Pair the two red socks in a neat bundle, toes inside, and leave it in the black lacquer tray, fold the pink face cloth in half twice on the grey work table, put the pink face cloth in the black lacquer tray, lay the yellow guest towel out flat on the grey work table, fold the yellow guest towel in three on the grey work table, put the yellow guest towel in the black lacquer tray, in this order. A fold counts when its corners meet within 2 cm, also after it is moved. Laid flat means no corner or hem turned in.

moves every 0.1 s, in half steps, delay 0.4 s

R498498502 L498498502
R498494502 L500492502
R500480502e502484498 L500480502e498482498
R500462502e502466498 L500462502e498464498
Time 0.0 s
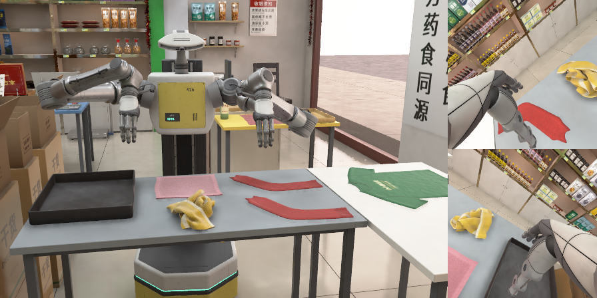C514 R416590649500600500507500400103t509490633i525612635m507613635r489613631e329557686 L533592640500600500493500600104t509510633i525388635m506387635r489387631e585591716

R498448502e502454500 L498448502e498454498
R498446502e502452500 L499446504e497452497
R498446502e502452500 L498446502e499450496
R500452502e502456500 L498452502e499454496
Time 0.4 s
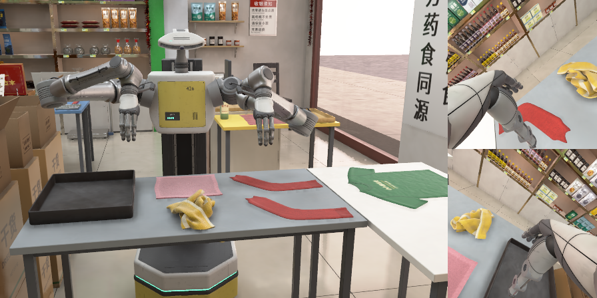C514 R416585649500600500507500400103t509490633i525612635m507613635r489613631e330553686 L533587640500600500493500600104t509510633i525388635m506387635r489387631e585587715

R500466502e500468500 L498466502e498466500
Re500484500 Le498482502
hold
L500500502
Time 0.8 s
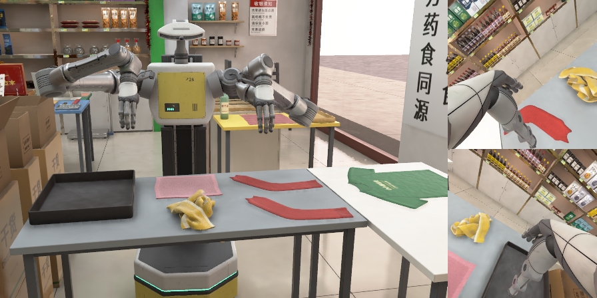C514 R416575649500600500507500400103t509490633i525612635m507613635r489613631e330542686 L533577640500600500493500600104t509510633i525388635m506387635r489387631e585577715

hold
R498496502
B500501500
B501509503
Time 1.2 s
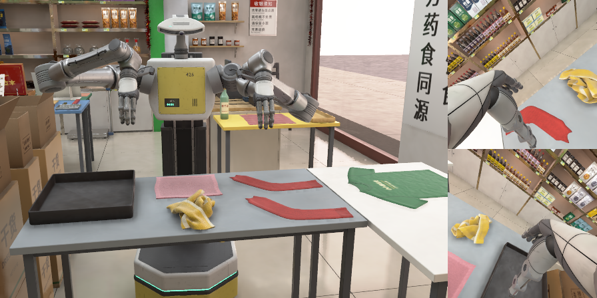C514 R416573649500600500507500400103t509490633i525612635m507613635r489613631e329540686 L533575640500600500493500600104t509510633i525388635m506387635r489387631e585575716

B502522509
B503538515
B504550520
B505557522
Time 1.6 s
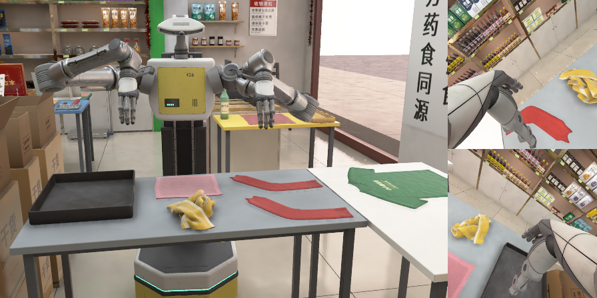C514 R417573649500600500508500400103t509490633i525612635m507613635r489613631e331540686 L534575640500600500492500600104t509510633i525388635m507387635r489387631e586575716

B504556522
B504550520
B503540516
B502527511
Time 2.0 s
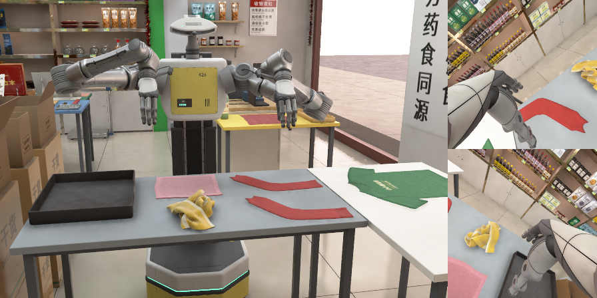C514 R445573648500600500513500401103t509490633i525612635m507613635r489613631e356540679 L563575645500600500487500599104t509510633i525388635m506387635r489387631e609575724

hold
hold
hold
hold
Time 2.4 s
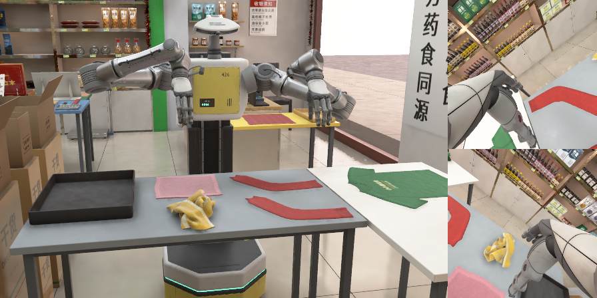C514 R469573648499600500518500402103t509490633i525612635m507613635r489613631e378540676 L587575651499600500482500598104t509510633i525388635m506387635r489387631e629574731

hold
hold
hold
hold
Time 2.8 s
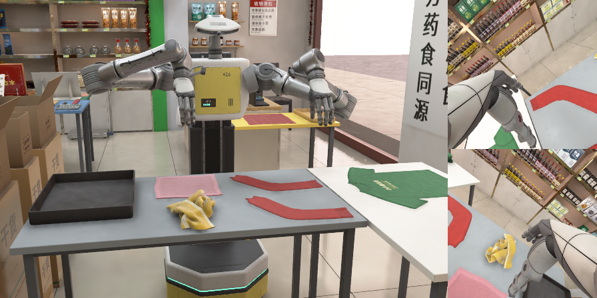C514 R468573648500600500518500402103t509490633i525612635m507613635r489613631e379540676 L586574651500600500482500598104t509510633i525388635m507387635r489387631e630574731

hold
R498500502
R507502505503502495500
R517506511508504490500
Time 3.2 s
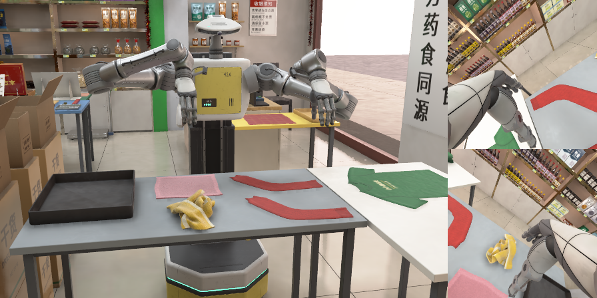C514 R469573648500600500518500402103t509490633i525612635m507613635r489613631e379540675 L587575651500600500482500598104t509510633i525388635m506387635r489387631e630574732

R528510515513506483500e509512494
R539514520519508475500e509512494
R548516525526512468500e510522492
R558516531533518462500e512530491
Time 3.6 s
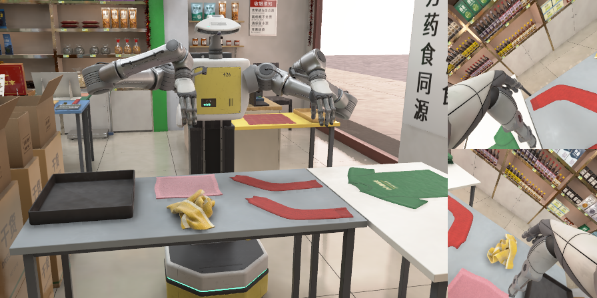C514 R471574649503600503516502401103t509490633i525612635m507613635r489613631e380541675 L587575651500600500482500598104t509510633i525388635m506387635r489387631e630574732

R567516535540522459500e520534490
R576512539548528455500e518540488
R582504542557534451500e522542489
R586496541567540449500e525548491
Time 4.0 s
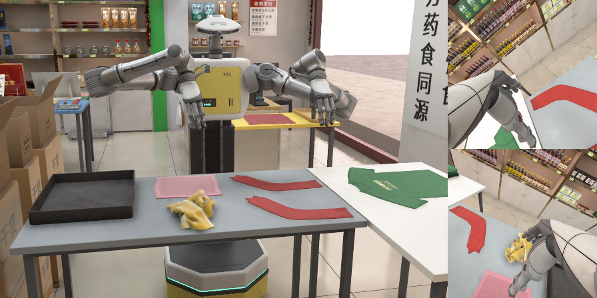C514 R482577654526595519510517402103t509490633i525612635m507613635r489613631e382545673 L587575651500600500482500598104t509510633i525388635m506387635r489387631e630574732

R586486537577544449500e523552493
R584482531588550451500e527562494
R583474517598554453500e528564496
R580468503609558456500e530564498
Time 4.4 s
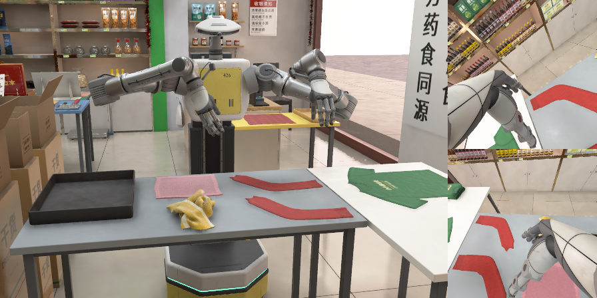C514 R501577663562567542499554416103t509490633i525612635m507613635r489613631e387553671 L587575651500600500482500598104t509510633i525388635m506387635r489387631e630574732

R575468488619560463500e533564499
R568474471628560467500e533570503
R560482455637560469500e535574509
R551492440645558471500e535576513
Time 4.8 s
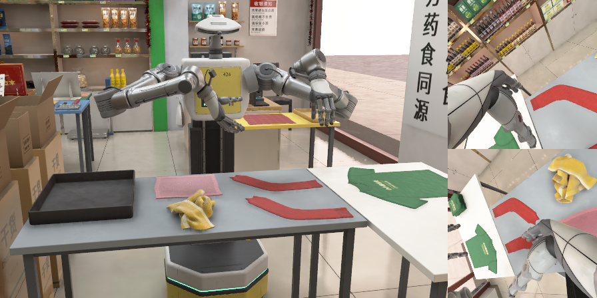C514 R520570666592509538502596471103t509490633i525612635m507613635r489613631e392565670 L587575651500600500482500598104t509510633i525388635m506387635r489387631e630574732

R545504431652554474500e538574514
R541518424658552473500e540570516
R539526422661550470500e540562516
R534530427657548469500
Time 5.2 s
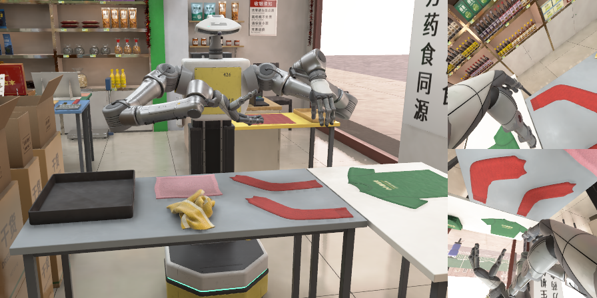C514 R534564655595475483530576558103t509490633i525612635m506613635r489613631e400578671 L587575651500600500482500598104t509510633i525388635m506387635r489387631e630574732

R528534439643546472500
R521534457624544478500
R515536474605542484500e525500493
R510542490592540493500e523494491
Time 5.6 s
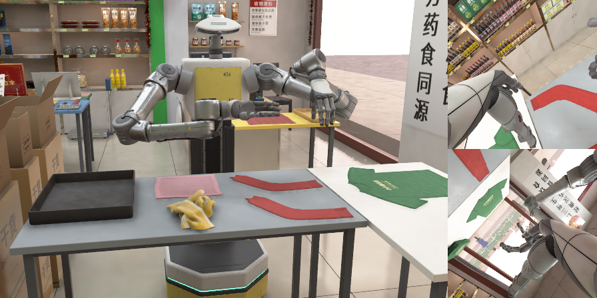C514 R542571636577508437563477574103t509490633i525612635m506613635r489613631e408590673 L587575651500600500482500598104t509510633i525388635m506387635r489387631e630574732

R503552503582538501500e520486488
R495562515573536507500e517480486
R488570523564536513500e516480486
R480572529559534518500e516478486
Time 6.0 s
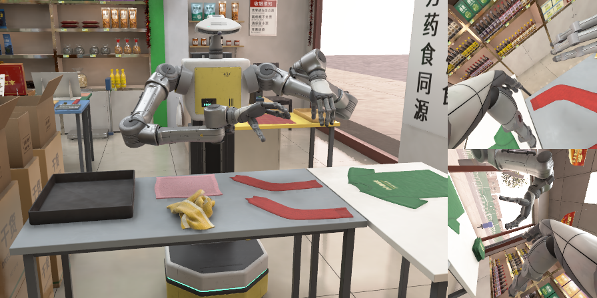C514 R545581629562552441571430512103t509490633i525612635m506613635r489613631e413590672 L587575651500600500482500598104t509510633i525388635m506387635r489387631e630574732

R473572536552532522500e516476486
R468568540544530525500e514480489
R466562540538528525500e514480489
R464556540532524524500e512480489
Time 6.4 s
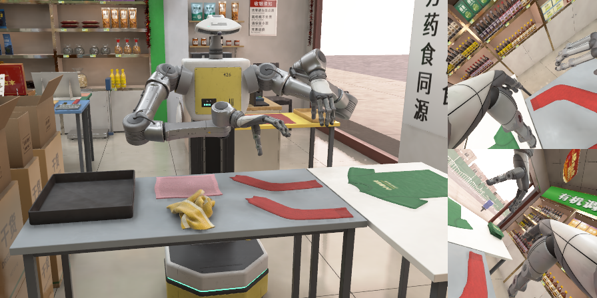C514 R543597634543581461572443460103t509490633i525612635m506613635r489613631e416586669 L587575651500600500482500598104t509510633i525388635m506387635r489387631e630574732

R463546537527520523500e508480490
R464536532521518522500e510484492
R469530527516514519500e511488494
R476520521512510516500e509488494
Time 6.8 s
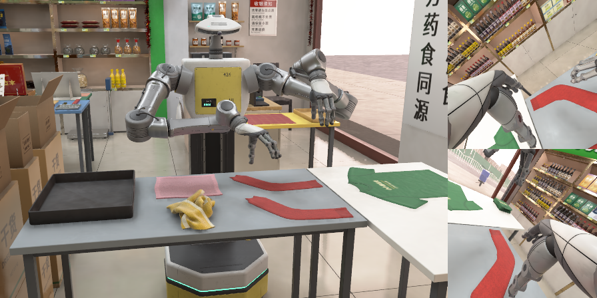C514 R535612643523595481568470433103t509490633i525612635m506613635r489613631e418583667 L587575651500600500482500598104t509510633i525388635m506387635r489387631e630575732

R483512516506508511500
R490506508503504505500
hold
hold
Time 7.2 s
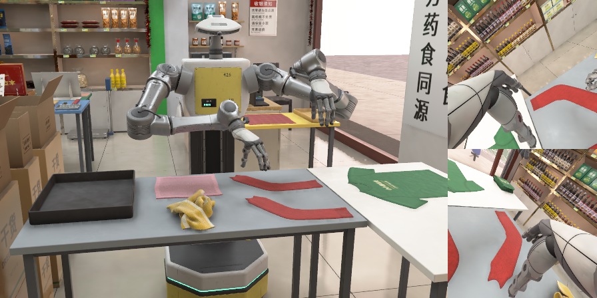C514 R528619649508599492562489423103t509490633i525612635m506613635r489613631e419581666 L587575651500600500482500598104t509510633i525388635m506387635r489387631e630574731

R498498502
hold
hold
R497496505
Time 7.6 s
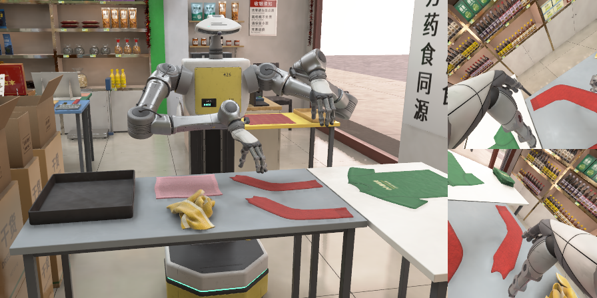C514 R527620650505600493561491421103t509490633i525612635m506613635r489613631e420580666 L587575651500600500482500598104t509510633i525388635m506387635r489387631e630574732

hold
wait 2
R500504500t500502501i500498501m500498500r500498500 L503512493500508500500t500498501i500502501m500502500r500503500e506496509
R500510498t501506501i500494501m500494500r500494500 L509528484498516500500t501494501i500506501m500506500r500506500e508502519
R502512498t501508500i500491500m500491500r500491500 L513544475498522500500t501492500i500509500m500509500r500509500
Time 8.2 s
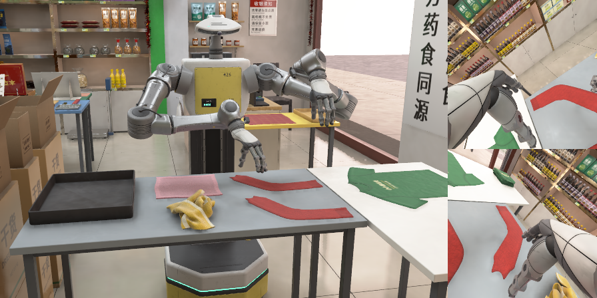C514 R527620650505600493561491421103t509490633i525612635m506613635r489613631e420580666 L587575651500600500482500598104t509510633i525388635m506387635r489387631e630574732

R502512498t502509500i500493499m500490500r500490500 L516552468496528499500t502491500i500507499m500510500r500510500
R501512496t502509500i500495498m500490500r500490500 L517560464496532499500t502490500i500505498m500510500r500510500
R501512496t502510500i500495499m500490500r500490500 L520564461496534501500t502490500i500505499m500510500r500510500
R501514496t502511500i500493500m500489500r500490500 L520566461496536501500t502490500i500507500m500511500r500510500
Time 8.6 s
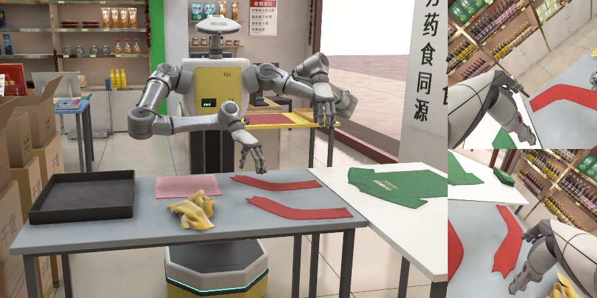C514 R528622650505600493561491421093t510496634i525604637m506607635r489607631e420581666 L589580647500600500492500600093t510504634i525395637m506394635r489393631e631575735

R503516495t502511500i500491500m500489500r500489500 L520566461496536501500t502490500i500509500m500511500r500510500
R503520495t501504500i500490500m500495500r500495500 L518566461496536501500t501491500i500510500m500505500r500505500
R503522495t501503500i500495500m500495500r500495500 L520566461496536501500t501496500i500505500m500505500r500505500
R505522493t500503500i500495500 L520564461496534501500t500497500i500505500m500504500r500504500
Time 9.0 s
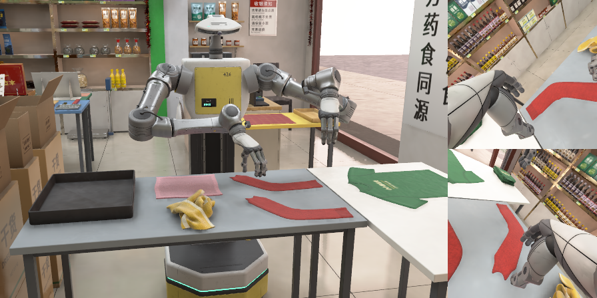C514 R528625649505600493561491421069t512509634i525596635m506593635r489593631e421583667 L593594639500600498517502599069t512491634i525404635m506407635r489407631e631581738

R505520495t500507500i500496500r500498500 L520564461494534501500i500502500m500501500
R503520495t500499500i500499500 L520564461494536501500t501487498i500508499m500503499
R503520495t500503500i500498500m500499500 L520564459496536501500t500499500i500502500m500501500
R503516495t500499500i501500500m500501500e506504501 L520564459496534501500t500494500i500504500m500503500
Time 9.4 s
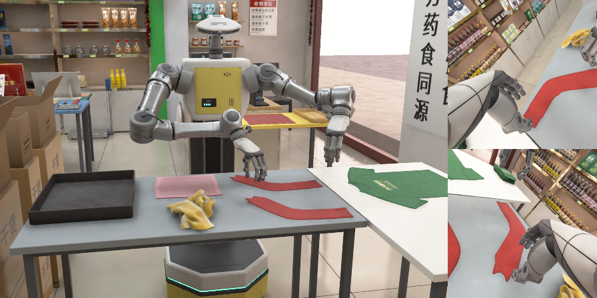C514 R530630647505600493561491421054t513515634i525587635m506585635r489586631e422586668 L598609630498600497542504591053t513483634i525413635m506415635r489415631e628584736

R501512496m500501500 L520564461496534501500t499506501i500499501m500499501
R502508498 L519558463498532500500m500499500
R502510498 L518550468498530498500i500498500
R500510498i499500500 L513542473498526498500
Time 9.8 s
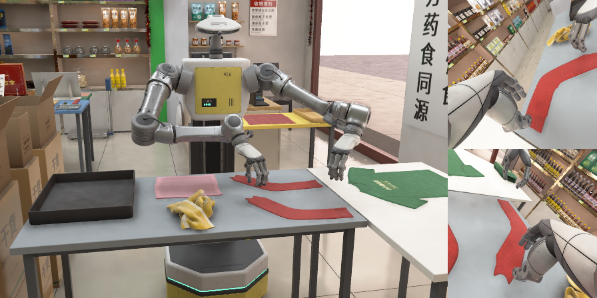C514 R531634646505600493561491421050t513518634i525584635m506584635r489585631e423588669 L602623621495600495564507577044t514478634i525418635m506417635r489416631e623586728

R500510498 L508532482498518500500
L504516491498510500500
hold
hold
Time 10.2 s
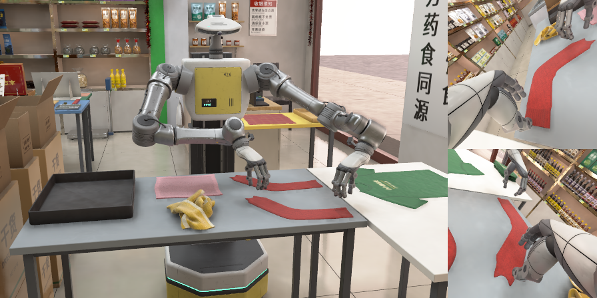C514 R531637645505600493561491421051t513517634i525585635m506585635r489585631e423589669 L606635614493600495579508560049t513482634i525417635m506416635r489416631e613583714

R498498502
hold
hold
R498498500 L495496503
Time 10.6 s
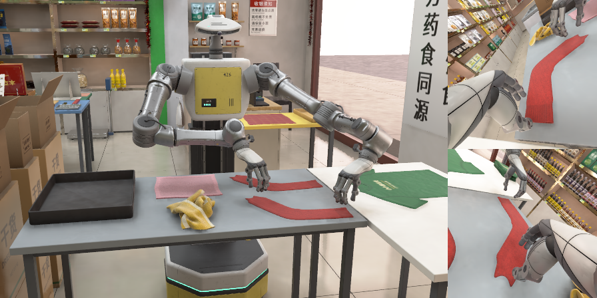C514 R532638645505600493561491421051t513517634i524585635m506585635r489585631e424589669 L607637612492600495582509557049t513482634i525417635m506416635r489416631e610582710

R498498498 L495494505
hold
hold
hold
R497510503 L497508505
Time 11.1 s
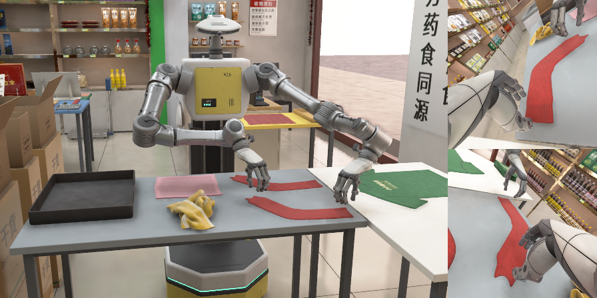C514 R532638644505600493561491421051t513517634i524585635m506585635r489585631e424589669 L607637612493600495582509557049t513482634i525417635m506416635r489416631e610582710

R497522505 L498520509
R497530505500498500500 L498528509500498498500
R497530505 L498528509
R497530503 L496528509500498500500
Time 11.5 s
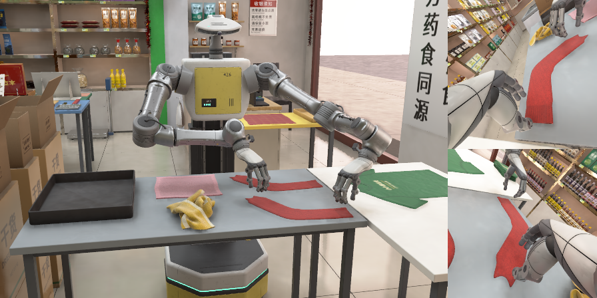C514 R531638644505600493561491421051t513517634i524585635m506585635r489585631e423590670 L607638613493600495582509557049t513482634i525417635m506416635r489416631e610582710

R497528503e499510506 L496528509
R497528505500498500500 L498528509
R497526505 L498524509
R497514503 L497512507
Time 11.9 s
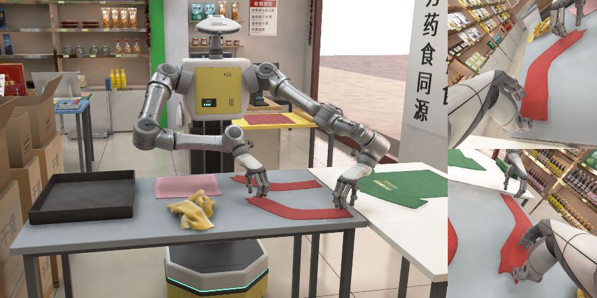C514 R531645645505600493562491422051t513517634i524585635m506585635r489585631e423594672 L607644614493600495581509558049t513482634i525417635m506416635r489416631e609586712

R497514503 L497508505
hold
Rt499497501
Rt500499501i500498500m500498500r500498500 Lt500498500i500501500m500501500r500502500
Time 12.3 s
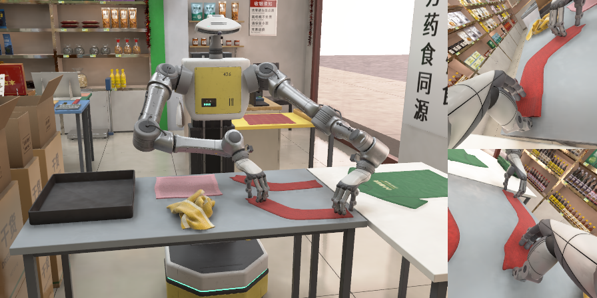C514 R531648645505600493563492422050t513519633i524585635m506585635r489585631e423594672 L607648615493600495581509558049t513481634i525417635m506416635r489416631e608587712

R500510498t500503501i500495500m500495500r500495500 L496504501t501495500i500505500m500505500r500505500
R502506498m500495500r500495500 L494500499r500505500
R503506495t501504500i500495500m500495500r500495500 L491500498i500505500m500505500r500505500
R503508495t501505500i500495500m500495500r500495500 L489500498t501496500i500505500m500505500r500505500
R503508495i500495500m500495500r500495500 L489500498t501496500i500505500m500505500r500505500
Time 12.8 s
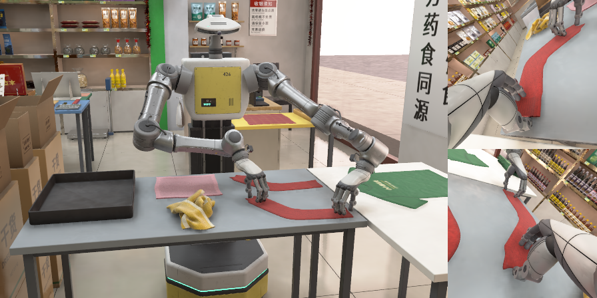C514 R531649645504600494563493422048t513519634i524583635m506584635r489584631e424594672 L607649615494600495581508558048t513481634i525417635m506417635r489417631e608587711

R503508495i500495500m500495500r500495500 L491500498t501496500i500505500m500505500r500505500
R503508493i500495500m500495500r500495500 L491500498t501496500i500505500m500505500r500505500
R503508493t501507500i500495500m500495500r500495500 L491502498t501496500i500505500m500505500r500505500
R503510493t501508500i500495500m500495500r500495500 L491502498t501496500i500505500m500505500r500505500
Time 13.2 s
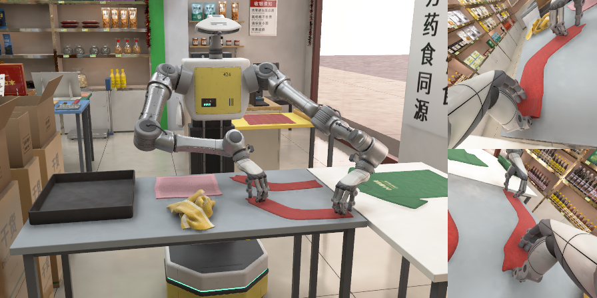C514 R532648644504600494563493422044t513516634i524577635m506577635r489577631e425594672 L606649614493600495581508558037t514478634i525424635m506424635r489424631e607587711

R503510493i500495500m500495500r500495500 L491502496t501495500i500505500m500505500r500505500
R503510493t502510500i500495500m500495500r500495500 L491502496t501495500i500505500m500505500r500505500
R503510493t502511499i500495500m500495500r500495500 L491502496t501495500i500505500m500505500r500505500
R501510494i500495500m500495500r500495500 L491502498t501495500i500505500m500505500r500505500
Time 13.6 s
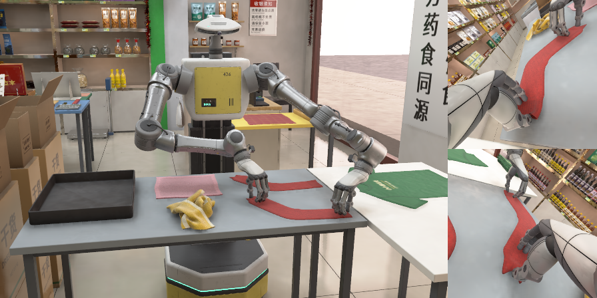C514 R533648643504600494563493422038t513516635i524570635m506570635r489571631e426594672 L605649614493600495581508558028t514475634i525431635m506431635r489431631e607587710

R501510494t502511500i500495500m500495500r500495500 L491502498t501494500i500505500m500505500r500505500
R503510493i500495500m500495500r500495500 L491502498t501494500i500505500m500505500r500505500
R503510493t502510500i500495500m500495500r500495500 L491502498t501494500i500506500m500505500r500505500
R503512493t502512499i500494500m500494500r500495500 L493502497t501494500i500506500m500505500r500505500
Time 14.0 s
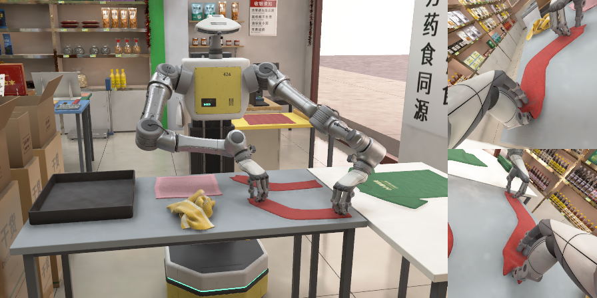C514 R533648642504600495563493422029t513518635i525564635m506564635r489564631e426593671 L603649613493600495581508558017t515470634i525437636m506437635r489437631e606587709

R503512495t502513499i500494499m500494499r500494500 L496500499t501494500i500506499m500505500r500505500
Rt502512499i500494498m500494499r500494500 L498498500t501494500m500505500r500504500
R500510498t502511499m500496500 L498496502t501493500
R500508498t502510499i500499500 L498496502t501495499i499502499m500502499
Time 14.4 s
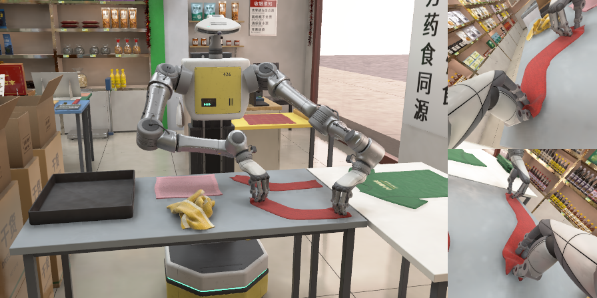C514 R534648641504600494563493422019t514522635i525558636m506558636r489558632e427593671 L602649612493600495581509558005t516464635i525444636m506444636r489443632e605587708

R498504500t502509499 L498494502t501489497i498506498m500504498
R498502500t501508500 Lt502483495i498509497m500506497
R498498500t501507500 L498492500t503479493i498510496m499507496
R498484498t501508500 L496480499t502480493
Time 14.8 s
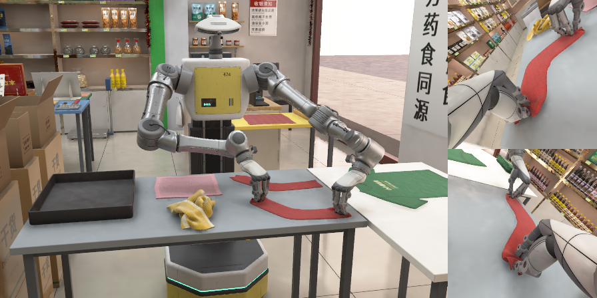C514 R535648641505600494563493422003t515531635i525551634m506551635r489551632e428593671 L602648612493600495581509558000t516462636i526446636m506446637r489448632e605587709

R495466497t502509499 L493462497t502480493
R494444493t502509499e494466483 L493444495t502480493i496509496m500507497
R492430491t501509497m500497498e491454477 L492430493t502480493
R492424490t502514495i498494497m500495497e493452477 L492424491t502480494
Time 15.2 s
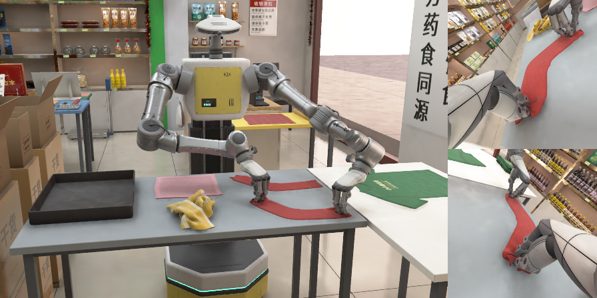C514 R535648640505600494563492422000t516537635i525552635m506552636r489551632e427593671 L602648611493600495581509558000t516462636i526447635m506447636r489448632e606587709

R492424490t502519493i497490496m499494496e494454481 L492424491500498500500t502481494i497510496
R494426489t502519494e496454482 L490424490t502481494
R494428491t502519494e496452482 L492428491t502481493
R492442491t502518494m500494497 L493442495t502481493
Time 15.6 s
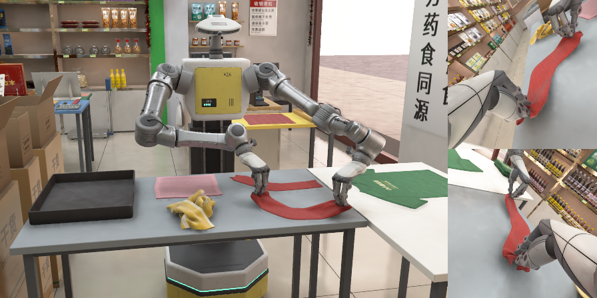C514 R534636638505600493563491422000t517540635i525554636m507553637r489551632e425585667 L601636609493600495581509558000t516461635i525447635m507447637r489448632e609582709

R495456495t502518494 L493456495t502481493
R498476498t502518494 L496476499t502480493
Rt502518494 Lt502480493
R498498500t502518494 Lt502480493
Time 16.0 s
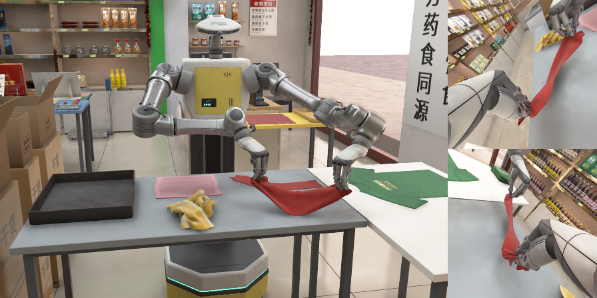C514 R533621636505600493563491422000t517541635i525554636m506553636r489551632e424576664 L600621607493600495581509559000t516461635i526447635m507447637r489448632e610576708

Rt502518494 L497498503t502480493
Rt502518494 Lt502480493
Rt502518494 Lt502480493
Rt502518494 Lt502480493
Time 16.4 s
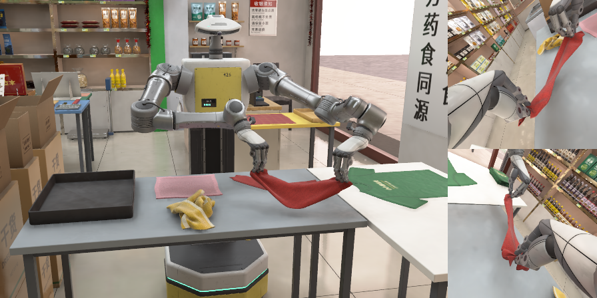C514 R532617635505600493563492422000t517541635i525554636m506553636r489551632e424574663 L600617606493600495581509559000t516462635i526447635m507447637r489448632e610575707

Rt502518494 Lt502480493
Rt502518494 Lt502480493
Rt502518494 Lt502480493
Rt502518494 Lt502480493
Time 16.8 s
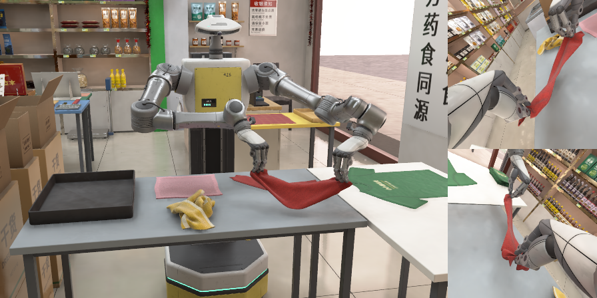C514 R532617635505600493563492422000t517541635i525554636m506553636r489551632e424574663 L600617606493600495581509559000t516462635i526447635m507447637r489448632e610575707

Rt502518494 Lt502480493
Rt502518494 Lt502480493
Rt502518494 Lt502480493
R494498511t502518494 L495496513t502480493
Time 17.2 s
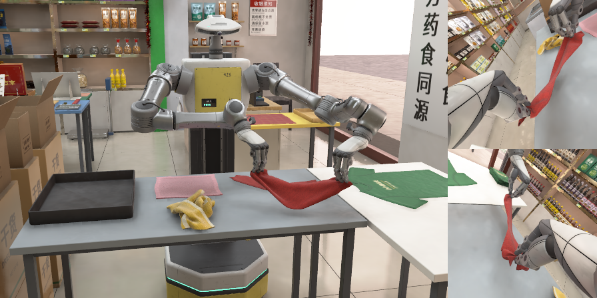C514 R532617635505600493563492422000t517541635i525554636m506553636r489551632e424574663 L600617606493600495581509559000t516462635i526447635m507447637r489448632e610575707

R487498527500498500500t502518494 L491496533500498500500t502480493
R482496549500496500500t502518494 L486496558500496500500t502480493e543528556
R476496569500494500500t502518494 L481496582500496500500t502480493
R472496582500494500500t502518494 L476496597500494500500t502480493
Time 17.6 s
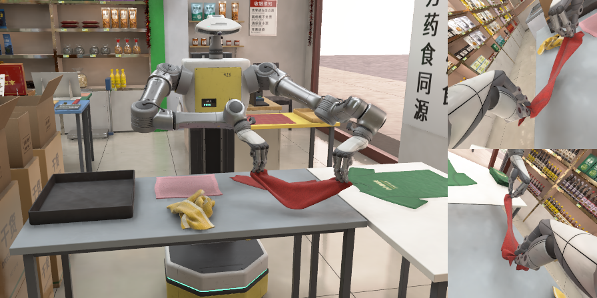C514 R532617635505600493563492422000t517541635i525554636m506553636r489551632e424574663 L599617607493600495581509559000t516462635i526447635m507447637r489448632e611576708

R469496584500494500500t502518494e475510507 L473496602500494502500t502480493
R467498585500494500500t502518494e477508507 L473496604500494502500t502480493
R467498587502492502500t502518494 L475496603502494502500t502480493
R468498589502492502500t502518494 L475498603502494502500t502480493
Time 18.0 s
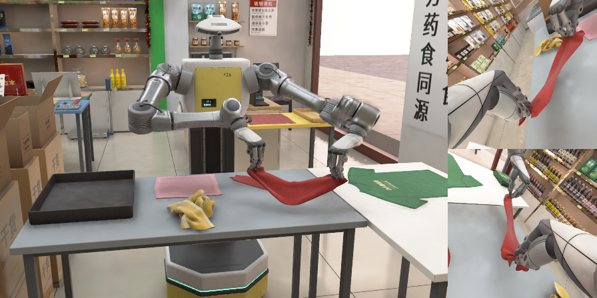C514 R529617647506600493565491425000t517541635i525554636m506553636r489551632e419577665 L597616620494600494579508561000t516462635i526447635m507447637r489448632e622583725

R470498588500494502500t502518494 L473496604502494502500t502480493
R469500586500494500500t502518494 L475498603500494502500t502480493
R471502584500494500500t502518494e498518509 L476502601500494502500t502480493
R477514574500494502500t502518494 L482514588t502480493
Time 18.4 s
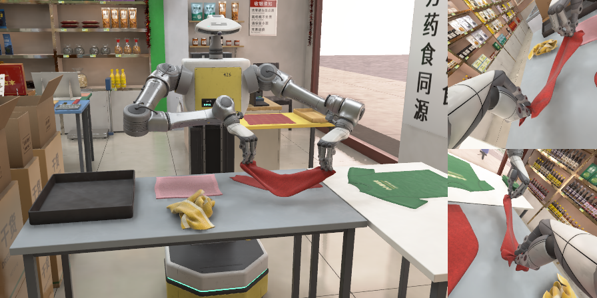C514 R522616665506600493569491428000t517541635i525554636m506553636r489551632e415579666 L592616641494600494576508565000t516462635i526447635m507447637r489448632e631586745

R488530560t502518494 L490530568502498500500t502480493
R496546548502498502500t502518494 L498546549t502480493
R502554540t502518494 L504554540t502480493
R506556540t502518494 L506556540t502480493
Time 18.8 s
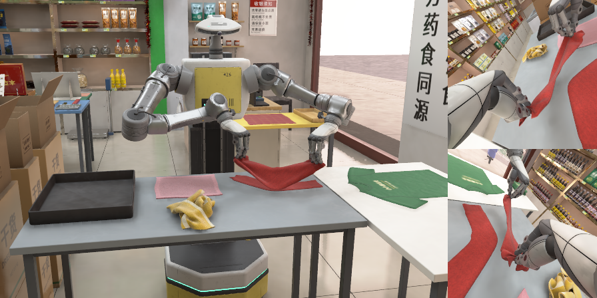C514 R517617682507600493572490431000t517541635i525554636m506553636r489551632e414584669 L587616662494600493573509568000t516462635i526447635m507447637r489448632e637586764

R509554543t502518494e519544523 L509554543t502480493
R509550543t502518494e519540523 L509550543t502480493
R508548539t502518494e517540523 L509546541t502480493
R508544537t502518494e515538523 L508542537t502480493
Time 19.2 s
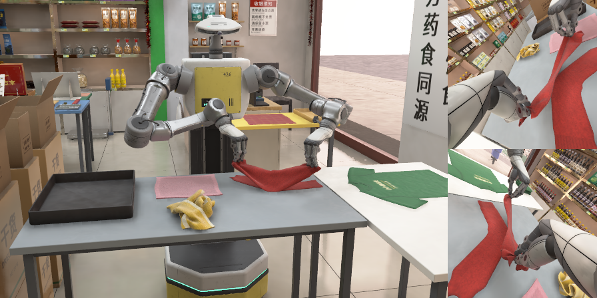C514 R516627692506600494572491432000t517541635i525554636m506553636r489551632e417595674 L587626673494600494572509569000t516462635i526447635m507447637r489448632e636589775

R507540533t502518494e513532522 L507540533t502480493
R507538531t502518494e512528520 L507536531t502480493
R506536529t502518494 L506534529t502480493
R503526522t502518494 L505524522t502480493
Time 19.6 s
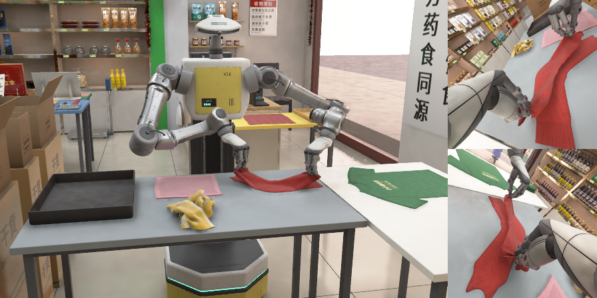C514 R519638701506600494572492432000t517541635i525554636m506553636r489551632e421604678 L589637681494600494572509569000t516462635i526447635m507447637r489448632e635591785

R500510510t502518494 L500510510t502480493
Rt502518494 Lt502480493
R498498500t502518494 Lt502480493
Rt502518494 Lt502480493
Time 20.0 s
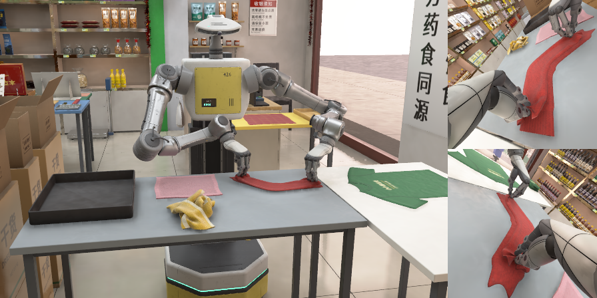C514 R521646707506600494573492432000t517541635i525554636m506553636r489551632e423609683 L591645688494600494572509569000t516462635i526447635m507447637r489448632e634593791

Rt501514495i499493498m500497498r500503500 Lt502484494i498507497m499503497r500498500
Rt499500498i501510502m500511500r499515502 Lt500498498i500492501m500489500r499488501
Rt497483499i501522501m500523500r500524501 Lt497515499i501476501m500473502r500477501
Rt496476499i502528500m500526501r500524500 Lt497522499i500473500m500473499r500476500
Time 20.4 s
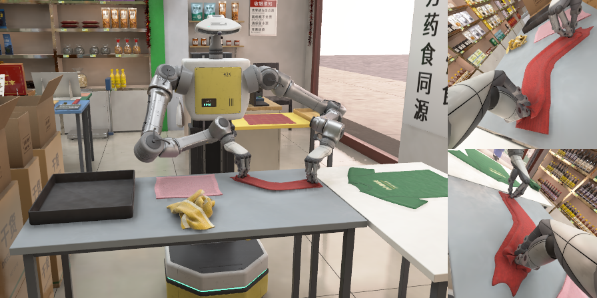C514 R521646707506600494573492432000t517541635i525554636m506553636r489551632e423610683 L591646688494600494572508569000t516462635i526447635m507447637r489448632e634593791

Ri499520499m500515499 Lt497519500i499483499m499483498
Ri499511499m500509499r500510499 Li499490499m499493498r500490499
Rt500498500i499504499m500505499 Lr500494499
Lm500499500
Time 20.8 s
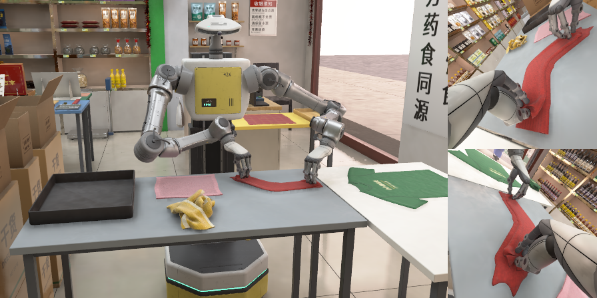C514 R521646707506600494573492432030t515527634i526572637m507574636r489574633e423610683 L591646688494600494572508569033t515473634i526426636m507423637r489427632e634593791

hold
hold
R493498506 L503498505
R486498513 L511496514
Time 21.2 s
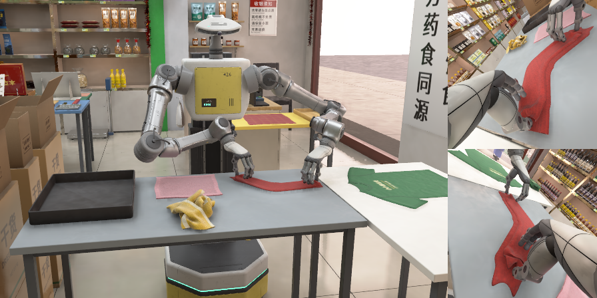C514 R521646707506600494573492432049t513518634i525584635m507584635r489584632e423610683 L591646688494600494572508569050t513482634i525416635m506416635r489416631e634593791

R480496521 L517494521
R476494523 L520492524
R477488519 L517482521
R484476514500500498500e499494496 L511468514
R490468508498500498500 L508450510
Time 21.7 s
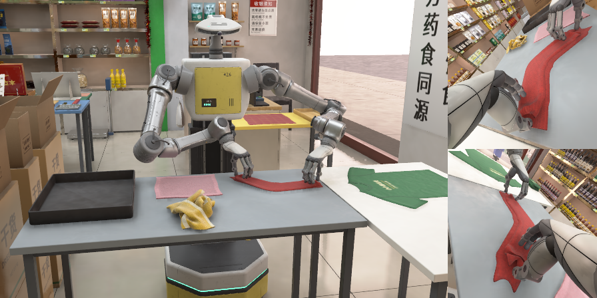C514 R518646710506600494573491432049t513518634i525584635m507584635r489584632e422611684 L594645690494600494572508569050t513482634i525416635m506416635r489416631e635591794

R493464504 L508438509
R497470503 L509430512e514458507
L517432521
L529434533
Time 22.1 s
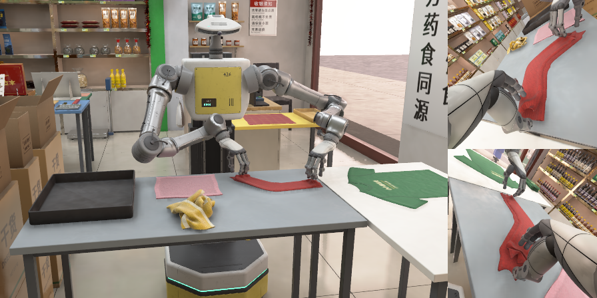C514 R515642712507600493572490432049t513518634i525584635m507584635r489584632e421610684 L597639694494600494572509569050t513482634i525416635m506416635r489416631e637584797

R498498502500500498500 L542436544
L543444546
L535458538
L523474524
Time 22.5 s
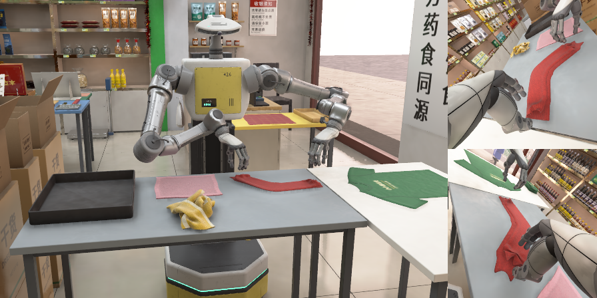C514 R515638712507600493573490432049t513518634i525584635m507584635r489584632e423610683 L601625698494600493572509569050t513482634i525416635m506416635r489416631e640573802

L510488510
hold
hold
hold
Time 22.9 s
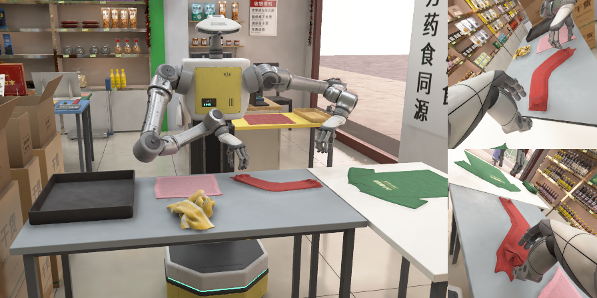C514 R515638713508599493572490432049t513518634i525584635m507584635r489584632e422610683 L609616705494600493572509568050t513482634i525416635m506416635r489416631e639567810

R498514502
R498528502 L498498502
R498534500e489504506
R498534500
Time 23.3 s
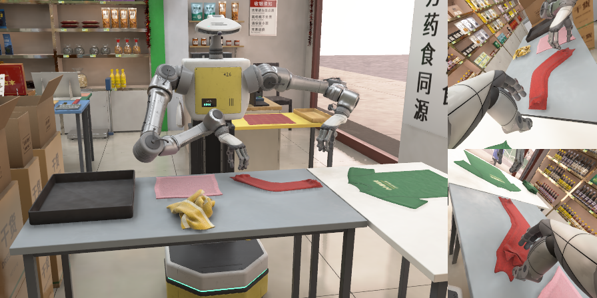C514 R515638713508599493572490432049t513518634i525584635m507584635r489584632e422610683 L609616705494600494572508569050t513482634i525416635m506416635r489416631e639566810

R498536500
R498532500
R498518500
hold
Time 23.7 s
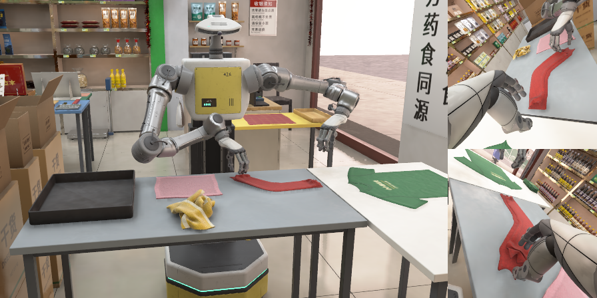C514 R515645713508599493572490432049t513518634i525584635m507584635r489584632e420611685 L609616705494600494572508569050t513482634i525416635m506416635r489416631e639566810

Rt500499500
hold
Rt500502501i500498500m500499500r500498500
R500506500t501504501i500495500m500495500r500495500
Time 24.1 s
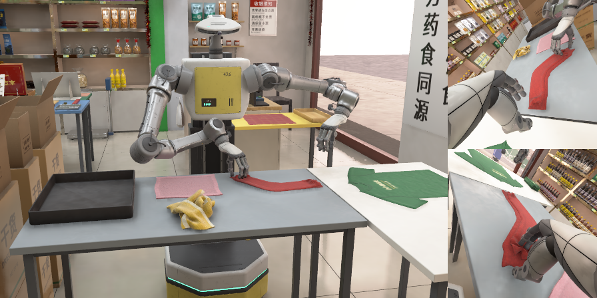C514 R515648713507600493572490432048t513519634i525584635m507584635r489584632e419612686 L609616705494600494572508569050t513482634i525416635m506416635r489416631e639566810

R502508498r500494500
R503508497t501505500i500495500m500495500r500494500
R505508495i500495500m500495500r500494500
R505510495i500495500m500495500r500494500
R505510495i500495500m500495500r500494500
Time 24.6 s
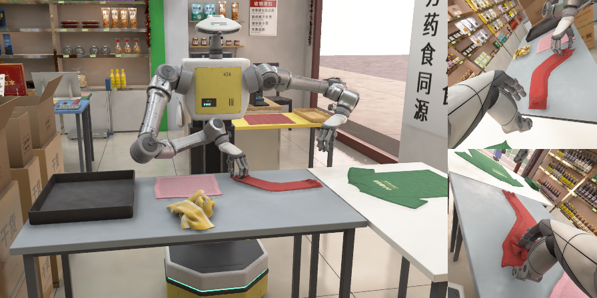C514 R515648712507600494573491432045t513519634i525580635m507581635r489580632e419612686 L609616705494600494572508569050t513482634i525416635m506416635r489416631e639566810

R503510495t501507500i500495500m500495500r500494500
R505510495i500495500m500495500r500494500
R505510493i499494500m500495500r500494500
R505512493t502510500i499494500m500495500r500494500
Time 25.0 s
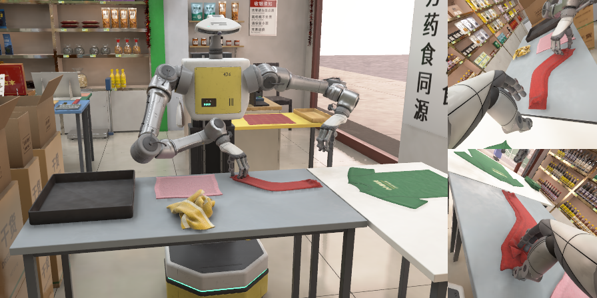C514 R516648712507600494573491432041t513517634i525574636m507575635r489573632e420612686 L609616705494600494572508569050t513482634i525416635m506416635r489416631e639566810

R503512493i500494500m500495500r500494500
R503512493i500494500m500495500r500494499e502498498
R505512493t502513499i500494500m500495500r500494499
R505512493i500493499m500495500r500494500
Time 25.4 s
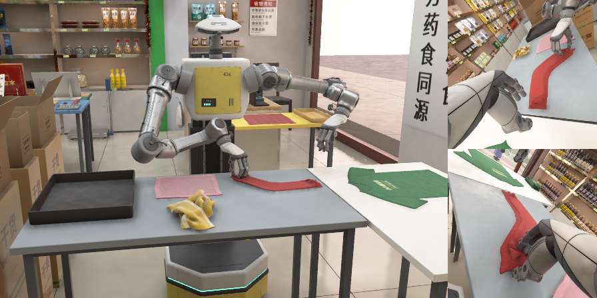C514 R517648711507600494573491432036t513516635i525568636m507568635r489565632e420612685 L609616705494600494572508569050t513482634i525416635m506416635r489416631e639566810

R505512493t502514499i500493499m500495500
R503512493i500494500m500495500r500495500
Rt502511500i500495500m500495500
R499510496t502511500i500495499m500495500
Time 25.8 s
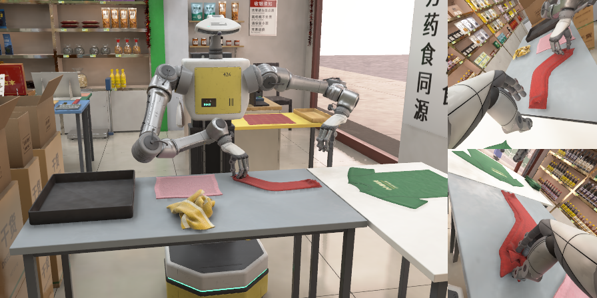C514 R518648710507600495573492432027t513518635i525560636m507562635r489557631e421611684 L609616705494600494572508569050t513482634i525416635m506416635r489416631e639566810

R500508498t502512500m500495500
R500506498t502512499m500496500
Rt502512499
R500502500t502511499
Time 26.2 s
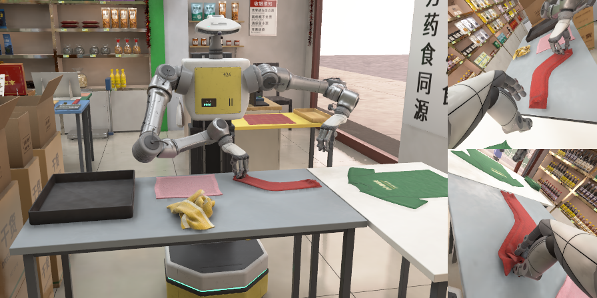C514 R519648709507600494573491432014t514524635i525553635m507556635r489552631e421611684 L609616705494600494572508569050t513482634i525416635m506416635r489416631e639566810

R513492495501494504500t501509498i499498499
R530480489506488507500t502515496i498495498m499496498
R548466484508484510500t502520494i497492497m499494497
R555456482509482512500t502520494i497492497e562442454
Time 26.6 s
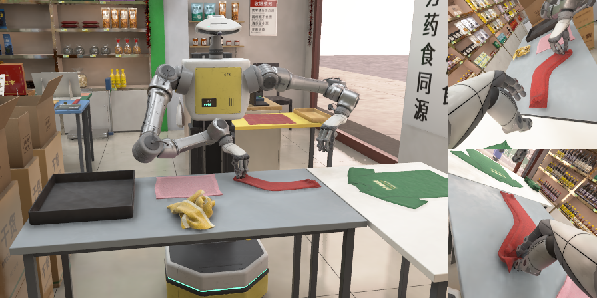C514 R519648709507600494573490432003t515532636i525551635m507552636r489551631e421611684 L609616705494600494572508569050t513482634i525416635m506416635r489416631e639566810

R560450483511480514500t502520494
R562450483511478514500t502520494i498492497
R562452483509478514500t502520494
R561458481509478514500t502520494
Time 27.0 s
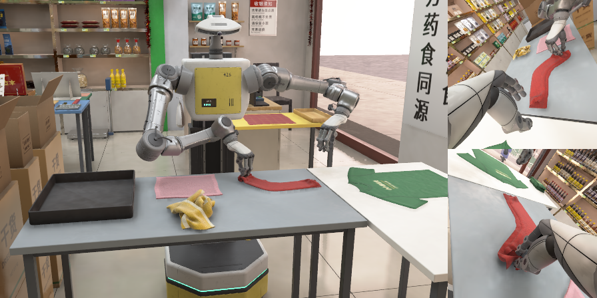C514 R526644706501600498579498438002t516534635i524551635m506553636r489551631e431603677 L609616705494600494572508569050t513482634i525416635m506416635r489416631e639566810

R563468480509478514500t502520494
R562482477507478513500t502520494
R556498476504480511500t502520494
R550512475504482509500t502520494
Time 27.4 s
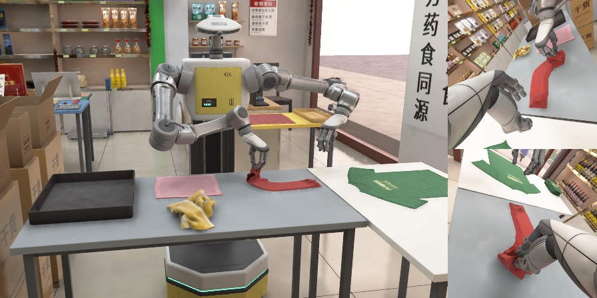C514 R539634703490599505587512452001t516534635i524551635m507553636r489551631e446589669 L609616705494600494572508569050t513482634i525416635m506416635r489416631e639566810

R548520476504482509500t502520494
R548524474502482508500t502520494
R546526474502484508500t502520494
R546526476502484508500t502520494
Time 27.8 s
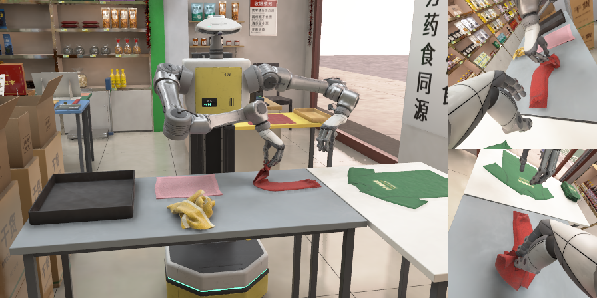C514 R552632698478597508591523467001t516534635i524551635m507553636r489551631e458581668 L609616705494600494572508569050t513482634i525416635m506416635r489416631e639566810

R546526476502484508500t502520494
R544526476499484506500t502520494
R541524479499484506500t502520494e554486523
R533518483499486506500t502520494e551476520
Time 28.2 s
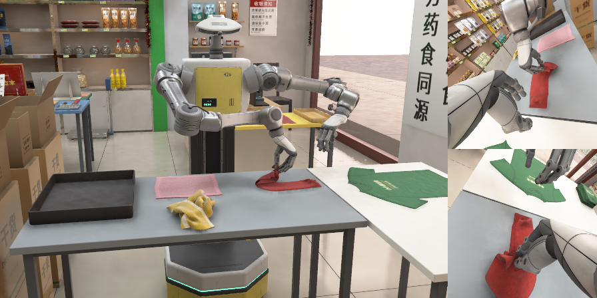C514 R562637692470595507593531479001t516534635i524551635m507553636r489551631e469578671 L609616705494600494572508569050t513482634i525416635m506416635r489416631e639566810

R518508490t502520494e531480512
Rt502519494e511492504
Rt502519494
R496498501t502519494
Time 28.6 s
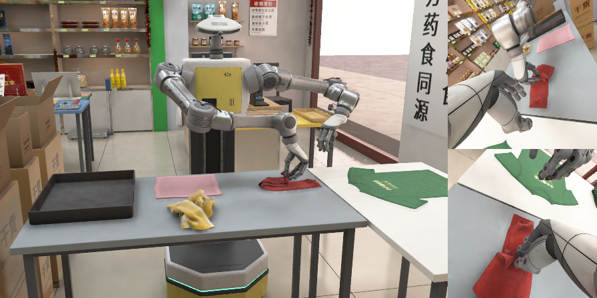C514 R571643687463593504592537491001t516535635i524551635m507553636r489551631e480574675 L609616705494600494572508569050t513482634i525416635m506416635r489416631e639566810

Rt502520494
Rt502520494
Rt502519494
Rt502519494i499492497 Lt500498500i500501500m500501500r500501500
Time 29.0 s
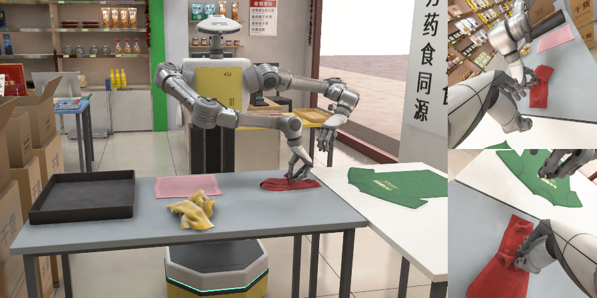C514 R573643686462593503592538492001t516535635i524551635m507553636r489551631e481573675 L609616705494600494572508569050t513482634i525416635m506416635r489416631e639566810

Rt501512496i501500500m500501499r500507501 Lt500499500r500504500
Rt499497498i501517502m500512500r500518502 Lt500494500i499503500
Rt498485499i501529501m500527499r500528500 Lt500499500i500501500r500501500
Rt497480500i500527500m500526500r500520499 Lt500499500r500501500
Rt498486500i499517499m500516499r500509499 Lt500495499i500503500m500502500
Rt499495500m500506499r500507499 Lt500499500i500501500m500501500
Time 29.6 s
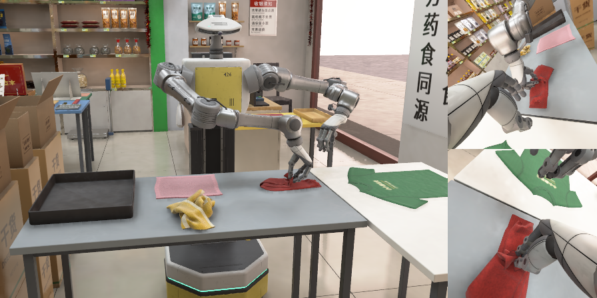C514 R573644686463593503592538492004t516536634i525556636m507558636r489559632e481573675 L609616705494600494572508569047t514480634i525418635m506417635r489419631e639566810

hold
Rr500504500 Li500501500m500502500
Li500501500
R498498502
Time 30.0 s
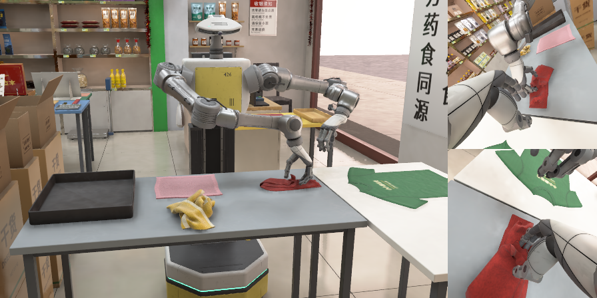C514 R573644686462593503592538492049t513518634i525583636m507583635r489580631e481573675 L609616705494600494572508569041t514476634i525420635m506418635r489420631e639566810

R506494501499500494500e504494499
R514488499500500490500e502488498
R518482500499500486500e501484496
R518482500499500486500e501484496
R516482501499500486500e499492496
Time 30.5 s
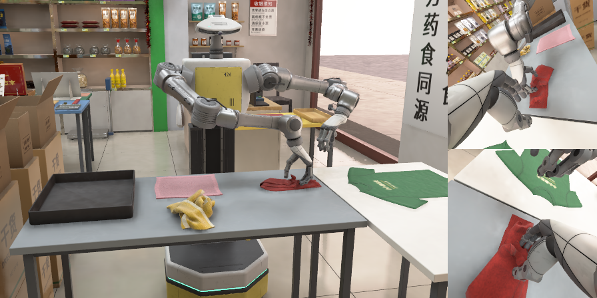C514 R573644686463593503592537492049t513518634i525583636m507584635r489584631e481573675 L609616705494600494572508569041t514478634i525421635m506420635r489420631e639566810

R516480499499500486500
R514466499499500484500
R510454500498502482500
R492448491498508482500
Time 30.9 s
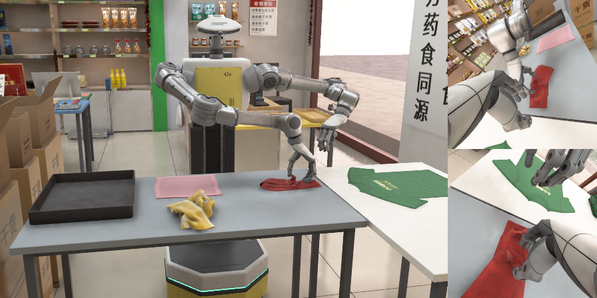C514 R578641685472596502596528492049t513518634i525583636m507584635r489584631e480570674 L609616705494600494572508569041t514478634i525421635m506420635r489420631e639566810

R467452480499516484500
R438468466500526490500
R416484459499534494500
R407492454499538496500
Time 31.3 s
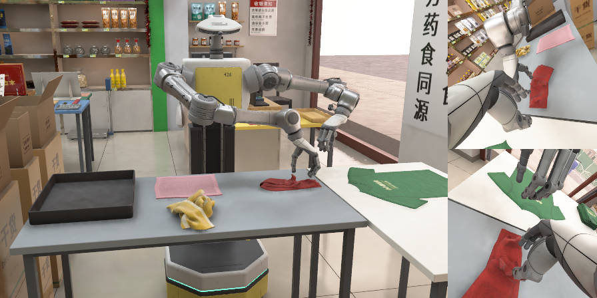C514 R581633685483599501598517491049t513518634i525583636m507584635r489584631e476569671 L609616705494600494572508569041t514478634i525421635m506420635r489420631e639566810

R405494457500538498500e411532486
R403494457500538498500e412528490
R405496455498538498500
R405494455498538500500
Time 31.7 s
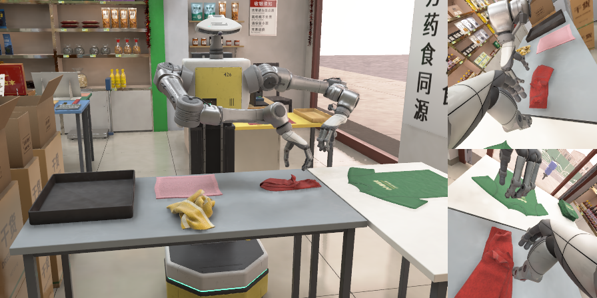C514 R568627677492600502595509471049t513518634i525583636m507584635r489584631e458572665 L609616705494600494572508569041t514478634i525421635m506420635r489420631e639566810

R405494455500538500500
R405494455498538498500
R405496455498540498500e426508506
R405496457498538500500e426500506
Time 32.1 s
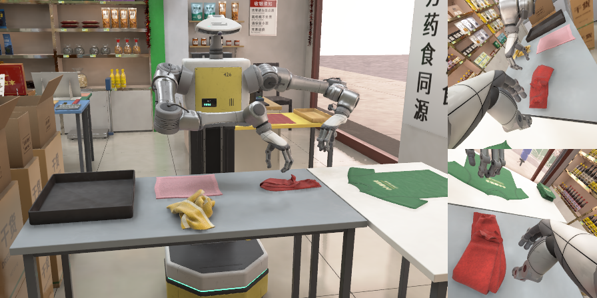C514 R549626668495600503584506446049t513518634i525583636m507584635r489584631e439577664 L609616705494600494572509569041t514478634i525421635m506420635r489420631e639566811

R405494455498538500500e430500509
R405494455498538500500e433502512
R405494455496538501500e435500514
R407494458496536501500e440498515
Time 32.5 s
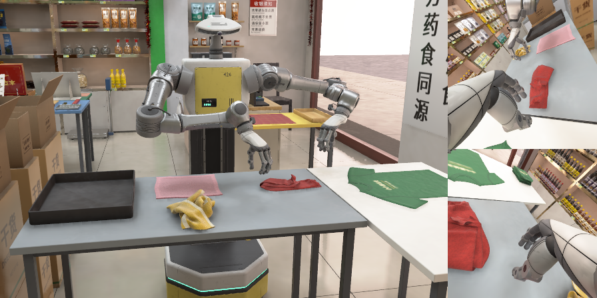C514 R529625658498600503565504424049t513518634i525583636m507584635r489584631e422579665 L609616705494600494572509569041t514478634i525421635m506420635r489420631e639566811

R414494461498534500500e444494514
R430496468498530500500
R446498477498522500500
R468498486498512502500
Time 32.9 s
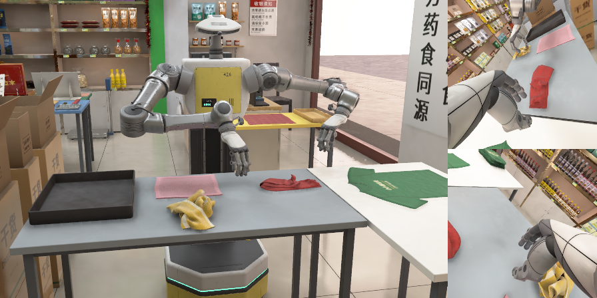C514 R509623649500600502543501409049t513518634i525583636m507584635r489584631e407579668 L609616705494600494572508569041t514478634i525421635m506420635r489420631e639566811

hold
L495504497500506500500
L494508491498512502500
L491514486498520502500
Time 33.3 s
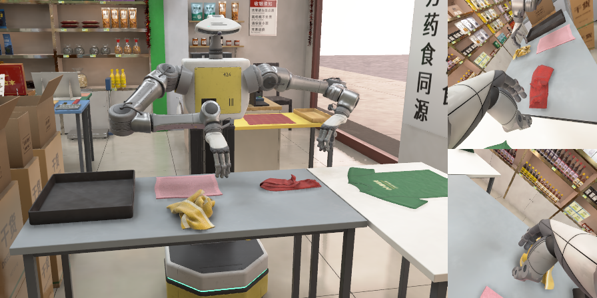C514 R496623642501600500525500403049t513518634i525583636m507584635r489584631e400578670 L609616705494600494572508569041t514478634i525421635m506420635r489420631e639566811

L488520482498526502500
L487524478498530502500
L487526476498532502500
L487526476498532502500
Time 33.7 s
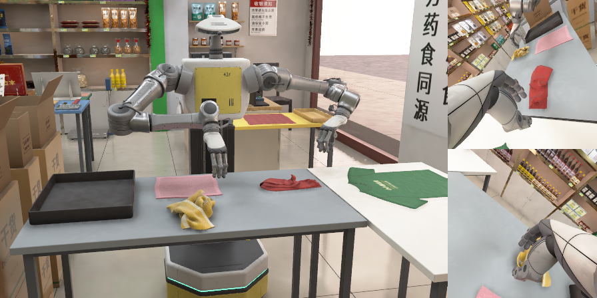C514 R496623642500600500524500403049t513518634i525583636m507584635r489584631e400578670 L609617704493600494576510564041t514478634i525421635m506420635r489420631e640568807

L485524477498532502500
L485522477498532502500
L487520478498530500500
L490518482498524500500
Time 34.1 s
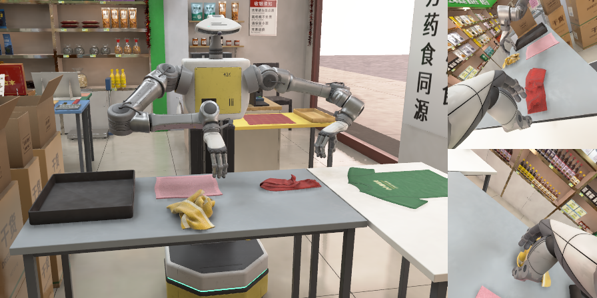C514 R496623642499600500524500403049t513518634i525583636m507584635r489584631e400578670 L606623699490599495588511545041t514478634i525421635m506420635r489420631e641574795

L491512488500516502500
L495504495500508500500
L496500501
R497498503 L497498503500500500500
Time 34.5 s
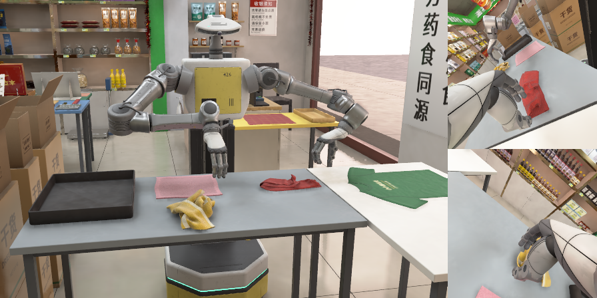C514 R496623642499600500524500403049t513518634i525583636m507584635r489584631e400578670 L604628694487599496596513524041t514478634i525421635m506420635r489420631e640580784

hold
L498500500
L487510499
L477522497
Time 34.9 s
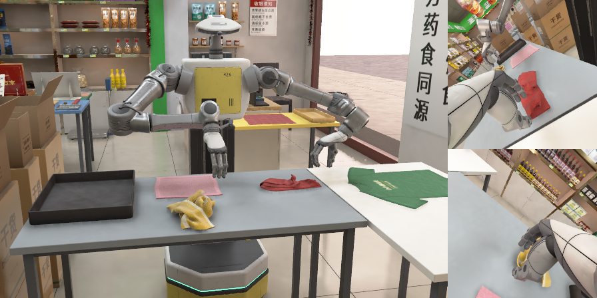C514 R496623642500600500524500403049t513518634i525583636m507584635r489584631e400578670 L603630693487599497597514519041t514478634i525421635m506420635r489420631e640581782

L471532496
L471536496
L475536497
L484534499
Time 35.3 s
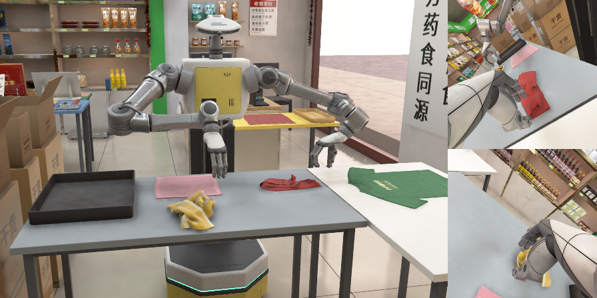C514 R496623642500600500524500403049t513518634i525583636m507584635r489584631e400578670 L601632692486599498597514519041t514478634i525421635m506420635r489420631e639583781

L492534500
L496532501
L497532503
L498528502
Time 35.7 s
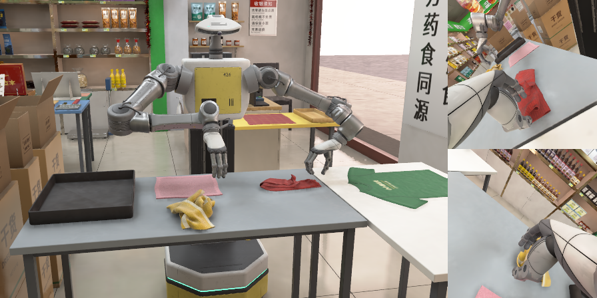C514 R496623642500600500524500403049t513518634i525583636m507584635r489584631e400578670 L596640691486599498597514519041t514478634i525421635m506420635r489420631e637589780

L498518502
hold
hold
hold
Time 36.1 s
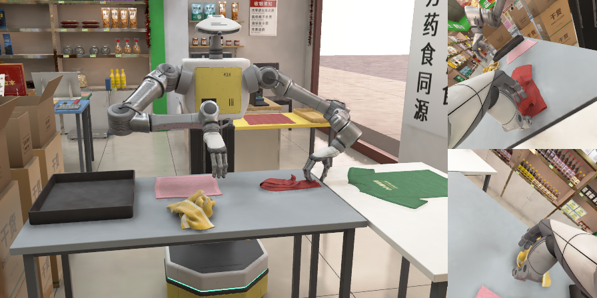C514 R496623642500600500524500403049t513518634i525583636m507584635r489584631e400578670 L596647691486599498597514519041t514478634i525421635m506420635r489420631e635593780

hold
hold
hold
L494502501t500497500i500504500m500503500r500503500
L492502500t501496500i500505500m500505500r500505500
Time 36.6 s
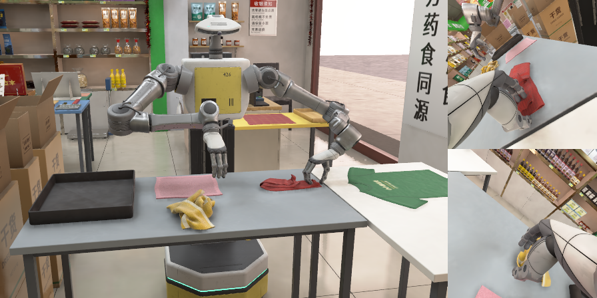C514 R496623642500600500524500403049t513518634i525583636m507584635r489584631e400578670 L596648691487599497597513519041t514478634i525421635m506420635r489420631e635593780

L490502500i500505500
L490502500t501496500i500505500m500505500r500504500
L490502500i500505500m500505500r500504500
L490502500t501496500i500505500m500505500r500504500
L490504500i500505500m500505500r500504500
L490504500t501496500i500505500m500505500r500504500
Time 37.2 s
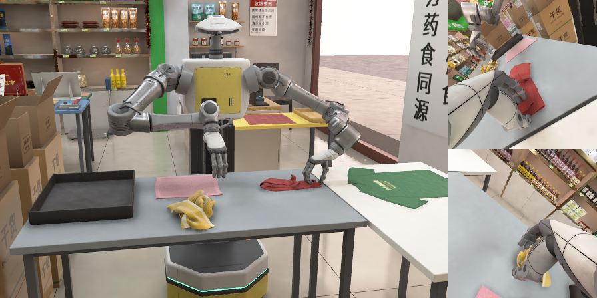C514 R496623642500600500524500403049t513518634i525583636m507584635r489584631e400578670 L595648691487599498597513519033t514475634i525427635m506426635r489425631e635593779

L490504500t501496500i500505500m500505500r500504500
L490504500t501495500i500506500m500505500r500504500
L490504500i500506500m500505500r500504500
L490504502t501495500i500506500m500505500r500504500
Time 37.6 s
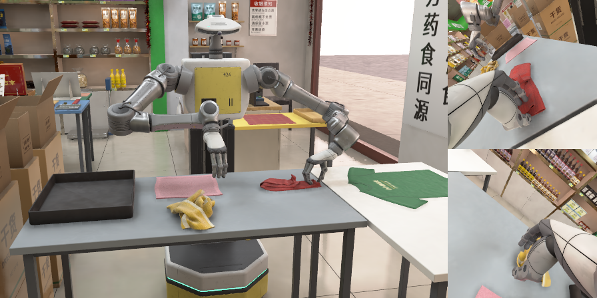C514 R496623642500600500524500403049t513518634i525583636m507584635r489584631e400578670 L593648691487599497597513519024t515473634i525433636m506432635r489431631e634594779

L492504502t501495500i500506500m500505500r500504500
L497502503t501495500i500507500m500505500r500505500
L497500503t501495500i500507499m500505500r500505500
L498498502t501494500i499506499m500506500r500505500
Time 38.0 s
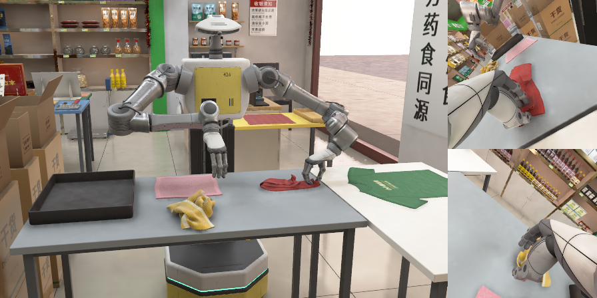C514 R496623642500600500524500403049t513518634i525583636m507584635r489584631e400578670 L592648690487599497597513519014t515469634i525440636m506439635r489436631e634594779

L498496502t501494500m500506500r500505500
L498494502500500498500t501493500m500506499r500505500
L486482501501500494500t501492500m500504499r500505500
L473468498503500487500t501495499i499500500
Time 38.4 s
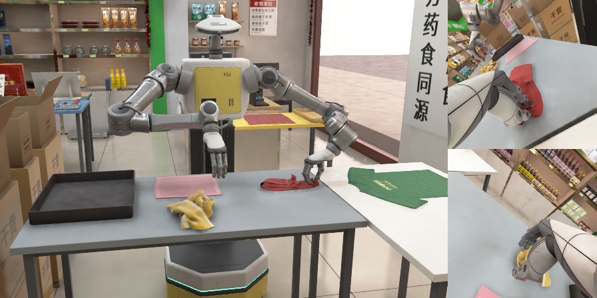C514 R496623642500600500524500403049t513518634i525583636m507584635r489584631e400578670 L591648690486599497597514519004t516465635i526447635m506444636r489442631e634594779

L460452494504500479500t501489497i499504499m500504498
L451442492505500474500t502484495i498508497m500505497
L445438491504500472500t502481493i498510496m499506496
L445440491505500474500t502481494m499506497
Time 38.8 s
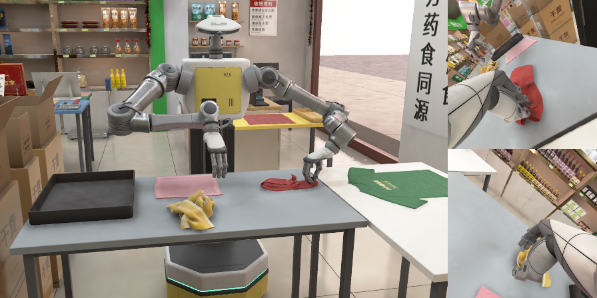C514 R496623642499600500524500403049t513518634i525583636m507584635r489584631e400578670 L589645690491600498598509519000t516462636i525447635m506447636r489448631e635592777

L441452490505500474500t502482494
L436468489507500474500t502482494
L438492489505500476500t502483494
L441514490504500479500t502483494
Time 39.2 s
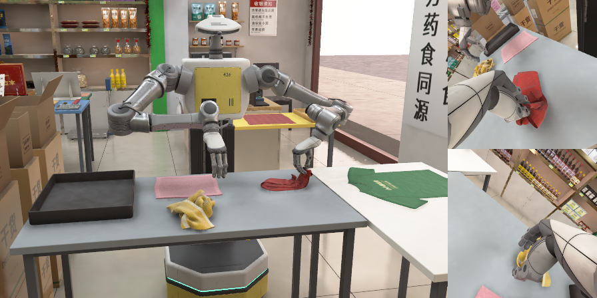C514 R496623642500600500524500403049t513518634i525583636m507584635r489584631e400578670 L579633688511599502598489519000t517460635i526447635m506448636r489449631e637587767

L445528491503500483500t502482494
L449534492503500485500t502483494
L452538494503500485500t502483494
L454538493503500485500t502483494
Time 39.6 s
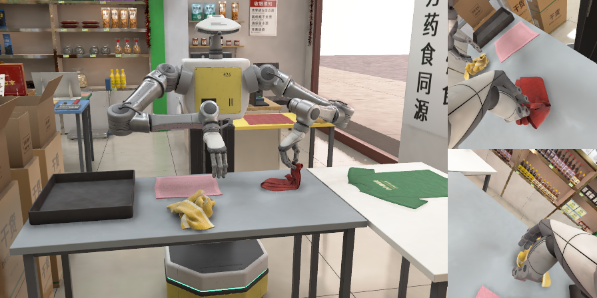C514 R496623642499600500524500403049t513518634i525583636m507584635r489584631e400578670 L568631686528596506594471518000t517460635i526447635m506448636r489449631e632590751

L458532493501500487500t502483494
L464526495500500490500t502483494
L479514498t502483494
Lt502483494
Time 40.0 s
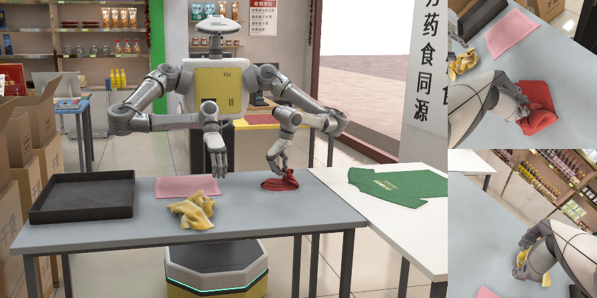C514 R496623642500600500524500403049t513518634i525583636m507584635r489584631e400578670 L558639684539592508590460518000t517460635i526447635m506448636r489449631e623597740

L498500502t502483494
Lt502483494
Lt502483494
Lt502483494
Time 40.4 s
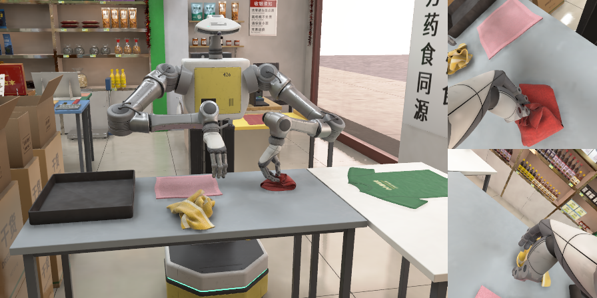C514 R496623642500600500524500403049t513518634i525583636m507584635r489584631e400578670 L553642683543590508588456518000t517460635i526447635m506448636r489449631e619600736

L500500502t502483494
L502500500t502483494
Lt502483494
Lt502483494
L498498502t502483494
Lt502483494
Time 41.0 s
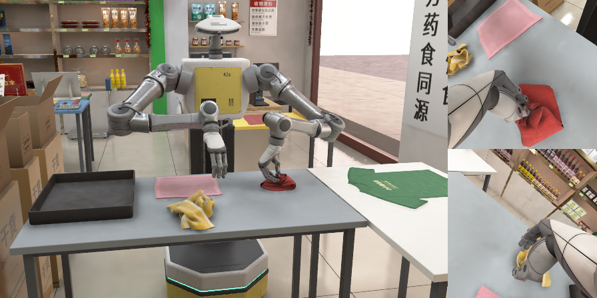C514 R496623642500600500524500403049t513518634i525583636m507584635r489584631e400578670 L554643683543590508588456518000t517460635i526447635m506448636r489449631e619600736

Rt500497500i500504500m500503500r500503500 Lt501486495i498506498m500502498r500497500
Rt499494500i500507500m500506500r500507500 Lt500498498i500493501m501490500r500492500
Rt499491500i500510500m500509500r500510500 Lt498513499i500478501m500477500r500479502
Rt498490500i500510500m500510500r500511500 Lt497519500i500476500m500475500r500478500
Rt498489500i500510500m500511501r500510500 Li499482499
Rt498489499i500510499m500511500r500510500 Li499492499r500490499
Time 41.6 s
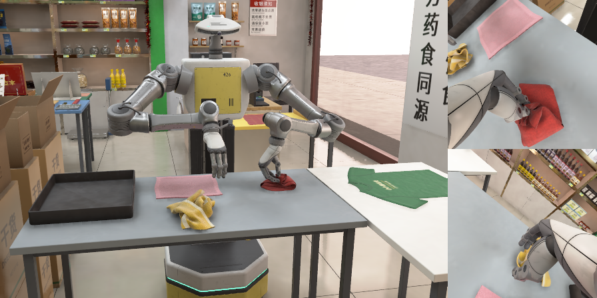C514 R496623642500600500524500403056t513515634i525587636m507587635r489587632e400578670 L554643683543590508588456518000t517459634i526445636m507445635r489445631e619600736

Rt498489500i500510500m500511500r500510500 Lr500495500
Rt498489499i500508500m500510499r500510500
Rt499493499i500507500m500508500r500508500
hold
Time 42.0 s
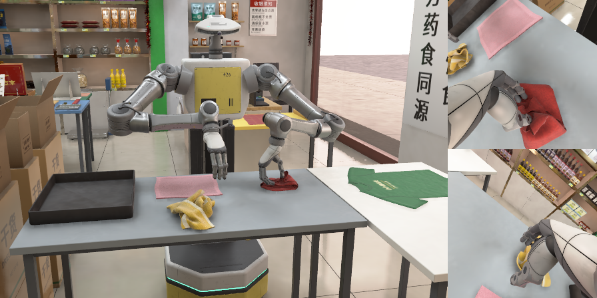C514 R496623642500600500524500403083t511501634i525601635m507601636r489601632e400578670 L554643683543590508588456518040t514477634i525422635m507421635r489423631e619600736

Ri500502499
Rt500499500
L494498501500500502500
L485496499499500506500
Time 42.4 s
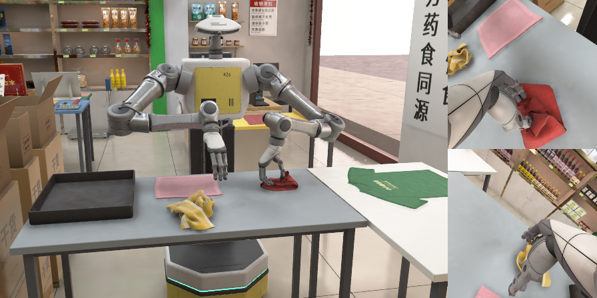C514 R496623642500600500524500403103t509491633i525612635m507612635r488613632e400578670 L554643683543590508588456518042t514478634i525421635m507421635r489420631e619600736

L479492496498500511500
L475492497497500513500
L475492497497500513500
L475494497498500511500
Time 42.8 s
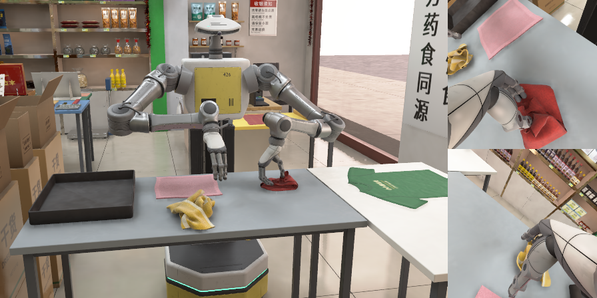C514 R496623642500600500524500403103t509490633i525607636m507613635r488613632e400578670 L552642683541591508589458518042t514478634i525421635m507421635r489420631e619601736

L477492497498500511500
L477488497497500513500
R510498508 L479476498497500515500
R527498521 L482460500497500517500e500502502
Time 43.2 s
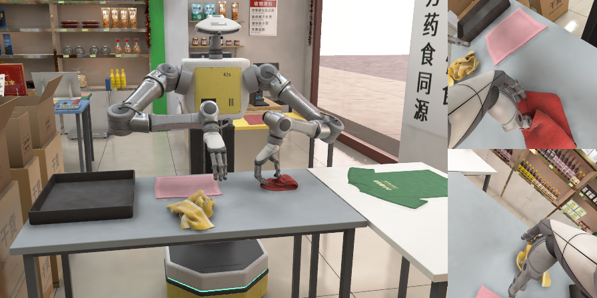C514 R496623642500600500524500403103t509490633i525607636m507613635r488613632e400578670 L547641682533594507592466518042t514478634i525421635m507421635r489420631e617602736

R548500535 L494446501495498517500
R567500545 L509440506495496517500
R581500552e587518486 L538448514497492515500
R586500557e596516488 L569462524499486513500
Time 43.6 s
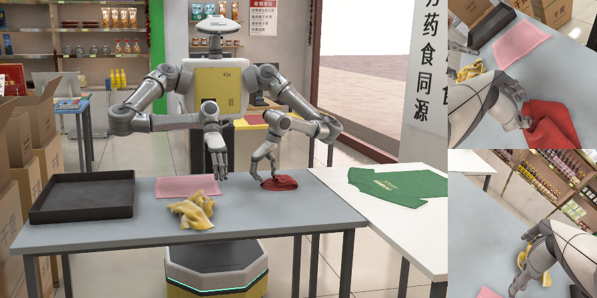C514 R498623644500600500524500403103t509490633i525607636m507613635r488613632e403579670 L542636681523597505595477519042t514478634i525421635m507421635r489420631e617603737

R588500559e601514493 L592474530498480509500
R589500561e602516501 L601480532497478505500
R588500559e604514507 L603482533499480504500
R588500559e603512511 L601482534499480504500
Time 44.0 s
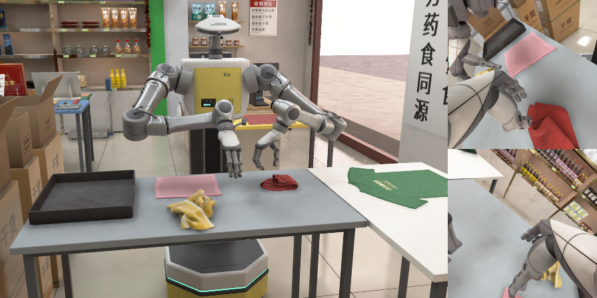C514 R514623653500600500524500403103t509490633i525607636m507613635r488613632e420583667 L549626683512599503596488525042t514478634i525421635m507420635r489420631e625598745

R586500559e601504513 L601480532499478504500e533454597
R586500559500500498500e599472506 L601480532499478504500e524454593
R586500559e602438499 L601480534498478502500e518452592
R586498557e604420500 L599480534498480502500e512456585
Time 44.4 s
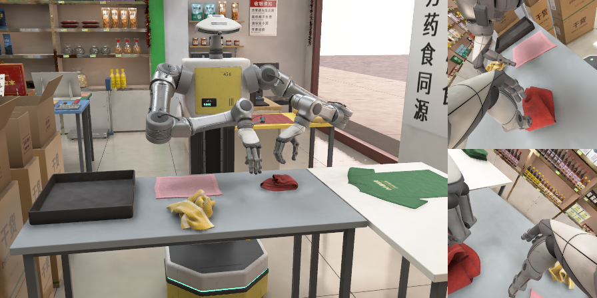C514 R533624666499600500524500403103t509490633i525607636m507613635r488613632e442586668 L571622689507600502592493540042t514478634i525421635m507420635r489420631e636589768

R583498556e602420509 L599482532498480502500
R579498553e595442523 L596482531497480503500
R567498545e577458527 L582484528498482502500
R551498538e562460524 L560486522498488502500
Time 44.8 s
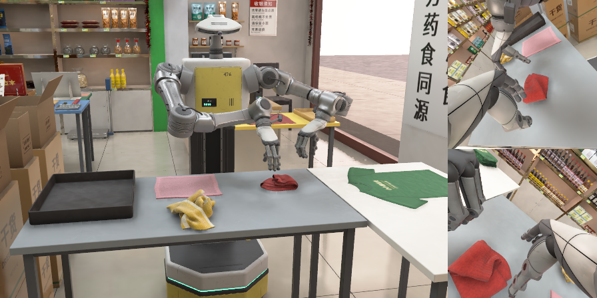C514 R553624678499600500524500403103t509490633i525607636m507613635r488613632e464576668 L592618696503600502584497554042t514478634i525421635m507420635r489420631e640579788

R532498524e542464516 L535490513500492500500
R513498512 L513496505
L500498502
hold
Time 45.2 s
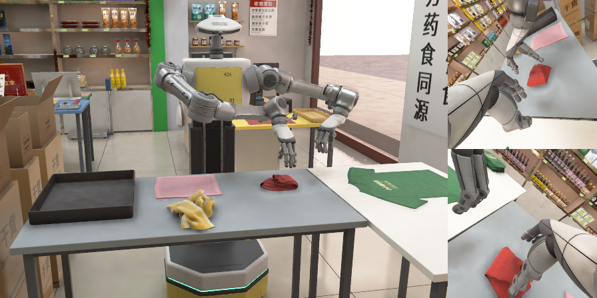C514 R568624688500600500524500403103t509490633i525607636m507613635r488613632e481565673 L610615701500600500577501564042t514478634i525421635m507420635r489420631e639575801

hold
hold
B499500500
L498498500 B491501500
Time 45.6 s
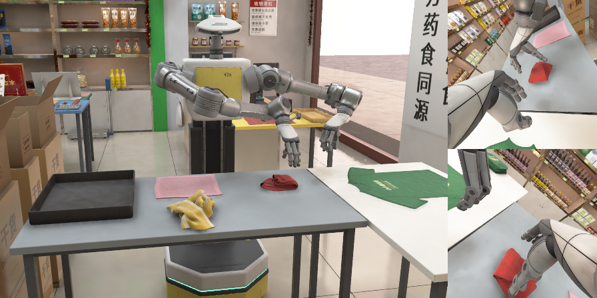C514 R569624689500600500524500403103t509490633i525607636m507613635r488613632e484562674 L612615702500600500576500565042t514478634i525421635m507420635r489420631e639574802

B477503500
B461505499
B450506498
B445506498
B448506499
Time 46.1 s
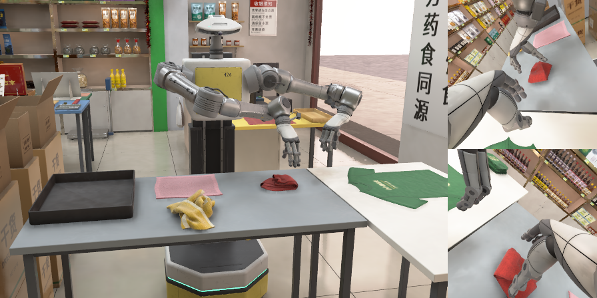C514 R569625690500600501524501403103t509490633i525607636m507613635r488613632e484562678 L612615703500600501576500565042t514478634i525421635m507420635r489420631e639574807

B457505499
B471503499
B487501500
hold
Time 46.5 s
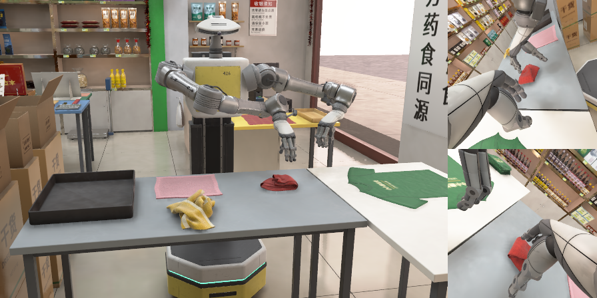C514 R568624713500600500524500403103t509490633i525607636m507613635r488613632e482562700 L610614726500600500576500565042t514478634i525421635m507420635r489420631e638574828

hold
hold
hold
hold
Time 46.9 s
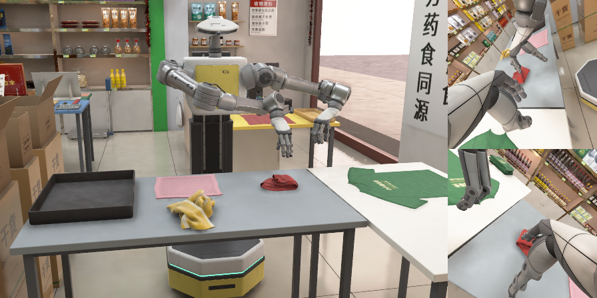C514 R567624723500600500523500403103t509490633i525607636m507613635r488613632e481562708 L610614736500600500576500565042t514478634i525421635m507420635r489420631e637574835

hold
hold
hold
hold
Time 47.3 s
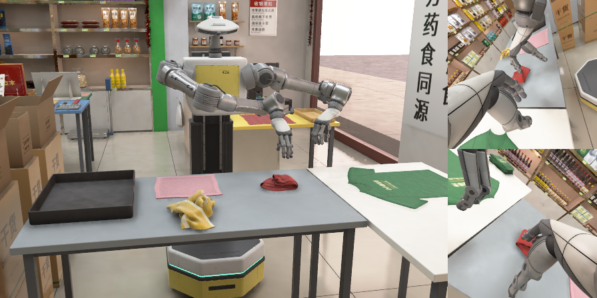C514 R567624722500600500523500403103t509490633i525607636m507613635r488613632e481562708 L610615735500600500576500565042t514478634i525421635m507420635r489420631e637574835

hold
R496504480
R493510457500502500500
R489518429500504500500
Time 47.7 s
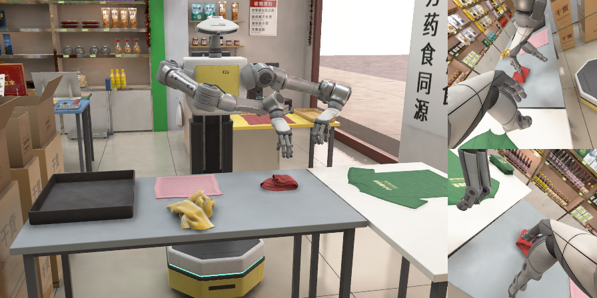C514 R567624722500600500523500403103t509490633i525607636m507613635r488613632e481562708 L610615735500600500576500565042t514478634i525421635m507420635r489420631e637574835

R485522411e468502482
R485524401500504498500e466504483
R485524401500504498500e470504486
R486530415500504498500e480510492
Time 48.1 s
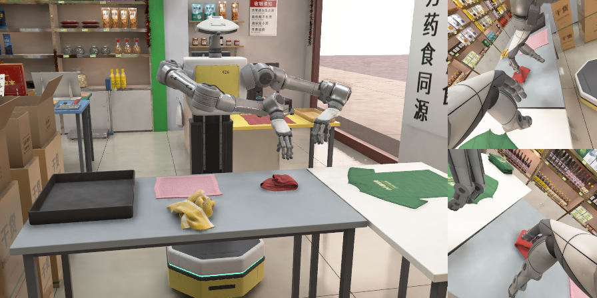C514 R566626716500600500523500403103t509490633i525607636m507613635r488613632e478563706 L610615735500600500576500565042t514478634i525421635m507420635r489420631e637574835

R490532435
R493536458498502498500
R495538477
R496540493
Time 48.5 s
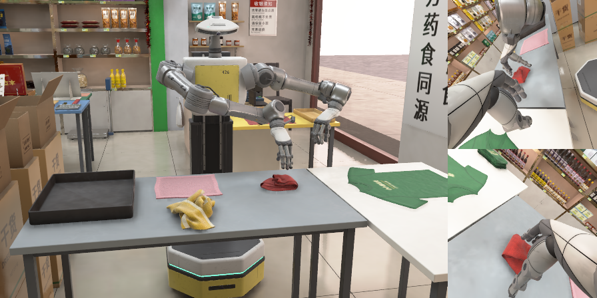C514 R564632695500600501520501402103t509490633i525607636m507613635r488613632e471564703 L610615735500600500576500565042t514478634i525421635m507420635r489420631e637574835

R498542498500500500500
R498540502
R498536502e508520510
R497522503e508510507
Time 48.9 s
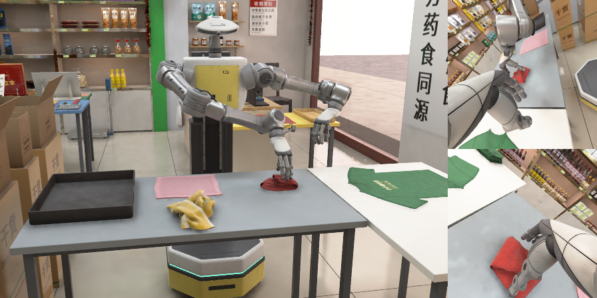C514 R563640687500600500519500402103t509490633i525607636m507613635r488613632e470569704 L610615735500600500576500565042t514478634i525421635m507420635r489420631e637574835

hold
Ri500506498
Ri500506498
Ri500507498
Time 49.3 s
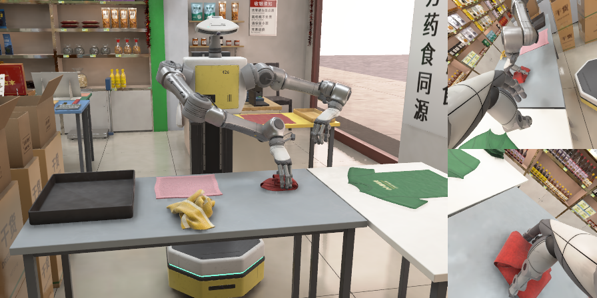C514 R562649687500600500519500402103t509490633i525607636m507613635r488613632e471573705 L610615735500600500576500565042t514478634i525421635m507420635r489420631e637574835

Ri501506498
Ri501503499
Ri500499500
Ri500498501
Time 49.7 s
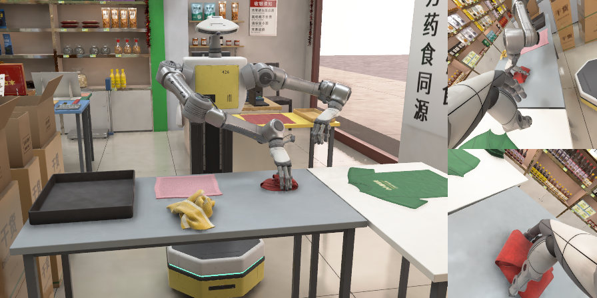C514 R562649687500600500519500402103t509490633i524610636m507613635r488613632e471573705 L610615735500600500576500565042t514478634i525421635m507420635r489420631e637574835

Rt501505501i500495501m500497500r500498500
Rt501508501i500492501m500494500r500494500
Rt502510501i500490501m500491500r500491500
Rt502510500i500491500m500490500r500490500
Rt502510500i500490500m500489500r500490500
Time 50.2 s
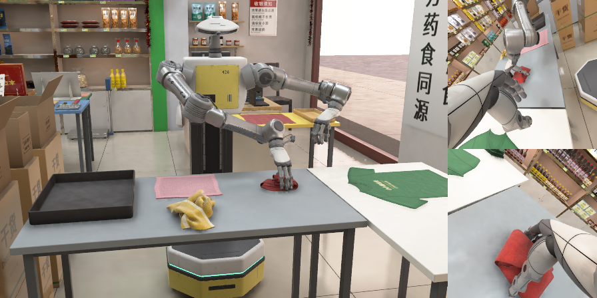C514 R562649687500600500519500402103t509491633i525612635m507612635r488612632e471573705 L610615735500600500576500565042t514478634i525421635m507420635r489420631e637574835

Rt502509500i500490500m500489500r500490500
Rt502509500i500490500m500489500r500490500
Rt502510500i500490500m500489500r500490500
Rt502509500i500489500m500489500r500489500
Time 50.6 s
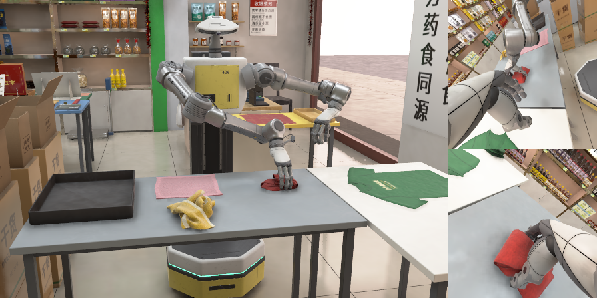C514 R562649687500600500519500402078t511505634i525598636m507600635r489600632e471573705 L610615735500600500576500565042t514478634i525421635m507420635r489420631e637574835

Rt502509500i500489500m500489500r500489500
Rt502509500i500489500m500489500r500489500
Rt502509500i500494500m500495500r500494499
Rt500503500i500495500m500495500r500495499
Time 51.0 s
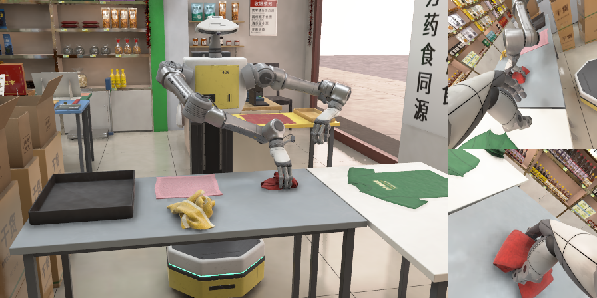C514 R562649687500600500519500402053t513516634i525585636m507586635r489586632e471573705 L610615735500600500576500565042t514478634i525421635m507420635r489420631e637574835

Rt501503500
Rt500503499i500496499m500498499r500496500
Rt501510498i499493498m500497499r500494500
Rt501515497i499491498m500496499r500494500
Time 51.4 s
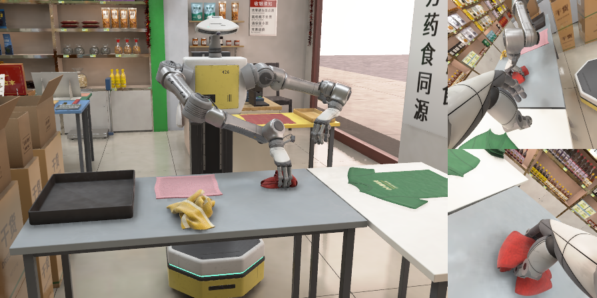C514 R562649687500600500519500402035t514525634i525576636m507576635r489576631e471573705 L610615735500600500576500565042t514478634i525421635m507420635r489420631e637574835

Rt501513497
Rt500507498r500497500
Rt499502500i500497500r500497500
Rt499499500i500498500
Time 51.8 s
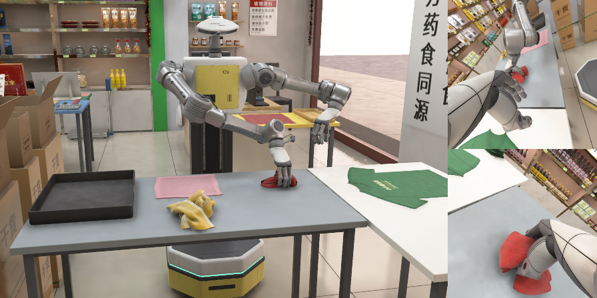C514 R562649687500600500519500402023t516532633i524570634m507572634r489570631e471573705 L610615735500600500576500565042t514478634i525421635m507420635r489420631e637574835

Rt499499500i500499500
Rt499500501m500499501r500498500
Rt500500501
Rr500498500
Ri500499500r500497500
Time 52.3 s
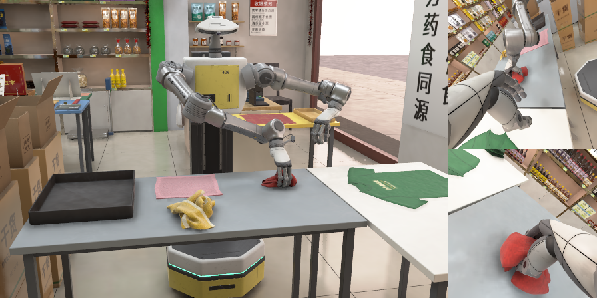C514 R562649687500600500519500402022t515531633i525568635m507570634r489567631e471573705 L610615735500600500576500565042t514478634i525421635m507420635r489420631e637574835

hold
hold
Rt500501500m500499500
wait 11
R498490500
R498470500
R498446502
R498424502e497456486
R498412502e501444485
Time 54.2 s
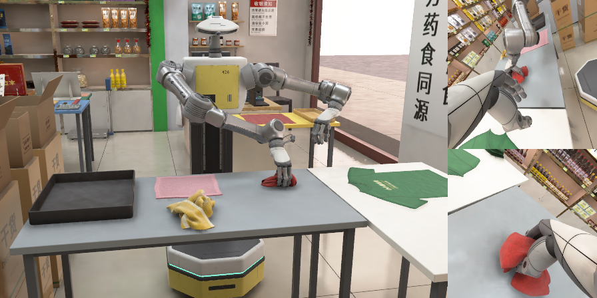C514 R562649687500600500519500402023t515529634i525569635m507569635r489564632e471573705 L610615735500600500576500565042t514478634i525421635m507420635r489420631e637574835

R498406500
R498414500
R498430500
R498450502
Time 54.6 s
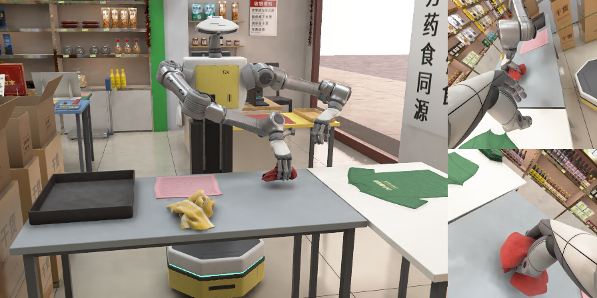C514 R562637687500600500519500402023t515529635i525569635m507569635r489564632e470564702 L610615735500600500576500565042t514478634i525421635m507420635r489420631e637574835

R498474502
hold
hold
hold
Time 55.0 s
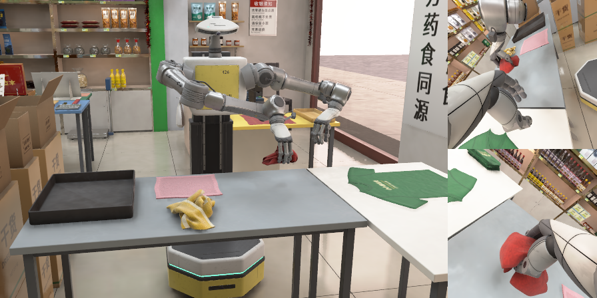C514 R562621687500600500519500402023t515529635i525569635m507569635r489564632e469556700 L610615735500600500576500565042t514478634i525421635m507420635r489420631e637574835

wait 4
R472498494
R445498483e455492481
R430498478
R428496477
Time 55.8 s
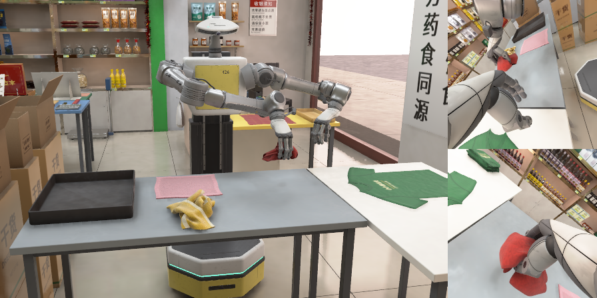C514 R562619687500600500519500402023t515529635i525569635m507569635r489564632e469556700 L610615735500600500576500565042t514478634i525421635m507420635r489420631e637574835

R415498473498502500500
R401498468e408494481
R393498466e401492484
R391496466500500500500e396490489
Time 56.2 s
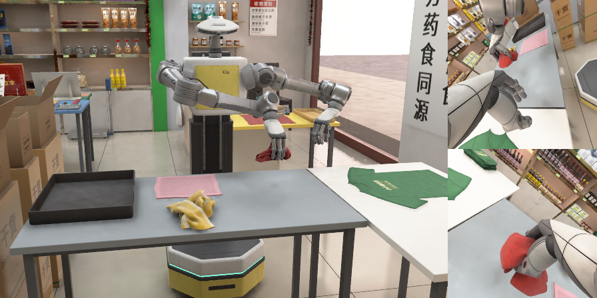C514 R552619683500600500519500402023t515529635i525569635m507569635r489564632e456555696 L610615735500600500576500565042t514478634i525421635m507420635r489420631e637574835

R391500466e393492496
R390500464e394488502
R393498466500500500500e400490509
R393498466498500500500e401492515
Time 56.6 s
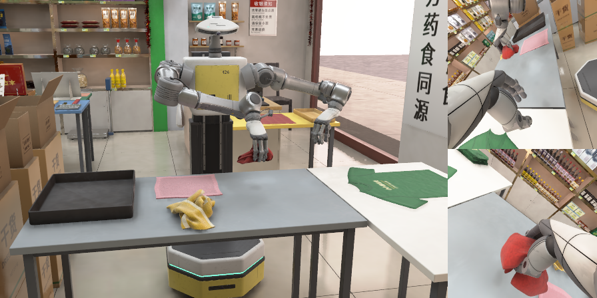C514 R531619676500600499518499402023t515529635i525569635m507569635r489564632e435554692 L610615735500600500576500565042t514478634i525421635m507420635r489420631e637574835

R392496464e398490522
R390500464e405486524
R392496464e406482530
R393498466e409486536
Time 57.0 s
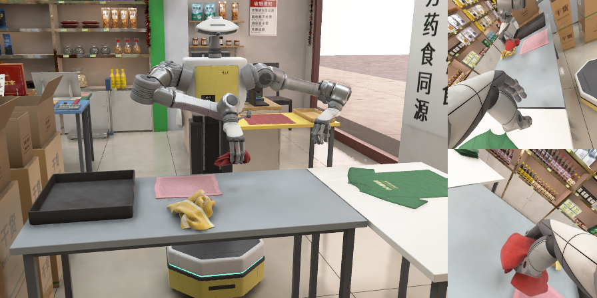C514 R508619669501600498518498402023t515529635i525569635m507569635r489564632e412551694 L610615735500600500576500565042t514478634i525421635m507420635r489420631e637574835

R391496466498502500500e413482541
R391500466e419484544 Le501496496
R390500464e423484543
R392500464e430484546
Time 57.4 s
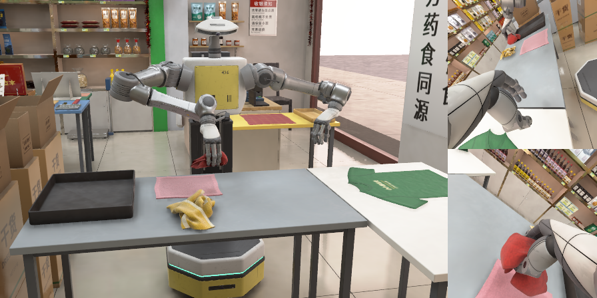C514 R486619661501600498518498402023t515529635i525569635m507569635r489564632e391548701 L610615735500600500576500565042t514478634i525421635m507420635r489420631e637574835

R392496464e434478547
R391498466498500498500e439482550
R391498466e445484548
R393498466e458482542
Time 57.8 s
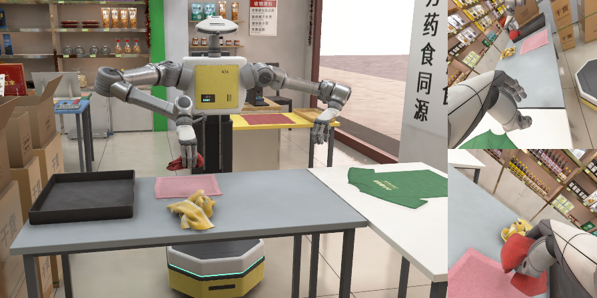C514 R463619653500600497518497402023t515529635i525569635m507569635r489564632e374544711 L610615735500600500576500565042t514478634i525421635m507420635r489420631e637574835

R393496466
R393500466498502500500
R393498466
R393498466498500500500
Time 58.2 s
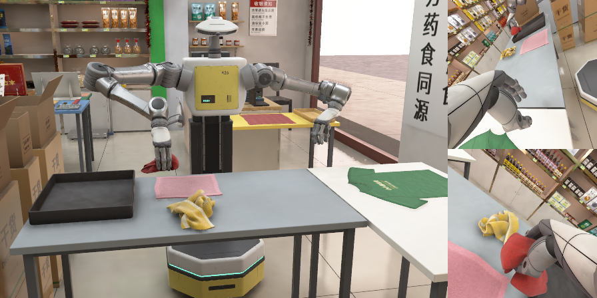C514 R440618646501600496518496402023t515529635i525569635m507569635r489564632e363540721 L610615735500600500576500565042t514478634i525421635m507420635r489420631e637574835

R393498466498500500500e484484522
R393498466e489484517
R392496464e494484511
R393498466498500500500e499488504
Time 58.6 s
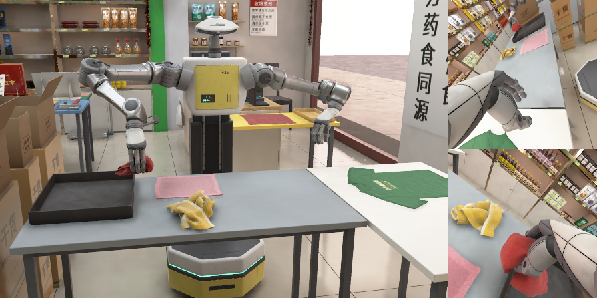C514 R417619638501600496517495402023t515529635i525569635m507569635r489564632e356537729 L610615735500600500576500565042t514478634i525421635m507420635r489420631e637574835

R393496466
R394496465496502501500
R394500465
R399506466
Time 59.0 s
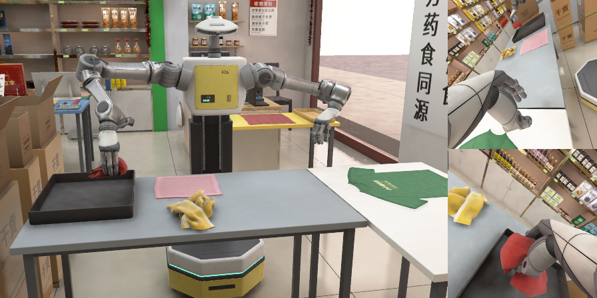C514 R394619630501600495518495402023t515529635i525569635m507569635r489564632e354534732 L609615735500600500576500565042t514478634i525421635m507420635r489420631e637574835

R418518470
R442532478
R465544487
R482550492
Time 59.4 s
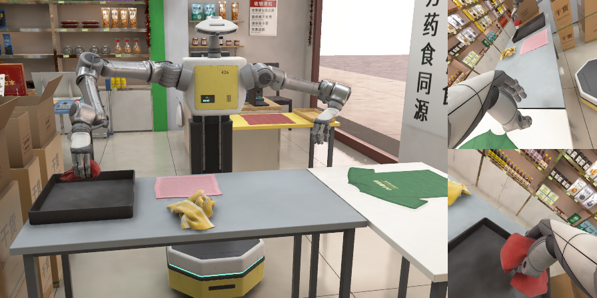C514 R372619623502600493517493402023t515529635i525569635m507569635r489564632e356533729 L609615735500600500576500565042t514478634i525421635m507420635r489420631e637574835

R492552493
R497554497e518538478
R502554498e520540477
R502554498e519544482
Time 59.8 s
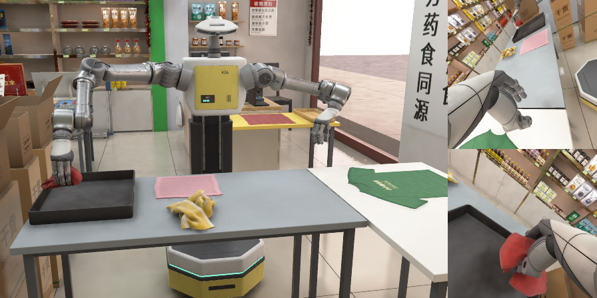C514 R361627618502600494517493402023t515529635i525569635m507569635r489564632e359541725 L609615735500600500576500565042t514478634i525421635m507420635r489420631e637574835

R500550498e517546484
R502542498e517540486
R502526500e512526491
R500506502e505512495
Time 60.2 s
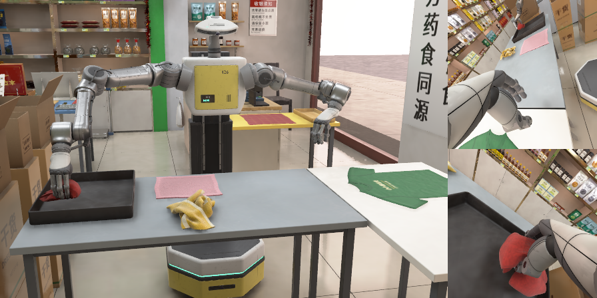C514 R360639617501600494517494402023t515529635i525569635m507569635r489564632e362550722 L609615735500600500576500565042t514478634i525421635m507420635r489420631e637574835

Re502506498
hold
hold
hold
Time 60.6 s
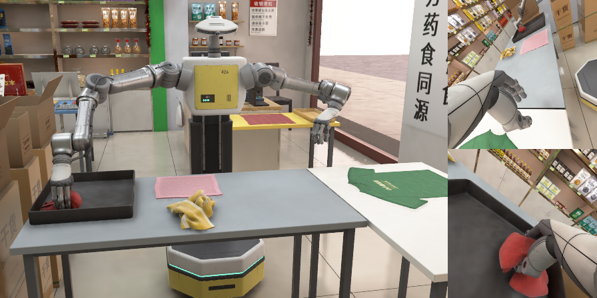C514 R360646616501600494517493402023t515529635i525569635m507569635r489564632e364555720 L609615735500600500576500565042t514478634i525421635m507420635r489420631e637574835

Rt500501500i500499500
Rt499493501i501509502m500509501r500510502
Rt496477501i501526503m500527502r500527503
Rt495468499i500534500m500533500r500540500
R500498502t496474498i499528497m500523499r500529498
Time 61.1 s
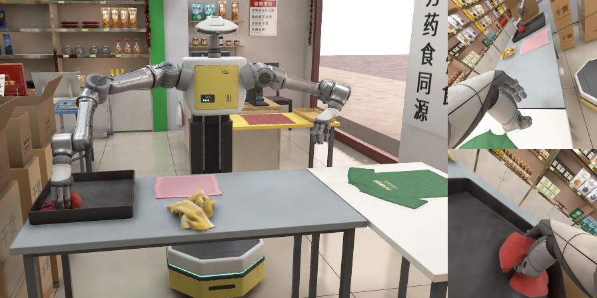C514 R360646616501600494517493402023t515529635i525569635m507569635r489564632e364555720 L609615735500600500576500565042t514478634i525421635m507420635r489420631e637574835

Rm500514498
Rr500507498
Ri500501500
hold
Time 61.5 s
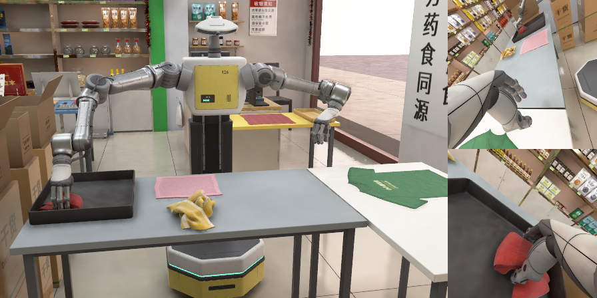C514 R360646616501600493517493402087t510499635i525603636m507602636r489602633e364555720 L609615735500600500576500565042t514478634i525421635m507420635r489420631e637574835

hold
hold
hold
hold
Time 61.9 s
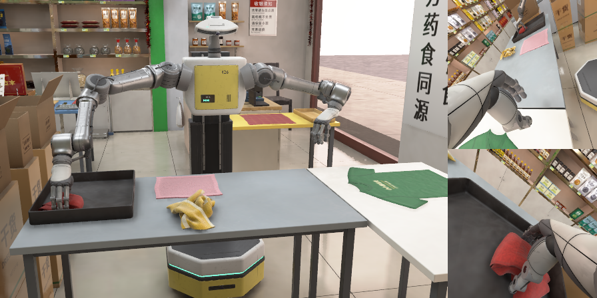C514 R360646616501600493517493402098t509494634i525609635m507608635r489609631e364555720 L609615735500600500576500565042t514478634i525421635m507420635r489420631e637574835

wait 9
R500494502
R501476504
R500456508
R498440511e486452511
R500432510e486452511
R500430510e485456515
R504432511e487454517
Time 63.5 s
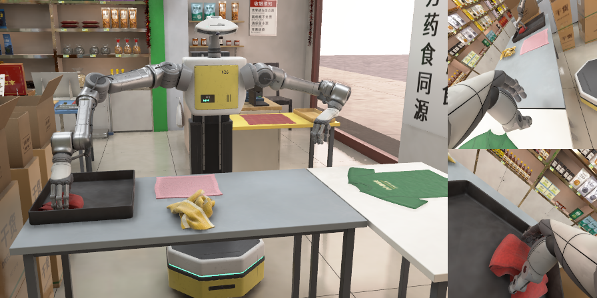C514 R360642617501600493517493402098t509494634i525609635m507608635r489609631e362551721 L609615735500600500576500565042t514478634i525421635m507420635r489420631e637574835

R523444522500498500500e487450517
R547460537502494500500
R568478551502494500500
R582488560502492500500
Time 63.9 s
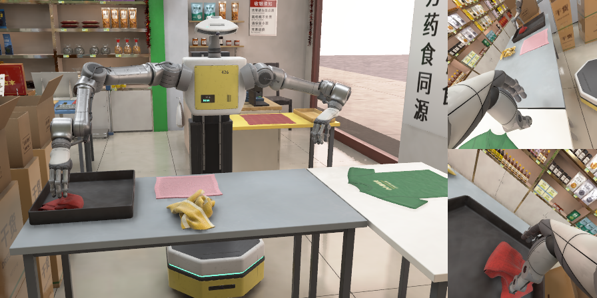C514 R360628618501600493517493402098t509494634i525609635m507608635r489609631e359540725 L609615735500600500576500565042t514478634i525421635m507420635r489420631e637574835

R589494565502492498500
R590494567502492498500
R589494565503492497500
R591494564504490499500
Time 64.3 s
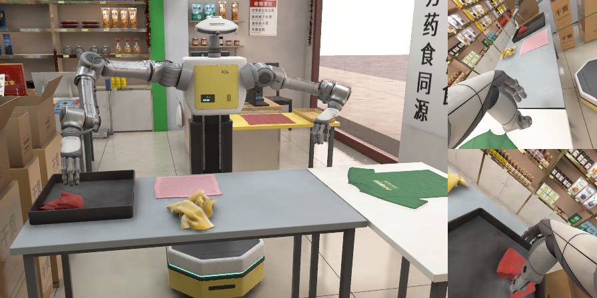C514 R373622627500600494521494402098t509494634i525609635m507608635r489609631e355531732 L609615735500600500576500565042t514478634i525421635m507420635r489420631e637574835

R591494564504490499500
R591494562502492500500
R589494563502492500500e500502500
R589494563504492499500e505500493
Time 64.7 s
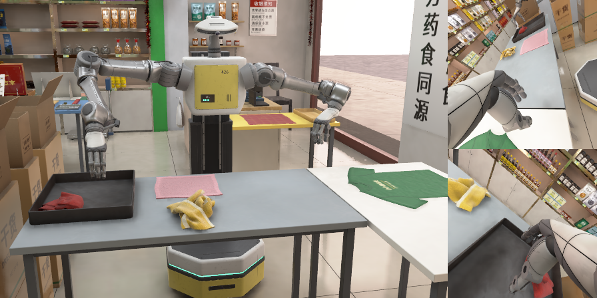C514 R392621641501600496527496404098t509494634i525609635m507608635r489609631e350532739 L609615735500600500576500565042t514478634i525421635m507420635r489420631e637574835

R589494563504492499500e504502491
R589492563504490499500e507506486
R589494563504490499500e512508479
R587494563502492500500e515508474
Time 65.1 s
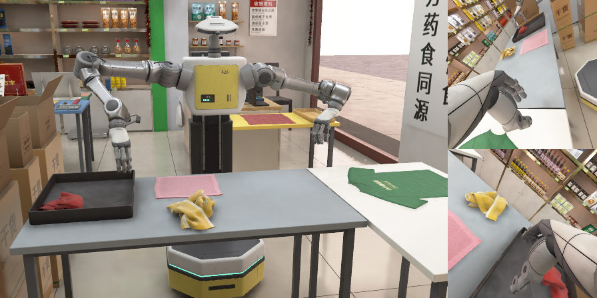C514 R411620654500600497532497405098t509494634i525609635m507608635r489609631e349532740 L609615735500600500576500565042t514478634i525421635m507420635r489420631e637574835

R584492560502492500500e517512472
R577492553502492500500e520514469
R562494544502494500500
R546496535502496500500
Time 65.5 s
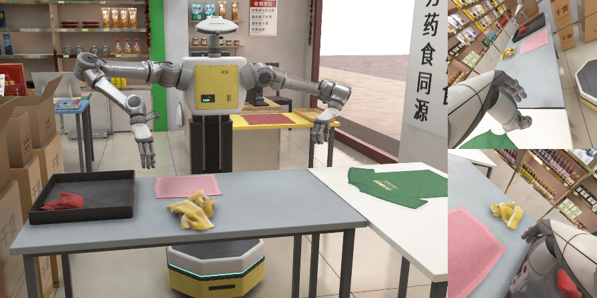C514 R430619667500600499538499407098t509494634i525609635m507608635r489609631e351534736 L610615735500600500576500565042t514478634i525421635m507420635r489420631e637574835

R525498521
R508498509
hold
hold
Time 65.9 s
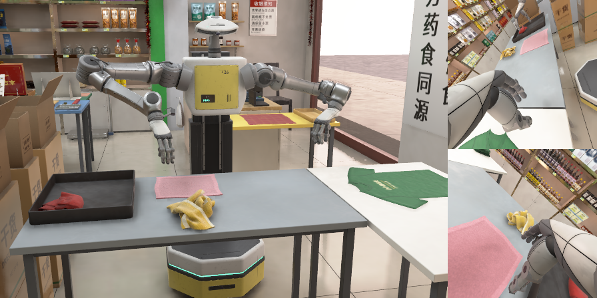C514 R444617676500600500542499409098t509494634i525609635m507608635r489609631e355537731 L610615735500600500576500565042t514478634i525421635m507420635r489420631e637574835

R498496500 L498496502
R498486502e502486498 L498486502e499490496
R498472502e502472498 L498470502e499476496
R498460502e502460498 L498458502e501460496
R498450502e502454500 L498448502e503454495
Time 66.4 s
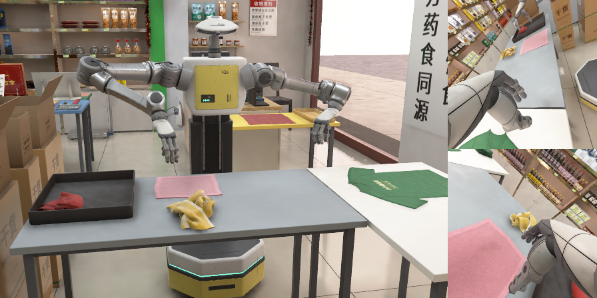C514 R445617677500600500542500409098t509494634i525609635m507608635r489609631e355537730 L610615735500600500576500565042t514478634i525421635m507420635r489420631e637574835

R498448500e502454500 L500446500e503454495
R498454500e502458498 L498454502e501458496
R498458502e502460498 L498460502e500460498
R500456502e502458498 L498456502e499458496
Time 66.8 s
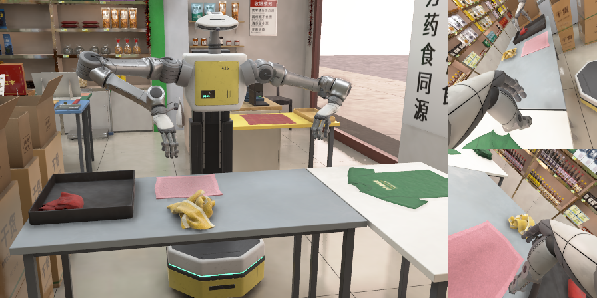C514 R445609677500600500542500409098t509494634i525609635m507608635r489609631e355529730 L610606735500600500576500565042t514478634i525421635m507420635r489420631e637567835

R500452502e502454498 L498452502e501454496
R498454502e502456498 L498454502e501456496
R498456502e502458498 L498456502e501458496
R498458500e502460498 L498458502e501458496
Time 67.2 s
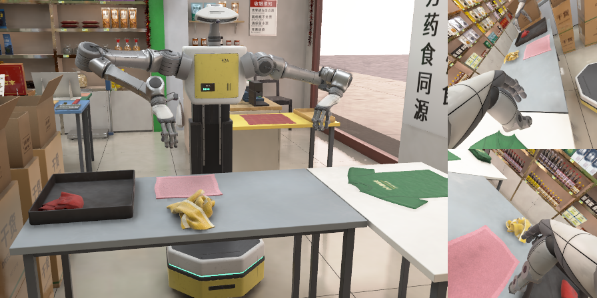C514 R445600677500600500542500409098t509494634i525609635m507608635r489609631e355520731 L610597735500600500576500565042t514478634i525421635m507420635r489420631e637558835

R498460500e502462498 L498460502e501460496
R498462502e502464498 L498462502e499464496
R498468502e503466495 L498466502e499464496
R498480502e503476495 L498478502e500472498
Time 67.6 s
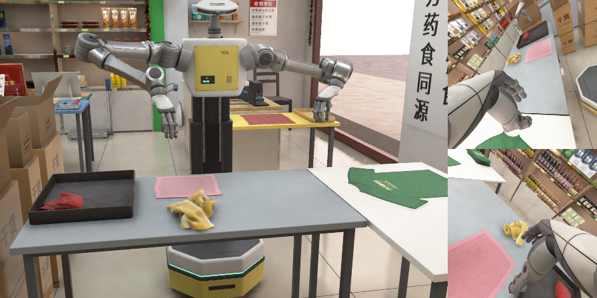C514 R445590677500600500542500409098t509494634i525609635m507608635r489609631e355510731 L610588735500600500576500565042t514478634i525421635m507420635r489420631e638548835

R498492502e505488495
Re502498498
hold
hold
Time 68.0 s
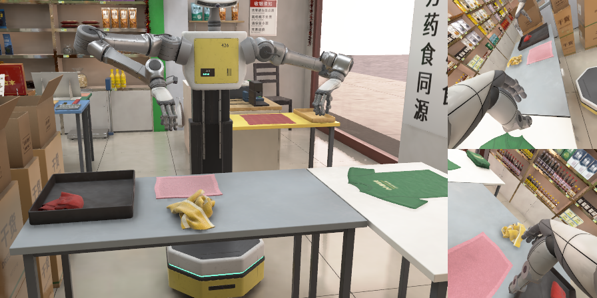C514 R445584677500600500542500409098t509494634i525609635m507608635r489609631e355503730 L610581735500600500576500565042t514478634i525421635m507420635r489420631e637541835

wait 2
R503502495500498502500
R513514485500496502500
R527526472498494502500e527536466
R543538462498490502500e535548454
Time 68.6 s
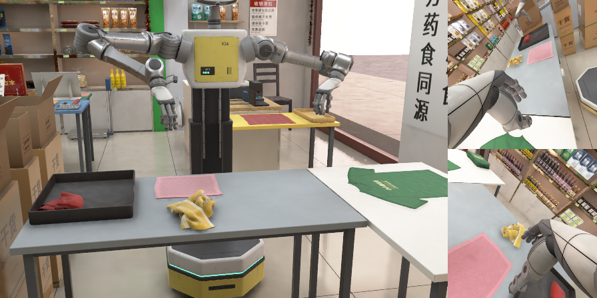C514 R445584677500600500542500409098t509494634i525609635m507608635r489609631e355503730 L610581735500600500576500565042t514478634i525421635m507420635r489420631e637541835

R558550453497488505500e553560442
R571560450497488505500e568572436
R586570451498486502500e579586438
R601574454498486502500e586594445
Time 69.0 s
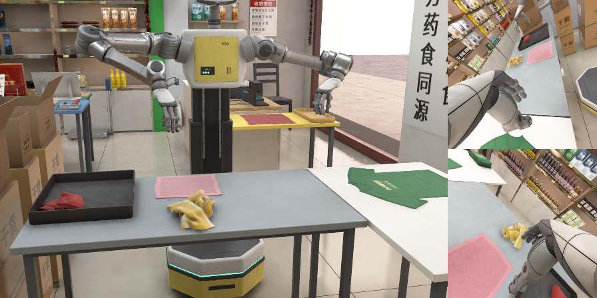C514 R449588672499600500545501411098t509494634i525609635m507608635r489609631e360509723 L610581735500600500576500565042t514478634i525421635m507420635r489420631e637540835

R611582462498486500500e596604453 L498498502
R617582473498488500500e605604463
R618580485500488500500e607604475
R614576496502490498500e606600488
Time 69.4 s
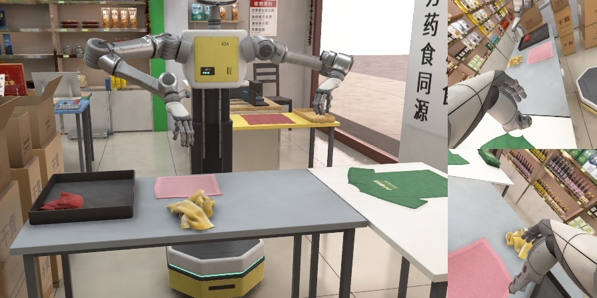C514 R465602661496600500554502416098t509494634i525608635m507608635r489609631e376525711 L610581735500600500576500565042t514478634i525421635m507420635r489420631e637541835

R606572506502492498500e600590499
R595562515502494498500e591578507
R581552517502494498500e578566512
R561540518502496498500e562552513
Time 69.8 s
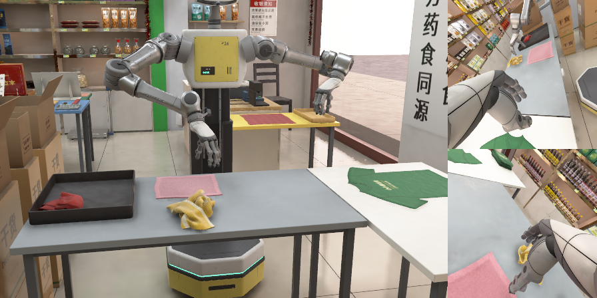C514 R490619656495600501561504421098t509494634i525609635m507608635r489609631e398546704 L610581735500600500576500565042t514478634i525421635m507420635r489420631e637541835

R542526514502498498500e543534511
R521512510e522520508
R505502505
hold
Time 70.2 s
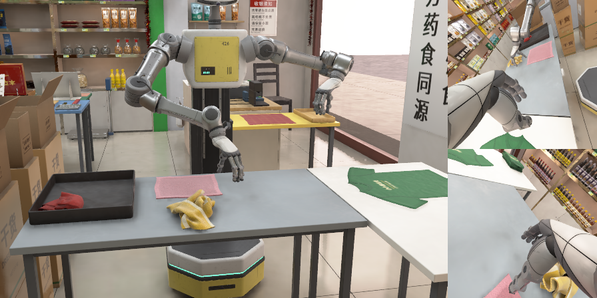C514 R509632658496600503565505424098t509494634i525609635m507608635r489609631e415559706 L610581735500600500576500565042t514478634i525421635m507420635r489420631e637540835

hold
hold
B500498498
B501490487
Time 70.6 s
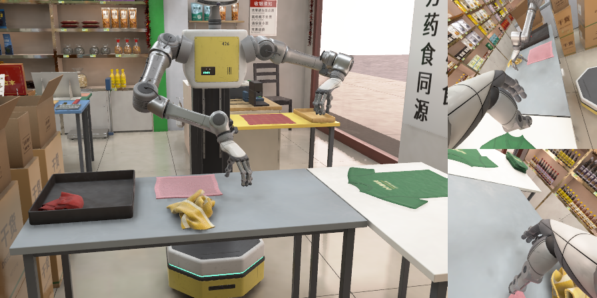C514 R514635660496600504565505425098t509494634i525608635m507608635r489609631e417562707 L610581735500600500576500565042t514478634i525421635m507420635r489420631e637540835

B503476470
B505462453
B506453442
B505450438
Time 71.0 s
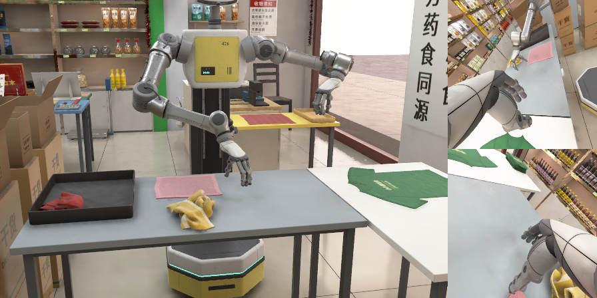C514 R511635659496600504564505424098t509494634i525609635m507608635r489609631e414562708 L608582733500600500577500564042t514478634i525421635m507420635r489420631e636540833

B505453443
B504463454
R511494506 B503477470
hold
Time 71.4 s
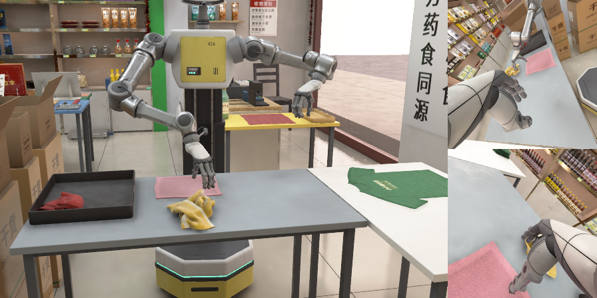C514 R466635652498600505552505414098t509494634i525608635m507608635r489609631e379562716 L573581709500600500586499551042t514478634i525421635m507420635r489420631e619540804

hold
hold
hold
hold
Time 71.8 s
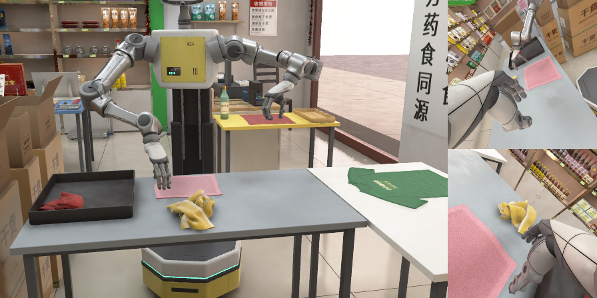C514 R439635652499600504543505410098t509494634i525608635m507608635r489609631e360562723 L551581699501600500591499543042t514478634i525421635m507420635r489420631e606540789

hold
hold
hold
R504496501i500499500m500499500r500499500 L488512492500492500500t500498500m500501500r500501500
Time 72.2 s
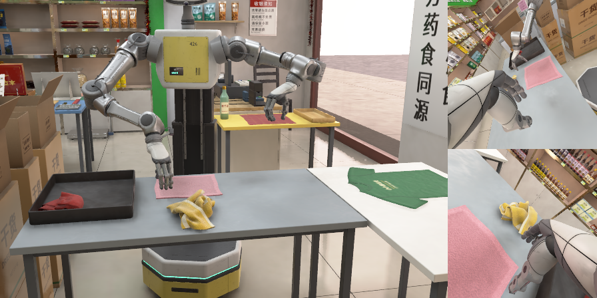C514 R441635652498600505543505410098t509494634i525608635m507608635r489609631e360562723 L554581699500600500590500543042t514478634i525421635m507420635r489420631e606540789

R504494499t501504500i500495500m500496500r500496500 L470524482500484500500t501496500i500504500m500504500r500504500
R505492497t501507500i500492500m500492500r500492500 L453536471500476498500t500495500i500502500m500501500
R506492499t502509500i500491500m500490500r500490500 L445546463500468498500t501491498i500504499m500502499
R506492499t502510500i500490500m500490500r500490500 L438552458500464498500t500499500i500502500m500502500
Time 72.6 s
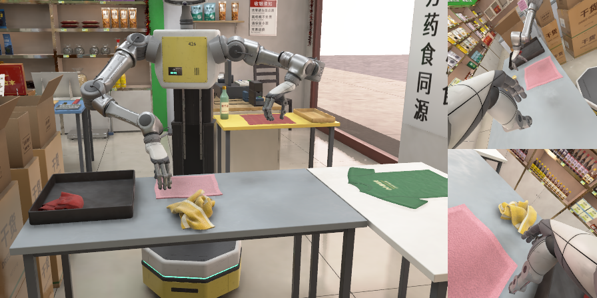C514 R441635652498600505543505410098t509494634i525608635m507608635r489609631e360562723 L552582699500600500590500545041t514478634i525421635m507421635r489420631e606541788

R506492499t502510500i500490500m500490500r500490500 L436556458500464498500t500498500e462584455
R508492498t502510500i500490500m500490500r500490500 L434556457500464500500t499503501i500499501m500500501
R508492498t502511500i500490500m500489500r500489500 L431556455500462500500i500500501m500501500
R506492499t502511500i500489500m500489500r500489500 L431556455500462498500m500501500
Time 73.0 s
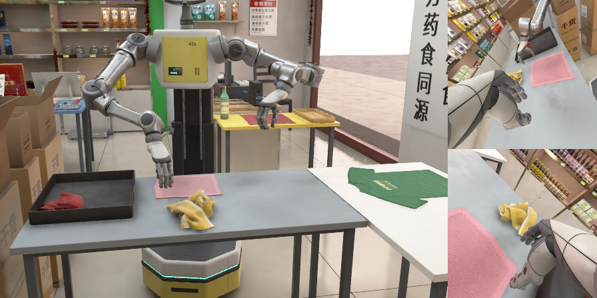C514 R443634651498600505543505410076t511504634i525597635m507597635r489597631e362561722 L542592691501600502578498562030t515471633i525425635m506424635r489424631e603549781

R504492499t502510500i500489500m500489500r500489500 L431558455498462498500i500501500m500501500
R506492499t501508500i500495500m500495500r500495500 L433558455498462498500
R506494501t500502500i500496500m500496500r500496500 L433556455500462498500m500499500
R506494501t500502500 L433556455500462498500
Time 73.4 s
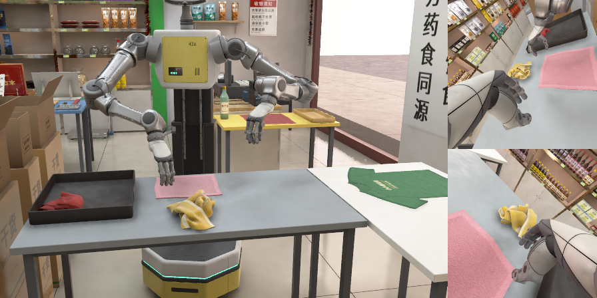C514 R445632650498600504543505410049t513518634i525583635m507583635r489583631e363561721 L529604681501600504559496581032t515473634i525425636m506425635r489424631e591568771

R506492499t500501500 L434558457500462498500
R506492499500498500500t500507499i500496499m500498499 L436556460500464498500
R506492501t500501500i501500500m499500500 L441550461500468498500
R506492501i500501500 L452540467500474500500
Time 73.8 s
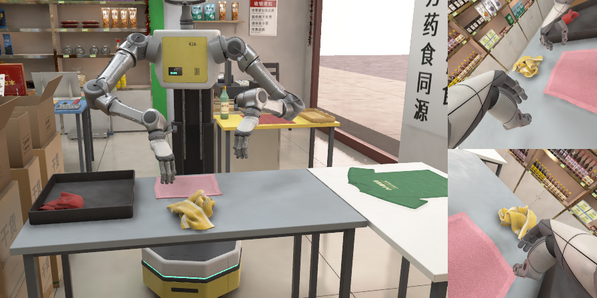C514 R446631650498600505543505410035t514524634i525576635m507576635r489576631e364561720 L515617671501600504534496594032t515473634i525425636m506425635r489424631e573585763

R506492499m500501501 L464530477500480500500
L479516490500488498500
hold
hold
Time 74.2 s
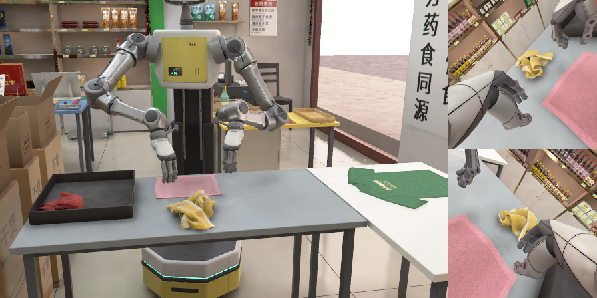C514 R448630649498600505544505410032t515527634i525574635m506575635r489576631e365560719 L503627663500600506512495599033t515473634i525425636m506424635r489424631e555595756

L500498502498500500500
R500498502
hold
R498500502 L496500501
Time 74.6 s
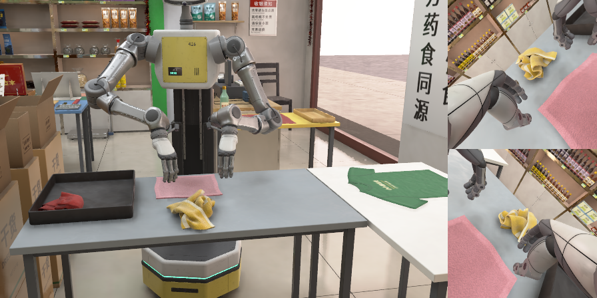C514 R448630649498600505544505410033t515526634i525575635m506576636r489576631e366560719 L500630661501600506507494600033t515473634i525425636m506424635r489424631e551597755

R488512509 L486512501
R476528513 L476526501
R472538514 L471538500
R472544514 L471542500
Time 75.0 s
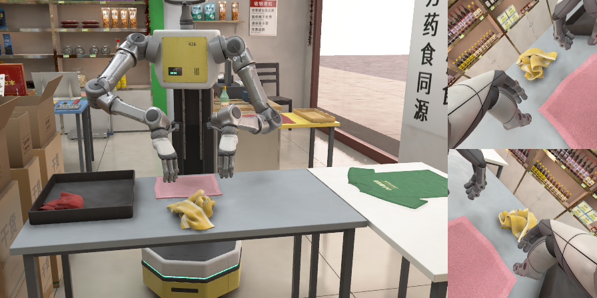C514 R448630649498600505544505410033t515526634i525575635m506576636r489576631e366560719 L500630661500600505507495600033t515473634i525425636m506424635r489424631e551597755

R480542512 L478540501
R488538509e502514510 L486536501
R495532505 L492534502
R497534503 L497534503
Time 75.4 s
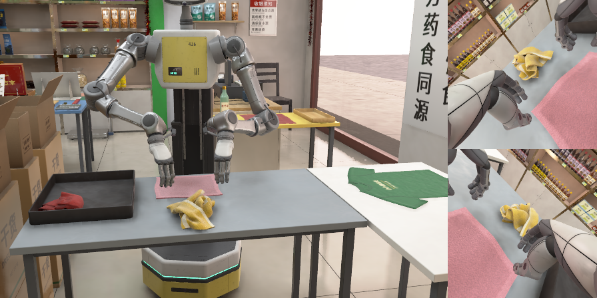C514 R443637651498600505544505411033t515526634i525575635m506576636r489576631e363564723 L495637661500600505507495600033t515473634i525425636m506424635r489424631e546599756

R499534504 L498534502
R498530502 L500530502
R500516502 L500516502
Li500499500
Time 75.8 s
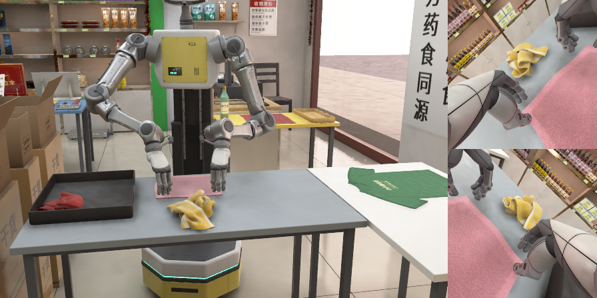C514 R442645652498600505544505411033t515526634i525575635m506576636r489576631e364567725 L493645661501600505507495600033t515473634i525425636m506424635r489424631e543600757

Rt500501500m500501500
hold
Rt500502500m500499500r500498500 Lt500498500i500502500m500502500r500502500
R497506505t501505500i500497500m500496500r500495500 L499506504t501495500i500505500m500505500r500505500
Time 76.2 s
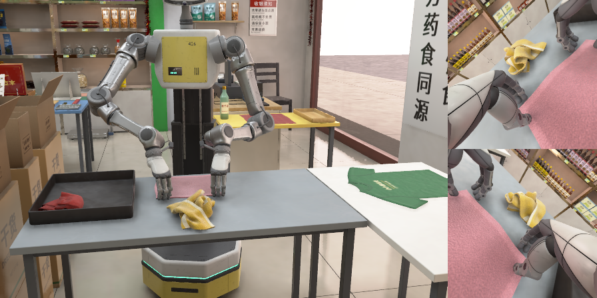C514 R442649652498600504544505410033t514526634i525575635m506575635r489576631e366569726 L493649661500600504507496600032t515473634i525425636m506424635r489424631e543601758

R495506507 L500506508m500505500r500505500
R494506509m500495500r500495500 L501506512t501494500i500505500m500505500r500505500
R494506511t501504500i500496500m500495500r500495500 L501506512t501495500i500505500m500505500r500505500
R494506511t501503500m500495500r500495500 L500506510t501496500i500506500m500505500r500505500
R496506511t500503500i500496500m500495500r500495500 L500506510t501496500i500506500m500505500r500505500
R496506509t500502500i500496500m500495500r500495500 L500506510t501496500i500506500m500505500r500505500
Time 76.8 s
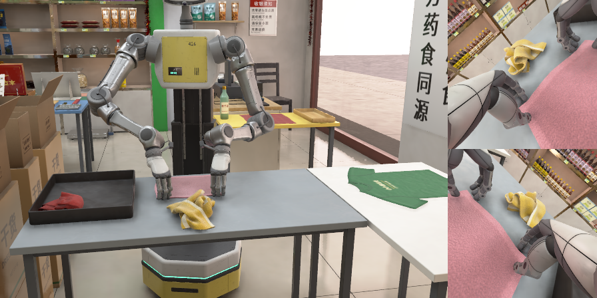C514 R441649652498600504544505410027t515529634i525573635m506571635r489571631e365570726 L493649661500600504507496600024t515470634i525429636m506429635r489429631e543601759

R494506511t500502500i500496500m500495500r500495500 L501506512t501496500i500506500m500505500r500505500
R494506511t500502501i500496500m500495500r500495500 L501506512t501496500i500507500m500505500r500505500
R494506509t500501501i500496500m500495500r500495500 L500506510i500507500m500506500r500505500
R495506507t500502501i500496500m500495500r500495500 Lt500497500i500508499m500506499r500505500
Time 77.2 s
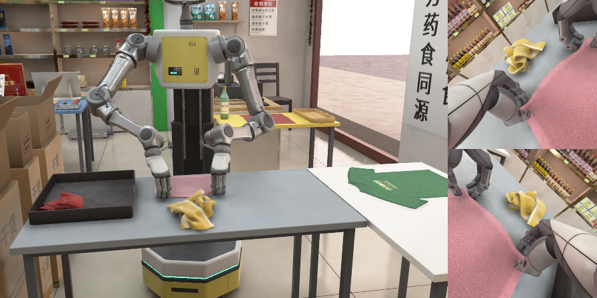C514 R441649654498600504544505410016t516534634i525570635m506565635r489565631e364570727 L493649663500600504507496600012t516464634i525435636m506436636r489435631e543601760

R497504505t500502501i500496500m500495500r500495500 L501504506t501496500i500508498m500506499r500505500
R499500504t500503500i500495500m500494499r500495500 L501500506m500507499r500506500
R499498504t501504500i500495500m500493499r500495500 L501498504t500497499i498505498m500503498
Rt501505500i500495500 L500498502t501490497i497508497m499504497
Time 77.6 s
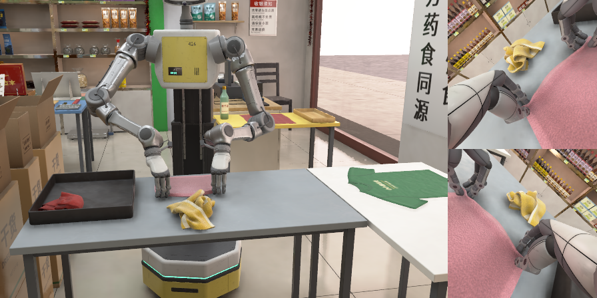C514 R440649655498600504544505410006t517539634i525565635m506559636r489558631e363570727 L493649664500600504507496600002t517460634i525442637m507442636r489442632e543602761

Rt500501500i500494500m500498499 Lt502484495i497511496m499506497
Ri500494499 Lt502482494i497512495m499507497
Ri499492498 Lt502483494
Rt501508498i499496498m499495498 Lt502483494i496511496
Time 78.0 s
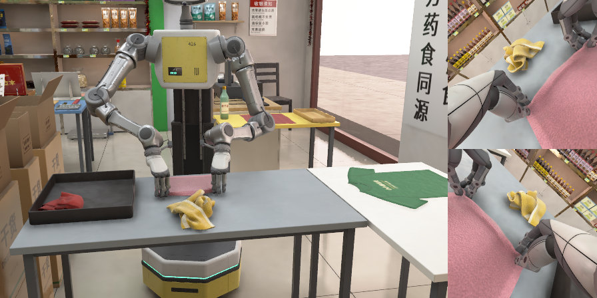C514 R440649655498600505544505410002t517540635i525560636m507556637r489552632e362570727 L493649664500600505507495600001t517461635i526444636m507443636r489448632e544602761

Rt502514496i498494497m499493497 Lt502483494
Rt502519494i497492496m499492496 Lt502483494
Rt502519494 Lt502483494
R496492509498500498500t502518494 L498492511498500500500t502483494
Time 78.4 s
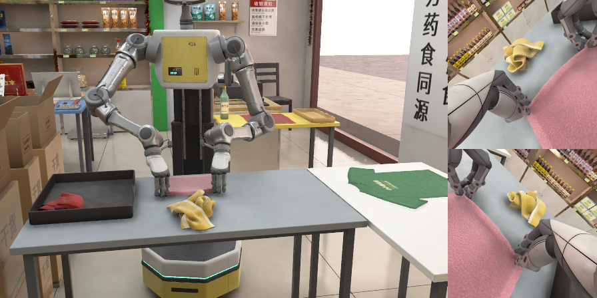C514 R440649656498600505544505410001t516539635i526556636m507556637r489551631e362570727 L493649665500600505507495600000t517460635i526445636m506444636r489449632e544602761

R493478524493500497500t502518494 L497478525492500502500t502483494
R488464541489500494500t502517494 L492462540488500501500t502483494
R487452554486500493500t502517494e445508538 L489452553484500501500t502483494
R486446558484500491500t502517494e444508543 L488448560482500500500t502483494
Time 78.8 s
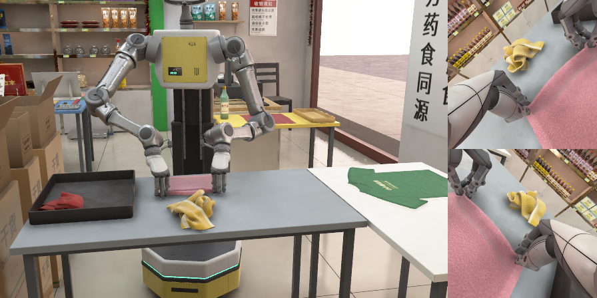C514 R440648656498600505544505410000t517541635i525557636m506556637r489551631e362570728 L493648665500600505507495600000t517460635i525445636m506445636r489449632e544602762

R486446560482500492500t502517494e447510548 L489446562482500500500t502483494
R486448560484500491500t502517494 L489448562482500502500t502483494
R487448562484500491500t502517494 L489450562482500502500t502483494
R485460565482500492500t502517494 L487462564480500500500t502483494e504504567
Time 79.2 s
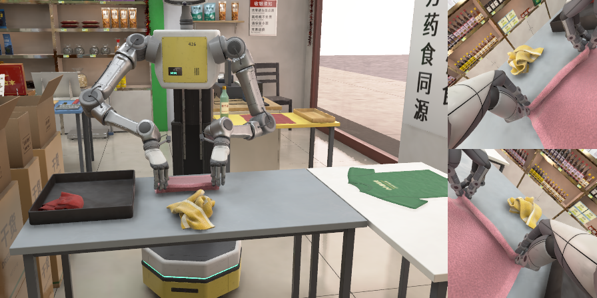C514 R438640664502600496544495410000t517541635i525558636m506556637r489551631e351572736 L492640673499600495507505600000t517460635i525445636m506445636r489449632e546604773

R484476569482500492500t502517494 L486478570480500500500t502483494
R484496571484500491500t502517494 L487498572480500502500t502483494
R486516570484500491500t502517494e477538587 L486518568482500502500t502483494
R485530565484500491500t502517494 L487530564484500501500t502483494
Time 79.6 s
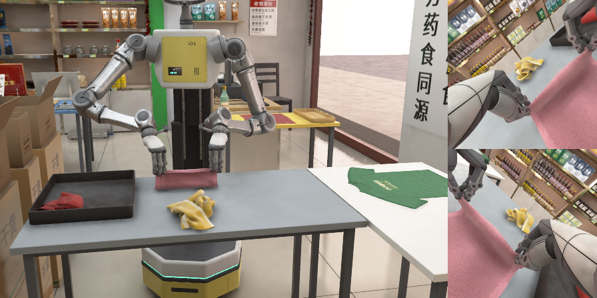C514 R436630676508598483543481412000t517541635i525558636m506556637r489551631e341576748 L489629685499598481506519598000t517460635i525445636m506445636r489449632e547605787

R487536562486500493500t502517494 L489536562486500501500t502483494
R488536558489500494500t502517494 L490536557486500501500t502483494e490486578
R492530549489500494500t502517494 L490532549488502501500t502483494e491486565
R494520532t502517494 L493522534492502500500t502483494e493490544
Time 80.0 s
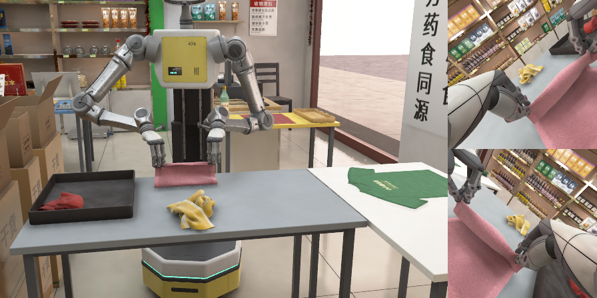C514 R433630690514595471542468415000t517541635i525558636m506556637r489551631e336584767 L487630699498595468506532594000t517460635i525445636m506445636r489449632e545605807

R497510515498500498500t502517494 L497510517496500501500t502483494
Rt502517494 Lt502483494
Rt502517494 L502500500t502483494
Rt502517494 Lt502483494
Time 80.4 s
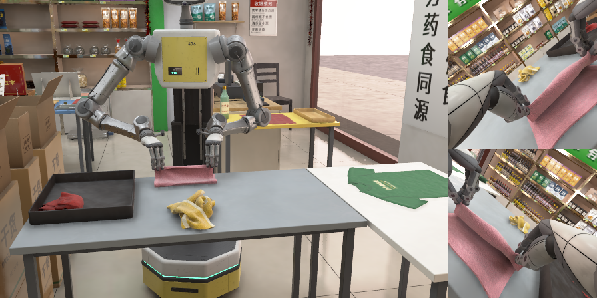C514 R431637700518591463540459418000t517541635i525558636m506556637r489551631e336589782 L484637710498591459506541591000t517459635i525445636m506445636r489449632e543602821

Rt502517494 Lt502483494
R499504506498500498500t502517494 L501504504t502483494
R496514511496500499500t502517494 L500514508496500501500t502483494
R495522517496500499500t502517494 L499522513494500501500t502483494
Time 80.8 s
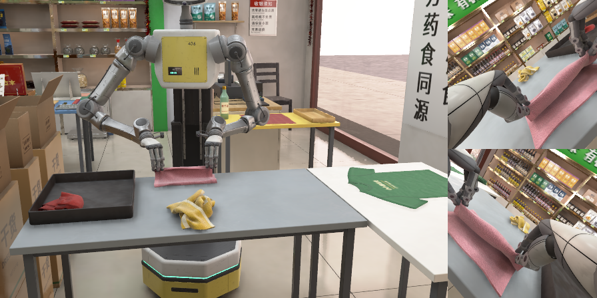C514 R431637701518591463540459418000t517541635i525558636m506556637r489551631e336589783 L484637710497591458506542591000t517459635i525445636m506445636r489449632e543602821

R494526520495500497500t502517494 L497526517494500499500t502483494
R494526520493500497500t502517494e508512539 L497526517494500499500t502483494
R495524517495500497500t502517494e509512535 L499524513494500501500t502483494
R497518513t502517494e508510527 L500518510t502483494
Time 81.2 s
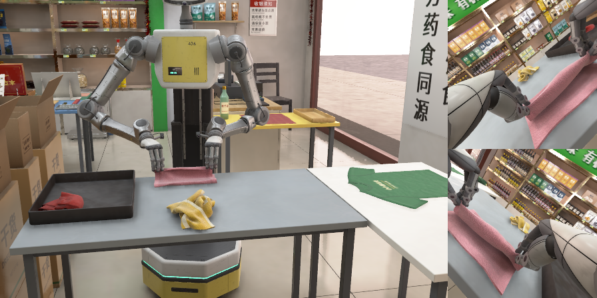C514 R430639702519590461540457419000t517542635i525558636m506556637r489551631e337591787 L484639711497590457506543590000t517459635i525445636m506445636r489449632e542602824

R500508508498500498500t502517494e505504513 L501510506t502483494
R500500502498500500500t502517494e501500504 Lt502483494
Rt502516494 Lt502483494
Rt502516494 Lt502483494
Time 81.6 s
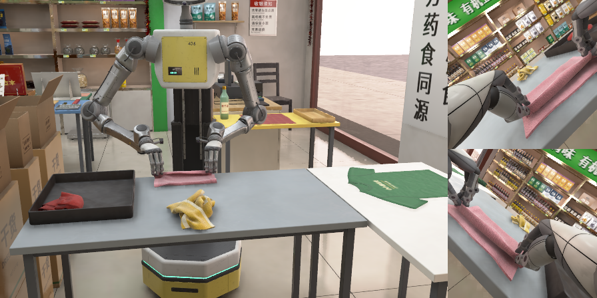C514 R429645706521589459539454420000t517542635i525558636m506556637r489551631e339594795 L483645714497588453505547588000t517459635i525445636m506445636r489449632e540601827

Rt502516494 L500498502t502483494
R499498504t501513495i499492497m500495497r500503500 Lt501487495i498509497m500503498r500497500
R499498506t499501498i500503499m501506498r500508500 L499498506t499499498i500496500m501492499r500492500
R500498508t498487500i500516500m500514500r500519501 L500498508t498513500i501482501m501485500r500482501
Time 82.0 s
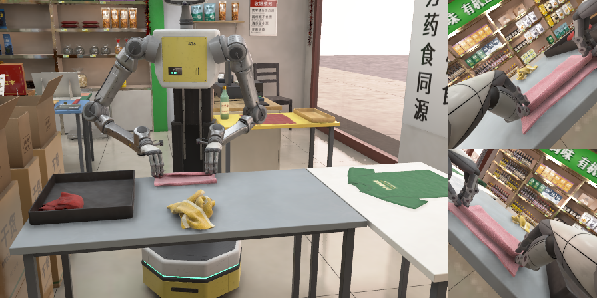C514 R429645706521588458539453421000t517542635i525558636m506556637r489551631e339594795 L483645714497588453505547588000t517459635i525445636m506445636r489449632e540601828

R500496508t497481500i499516500m500517499r500521500 L500498508t497517500i500481500m500482500r500479500
R500496508t497483500i500516500m500513499r500514500 L499498506t497516500i499481498m500486500r500486500
R499498506t499492500i500508500m500510499r500510499 L500498508t499507500m500491500r500490499
R499498506 L500496508
R500498508r500504500 L500496508i500499500r500496500
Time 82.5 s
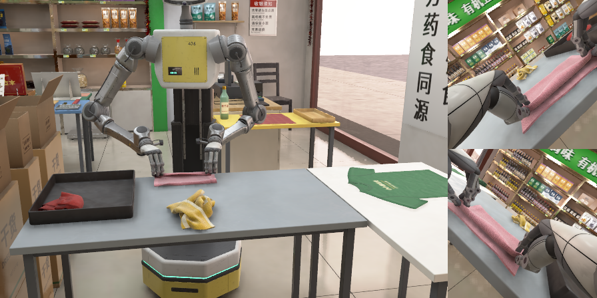C514 R429645707521588458539453421016t516535634i525568636m506566636r489565632e339594796 L483645715497588453505547588016t516466634i526436637m507433635r489435632e540601828

R500494510502500502500 L500494508504500499500
R499488513509500504500 L499490513510500500500
R497484515516500507500 L497486517516500499500
R498484519519500510500 L496484519520500498500
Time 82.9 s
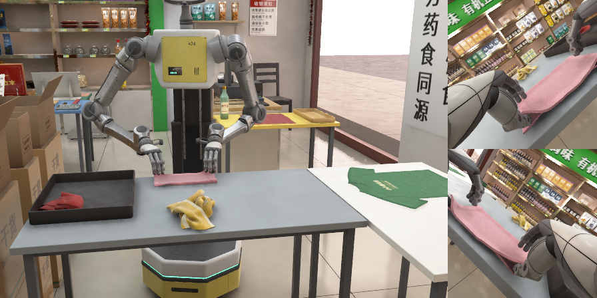C514 R428645708521588458539453421039t514523634i525579636m506579635r489578631e338593797 L483645716497588453505547588039t514477634i525421635m507422635r489422631e540600830

R500480520519500510500 L495480517520500498500
R498474519519500510500 L495474517520500500500
R500462518521500510500 L497464517522502499500
R502448520521500510500e485472440 L499450515524506497500
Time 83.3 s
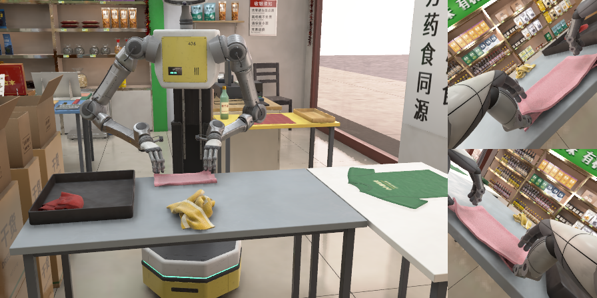C514 R428643711518592465540461417040t514523634i525579636m506579635r489579631e334590792 L482643719497592461506539592040t514477634i525422635m507422635r489421632e540600829

R509448525519500510500 L504450509522514495500
R519458531514498507500 L511462502516526497500
R527472533507500505500 L517478494508534498500
R529482533 L521488492504536499500
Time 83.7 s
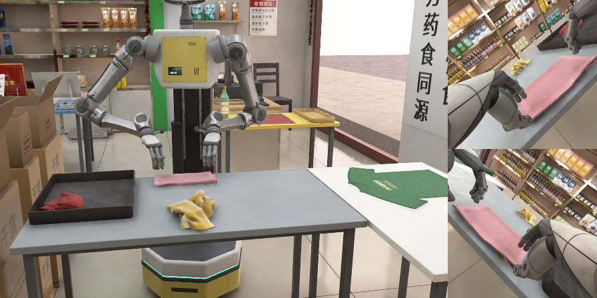C514 R427637716511597478542476413040t514523634i525579636m506579635r489579631e330585782 L482637723498597476507524597039t514477634i525422635m507422635r489421632e541602825

R529488533 L522494489502538500500e598464440
R529490531 L520496490500538502500e597454438
R527492531 L520498490500538502500
R527492531 L518498490500538500500
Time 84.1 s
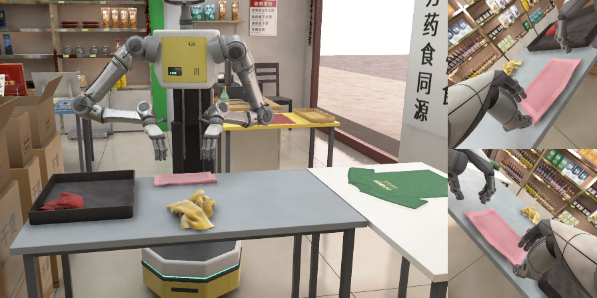C514 R431629722507599486543485411040t514523634i525579636m506579635r489579631e333586778 L484630723497599486527515595039t514477634i525422635m507422635r489421632e555599814

R527492531e523518501 L518498488500538500500
R527492531e524518499 L518498488502538500500
R527492531e526518505 L520498488502538500500
R527492531502498500500e529520510 L520498488500538500500
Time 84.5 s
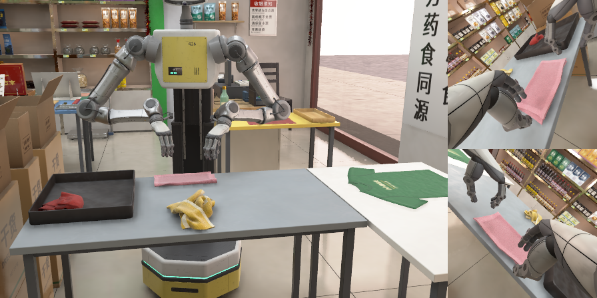C514 R437627728506599486543485411040t514523634i525579636m506579635r489579631e338591780 L488630721493599488552514584039t514477634i525422635m507422635r489421632e574589801

R527490531e529520510 L518498490500538502500
R525492533500500500500e531522510 L518498490502538502500
R525492533 L518498488502538500500
R525492531 L518498488500536500500
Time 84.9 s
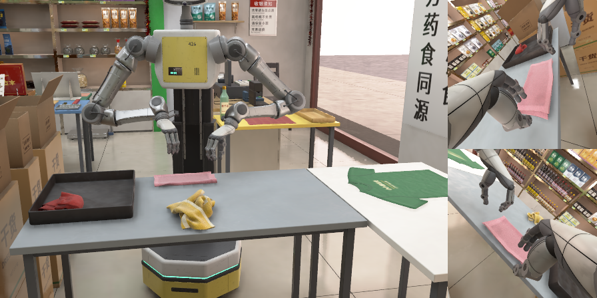C514 R443626735506599486543485411040t514523634i525579636m506579635r489579631e344595781 L492630718491599491574513566039t514477634i525422635m507422635r489421632e588575786

R525492530 L516496488500536500500
R525492530 L514496491500536500500
R522494526 L512498491502530500500
R515494521 L510498492502524500500
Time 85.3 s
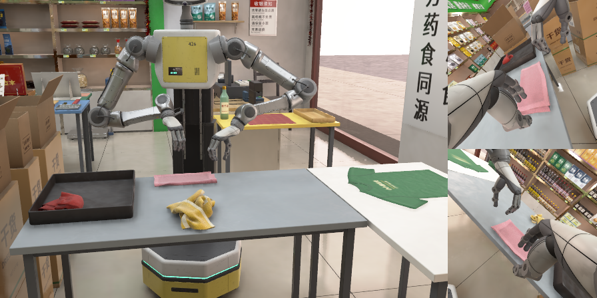C514 R449624741506599486543485411040t514523634i525579636m506579635r489579631e351599784 L495630716489599494589512544039t514477634i525422635m507422635r489421632e597558770

R509496514 L507498494500516500500
hold
hold
hold
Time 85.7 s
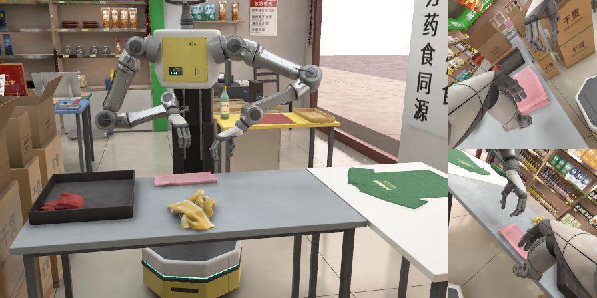C514 R454623746506599486544485411040t514523634i525579636m506579635r489579631e356603787 L499630714488599497597512522039t514477634i525422635m507422635r489421632e598544755

hold
hold
hold
L496498501
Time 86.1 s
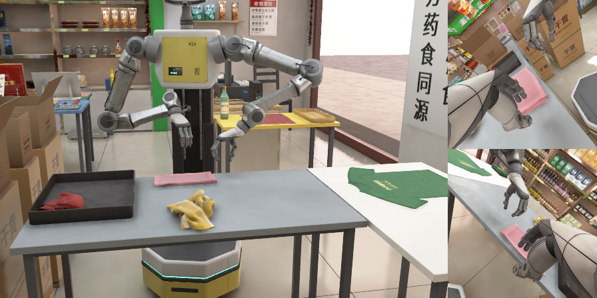C514 R455623747506599487544485411040t514523634i525579636m506579635r489579631e357603787 L499629713488599498598512517039t514477634i525422635m507422635r489421632e598542753

hold
L497498503
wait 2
L482510494t500498500i500502500m500502500r500502500
L468524482t501494499m500501500
L456536475500498500500t500498500m500501500
L452540475
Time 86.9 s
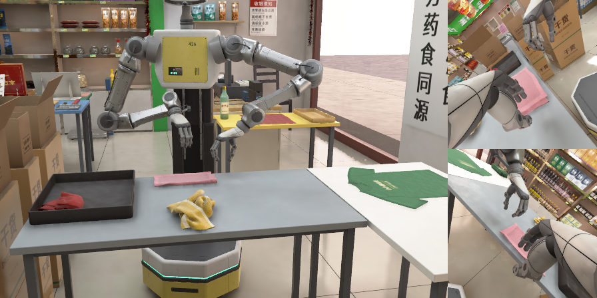C514 R455623747506599487544485411040t514523634i525579636m506579635r489579631e357603787 L499629713488599497598512517039t514477634i525422635m507422635r489421632e598542753

L461540482500498500500
L475536489t500501500
L487536497
L494536499
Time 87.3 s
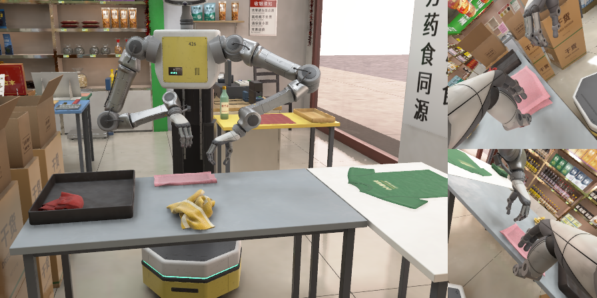C514 R455623747506599487544485411040t514523634i525579636m506579635r489579631e357603787 L492635709488599498598512518035t515474634i525423635m507423635r489423631e592553749

L498536500
L498532500
L498518502
hold
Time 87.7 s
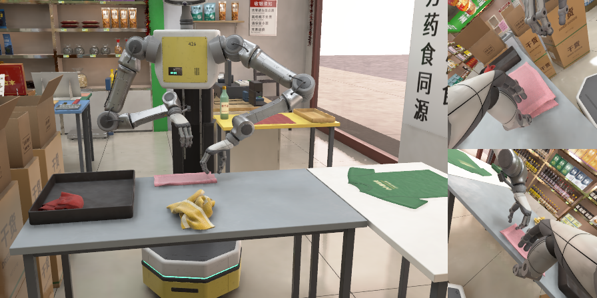C514 R455623747506599487544485411040t514523634i525579636m506579635r489579631e357603787 L488644707488599498598512518036t514475634i525424635m507423635r489423631e587559747

hold
hold
L498508502498500502500t500498500i500503500m500504500r500504500
L496508501499500506500t501496500i500505500m500505500r500505500
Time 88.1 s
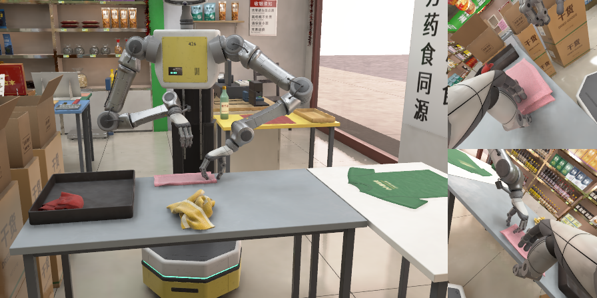C514 R455623748506599487544485411040t514523634i525579636m506579635r489579631e357603787 L487648707488599498598512518035t514475634i525424635m507423635r489423631e586561747

L494508501500500508500i500505500m500505500r500505500
L492508502498500509500i500505500m500505500r500505500
L492510502498500509500i500505500m500505500r500505500
L492510502500500508500t501497500i500505500m500505500r500506500
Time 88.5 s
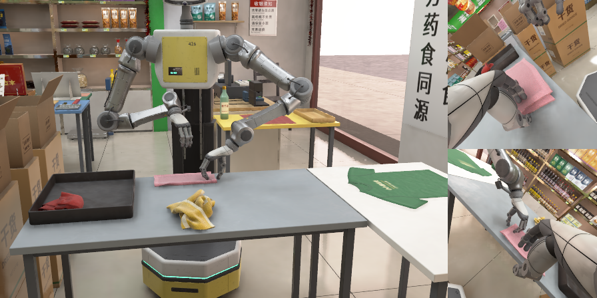C514 R455623748506599487544485411040t514523634i525579636m506579635r489579631e357603787 L487648707487599497597513518033t514475634i525426635m507426635r489426631e586561747

L492510502500500508500i500505500m500506500r500506500
L490510502498500509500t501496501i500506500m500506500r500506500
L490510502498500509500i500506500m500506500r500506500
L493510504500500508500t501496501i500506500m500506500r500506500
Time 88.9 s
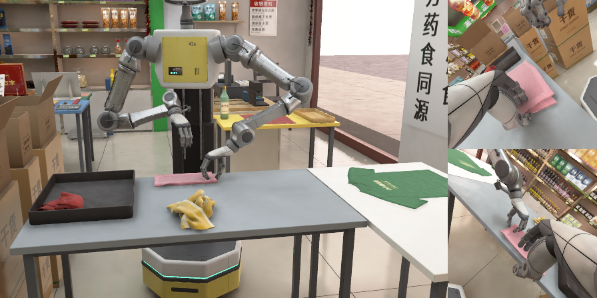C514 R455623748506599487544485411040t514523634i525579636m506579635r489579631e357603787 L486648706482598497597518518024t515472634i525432636m507432636r489432632e586561747

Lt501495500i500506499m500506499r500506500
L495510503t501494500i500507499m500507499r500506500
Lt501495500i500506500m500507499r500506500
L497506505t501495500i500505500m500507499
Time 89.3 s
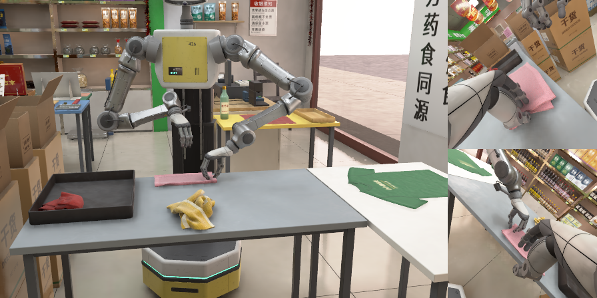C514 R455623748506599487544485411040t514523634i525579636m506579635r489579631e357603787 L485648706478597496596523518014t515469634i525439636m507438636r489440632e586561747

L499504504t500497499i499502499m499503498
L497502505t501490498i498506498m499506497
L486492503501500496500t502484496i498507497m499507497
L473478500502500489500t502481495i498508497m500508497
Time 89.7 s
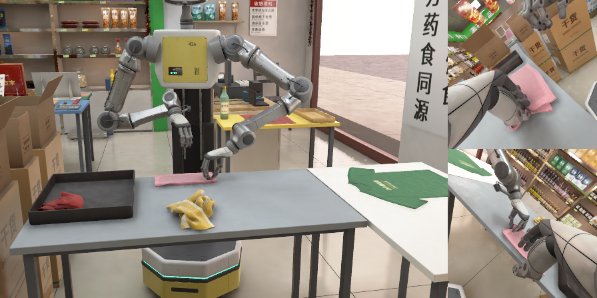C514 R455623747506599487544485411040t514523634i525579636m506579635r489579631e357603787 L484648706477597496596523517006t516466635i526444636m507442637r489447632e586561746

L460466496503500483500t502484495
L456458495504500479500t501485495i498509497m500504498
L460462496504500479500t501485495m499505498
L471470496503500483500t501485495
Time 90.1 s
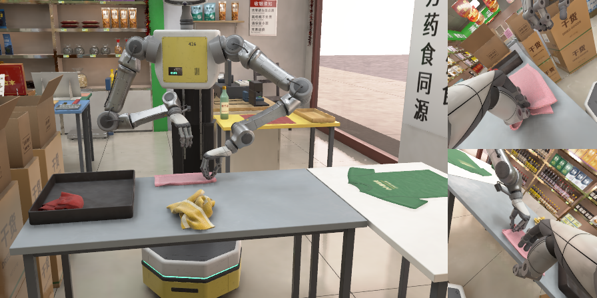C514 R455623747506599487544485411040t514523634i525579636m506579635r489579631e357603787 L482646706480598497596520518000t517461634i524447635m506447635r489448632e585563747

L482484500t501485495
Lt501485495
L498498502t501485495
Lt501485495
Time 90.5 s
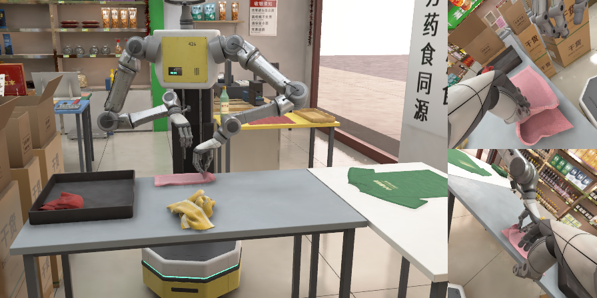C514 R455623747506599487544485411040t514523634i525579636m506579635r489579631e357603787 L475639705494600499598506518000t517461634i524448635m506448635r489448632e579566742

Lt501485495
Lt501485495
Lt501485495
L509506504499500504500t501485495
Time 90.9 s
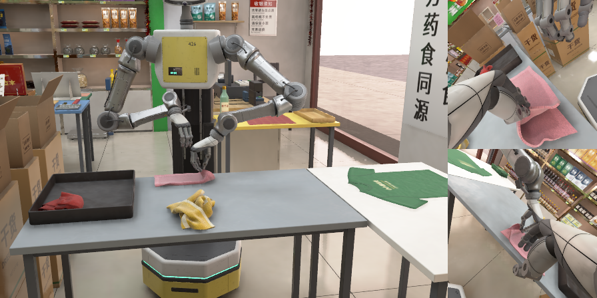C514 R455623747506599487544485411040t514523634i525579636m506579635r489579631e357603787 L474638704495600499598505518000t517461634i524448635m506448635r489448632e578566741

L524518507498500511500t501485495
L535530509497500517500t501485495
L541534510496500519500t501485495
L541534510496500519500t501485495
L538530506495498517500t501485495
L526520505496498511500t501485495
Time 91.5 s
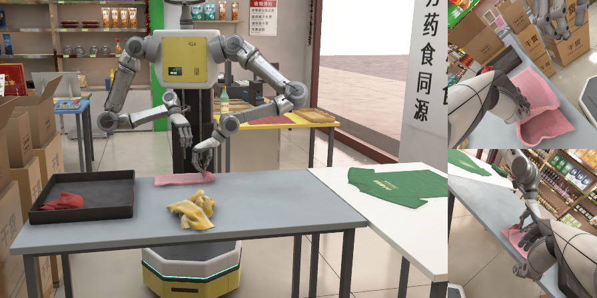C514 R455623747506599487544485411040t514523634i525579636m506579635r489579631e357603787 L477641705490599499598510518000t517461634i524448635m506448635r489448632e582565745

L511508504t501485495
Lt501485495
Lt501485495
Lt501485495
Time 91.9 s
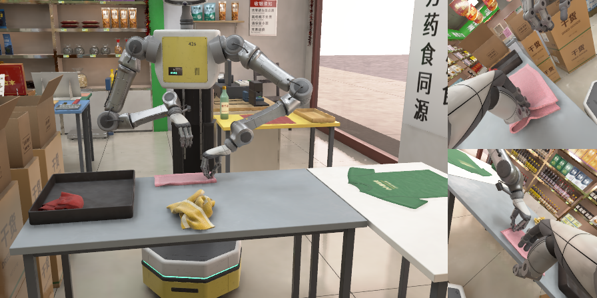C514 R455623747506599487544485411040t514523634i525579636m506579635r489579631e357603787 L485648706477597496595524518000t517461634i524448635m506448635r489448632e587561748

L500504502502500498500t501489496i499504498m500500499r500497500
L500504502501500496500t499501499i502488503m501488501r500488501
L500502502503500493500t497514500i501477502m500479502r500477502
L503502503502500491500t497518500i501473500m500478500r500476501
L505500503500500492500t496521501i499478498m500483499r500486499
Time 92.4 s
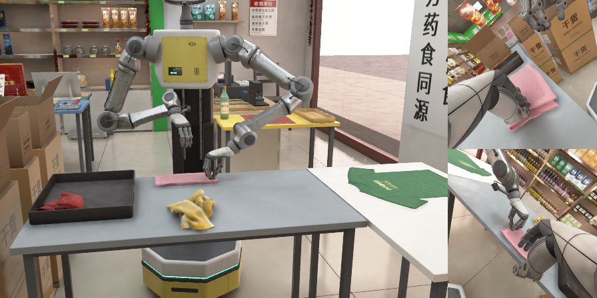C514 R455623747506599487544485411040t514523634i525579636m506579635r489579631e357603787 L485648706476597495595525518000t517461634i524448635m506448635r489448632e587560748

L505502503500500492500t497519501i499485497m500487499r500492498
L505502505502500491500t497516500i500496499m500494500
L505504505503500493500t498514500i501501500m500499500r500498499
L507504503501500494500t498512500
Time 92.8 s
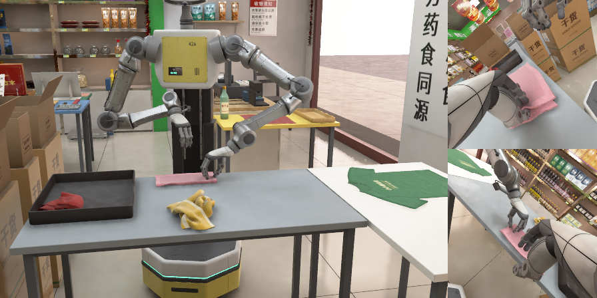C514 R455623747506599487544485411040t514523634i525579636m506579635r489579631e357603787 L486648706480598496596520518027t515469633i525425636m506426635r489423633e587561748

L507502503501500494500t498509501i500502501
L505496503501500496500t499503501i499500500r500501500
L503488503502500498500t500492500i499503500m500501500r500504500
L498478502t501484499i500505499m500502500
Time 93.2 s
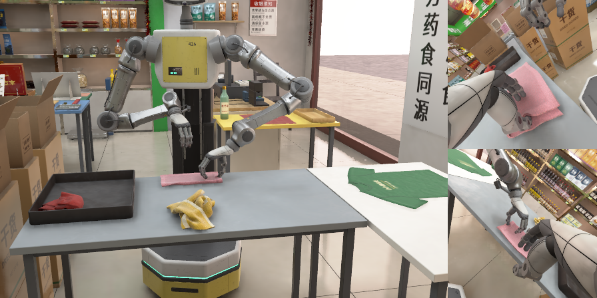C514 R455623747506599487544485411040t514523634i525579636m506579635r489579631e357603787 L487648707485599497597516518047t514481633i525418635m506418635r489419631e587561749

R498498502 L492470502t501483498i500506499m500503499
L492474500t500502501i501498501m500499501r500497500
Li500496501
hold
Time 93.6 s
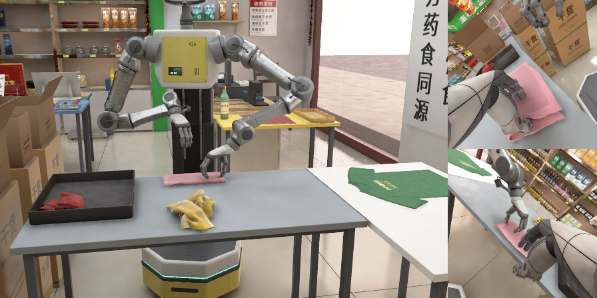C514 R455623747506599487544485411040t514523634i525579636m506579635r489579631e357603787 L489646707488599498597512518044t514480633i524421635m506419635r489421631e588560748

hold
hold
L501498504t500501500
L513498505
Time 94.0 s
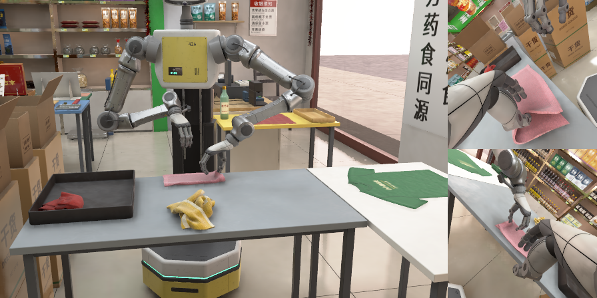C514 R455623747506599487544485411040t514523634i525579636m506579635r489579631e357603787 L488642707488599498597513518041t514477634i525420636m506419636r489420631e588559748

L526496507
L535494509
L537492509
L539484510
L541478510
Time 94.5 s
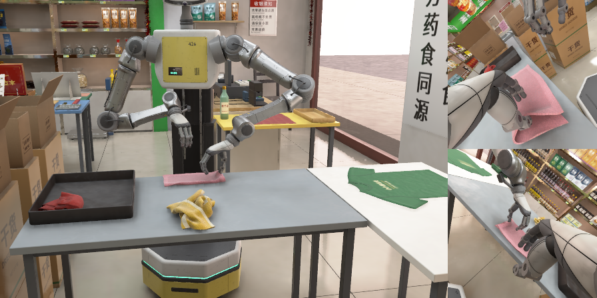C514 R455623747506599487544485411040t514523634i525579636m506579635r489579631e357603787 L490642707488599498597513518043t514479634i525420635m506419636r489419631e590556749

L539478510
L532480507
L518488506
hold
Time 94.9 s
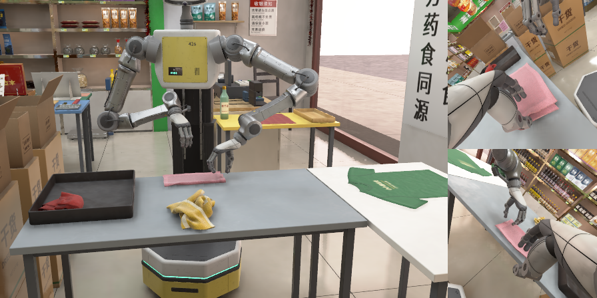C514 R455623747506599487544485411040t514523634i525579636m506579635r489579631e357603787 L498640709487599498597513518044t514479634i525420635m506419636r489419631e595548751

hold
hold
L481502496500500498500
L463508491499500496500
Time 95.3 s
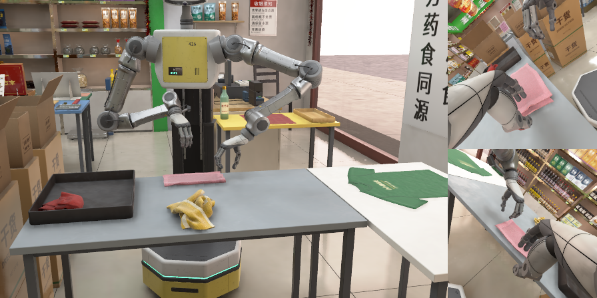C514 R455623747506599487544485411040t514523634i525579636m506579635r489579631e357603787 L504637710487599498597513518044t514479634i525420635m506419636r489419631e597542751

L461520492
L472528494500500498500
L483532497
L492534500
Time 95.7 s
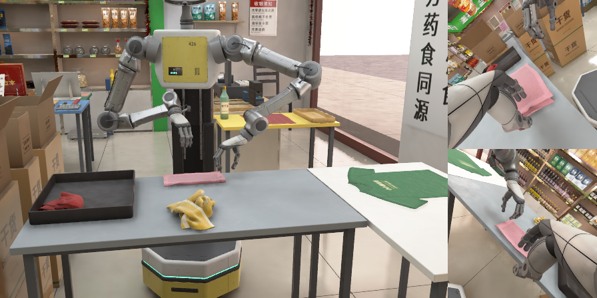C514 R455623747506599487544485411040t514523634i525579636m506579635r489579631e357603787 L500638709489599498598511518044t514479634i525420635m506419636r489419631e595546751

L497534503
L498530502
L498518500
hold
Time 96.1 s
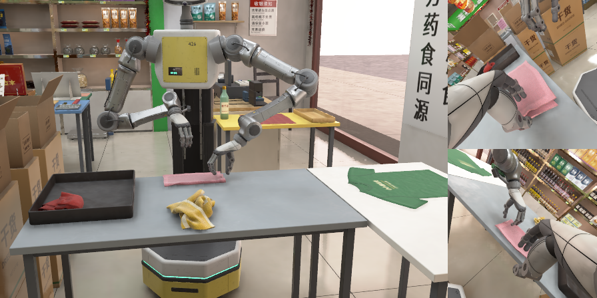C514 R455623747506599487544485411040t514523634i525579636m506579635r489579631e357603787 L496645707490599498598511518044t514479634i525420635m506419636r489419631e591553749

Lm500500499
hold
L500508502500500502500t500498500i500502500m500502500r500501500
L498508502500500508500t501495500i500505500m500504500r500505500
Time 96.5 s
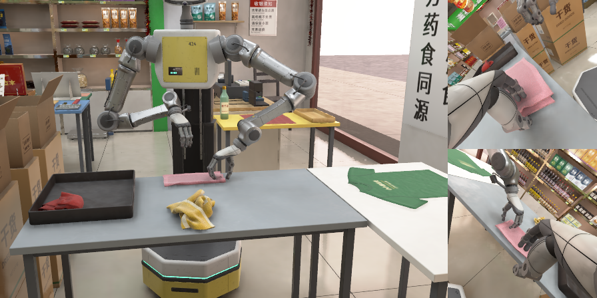C514 R455623748506599487544485411040t514523634i525579636m506579635r489579631e357603787 L496648708490599498598510518044t514479634i525420635m506419636r489419631e590556749

L498506500497500513500
L496508501497500513500t501495500i500505500m500505500r500505500
L492508502498500511500i500505500m500504500r500504500
L490510502498500511500t501496500i500505500m500504500r500504500
L490510502498500511500i500505500m500504500r500504500
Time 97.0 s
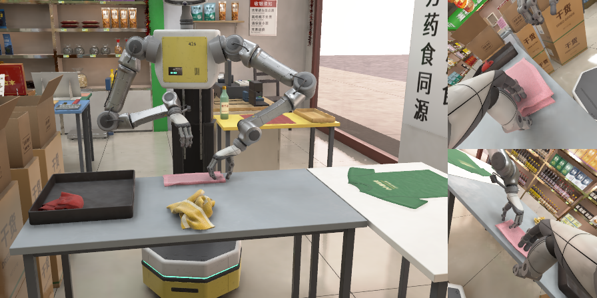C514 R455623748506599487544485411040t514523634i525579636m506579635r489579631e357603787 L496648708487599498597513518041t514479634i525423635m506422635r489422631e591555749

L490510502498500511500t501496500i500505500m500504500r500504500
L490512502498500511500i500506500m500504501r500504500
L490512502498502511500t501496501i500506500m500504501r500504500
L489512504498500511500i500506500m500505500r500504500
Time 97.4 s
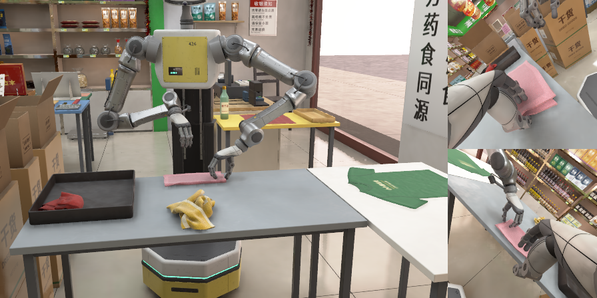C514 R455623748506599487544485411040t514523634i525579636m506579635r489579631e357603787 L495648707482598496597519518033t514477634i525429636m506427635r489428631e591554748

L489512504498500511500t500497501i500506500m500506500r500504500
L489512504500500510500t501497501i500506500m500506500r500504500
L491512504500500510500t501496501i500506500m500506500r500505500
L491512504498500509500t501497500i500507499m500506499r500505500
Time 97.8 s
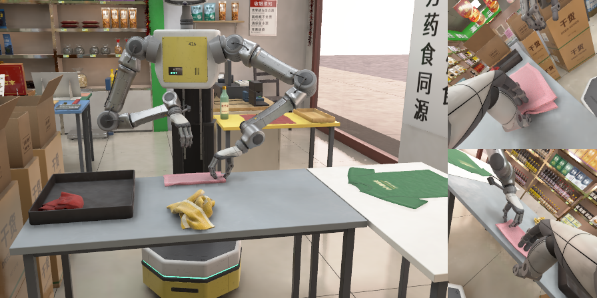C514 R455623748506599487544485411040t514523634i525579636m506579635r489579631e357603787 L494648707477597495596524517023t515473634i525436636m506432636r489433631e590552746

Lt500497500i500507498m500507499r500505500
L493510506t500497501m500506500r500505500
Lt500500501m500506500r500505500
Li499501500m500502499r500505500
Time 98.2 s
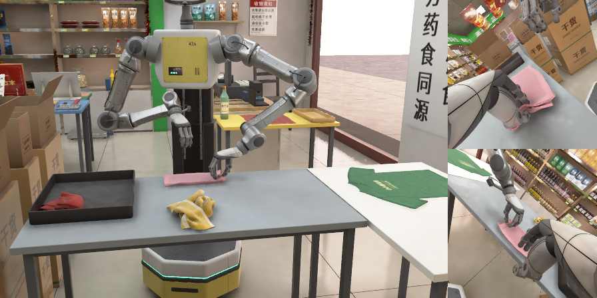C514 R455623747506599487544485411040t514523634i525579636m506579635r489579631e357603787 L493648706471596495594529517009t516466634i525443636m506439636r489439631e589549742

L495512505t501494498i498505498m500504497r500504500
Lt501488497i498509497m499506497r500503500
Lt501485496i497510496m499506497
Lt501486496i497510496
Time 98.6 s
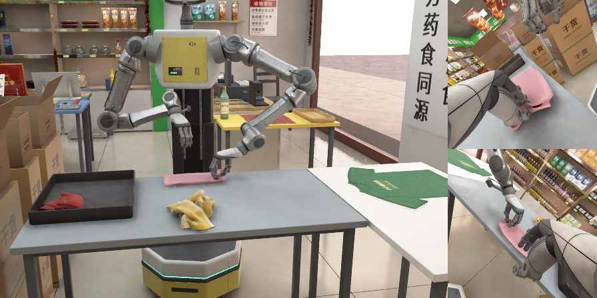C514 R455623748506599487544485411040t514523634i525579636m506579635r489579631e357603787 L492648706470595494594530517004t516465634i526446636m507444637r489445631e589550742

Lt501486496
Lt501486496
L497508505t501486496
L497506505t501486496
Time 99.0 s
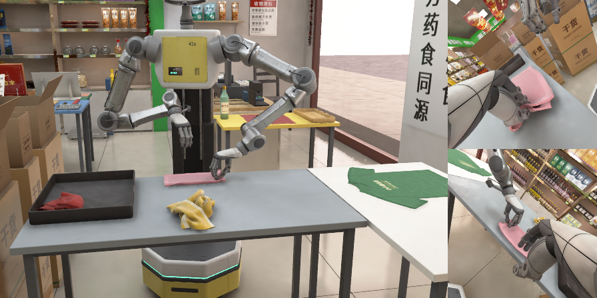C514 R455623747506599487544485411040t514523634i525579636m506579635r489579631e357603787 L492648706470595494594531517001t516463634i525446636m506446635r489449631e589550741

L497504505t501486496
L497502505t501486496
L489494504502500498500t501486496
L476484503504500491500t501486496
L465472499504502481500t501486496m500505498
L456460495504502472500t501486496
L456458493502500473500t501486495e474546503
L462464494501498477500t501486495i498510496
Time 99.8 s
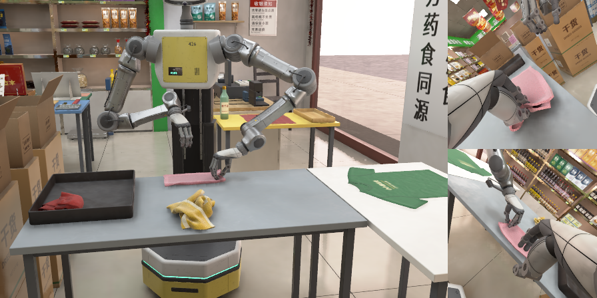C514 R455623747506599487544485411040t514523634i525579636m506579635r489579631e357603787 L491647706471596495594529517000t516463634i525446636m506446635r489449631e589553745

L477478497501498485500t501486495
L489488498501500494500t501486495
Lt501485495
Lt501485495
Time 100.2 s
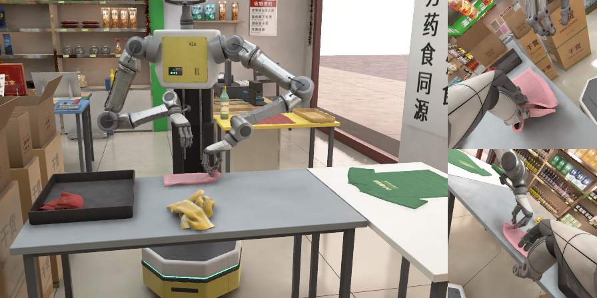C514 R455623747506599487544485411040t514523634i525579636m506579635r489579631e357603787 L483640705489599498598511517000t516463634i525446636m506447635r489449631e585563747

Lt501485496
Lt501485495
Lt501485495
Lt501486495
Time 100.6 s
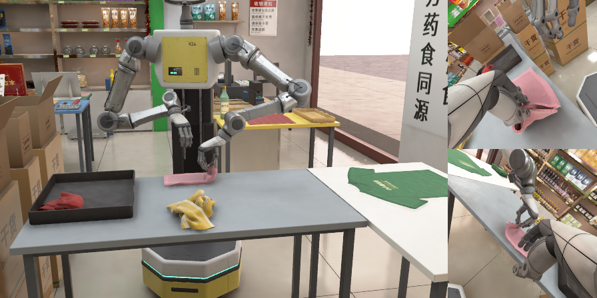C514 R455623747506599487544485411040t514523634i525579636m506579635r489579631e357603787 L482638705494600499598506518000t516463634i526447635m506447635r489449631e584563746

Lt501486495
Lt501485495
Lt501485496
L494496501500500498500t501485496
L484486499502500491500t501485495
L469474498505502483500t501485495
L452462496504502472500t501485495
L441458492505502466500t501485495
L432464490505500466500t501485495
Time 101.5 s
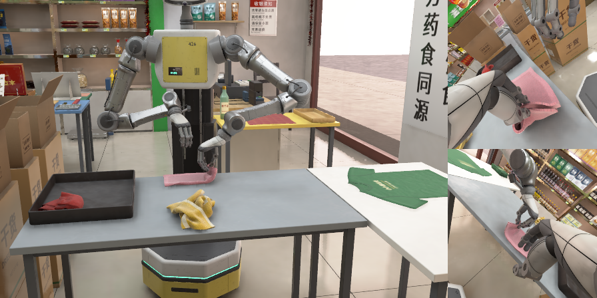C514 R455623747506599487544485411040t514523634i525579636m506579635r489579631e357603787 L480637705496600499598504518000t516463634i526447635m506447635r489449631e583564744

L426478489506502468500t501485495
L424496490504502472500t501485495
L424512490503502477500t501485495
L428522491502502481500t501485495
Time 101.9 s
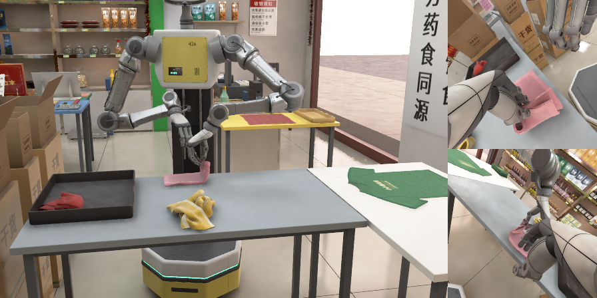C514 R455623747506599487544485411040t514523634i525579636m506579635r489579631e357603787 L470630703517598503597482516000t516463634i526447635m506447635r489449631e569565729

L433524492501502485500t501485495
L443522492501502487500t501485495
L456516495500502492500t501485495
L477508499499500496500t501485495
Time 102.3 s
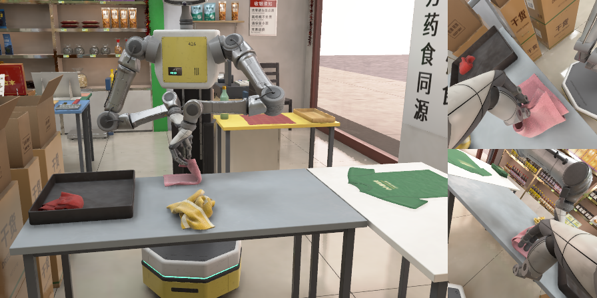C514 R455623747506599487544485411040t514523634i525579636m506579635r489579631e357603787 L455632701535594506592465514000t516463634i526447635m506448635r489449631e546568716

Lt501485495
Lt501485495
L502498502t501485495
Lt501485495
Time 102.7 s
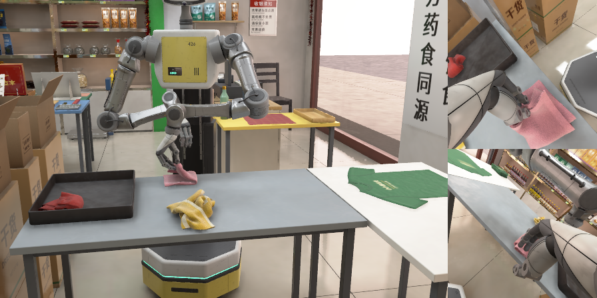C514 R454623747507599487544485411040t514523634i525579636m506579635r489579631e357603787 L446635699542591506590458513000t516463634i526448635m506448635r489449631e534570712

Lt501485495
L502500502t501485495
Lt501485495
L502498502t501485495
Lt501485495
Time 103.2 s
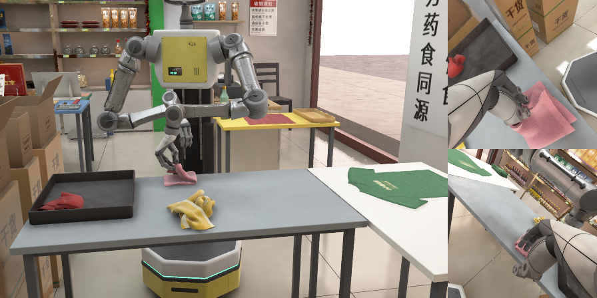C514 R455623747507599487544485411040t514523634i525579636m506579635r489579631e357603787 L446635699541591506590458513000t516463634i526448635m506448635r489449631e534570712

Lt501485495
Lt501485495
Lt501485495
L496506501500500498500t501485495
L490516500501500496500t501485495
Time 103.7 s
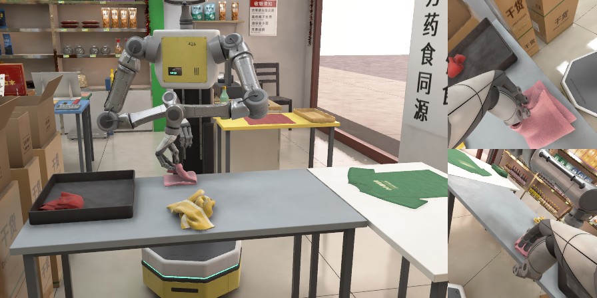C514 R455623747507599487544485411040t514523634i525579636m506579635r489579631e357603787 L446635699541591506590458513000t516463634i526448635m506448635r489449631e534570713

L485524499501500496500t501485495
L484526499501500496500t501485495
L485524499499500494500t501485495
L486522501499500496500t501485495
L490514502500500498500t501485495
Lt501485495
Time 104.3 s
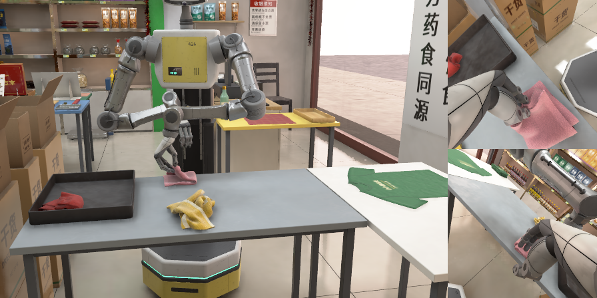C514 R455623747507599487544485411040t514523634i525579636m506579635r489579631e357603787 L444639699544590507589456513000t516463634i526448635m506448635r489449631e529571713

L500500500t501485495
L502498500500500500500t501485495
Lt501485495
L500498502t501485495
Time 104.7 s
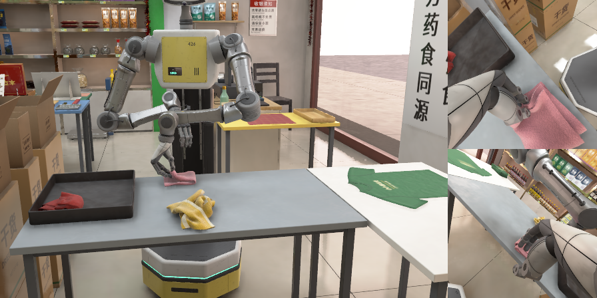C514 R454623747507599487544485411040t514523634i525579636m506579635r489579631e357603787 L442643699546588507588453513000t516463634i526448635m506448635r489449631e525573713

Lt501485495
Rt499496500i500503500m500504500r500504500 Lt501489497i498504499m500499500r500496501
Rt499495500i500505500m500505500r500505500 Lt499502499i500487502m501487501r500485502
Lt498513500i500475501m500474502r500475501
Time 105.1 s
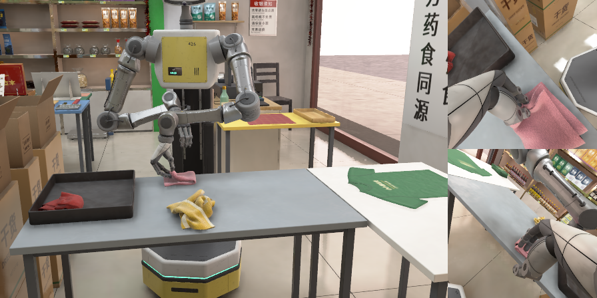C514 R455623747507599487544485411040t514523634i525579636m506579635r489579631e357603787 L442643698546588507587453513000t516463634i526448635m506448635r489449631e525572713

Lt497516500i500474501m500480500r500473501
Li499483498m500486499r500485499
Li499493498m500493499r500495498
Lm500496500
hold
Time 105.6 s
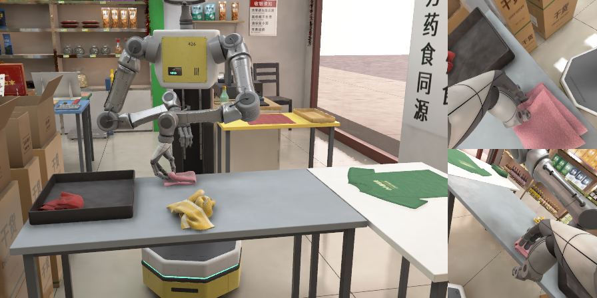C514 R455623747507599487544485411049t513518634i525584636m506584635r489584631e357603787 L442643698546588507587453513031t515474634i526427637m506426636r489424633e525572713

hold
hold
L496494501499500504500
L490488500498500511500
L484486499497500515500
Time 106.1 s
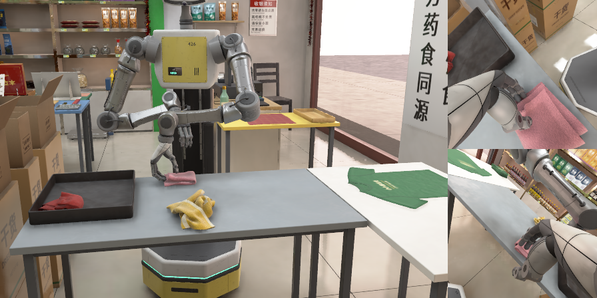C514 R455623747507599487544485411050t513518634i525584636m506584635r489584631e357603787 L442643698546588507587453513044t514480634i525420635m507419635r489419631e525572713

L481486498497500517500
L481484498497500517500
L482480500497500517500
L484472499497500517500
L485462499496500519500
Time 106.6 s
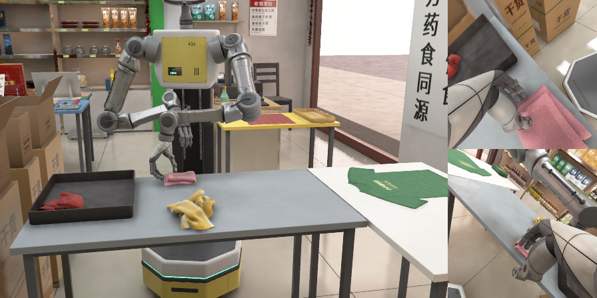C514 R455623747507599487544485411050t513518634i525584636m506584635r489584631e357603787 L439641698539592506591461514044t514480634i525420635m507419635r489419631e527573714

R494502493500504500500e496496491 L500452498496496521500
R488508480500508500500 L518446500497488523500
R478514464500514500500 L545456499496478519500
R469518449500520502500 L567472500496470511500
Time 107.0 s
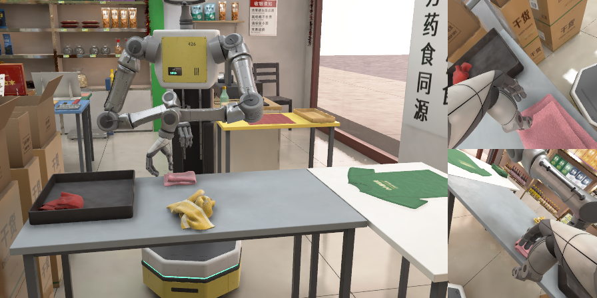C514 R454623747507599487544485411050t513518634i525584636m506584635r489584631e357603787 L434637697527596504595473514044t514479634i525420635m507419635r489419631e531574715

R464520444502524502500e488492492 L582484499499464506500
R464522444500524500500e488492490 L585488498499462504500
R469518451500520500500 L585488498498462502500
R476512464500514500500 L586488500498462502500
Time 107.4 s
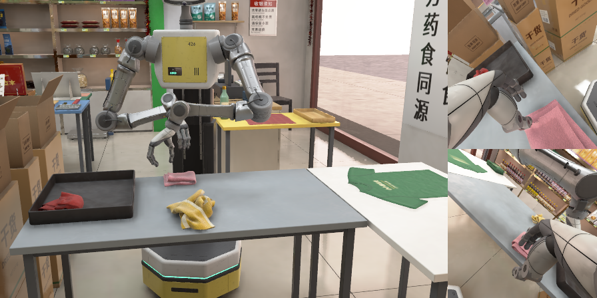C514 R451625742506599487537486408050t513518634i525584636m506584635r489584631e355602786 L439627697512599503596487526044t514479634i525420635m507419635r489419631e545575721

R486506481500508500500 L584488501497462503500
L584488501497464503500
L584488501497464503500
L584488501497464503500
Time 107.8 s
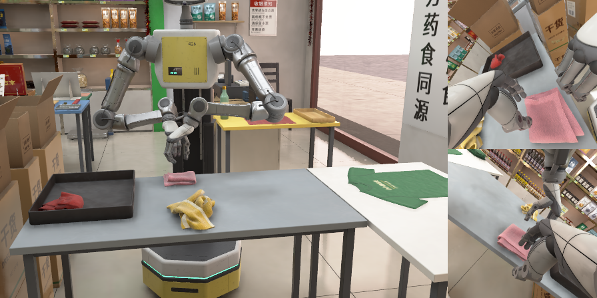C514 R444629730503599487522487403050t513518634i525584636m506584635r489584631e353601785 L457624696508600505586491551044t514479634i525420635m507419635r489419631e561577733

L584488501497462503500
L584488501496464501500e547488558
L580488499496464501500e542486552
L575490498496466501500e536486552
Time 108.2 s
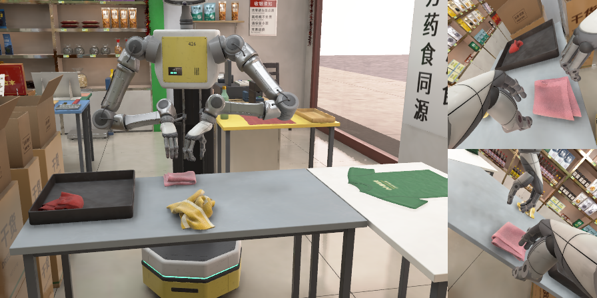C514 R442630729503599487520487403050t513518634i525584636m506584635r489584631e353601785 L475622695503600504569495572044t514479634i525420635m507419635r489419631e573577747

L564490501496472501500
L547492502496478499500
L527496502498486498500
hold
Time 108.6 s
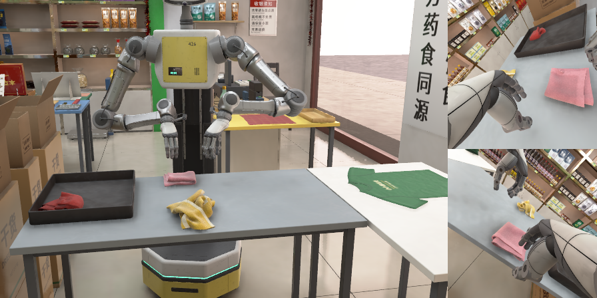C514 R443630729503599487520487403050t513518634i525584636m506584635r489584631e353601785 L492619695500600502547498588044t514479634i525420635m507419635r489419631e583574760

L500498500
hold
hold
hold
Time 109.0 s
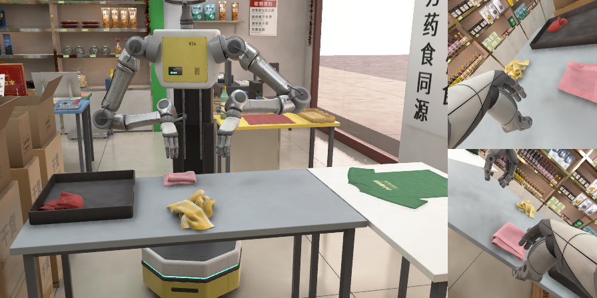C514 R443630729503599487520487403050t513518634i525584636m506584635r489584631e353601785 L501618695500600500535500594044t514479634i525420635m507419635r489419631e585573765

hold
L497498503
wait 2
R506502482
R516508458502500502500
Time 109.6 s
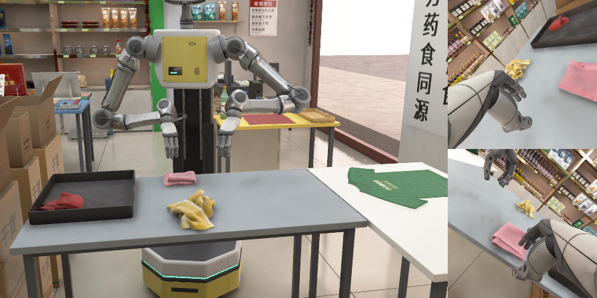C514 R443630729503599487520487403050t513518634i525584636m506584635r489584631e353601785 L501618694500600500535500594044t514479634i525420635m507419635r489419631e585573765

R526514429504502501500e536502439
R533516413506502501500e542498428
R536516409506502501500e546494427
R532516418504502501500
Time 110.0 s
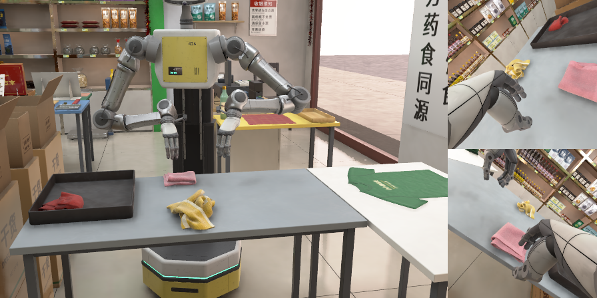C514 R444631725503599488520488403050t513518634i525584636m506584635r489584631e355601782 L501618695500600500535500594044t514479634i525420635m507419635r489419631e585573765

R522518440502500502500
R513522463502500500500
R506526482
R501528494
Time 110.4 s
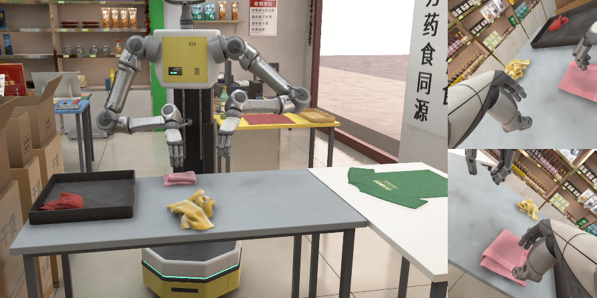C514 R451635706501600493519493402050t513518634i525584636m506584635r489584631e365600767 L501618694500600500535500594044t514479634i525420635m507419635r489419631e585574765

R500530500
R498528502 L498498502
R495516503
R490504502e489496496
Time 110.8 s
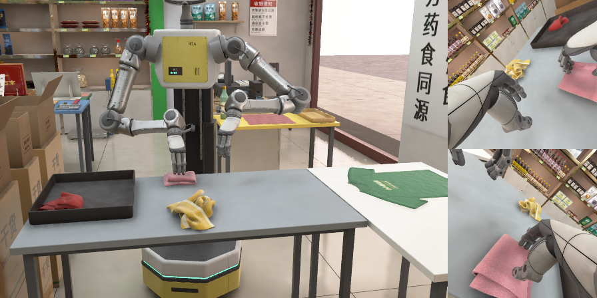C514 R453641700501600494519494402050t513518634i525584636m506584635r489584631e368600765 L501618695500600500535500594044t514479634i525420635m507419635r489419631e585574765

R488498501
R488498501
R488500501
R488500501
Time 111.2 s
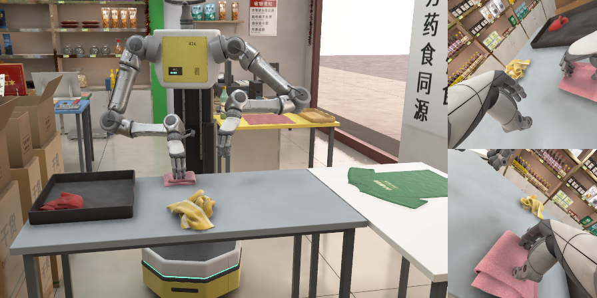C514 R453645700501600494519494402050t513518634i525584636m506584635r489584631e367600766 L501618695500600500535500594044t514479634i525420635m507419635r489419631e585574765

hold
hold
hold
R498482502t500497499i500502499m500502500r500503500 L491502504500508500500t499503500i500496500m500496500r500496500
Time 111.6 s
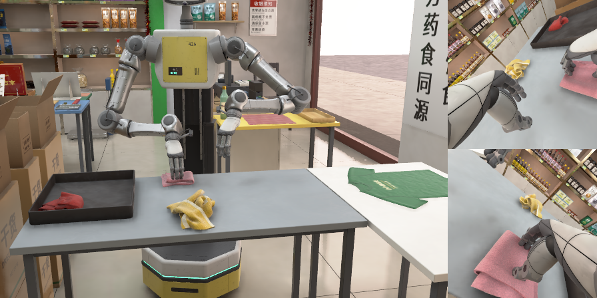C514 R450645700501600494519494402050t513518634i525584636m506584635r489584631e365600766 L501618695500600500535500594044t514479634i525420635m507419635r489419631e585574765

R494466501t499493499i500506499m500506500r500506500 L479508507500518500500t499506500i500493500m500493500r500493500
R482462494503506495500t499491500i500508500m500508500r500508500 L470512511500526500500t499507500i500493500m500493500r500493500
R467468487506510491500t499494500 L462516512500532500500
R451482482507514486500t500498500 L458518513500536500500
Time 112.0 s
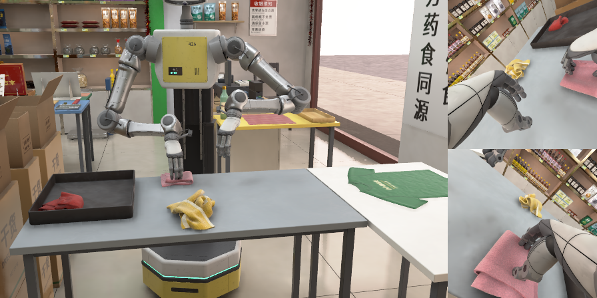C514 R450644700501600494518494402051t513517634i525584635m506585635r489585631e365600766 L500618695500600500537500593045t514480634i525419635m507418635r489418631e585573764

R442494478506518482500e458488515 L456516513500538500500
R444504479507518484500 L458518513500538502500
R455510483505514487500 L458518513500538502500
R469520488502510491500 L458518513500538500500
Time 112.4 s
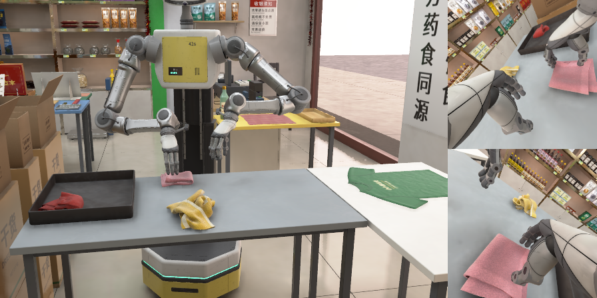C514 R444637698507600497512496401066t512509634i525592635m506592635r489593631e360598767 L493622697500600500557500582059t512487634i525412635m507412635r489411631e584573760

R480526494501506494500 L458518513500538500500
R489530498 L458518513500538502500
R496532501 L456518513500538502500
R500530502 L458520513500538500500
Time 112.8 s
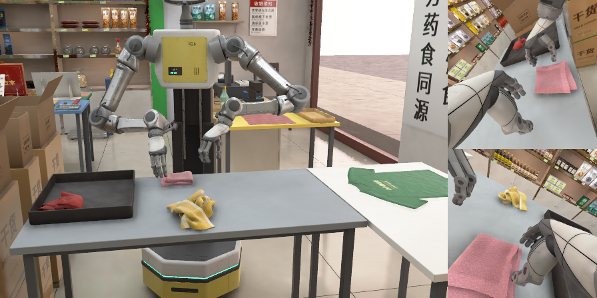C514 R435640694517599500501500400066t512510633i525592635m506592635r489593631e354597771 L484626699500600500577500563059t512487634i525412635m507412635r489411631e583571753

R500526502 L458520513500538500500
R498516502 L461522510500532502500
L465524507500524502500
Rt500500501 L473526506500518500500
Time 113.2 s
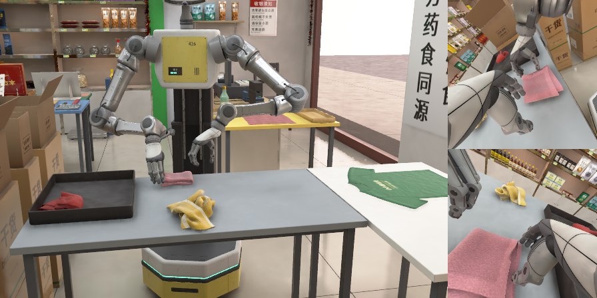C514 R434647693518598500500500400066t512510633i525592635m506592635r489593631e354598773 L475631702500600500592500539059t512487634i525412635m507412635r489411631e579569744

L478526503500512500500
L480528500
L484530499500502500500
L484530501
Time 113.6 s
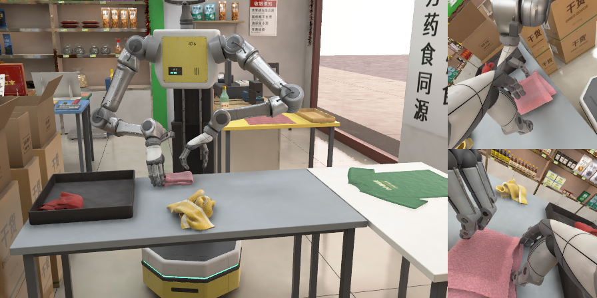C514 R434648693518598500500500400066t512510633i525592635m506592635r489593631e355598773 L468636703500600500598500521059t512487634i525412635m507412635r489411631e573568737

L485528499
L492518500
hold
hold
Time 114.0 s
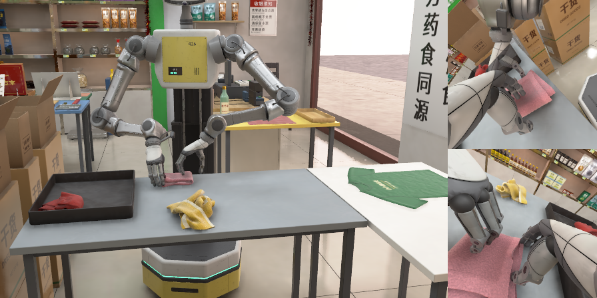C514 R434648693518598501500501400066t512510634i525592635m506592635r489593631e355598773 L464643703500600500598500517059t512487634i525412635m507412635r489411631e569572736

Rt500499500
L498498500i500499500
hold
hold
L500500500m500499501
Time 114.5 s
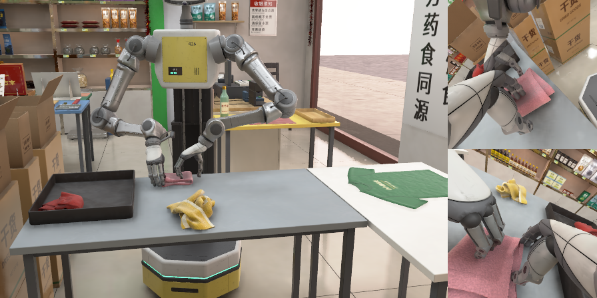C514 R434648693518598501500501400066t512510634i525592635m506592635r489593631e355598773 L463645703500600500598500518060t512487634i525411635m507411635r489411631e567573736

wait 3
L498496500
Li501500501
L496496501
L492498500m500500499
L487498499i499500499
L487498499
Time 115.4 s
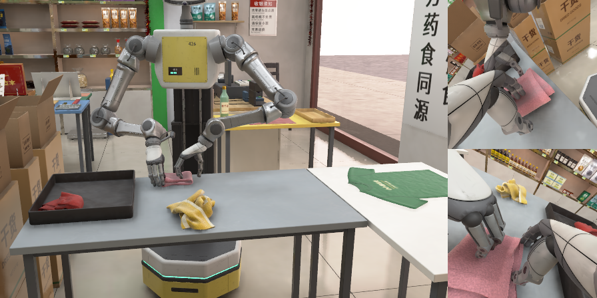C514 R434648693518598501500501400066t512510634i525592635m506592635r489593631e355598773 L463645702500600500598500518060t512487634i525411636m507411636r489411631e567573736

L490498500
Rt500498500 L490498500
hold
hold
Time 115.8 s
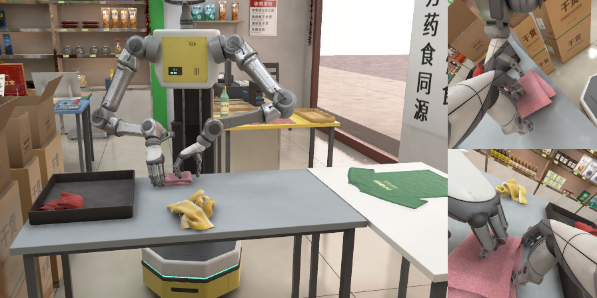C514 R434648693518598501500501400066t512510634i525592635m506592635r489593631e355598773 L461645702500600500598500518059t512487634i525412635m507411635r489411631e566574735

hold
hold
hold
L501500504
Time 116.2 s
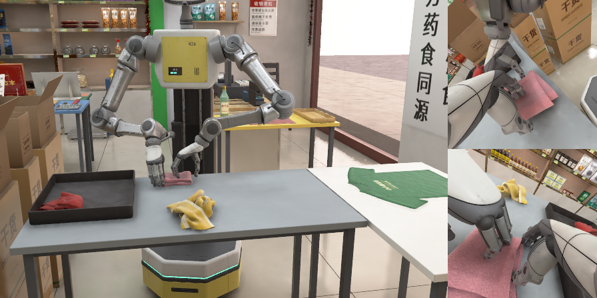C514 R434648693518598501500501400066t512510634i525592635m506592635r489593631e355598773 L460645702500600500598500518060t512487634i524412635m507411635r489411631e565574734

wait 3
R493488504t500503500i500497500m500497500r500497500 L498488500t501497500i500503500m500503500r500503500
R485468507t501505500i500495500m500495500r500495500e481490496 L498478502t501493500i500507500m500507500r500507500
R484454520497498503500i500495500m500495500r500495500e473486500 L500474502t502490500i500510500m500509500r500510500
R486450538495496505500t501505500i500495500m500495500r500495500e471488510 L500474502t502489500i500511500m500510500r500510500
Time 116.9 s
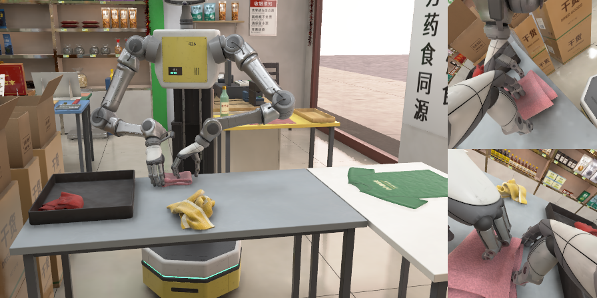C514 R434648693519598501500501400066t512510634i525592635m506592635r489593631e355598773 L460645702500600500598500518060t512487634i524411635m507411635r489411631e565575735

R489456566493492508500t500503500i500498500m500499500r500495500 L494474501t500498500i500501500m500500501r500505500
R492464590492488510500t500509500i500495500m500498500r500495500 L490476500t500494499i500503500m500501500r500504500
R495468603490486512500t500501500i500499500r500500499 L477482499t500499500m500502500r500502500
R502472604488486513500t500504500i500497500m500497500r500502500e481500553 L467488497t500501500i501500500m500501500r500501500e472500475
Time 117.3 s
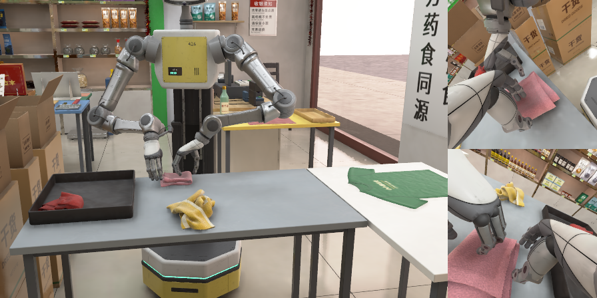C514 R431640697516599499501499400055t513515634i525586635m506587635r489587631e350596774 L460640702500600500598500518039t514477634i524422635m507421635r489421631e566573734

R517478599490486512500t499497500i500501500m500499500e495506544 L458496497t500496500i500502500m500502500e464506475
R532484591492486510500e514514538 L458500495t500499500i500501500e463512479
R534488573494488509500m500501500e520516528 L458500495t500498500i500501500m500501500e462516484
R527492551495492507500e518512519 L460500494t500494499i500504500m500503500
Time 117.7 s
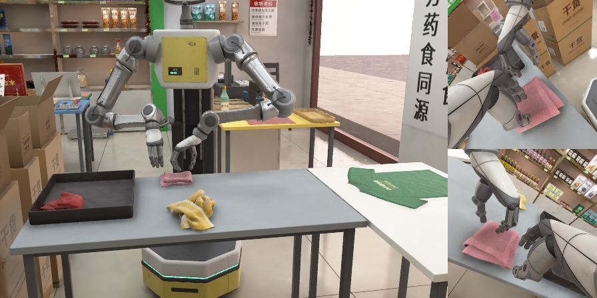C514 R430633717509599492511491401048t513519634i525583635m506584635r489584631e345596786 L456636701500600500598500518035t514475634i525424635m507423635r489425631e563572730

R514496528 L462506494t500501500i500499500m500501500
L466514495i500499500m500501500
L477524499i500499500
L488530501
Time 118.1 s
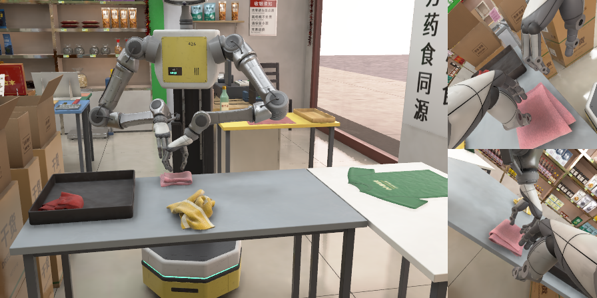C514 R436630732503599487519487403050t513517634i525584635m506584635r489585631e348599793 L447637700500600500598500518030t515471634i525426635m507424635r489425631e555575727

R502500502 L497530503
L500528502
L500518502
hold
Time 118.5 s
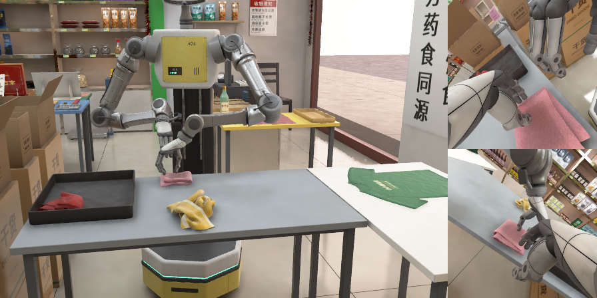C514 R436630733503599488520487403051t513517634i525584635m506585635r489585631e349600793 L442641699500600500598500518032t515473634i525425635m507425635r489425631e550578727

hold
hold
L505498503t500497500i500503500m500503500r500503500
L507498503t501496500i500504500m500505500r500505500
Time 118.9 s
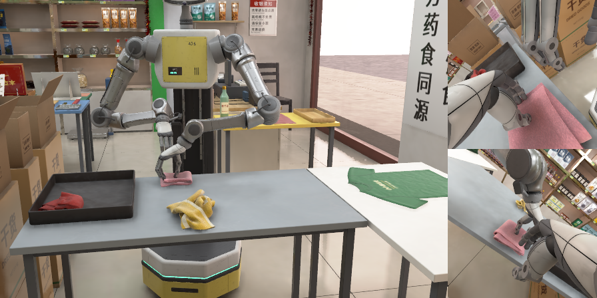C514 R437630733503599488520487403051t513517634i525584635m506585635r489585631e349600793 L442645699500600500598500518032t515474634i525426635m507425635r489425631e549580728

L507500503t501496500i500504500m500505500r500505500
L507500503t501497500i500504500m500505500r500505500
L507498505t500497500i500504500m500505500r500505500
L507498503t500497500i500505500m500505500r500505500
L507500503t500497500i500505500m500505500r500505500
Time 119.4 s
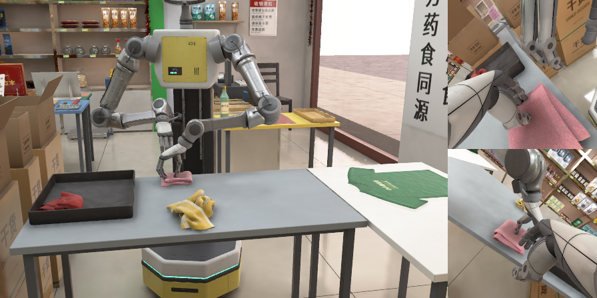C514 R437630733503599488520487403051t513517634i525584635m506585635r489585631e349600793 L443645699500600500598500518025t515470634i525429635m506429635r489429631e550579728

L507500503t501497500i500505500m500505500r500505500
L507498503t501496500i500505500m500506500r500505500
L507498503i500505500m500506500r500505500
L505498503t501496501i500506500m500506500r500506500
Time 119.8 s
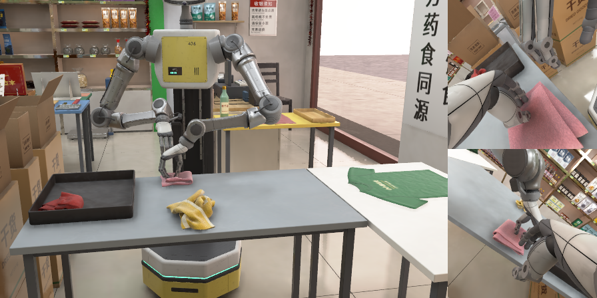C514 R437630733503599488520487403051t513517634i525584635m506585635r489585631e349600793 L444645700500600500598500518016t516467634i525435635m506435636r489435631e551579729

Lt501496500i500506499m500507499r500506500
L500496502t501494500i500507500m500507499r500506500
L500494500t501492499i500506499m500507498r500505500
L498484500t501496499m500505499
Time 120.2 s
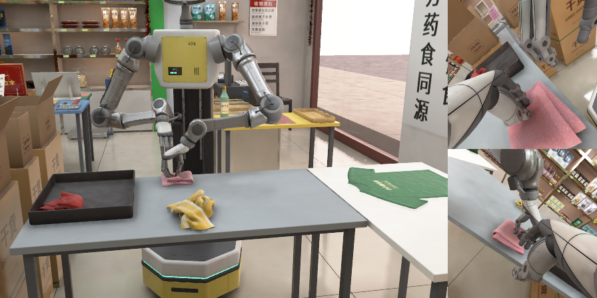C514 R437630733503599488520487403051t513517634i525584635m506585635r489585631e349600793 L445645700500600500598500518007t516464635i525440636m507441636r489442632e552579729

L494474501t501491498i499503499m499505498
L492470502t502485496i498505498m499506497
L494472501t503479494i498508497m499507496
L496482501t502480494
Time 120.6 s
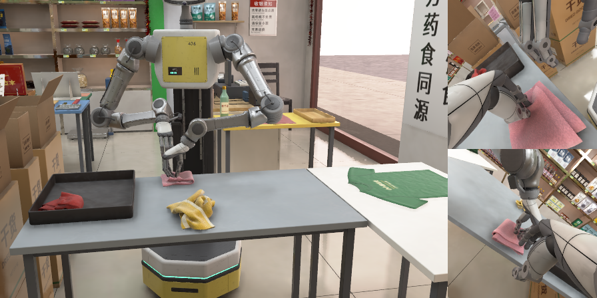C514 R437630733503599488520487403051t513517634i525584635m506585635r489585631e349600793 L445644700500600500598500518003t516464636i526446636m507445637r489448632e552578728

Lt502480494m499508496
Lt502481494i497508497
Lt502481494
Lt502481493
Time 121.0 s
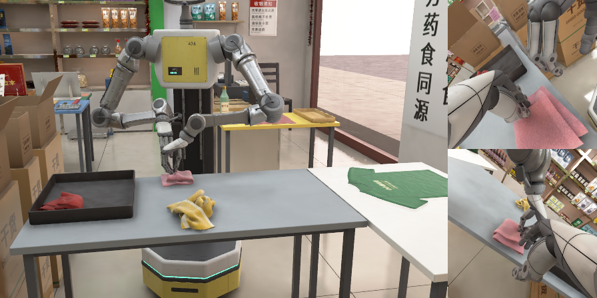C514 R437630733503599488520487403051t513517634i525584635m506585635r489585631e349600793 L444639700500600500598500518000t516462635i526446635m507445637r489449632e552577727

Lt502481493
Lt502481493
L496496501501500494500t502481494
L492492500503500487500t502481494i498509497
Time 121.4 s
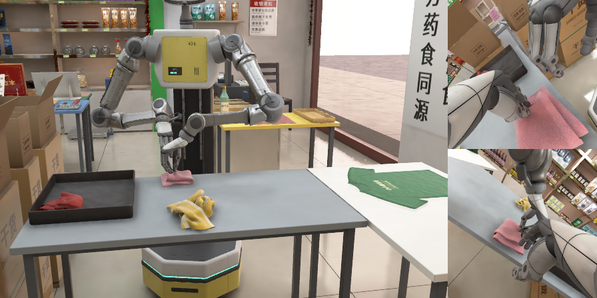C514 R437630733503599488520487403051t513517634i525584635m506585635r489585631e349600793 L444639700500600500598500518000t516462635i525446636m506446637r489449632e552577727

L485490499504500479500t502481494
L482494500505500474500t502480494
L478500501504500472500t502480493
L479504498504500472500t502480493
L484506499503500477500t502480493
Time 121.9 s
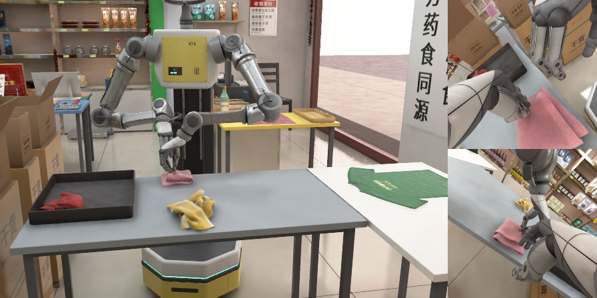C514 R437630733503599488520487403051t513517634i525584635m506585635r489585631e349600793 L442638699508600501598492518000t516462636i524447635m506446637r489449632e547575722

L488504501503500485500t502480493
L495500503500500492500t502479493
L498500502t502479493
L500500502500500500500t502479493
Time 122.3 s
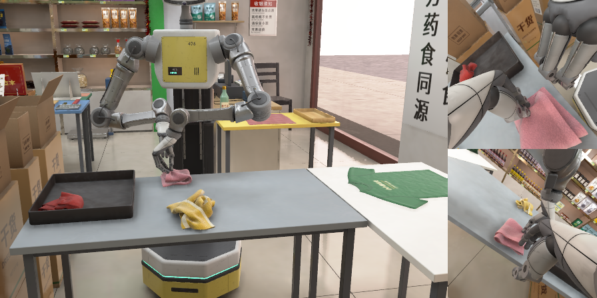C514 R436630732503599488520487403051t513517634i525584635m506585635r489585631e349600793 L439639699527596505595473517000t516463636i524448635m506446636r489449632e535572715

Lt502479493
Lt502479493
Lt502479493
Lt502479493
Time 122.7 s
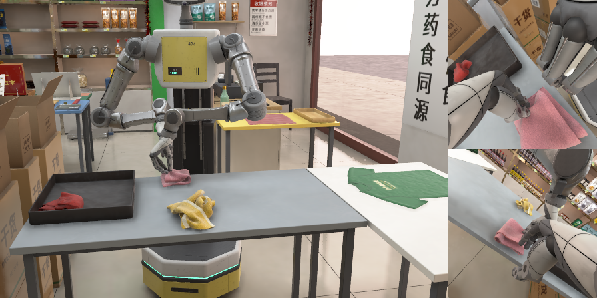C514 R436630733503599488520487403051t513517634i525584635m506585635r489585631e349600793 L438639699530595505594469517000t516463636i524448635m506446636r489449632e532572714

L500502502499500504500t502479493
L503508503498500511500t502479493
L503516505497500517500t502479493
L505520505494500522500t502479493
L505520503495500524500t502479493
L505518503496500519500t502480493
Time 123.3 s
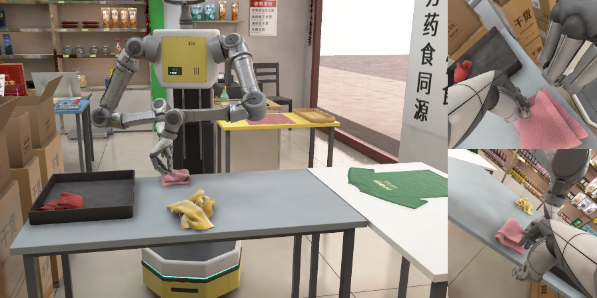C514 R436630733503599488520487403051t513517634i525584635m506585635r489585631e349600793 L438640699527596505595472517000t516463636i524448635m506446636r489449632e534573715

L502510502499500513500t502480493
L500504502t502480493
Lt502480493
Lt502480493
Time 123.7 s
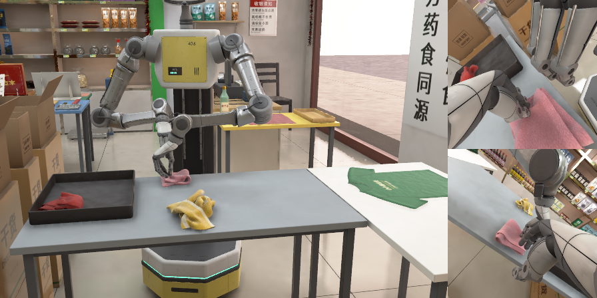C514 R437630733503599488520487403051t513517634i525584635m506585635r489585631e349600793 L438644700512599502598487517000t516463636i524448635m506446636r489449632e541578722

Lt502479493
Lt502483494i499504498m500504497r500497500
L501498504498500502500t500496497i501492501m501492499r500488501
L501498504499500504500t499508499i501481502m501483500r500479501
L498500502499500506500t498512499i501477501m500478501r500480500
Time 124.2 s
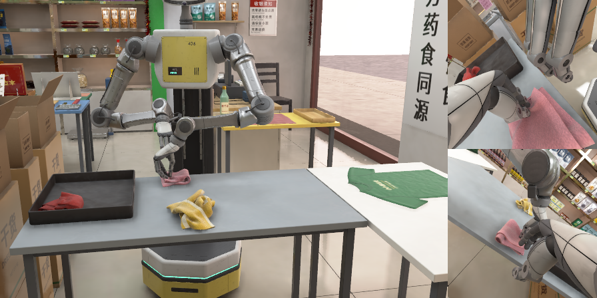C514 R436630733503599488520487403051t513517634i525584635m506585635r489585631e349600793 L438645700510599502598490517000t516463635i524448635m506446636r489449632e542578723

L496500501499500506500t498514500i500482499m500485499r500487499
L496498501499500504500t499507500i500491498r500494499
L496498501499500504500t500502500m500499499
L496498501499500504500
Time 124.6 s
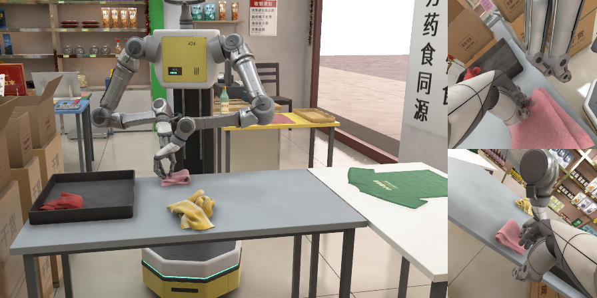C514 R437630733503599488520487403051t513517634i525584635m506585635r489585631e349600793 L438645700508600501598492517022t515469634i525432637m507430636r489429632e543579724

L496498501499500504500t500499500
L496496501499500504500
L498498500499500506500
L498498500
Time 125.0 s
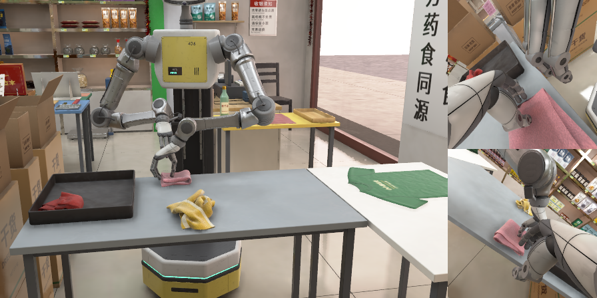C514 R436630733503599488520487403051t513517634i525584635m506585635r489585631e349600793 L437645700504600501598496517036t514476634i525424635m507423635r489424631e543580725

L498488500499500504500
L498470500
L502458502498498500500
L507454503
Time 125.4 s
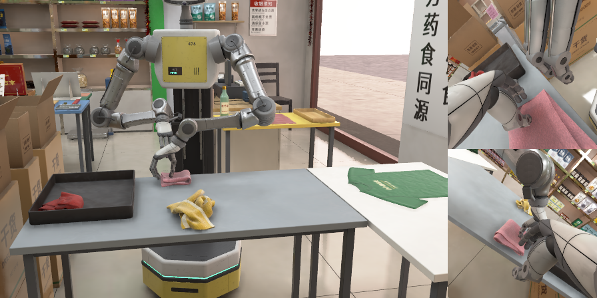C514 R437630733503599488520487403051t513517634i525584635m506585635r489585631e349600793 L436645700501600501598499517036t514475634i525423635m507423635r489424631e544580726

L523458501500494500500
L541462500502486500500
R500498502 L567468496502476500500
L589472495500470500500
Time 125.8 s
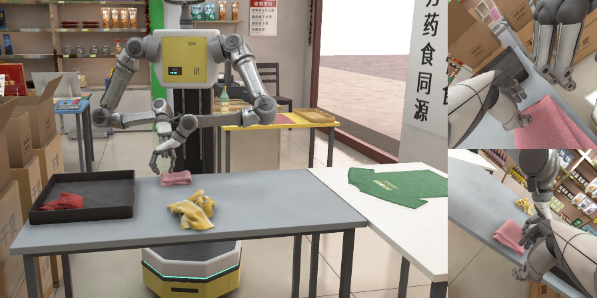C514 R436630733503599488520487403051t513517634i525584635m506585635r489585631e349600793 L436637699500600499598500518035t514475634i525423635m507423635r489424631e546578725

L605476496500466500500
L609476495500464500500
L611478493500462498500
L609478493500462498500
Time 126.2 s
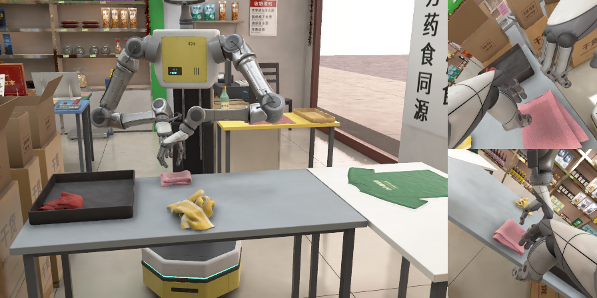C514 R436630733503599488520487403051t513517634i525584635m506585635r489585631e349600793 L449630698500600500594500533035t514475634i525423635m507423635r489423631e557577731

L607478494500464500500e570470561
L603478494500464500500e565466556
L587482496500470498500e551470548
L567486498500478498500
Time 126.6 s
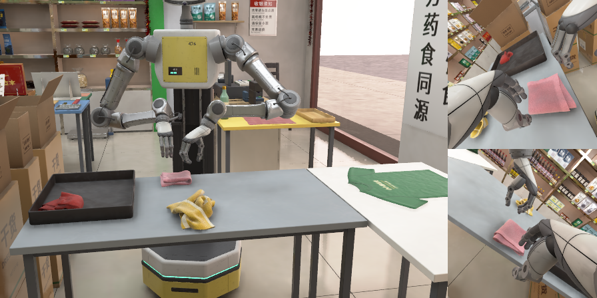C514 R437630733503599488520487403051t513517634i525584635m506585635r489585631e349600793 L472625697499600500582500557035t514475634i525423635m507423635r489423631e575574745

L540490498500486498500
hold
hold
L498498502
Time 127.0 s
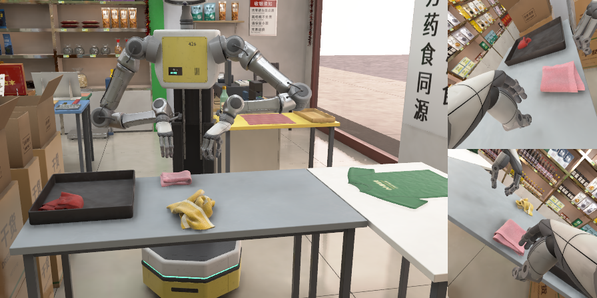C514 R437630733503599488520487403051t513517634i525584635m506585635r489585631e349600793 L491621695499600500568501574035t514475634i525423635m507423635r489423631e586567756

hold
R500500498
R504508481498498500500
R507516458498496500500
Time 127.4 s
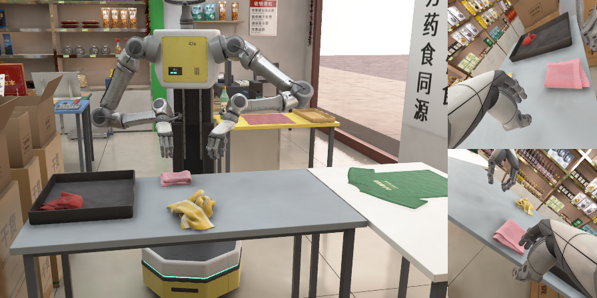C514 R437630732503599488520487403051t513517634i525584635m506585635r489585631e349600793 L493621695500600500566500576035t514475634i525423635m507424635r489423631e587566757

R511524434500496500500e507496447
R512530422500496500500e508494439
R511532434500496498500
R507532456
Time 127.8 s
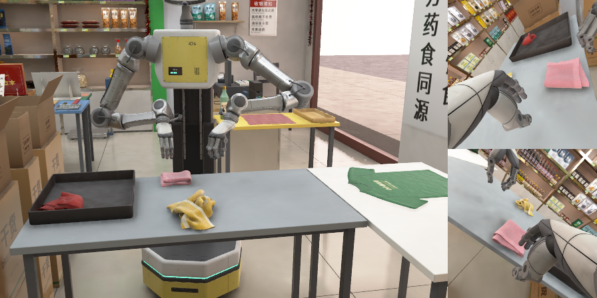C514 R438632728503599487521487403051t513517634i525584635m506585635r489585631e350600790 L493621695500600500566500575035t514475634i525423635m507424635r489423631e587566757

R503534477
R500536490498498500500
R500536498
R498532500
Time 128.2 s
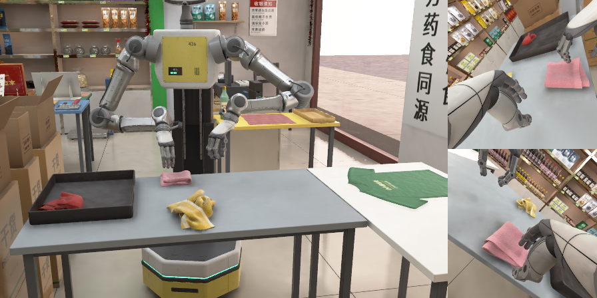C514 R440639714503599488524487404051t513517634i525584635m506585635r489585631e351599781 L493621695500600500566500575035t514475634i525423635m507424635r489423631e587566757

R498518502e500500500
hold
R498502502
Ri500501500
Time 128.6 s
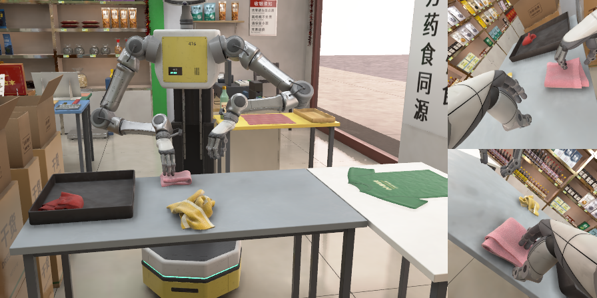C514 R440647712503599487524487404051t513517634i525584635m506585635r489585631e353600782 L493621695500600500566500575035t514475634i525423635m507424635r489423631e587566757

R497502507
R496502519496500499500
R493504532489500496500m500500501
R491508535480502494500
R492512530472502492500e491504561
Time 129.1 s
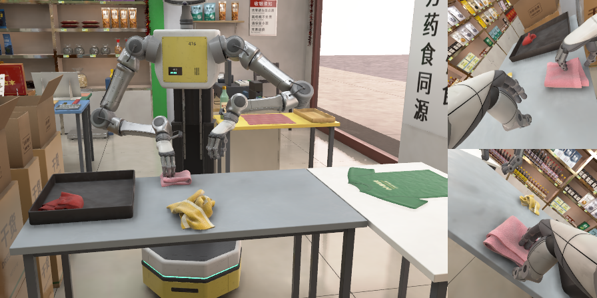C514 R440647713503599487524486404051t513517634i525584635m506584635r489585631e352599782 L493621695500600500566500575035t514475634i525423635m507424635r489423631e587566757

R495516526465500491500i501499500e492502561
R495516524463500491500i501498500e496502558
R494516522463500489500
R496516521463498489500i500498500m500498499
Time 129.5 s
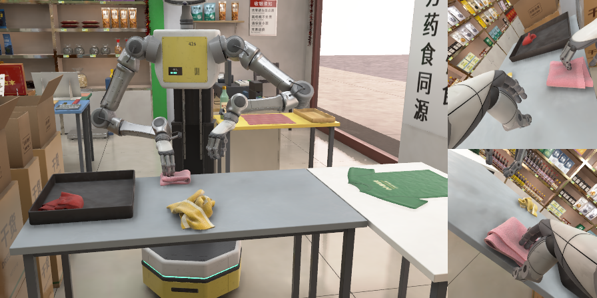C514 R439648717506597476523475406052t513517634i525586635m506586636r489586631e350600792 L493621695500600500566500575035t514475634i525423635m507424635r489423631e587566757

R496516521465498491500
R498516519465500491500i499498500
R497516517463500489500
R497516515463498489500m500498500
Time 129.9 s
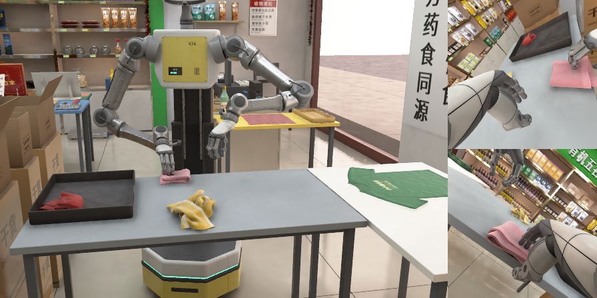C514 R438650720512586451520450416052t513517634i526586636m506586636r489586631e350601803 L493621695500600500566500575035t514475634i525423635m507424635r489423631e587566757

R497514515465498491500i500497500
R499512513469500490500
R500510510476500493500r500499500
R500506508483498495500i500497499m500497499
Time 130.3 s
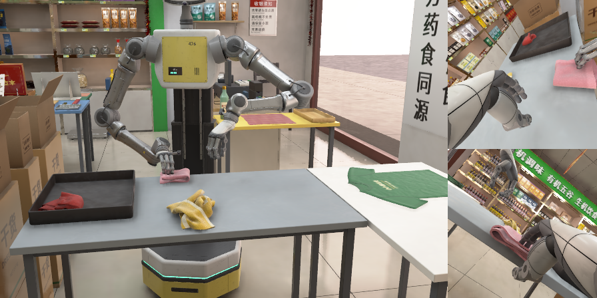C514 R438653723517569430517428433052t513517634i525585636m506585635r489586631e351601802 L493621695500600500566500575035t514475634i525423635m507424635r489423631e587566757

R499504506489498498500
R498502502496500499500
hold
hold
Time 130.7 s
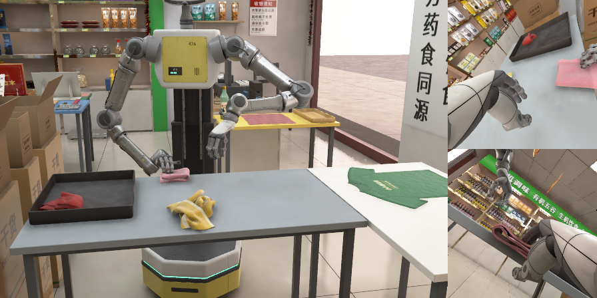C514 R438654724520553417513415449052t513517634i525585636m506586635r489586632e355603799 L493621695500600500566500575035t514475634i525423635m507424635r489423631e587566757

R500498500t500502500m500497500r500497500
R500494500t501505500i500495500m500495500r500495500
R500494498r500495500
R500494498502500500500t501504500m500495500r500494500
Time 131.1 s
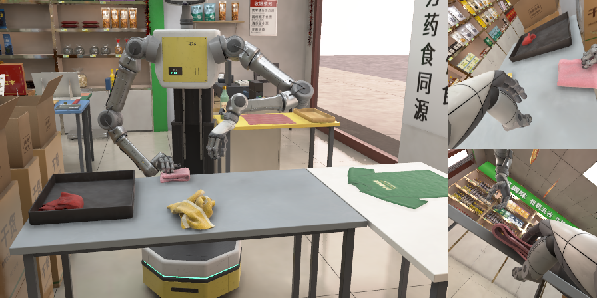C514 R438655724521549416512413452051t513517634i525585635m506585635r489585632e356603799 L493621695500600500566500575035t514475634i525423635m507424635r489423631e587566757

R500492498506500501500t501504500i500496500m500495500r500494500
R500490498511500502500i500496500m500495500r500494500
R500488500513500503500t501503500i500496500m500495500r500494500
R500488500517500505500t501503500i500496500m500495500r500494499
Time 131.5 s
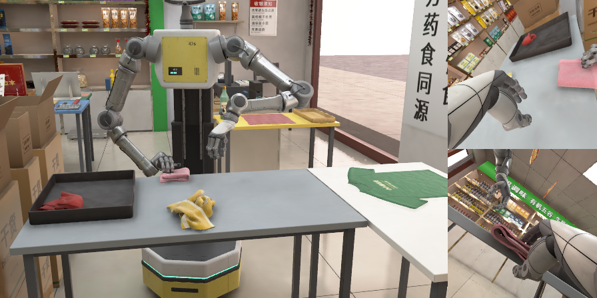C514 R438654724521550416512413452043t514522634i525581635m506581635r489580632e355603799 L493621695500600500566500575035t514475634i525423635m507424635r489423631e587566757

R500488498519500504500t501503500i500496500m500495500r500493499
R500486498519500504500t501503500i500496500m500495500r500494499
R502488498519500504500t501503500i500496500m500495500r500495500
R502490498517500505500t501503500i500496500m500495500r500495500
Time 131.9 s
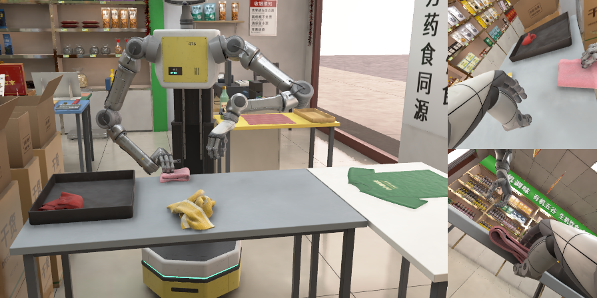C514 R438652724520558421514419443034t515526634i525577635m506576635r489574632e352602801 L493621695500600500566500575035t514475634i525423635m507424635r489423631e587566757

R500490498t501503500i500496500m500494500r500495500
R500488498504500501500t501504500i500495500m500494499r500494500
R501478494504500501500i500495500m500494499r500494500
R503464485506500501500t501504500i500495500m500494499r500494500
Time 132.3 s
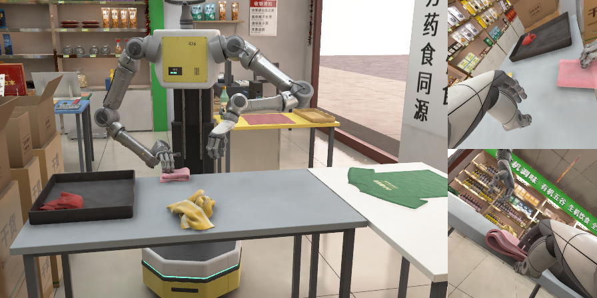C514 R439650723518570430517428433026t515529634i525572635m506571636r489568632e350601804 L493621695500600500566500575035t514475634i525423635m507424635r489423631e587566757

R506448478509500502500t501504500i500495500m500495500r500494500e497498497
R506436472511500502500i500495500m500495500r500494500e499500494
R508432470511500502500t501504500i500495500m500495500r500494499e505502493
R507430468511502504500t501505500i499494500m500494500r500494499e509506486
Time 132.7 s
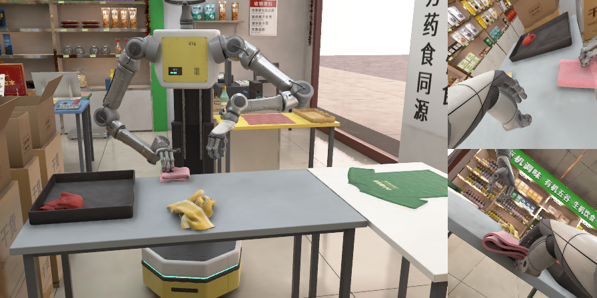C514 R439646721517573433518431430016t516533634i525567635m507564635r489561632e349600805 L493621695500600500566500575035t514475634i525423635m507424635r489423631e587566757

R507428468511502504500t501506500i499493500m500494500e511506475
R508430470511500504500t500503499i499492499m500493499e511506465
R508430470511500504500i500491498m500492498e513504454
R508432470511500504500t501509498i499495498m499496498e515504446
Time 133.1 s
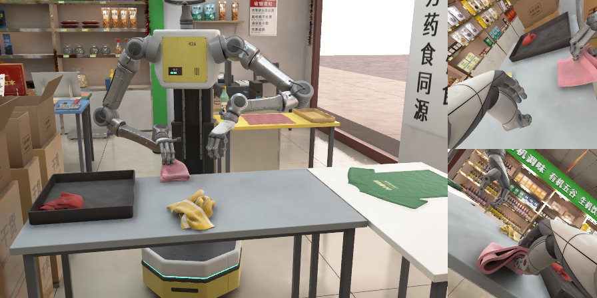C514 R440632715515579440519438424010t516534635i525562636m507560636r489554631e350601803 L493621695500600500566500575035t514475634i525423635m507424635r489423631e587566757

R508432470511500502500t502516496i498494497m499496497e518502439
R506434470511502502500t503522495i498492497m499494497e519500437
R505444476511500504500t503522494i498490496m500493496
R505456483509500502500t503521494
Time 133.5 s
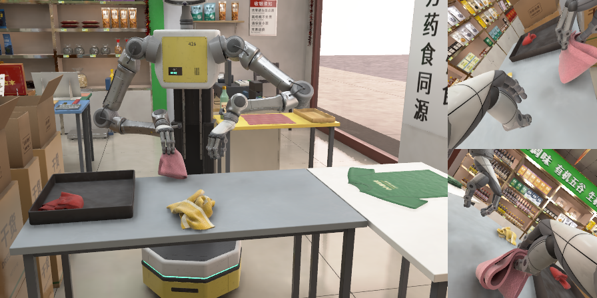C514 R442618708513584447521446419008t515531635i526556636m507556637r489552631e352602794 L493621695500600500566500575035t514475634i525423635m507424635r489423631e587566757

R502474491t503521493
Rt503521494
Rt502521494
Rt502521494
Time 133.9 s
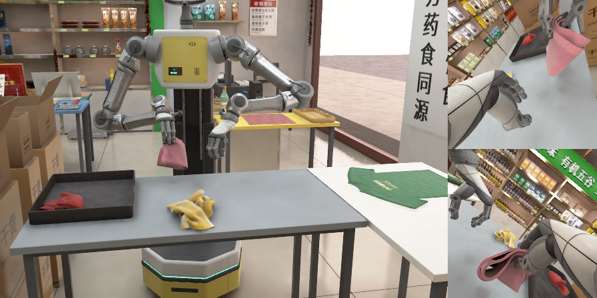C514 R444607703512588454522453415006t516534635i525557636m507557637r489552631e356601782 L493621695500600500566500575035t514475634i525423635m507424635r489423631e587566757

Rt502521494
Rt502521494
Rt502521493
Rt502521493
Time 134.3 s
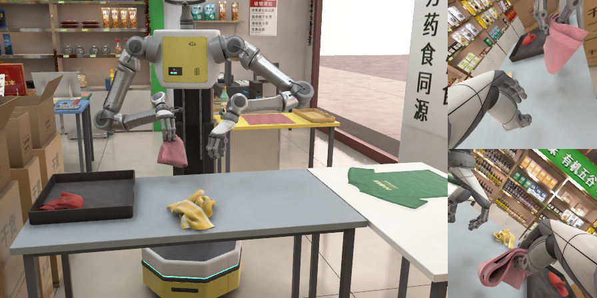C514 R444606702512588454521453414006t516534635i525557636m508557637r489552631e356601781 L493621695500600500566500575035t514475634i525423635m507424635r489423631e587566757

Rt502521493
Rt502521494
Rt502521494
Rt502521494
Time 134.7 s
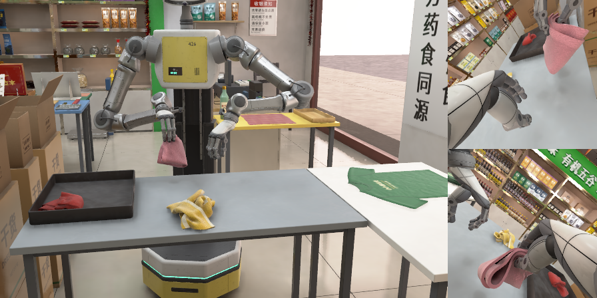C514 R444606702512588454521453414006t516534635i525557636m508558637r489552631e356601781 L493621695500600500566500575035t514475634i525423635m507424635r489423631e587566757

Rt502521493
Rt502521493
Rt502521493
Rt502521493
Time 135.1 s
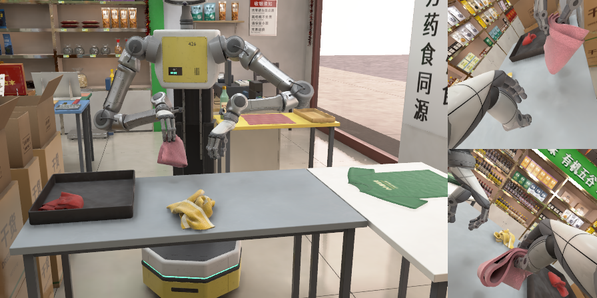C514 R444606702512588454521453414006t516535636i525557636m508558637r489552631e356601781 L493621695500600500566500575035t514475634i525423635m507424635r489423631e587566757

Rt502521494
Rt502521494
Rt502521494
Rt502521493
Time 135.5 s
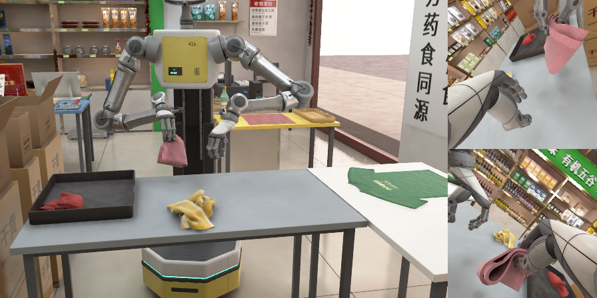C514 R444606702512588454521453414006t516534635i525557636m508558637r489552631e356601781 L493621695500600500566500575035t514475634i525423635m507424635r489423631e587566757

Rt502521493
Rt502521493
R495498495t502521493
R486498474t502521494
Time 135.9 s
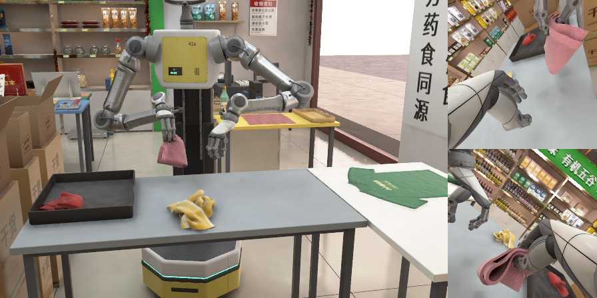C514 R444606702512588454521453414006t516535636i525557636m508558637r489552631e356601781 L493621695500600500566500575035t514475634i525423635m507424635r489423631e587566757

R476498452t502521494
R467498433t502521493e475476458
R463498420t502521493e471470451
R459498415t502521493e473468450
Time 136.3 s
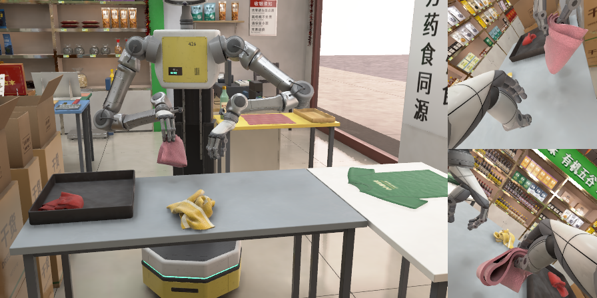C514 R443606700512588454521453414006t516535635i525557636m508558637r489552631e355601780 L493621695500600500566500575035t514475634i525423635m507424635r489423631e587566757

R457498413t502521494e476468454
R457496413t502521494e478468454
R457496413t502521493e482466455
R459496413t502521493e487468456
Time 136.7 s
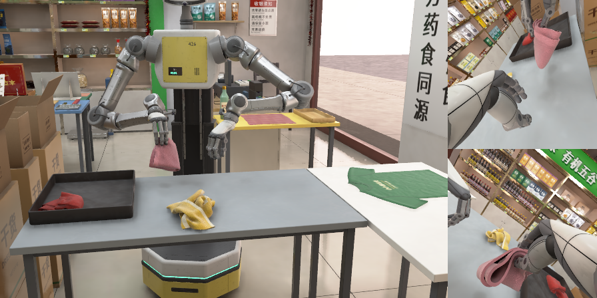C514 R436606684512588455522453414006t516534635i525557636m508558637r489552631e350595771 L493621695500600500566500575035t514475634i525423635m507424635r489423631e587566757

R459498413t502521493e490468455
R459498411t502521494e492470455
R459498413t502521494e497470456
R457496413t502521493e501468455
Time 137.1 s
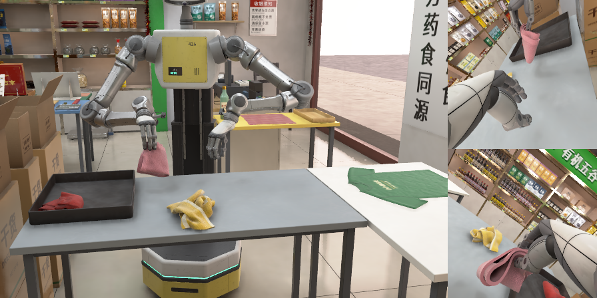C514 R427606665512588455522453414006t516535635i525557636m508558637r489552631e346588761 L493621695500600500566500575035t514475634i525423635m507424635r489423631e587566757

R457496413t502521493e505468454
R459498413t502521493e508470453
R459498413t502521494e512470452
R459498413t502521494e516468450
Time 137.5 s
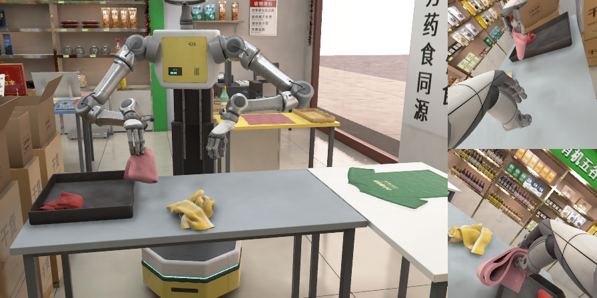C514 R418606645512588455521453414006t516535636i525557636m508558637r489552631e344581752 L493621695500600500566500575035t514475634i525423635m507424635r489423631e587566757

R459500413t502521493
R460504417t502521493
R466514427t502521493
R477532450t502521494
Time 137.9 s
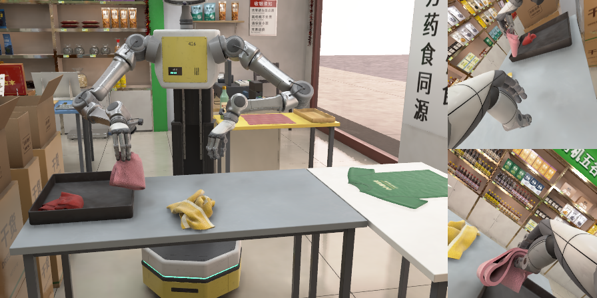C514 R410606626512588455521453414006t516534636i525557636m508558637r489552631e346574742 L493621695500600500566500575035t514475634i525423635m507424635r489423631e587566757

R486548472t502521494
R494558491t502521493
R497560505t502521493
R494558518t502521493
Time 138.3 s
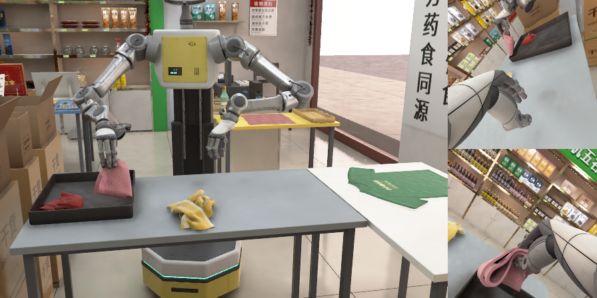C514 R402609610512588455521453414006t516534635i525557636m508558637r489552631e352570734 L493621695500600500566500575035t514475634i525423635m507424635r489423631e587566757

R491552526t502521494
R487546535t502521494
R486542540t502521493
R484540540t502521493
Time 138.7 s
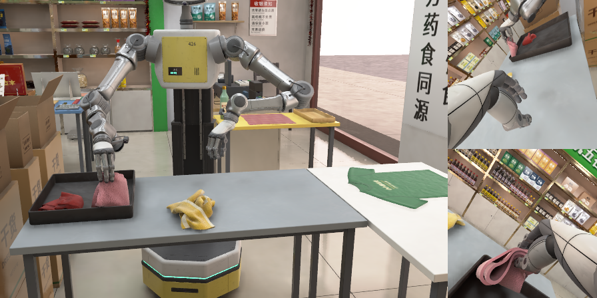C514 R401622610512588455522453414006t516535635i525557636m508558637r489552631e358577736 L493621695500600500566500575035t514475634i525423635m507424635r489423631e587566757

R486536538t502521493
R485534536500502500500t502521494
R483530534t502521494
R485528536t502521493
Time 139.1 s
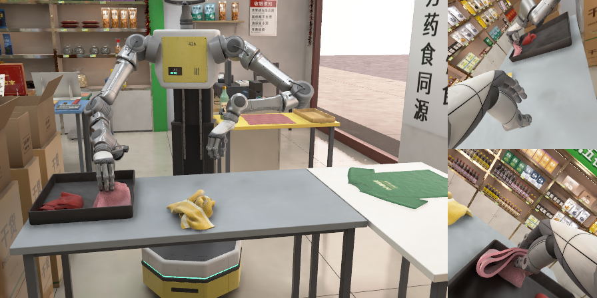C514 R398631618512588454521453414006t516535635i525557636m508558637r489552631e359584743 L493621695500600500566500575035t514475634i525423635m507424635r489423631e587566757

R483526534t502521493
R483526534t502521493
R482524532t502521494
R484524532t502521494
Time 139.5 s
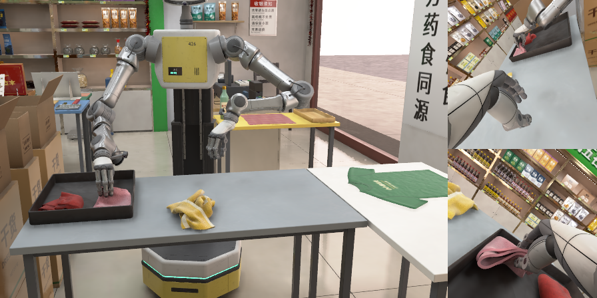C514 R395638625511588454521453414006t516534636i525557636m508558637r489552631e358589751 L493621695500600500566500575035t514475634i525423635m507424635r489423631e587566757

R487518525t502521494
R493510516t502521493
Rt503521493
Rt503521493
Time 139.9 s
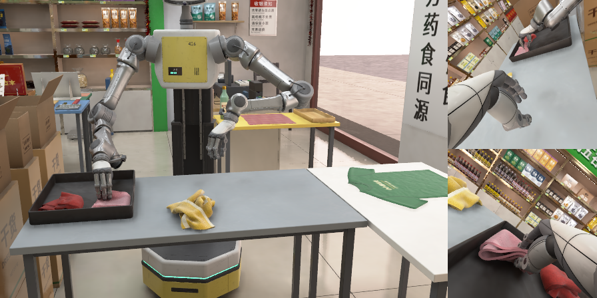C514 R392644631511588454521453414006t516534636i525557636m508558637r489552631e357593758 L493621695500600500566500575035t514475634i525423635m507424635r489423631e587566757

Rt502521494
R500502502502500502500t502519494i498491497m499494497r500501500
R499502504507500503500t500507497i499503500m499505499r500510501
R498500509511500502500t498492499i500515501m499518500r500521502e467472478
R496500509513500501500t497484499i500522500m499523500r500531501
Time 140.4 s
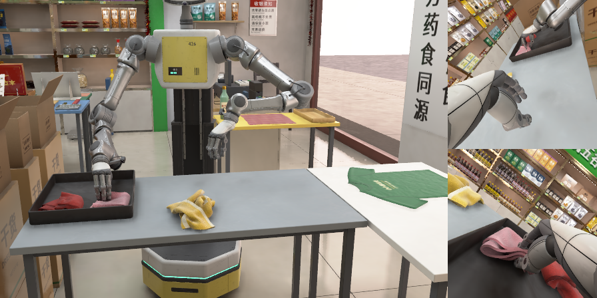C514 R391645633511588454521453414006t516534636i525557636m508558636r489552631e357594759 L493621695500600500566500575035t514475634i525423635m507424635r489423631e587566757

R496500509513500503500t497482499i499519499m500519499r500522499
R498500509513498503500t498485500i499516498m500511499r500510498
R498502511513500503500t498486500i500507499m500504500
R496502511511500504500t498487500i500502500m500501500
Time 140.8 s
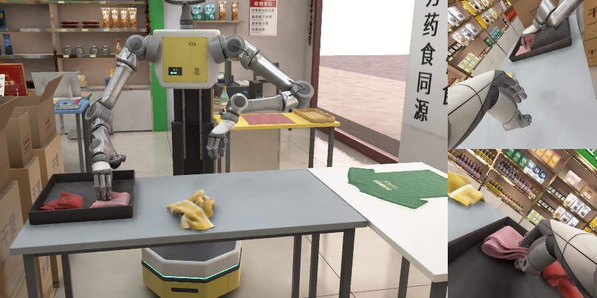C514 R391645634510591459521458412027t515530634i525571637m506574636r489574633e352589757 L493621695500600500566500575035t514475634i525423635m507424635r489423631e587566757

R496502511511500502500t498488500i500498500m500499500
R496502509511500502500t498488500
R498502509513500503500
R498500511513500503500t498491501
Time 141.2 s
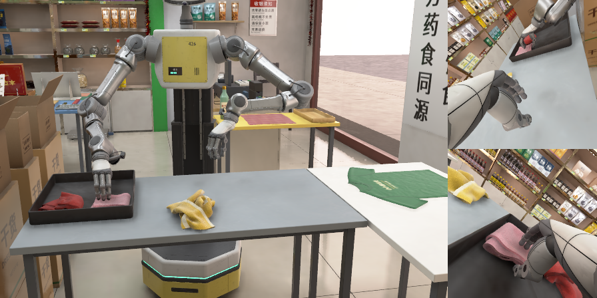C514 R390645636508594467522467408048t514521633i525585635m506585635r489584631e346583753 L493621695500600500566500575035t514475634i525423635m507424635r489423631e587566757

R496494511511500502500t499494501
R496480509t499496501
R498466509t500502501
R498456509t501507500
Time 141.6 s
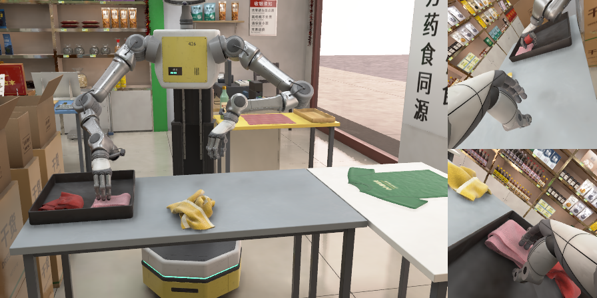C514 R390645638506597476523475406054t513514633i525584635m506584635r489584631e342578749 L493621695500600500566500575035t514475634i525423635m507424635r489423631e587566757

R500450508t501507500
R499442506t501505500e471462490
R501440512
R501444524502500502500
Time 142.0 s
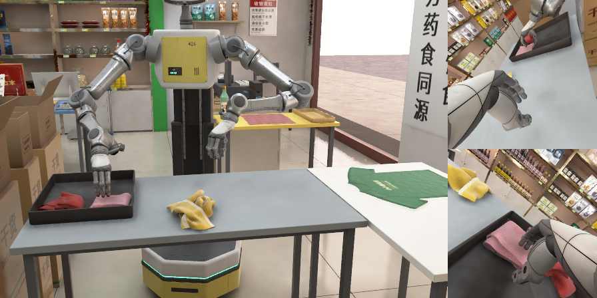C514 R389640640506597478523477405054t512513634i525583635m506584635r489584631e338574749 L493621695500600500566500575035t514475634i525423635m507424635r489423631e587566757

R503448542504502501500
R508456566506504501500
R511464581508506500500
R512470585509506502500
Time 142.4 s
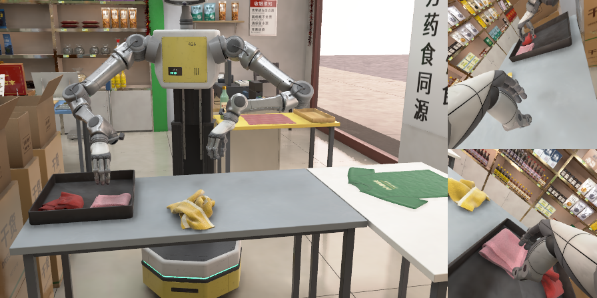C514 R389628643505597478523478405049t513518634i525583635m506584635r489584631e331566749 L493621695500600500566500575035t514475634i525423635m507424635r489423631e587566757

R511476580509506502500e474486524
R509482561506504501500
R507488542506502501500
R502494520
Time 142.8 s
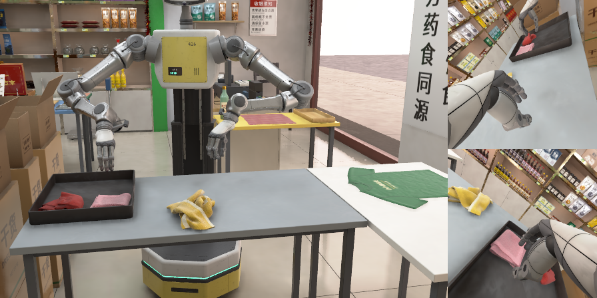C514 R391620658503598483519482403049t513518634i525583635m506584635r489584631e324564756 L493621695500600500566500575035t514475634i525423635m507424635r489423631e587566757

R501498506
R500500502500500500500
hold
hold
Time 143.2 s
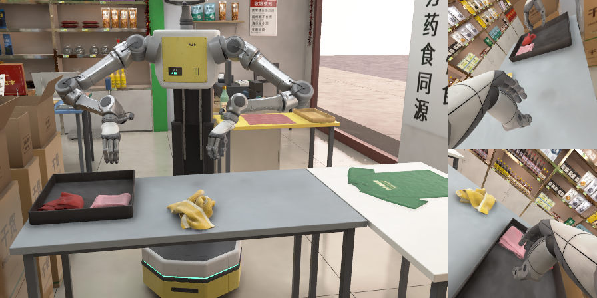C514 R392617667502599486517486402049t513518634i525583635m506584635r489584631e321562758 L493621695500600500566500575035t514475634i525423635m507424635r489423631e587566757

B502501500
B510503500
B523507501
B536512502
B544515502
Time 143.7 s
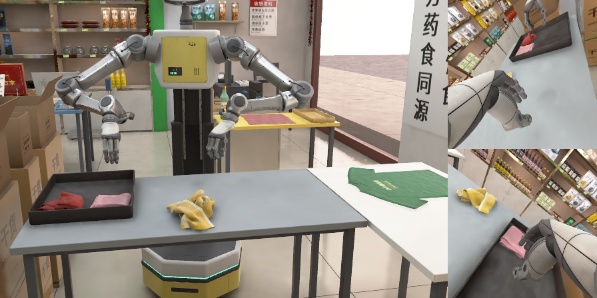C514 R393617667502599486517486402049t513518634i525583635m506584635r489584631e321562758 L493621695500600500566500575035t514475634i525423635m507424635r489423631e588566757

B547516502
B546515502
L500496508 B539513502
B529510501
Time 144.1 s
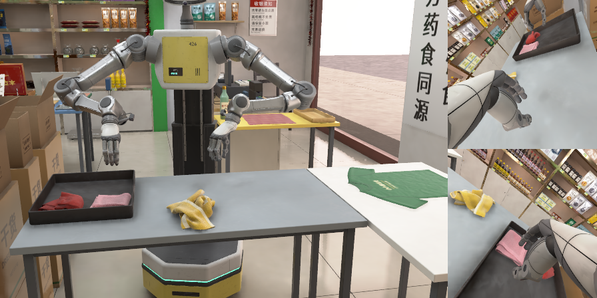C514 R396618653503599486517486403049t513518634i525583635m506584635r489584631e325562744 L497621681500600500565500576035t514475634i525423635m507424635r489423631e591567743

B515505501
hold
hold
hold
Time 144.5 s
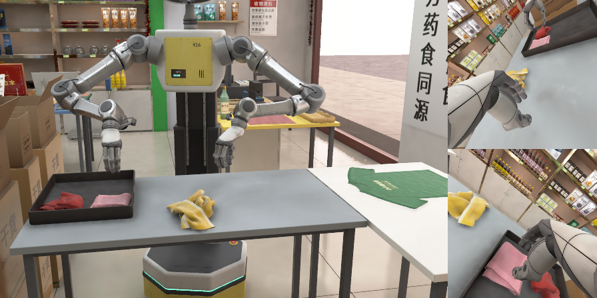C514 R401618635502599487518486403049t513518634i525583635m506584635r489584631e329562726 L502621664500600500565500576035t514475634i525423635m507424635r489423631e595566727

hold
hold
hold
hold
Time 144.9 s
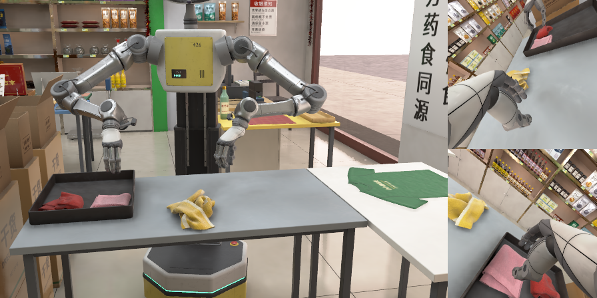C514 R401617636503599486518486403049t513518634i525583635m506584635r489584631e329562725 L502621664500600499565500576035t514475634i525423635m507424635r489423631e596566726

hold
hold
hold
R516502501498500498500t500502500i500499500m500498500r500498500 L498500480t500502500i500498500m500498500r500497500
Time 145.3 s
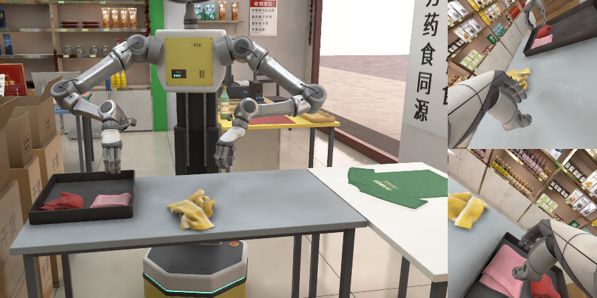C514 R402618634502599486518486403049t513518634i525583635m506584635r489584631e329562725 L502621663500600500565500576035t514475634i525423635m507424635r489423631e596566726

R535504499494502499500m500499500r500497500 L495502456500502500500
R549506498492502500500t500507499i500497500m500498500 L491506430498504500500
R559506498489502498500t500502500 L490508414498504502500t500501500
R567508500489502498500t500504499m500498500 L488506404498506502500
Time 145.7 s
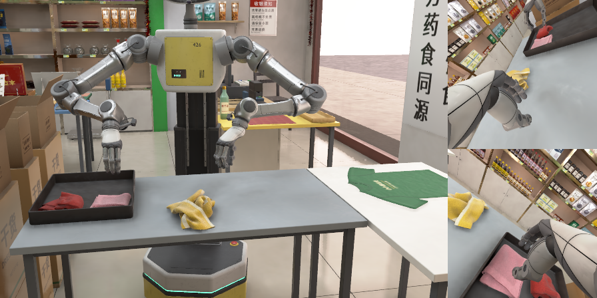C514 R403618635503599486518485403049t513518634i524583635m506583635r489584631e330563725 L502621662500600500565500576036t514475634i525423635m507423635r489423631e595567725

R574510501487504499500t500498500m500499500e556548484 L489506400497506503500
R577510498487504499500 L489506398497504503500
R579510498487502497500 L489508398496504501500
R579510498487502497500 L487506399496506501500
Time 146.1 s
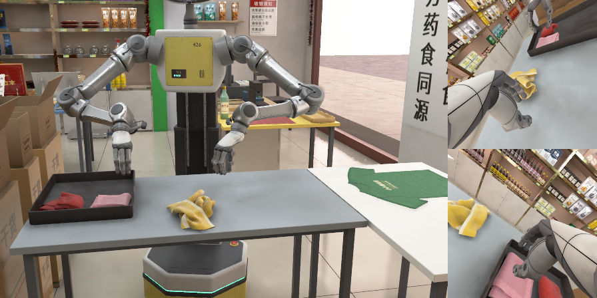C514 R415619633503598479516479404042t514522634i524580635m506581635r489581631e339572723 L500623645499600500567501574039t514477634i525421635m507422635r489421631e590565713

R579510498485502497500 L487506399
R577510498485504499500e569538489 L489506398498504500500
R573510499487504499500e567532490 L489508398497506503500
R569508498487502499500e561526491 L487506402497506503500
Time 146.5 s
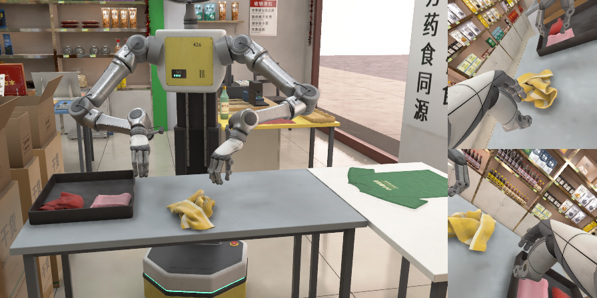C514 R432622632504595470514470406043t514521634i524580635m506580635r489581631e352583720 L497625622498600498570503571039t514477634i525421635m507422635r489421631e581563700

R561510499489502498500 L489506408496504501500
R549506500491502498500 L489504429
R537504502493500497500 L492502451498502500500
R521500502496500499500 L495500475
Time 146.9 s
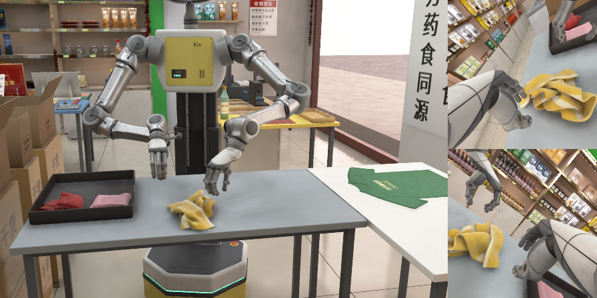C514 R447624631504592461511461409043t514521634i524580635m506580635r489581631e366590719 L495627601496600498573504568039t514477634i525421635m507422635r489421631e568559686

hold
hold
R498498502
R498502500 L498500502
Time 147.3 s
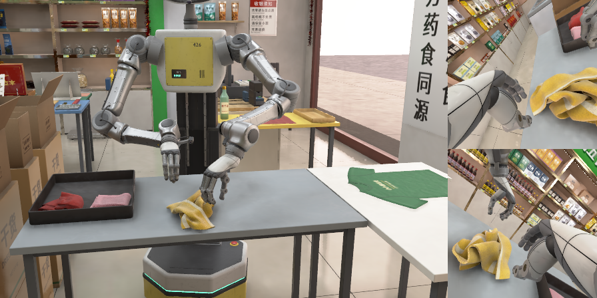C514 R456625630505590457510456411043t514521634i524580635m506580635r489581631e374593719 L493628588496600497574505567039t514477634i525421635m507422635r489421631e558556679

R496516493 L489512496
R496530482 L478528492
R495542477e510498492 L471542488
R493546477e510498492 L471548488
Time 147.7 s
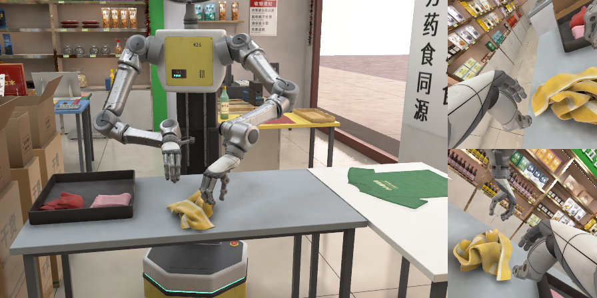C514 R456625630505590457510456411043t514521634i524580635m506580635r489581631e374593719 L493629588496600497574505567039t514477634i525421635m507422635r489421631e558557679

R495544485e512502498 L476544491
R498538492 L485536497
R500534498 L492532502
R500532500 L497534503
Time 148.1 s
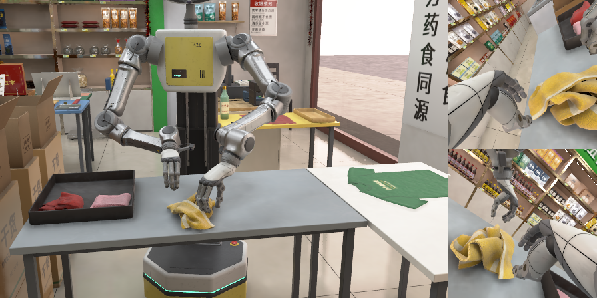C514 R455634625505590457510456411043t514521634i524580635m506580635r489581631e376593718 L488637585496600497574505567039t514477634i525421635m507422635r489421631e548560677

R498532500 L501534504
R498530500 L499530504
R498518502 L499516504
L499504504
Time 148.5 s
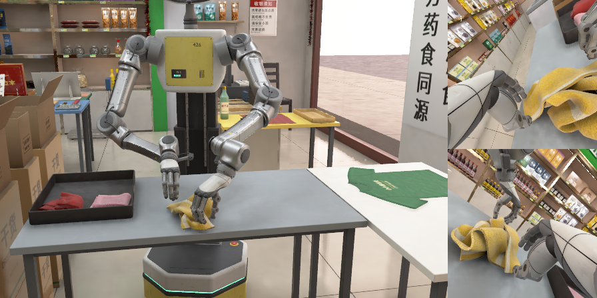C514 R455642624505590457510456411043t514521634i524580635m506580635r489581631e379595719 L486645585496600497574505567039t514477634i525421635m507422635r489421631e541563676

R500502502
Li500500501
Lm500499501
Rt500500501i500499500m500498500r500498500 Lt500499500m500501500r500502500
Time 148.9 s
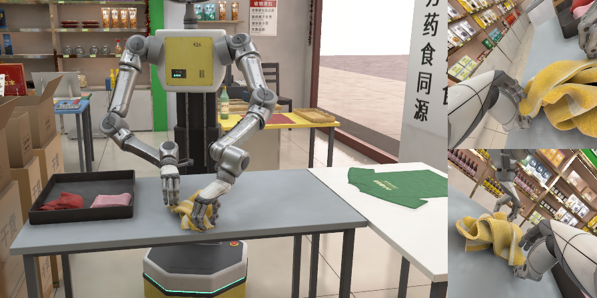C514 R455646624505590456510456411042t514522634i524580635m506580635r489581631e380596720 L486649585496600497574505567040t514477634i525421635m507422635r489421631e537564676

R500500500t500503500i500496500m500495500r500495500 L498504502t501496500i500504499m500504500r500505500
R500500498t501503500r500495500 L496504501i500506499m500505500r500505500
R499500496t501504500i500496500m500495500r500495500 L496504501r500505500
R499498496i500496500m500495500r500495500 L494504501t501496500i500504500m500504500r500505500
R500496498t500503500i500496500m500495500r500495500 L496506501i500503500m500504500r500505500
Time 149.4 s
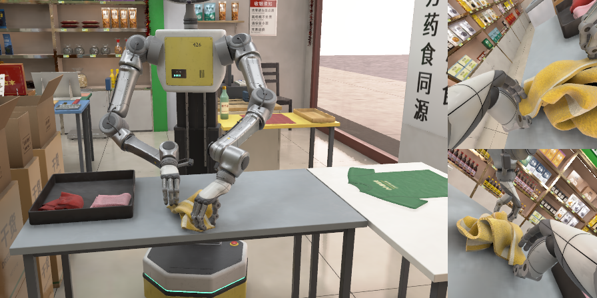C514 R455646624505590457510456410038t514524634i524579635m506578635r489579631e380596720 L486649584496600497574505567038t514477634i525423636m507423635r489423631e537564676

R500496498t501503500i500496500m500495500r500495500 L496506501i500503500m500504500r500505500
R500498498t501504500i500496500m500495500r500495500 L494506501t501495500i500503500m500504500r500505500
R499498496i500496500m500495500r500495500 L494506501i500503500m500504500r500505500
Rt501504500i500496500m500495500r500495500 L494506501t501494500i500503500m500504500r500505500
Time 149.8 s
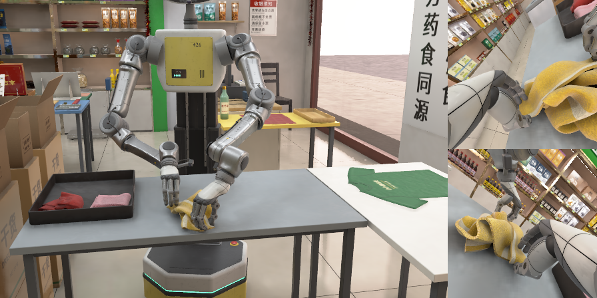C514 R455646623505590457510456411028t515528634i524573635m506572635r489572631e381596720 L485649583496600497574505567031t514476634i525429635m507429635r489430631e534564675

R500498498i500496500m500495500r500495500 L494506501t501494500i500503501m500504501r500505500
R502498498t501504500i500496500m500495500r500495500 L494506501498500500500t501494500i500503501m500504501r500505500
R501498496t501504500i500496500m500495500r500495500 L494506501t501494500i500504500m500504500r500506500
Rt501504500i500496500m500495500r500495500e500494490 L496506501t501494500i500505500m500505500r500506500
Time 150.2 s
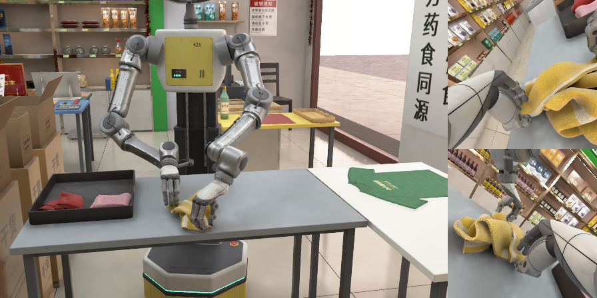C514 R455646622505590457510456411018t515532634i524568635m506565635r489566631e381596719 L484649583496600497574505567025t514474634i525433635m507434635r489436632e532563675

R500498498t501504500i500496500m500494500r500494500 L497506503t501494500i500504500m500504500r500506500
R500496498t501504500i500495500m500494499r500494500 L497506505t501493500i500504501m500504501r500506500
R500496500t501505500i500495500m500494499r500494500 Lt501493499i500505500m500504500
R500494500t501506500i500495500m500494499 L499504506t501492500i500506500m500505500
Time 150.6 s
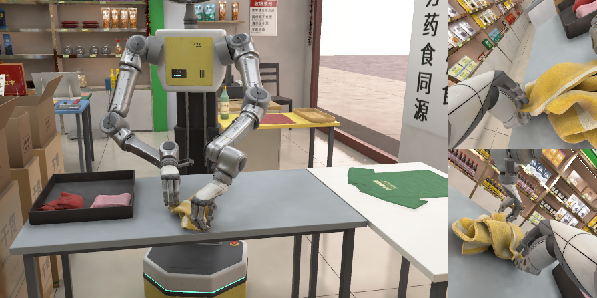C514 R455646622505590457510456411009t516536634i524563635m506559636r489559632e381595718 L483649582496600496574505567014t515470635i525439635m507440635r489443632e530563674

Rt501503500i500494500 L502502508t501493500i500506499m500505500
R498494502i500494499 L502500508t501496499i500502499m500501499
R500490502t501508498i500496499 L502496508t501488497i499506498m500504498
R500472502t502514496i499496498m499494497 L501478506t502482495i498509497m499506498
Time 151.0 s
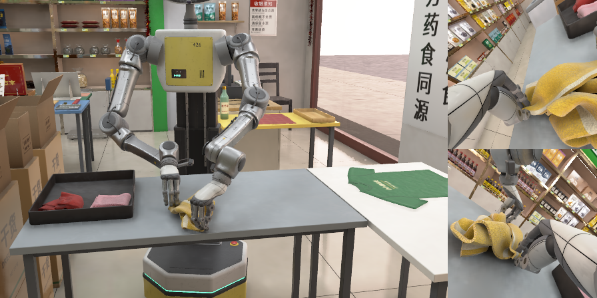C514 R455645621505590457510456411004t516536635i525559636m507556637r489552632e381595718 L482649581496600496574506567005t516465635i525444636m507444635r489449632e529563674

R500452502t502519494i498494497m499493496 L501454506t502479494i497509497m499507498e538480494
R500432502t503522494i498492497m499492496 L501430506t502480494m499507497
R501420504t503521494i498492497e483480477 L499416506t502480494i497510496m500507497
R500416502t502521494e482476473 L499412506t502480494
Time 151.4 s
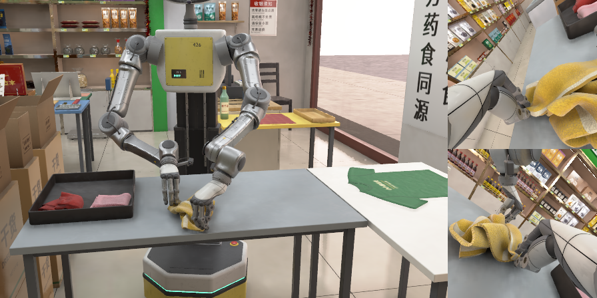C514 R455643621505590457510456411003t516536636i525555636m507555637r489552632e380594718 L483647581496600496574505567002t516464635i526447635m507444636r489449632e532563674

R500418500t502521493e486478474 L499416504t502480494
R498430500t502521493m500491496e492482479 L499428504t502480493
R498444502t502521493i498491497e494484483 L499444504t502480493
R500470502t502521493 L498468502t502480494m499507497
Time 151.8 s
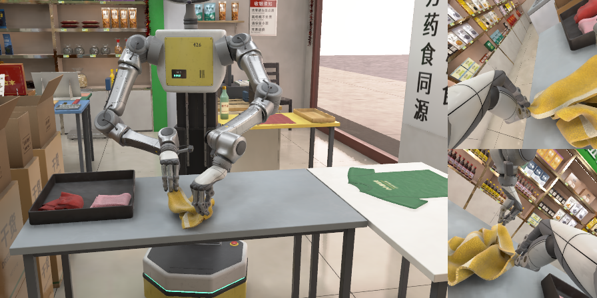C514 R455627621505590457510456411001t516538636i525555636m506555637r489552632e376591714 L483631582496600496574505567002t516464636i525447635m507445636r489449632e545556673

R500488502t503521493 Lt502479494
Rt503521493 Lt502479494
Rt503521493 Lt502479493
Rt503521493 Lt502479493
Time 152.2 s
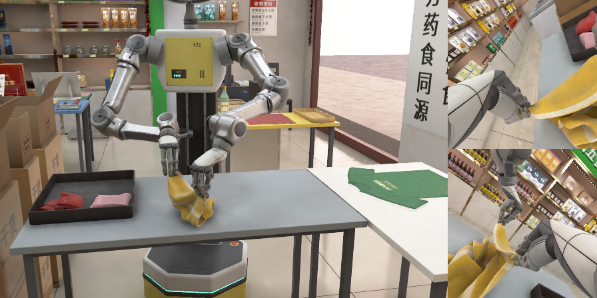C514 R455616621505590457510456411001t516537636i524554636m508556638r489552632e374588711 L483620582496600496574505567001t516464635i525447635m507446636r489449632e550551673

Rt503521493 Lt502479493
Rt503521493 L501496504t502479493
Rt503521493 Lt502479493
Rt503521493 Lt502479493
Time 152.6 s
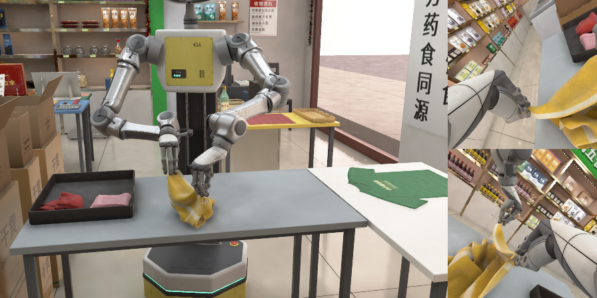C514 R455616621505590457510456411001t516537636i524554636m508556638r489552632e374588711 L483620582496600496574505567001t516464636i525447635m507446637r489449632e549551672

Rt503521493 Lt502479493
Rt503521493 Lt502479493
R498482492498496500500t503521493 L503480503498496502500t502479493
R499462478496492501500t503521493 L511458502495490505500t502479493
R499442465496490499500t503521493 L518440500491486508500t502479493
R500430459496488499500t503521493e485456458 L523428501490482510500t502479493
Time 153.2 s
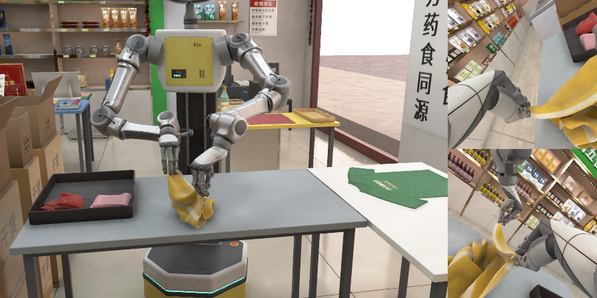C514 R455616621505590457510456411001t516537636i524554636m508556638r489552632e374588711 L483620582496600496574505567001t516464636i525447635m507446637r489449632e550551673

R499422455496486499500t503521493e482448453 L525420501488480511500t502479493
R498420453494486499500t503521493e484446454 L525418501488480511500t502480493
R498420453493486497500t503521493e485446456 L522418499486478511500t502480493
R498418451493484497500t503521493 L522416499486478509500t502480493
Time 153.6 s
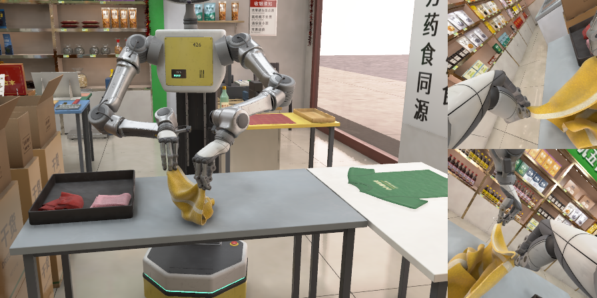C514 R455607615508589455515454412001t516537636i524554636m508556638r489552632e372582705 L485611581492599492568511572001t516463636i525447635m507446637r489449632e558550676

R498420451495484497500t503521493 L524416499486480509500t502480493
R498420453495486497500t503521493 L522416499486480509500t502480494
R498418453493486497500t503521493 L523418501485478507500t502480494
R500418453493484497500t503521493e492434463 L523418501485478507500t502480494
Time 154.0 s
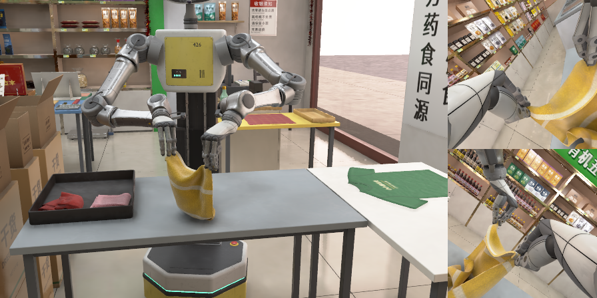C514 R456591605513587453523451416001t516538636i524554636m508556638r489552632e368570696 L491593580487597480555524580001t516463635i525447635m507446637r489449632e567550680

R498420451493484497500t503521493e494430462 L522416499485478507500t502480494
R498420451495486497500t503521493 L522416499485480505500t502480494
R496418452495486497500t503521493 L522416499484480503500t502480494
R498418453493486497500t503521493 L520418500484478503500t502480494
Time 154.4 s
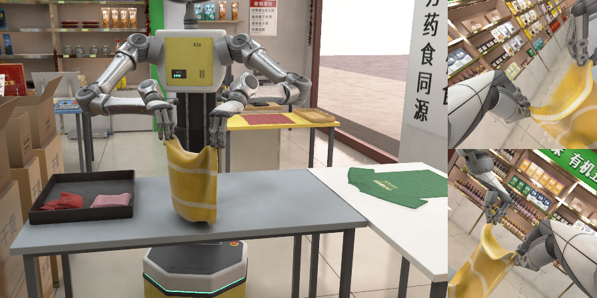C514 R456574594520585451532447421001t516538636i524555636m508556638r489552632e366557688 L496576579485594468540535585001t516463635i525447635m507445637r489449632e571551684

R498420453493486497500t503521493 L520418500485478505500t502480494m499508496e494492493
R498420453495486497500t503521493 L520418500484478503500t502480493e494488491
R498420453495486497500t503521493 L520418500484480501500t502480493e492488490
R497426458495486497500t503521493 L518424500484480501500t502480493e489488486
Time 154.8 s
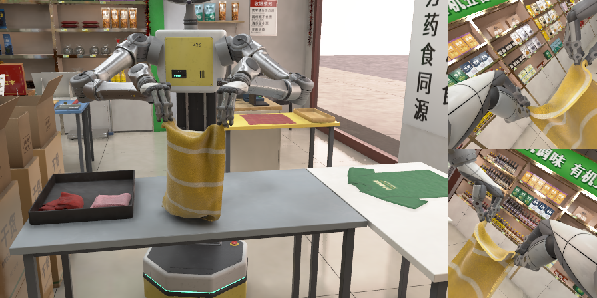C514 R456557583527583451539444427001t516538636i524555636m508556638r489552632e365543682 L501558578487589456526546585000t516462636i525447635m507445637r489449632e572550684

R496434462495488497500t503521493 L516430501486482501500t502480494
R496444470495490497500t503521493 L513442501488486501500t502480494
R499462484t503521493 L507464503492492500500t502480494
R499484496t503521493 Lt502481494
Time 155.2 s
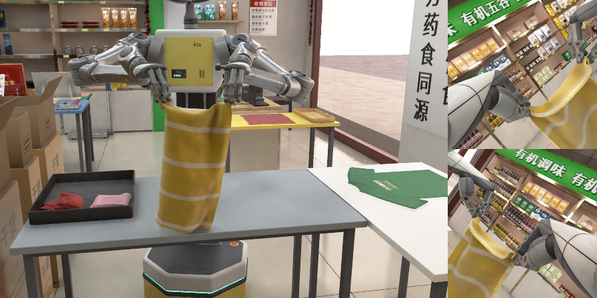C514 R457541573533581451546441433001t516538636i524555636m508556638r489552632e367525676 L506541577492583445511556582000t516462635i525446635m507445637r489449632e572548682

Rt502521493 L498496502t502481494
Rt502521493 Lt502481494
Rt502521493 Lt502480494
Rt502521493 Lt502480494
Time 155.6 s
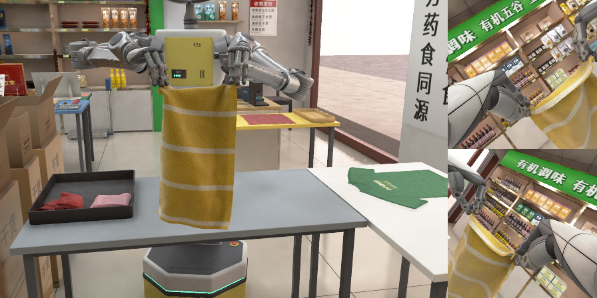C514 R457531567538579452549439438001t516538636i524555636m508556638r489552632e369516675 L509531576497579438504562579000t516462636i525446636m507445637r489449632e571546681

Rt502521493 Lt502480493
R497498507t502521493 Lt502480493
Rt502521493 Lt502480494
Rt502521493 Lt502480494
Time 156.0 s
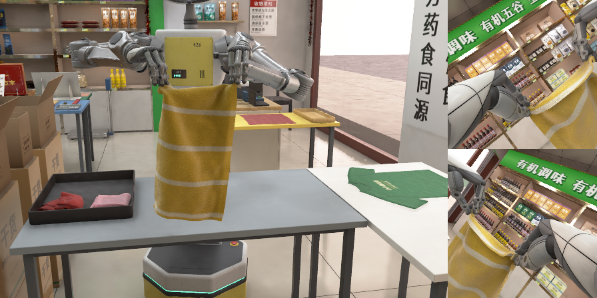C514 R457532567537579452548439438001t516538636i524555636m508556638r489552632e369516675 L509531576497579438504562579000t516462636i525446636m507445637r489449632e571546681

Rt502521493 Lt502480494
Rt502521493 Lt502480493
Rt502521493 Lt502480493
Rt502521493 Lt502480493
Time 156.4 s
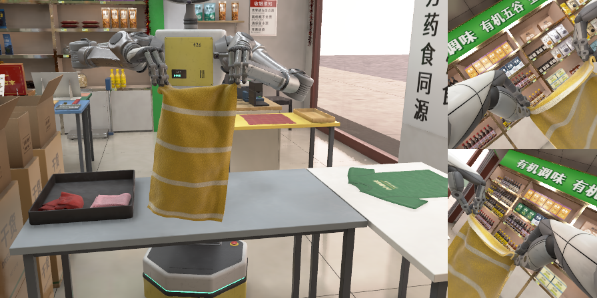C514 R456532567537579451548439437001t516538636i524555636m508556638r489552632e369517675 L509531576497579438504562579000t516462636i525446636m507445637r489449632e571546681

Rt502521493 Lt502480494
Rt502521493 Lt502480494
Rt502521493 Lt502480494
Rt502521493 Lt502480493
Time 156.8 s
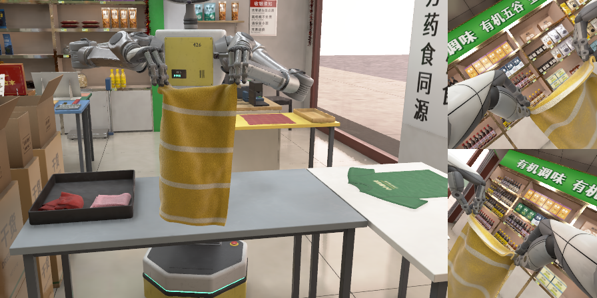C514 R456532567537579451548439438001t516538636i524555636m508556638r489552632e369517675 L509532576497579438504562579000t516462636i525446636m507445637r489449632e571546681

Rt502521493 Lt502480493
Rt502521493 Lt502480493
Rt502521493 Lt502480494
Rt502521493 Lt502480494
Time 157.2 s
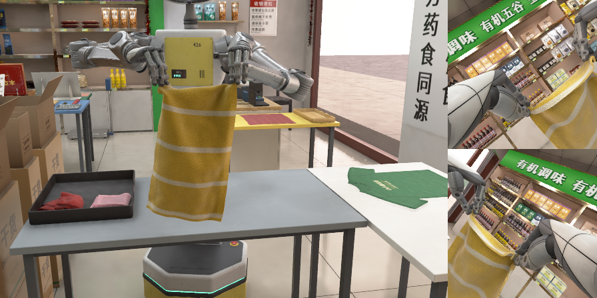C514 R456532567537579451548439438001t516538636i524555636m508556638r489552632e369517675 L509532576497579438504562579000t516462636i525446636m507445637r489449632e571546681

Rt502521493 Lt502480494
Rt502521493 Lt502480493
Rt502521493 Lt502480493
Rt502521493 Lt502480493
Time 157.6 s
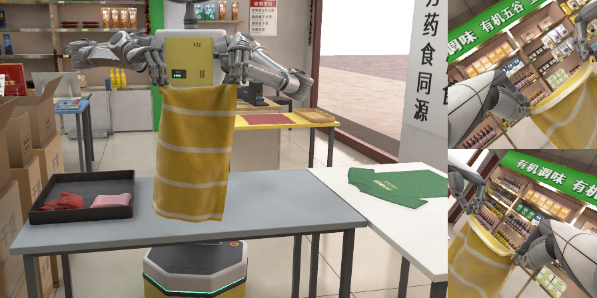C514 R456532567537579451548439438001t516538636i524555636m508556638r489552632e369517675 L509531576497579438504562579000t516462636i525446636m507445637r489449632e571546681

Rt502521493 Lt502480494
Rt502521493 Lt502480494
Rt502521493 Lt502480494
Rt502521493 Lt502480493
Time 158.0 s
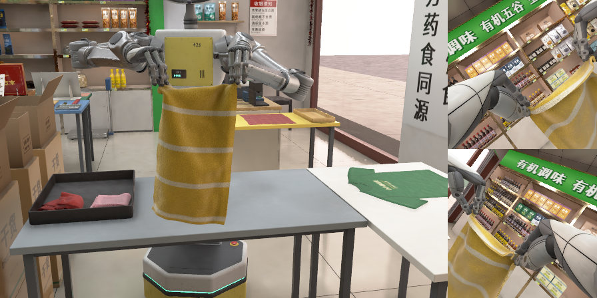C514 R456532567537579451548439438001t516538636i524555636m508556638r489552632e369517675 L509532576497579438504562579000t516462636i525446636m507445637r489449632e571546681

Rt502521493 Lt502480493
Rt502521493 Lt502480493
Rt502521493 Lt502480494
Rt502521493 Lt502480494
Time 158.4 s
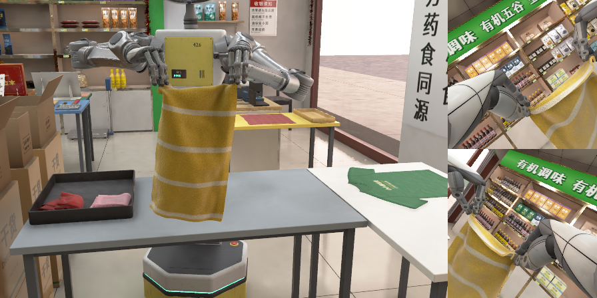C514 R456532567537579451548439438001t516538636i524555636m508556638r489552632e369517675 L509532576497579438504562579000t516462636i525446636m507445637r489449632e571546681

Rt502521493 Lt502480494
R499498506t502521493 L499498504t502480493
R496508521t502521493 L496508519502500500500t502480493
R492522539502498502500t502521493 L491520537504500501500t502480493
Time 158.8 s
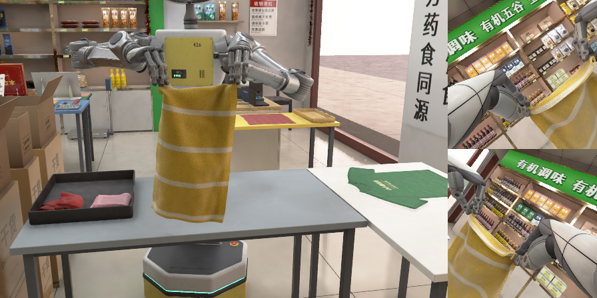C514 R456532567537579451548439438001t516538636i524555636m508556638r489552632e369517675 L509531576497579438504562579000t516462636i525446636m507445637r489449632e571546681

R489534555505498503500t502521493 L489532553506500501500t502480494
R487538564505500503500t502521493 L487540562506500499500t502480494
R488544568505500505500t502521493e462530522 L485542566506500499500t502480494
R487544566507500505500t503521493 L487542566508500498500t502480493
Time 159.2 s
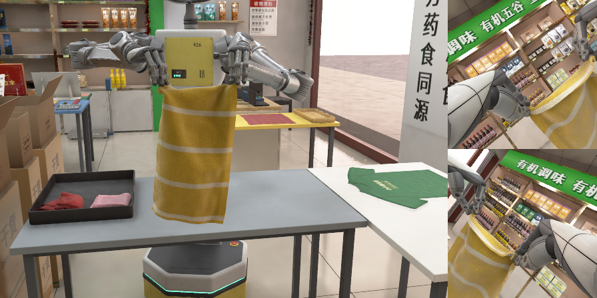C514 R456533569537579452549439437001t516538636i524555636m508556638r489552632e366519676 L508533578497579439504561579000t516462636i525446636m507445637r489449632e572548682

R489546566507500505500t503521493 L487544564508500500500t502480493e509524523
R489546566507498505500t503521493 L487546564508500500500t502480493e509524523
R487548564505498505500t503521493 L487548564508500498500t502480493e507528525
R487552566505498503500t503521493 L487552566508500498500t502480493e506532527
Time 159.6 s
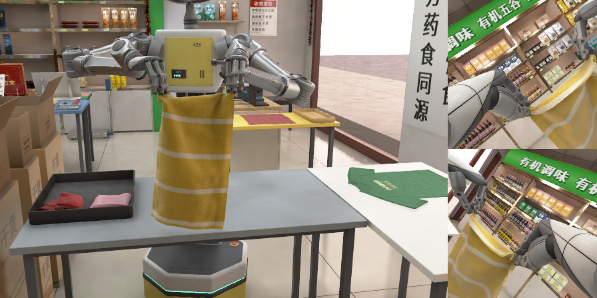C514 R454542582535582454550443435001t516538636i524555636m508556638r489552632e357527681 L506542591497582442504558582000t516462636i525446636m507445637r489449632e575554688

R487556566507496505500t503521493 L487556566508500500500t502480493e504536530
R487560566507494505500t503521493 L487562566508502500500t502480493e505538534
R487562566505494505500t503521493 L487564566508502498500t502480493e504538536
R488566568505496505500t503521493 L487564566508502498500t502480493e502536538
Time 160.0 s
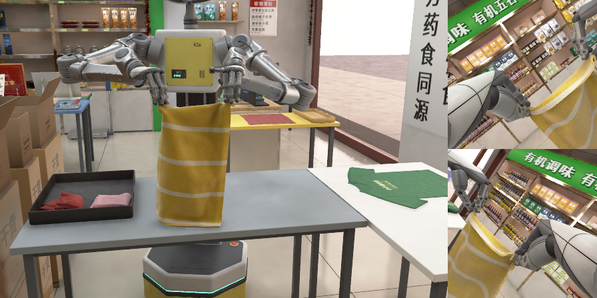C514 R451552596532585458552447433001t516538636i524555636m508555638r489552632e350534687 L504552605497585447504553584000t516462636i525446636m507445637r489449632e577560694

R490564568507496505500t503521493 L487562564508502500500t502480493e502536538
R489564566507494505500t503521493 L487564566508502500500t502480493e502538540
R487564564505494505500t503521493 L487566566508502498500t502480493e501538543
R487564566505494505500t503521493 L487564566508502498500t502480493e499534543
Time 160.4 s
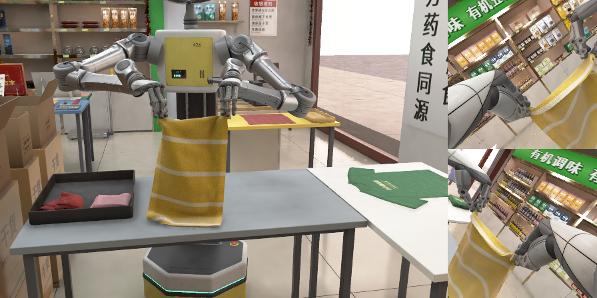C514 R449565609531587462556451433001t516538636i524555636m508555638r489552632e344542694 L501566619497587451505549587000t516462636i525446635m507446637r489449632e578568702

R488564568505496505500t503521493 L487564566508502498500t502479493e499534545
R487564566505496505500t503521493 L487564566506502501500t502479493e500532547
R489564566505494505500t503521493 L487564564506502501500t502479493
R489564566507494505500t503521493 L487564566508502498500t502479493
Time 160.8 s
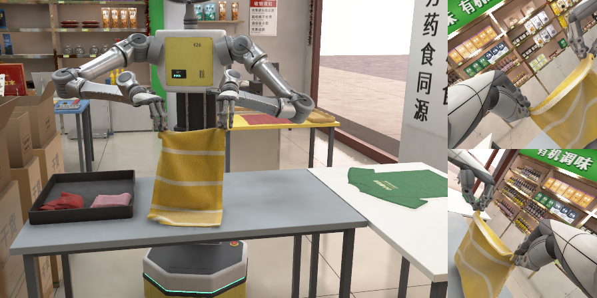C514 R446579623529590467560456433001t516538636i524555636m508555638r489552632e339549702 L499580632497590456507544589000t516463635i525447635m507446637r489449632e579576712

R489564566507496505500t503521493 L489564566508502498500t502479493
R489564566505496505500t503521493 L489566566508502500500t502479493
R489564566505494505500t503521493 L487566566508502500500t502479493e499520551
R489564566505494505500t503521493 L487564564508502498500t502479493e500518547
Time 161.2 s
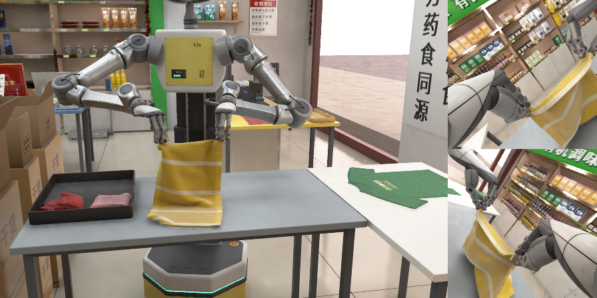C514 R444593637527592471564460434001t516538636i524555636m508555638r489552632e336557711 L496593646496591460508540591000t516463636i525447635m507446637r489449632e578584723

R487564566505496505500t503521493 L489564564508502498500t502479493e498518549
R487564564505496505500t503521493 L489564566508502500500t502479493e499518553
R489564566505496505500t503521493 L487564566508504500500t502479493e497514554
R489564566505496505500t503521493 L487564566506504499500t502479493e496514550
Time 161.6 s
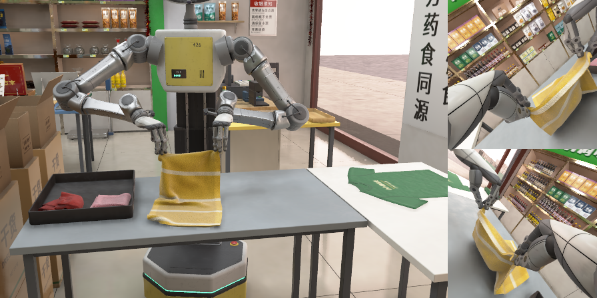C514 R442607651525594475567465435001t516538636i524555636m508555637r489552632e334564721 L494607660496594465509535593000t516463636i525447635m507446637r489449632e578589735

R489564566505494505500t503521493 L489564566506502499500t502479493e496512548
R489564566505494505500t503521493 L489566566508502500500t502479493e494510548
R489562564505496505500t503521493 L489562562508502500500t502479493e493508544
R489558562506496507500t503521493 L490556559508502498500t502479493e492508540
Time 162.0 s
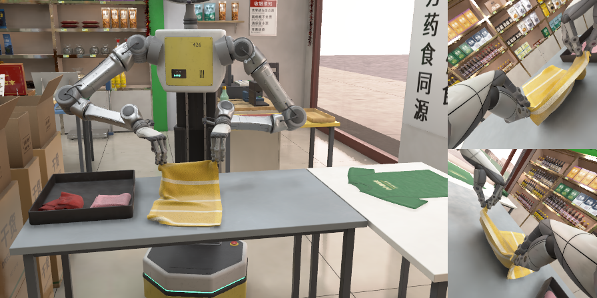C514 R439621665522595479570470435001t516538636i524555636m508555637r489552632e332571731 L491621674496595470512530595000t516463636i525447635m507446637r489449632e577592746

R491546553506496507500t503521493 L491546553508502498500t502479493e492506530
R493534544506498507500t503521493 L493536544508500500500t502479493e495504524
R494526538506500507500t503521493 L494528538510500500500t502479493
R496524538508500507500t503521493 L494524538512500498500t502479494
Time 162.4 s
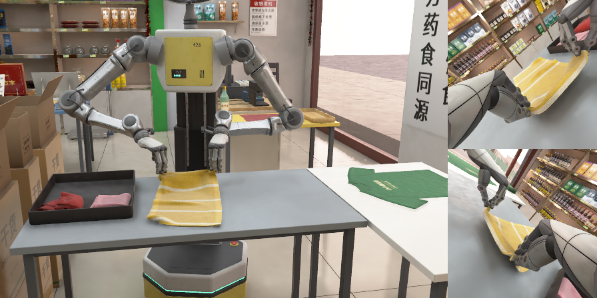C514 R437635679519597484573475437000t516538636i524555636m508555637r489552632e332575741 L489635687497597475513526596000t516463636i525447635m507446637r489449632e576594757

R495522536508500509500t503521493 L493520536510500498500t503479494
R495520534506500509500t503521493 L495520534510500500500t503479493
R496512521t503521493 L496512521t503479493
R500504510t503521493 L500504508t503479493
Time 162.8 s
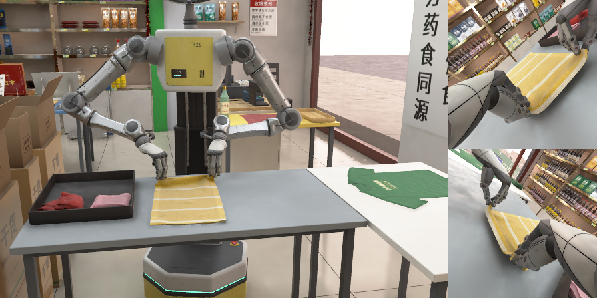C514 R435643688515598488575481437000t516538636i524554636m508555637r489552632e332577745 L487643697497598481513519597000t516463636i525447635m507446636r489449632e575596761

Rt503521493 Lt503479493
Rt503521493 Lt503479493
Rt503521493 Lt503479493
Rt503521493 L500498502t503479493
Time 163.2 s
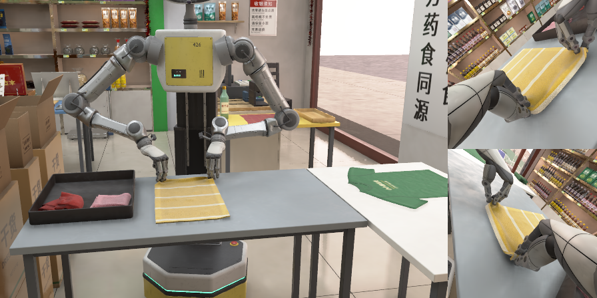C514 R434646694511599491576486436000t516538636i524554636m508555637r489552632e332578747 L486646702498599486513514598000t516463636i525447635m507446637r489449632e574596764

Rt503521493 Lt503479493
Rt503521493 L502498502t503479493
Rt503521493 Lt503479493
Rt503521493 Lt503479493
Rt503521493 Lt503479493
Rt503521493 Lt503479493
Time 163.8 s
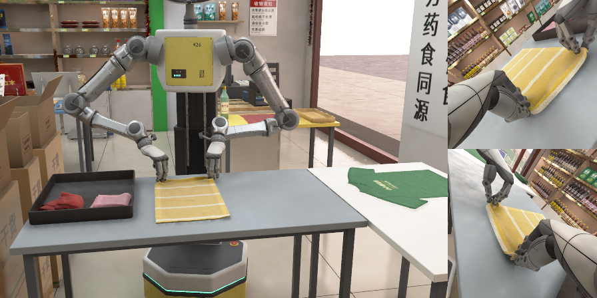C514 R434646694511599491576486436000t516538636i524554636m508555637r489552632e332578747 L486646702498599486514514598000t516463636i525447635m507446637r489449632e574596764

Rt502519494i499493497m499494496r500501500 Lt502481494i498508497m499505497r500498500
Rt501507497i500504500m499504498r500508500 Lt501493497i500497501m499495499r499489501
Rt499493498i500516500m499516498r500519501 Lt499506498i501483501m500483499r500476502
Rt498486499i500519501m499519499r500521500 Lt498512499i501479500m500480500r500478500
Rt498485500i500517500m500516500 Lt498515500i499482499m500484500
Rt499492500i500508499m500507500r500508499 Lt499508500i499491499r500495498
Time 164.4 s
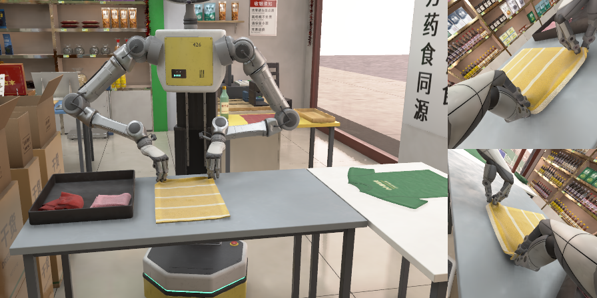C514 R434646694510599491576486436001t517539635i525556636m507557637r489554632e332578747 L486646702498599486513514598001t516462636i525445636m507445636r489445632e574596764

Ri500502499
hold
hold
hold
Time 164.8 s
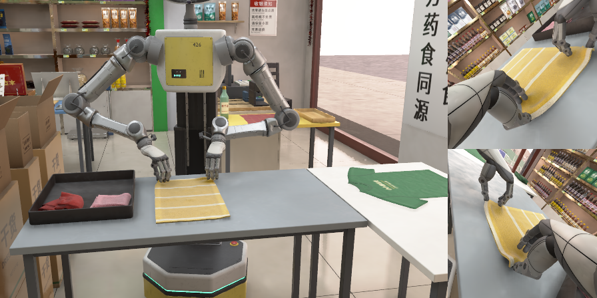C514 R434646694510599491576486436035t514525634i525576636m507576635r489575631e332578747 L486646702498599486514514598035t514475634i525424636m507424636r489424632e574596764

R499494504 L499496506
R499488513502500502500 L499488513502500500500
R498482519503500503500 L497482517504500499500
R498480521503500505500e491486488 L498480519506500499500e500500498
R498480519503502505500 L498480519506500499500
R499478516503506503500 L497480517506500499500
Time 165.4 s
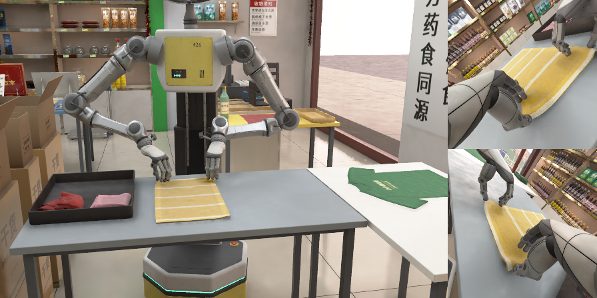C514 R434646694510599491576486436035t514525634i525576636m507576635r489577631e331577747 L486646703498599487514514598036t514475634i525424635m507423636r489423631e574596764

R499476515505510503500 L497478517506498499500
R499474513505518505500 L499476515506498499500
R500474510505526505500 L498474511506496499500
R502472510505532505500 L497470507506494499500
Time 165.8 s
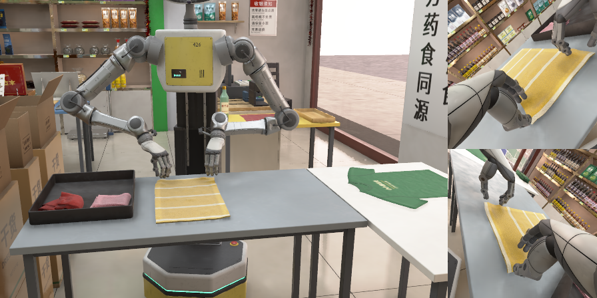C514 R433642698507600494575490435035t514525634i525576636m507576635r489577631e330575746 L486642707498600491514510599036t514475634i525424635m507423636r489423631e573596765

R502470508503536505500 L497470507506494499500
R502470508503536503500 L499470506506496499500
R501474506505530503500 L499474506506496499500e486508493
R501480506505524503500 L499480506504496499500e490506492
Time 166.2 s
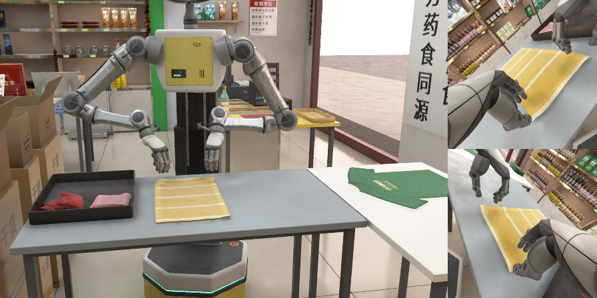C514 R433637700504600497565495424035t514525634i525576636m507576635r489577631e332579749 L485637709499600495511505599036t514475634i525424635m507423636r489423631e570598766

R501488504503516503500 L501488504e493504495
R500494502 L500494502
hold
R500498502
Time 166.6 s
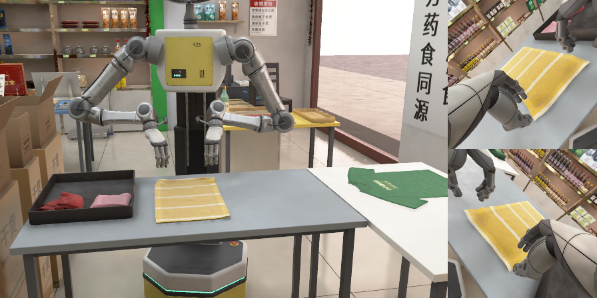C514 R433631702501600500545499411035t514525634i525576636m507576635r489577631e338585753 L485631711500600499508501600036t514475634i525424635m507423636r489423631e568600765

hold
hold
hold
R504500499
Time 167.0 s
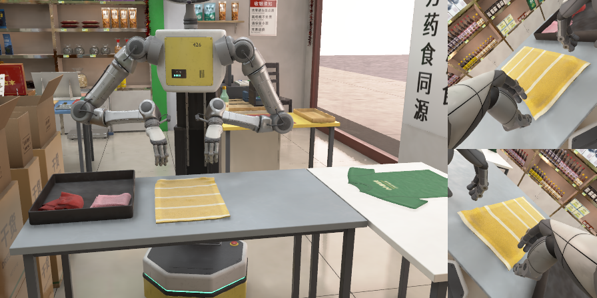C514 R433630702500600500541501409035t514525634i525576636m507576635r489577631e339587753 L485630711500600499507500600036t514475634i525424635m507423636r489423631e567600765

R503500497
hold
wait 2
R502514498498506498500e504504507 L501514496498496500500
R505530495495510497500e512514516 L502532489496492501500
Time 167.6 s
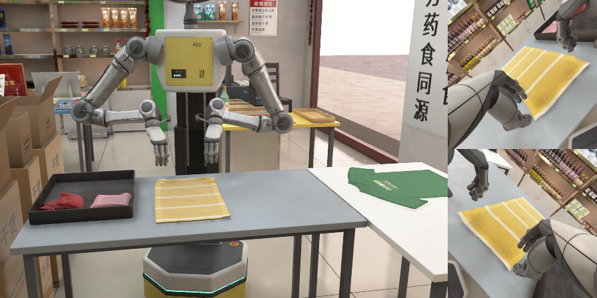C514 R433630701500600500541501409035t514525634i525576636m507576635r489577631e339587752 L485630711500600499507501600036t514475634i525424635m507423636r489423631e567600765

R507540492493512497500e517520523 L501542487494492501500
R507542492494512499500e520520524 L501542487494494501500
R505540495496510499500e517516521 L502540491496496501500
R502536498496506499500e510510516 L501536496496496501500
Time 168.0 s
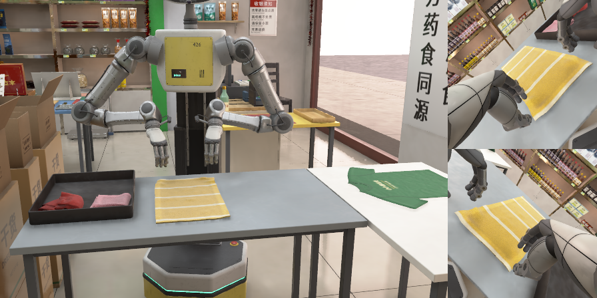C514 R434633701501600499537499407035t514525634i525576636m507576635r489577631e341588754 L485633709500600498505502600036t514475634i525424635m507423636r489423631e567600766

R500534500 L500534498
R500534502 L500534500
R500532502 L500532502
R500528500 L500528502500500500500
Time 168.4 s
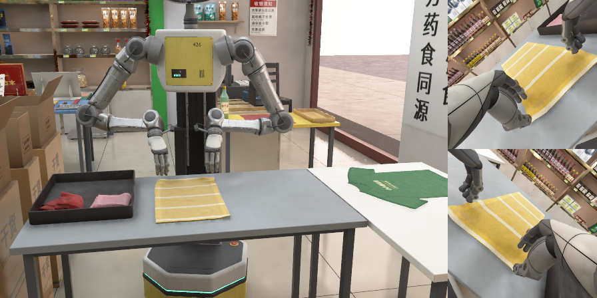C514 R434642699501600496531495405035t514525634i525576636m507576635r489577631e344591758 L485642707500600495501505600036t514475634i525424635m507423636r489423631e567600767

R500516502 L500516502
R500506502t500501500 Lt500499500
Lm500501500
hold
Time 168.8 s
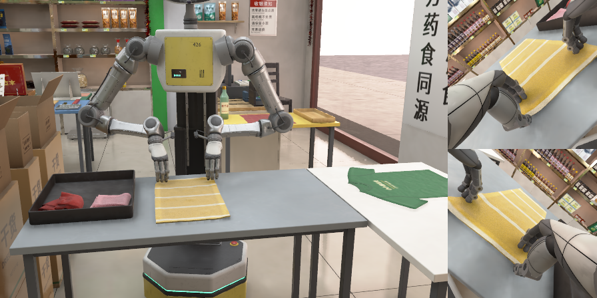C514 R434649699501600495531495405035t514525634i525576635m507576635r489577631e345593760 L485649707500600495500505600036t514476634i525424635m507423636r489423631e567600768

Ri500498500m500499500r500499500 Lt500498500i500502500m500502500r500501500
R500506500t501504500i500495500m500495500r500495500 L500506498t501496500i500505500m500505500r500504500
R502506498i500495500 L501506496m500505500
R503506495i500494500m500496500r500495500 L501506494t501495500i500505500m500505500r500504500
R503506493t501505500i500494500m500496500r500495500 L501506494i500505500m500505500r500504500
R503506493i500494500m500496500r500495500 L501506494t501495500i500505500m500505500r500504500
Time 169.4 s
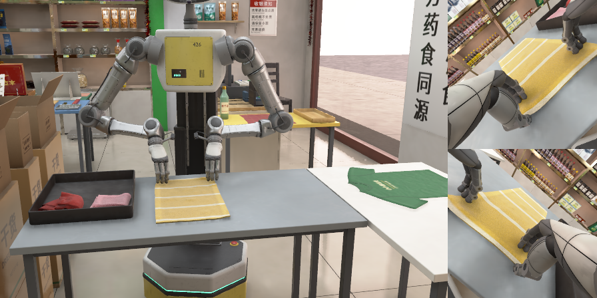C514 R435649699501600495531495405034t514524634i525575636m507575635r489576631e345593760 L485649707500600495501505600034t514475634i525424635m507425635r489424631e567600768

R501506494t501505500i500494500m500496501r500495500 L503506493t501495500i500505500m500505500r500504500
R501508494t501505500i500494500m500496501r500495500 L503508493t501495500i500505500m500505500r500504500
R501508494t501505500i500494499m500496500r500495500 L503508493t501495500i500505500m500505500r500504500
R501508496t501506500i500493499m500495500r500495500 L501508494t501494500i500505500m500505500r500504500
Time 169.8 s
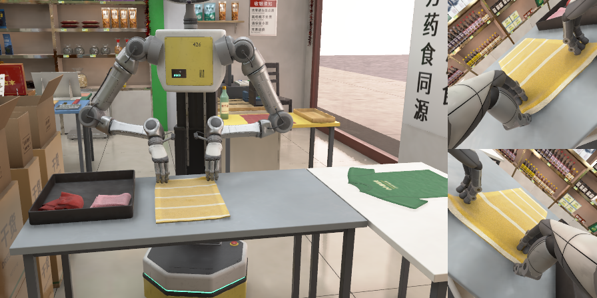C514 R435649698502600495531495405025t515527634i525568636m507569635r489569631e346593759 L485649706500600495501505600025t515473634i525431636m507432635r489429631e567600767

R501508496t501506500i500494500m500496500r500495500 L501508494t501494500i500506500m500505500r500504500
R503508493t501507500i500495500m500496500r500495500 L501508494t501494500i500505500m500505500r500504500
R503508493t501507500i500495500m500496501r500495500 L501508496t501494500i500506500m500504501r500504500
Rt501507500i500495500m500496501r500495500 L502508498t501493500i500506500m500504501r500505500
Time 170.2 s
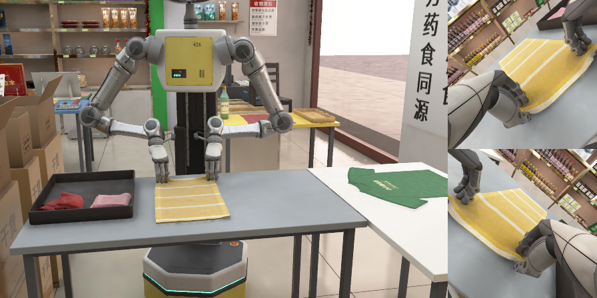C514 R435649696502600495531495405016t515530634i525561635m506563635r489563631e346593758 L485649704499600495500505600015t515469635i525437636m507438635r489434631e567600766

R500506498t502509499i500496499m500495500r500495500 L502506498t502491499i500506499m500505500r500505500e502500491
R500504500t502511499m500494500r500496500 L502504500t502489499m500505500r500505500
R500500500t502511497i499497499m500498499 L502500500t502488497i499504498m500503498r500506500
Rt502517496i498493498m500496498 Lt502481495i498508497m499505497r500505500
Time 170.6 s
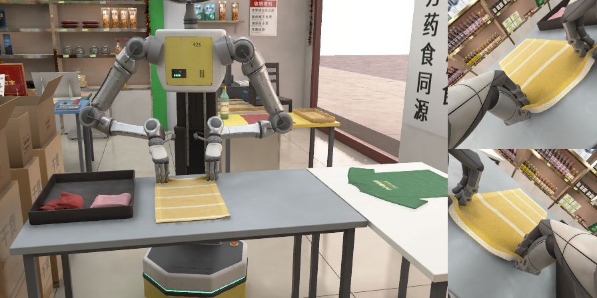C514 R436649695502600495531495405006t516533635i525554636m506557635r489556631e347593757 L485649703499600495500505600006t516465635i525444636m507444636r489440631e566600765

Rt503522493i497490496m499494497 Lt503477493i497511496m499507497
Rt503522493i497490496 Lt503478493
Rt503522493 Lt503479493
R500500498t503522493 L502498500t503478493
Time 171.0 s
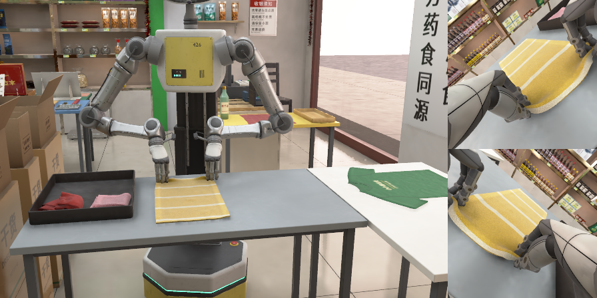C514 R436648695501600495531495405003t516535636i526554636m507555636r489552631e347594757 L485648703500600495500505600002t516463636i526446636m507446636r489447631e567600764

R501488484504500501500t503522493e500494471 L503488485504500499500t503478493
R503472467509500502500t503522493e503490448 L507474466508500500500t503478493
R508458449511500504500t503522493e509488428 L508458449512500499500t503478493
R510450441513500505500t503522493e513486417 L512450440514500499500t503478493
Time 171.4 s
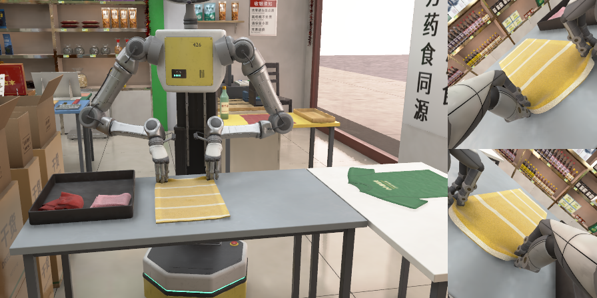C514 R436648695502600495531495405002t516535636i525552635m506555636r489551631e347593757 L485648703500600495500505600000t516463636i526447635m507447636r489449631e567600764

R509446439513500505500t503522493e516480411 L511446438514500499500t503478493
R511444438513500505500t503522493 L512446440514500499500t503478493
R511446438513500505500t503522493 L510446441515500501500t503477493
R511450436515500505500t503523493 L511450436515500501500t503477493
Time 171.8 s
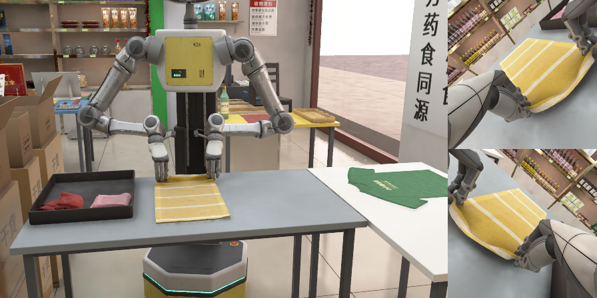C514 R437642687500600501531501405002t516535636i525552635m506555636r489551631e348591743 L486642695500600501500499600000t516463636i525448635m507447636r489449631e566600754

R511464434515500505500t503523493 L511464434514500499500t503477493e494484422
R510482432513500505500t503523493 L512480432514500499500t503477493m499507497
R509502437511500504500t503523493i498491497 L513502436514500499500t503477492
R508518443511500504500t503523493 L510518443512500499500t503477492
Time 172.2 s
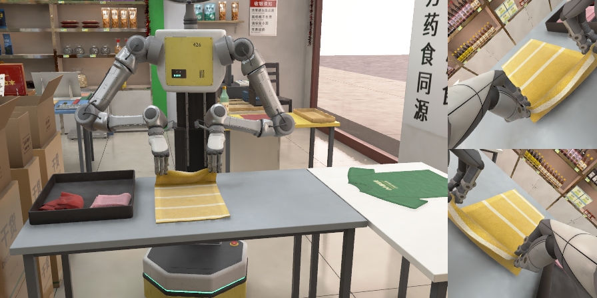C514 R439631674496599512530513406002t516535636i525552635m506555636r489551631e353586725 L489631682499599512500488599000t516463636i525448635m507447636r489449631e564599740

R507528447509500502500t503523493e528486459 L509530447510500500500t503477492
R508534449509500502500t503522493 L508534449508500500500t503477493
R506536450507500503500t503522493 L508536451508500500500t503477493m500506497
R508536449507500503500t503522493 L510534451508500500500t503477493
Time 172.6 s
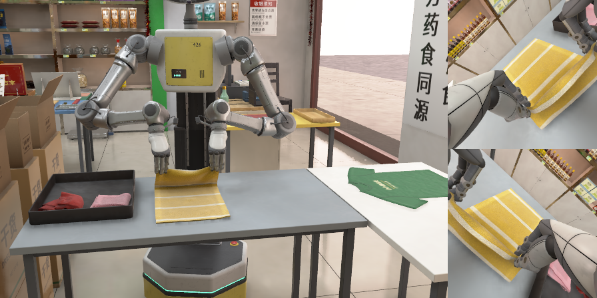C514 R441629660493597522530523407001t516535636i526552635m506555636r489551631e359582713 L491629668500597523500477597000t516464636i525448635m506447636r489449631e563596727

R508536451507500503500t503522493 L510536451508500500500t503477493
R508534451507500503500t503522493 L508536451506500501500t503477493
R507530456507500503500t503522493 L507532456506500501500t503477493
R503526465506502501500t503522493 L507524464506500501500t503477493
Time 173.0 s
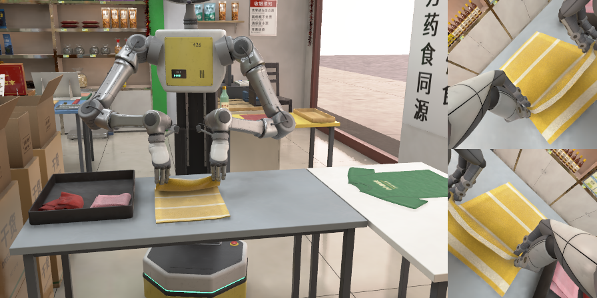C514 R442637649490595529529531409001t516536636i527552635m506555636r489551631e366580706 L493637657500595531501469595000t516464636i525448635m506448636r489449631e561594721

R502514481t503522493 L504514481t503477493
R501504496498500500500t503522493 Lt503477493
Rt503522493 Lt503477493
Rt503522493 Lt503477493
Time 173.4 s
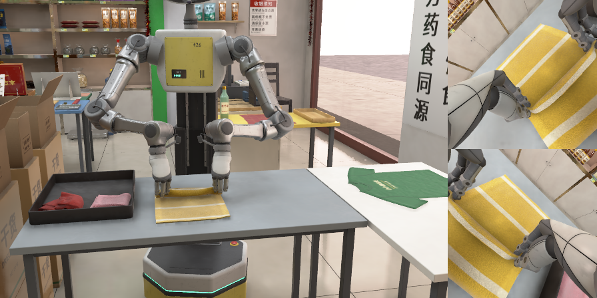C514 R444644639489593536529537412001t516536636i527552635m506555636r489551631e374578700 L495644647500593537501463593000t516464636i525448635m506448636r489449631e557593715

R498498502500500500500t503522493 Lt503477493
Rt503522493 Lt503477493
Rt503522493 Lt503477493
R498498502t503522493 L498498500t503477493
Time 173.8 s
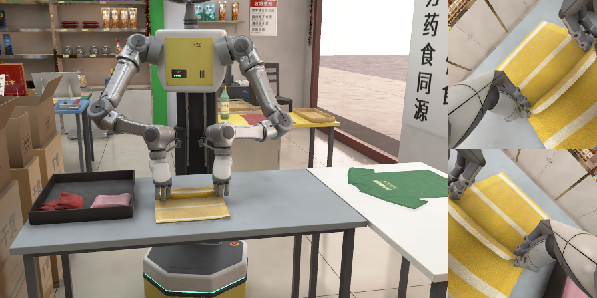C514 R444645638489593536528537412001t516536636i527552635m506555636r489551631e375578700 L495645646500593538501462593000t516464636i525448635m506448636r489449631e557593714

Rt503522493 Lt503477493
Rt503522493 Lt503477493
Rt503522493 Lt503477493
Rt503522493 Lt503477493
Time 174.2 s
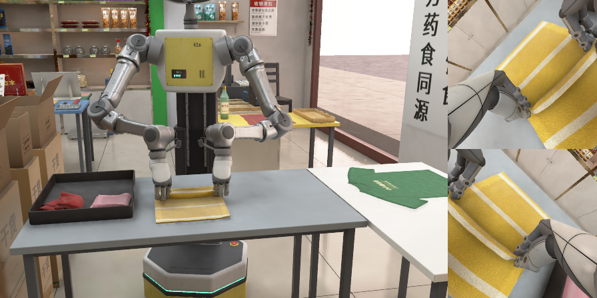C514 R444645638489593536528537412001t516536636i527552635m506555636r489551631e375578700 L495645645500593538501462593000t516464636i525448635m506448636r489449631e557593714

R500498500t502519494i497495498m500496497r500503500 Lt502480494i498506498m500503498r500497501
R500498498t500506497i499507501m501508499r500508500 L500498498t500494497i500493501m501491500r500492500
R499498496t499491498i499521501m501517499r500527502 L501498496t498509498i501481502m501475502r500473502
R501496496t498485499i499524500m500521500r500528501 L501498496t497516499i501477501m500476500r500471501
R501496496t497484500i499520499m500517500r500517499 L501496496t497517500i499482500m499484499r500483499
R501496496t499492500m500508500 L501496496t499508499i499489498m499494498
R500494492498500498500t500498500i500503500 L501494494496500499500i499496499m500498499
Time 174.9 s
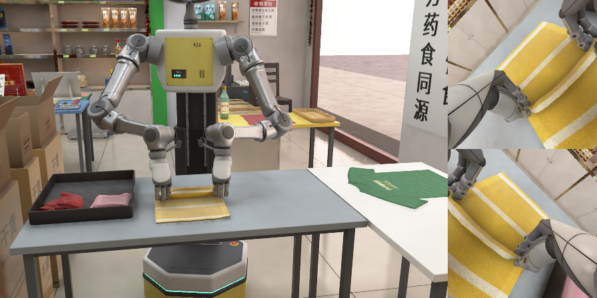C514 R444645637489593536528538412009t516537634i526560636m507564635r489563632e375578699 L495645645500593538501462593008t516463635i526440636m507436637r489437632e557593714

R501488487491500498500 L501490487492500500500
R501484485487500497500 L503484485488500501500
R501484485487500495500 L503482485485500499500
R501482485487500495500 L503482485484500499500
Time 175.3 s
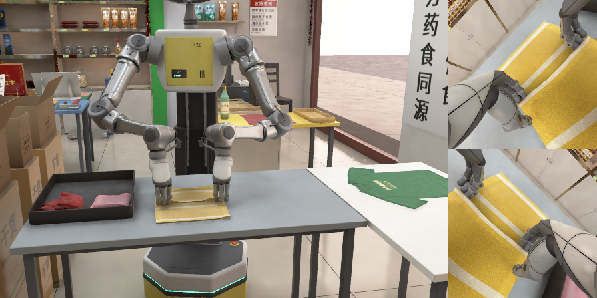C514 R444645635489593535528537412042t514522634i525580635m507580635r489580631e376578699 L495645643500593537501463593041t514478634i525421635m506420635r489420631e557592713

R501482485487500495500 L501480485485500499500e508494498
R501472485485500495500 L503472485485500499500e509492496
R501456485483500495500 L503456485482500500500e512492498
R503452475483500495500 L503452477482500502500
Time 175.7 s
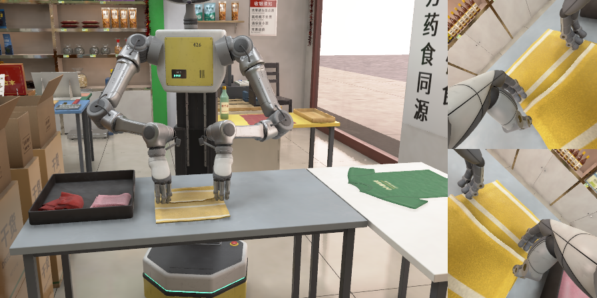C514 R445642631492596526529528409041t514522634i525580636m507580635r489580631e374578699 L496642639500596527501473596042t514478634i525421636m507420635r489420631e558592714

R505460458485498495500 L506460462484502501500
R511478436489494494500 L509478439488506501500
R513498416491492496500e540472459 L511498418490508500500
R515510407493492497500e556468453 L514510411492508500500
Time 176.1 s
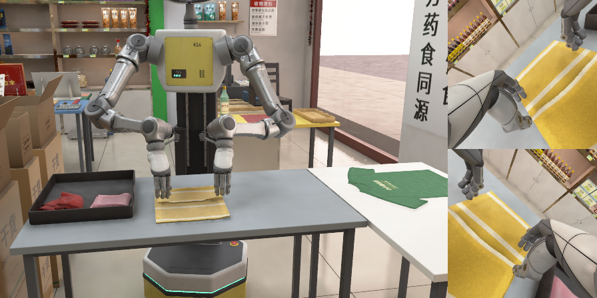C514 R445634626495599515530516406041t514522634i525580636m507580635r489580631e372577700 L497634635500599516501484599042t514478634i525421636m507420635r489420631e561590713

R517510406493492497500e566468455 L514510411494508501500
R514508419493494497500 L510508424494506501500
R510504441494496499500 L508504443494504501500
R505502466496496499500 L506502468
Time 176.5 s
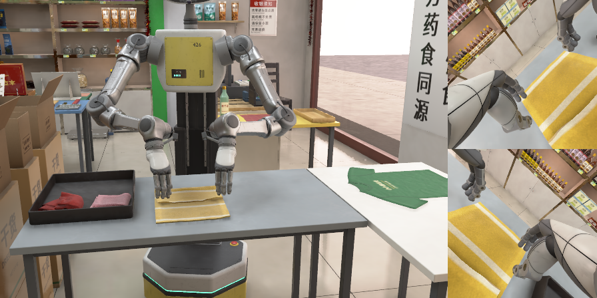C514 R448633609497600509535509407041t514522634i525580636m507580635r489580631e379572693 L499633618501600508506492599042t514478634i525421636m507420635r489420631e559586706

R501498485 L501500487
hold
hold
hold
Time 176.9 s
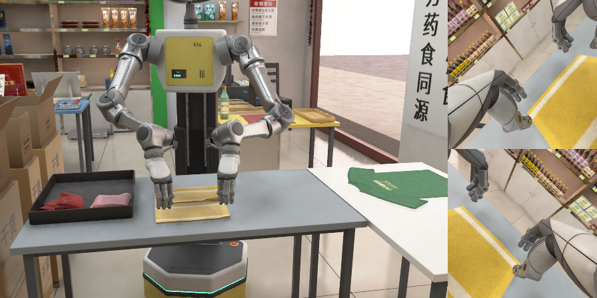C514 R450635595498600506539506408041t514522634i525580636m507580635r489580631e390567687 L501635605500600506509494599042t514478634i525421636m507420635r489420631e556583699

hold
hold
R497498505
hold
hold
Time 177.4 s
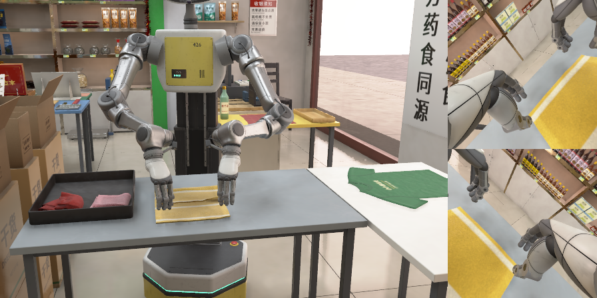C514 R450635595498600505539506408041t514522634i525580636m507580635r489580631e390567687 L501635605500600506509495599042t514478634i525421636m507420635r489420631e556583699

hold
R498512502t500502500i500499500r500497500 L498512502t500497501i500503500m500503500r500503500
R498526502t501506499i500497499m500498499 L498526502t500496500m500501500
R499534504t500502500i500498500m500498500r500499500 L498534502t500499500i500502500m500501500r500501500
R499534504t500502500m500499500r500499500 L498534502t500499500m500501500r500501500
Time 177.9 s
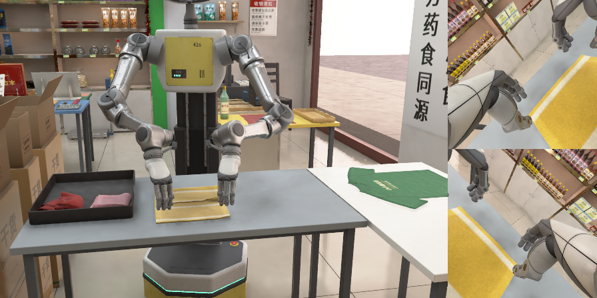C514 R450635595498600505539506408041t514522634i525580636m507580635r489580631e390567687 L501635605500600505509495599042t514478634i525421636m507420635r489420631e556583699

R499534504t500506499i500497500m500498500 L499534504
R497534505t500501500i500499500m499500500 L499534504
R499532504t500498500m500499500 L497532503
R499528504 L497530503
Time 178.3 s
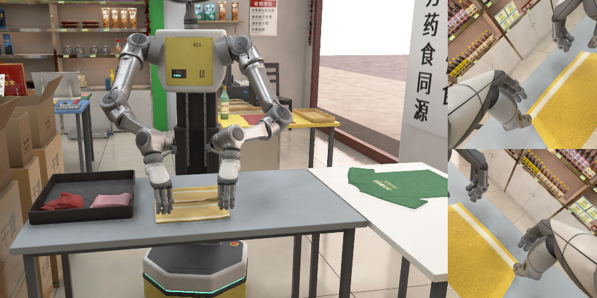C514 R450641595498600506539506408036t514525634i525578635m507578635r489578631e393569688 L501641605500600506509494599037t514476634i525423636m507422635r489422631e554585700

R499516504 L498518502
R499506504
L501506504500502500500
hold
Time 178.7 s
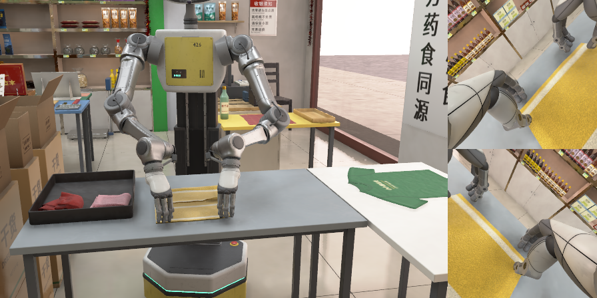C514 R450648595498600505539506408034t515526634i525576635m506577635r489577631e397571689 L501648605500600506509494599036t514475634i525423636m506423635r489423631e551587702

Rt500499501
Rt500500501i500500501m500499500r500498500 Lt500499500i500502500m500502500r500502500
R497506507t501504500i500496500m500496500r500495500 L499506506t501495500i500505500m500505500r500505500
R496506509t501505500i500496500r500495500 L500506508r500505500
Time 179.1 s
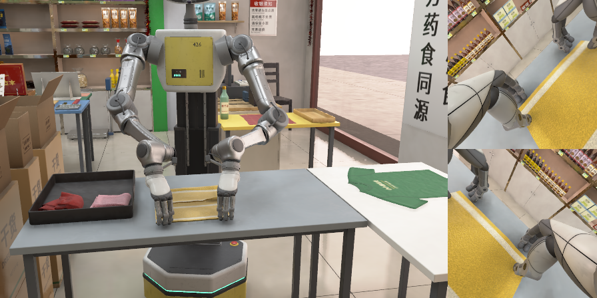C514 R450649595498600505539505408034t514525634i525576635m507576635r489577631e398571689 L501649605500600505510496599035t514475634i525424635m506423635r489423631e551587702

R494506511t501506500i500494500m500496500r500495500 L500506510t501495500i500505500m500505500r500505500
R494506511i500495500m500496500r500495500 L502506510t501495500i500506500m500505500r500505500e503498497
R496506511t501505500i500495500m500496500r500495500 L502506510i500506500m500505500r500505500
R496506511t501504500i500494500m500496500r500495500 L500506510t501496500i500506500m500505500r500505500
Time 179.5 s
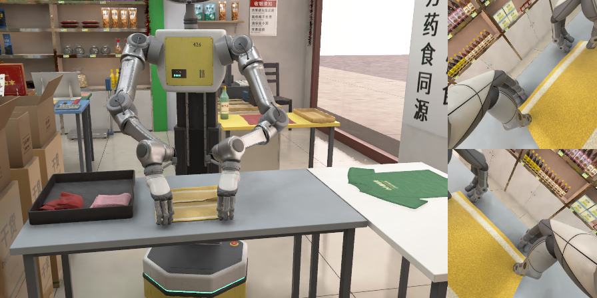C514 R450649596498600505539505408030t515527634i525574635m507573635r489573631e397571689 L501649605500600504510496599029t515472634i525426636m506427635r489428631e551587702

R496506511t501504500i500495500m500496500r500495500 L500506510t501496500i500506500m500505500r500505500
R496508509t501504500i500494500m500495500r500495500 L500506510t501496500i500507500m500505500r500505500
R496508509t501504500i500494500m500495500r500495500 L500506510t501496500i500507499m500505500r500505500
R496508511t501504500i500494500m500495500r500495500 L500508510t501496500i500508499m500505500r500505500
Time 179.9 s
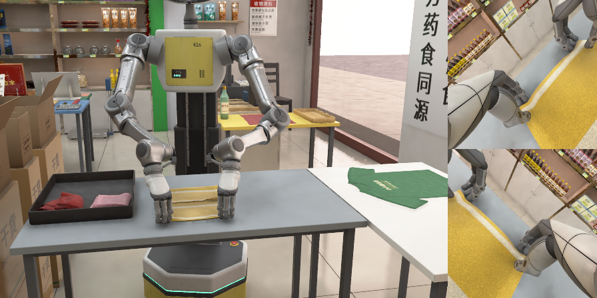C514 R449649597498600505539505408018t516534634i525568636m507568635r489566631e395572690 L501649607500600505510496599018t516467634i525432636m506433635r489434631e553587703

R496508511t501504500i500494499m500495500r500495500 L500508510t501496500i500507499m500505500r500505500
R496508511i500493500m500494500r500495500 L500506510t501496501i499506500m500505500r500505500
R496506509t500503501i500494500m500494500r500494500 Lt501496500i499507499m500506499r500505500
R497506507t500503500i499493498m500493499r500495500 L501506506t501495500i499508499m500506500r500505500
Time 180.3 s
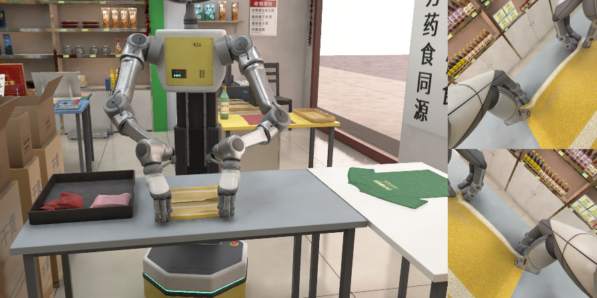C514 R449649598498600505539505408007t517538634i525561636m507563636r489560632e394573690 L501649608500600505510495599007t516462634i525439636m506440636r489440631e553587704

R497504505t500499500i499496499m500492499 L501502506t501493500i499506499
R497500505t501505499i498493498m499495498 L501498506t501492498i498507498m500502499
Rt501512497i498490497m499495497 Lt502485495i497512496m499505497
Rt502518494i497488495m499494496 Lt502480493i497515494m499508496
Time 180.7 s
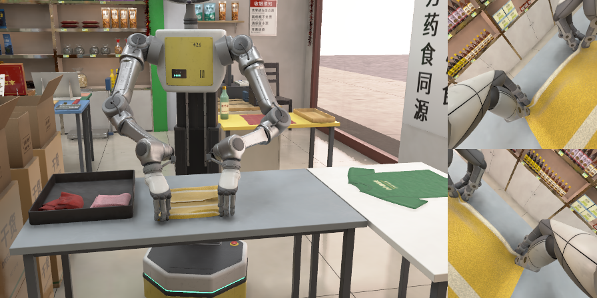C514 R449648599498600505539505408002t517540635i526557637m507559637r489553632e393573691 L501649609500600505510495599000t517460635i526442637m507445636r489447632e554588704

Rt502518494i497488495 Lt502480494
Rt502518494 Lt502481493
Rt502517494 Lt502481493
Rt502517494 Lt502481493
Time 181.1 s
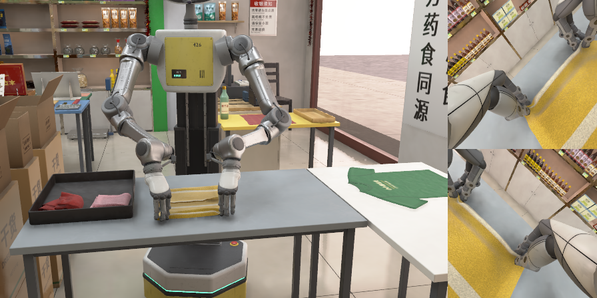C514 R449648599498600505539506408001t517539635i526556636m506558637r489552632e392573691 L501649609500600505510495599000t517459635i527443636m506446636r489448632e554588704

Rt502517494 Lt502481494
Rt502517494 Lt502481494
R496496509498500500500t502517494 L499496506t502481494
R494488520496500499500t502517494e473504508 L497488517496500499500t502481493
R494480528493500497500t502517494 L496478528492500500500t502481493
R493472534493500495500t502517494 L495472536492500500500t502481493
R493470536493500495500t502517494 L495472536492500500500t502481494i495512496
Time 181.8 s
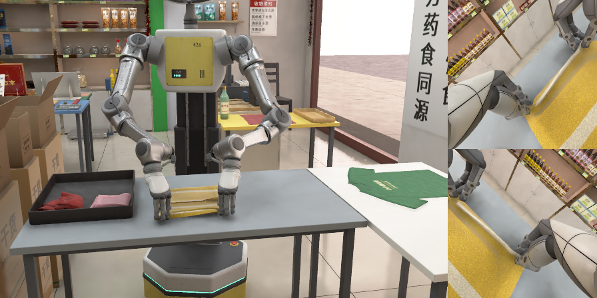C514 R449648600498600505539505408001t517540635i526557636m506559637r489552632e391574691 L501648609500600505510495599000t517458636i528445636m506446636r489448632e554588705

R493474532493500497500t502517494 L494474532492500502500t502482494
R495482524t502517494 L495482524t502482494
Rt502517494 L499492513498500500500t502481493
R498496502t502517494 L498496502t502481493
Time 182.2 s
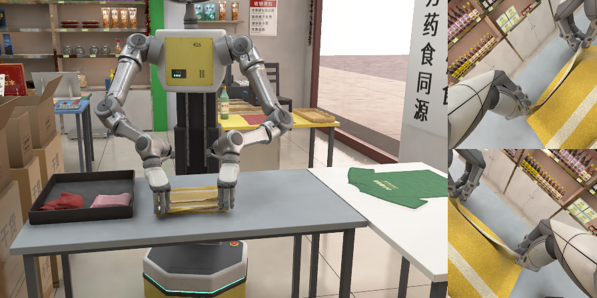C514 R448643606500600500539499408001t517540635i526557636m506559637r489552632e381577696 L500643615500600499510501599000t517458635i527445636m506446636r489448632e558590711

Rt502517494 Lt502481493
Rt502517494 Lt502481493
Rt502517494 Lt502481493
Rt502517494 Lt502481493
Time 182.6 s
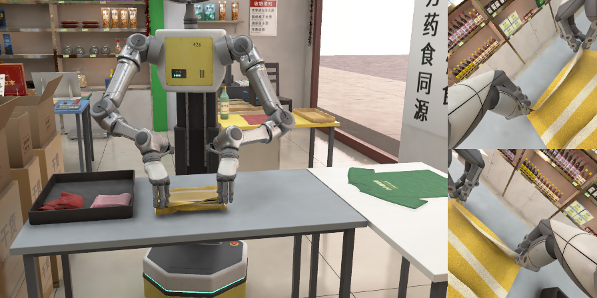C514 R447641608501600498539498408001t517540635i526557636m506559637r489552632e378578698 L500641618499600497510503599000t517458636i527444636m506447636r489448632e559591713

Rt502517494 Lt502481493
Rt502517494 L498496502t502481493
Rt502517494 Lt502481493
Rt502517494 Lt502481493
Rt502517494 L500498502t502481493
R499496504498500498500t502517494 L499498504t502481493
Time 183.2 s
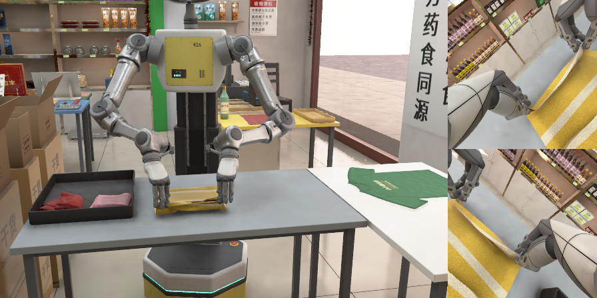C514 R447641608501600498539498408001t517540635i526557636m506559637r489552632e378578698 L500641618499600497510503599000t517458635i527445636m506447636r489448632e559591713

R497486517495500497500t502517494 L497486517496500499500t502481493
R494474532493500497500t502517494 L495472534492500500500t502481493
R492462549489500496500t502517494 L492458551490500500500t502481493e521508532
R490456557487500495500t502517494 L491450561488500501500t502481493e522508538
R489454562487500495500t502517494 L489450566486500501500t502481493e520510545
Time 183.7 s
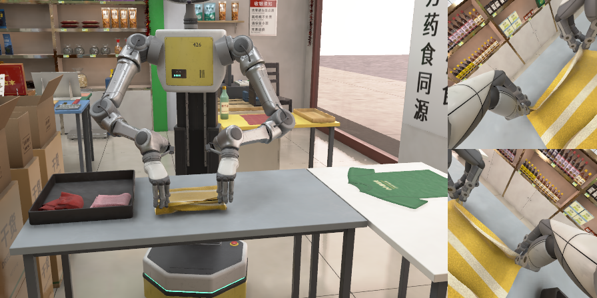C514 R447640609502600497539496408001t517540635i526557636m506559637r489552632e377578699 L499640619499600496510504599000t517458635i527445636m506447636r489448632e560591714

R489454562489500494500t502517494 L487452566486500501500t502481493e516512548
R489464566488500492500t502517494 L488462570486500501500t502481493e511516553
R488478570486500493500t502517494 L487476574486500501500t502481493e509518560
R488496570487500495500t502516494 L487496574486500501500t502481493
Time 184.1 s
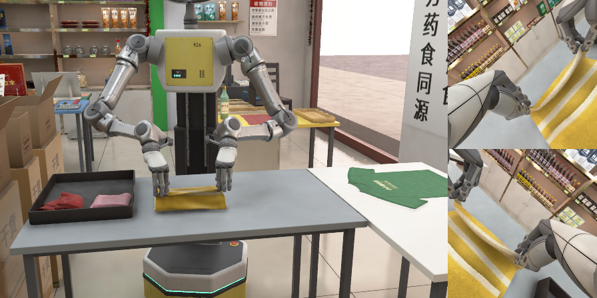C514 R445631620505599487539487409001t517540635i526557636m506559637r489552632e367583708 L498630630499599486510514599000t517458635i527445636m506447636r489448632e565593723

R490510568489500494500t502516494 L487512572488500501500t502481493
R491522565491498494500t502516494 L488524570488500502500t502481493
R491528563491498496500t502517495e486526570 L487530566488500502500t502481493
R491530561489500496500t502517495e489526572 L487534566490500500500t502481493
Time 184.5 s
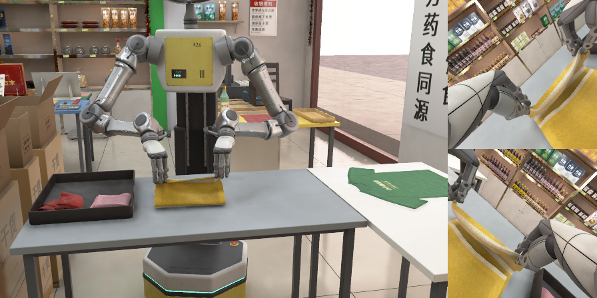C514 R443626633509597478538476411001t517541634i526557636m506559637r489552632e360588722 L495625645498597476510524597000t517458635i527445636m506447636r489448632e567597736

R490530559489500496500t502517494e494526577 L489534566490500500500t502481493
R491528553491500496500t502516494e499522572 L492528559490502502500t502481493
R493522544493500497500t502516494 L492524549492502502500t502481493
R498512527t502516494 L496514529t502481493
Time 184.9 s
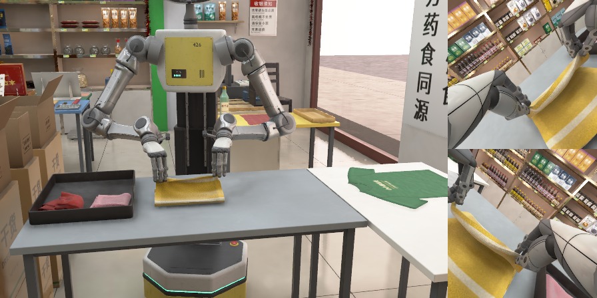C514 R442631646513595470537468413001t517541635i526557636m506559637r489552632e357594737 L493631658497595468509532594000t517458635i527444636m506447636r489448632e566601753

Rt502516494 Lt502481493
R500500500t502516494 L500500500t502481493
Rt502516495 Lt502481493
Rt502517495 Lt502481493
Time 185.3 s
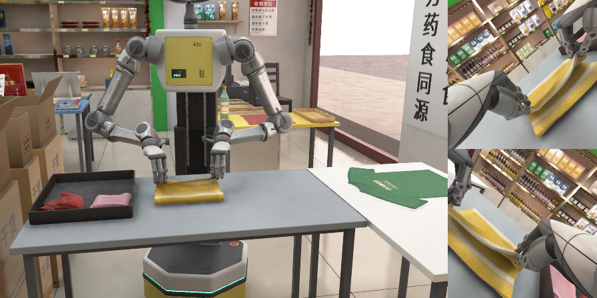C514 R440636655514593466537463415001t517541634i526557636m506559637r489552632e356598750 L491635668496593463510538592000t517458635i527444636m506447636r489449632e565601764

Rt502517495 Lt502481493
R499506504498500498500t502516494 L499506506498500500500t502481493e500500500
R496522509495500497500t502516494 L498522511496500501500t502481493e499502513
R492534512493500497500t502516494 L497534515494500499500t502481493e492502522
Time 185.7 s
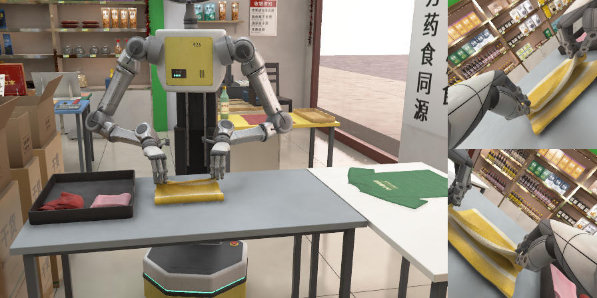C514 R440636655514593466537463415001t517541635i526557636m506559637r489552632e356598750 L491636668496593463510537592000t517458635i527444636m506447636r489449632e565601764

R493534514493500497500t502516494 L496536519492500500500t502481493e491502526
R495528513495500497500t502516494 L497530517494500501500t502481493
R495516507t502516494 L500516508t502481493
Rt502516495 Lt502482493
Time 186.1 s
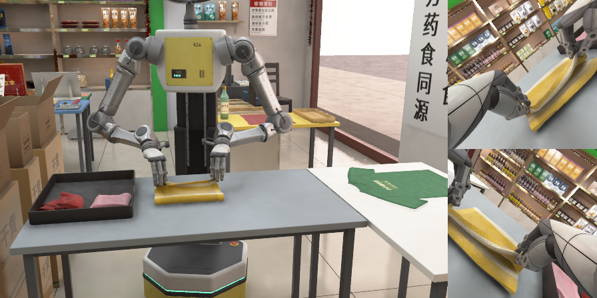C514 R439640656515592463536460416001t517541634i526557636m506559637r489552632e358600755 L491640669496592461509540591000t517458635i527444636m506447636r489449632e564601767

R500500500t502516495 Lt502482493
Rt502516495 Lt502481493
Rt502516494 Lt502481493
Rt502516494 Lt502481493
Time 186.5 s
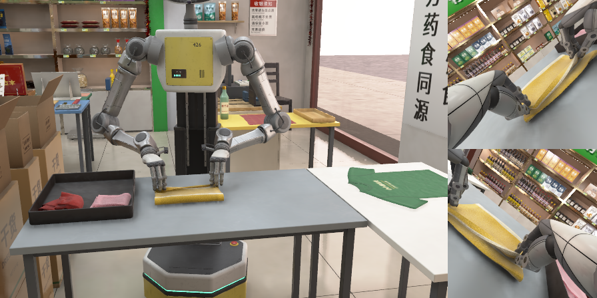C514 R439644657517591462536458417001t517541634i526557636m506559637r489552632e360601759 L491644671496591458509542590000t517458635i527444636m506447636r489449632e563602770

R500498502t502516494 L502498502t502481493
Rt502516495 L502498500t502481493
Rt502516495 Lt502481493
Rt502516495 Lt502481493
Rt502516494 Lt502481493
Rt502516495 Lt502482493
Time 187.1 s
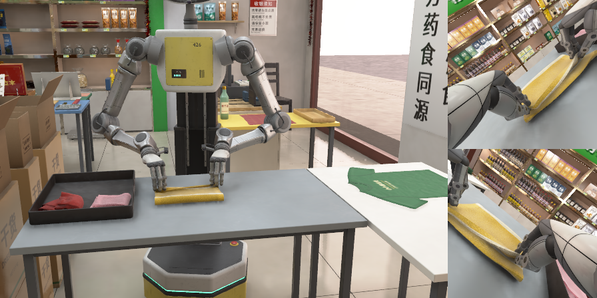C514 R439644657517591462536458417001t517541634i526557636m506559637r489552632e360602759 L491644671495591458509542590000t517458635i527444636m506447636r489449632e564601770

R501498504t501509497i498494498m500498498r500506501 L501498504t501489496i497505498m500499499r500494501
R499496506t498494499i500512501m500511499r500514501 L499498506t498506499i499489501m501484501r500486501
R500496508t497483500i500520500m500518500r500523500 L500498508t497519499i500479500m501472502r500477500
R498498509t497480500i500522499m500514499r500522499 L500498508t496522500i500478499m500478500r500477499
R498498509t498486500m500511499 L500498508t498515500i499485499r500486499
R499496506t499495500i499505499 L498496509i499494499r500494499
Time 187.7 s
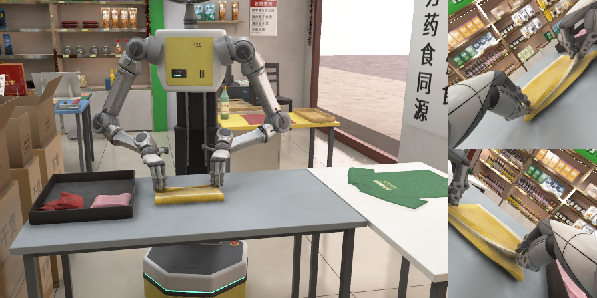C514 R439644658517591462536458417004t517540634i525559637m506562636r489558632e360602760 L491644671496591458509542590000t517458634i526442637m506442636r489442632e564601770

R500492508504500501500r500502500 L498492511504498499500r500498500
R499488515509500504500 L497490515510498498500
R498484519514500507500 L495486517514500499500
R498484521516500507500 L496484519516502499500
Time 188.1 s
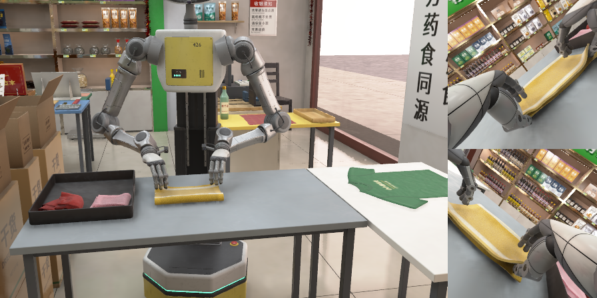C514 R439643659517591462536458417042t514521634i525580636m506579635r489580631e359601761 L491643673496591458509542590042t514479634i525420636m506420636r489420631e564601771

R498482519516500507500 L496482519516500499500
R500480518516500507500 L496478519516500499500
R497466517516500507500 L495466517518500498500
R499452516518500506500e479474449 L497452515520500498500e497504468
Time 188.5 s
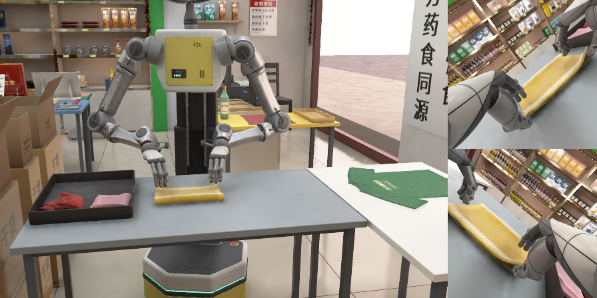C514 R438641663513594470537467413042t514521634i524580635m506580635r489581631e355598756 L490641676496594467509533594043t514479634i525420635m506420636r489419631e564601771

R502442510518500508500 L499442504520500498500e494506454
R507436503516500509500 L500436490518500496500e488508441
R515428493514498507500 L501428467514500497500e483508422
R523422481511498506500 L503422448512500498500
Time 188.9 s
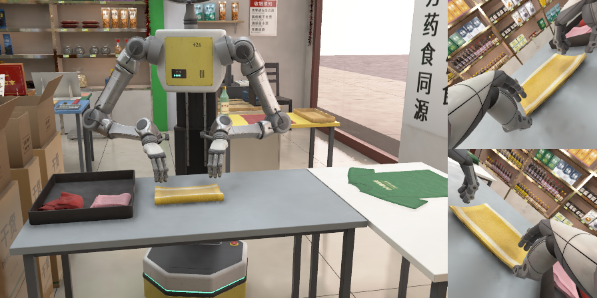C514 R437634667509598481538479410042t514521634i524580635m506580635r489581631e351595749 L489634680497598479509521597043t514479634i525420635m506420636r489419631e563602767

R525420474511500504500 L507420435512500499500
R527420472511500504500 L506420431510500500500
R525422474509500504500 L506422433508500498500
R524426477507500505500 L506426440508500498500e480478396
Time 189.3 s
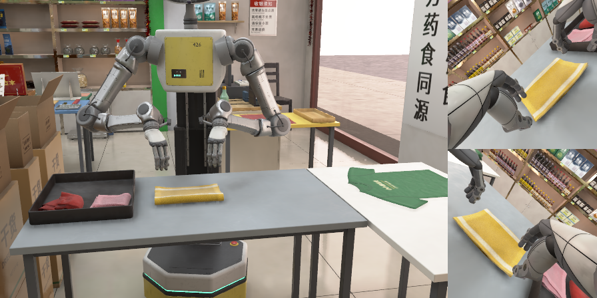C514 R440620665504600491540490409042t514521634i524580635m506580635r489581631e351590734 L490620675499600490510510599043t514479634i525420635m506420636r489419631e560603752

R519440482507500503500 L504440452506500499500
R514458487 L503456467504500499500
R507476494502500502500 L503474483
hold
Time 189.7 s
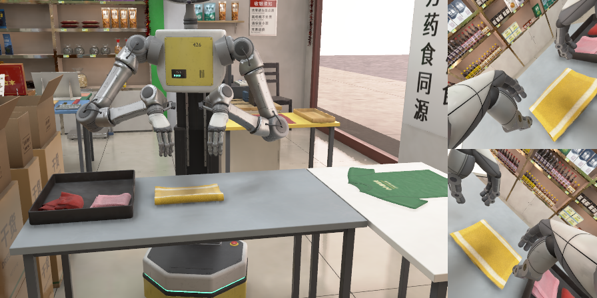C514 R445604660501600498539498408042t514521634i524580635m506580635r489581631e358584717 L491604661499600498510502599043t514479634i525420635m506420636r489419631e555601730

L500498502
R498498502
hold
hold
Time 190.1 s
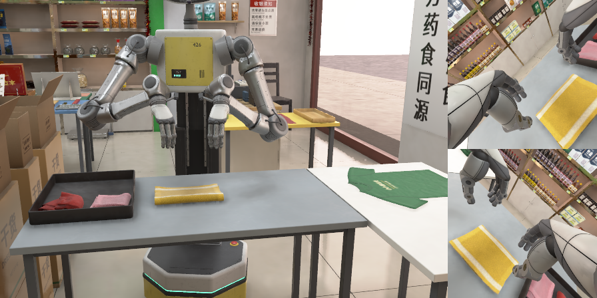C514 R447599658500600500540501408042t514521634i524580635m506580635r489581631e361582712 L492598656500600500510500599043t514479634i525420635m506420636r489419631e554598722

R500500500
L498500502
hold
hold
hold
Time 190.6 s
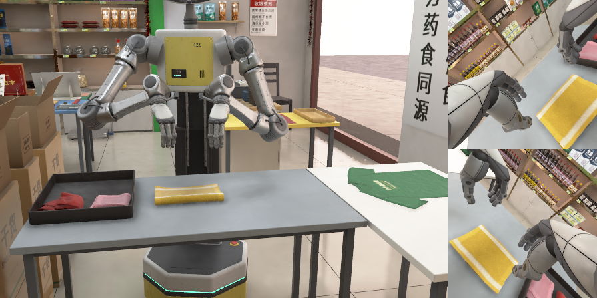C514 R447599658500600500540500408042t514521634i524580635m506580635r489581631e361582712 L492599656500600500510501599043t514479634i525420635m506420636r489419631e554598723

B498499500
B491497500
B480494500
B468491500
B458487500
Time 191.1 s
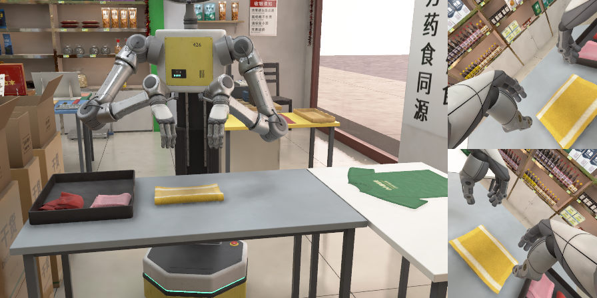C514 R447599658500600500540500408042t514521634i524580635m506580635r489581631e361582712 L491599656500600499510501599043t514479634i525420635m506420636r489419631e553598723

B450485500
B443483500
B439481500
B436480501
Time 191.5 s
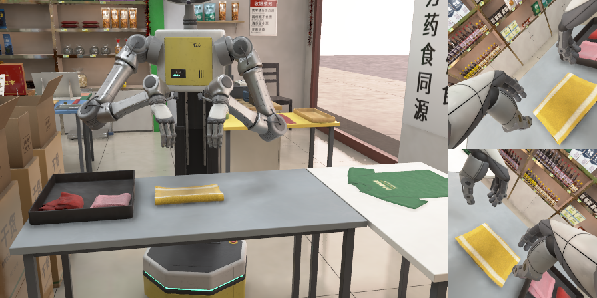C514 R445599667500600501540501408042t514521634i524580635m506580635r489581631e358582724 L490599665499600500510500599043t514479634i525420635m506420636r489419631e551598735

B435481501
B436481500
B441482500
B447484500
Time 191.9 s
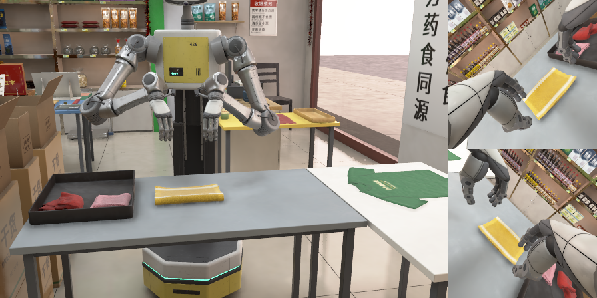C514 R439599693500600500540501408042t514521634i524580635m506580635r489581631e352582750 L484599691500600500510501599043t514479634i525420635m506420636r489419631e545598761

L499502496502500500500 B455486500
B464489500
B474492500
B485496500
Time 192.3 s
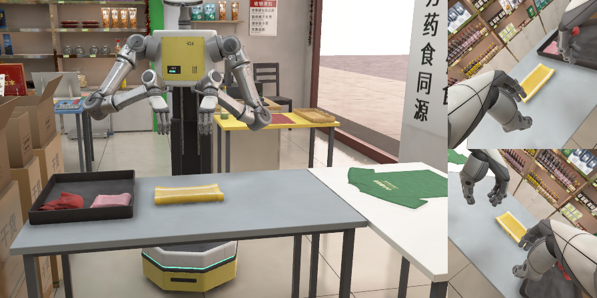C514 R433598720500600500540500408042t514521634i524580635m506580635r489581631e347582776 L478598718500600499510501600043t514479634i525420635m506420636r489419631e540598787

R502500500
hold
hold
hold
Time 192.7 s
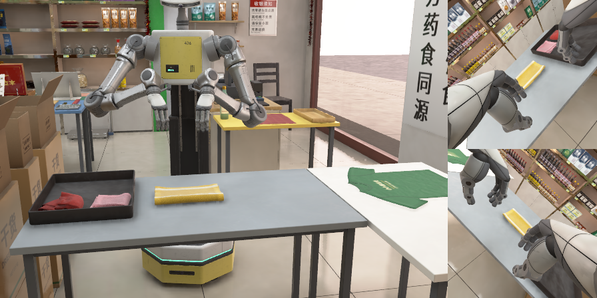C514 R430599734500600500540500408042t514521634i524580635m506580635r489581631e344582788 L475599732500600500510500600043t514479634i525420635m506420636r489419631e537598799

hold
hold
hold
hold
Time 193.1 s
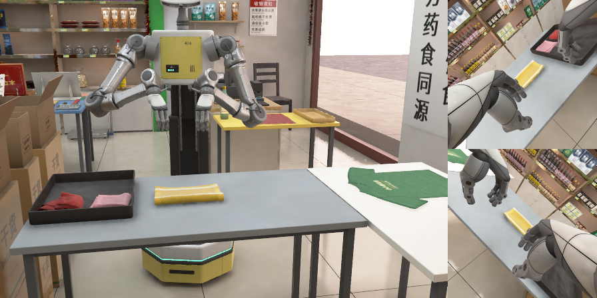C514 R430599733500600501540501408042t514521634i524580635m506580635r489581631e344582788 L475599731500600500510500600043t514479634i525420635m506420636r489419631e537598799

hold
hold
hold
R500504502e500506500 L500504502e500506498
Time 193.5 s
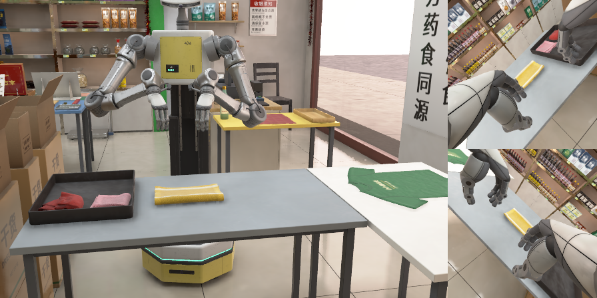C514 R430599734500600500540500408042t514521634i524580635m506580635r489581631e344582788 L475599732500600500510500600043t514479634i525420635m506420636r489419631e537598799

R500518502e500518500 L500518502e500518498
R500532502e500532498 L500532502e500534498
R498544502e500542500 L498544502e500542500
R498552502e499548504 L498552502e501546506
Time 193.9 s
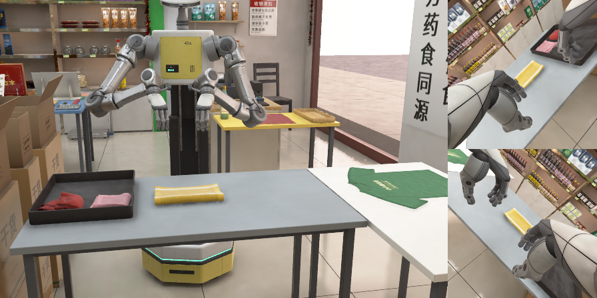C514 R430599734500600500540500408042t514521634i524580635m506580635r489581631e344582788 L475599732500600500510500600043t514479634i525420635m506420636r489419631e537599799

R500552502e499546504 L500552502e501544506
R500544502e500544502 L500544502e500542502
R500540502e500542500 L500538502e500540498
R500538502e500540498 L500538502e499540496
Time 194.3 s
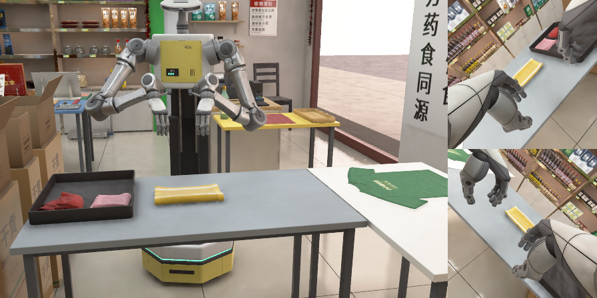C514 R430607734500600500540501408042t514521634i524580635m506580635r489581631e344591789 L475607732500600500510500600043t514479634i525420635m506420636r489419631e537607800

R498538502e500540498 L500538502e499542496
R498538502e500542498 L498540502e499542496
R500542502e500544500 L498542502e500542498
R500540502e502542498 L500540502e500542498
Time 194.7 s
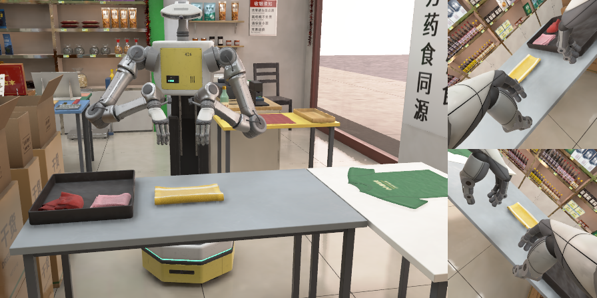C514 R430617734500600500540500408042t514521634i524580635m506580635r489581631e344600789 L475617732500600500510500600043t514479634i525420635m506420636r489419631e537616800

R500538502e502540498 L500536502e499542496
R500528502e501538494 L500528502e496540491
R500516502e501524494 L500516502e496528491
Le499510494
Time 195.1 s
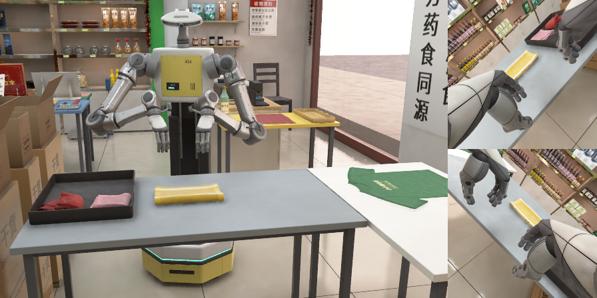C514 R430626734500600500540500408042t514521634i524580635m506580635r489581631e344609789 L475626732500600500510500600043t514479634i525420635m506420636r489419631e537625800

hold
L498500502
hold
hold
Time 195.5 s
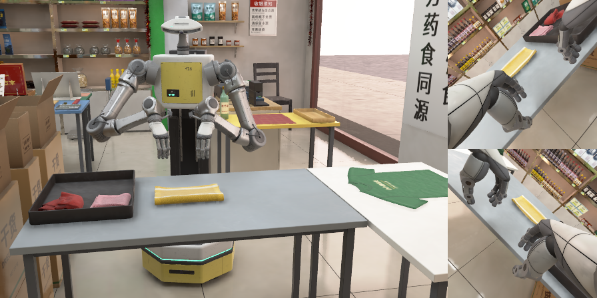C514 R430631734500600500540500408042t514521634i524580635m506580635r489581631e344614788 L475631732500600500510500600043t514479634i525420635m506420636r489419631e537631799

L499500496500502500500
L496506480500506498500e509490484
L493518448499516494500e523474462
L495530409499524494500e537454441
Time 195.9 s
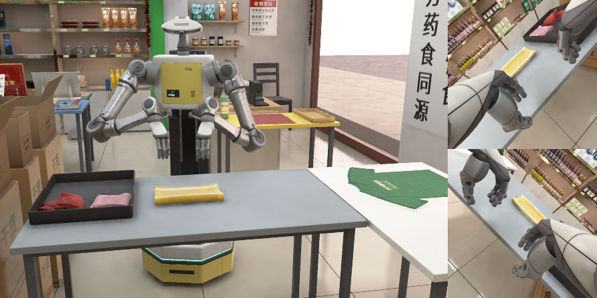C514 R430631734500600500540500408042t514521634i524580635m506580635r489581631e344614788 L475631732500600500510500600043t514479634i525420635m506420636r489419631e537631799

L504534376499526496500e546434427
L524528354498524498500e552416419
L549512344497520503500e555406421
L570490346493512508500e551406432
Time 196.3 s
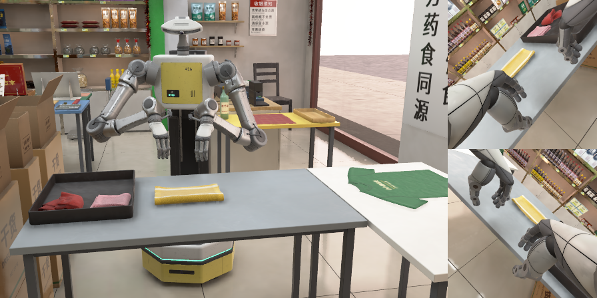C514 R430631734500600500540500408042t514521634i524580635m506580635r489581631e344614788 L474634725503600500518499598043t514479634i525420635m506420636r489419631e541625791

L577470361490504510500e544412446
L570462389488500511500e533430462
L549468430490498508500e520456479
L522482469
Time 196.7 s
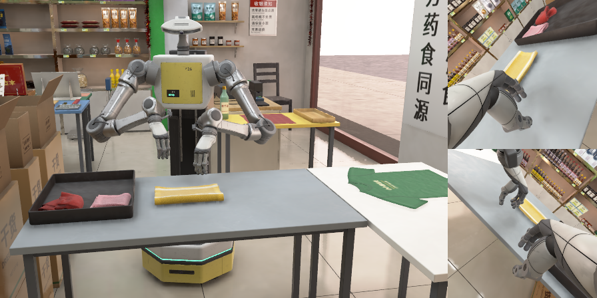C514 R430631734500600500540500408042t514521634i524580635m506580635r489581631e344614788 L480639694504600500534499594043t514479634i525420635m506420636r489419631e551607775

hold
L500498500
hold
Ri500501500 Lm500499500
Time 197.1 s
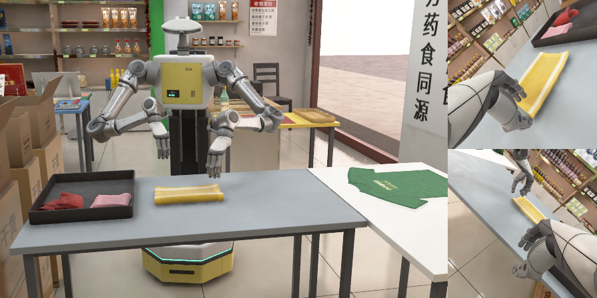C514 R430631734500600500540500408042t514521634i524580635m506580635r489581631e344614788 L492634673498600494534506594043t514479634i525420635m506420636r489419631e556596769

R503500483500504500500t499497500i500504500m500504500r500504500 L498504502t500503500i500497500m500496500r500497500
R506502460498508500500 L498510502
R512506432498514498500 L500516502
R516508413498518498500 L500516502i500499500r500499500
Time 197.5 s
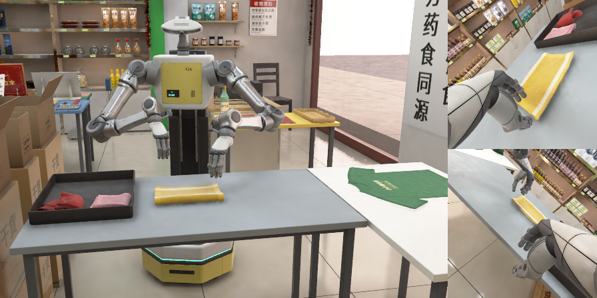C514 R430631734500600500540500408042t514521634i524580635m506580635r489581631e344614788 L493633673498600493534507594043t514479634i525420635m506420636r489419631e556596770

R520508400496520499500 L498516502
R521508395494522499500 L498514502
R520508393493522497500e556480455 L500514502
R520508393493522497500 L500514502
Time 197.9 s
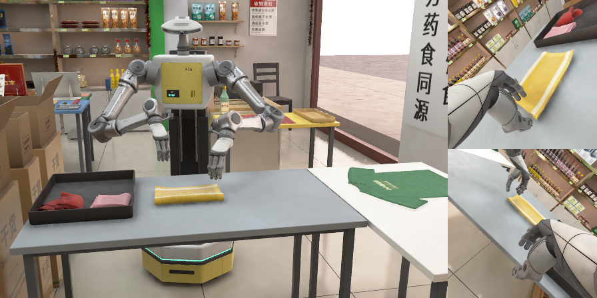C514 R432632723500600500533500406049t513519634i525584635m506584635r489584631e351613783 L493636673498600493534507594049t513482634i525417635m506416636r489416631e556598770

R520508393494522499500 L498514502
R520508393494522499500 L498512502
R521508395494520499500 L498512502
R519508398492520500500e573460460 L498512502
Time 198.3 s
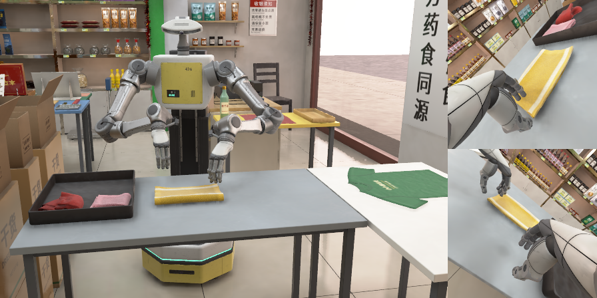C514 R436635701500600498518498402049t513518634i525584635m506584635r489584631e362609773 L493640673498600493534507594049t513482634i525417635m506416636r489416631e555599771

R515512415492518500500 L498514502
R511516436494514499500 L498514502
R506526462496508499500 L498512502
R502532481496504499500 L498510502
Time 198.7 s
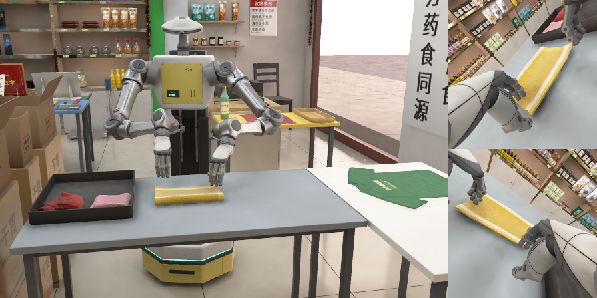C514 R441637678500600496503496400049t513518634i525584635m506584635r489584631e378602764 L493643673498600493534507594049t513482634i525417635m506416636r489416631e554601772

R499536494 L498510502
R500536500 L498510502
R498524502 L498508502
R498508502
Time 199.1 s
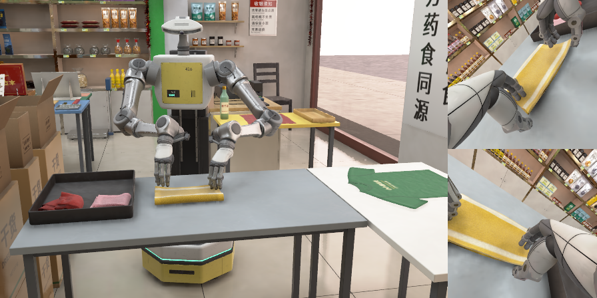C514 R443642665500600494494494400049t513518634i525584635m506584635r489585631e387599762 L493646673498600493534507594049t513482634i525417635m506416636r489416631e554602772

hold
Lm500500499
L498504502
R496502519i501500500m500500501 L496504519
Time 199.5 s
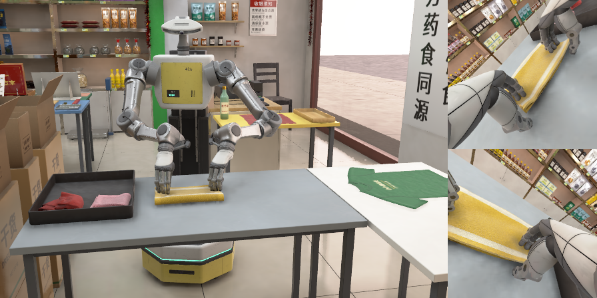C514 R443648665500600492494492401049t513518634i524584635m506584635r489585631e388601763 L493648673498600493534508594049t513482634i525417635m506416635r489416631e553603773

R492502539 L492502539m500501501
R486502558i501499500r500499500e461528520 L488502558
R484502569i500498500m500498500e458532525 L486502568
R483504573e459534529 L485502575
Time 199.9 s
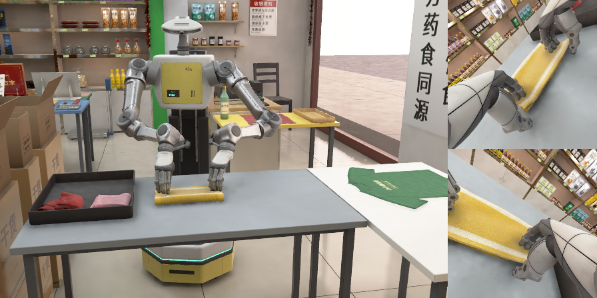C514 R443648666500600492494492401050t513518634i525585635m506584635r489585631e387602764 L493648674497600493534508594050t513482634i525416635m506415634r489416631e554603773

R485504575i500498500 L487504574
R485504575 L487504574
R485504575 L485502575m500502500
R485504575 L485502575i500501501
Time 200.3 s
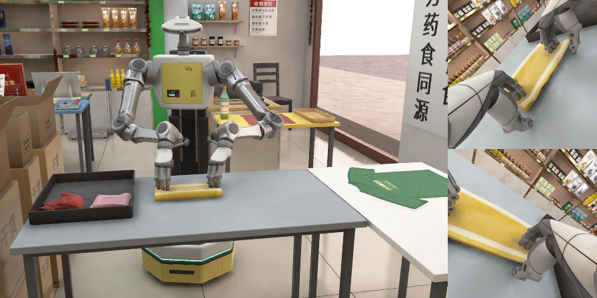C514 R441648678500600491494491401050t513518634i525584635m506584636r489584631e378609769 L490648687498600492533508594050t513482634i525416635m506416635r489416631e558607781

R485504575i499498500e470524533 L485504573
R485504575m500498500 L485504573m501502500
R483504573 L487504574i500501500e514510536
R483504573i500498500 L487504574502500500500e512512538
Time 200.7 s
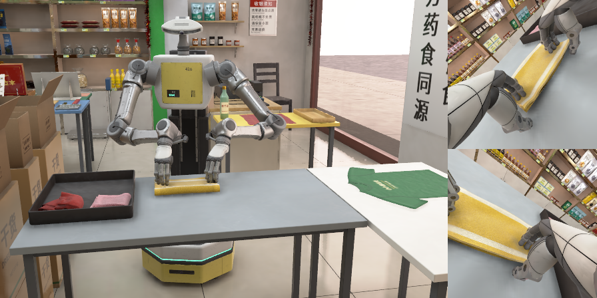C514 R439648693500600491494491401049t513518634i525584635m507584635r489584631e371616778 L488648702498600492533508594050t513482634i525416636m506416635r489416631e561611790

R485504573500500502500 L487504572500500500500i500502499m500502500e509516541
R488508560490502502500r500501500 L488508560491500504500
R491512545478502503500 L493512544477500509500
R494514532470500502500 L494514532470500513500
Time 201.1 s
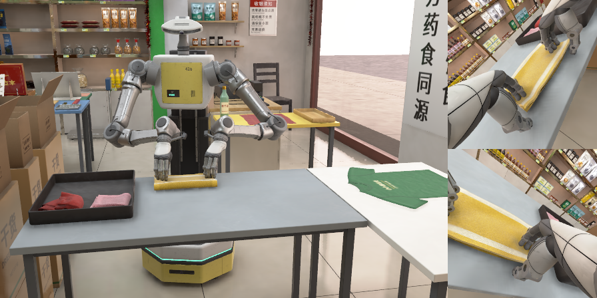C514 R436648708500600491494491401049t513518634i525584635m507584635r489584631e365621785 L485648716497600492533509594050t513482634i525416636m507416635r489416631e564614798

R495516526466500503500m500499500 L498520527468500513500m499501500
R494516522464500502500e478516539 L496518521466500511500m499500500
R494516522464500502500i500499500e477512538 L496516521464500512500i499500500
R494518522465500501500e481512535 L496516519464500512500i499500500
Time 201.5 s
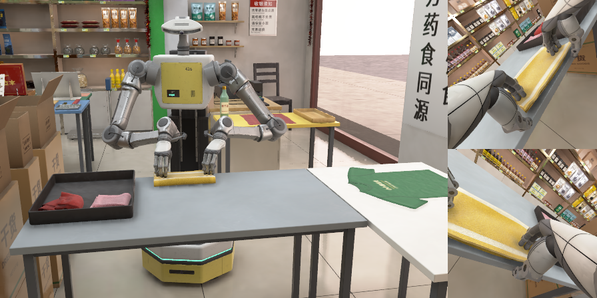C514 R434649717498597476494476403049t513518634i525583635m507583635r489584631e360626795 L484649725492597478532524592048t513481634i525417635m507417635r489416631e564620813

R496516521465500501500 L496516519464500512500i500501500
R496516519464500502500 L495516517466500513500i501501500
R495516517464500502500m500498499 L495516517466500513500
R493516516464500502500r500499500 L495516515466500511500
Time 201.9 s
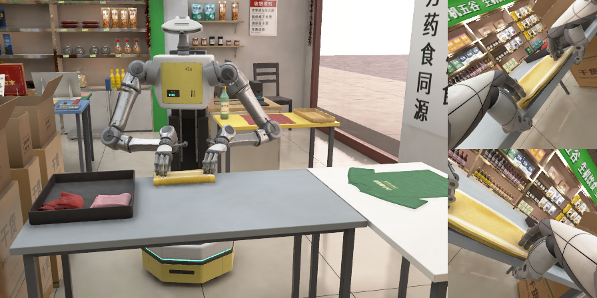C514 R433651720497587451494451413049t513518634i525584636m507584636r489585631e356629802 L483651728484587454529549582050t513482634i524416635m506416635r489416631e558628836

R495516513466498503500 L495516515468500511500m501502500
R494514511472500502500e498500500 L497514513473500510500
R496510509480500500500e500498498 L498512511479500507500i500501500
R499506504490500500500i500497500
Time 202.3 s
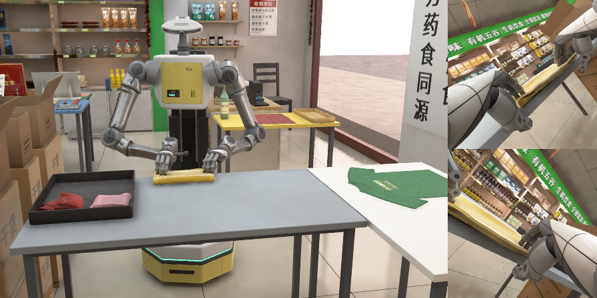C514 R433653723495571430495430429050t513518634i525584636m507584635r489585631e355632808 L482653730476571434524570567050t513482634i525416635m506416635r489416631e533637859

hold
R500502502500500500500m500497500
Ri499496499 L500502502
Rt500501500m500498500r500498500 Lt500499500m499503500r500501500
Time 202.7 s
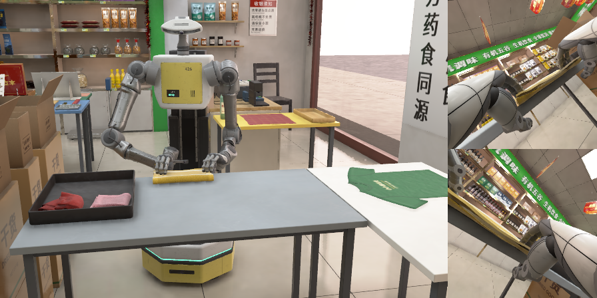C514 R432655724495559419496419441050t513518634i525585636m507584635r489585631e355631809 L481655732473559424520581556050t513482634i525415635m507415636r489416631e508639867

R498500500t501505500i500494500m500496500r500495500 L500500500t501495500i500505500m499506500r500505500
R498498498i500495500m500495500r500495500 L500498500
R498496498t501505500i500495500m500495500r500495500 L500496498500500500500t501495500i500505500m500507499r500505500
R500496498t501505500i500494500m500495500r500494500 L502496498t501496500i500506500m500507499r500505500
R499496496t501504500m500494500r500494500 L502496498t501496500i500506500m500507499r500505500
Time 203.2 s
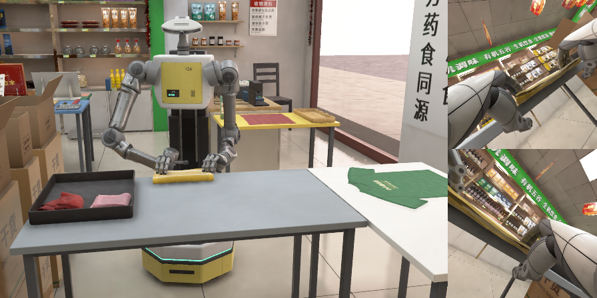C514 R433655724495559419496419442049t513519634i525584635m507584635r489584632e355631809 L481655732473559424520581556050t513481634i525415635m506415636r489417631e508639867

R499494496502500500500t501504500i500494500m500494500r500494500 L500496498t501496500i500506500m500506499r500505500
R499494496506500499500t501504500i500493500m500494500r500494499 L499494496504500499500t501496500i500507499m500506499r500505500
R500494498508500500500t501504500i500493500m500494500r500493499 L499492496508500498500t501496500i500507499m500506499r500505500
R500494498510500500500t501504500i500493500m500494500r500494499 L499492496510500498500t501496500i500507500m500506500r500505500
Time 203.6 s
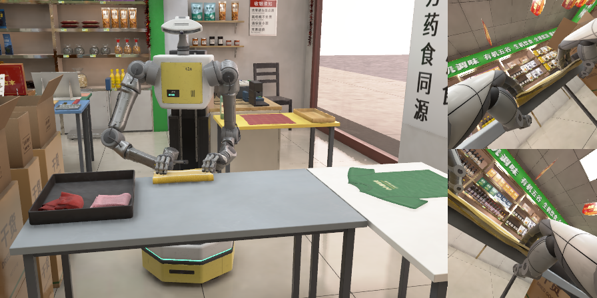C514 R432654723495559419496419442038t514525634i525580636m507580636r489579632e355631808 L481654731473559424520581555039t514475634i525420636m506420636r489424631e509639867

R499494496512500499500t501504500i500492499m500493499r500494500 L500492498511500496500t501496500m500505500r500505500
R499494496512500499500t501504500i500491499m500493499r500495500 L500492498511500496500t501496500i499506500m500505500r500505500
R499494496510500500500t501504500i500491499m500493499r500494500 L499494496509500496500t501496500i499508499m500506499r500505500
R500494498510500500500t501504500i499497499m500494499r500494500 L499492496509500496500t501496500i500508499m500506499r500505500
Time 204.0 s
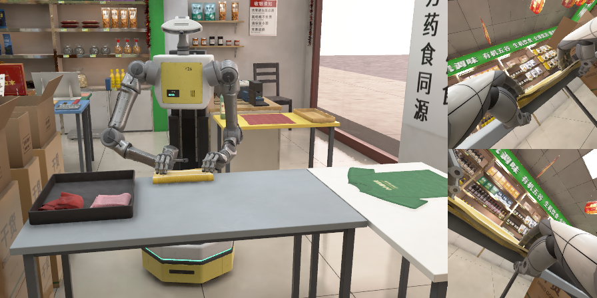C514 R432652722495562421496421438028t515530634i525574636m507575636r489573631e355631808 L481652730473562426521579558029t515470634i525426636m506425635r489430631e516639865

R500494498510500500500t501504500m500494499r500494500 L499494496509500496500t501496500i500507499m500506499r500505500e574488464
R500494498508500498500t501504500m500494499r500493499 L500494498508500498500t500501500i500507499m500506500r500506500
R498492498t501505500m500494500r500493499 L502492500504500499500i499507500m500505500r500506500
R499478494504500499500t500501500m500494500r500493499 L501478494504500499500i499507499m500506499r500506500
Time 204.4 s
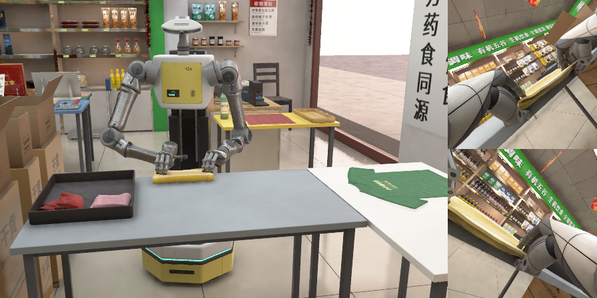C514 R432651722495567426496426433017t516535634i526568636m507569636r489567632e354631808 L480651730475568431523574563019t516466634i525431636m506430636r489437632e530638860

R501460485506502501500t500500499m500493499r500494499e502490479 L501460485505500497500i499508499m500507499r500506500
R503440475510502500500m500493499r500494500e505486466 L503440475507500496500i500508499m500506499
R504428471512500499500m500494499r500495500e508484461 L506426468509500496500m500505500
R504422469512500499500m499494499r500496500e511482457 L504422469513500495500i500506499m500505500
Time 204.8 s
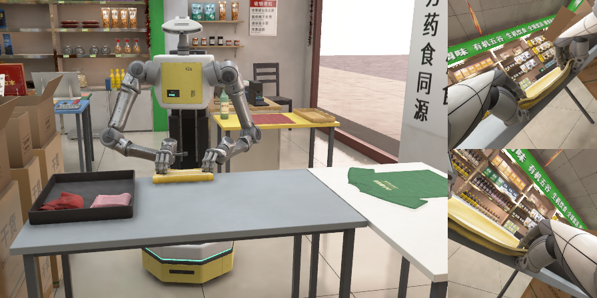C514 R432650721496571429496429429013t516537635i525568635m507564636r489561632e354630807 L480650729476571434524570567015t516467635i525437637m507435636r489444632e540636854

R504418471512500498500m499493499e517478454 L500420471513500495500m500505500
R502418471512500498500m500498499r500503500e518476451 L500420471511500496500m500506500
R502418471512500499500t501509498i500497499m500497498r500504500e521474446 L500418471511500496500t501492498m500501499
R504420471512500499500t502515496i500494498m500496497e525470444 L502420471513500493500t502485497i498505498m499502498
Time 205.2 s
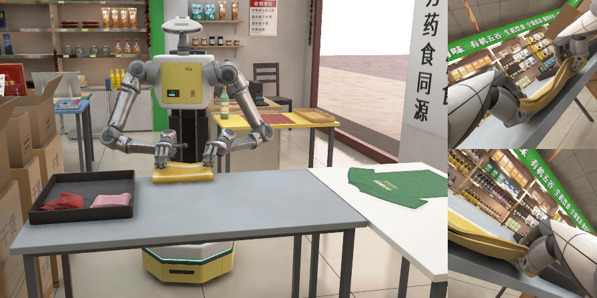C514 R433637716496576435496435424011t516535635i524567635m507558636r489553631e356627799 L481637724478576438525565571009t515469635i525445636m507442635r489449632e558628834

R504420471512500499500t502517495i499493498m499494497e527466443 L502420471513500493500t502480495i498508497m499503498
R504420469512502499500t501515495e529462443 L500420471511500496500t502479495i497509497m500505498
R502422471512502499500t501514496e529460445 L500420471511500496500t502480495m500505498
R501430475510500500500t501514496 L501430475509500496500t502480494i497509496
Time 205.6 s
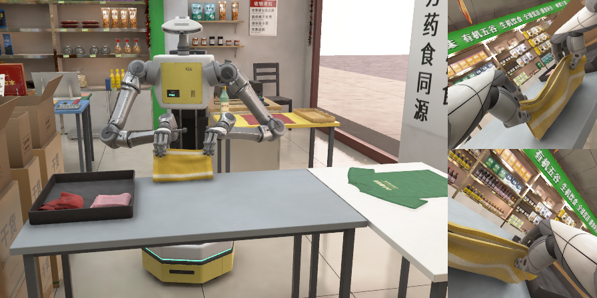C514 R434621709497582443495443418009t516536634i524566635m507557636r489555631e360622788 L482621718480582446527558577007t515470635i525447635m507445636r489449632e567617812

R502444481508500500500t501514496 L500444482507500496500t502480494i498510496m499506498
R502464489t501514495i500497499m500492497r500499500 L498464490t502480494
Rt501514495 L499482496502500500500t502481494
Rt501514495 Lt502480494i497511496
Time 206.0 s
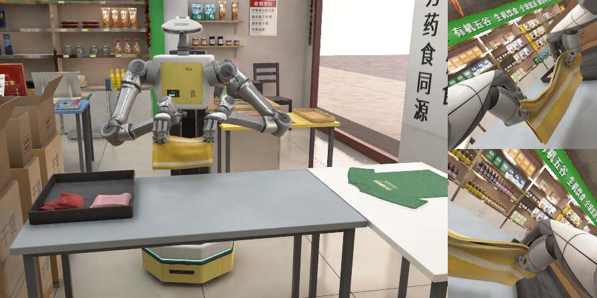C514 R435605703497587451494451413004t517539634i524562634m506558636r489556631e366614777 L482605711483587453529550582005t516467635i524446636m507445636r489449632e571604794

R497498503t501514495 Lt502480494
Rt501514495 Lt502480494
Rt501514495 Lt502479494
Rt501514495 Lt502479494
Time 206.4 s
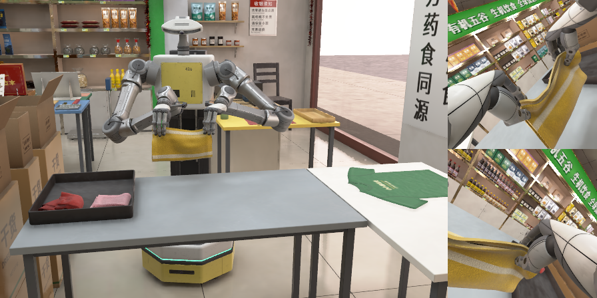C514 R435599701497588453494453412004t517539634i524561633m507557637r489555631e368611774 L483599709484588456530547583005t516467635i525446636m506446636r489449632e571600790

R497498503t501514495 L497498503t502479494
Rt501514495 Lt503479494
Rt501515495 Lt503479494
Rt501515495 Lt503479494
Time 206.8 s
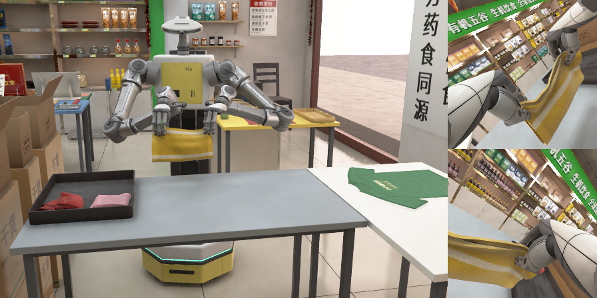C514 R435599701497588453494453412004t517539634i524561633m507557637r489555631e367611774 L482599709484588456530547583005t515468635i525448635m506446636r489449632e571600790

Rt501515495 Lt503479494
Rt501514495 Lt503479494
Rt501514495 Lt503479494
Rt501515495 Lt503479494
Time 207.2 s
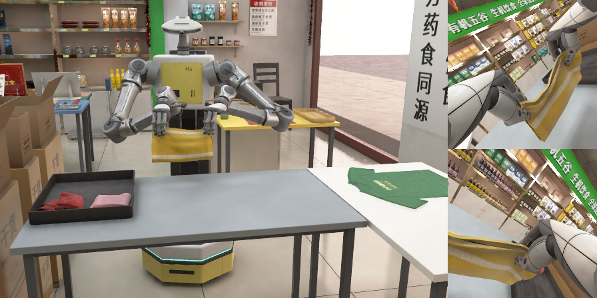C514 R435599701497588453494453412004t517539634i524561633m507557637r489555631e367611774 L482599709484588456530547583005t515468635i525448635m506446636r489449632e571600790

Rt501515495 Lt503479494
Rt501515495 Lt503479494
Rt501514495 Lt503479494
Rt501514495 Lt503479494
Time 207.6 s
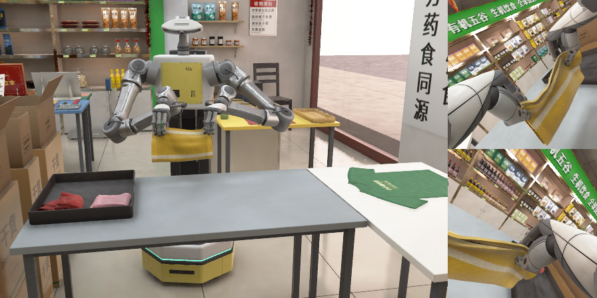C514 R435599701497588453494453412004t517539634i524561633m507557637r489555631e367611774 L482599709484588456530547583005t515468635i525448635m506446636r489449632e571600790

Rt501515495 Lt503479494
Rt501515495 Lt503479494
Rt501515495 Lt503479494
Rt501514495 Lt503479494
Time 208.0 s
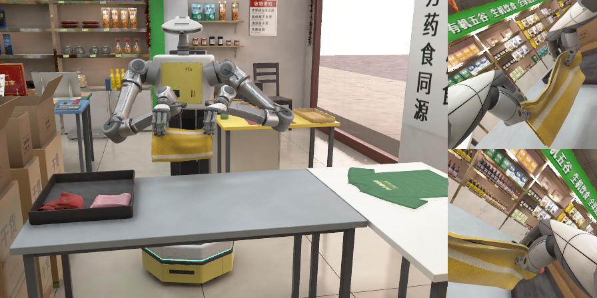C514 R435599701497588453494453412004t517539634i524561633m507557637r489555631e367611774 L482599709484588456530547583005t515468635i525448635m506446636r489449632e571600790

Rt501514495 Lt503479494
Rt501515495 Lt503479494
Rt501515495 Lt503479494
Rt501515495 Lt503479494
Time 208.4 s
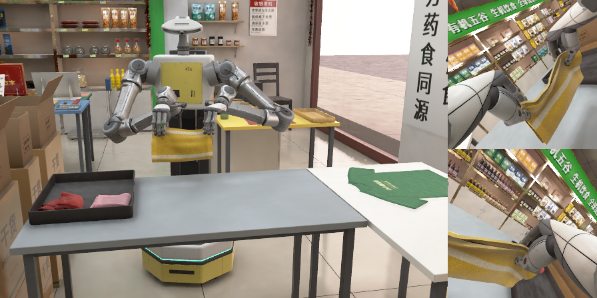C514 R435599701497588453494453412004t517539634i524561633m507557637r489555631e367611774 L482599709484588456530547583005t515468635i525448635m506446636r489449632e571600790

Rt501514495 Lt503479494
R494498499t501514495 L494498499t503479494
R477498487t501515495 L477498488t503479494
R455498473t501515495 L455498473t503479494
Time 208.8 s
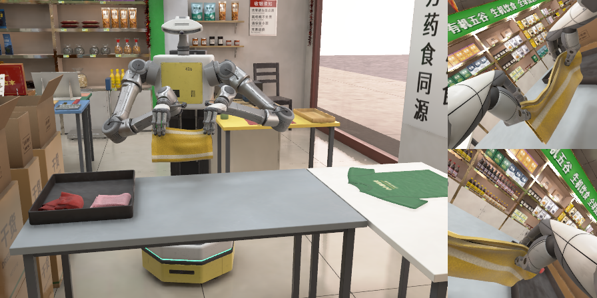C514 R435599701497588453494453412004t517539634i524561633m507557637r489555631e367611774 L482599709484588456530547583005t515468635i525448635m506446636r489449632e571600790

R434500459t501515495e447486503 L434498459t503479494
R422500451t501514495e440482505 L422498451t503479494
R415498446t501514495e440482509 L417496446t503479494
R415496446t501515495e443480510 L415496445t503479494
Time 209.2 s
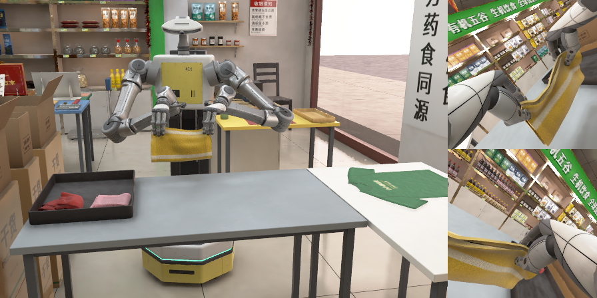C514 R432599698496588453494453412004t517539634i524561633m507557637r489555631e364611774 L479599707484588456530547583005t515468635i525448635m506446636r489449632e566602785

R415496446t501515495e445478510 L415496445t503479494
R413498445t501515495e449478509 L415498445t503479494
R413498445t501515495e455478508 L415498445t503479494
R415496445t501515495e458476505 L415496445t503479494
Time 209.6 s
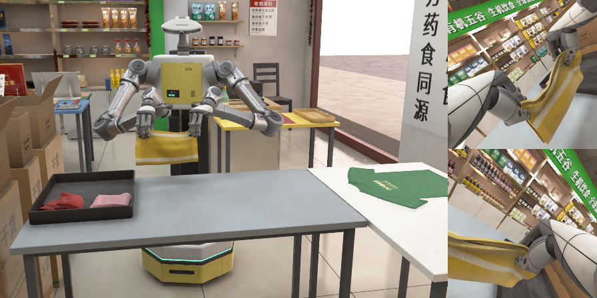C514 R416599688497588454494453412004t517539634i524561633m507557637r489555631e351607776 L463599696484588456530547583005t515468635i525448635m506446636r489449632e550604771

R415496445t501514495e464474502 L417496444498502500500t503479494
R417496444t501515495e467474501 L417498444t503479494
R417496446t501515495e473474500 L417498444t503479494
R417498446t501515495e477472497 L417496444t503479494
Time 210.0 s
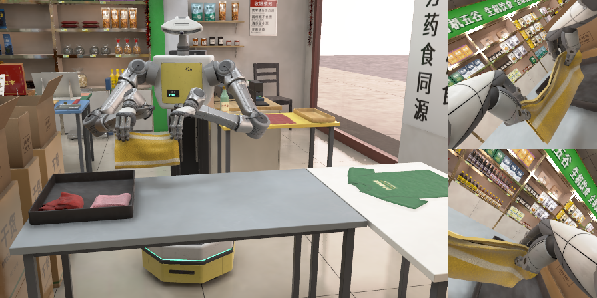C514 R398599675497589454495454412004t517539634i524561633m507557637r489555631e341602778 L445599684484589456530546583005t515468635i525448635m506446636r489449632e532602760

R415498445t501515495e482470492 L419496444t503479494
R417496444t501515495e487470488 L419496444t503479494
R417496444500502500500t501515495e493470485 L419498444t503479494
R421500447t501514495e496470482 L421500447t503479494
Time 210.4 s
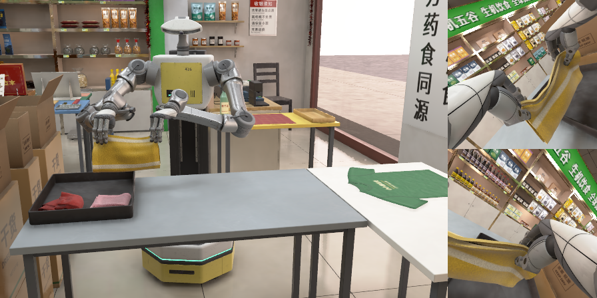C514 R380599663497589454494454412004t517539634i524561633m507557637r489555631e334596778 L426599671484589456531546583005t515468635i525448635m506446636r489449632e514597752

R431510453t501515495e503478483 L431512453t503479494
R443524463t501515495e509490486 L445526463t503479494
R469544478498500500500t501515495e517508492 L471544478t503479494
R488558492t501515495e520524500 L490556492t503479494
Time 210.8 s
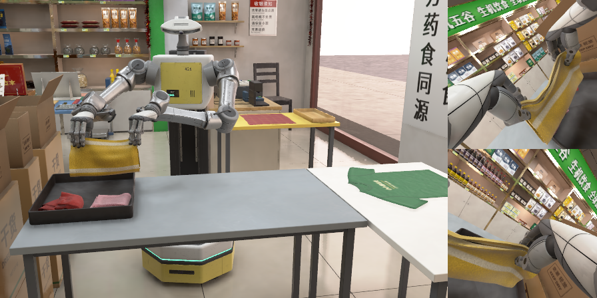C514 R361599651497589454494454411004t517539634i524561633m507557637r489555631e331589775 L408600659484589456531546583005t515468635i525448635m506446636r489449632e494590747

R499562506t501515495e518532508 L501562504t503479494
R501558516t501515495e513534514 L501560516t503479494
R498552529t501515495e503534522 L498552529t503479494
R496544538t501515495 L496546538t503479494
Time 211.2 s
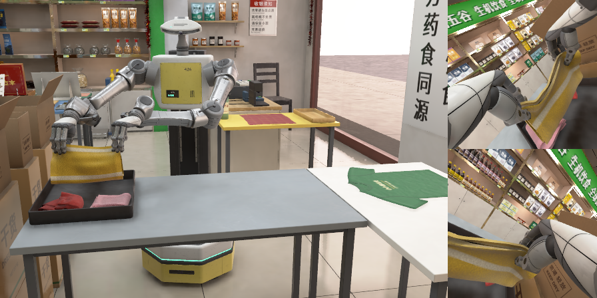C514 R351607644497589454494454412004t517539634i524561633m507557637r489555631e333590775 L398607652484589456531546583005t515468635i525448635m506446636r489449632e484588749

R493540544t501515495 L495542544t503479494
R493540546t501515495 L495540546t503479494
R495540546t501515495 L495540546t503479494
R497540544t501514495 L495542544t503479494
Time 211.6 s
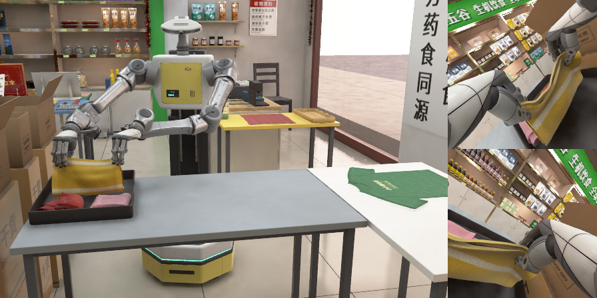C514 R350619648497588453494453412004t517539634i524561633m507557637r489555631e333597780 L397619656484588456531547583005t515468635i525448635m506446636r489449632e484596753

R496538540t501514495 L494540540t503479494
R495538536t501515495 L495536536t503479494e501520516
R496538531t501515495 L496536531t503479494
R498536529t501515495 L498536529t503479494
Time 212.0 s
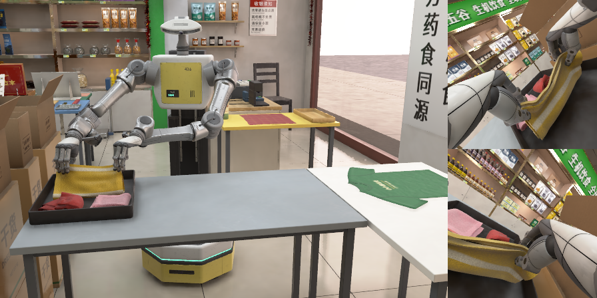C514 R348628657497588453494453412004t517539634i524561633m507557637r489555631e330604789 L396628665484588456530547583005t515468635i525448635m506446636r489449632e485604758

R498534529t501515495 L498536529t503479494
R496534529t501515495 L498534529t503479494
R498534527t501515495 L498534527t503479494
R499528523t501515495 L497530523t503479494
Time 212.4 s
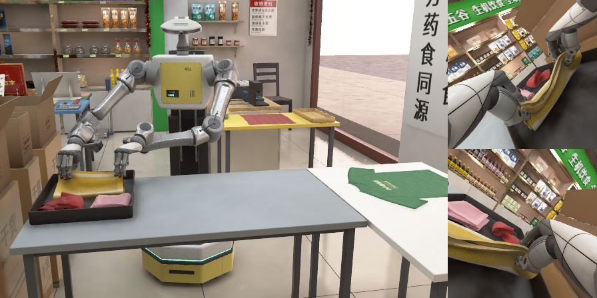C514 R347637664497588453494453412004t517539634i524561633m507557637r489555631e330610796 L394637672484588456530547583005t515468635i525448635m506446636r489449632e486609762

R499516515t501514495 L499516515t503479494
Rt501515495 Lt503479494
R500502502t501515495 L504502501t503478494
Rt501515495 Lt503478494
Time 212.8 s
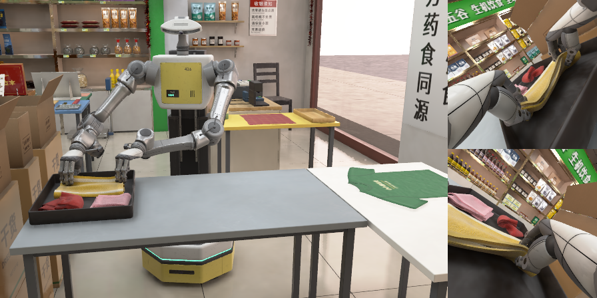C514 R346644670497588453494453412004t517539634i524561633m507557637r489555631e330614802 L393644678484588456530547583005t515468636i525448635m506446636r489449632e485613767

Rt501515495 Lt503478493
Rt501514496i500498500m499493497 Lt502479494i498508497r500499500
Rt500505498i500504501m500502499r500508501 Lt501488496i500497500m500496499r500491501
Rt498489500i501515502m500512500r500518501 Lt499505499i501483502m501481501r500481501
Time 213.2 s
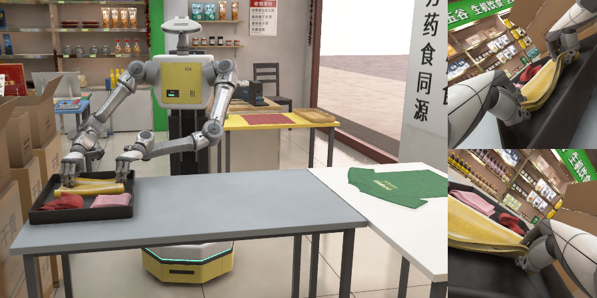C514 R346645671497588453494453412004t517539634i524561633m507557637r489555631e331615803 L393645679484588456530547583005t515468636i524448635m506446636r489449632e485614767

Rt497480500i501521501m500523499r500522500 Lt498514499i501473501m500477501r500474500
Rt496478500m500521499r500514499 Lt497517499i500473498m500476499
R502498502t497482500i500508500m500514499r500510499 Lt497518500r500491499
Rt497483500r500507500 Lt497516500i499493499m500494499r500493499
Rt497484500 Lt497516500i500499500
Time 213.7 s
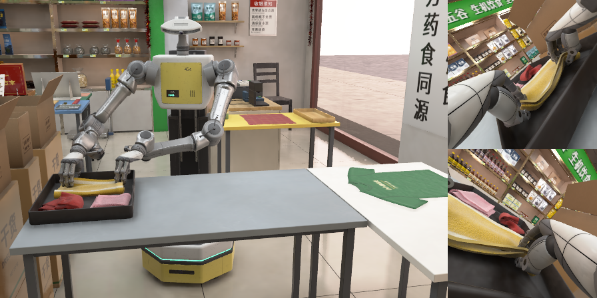C514 R346646671497588453494453412024t516532634i525576635m506570636r489572632e331615802 L393645679484588456530547583022t515469634i525432637m507429637r489430633e485614767

Rt497484501 Lt497516500r500496500
Rt497484501 Lt497516500
Rt497484501 Lt497516501
Rt497484501 Lt497516501
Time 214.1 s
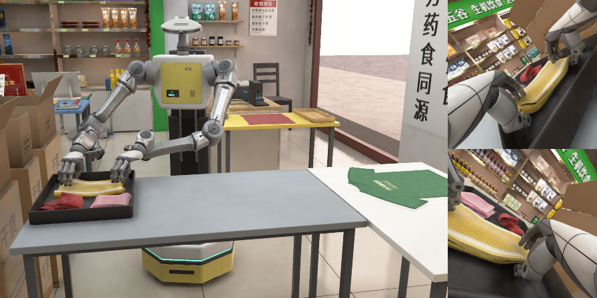C514 R346645670497588453494453412044t514523632i525583635m507584635r489583632e330614802 L393645679484588456530547583045t514477633i525416635m507416635r489417631e485614767

R501504504t497484501e498496498 L502504502t499504501i500502500m500501500r500503500
R500498508504500499500t497484501 L501498506504500499500t500495501i499505500m500503500r500505500
R498492511508500500500t497484501 L500490510507500496500t500489499i499508499m500504499
R497486513510500500500 L499480513509500496500t500491499i500507499m500505499r500504500
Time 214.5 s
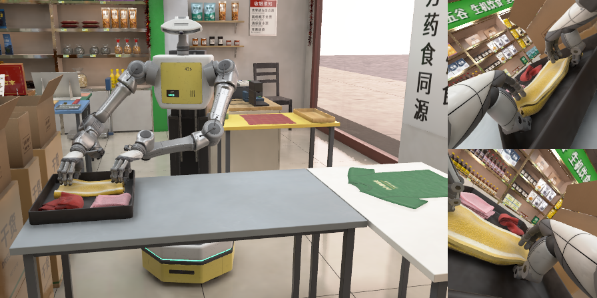C514 R346644670497588453494453412047t514521633i525583635m507584635r489584632e330614802 L393644679484588456530547583048t514480633i525416635m507416635r489416631e485613767

R499482515508500500500 L499476513507500496500t500496500i500504500m500504500r500505500
R501476514508500500500t499496500 L501474512508500498500t498511502i501492501m500496501r500494500
R501470512510500500500t501509500 L501470512510500498500
R500456510512500499500t502512500 L500458510511500496500e495474477
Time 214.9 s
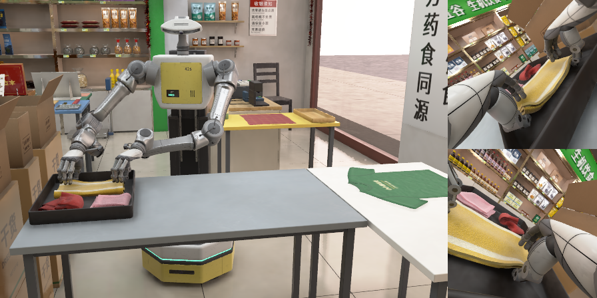C514 R345643672497591458493458410058t512509634i525583635m507584635r489584632e326610802 L393643680485591460531542585033t515471632i524424634m506420634r489421631e485613766

R502444508514500499500t502510500 L500446508513500495500
R504434509516500499500t501505500 L502434510513500495500
R509430512514500499500 L509432514513500495500
R523430522 L527432521
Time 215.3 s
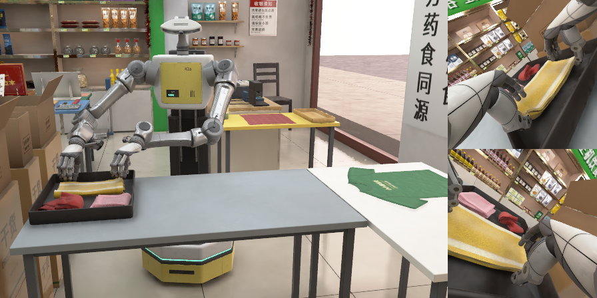C514 R345637675497593464493464407055t512513634i525583635m506584635r489584632e321604801 L392637683487593466532536588048t513481634i525417635m506417635r489416632e485610763

R539434531m500499500 L547436529e541490483
R555438539494500501500 L565440537494500501500e573490478
R562446542490500500500e497504507 L572446540490500502500e581496487
R553460536492500500500 L562460534491500504500
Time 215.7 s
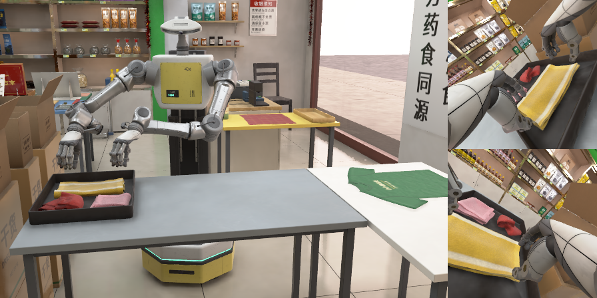C514 R347624678498596472493472404050t513517634i525583635m506584635r489584632e316595797 L395624686490596474533528590049t513482634i525416635m506416635r489415632e486605759

R534472525494500501500 L542472524e531516512
R517486515 L521488512498500500500e508512510
L507496505
hold
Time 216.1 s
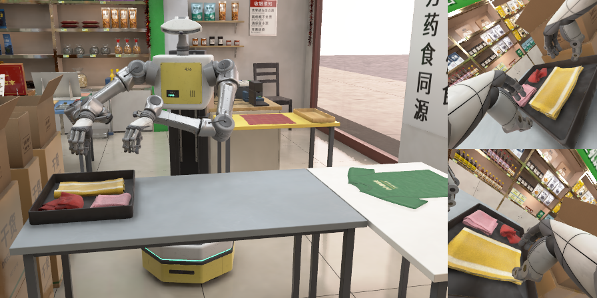C514 R358613685497594467493467406050t513517634i525583635m506583635r489584632e315595799 L408613693488594469533533588049t513482634i525416635m506416635r489415632e501605757

hold
hold
hold
R504498501
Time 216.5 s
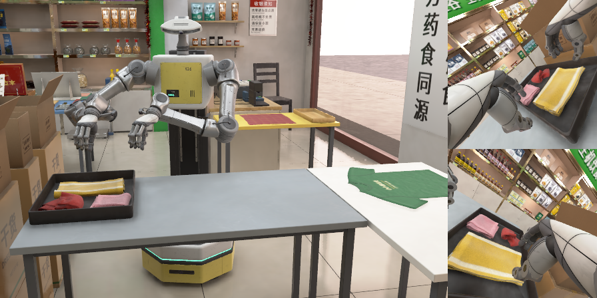C514 R360611687497594466493466406050t513517634i525583635m506583635r489584632e315595799 L410611694488594468533534588049t513482634i525416635m506416635r489415632e502607759

R507496503 L505496503
R507496503
hold
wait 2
L502498502
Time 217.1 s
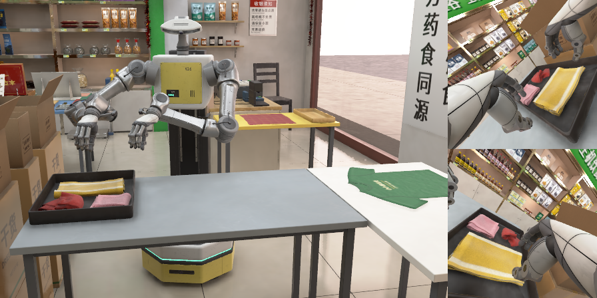C514 R361611687497594466493466406050t513517634i525583635m506583635r489584632e315595799 L411611694488594468533534588049t513482634i525416635m506416635r489415632e503607759

hold
R502498502
hold
hold
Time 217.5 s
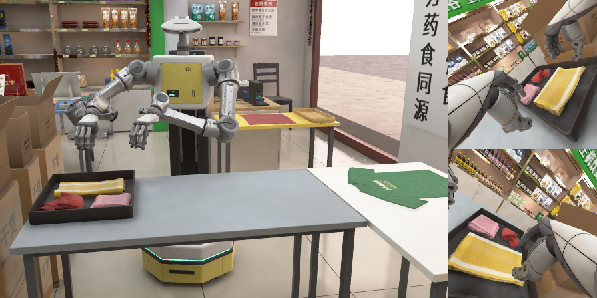C514 R361611687497594466493466406050t513517634i525583635m506583635r489584632e316595798 L411611694488594468533534588049t513482634i525416635m506416635r489415632e503607759

hold
hold
hold
hold
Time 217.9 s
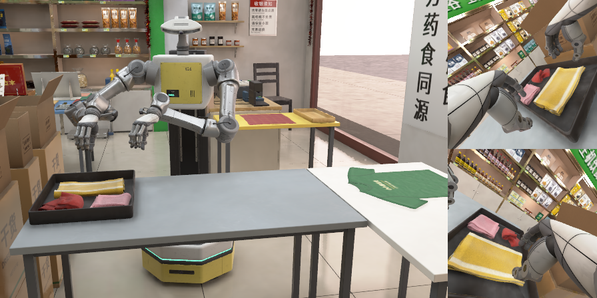C514 R361611687497594466493466406050t513517634i525583635m506583635r489584632e316595798 L411611694488594468533534588049t513482634i525416635m506416635r489415632e503607759

done
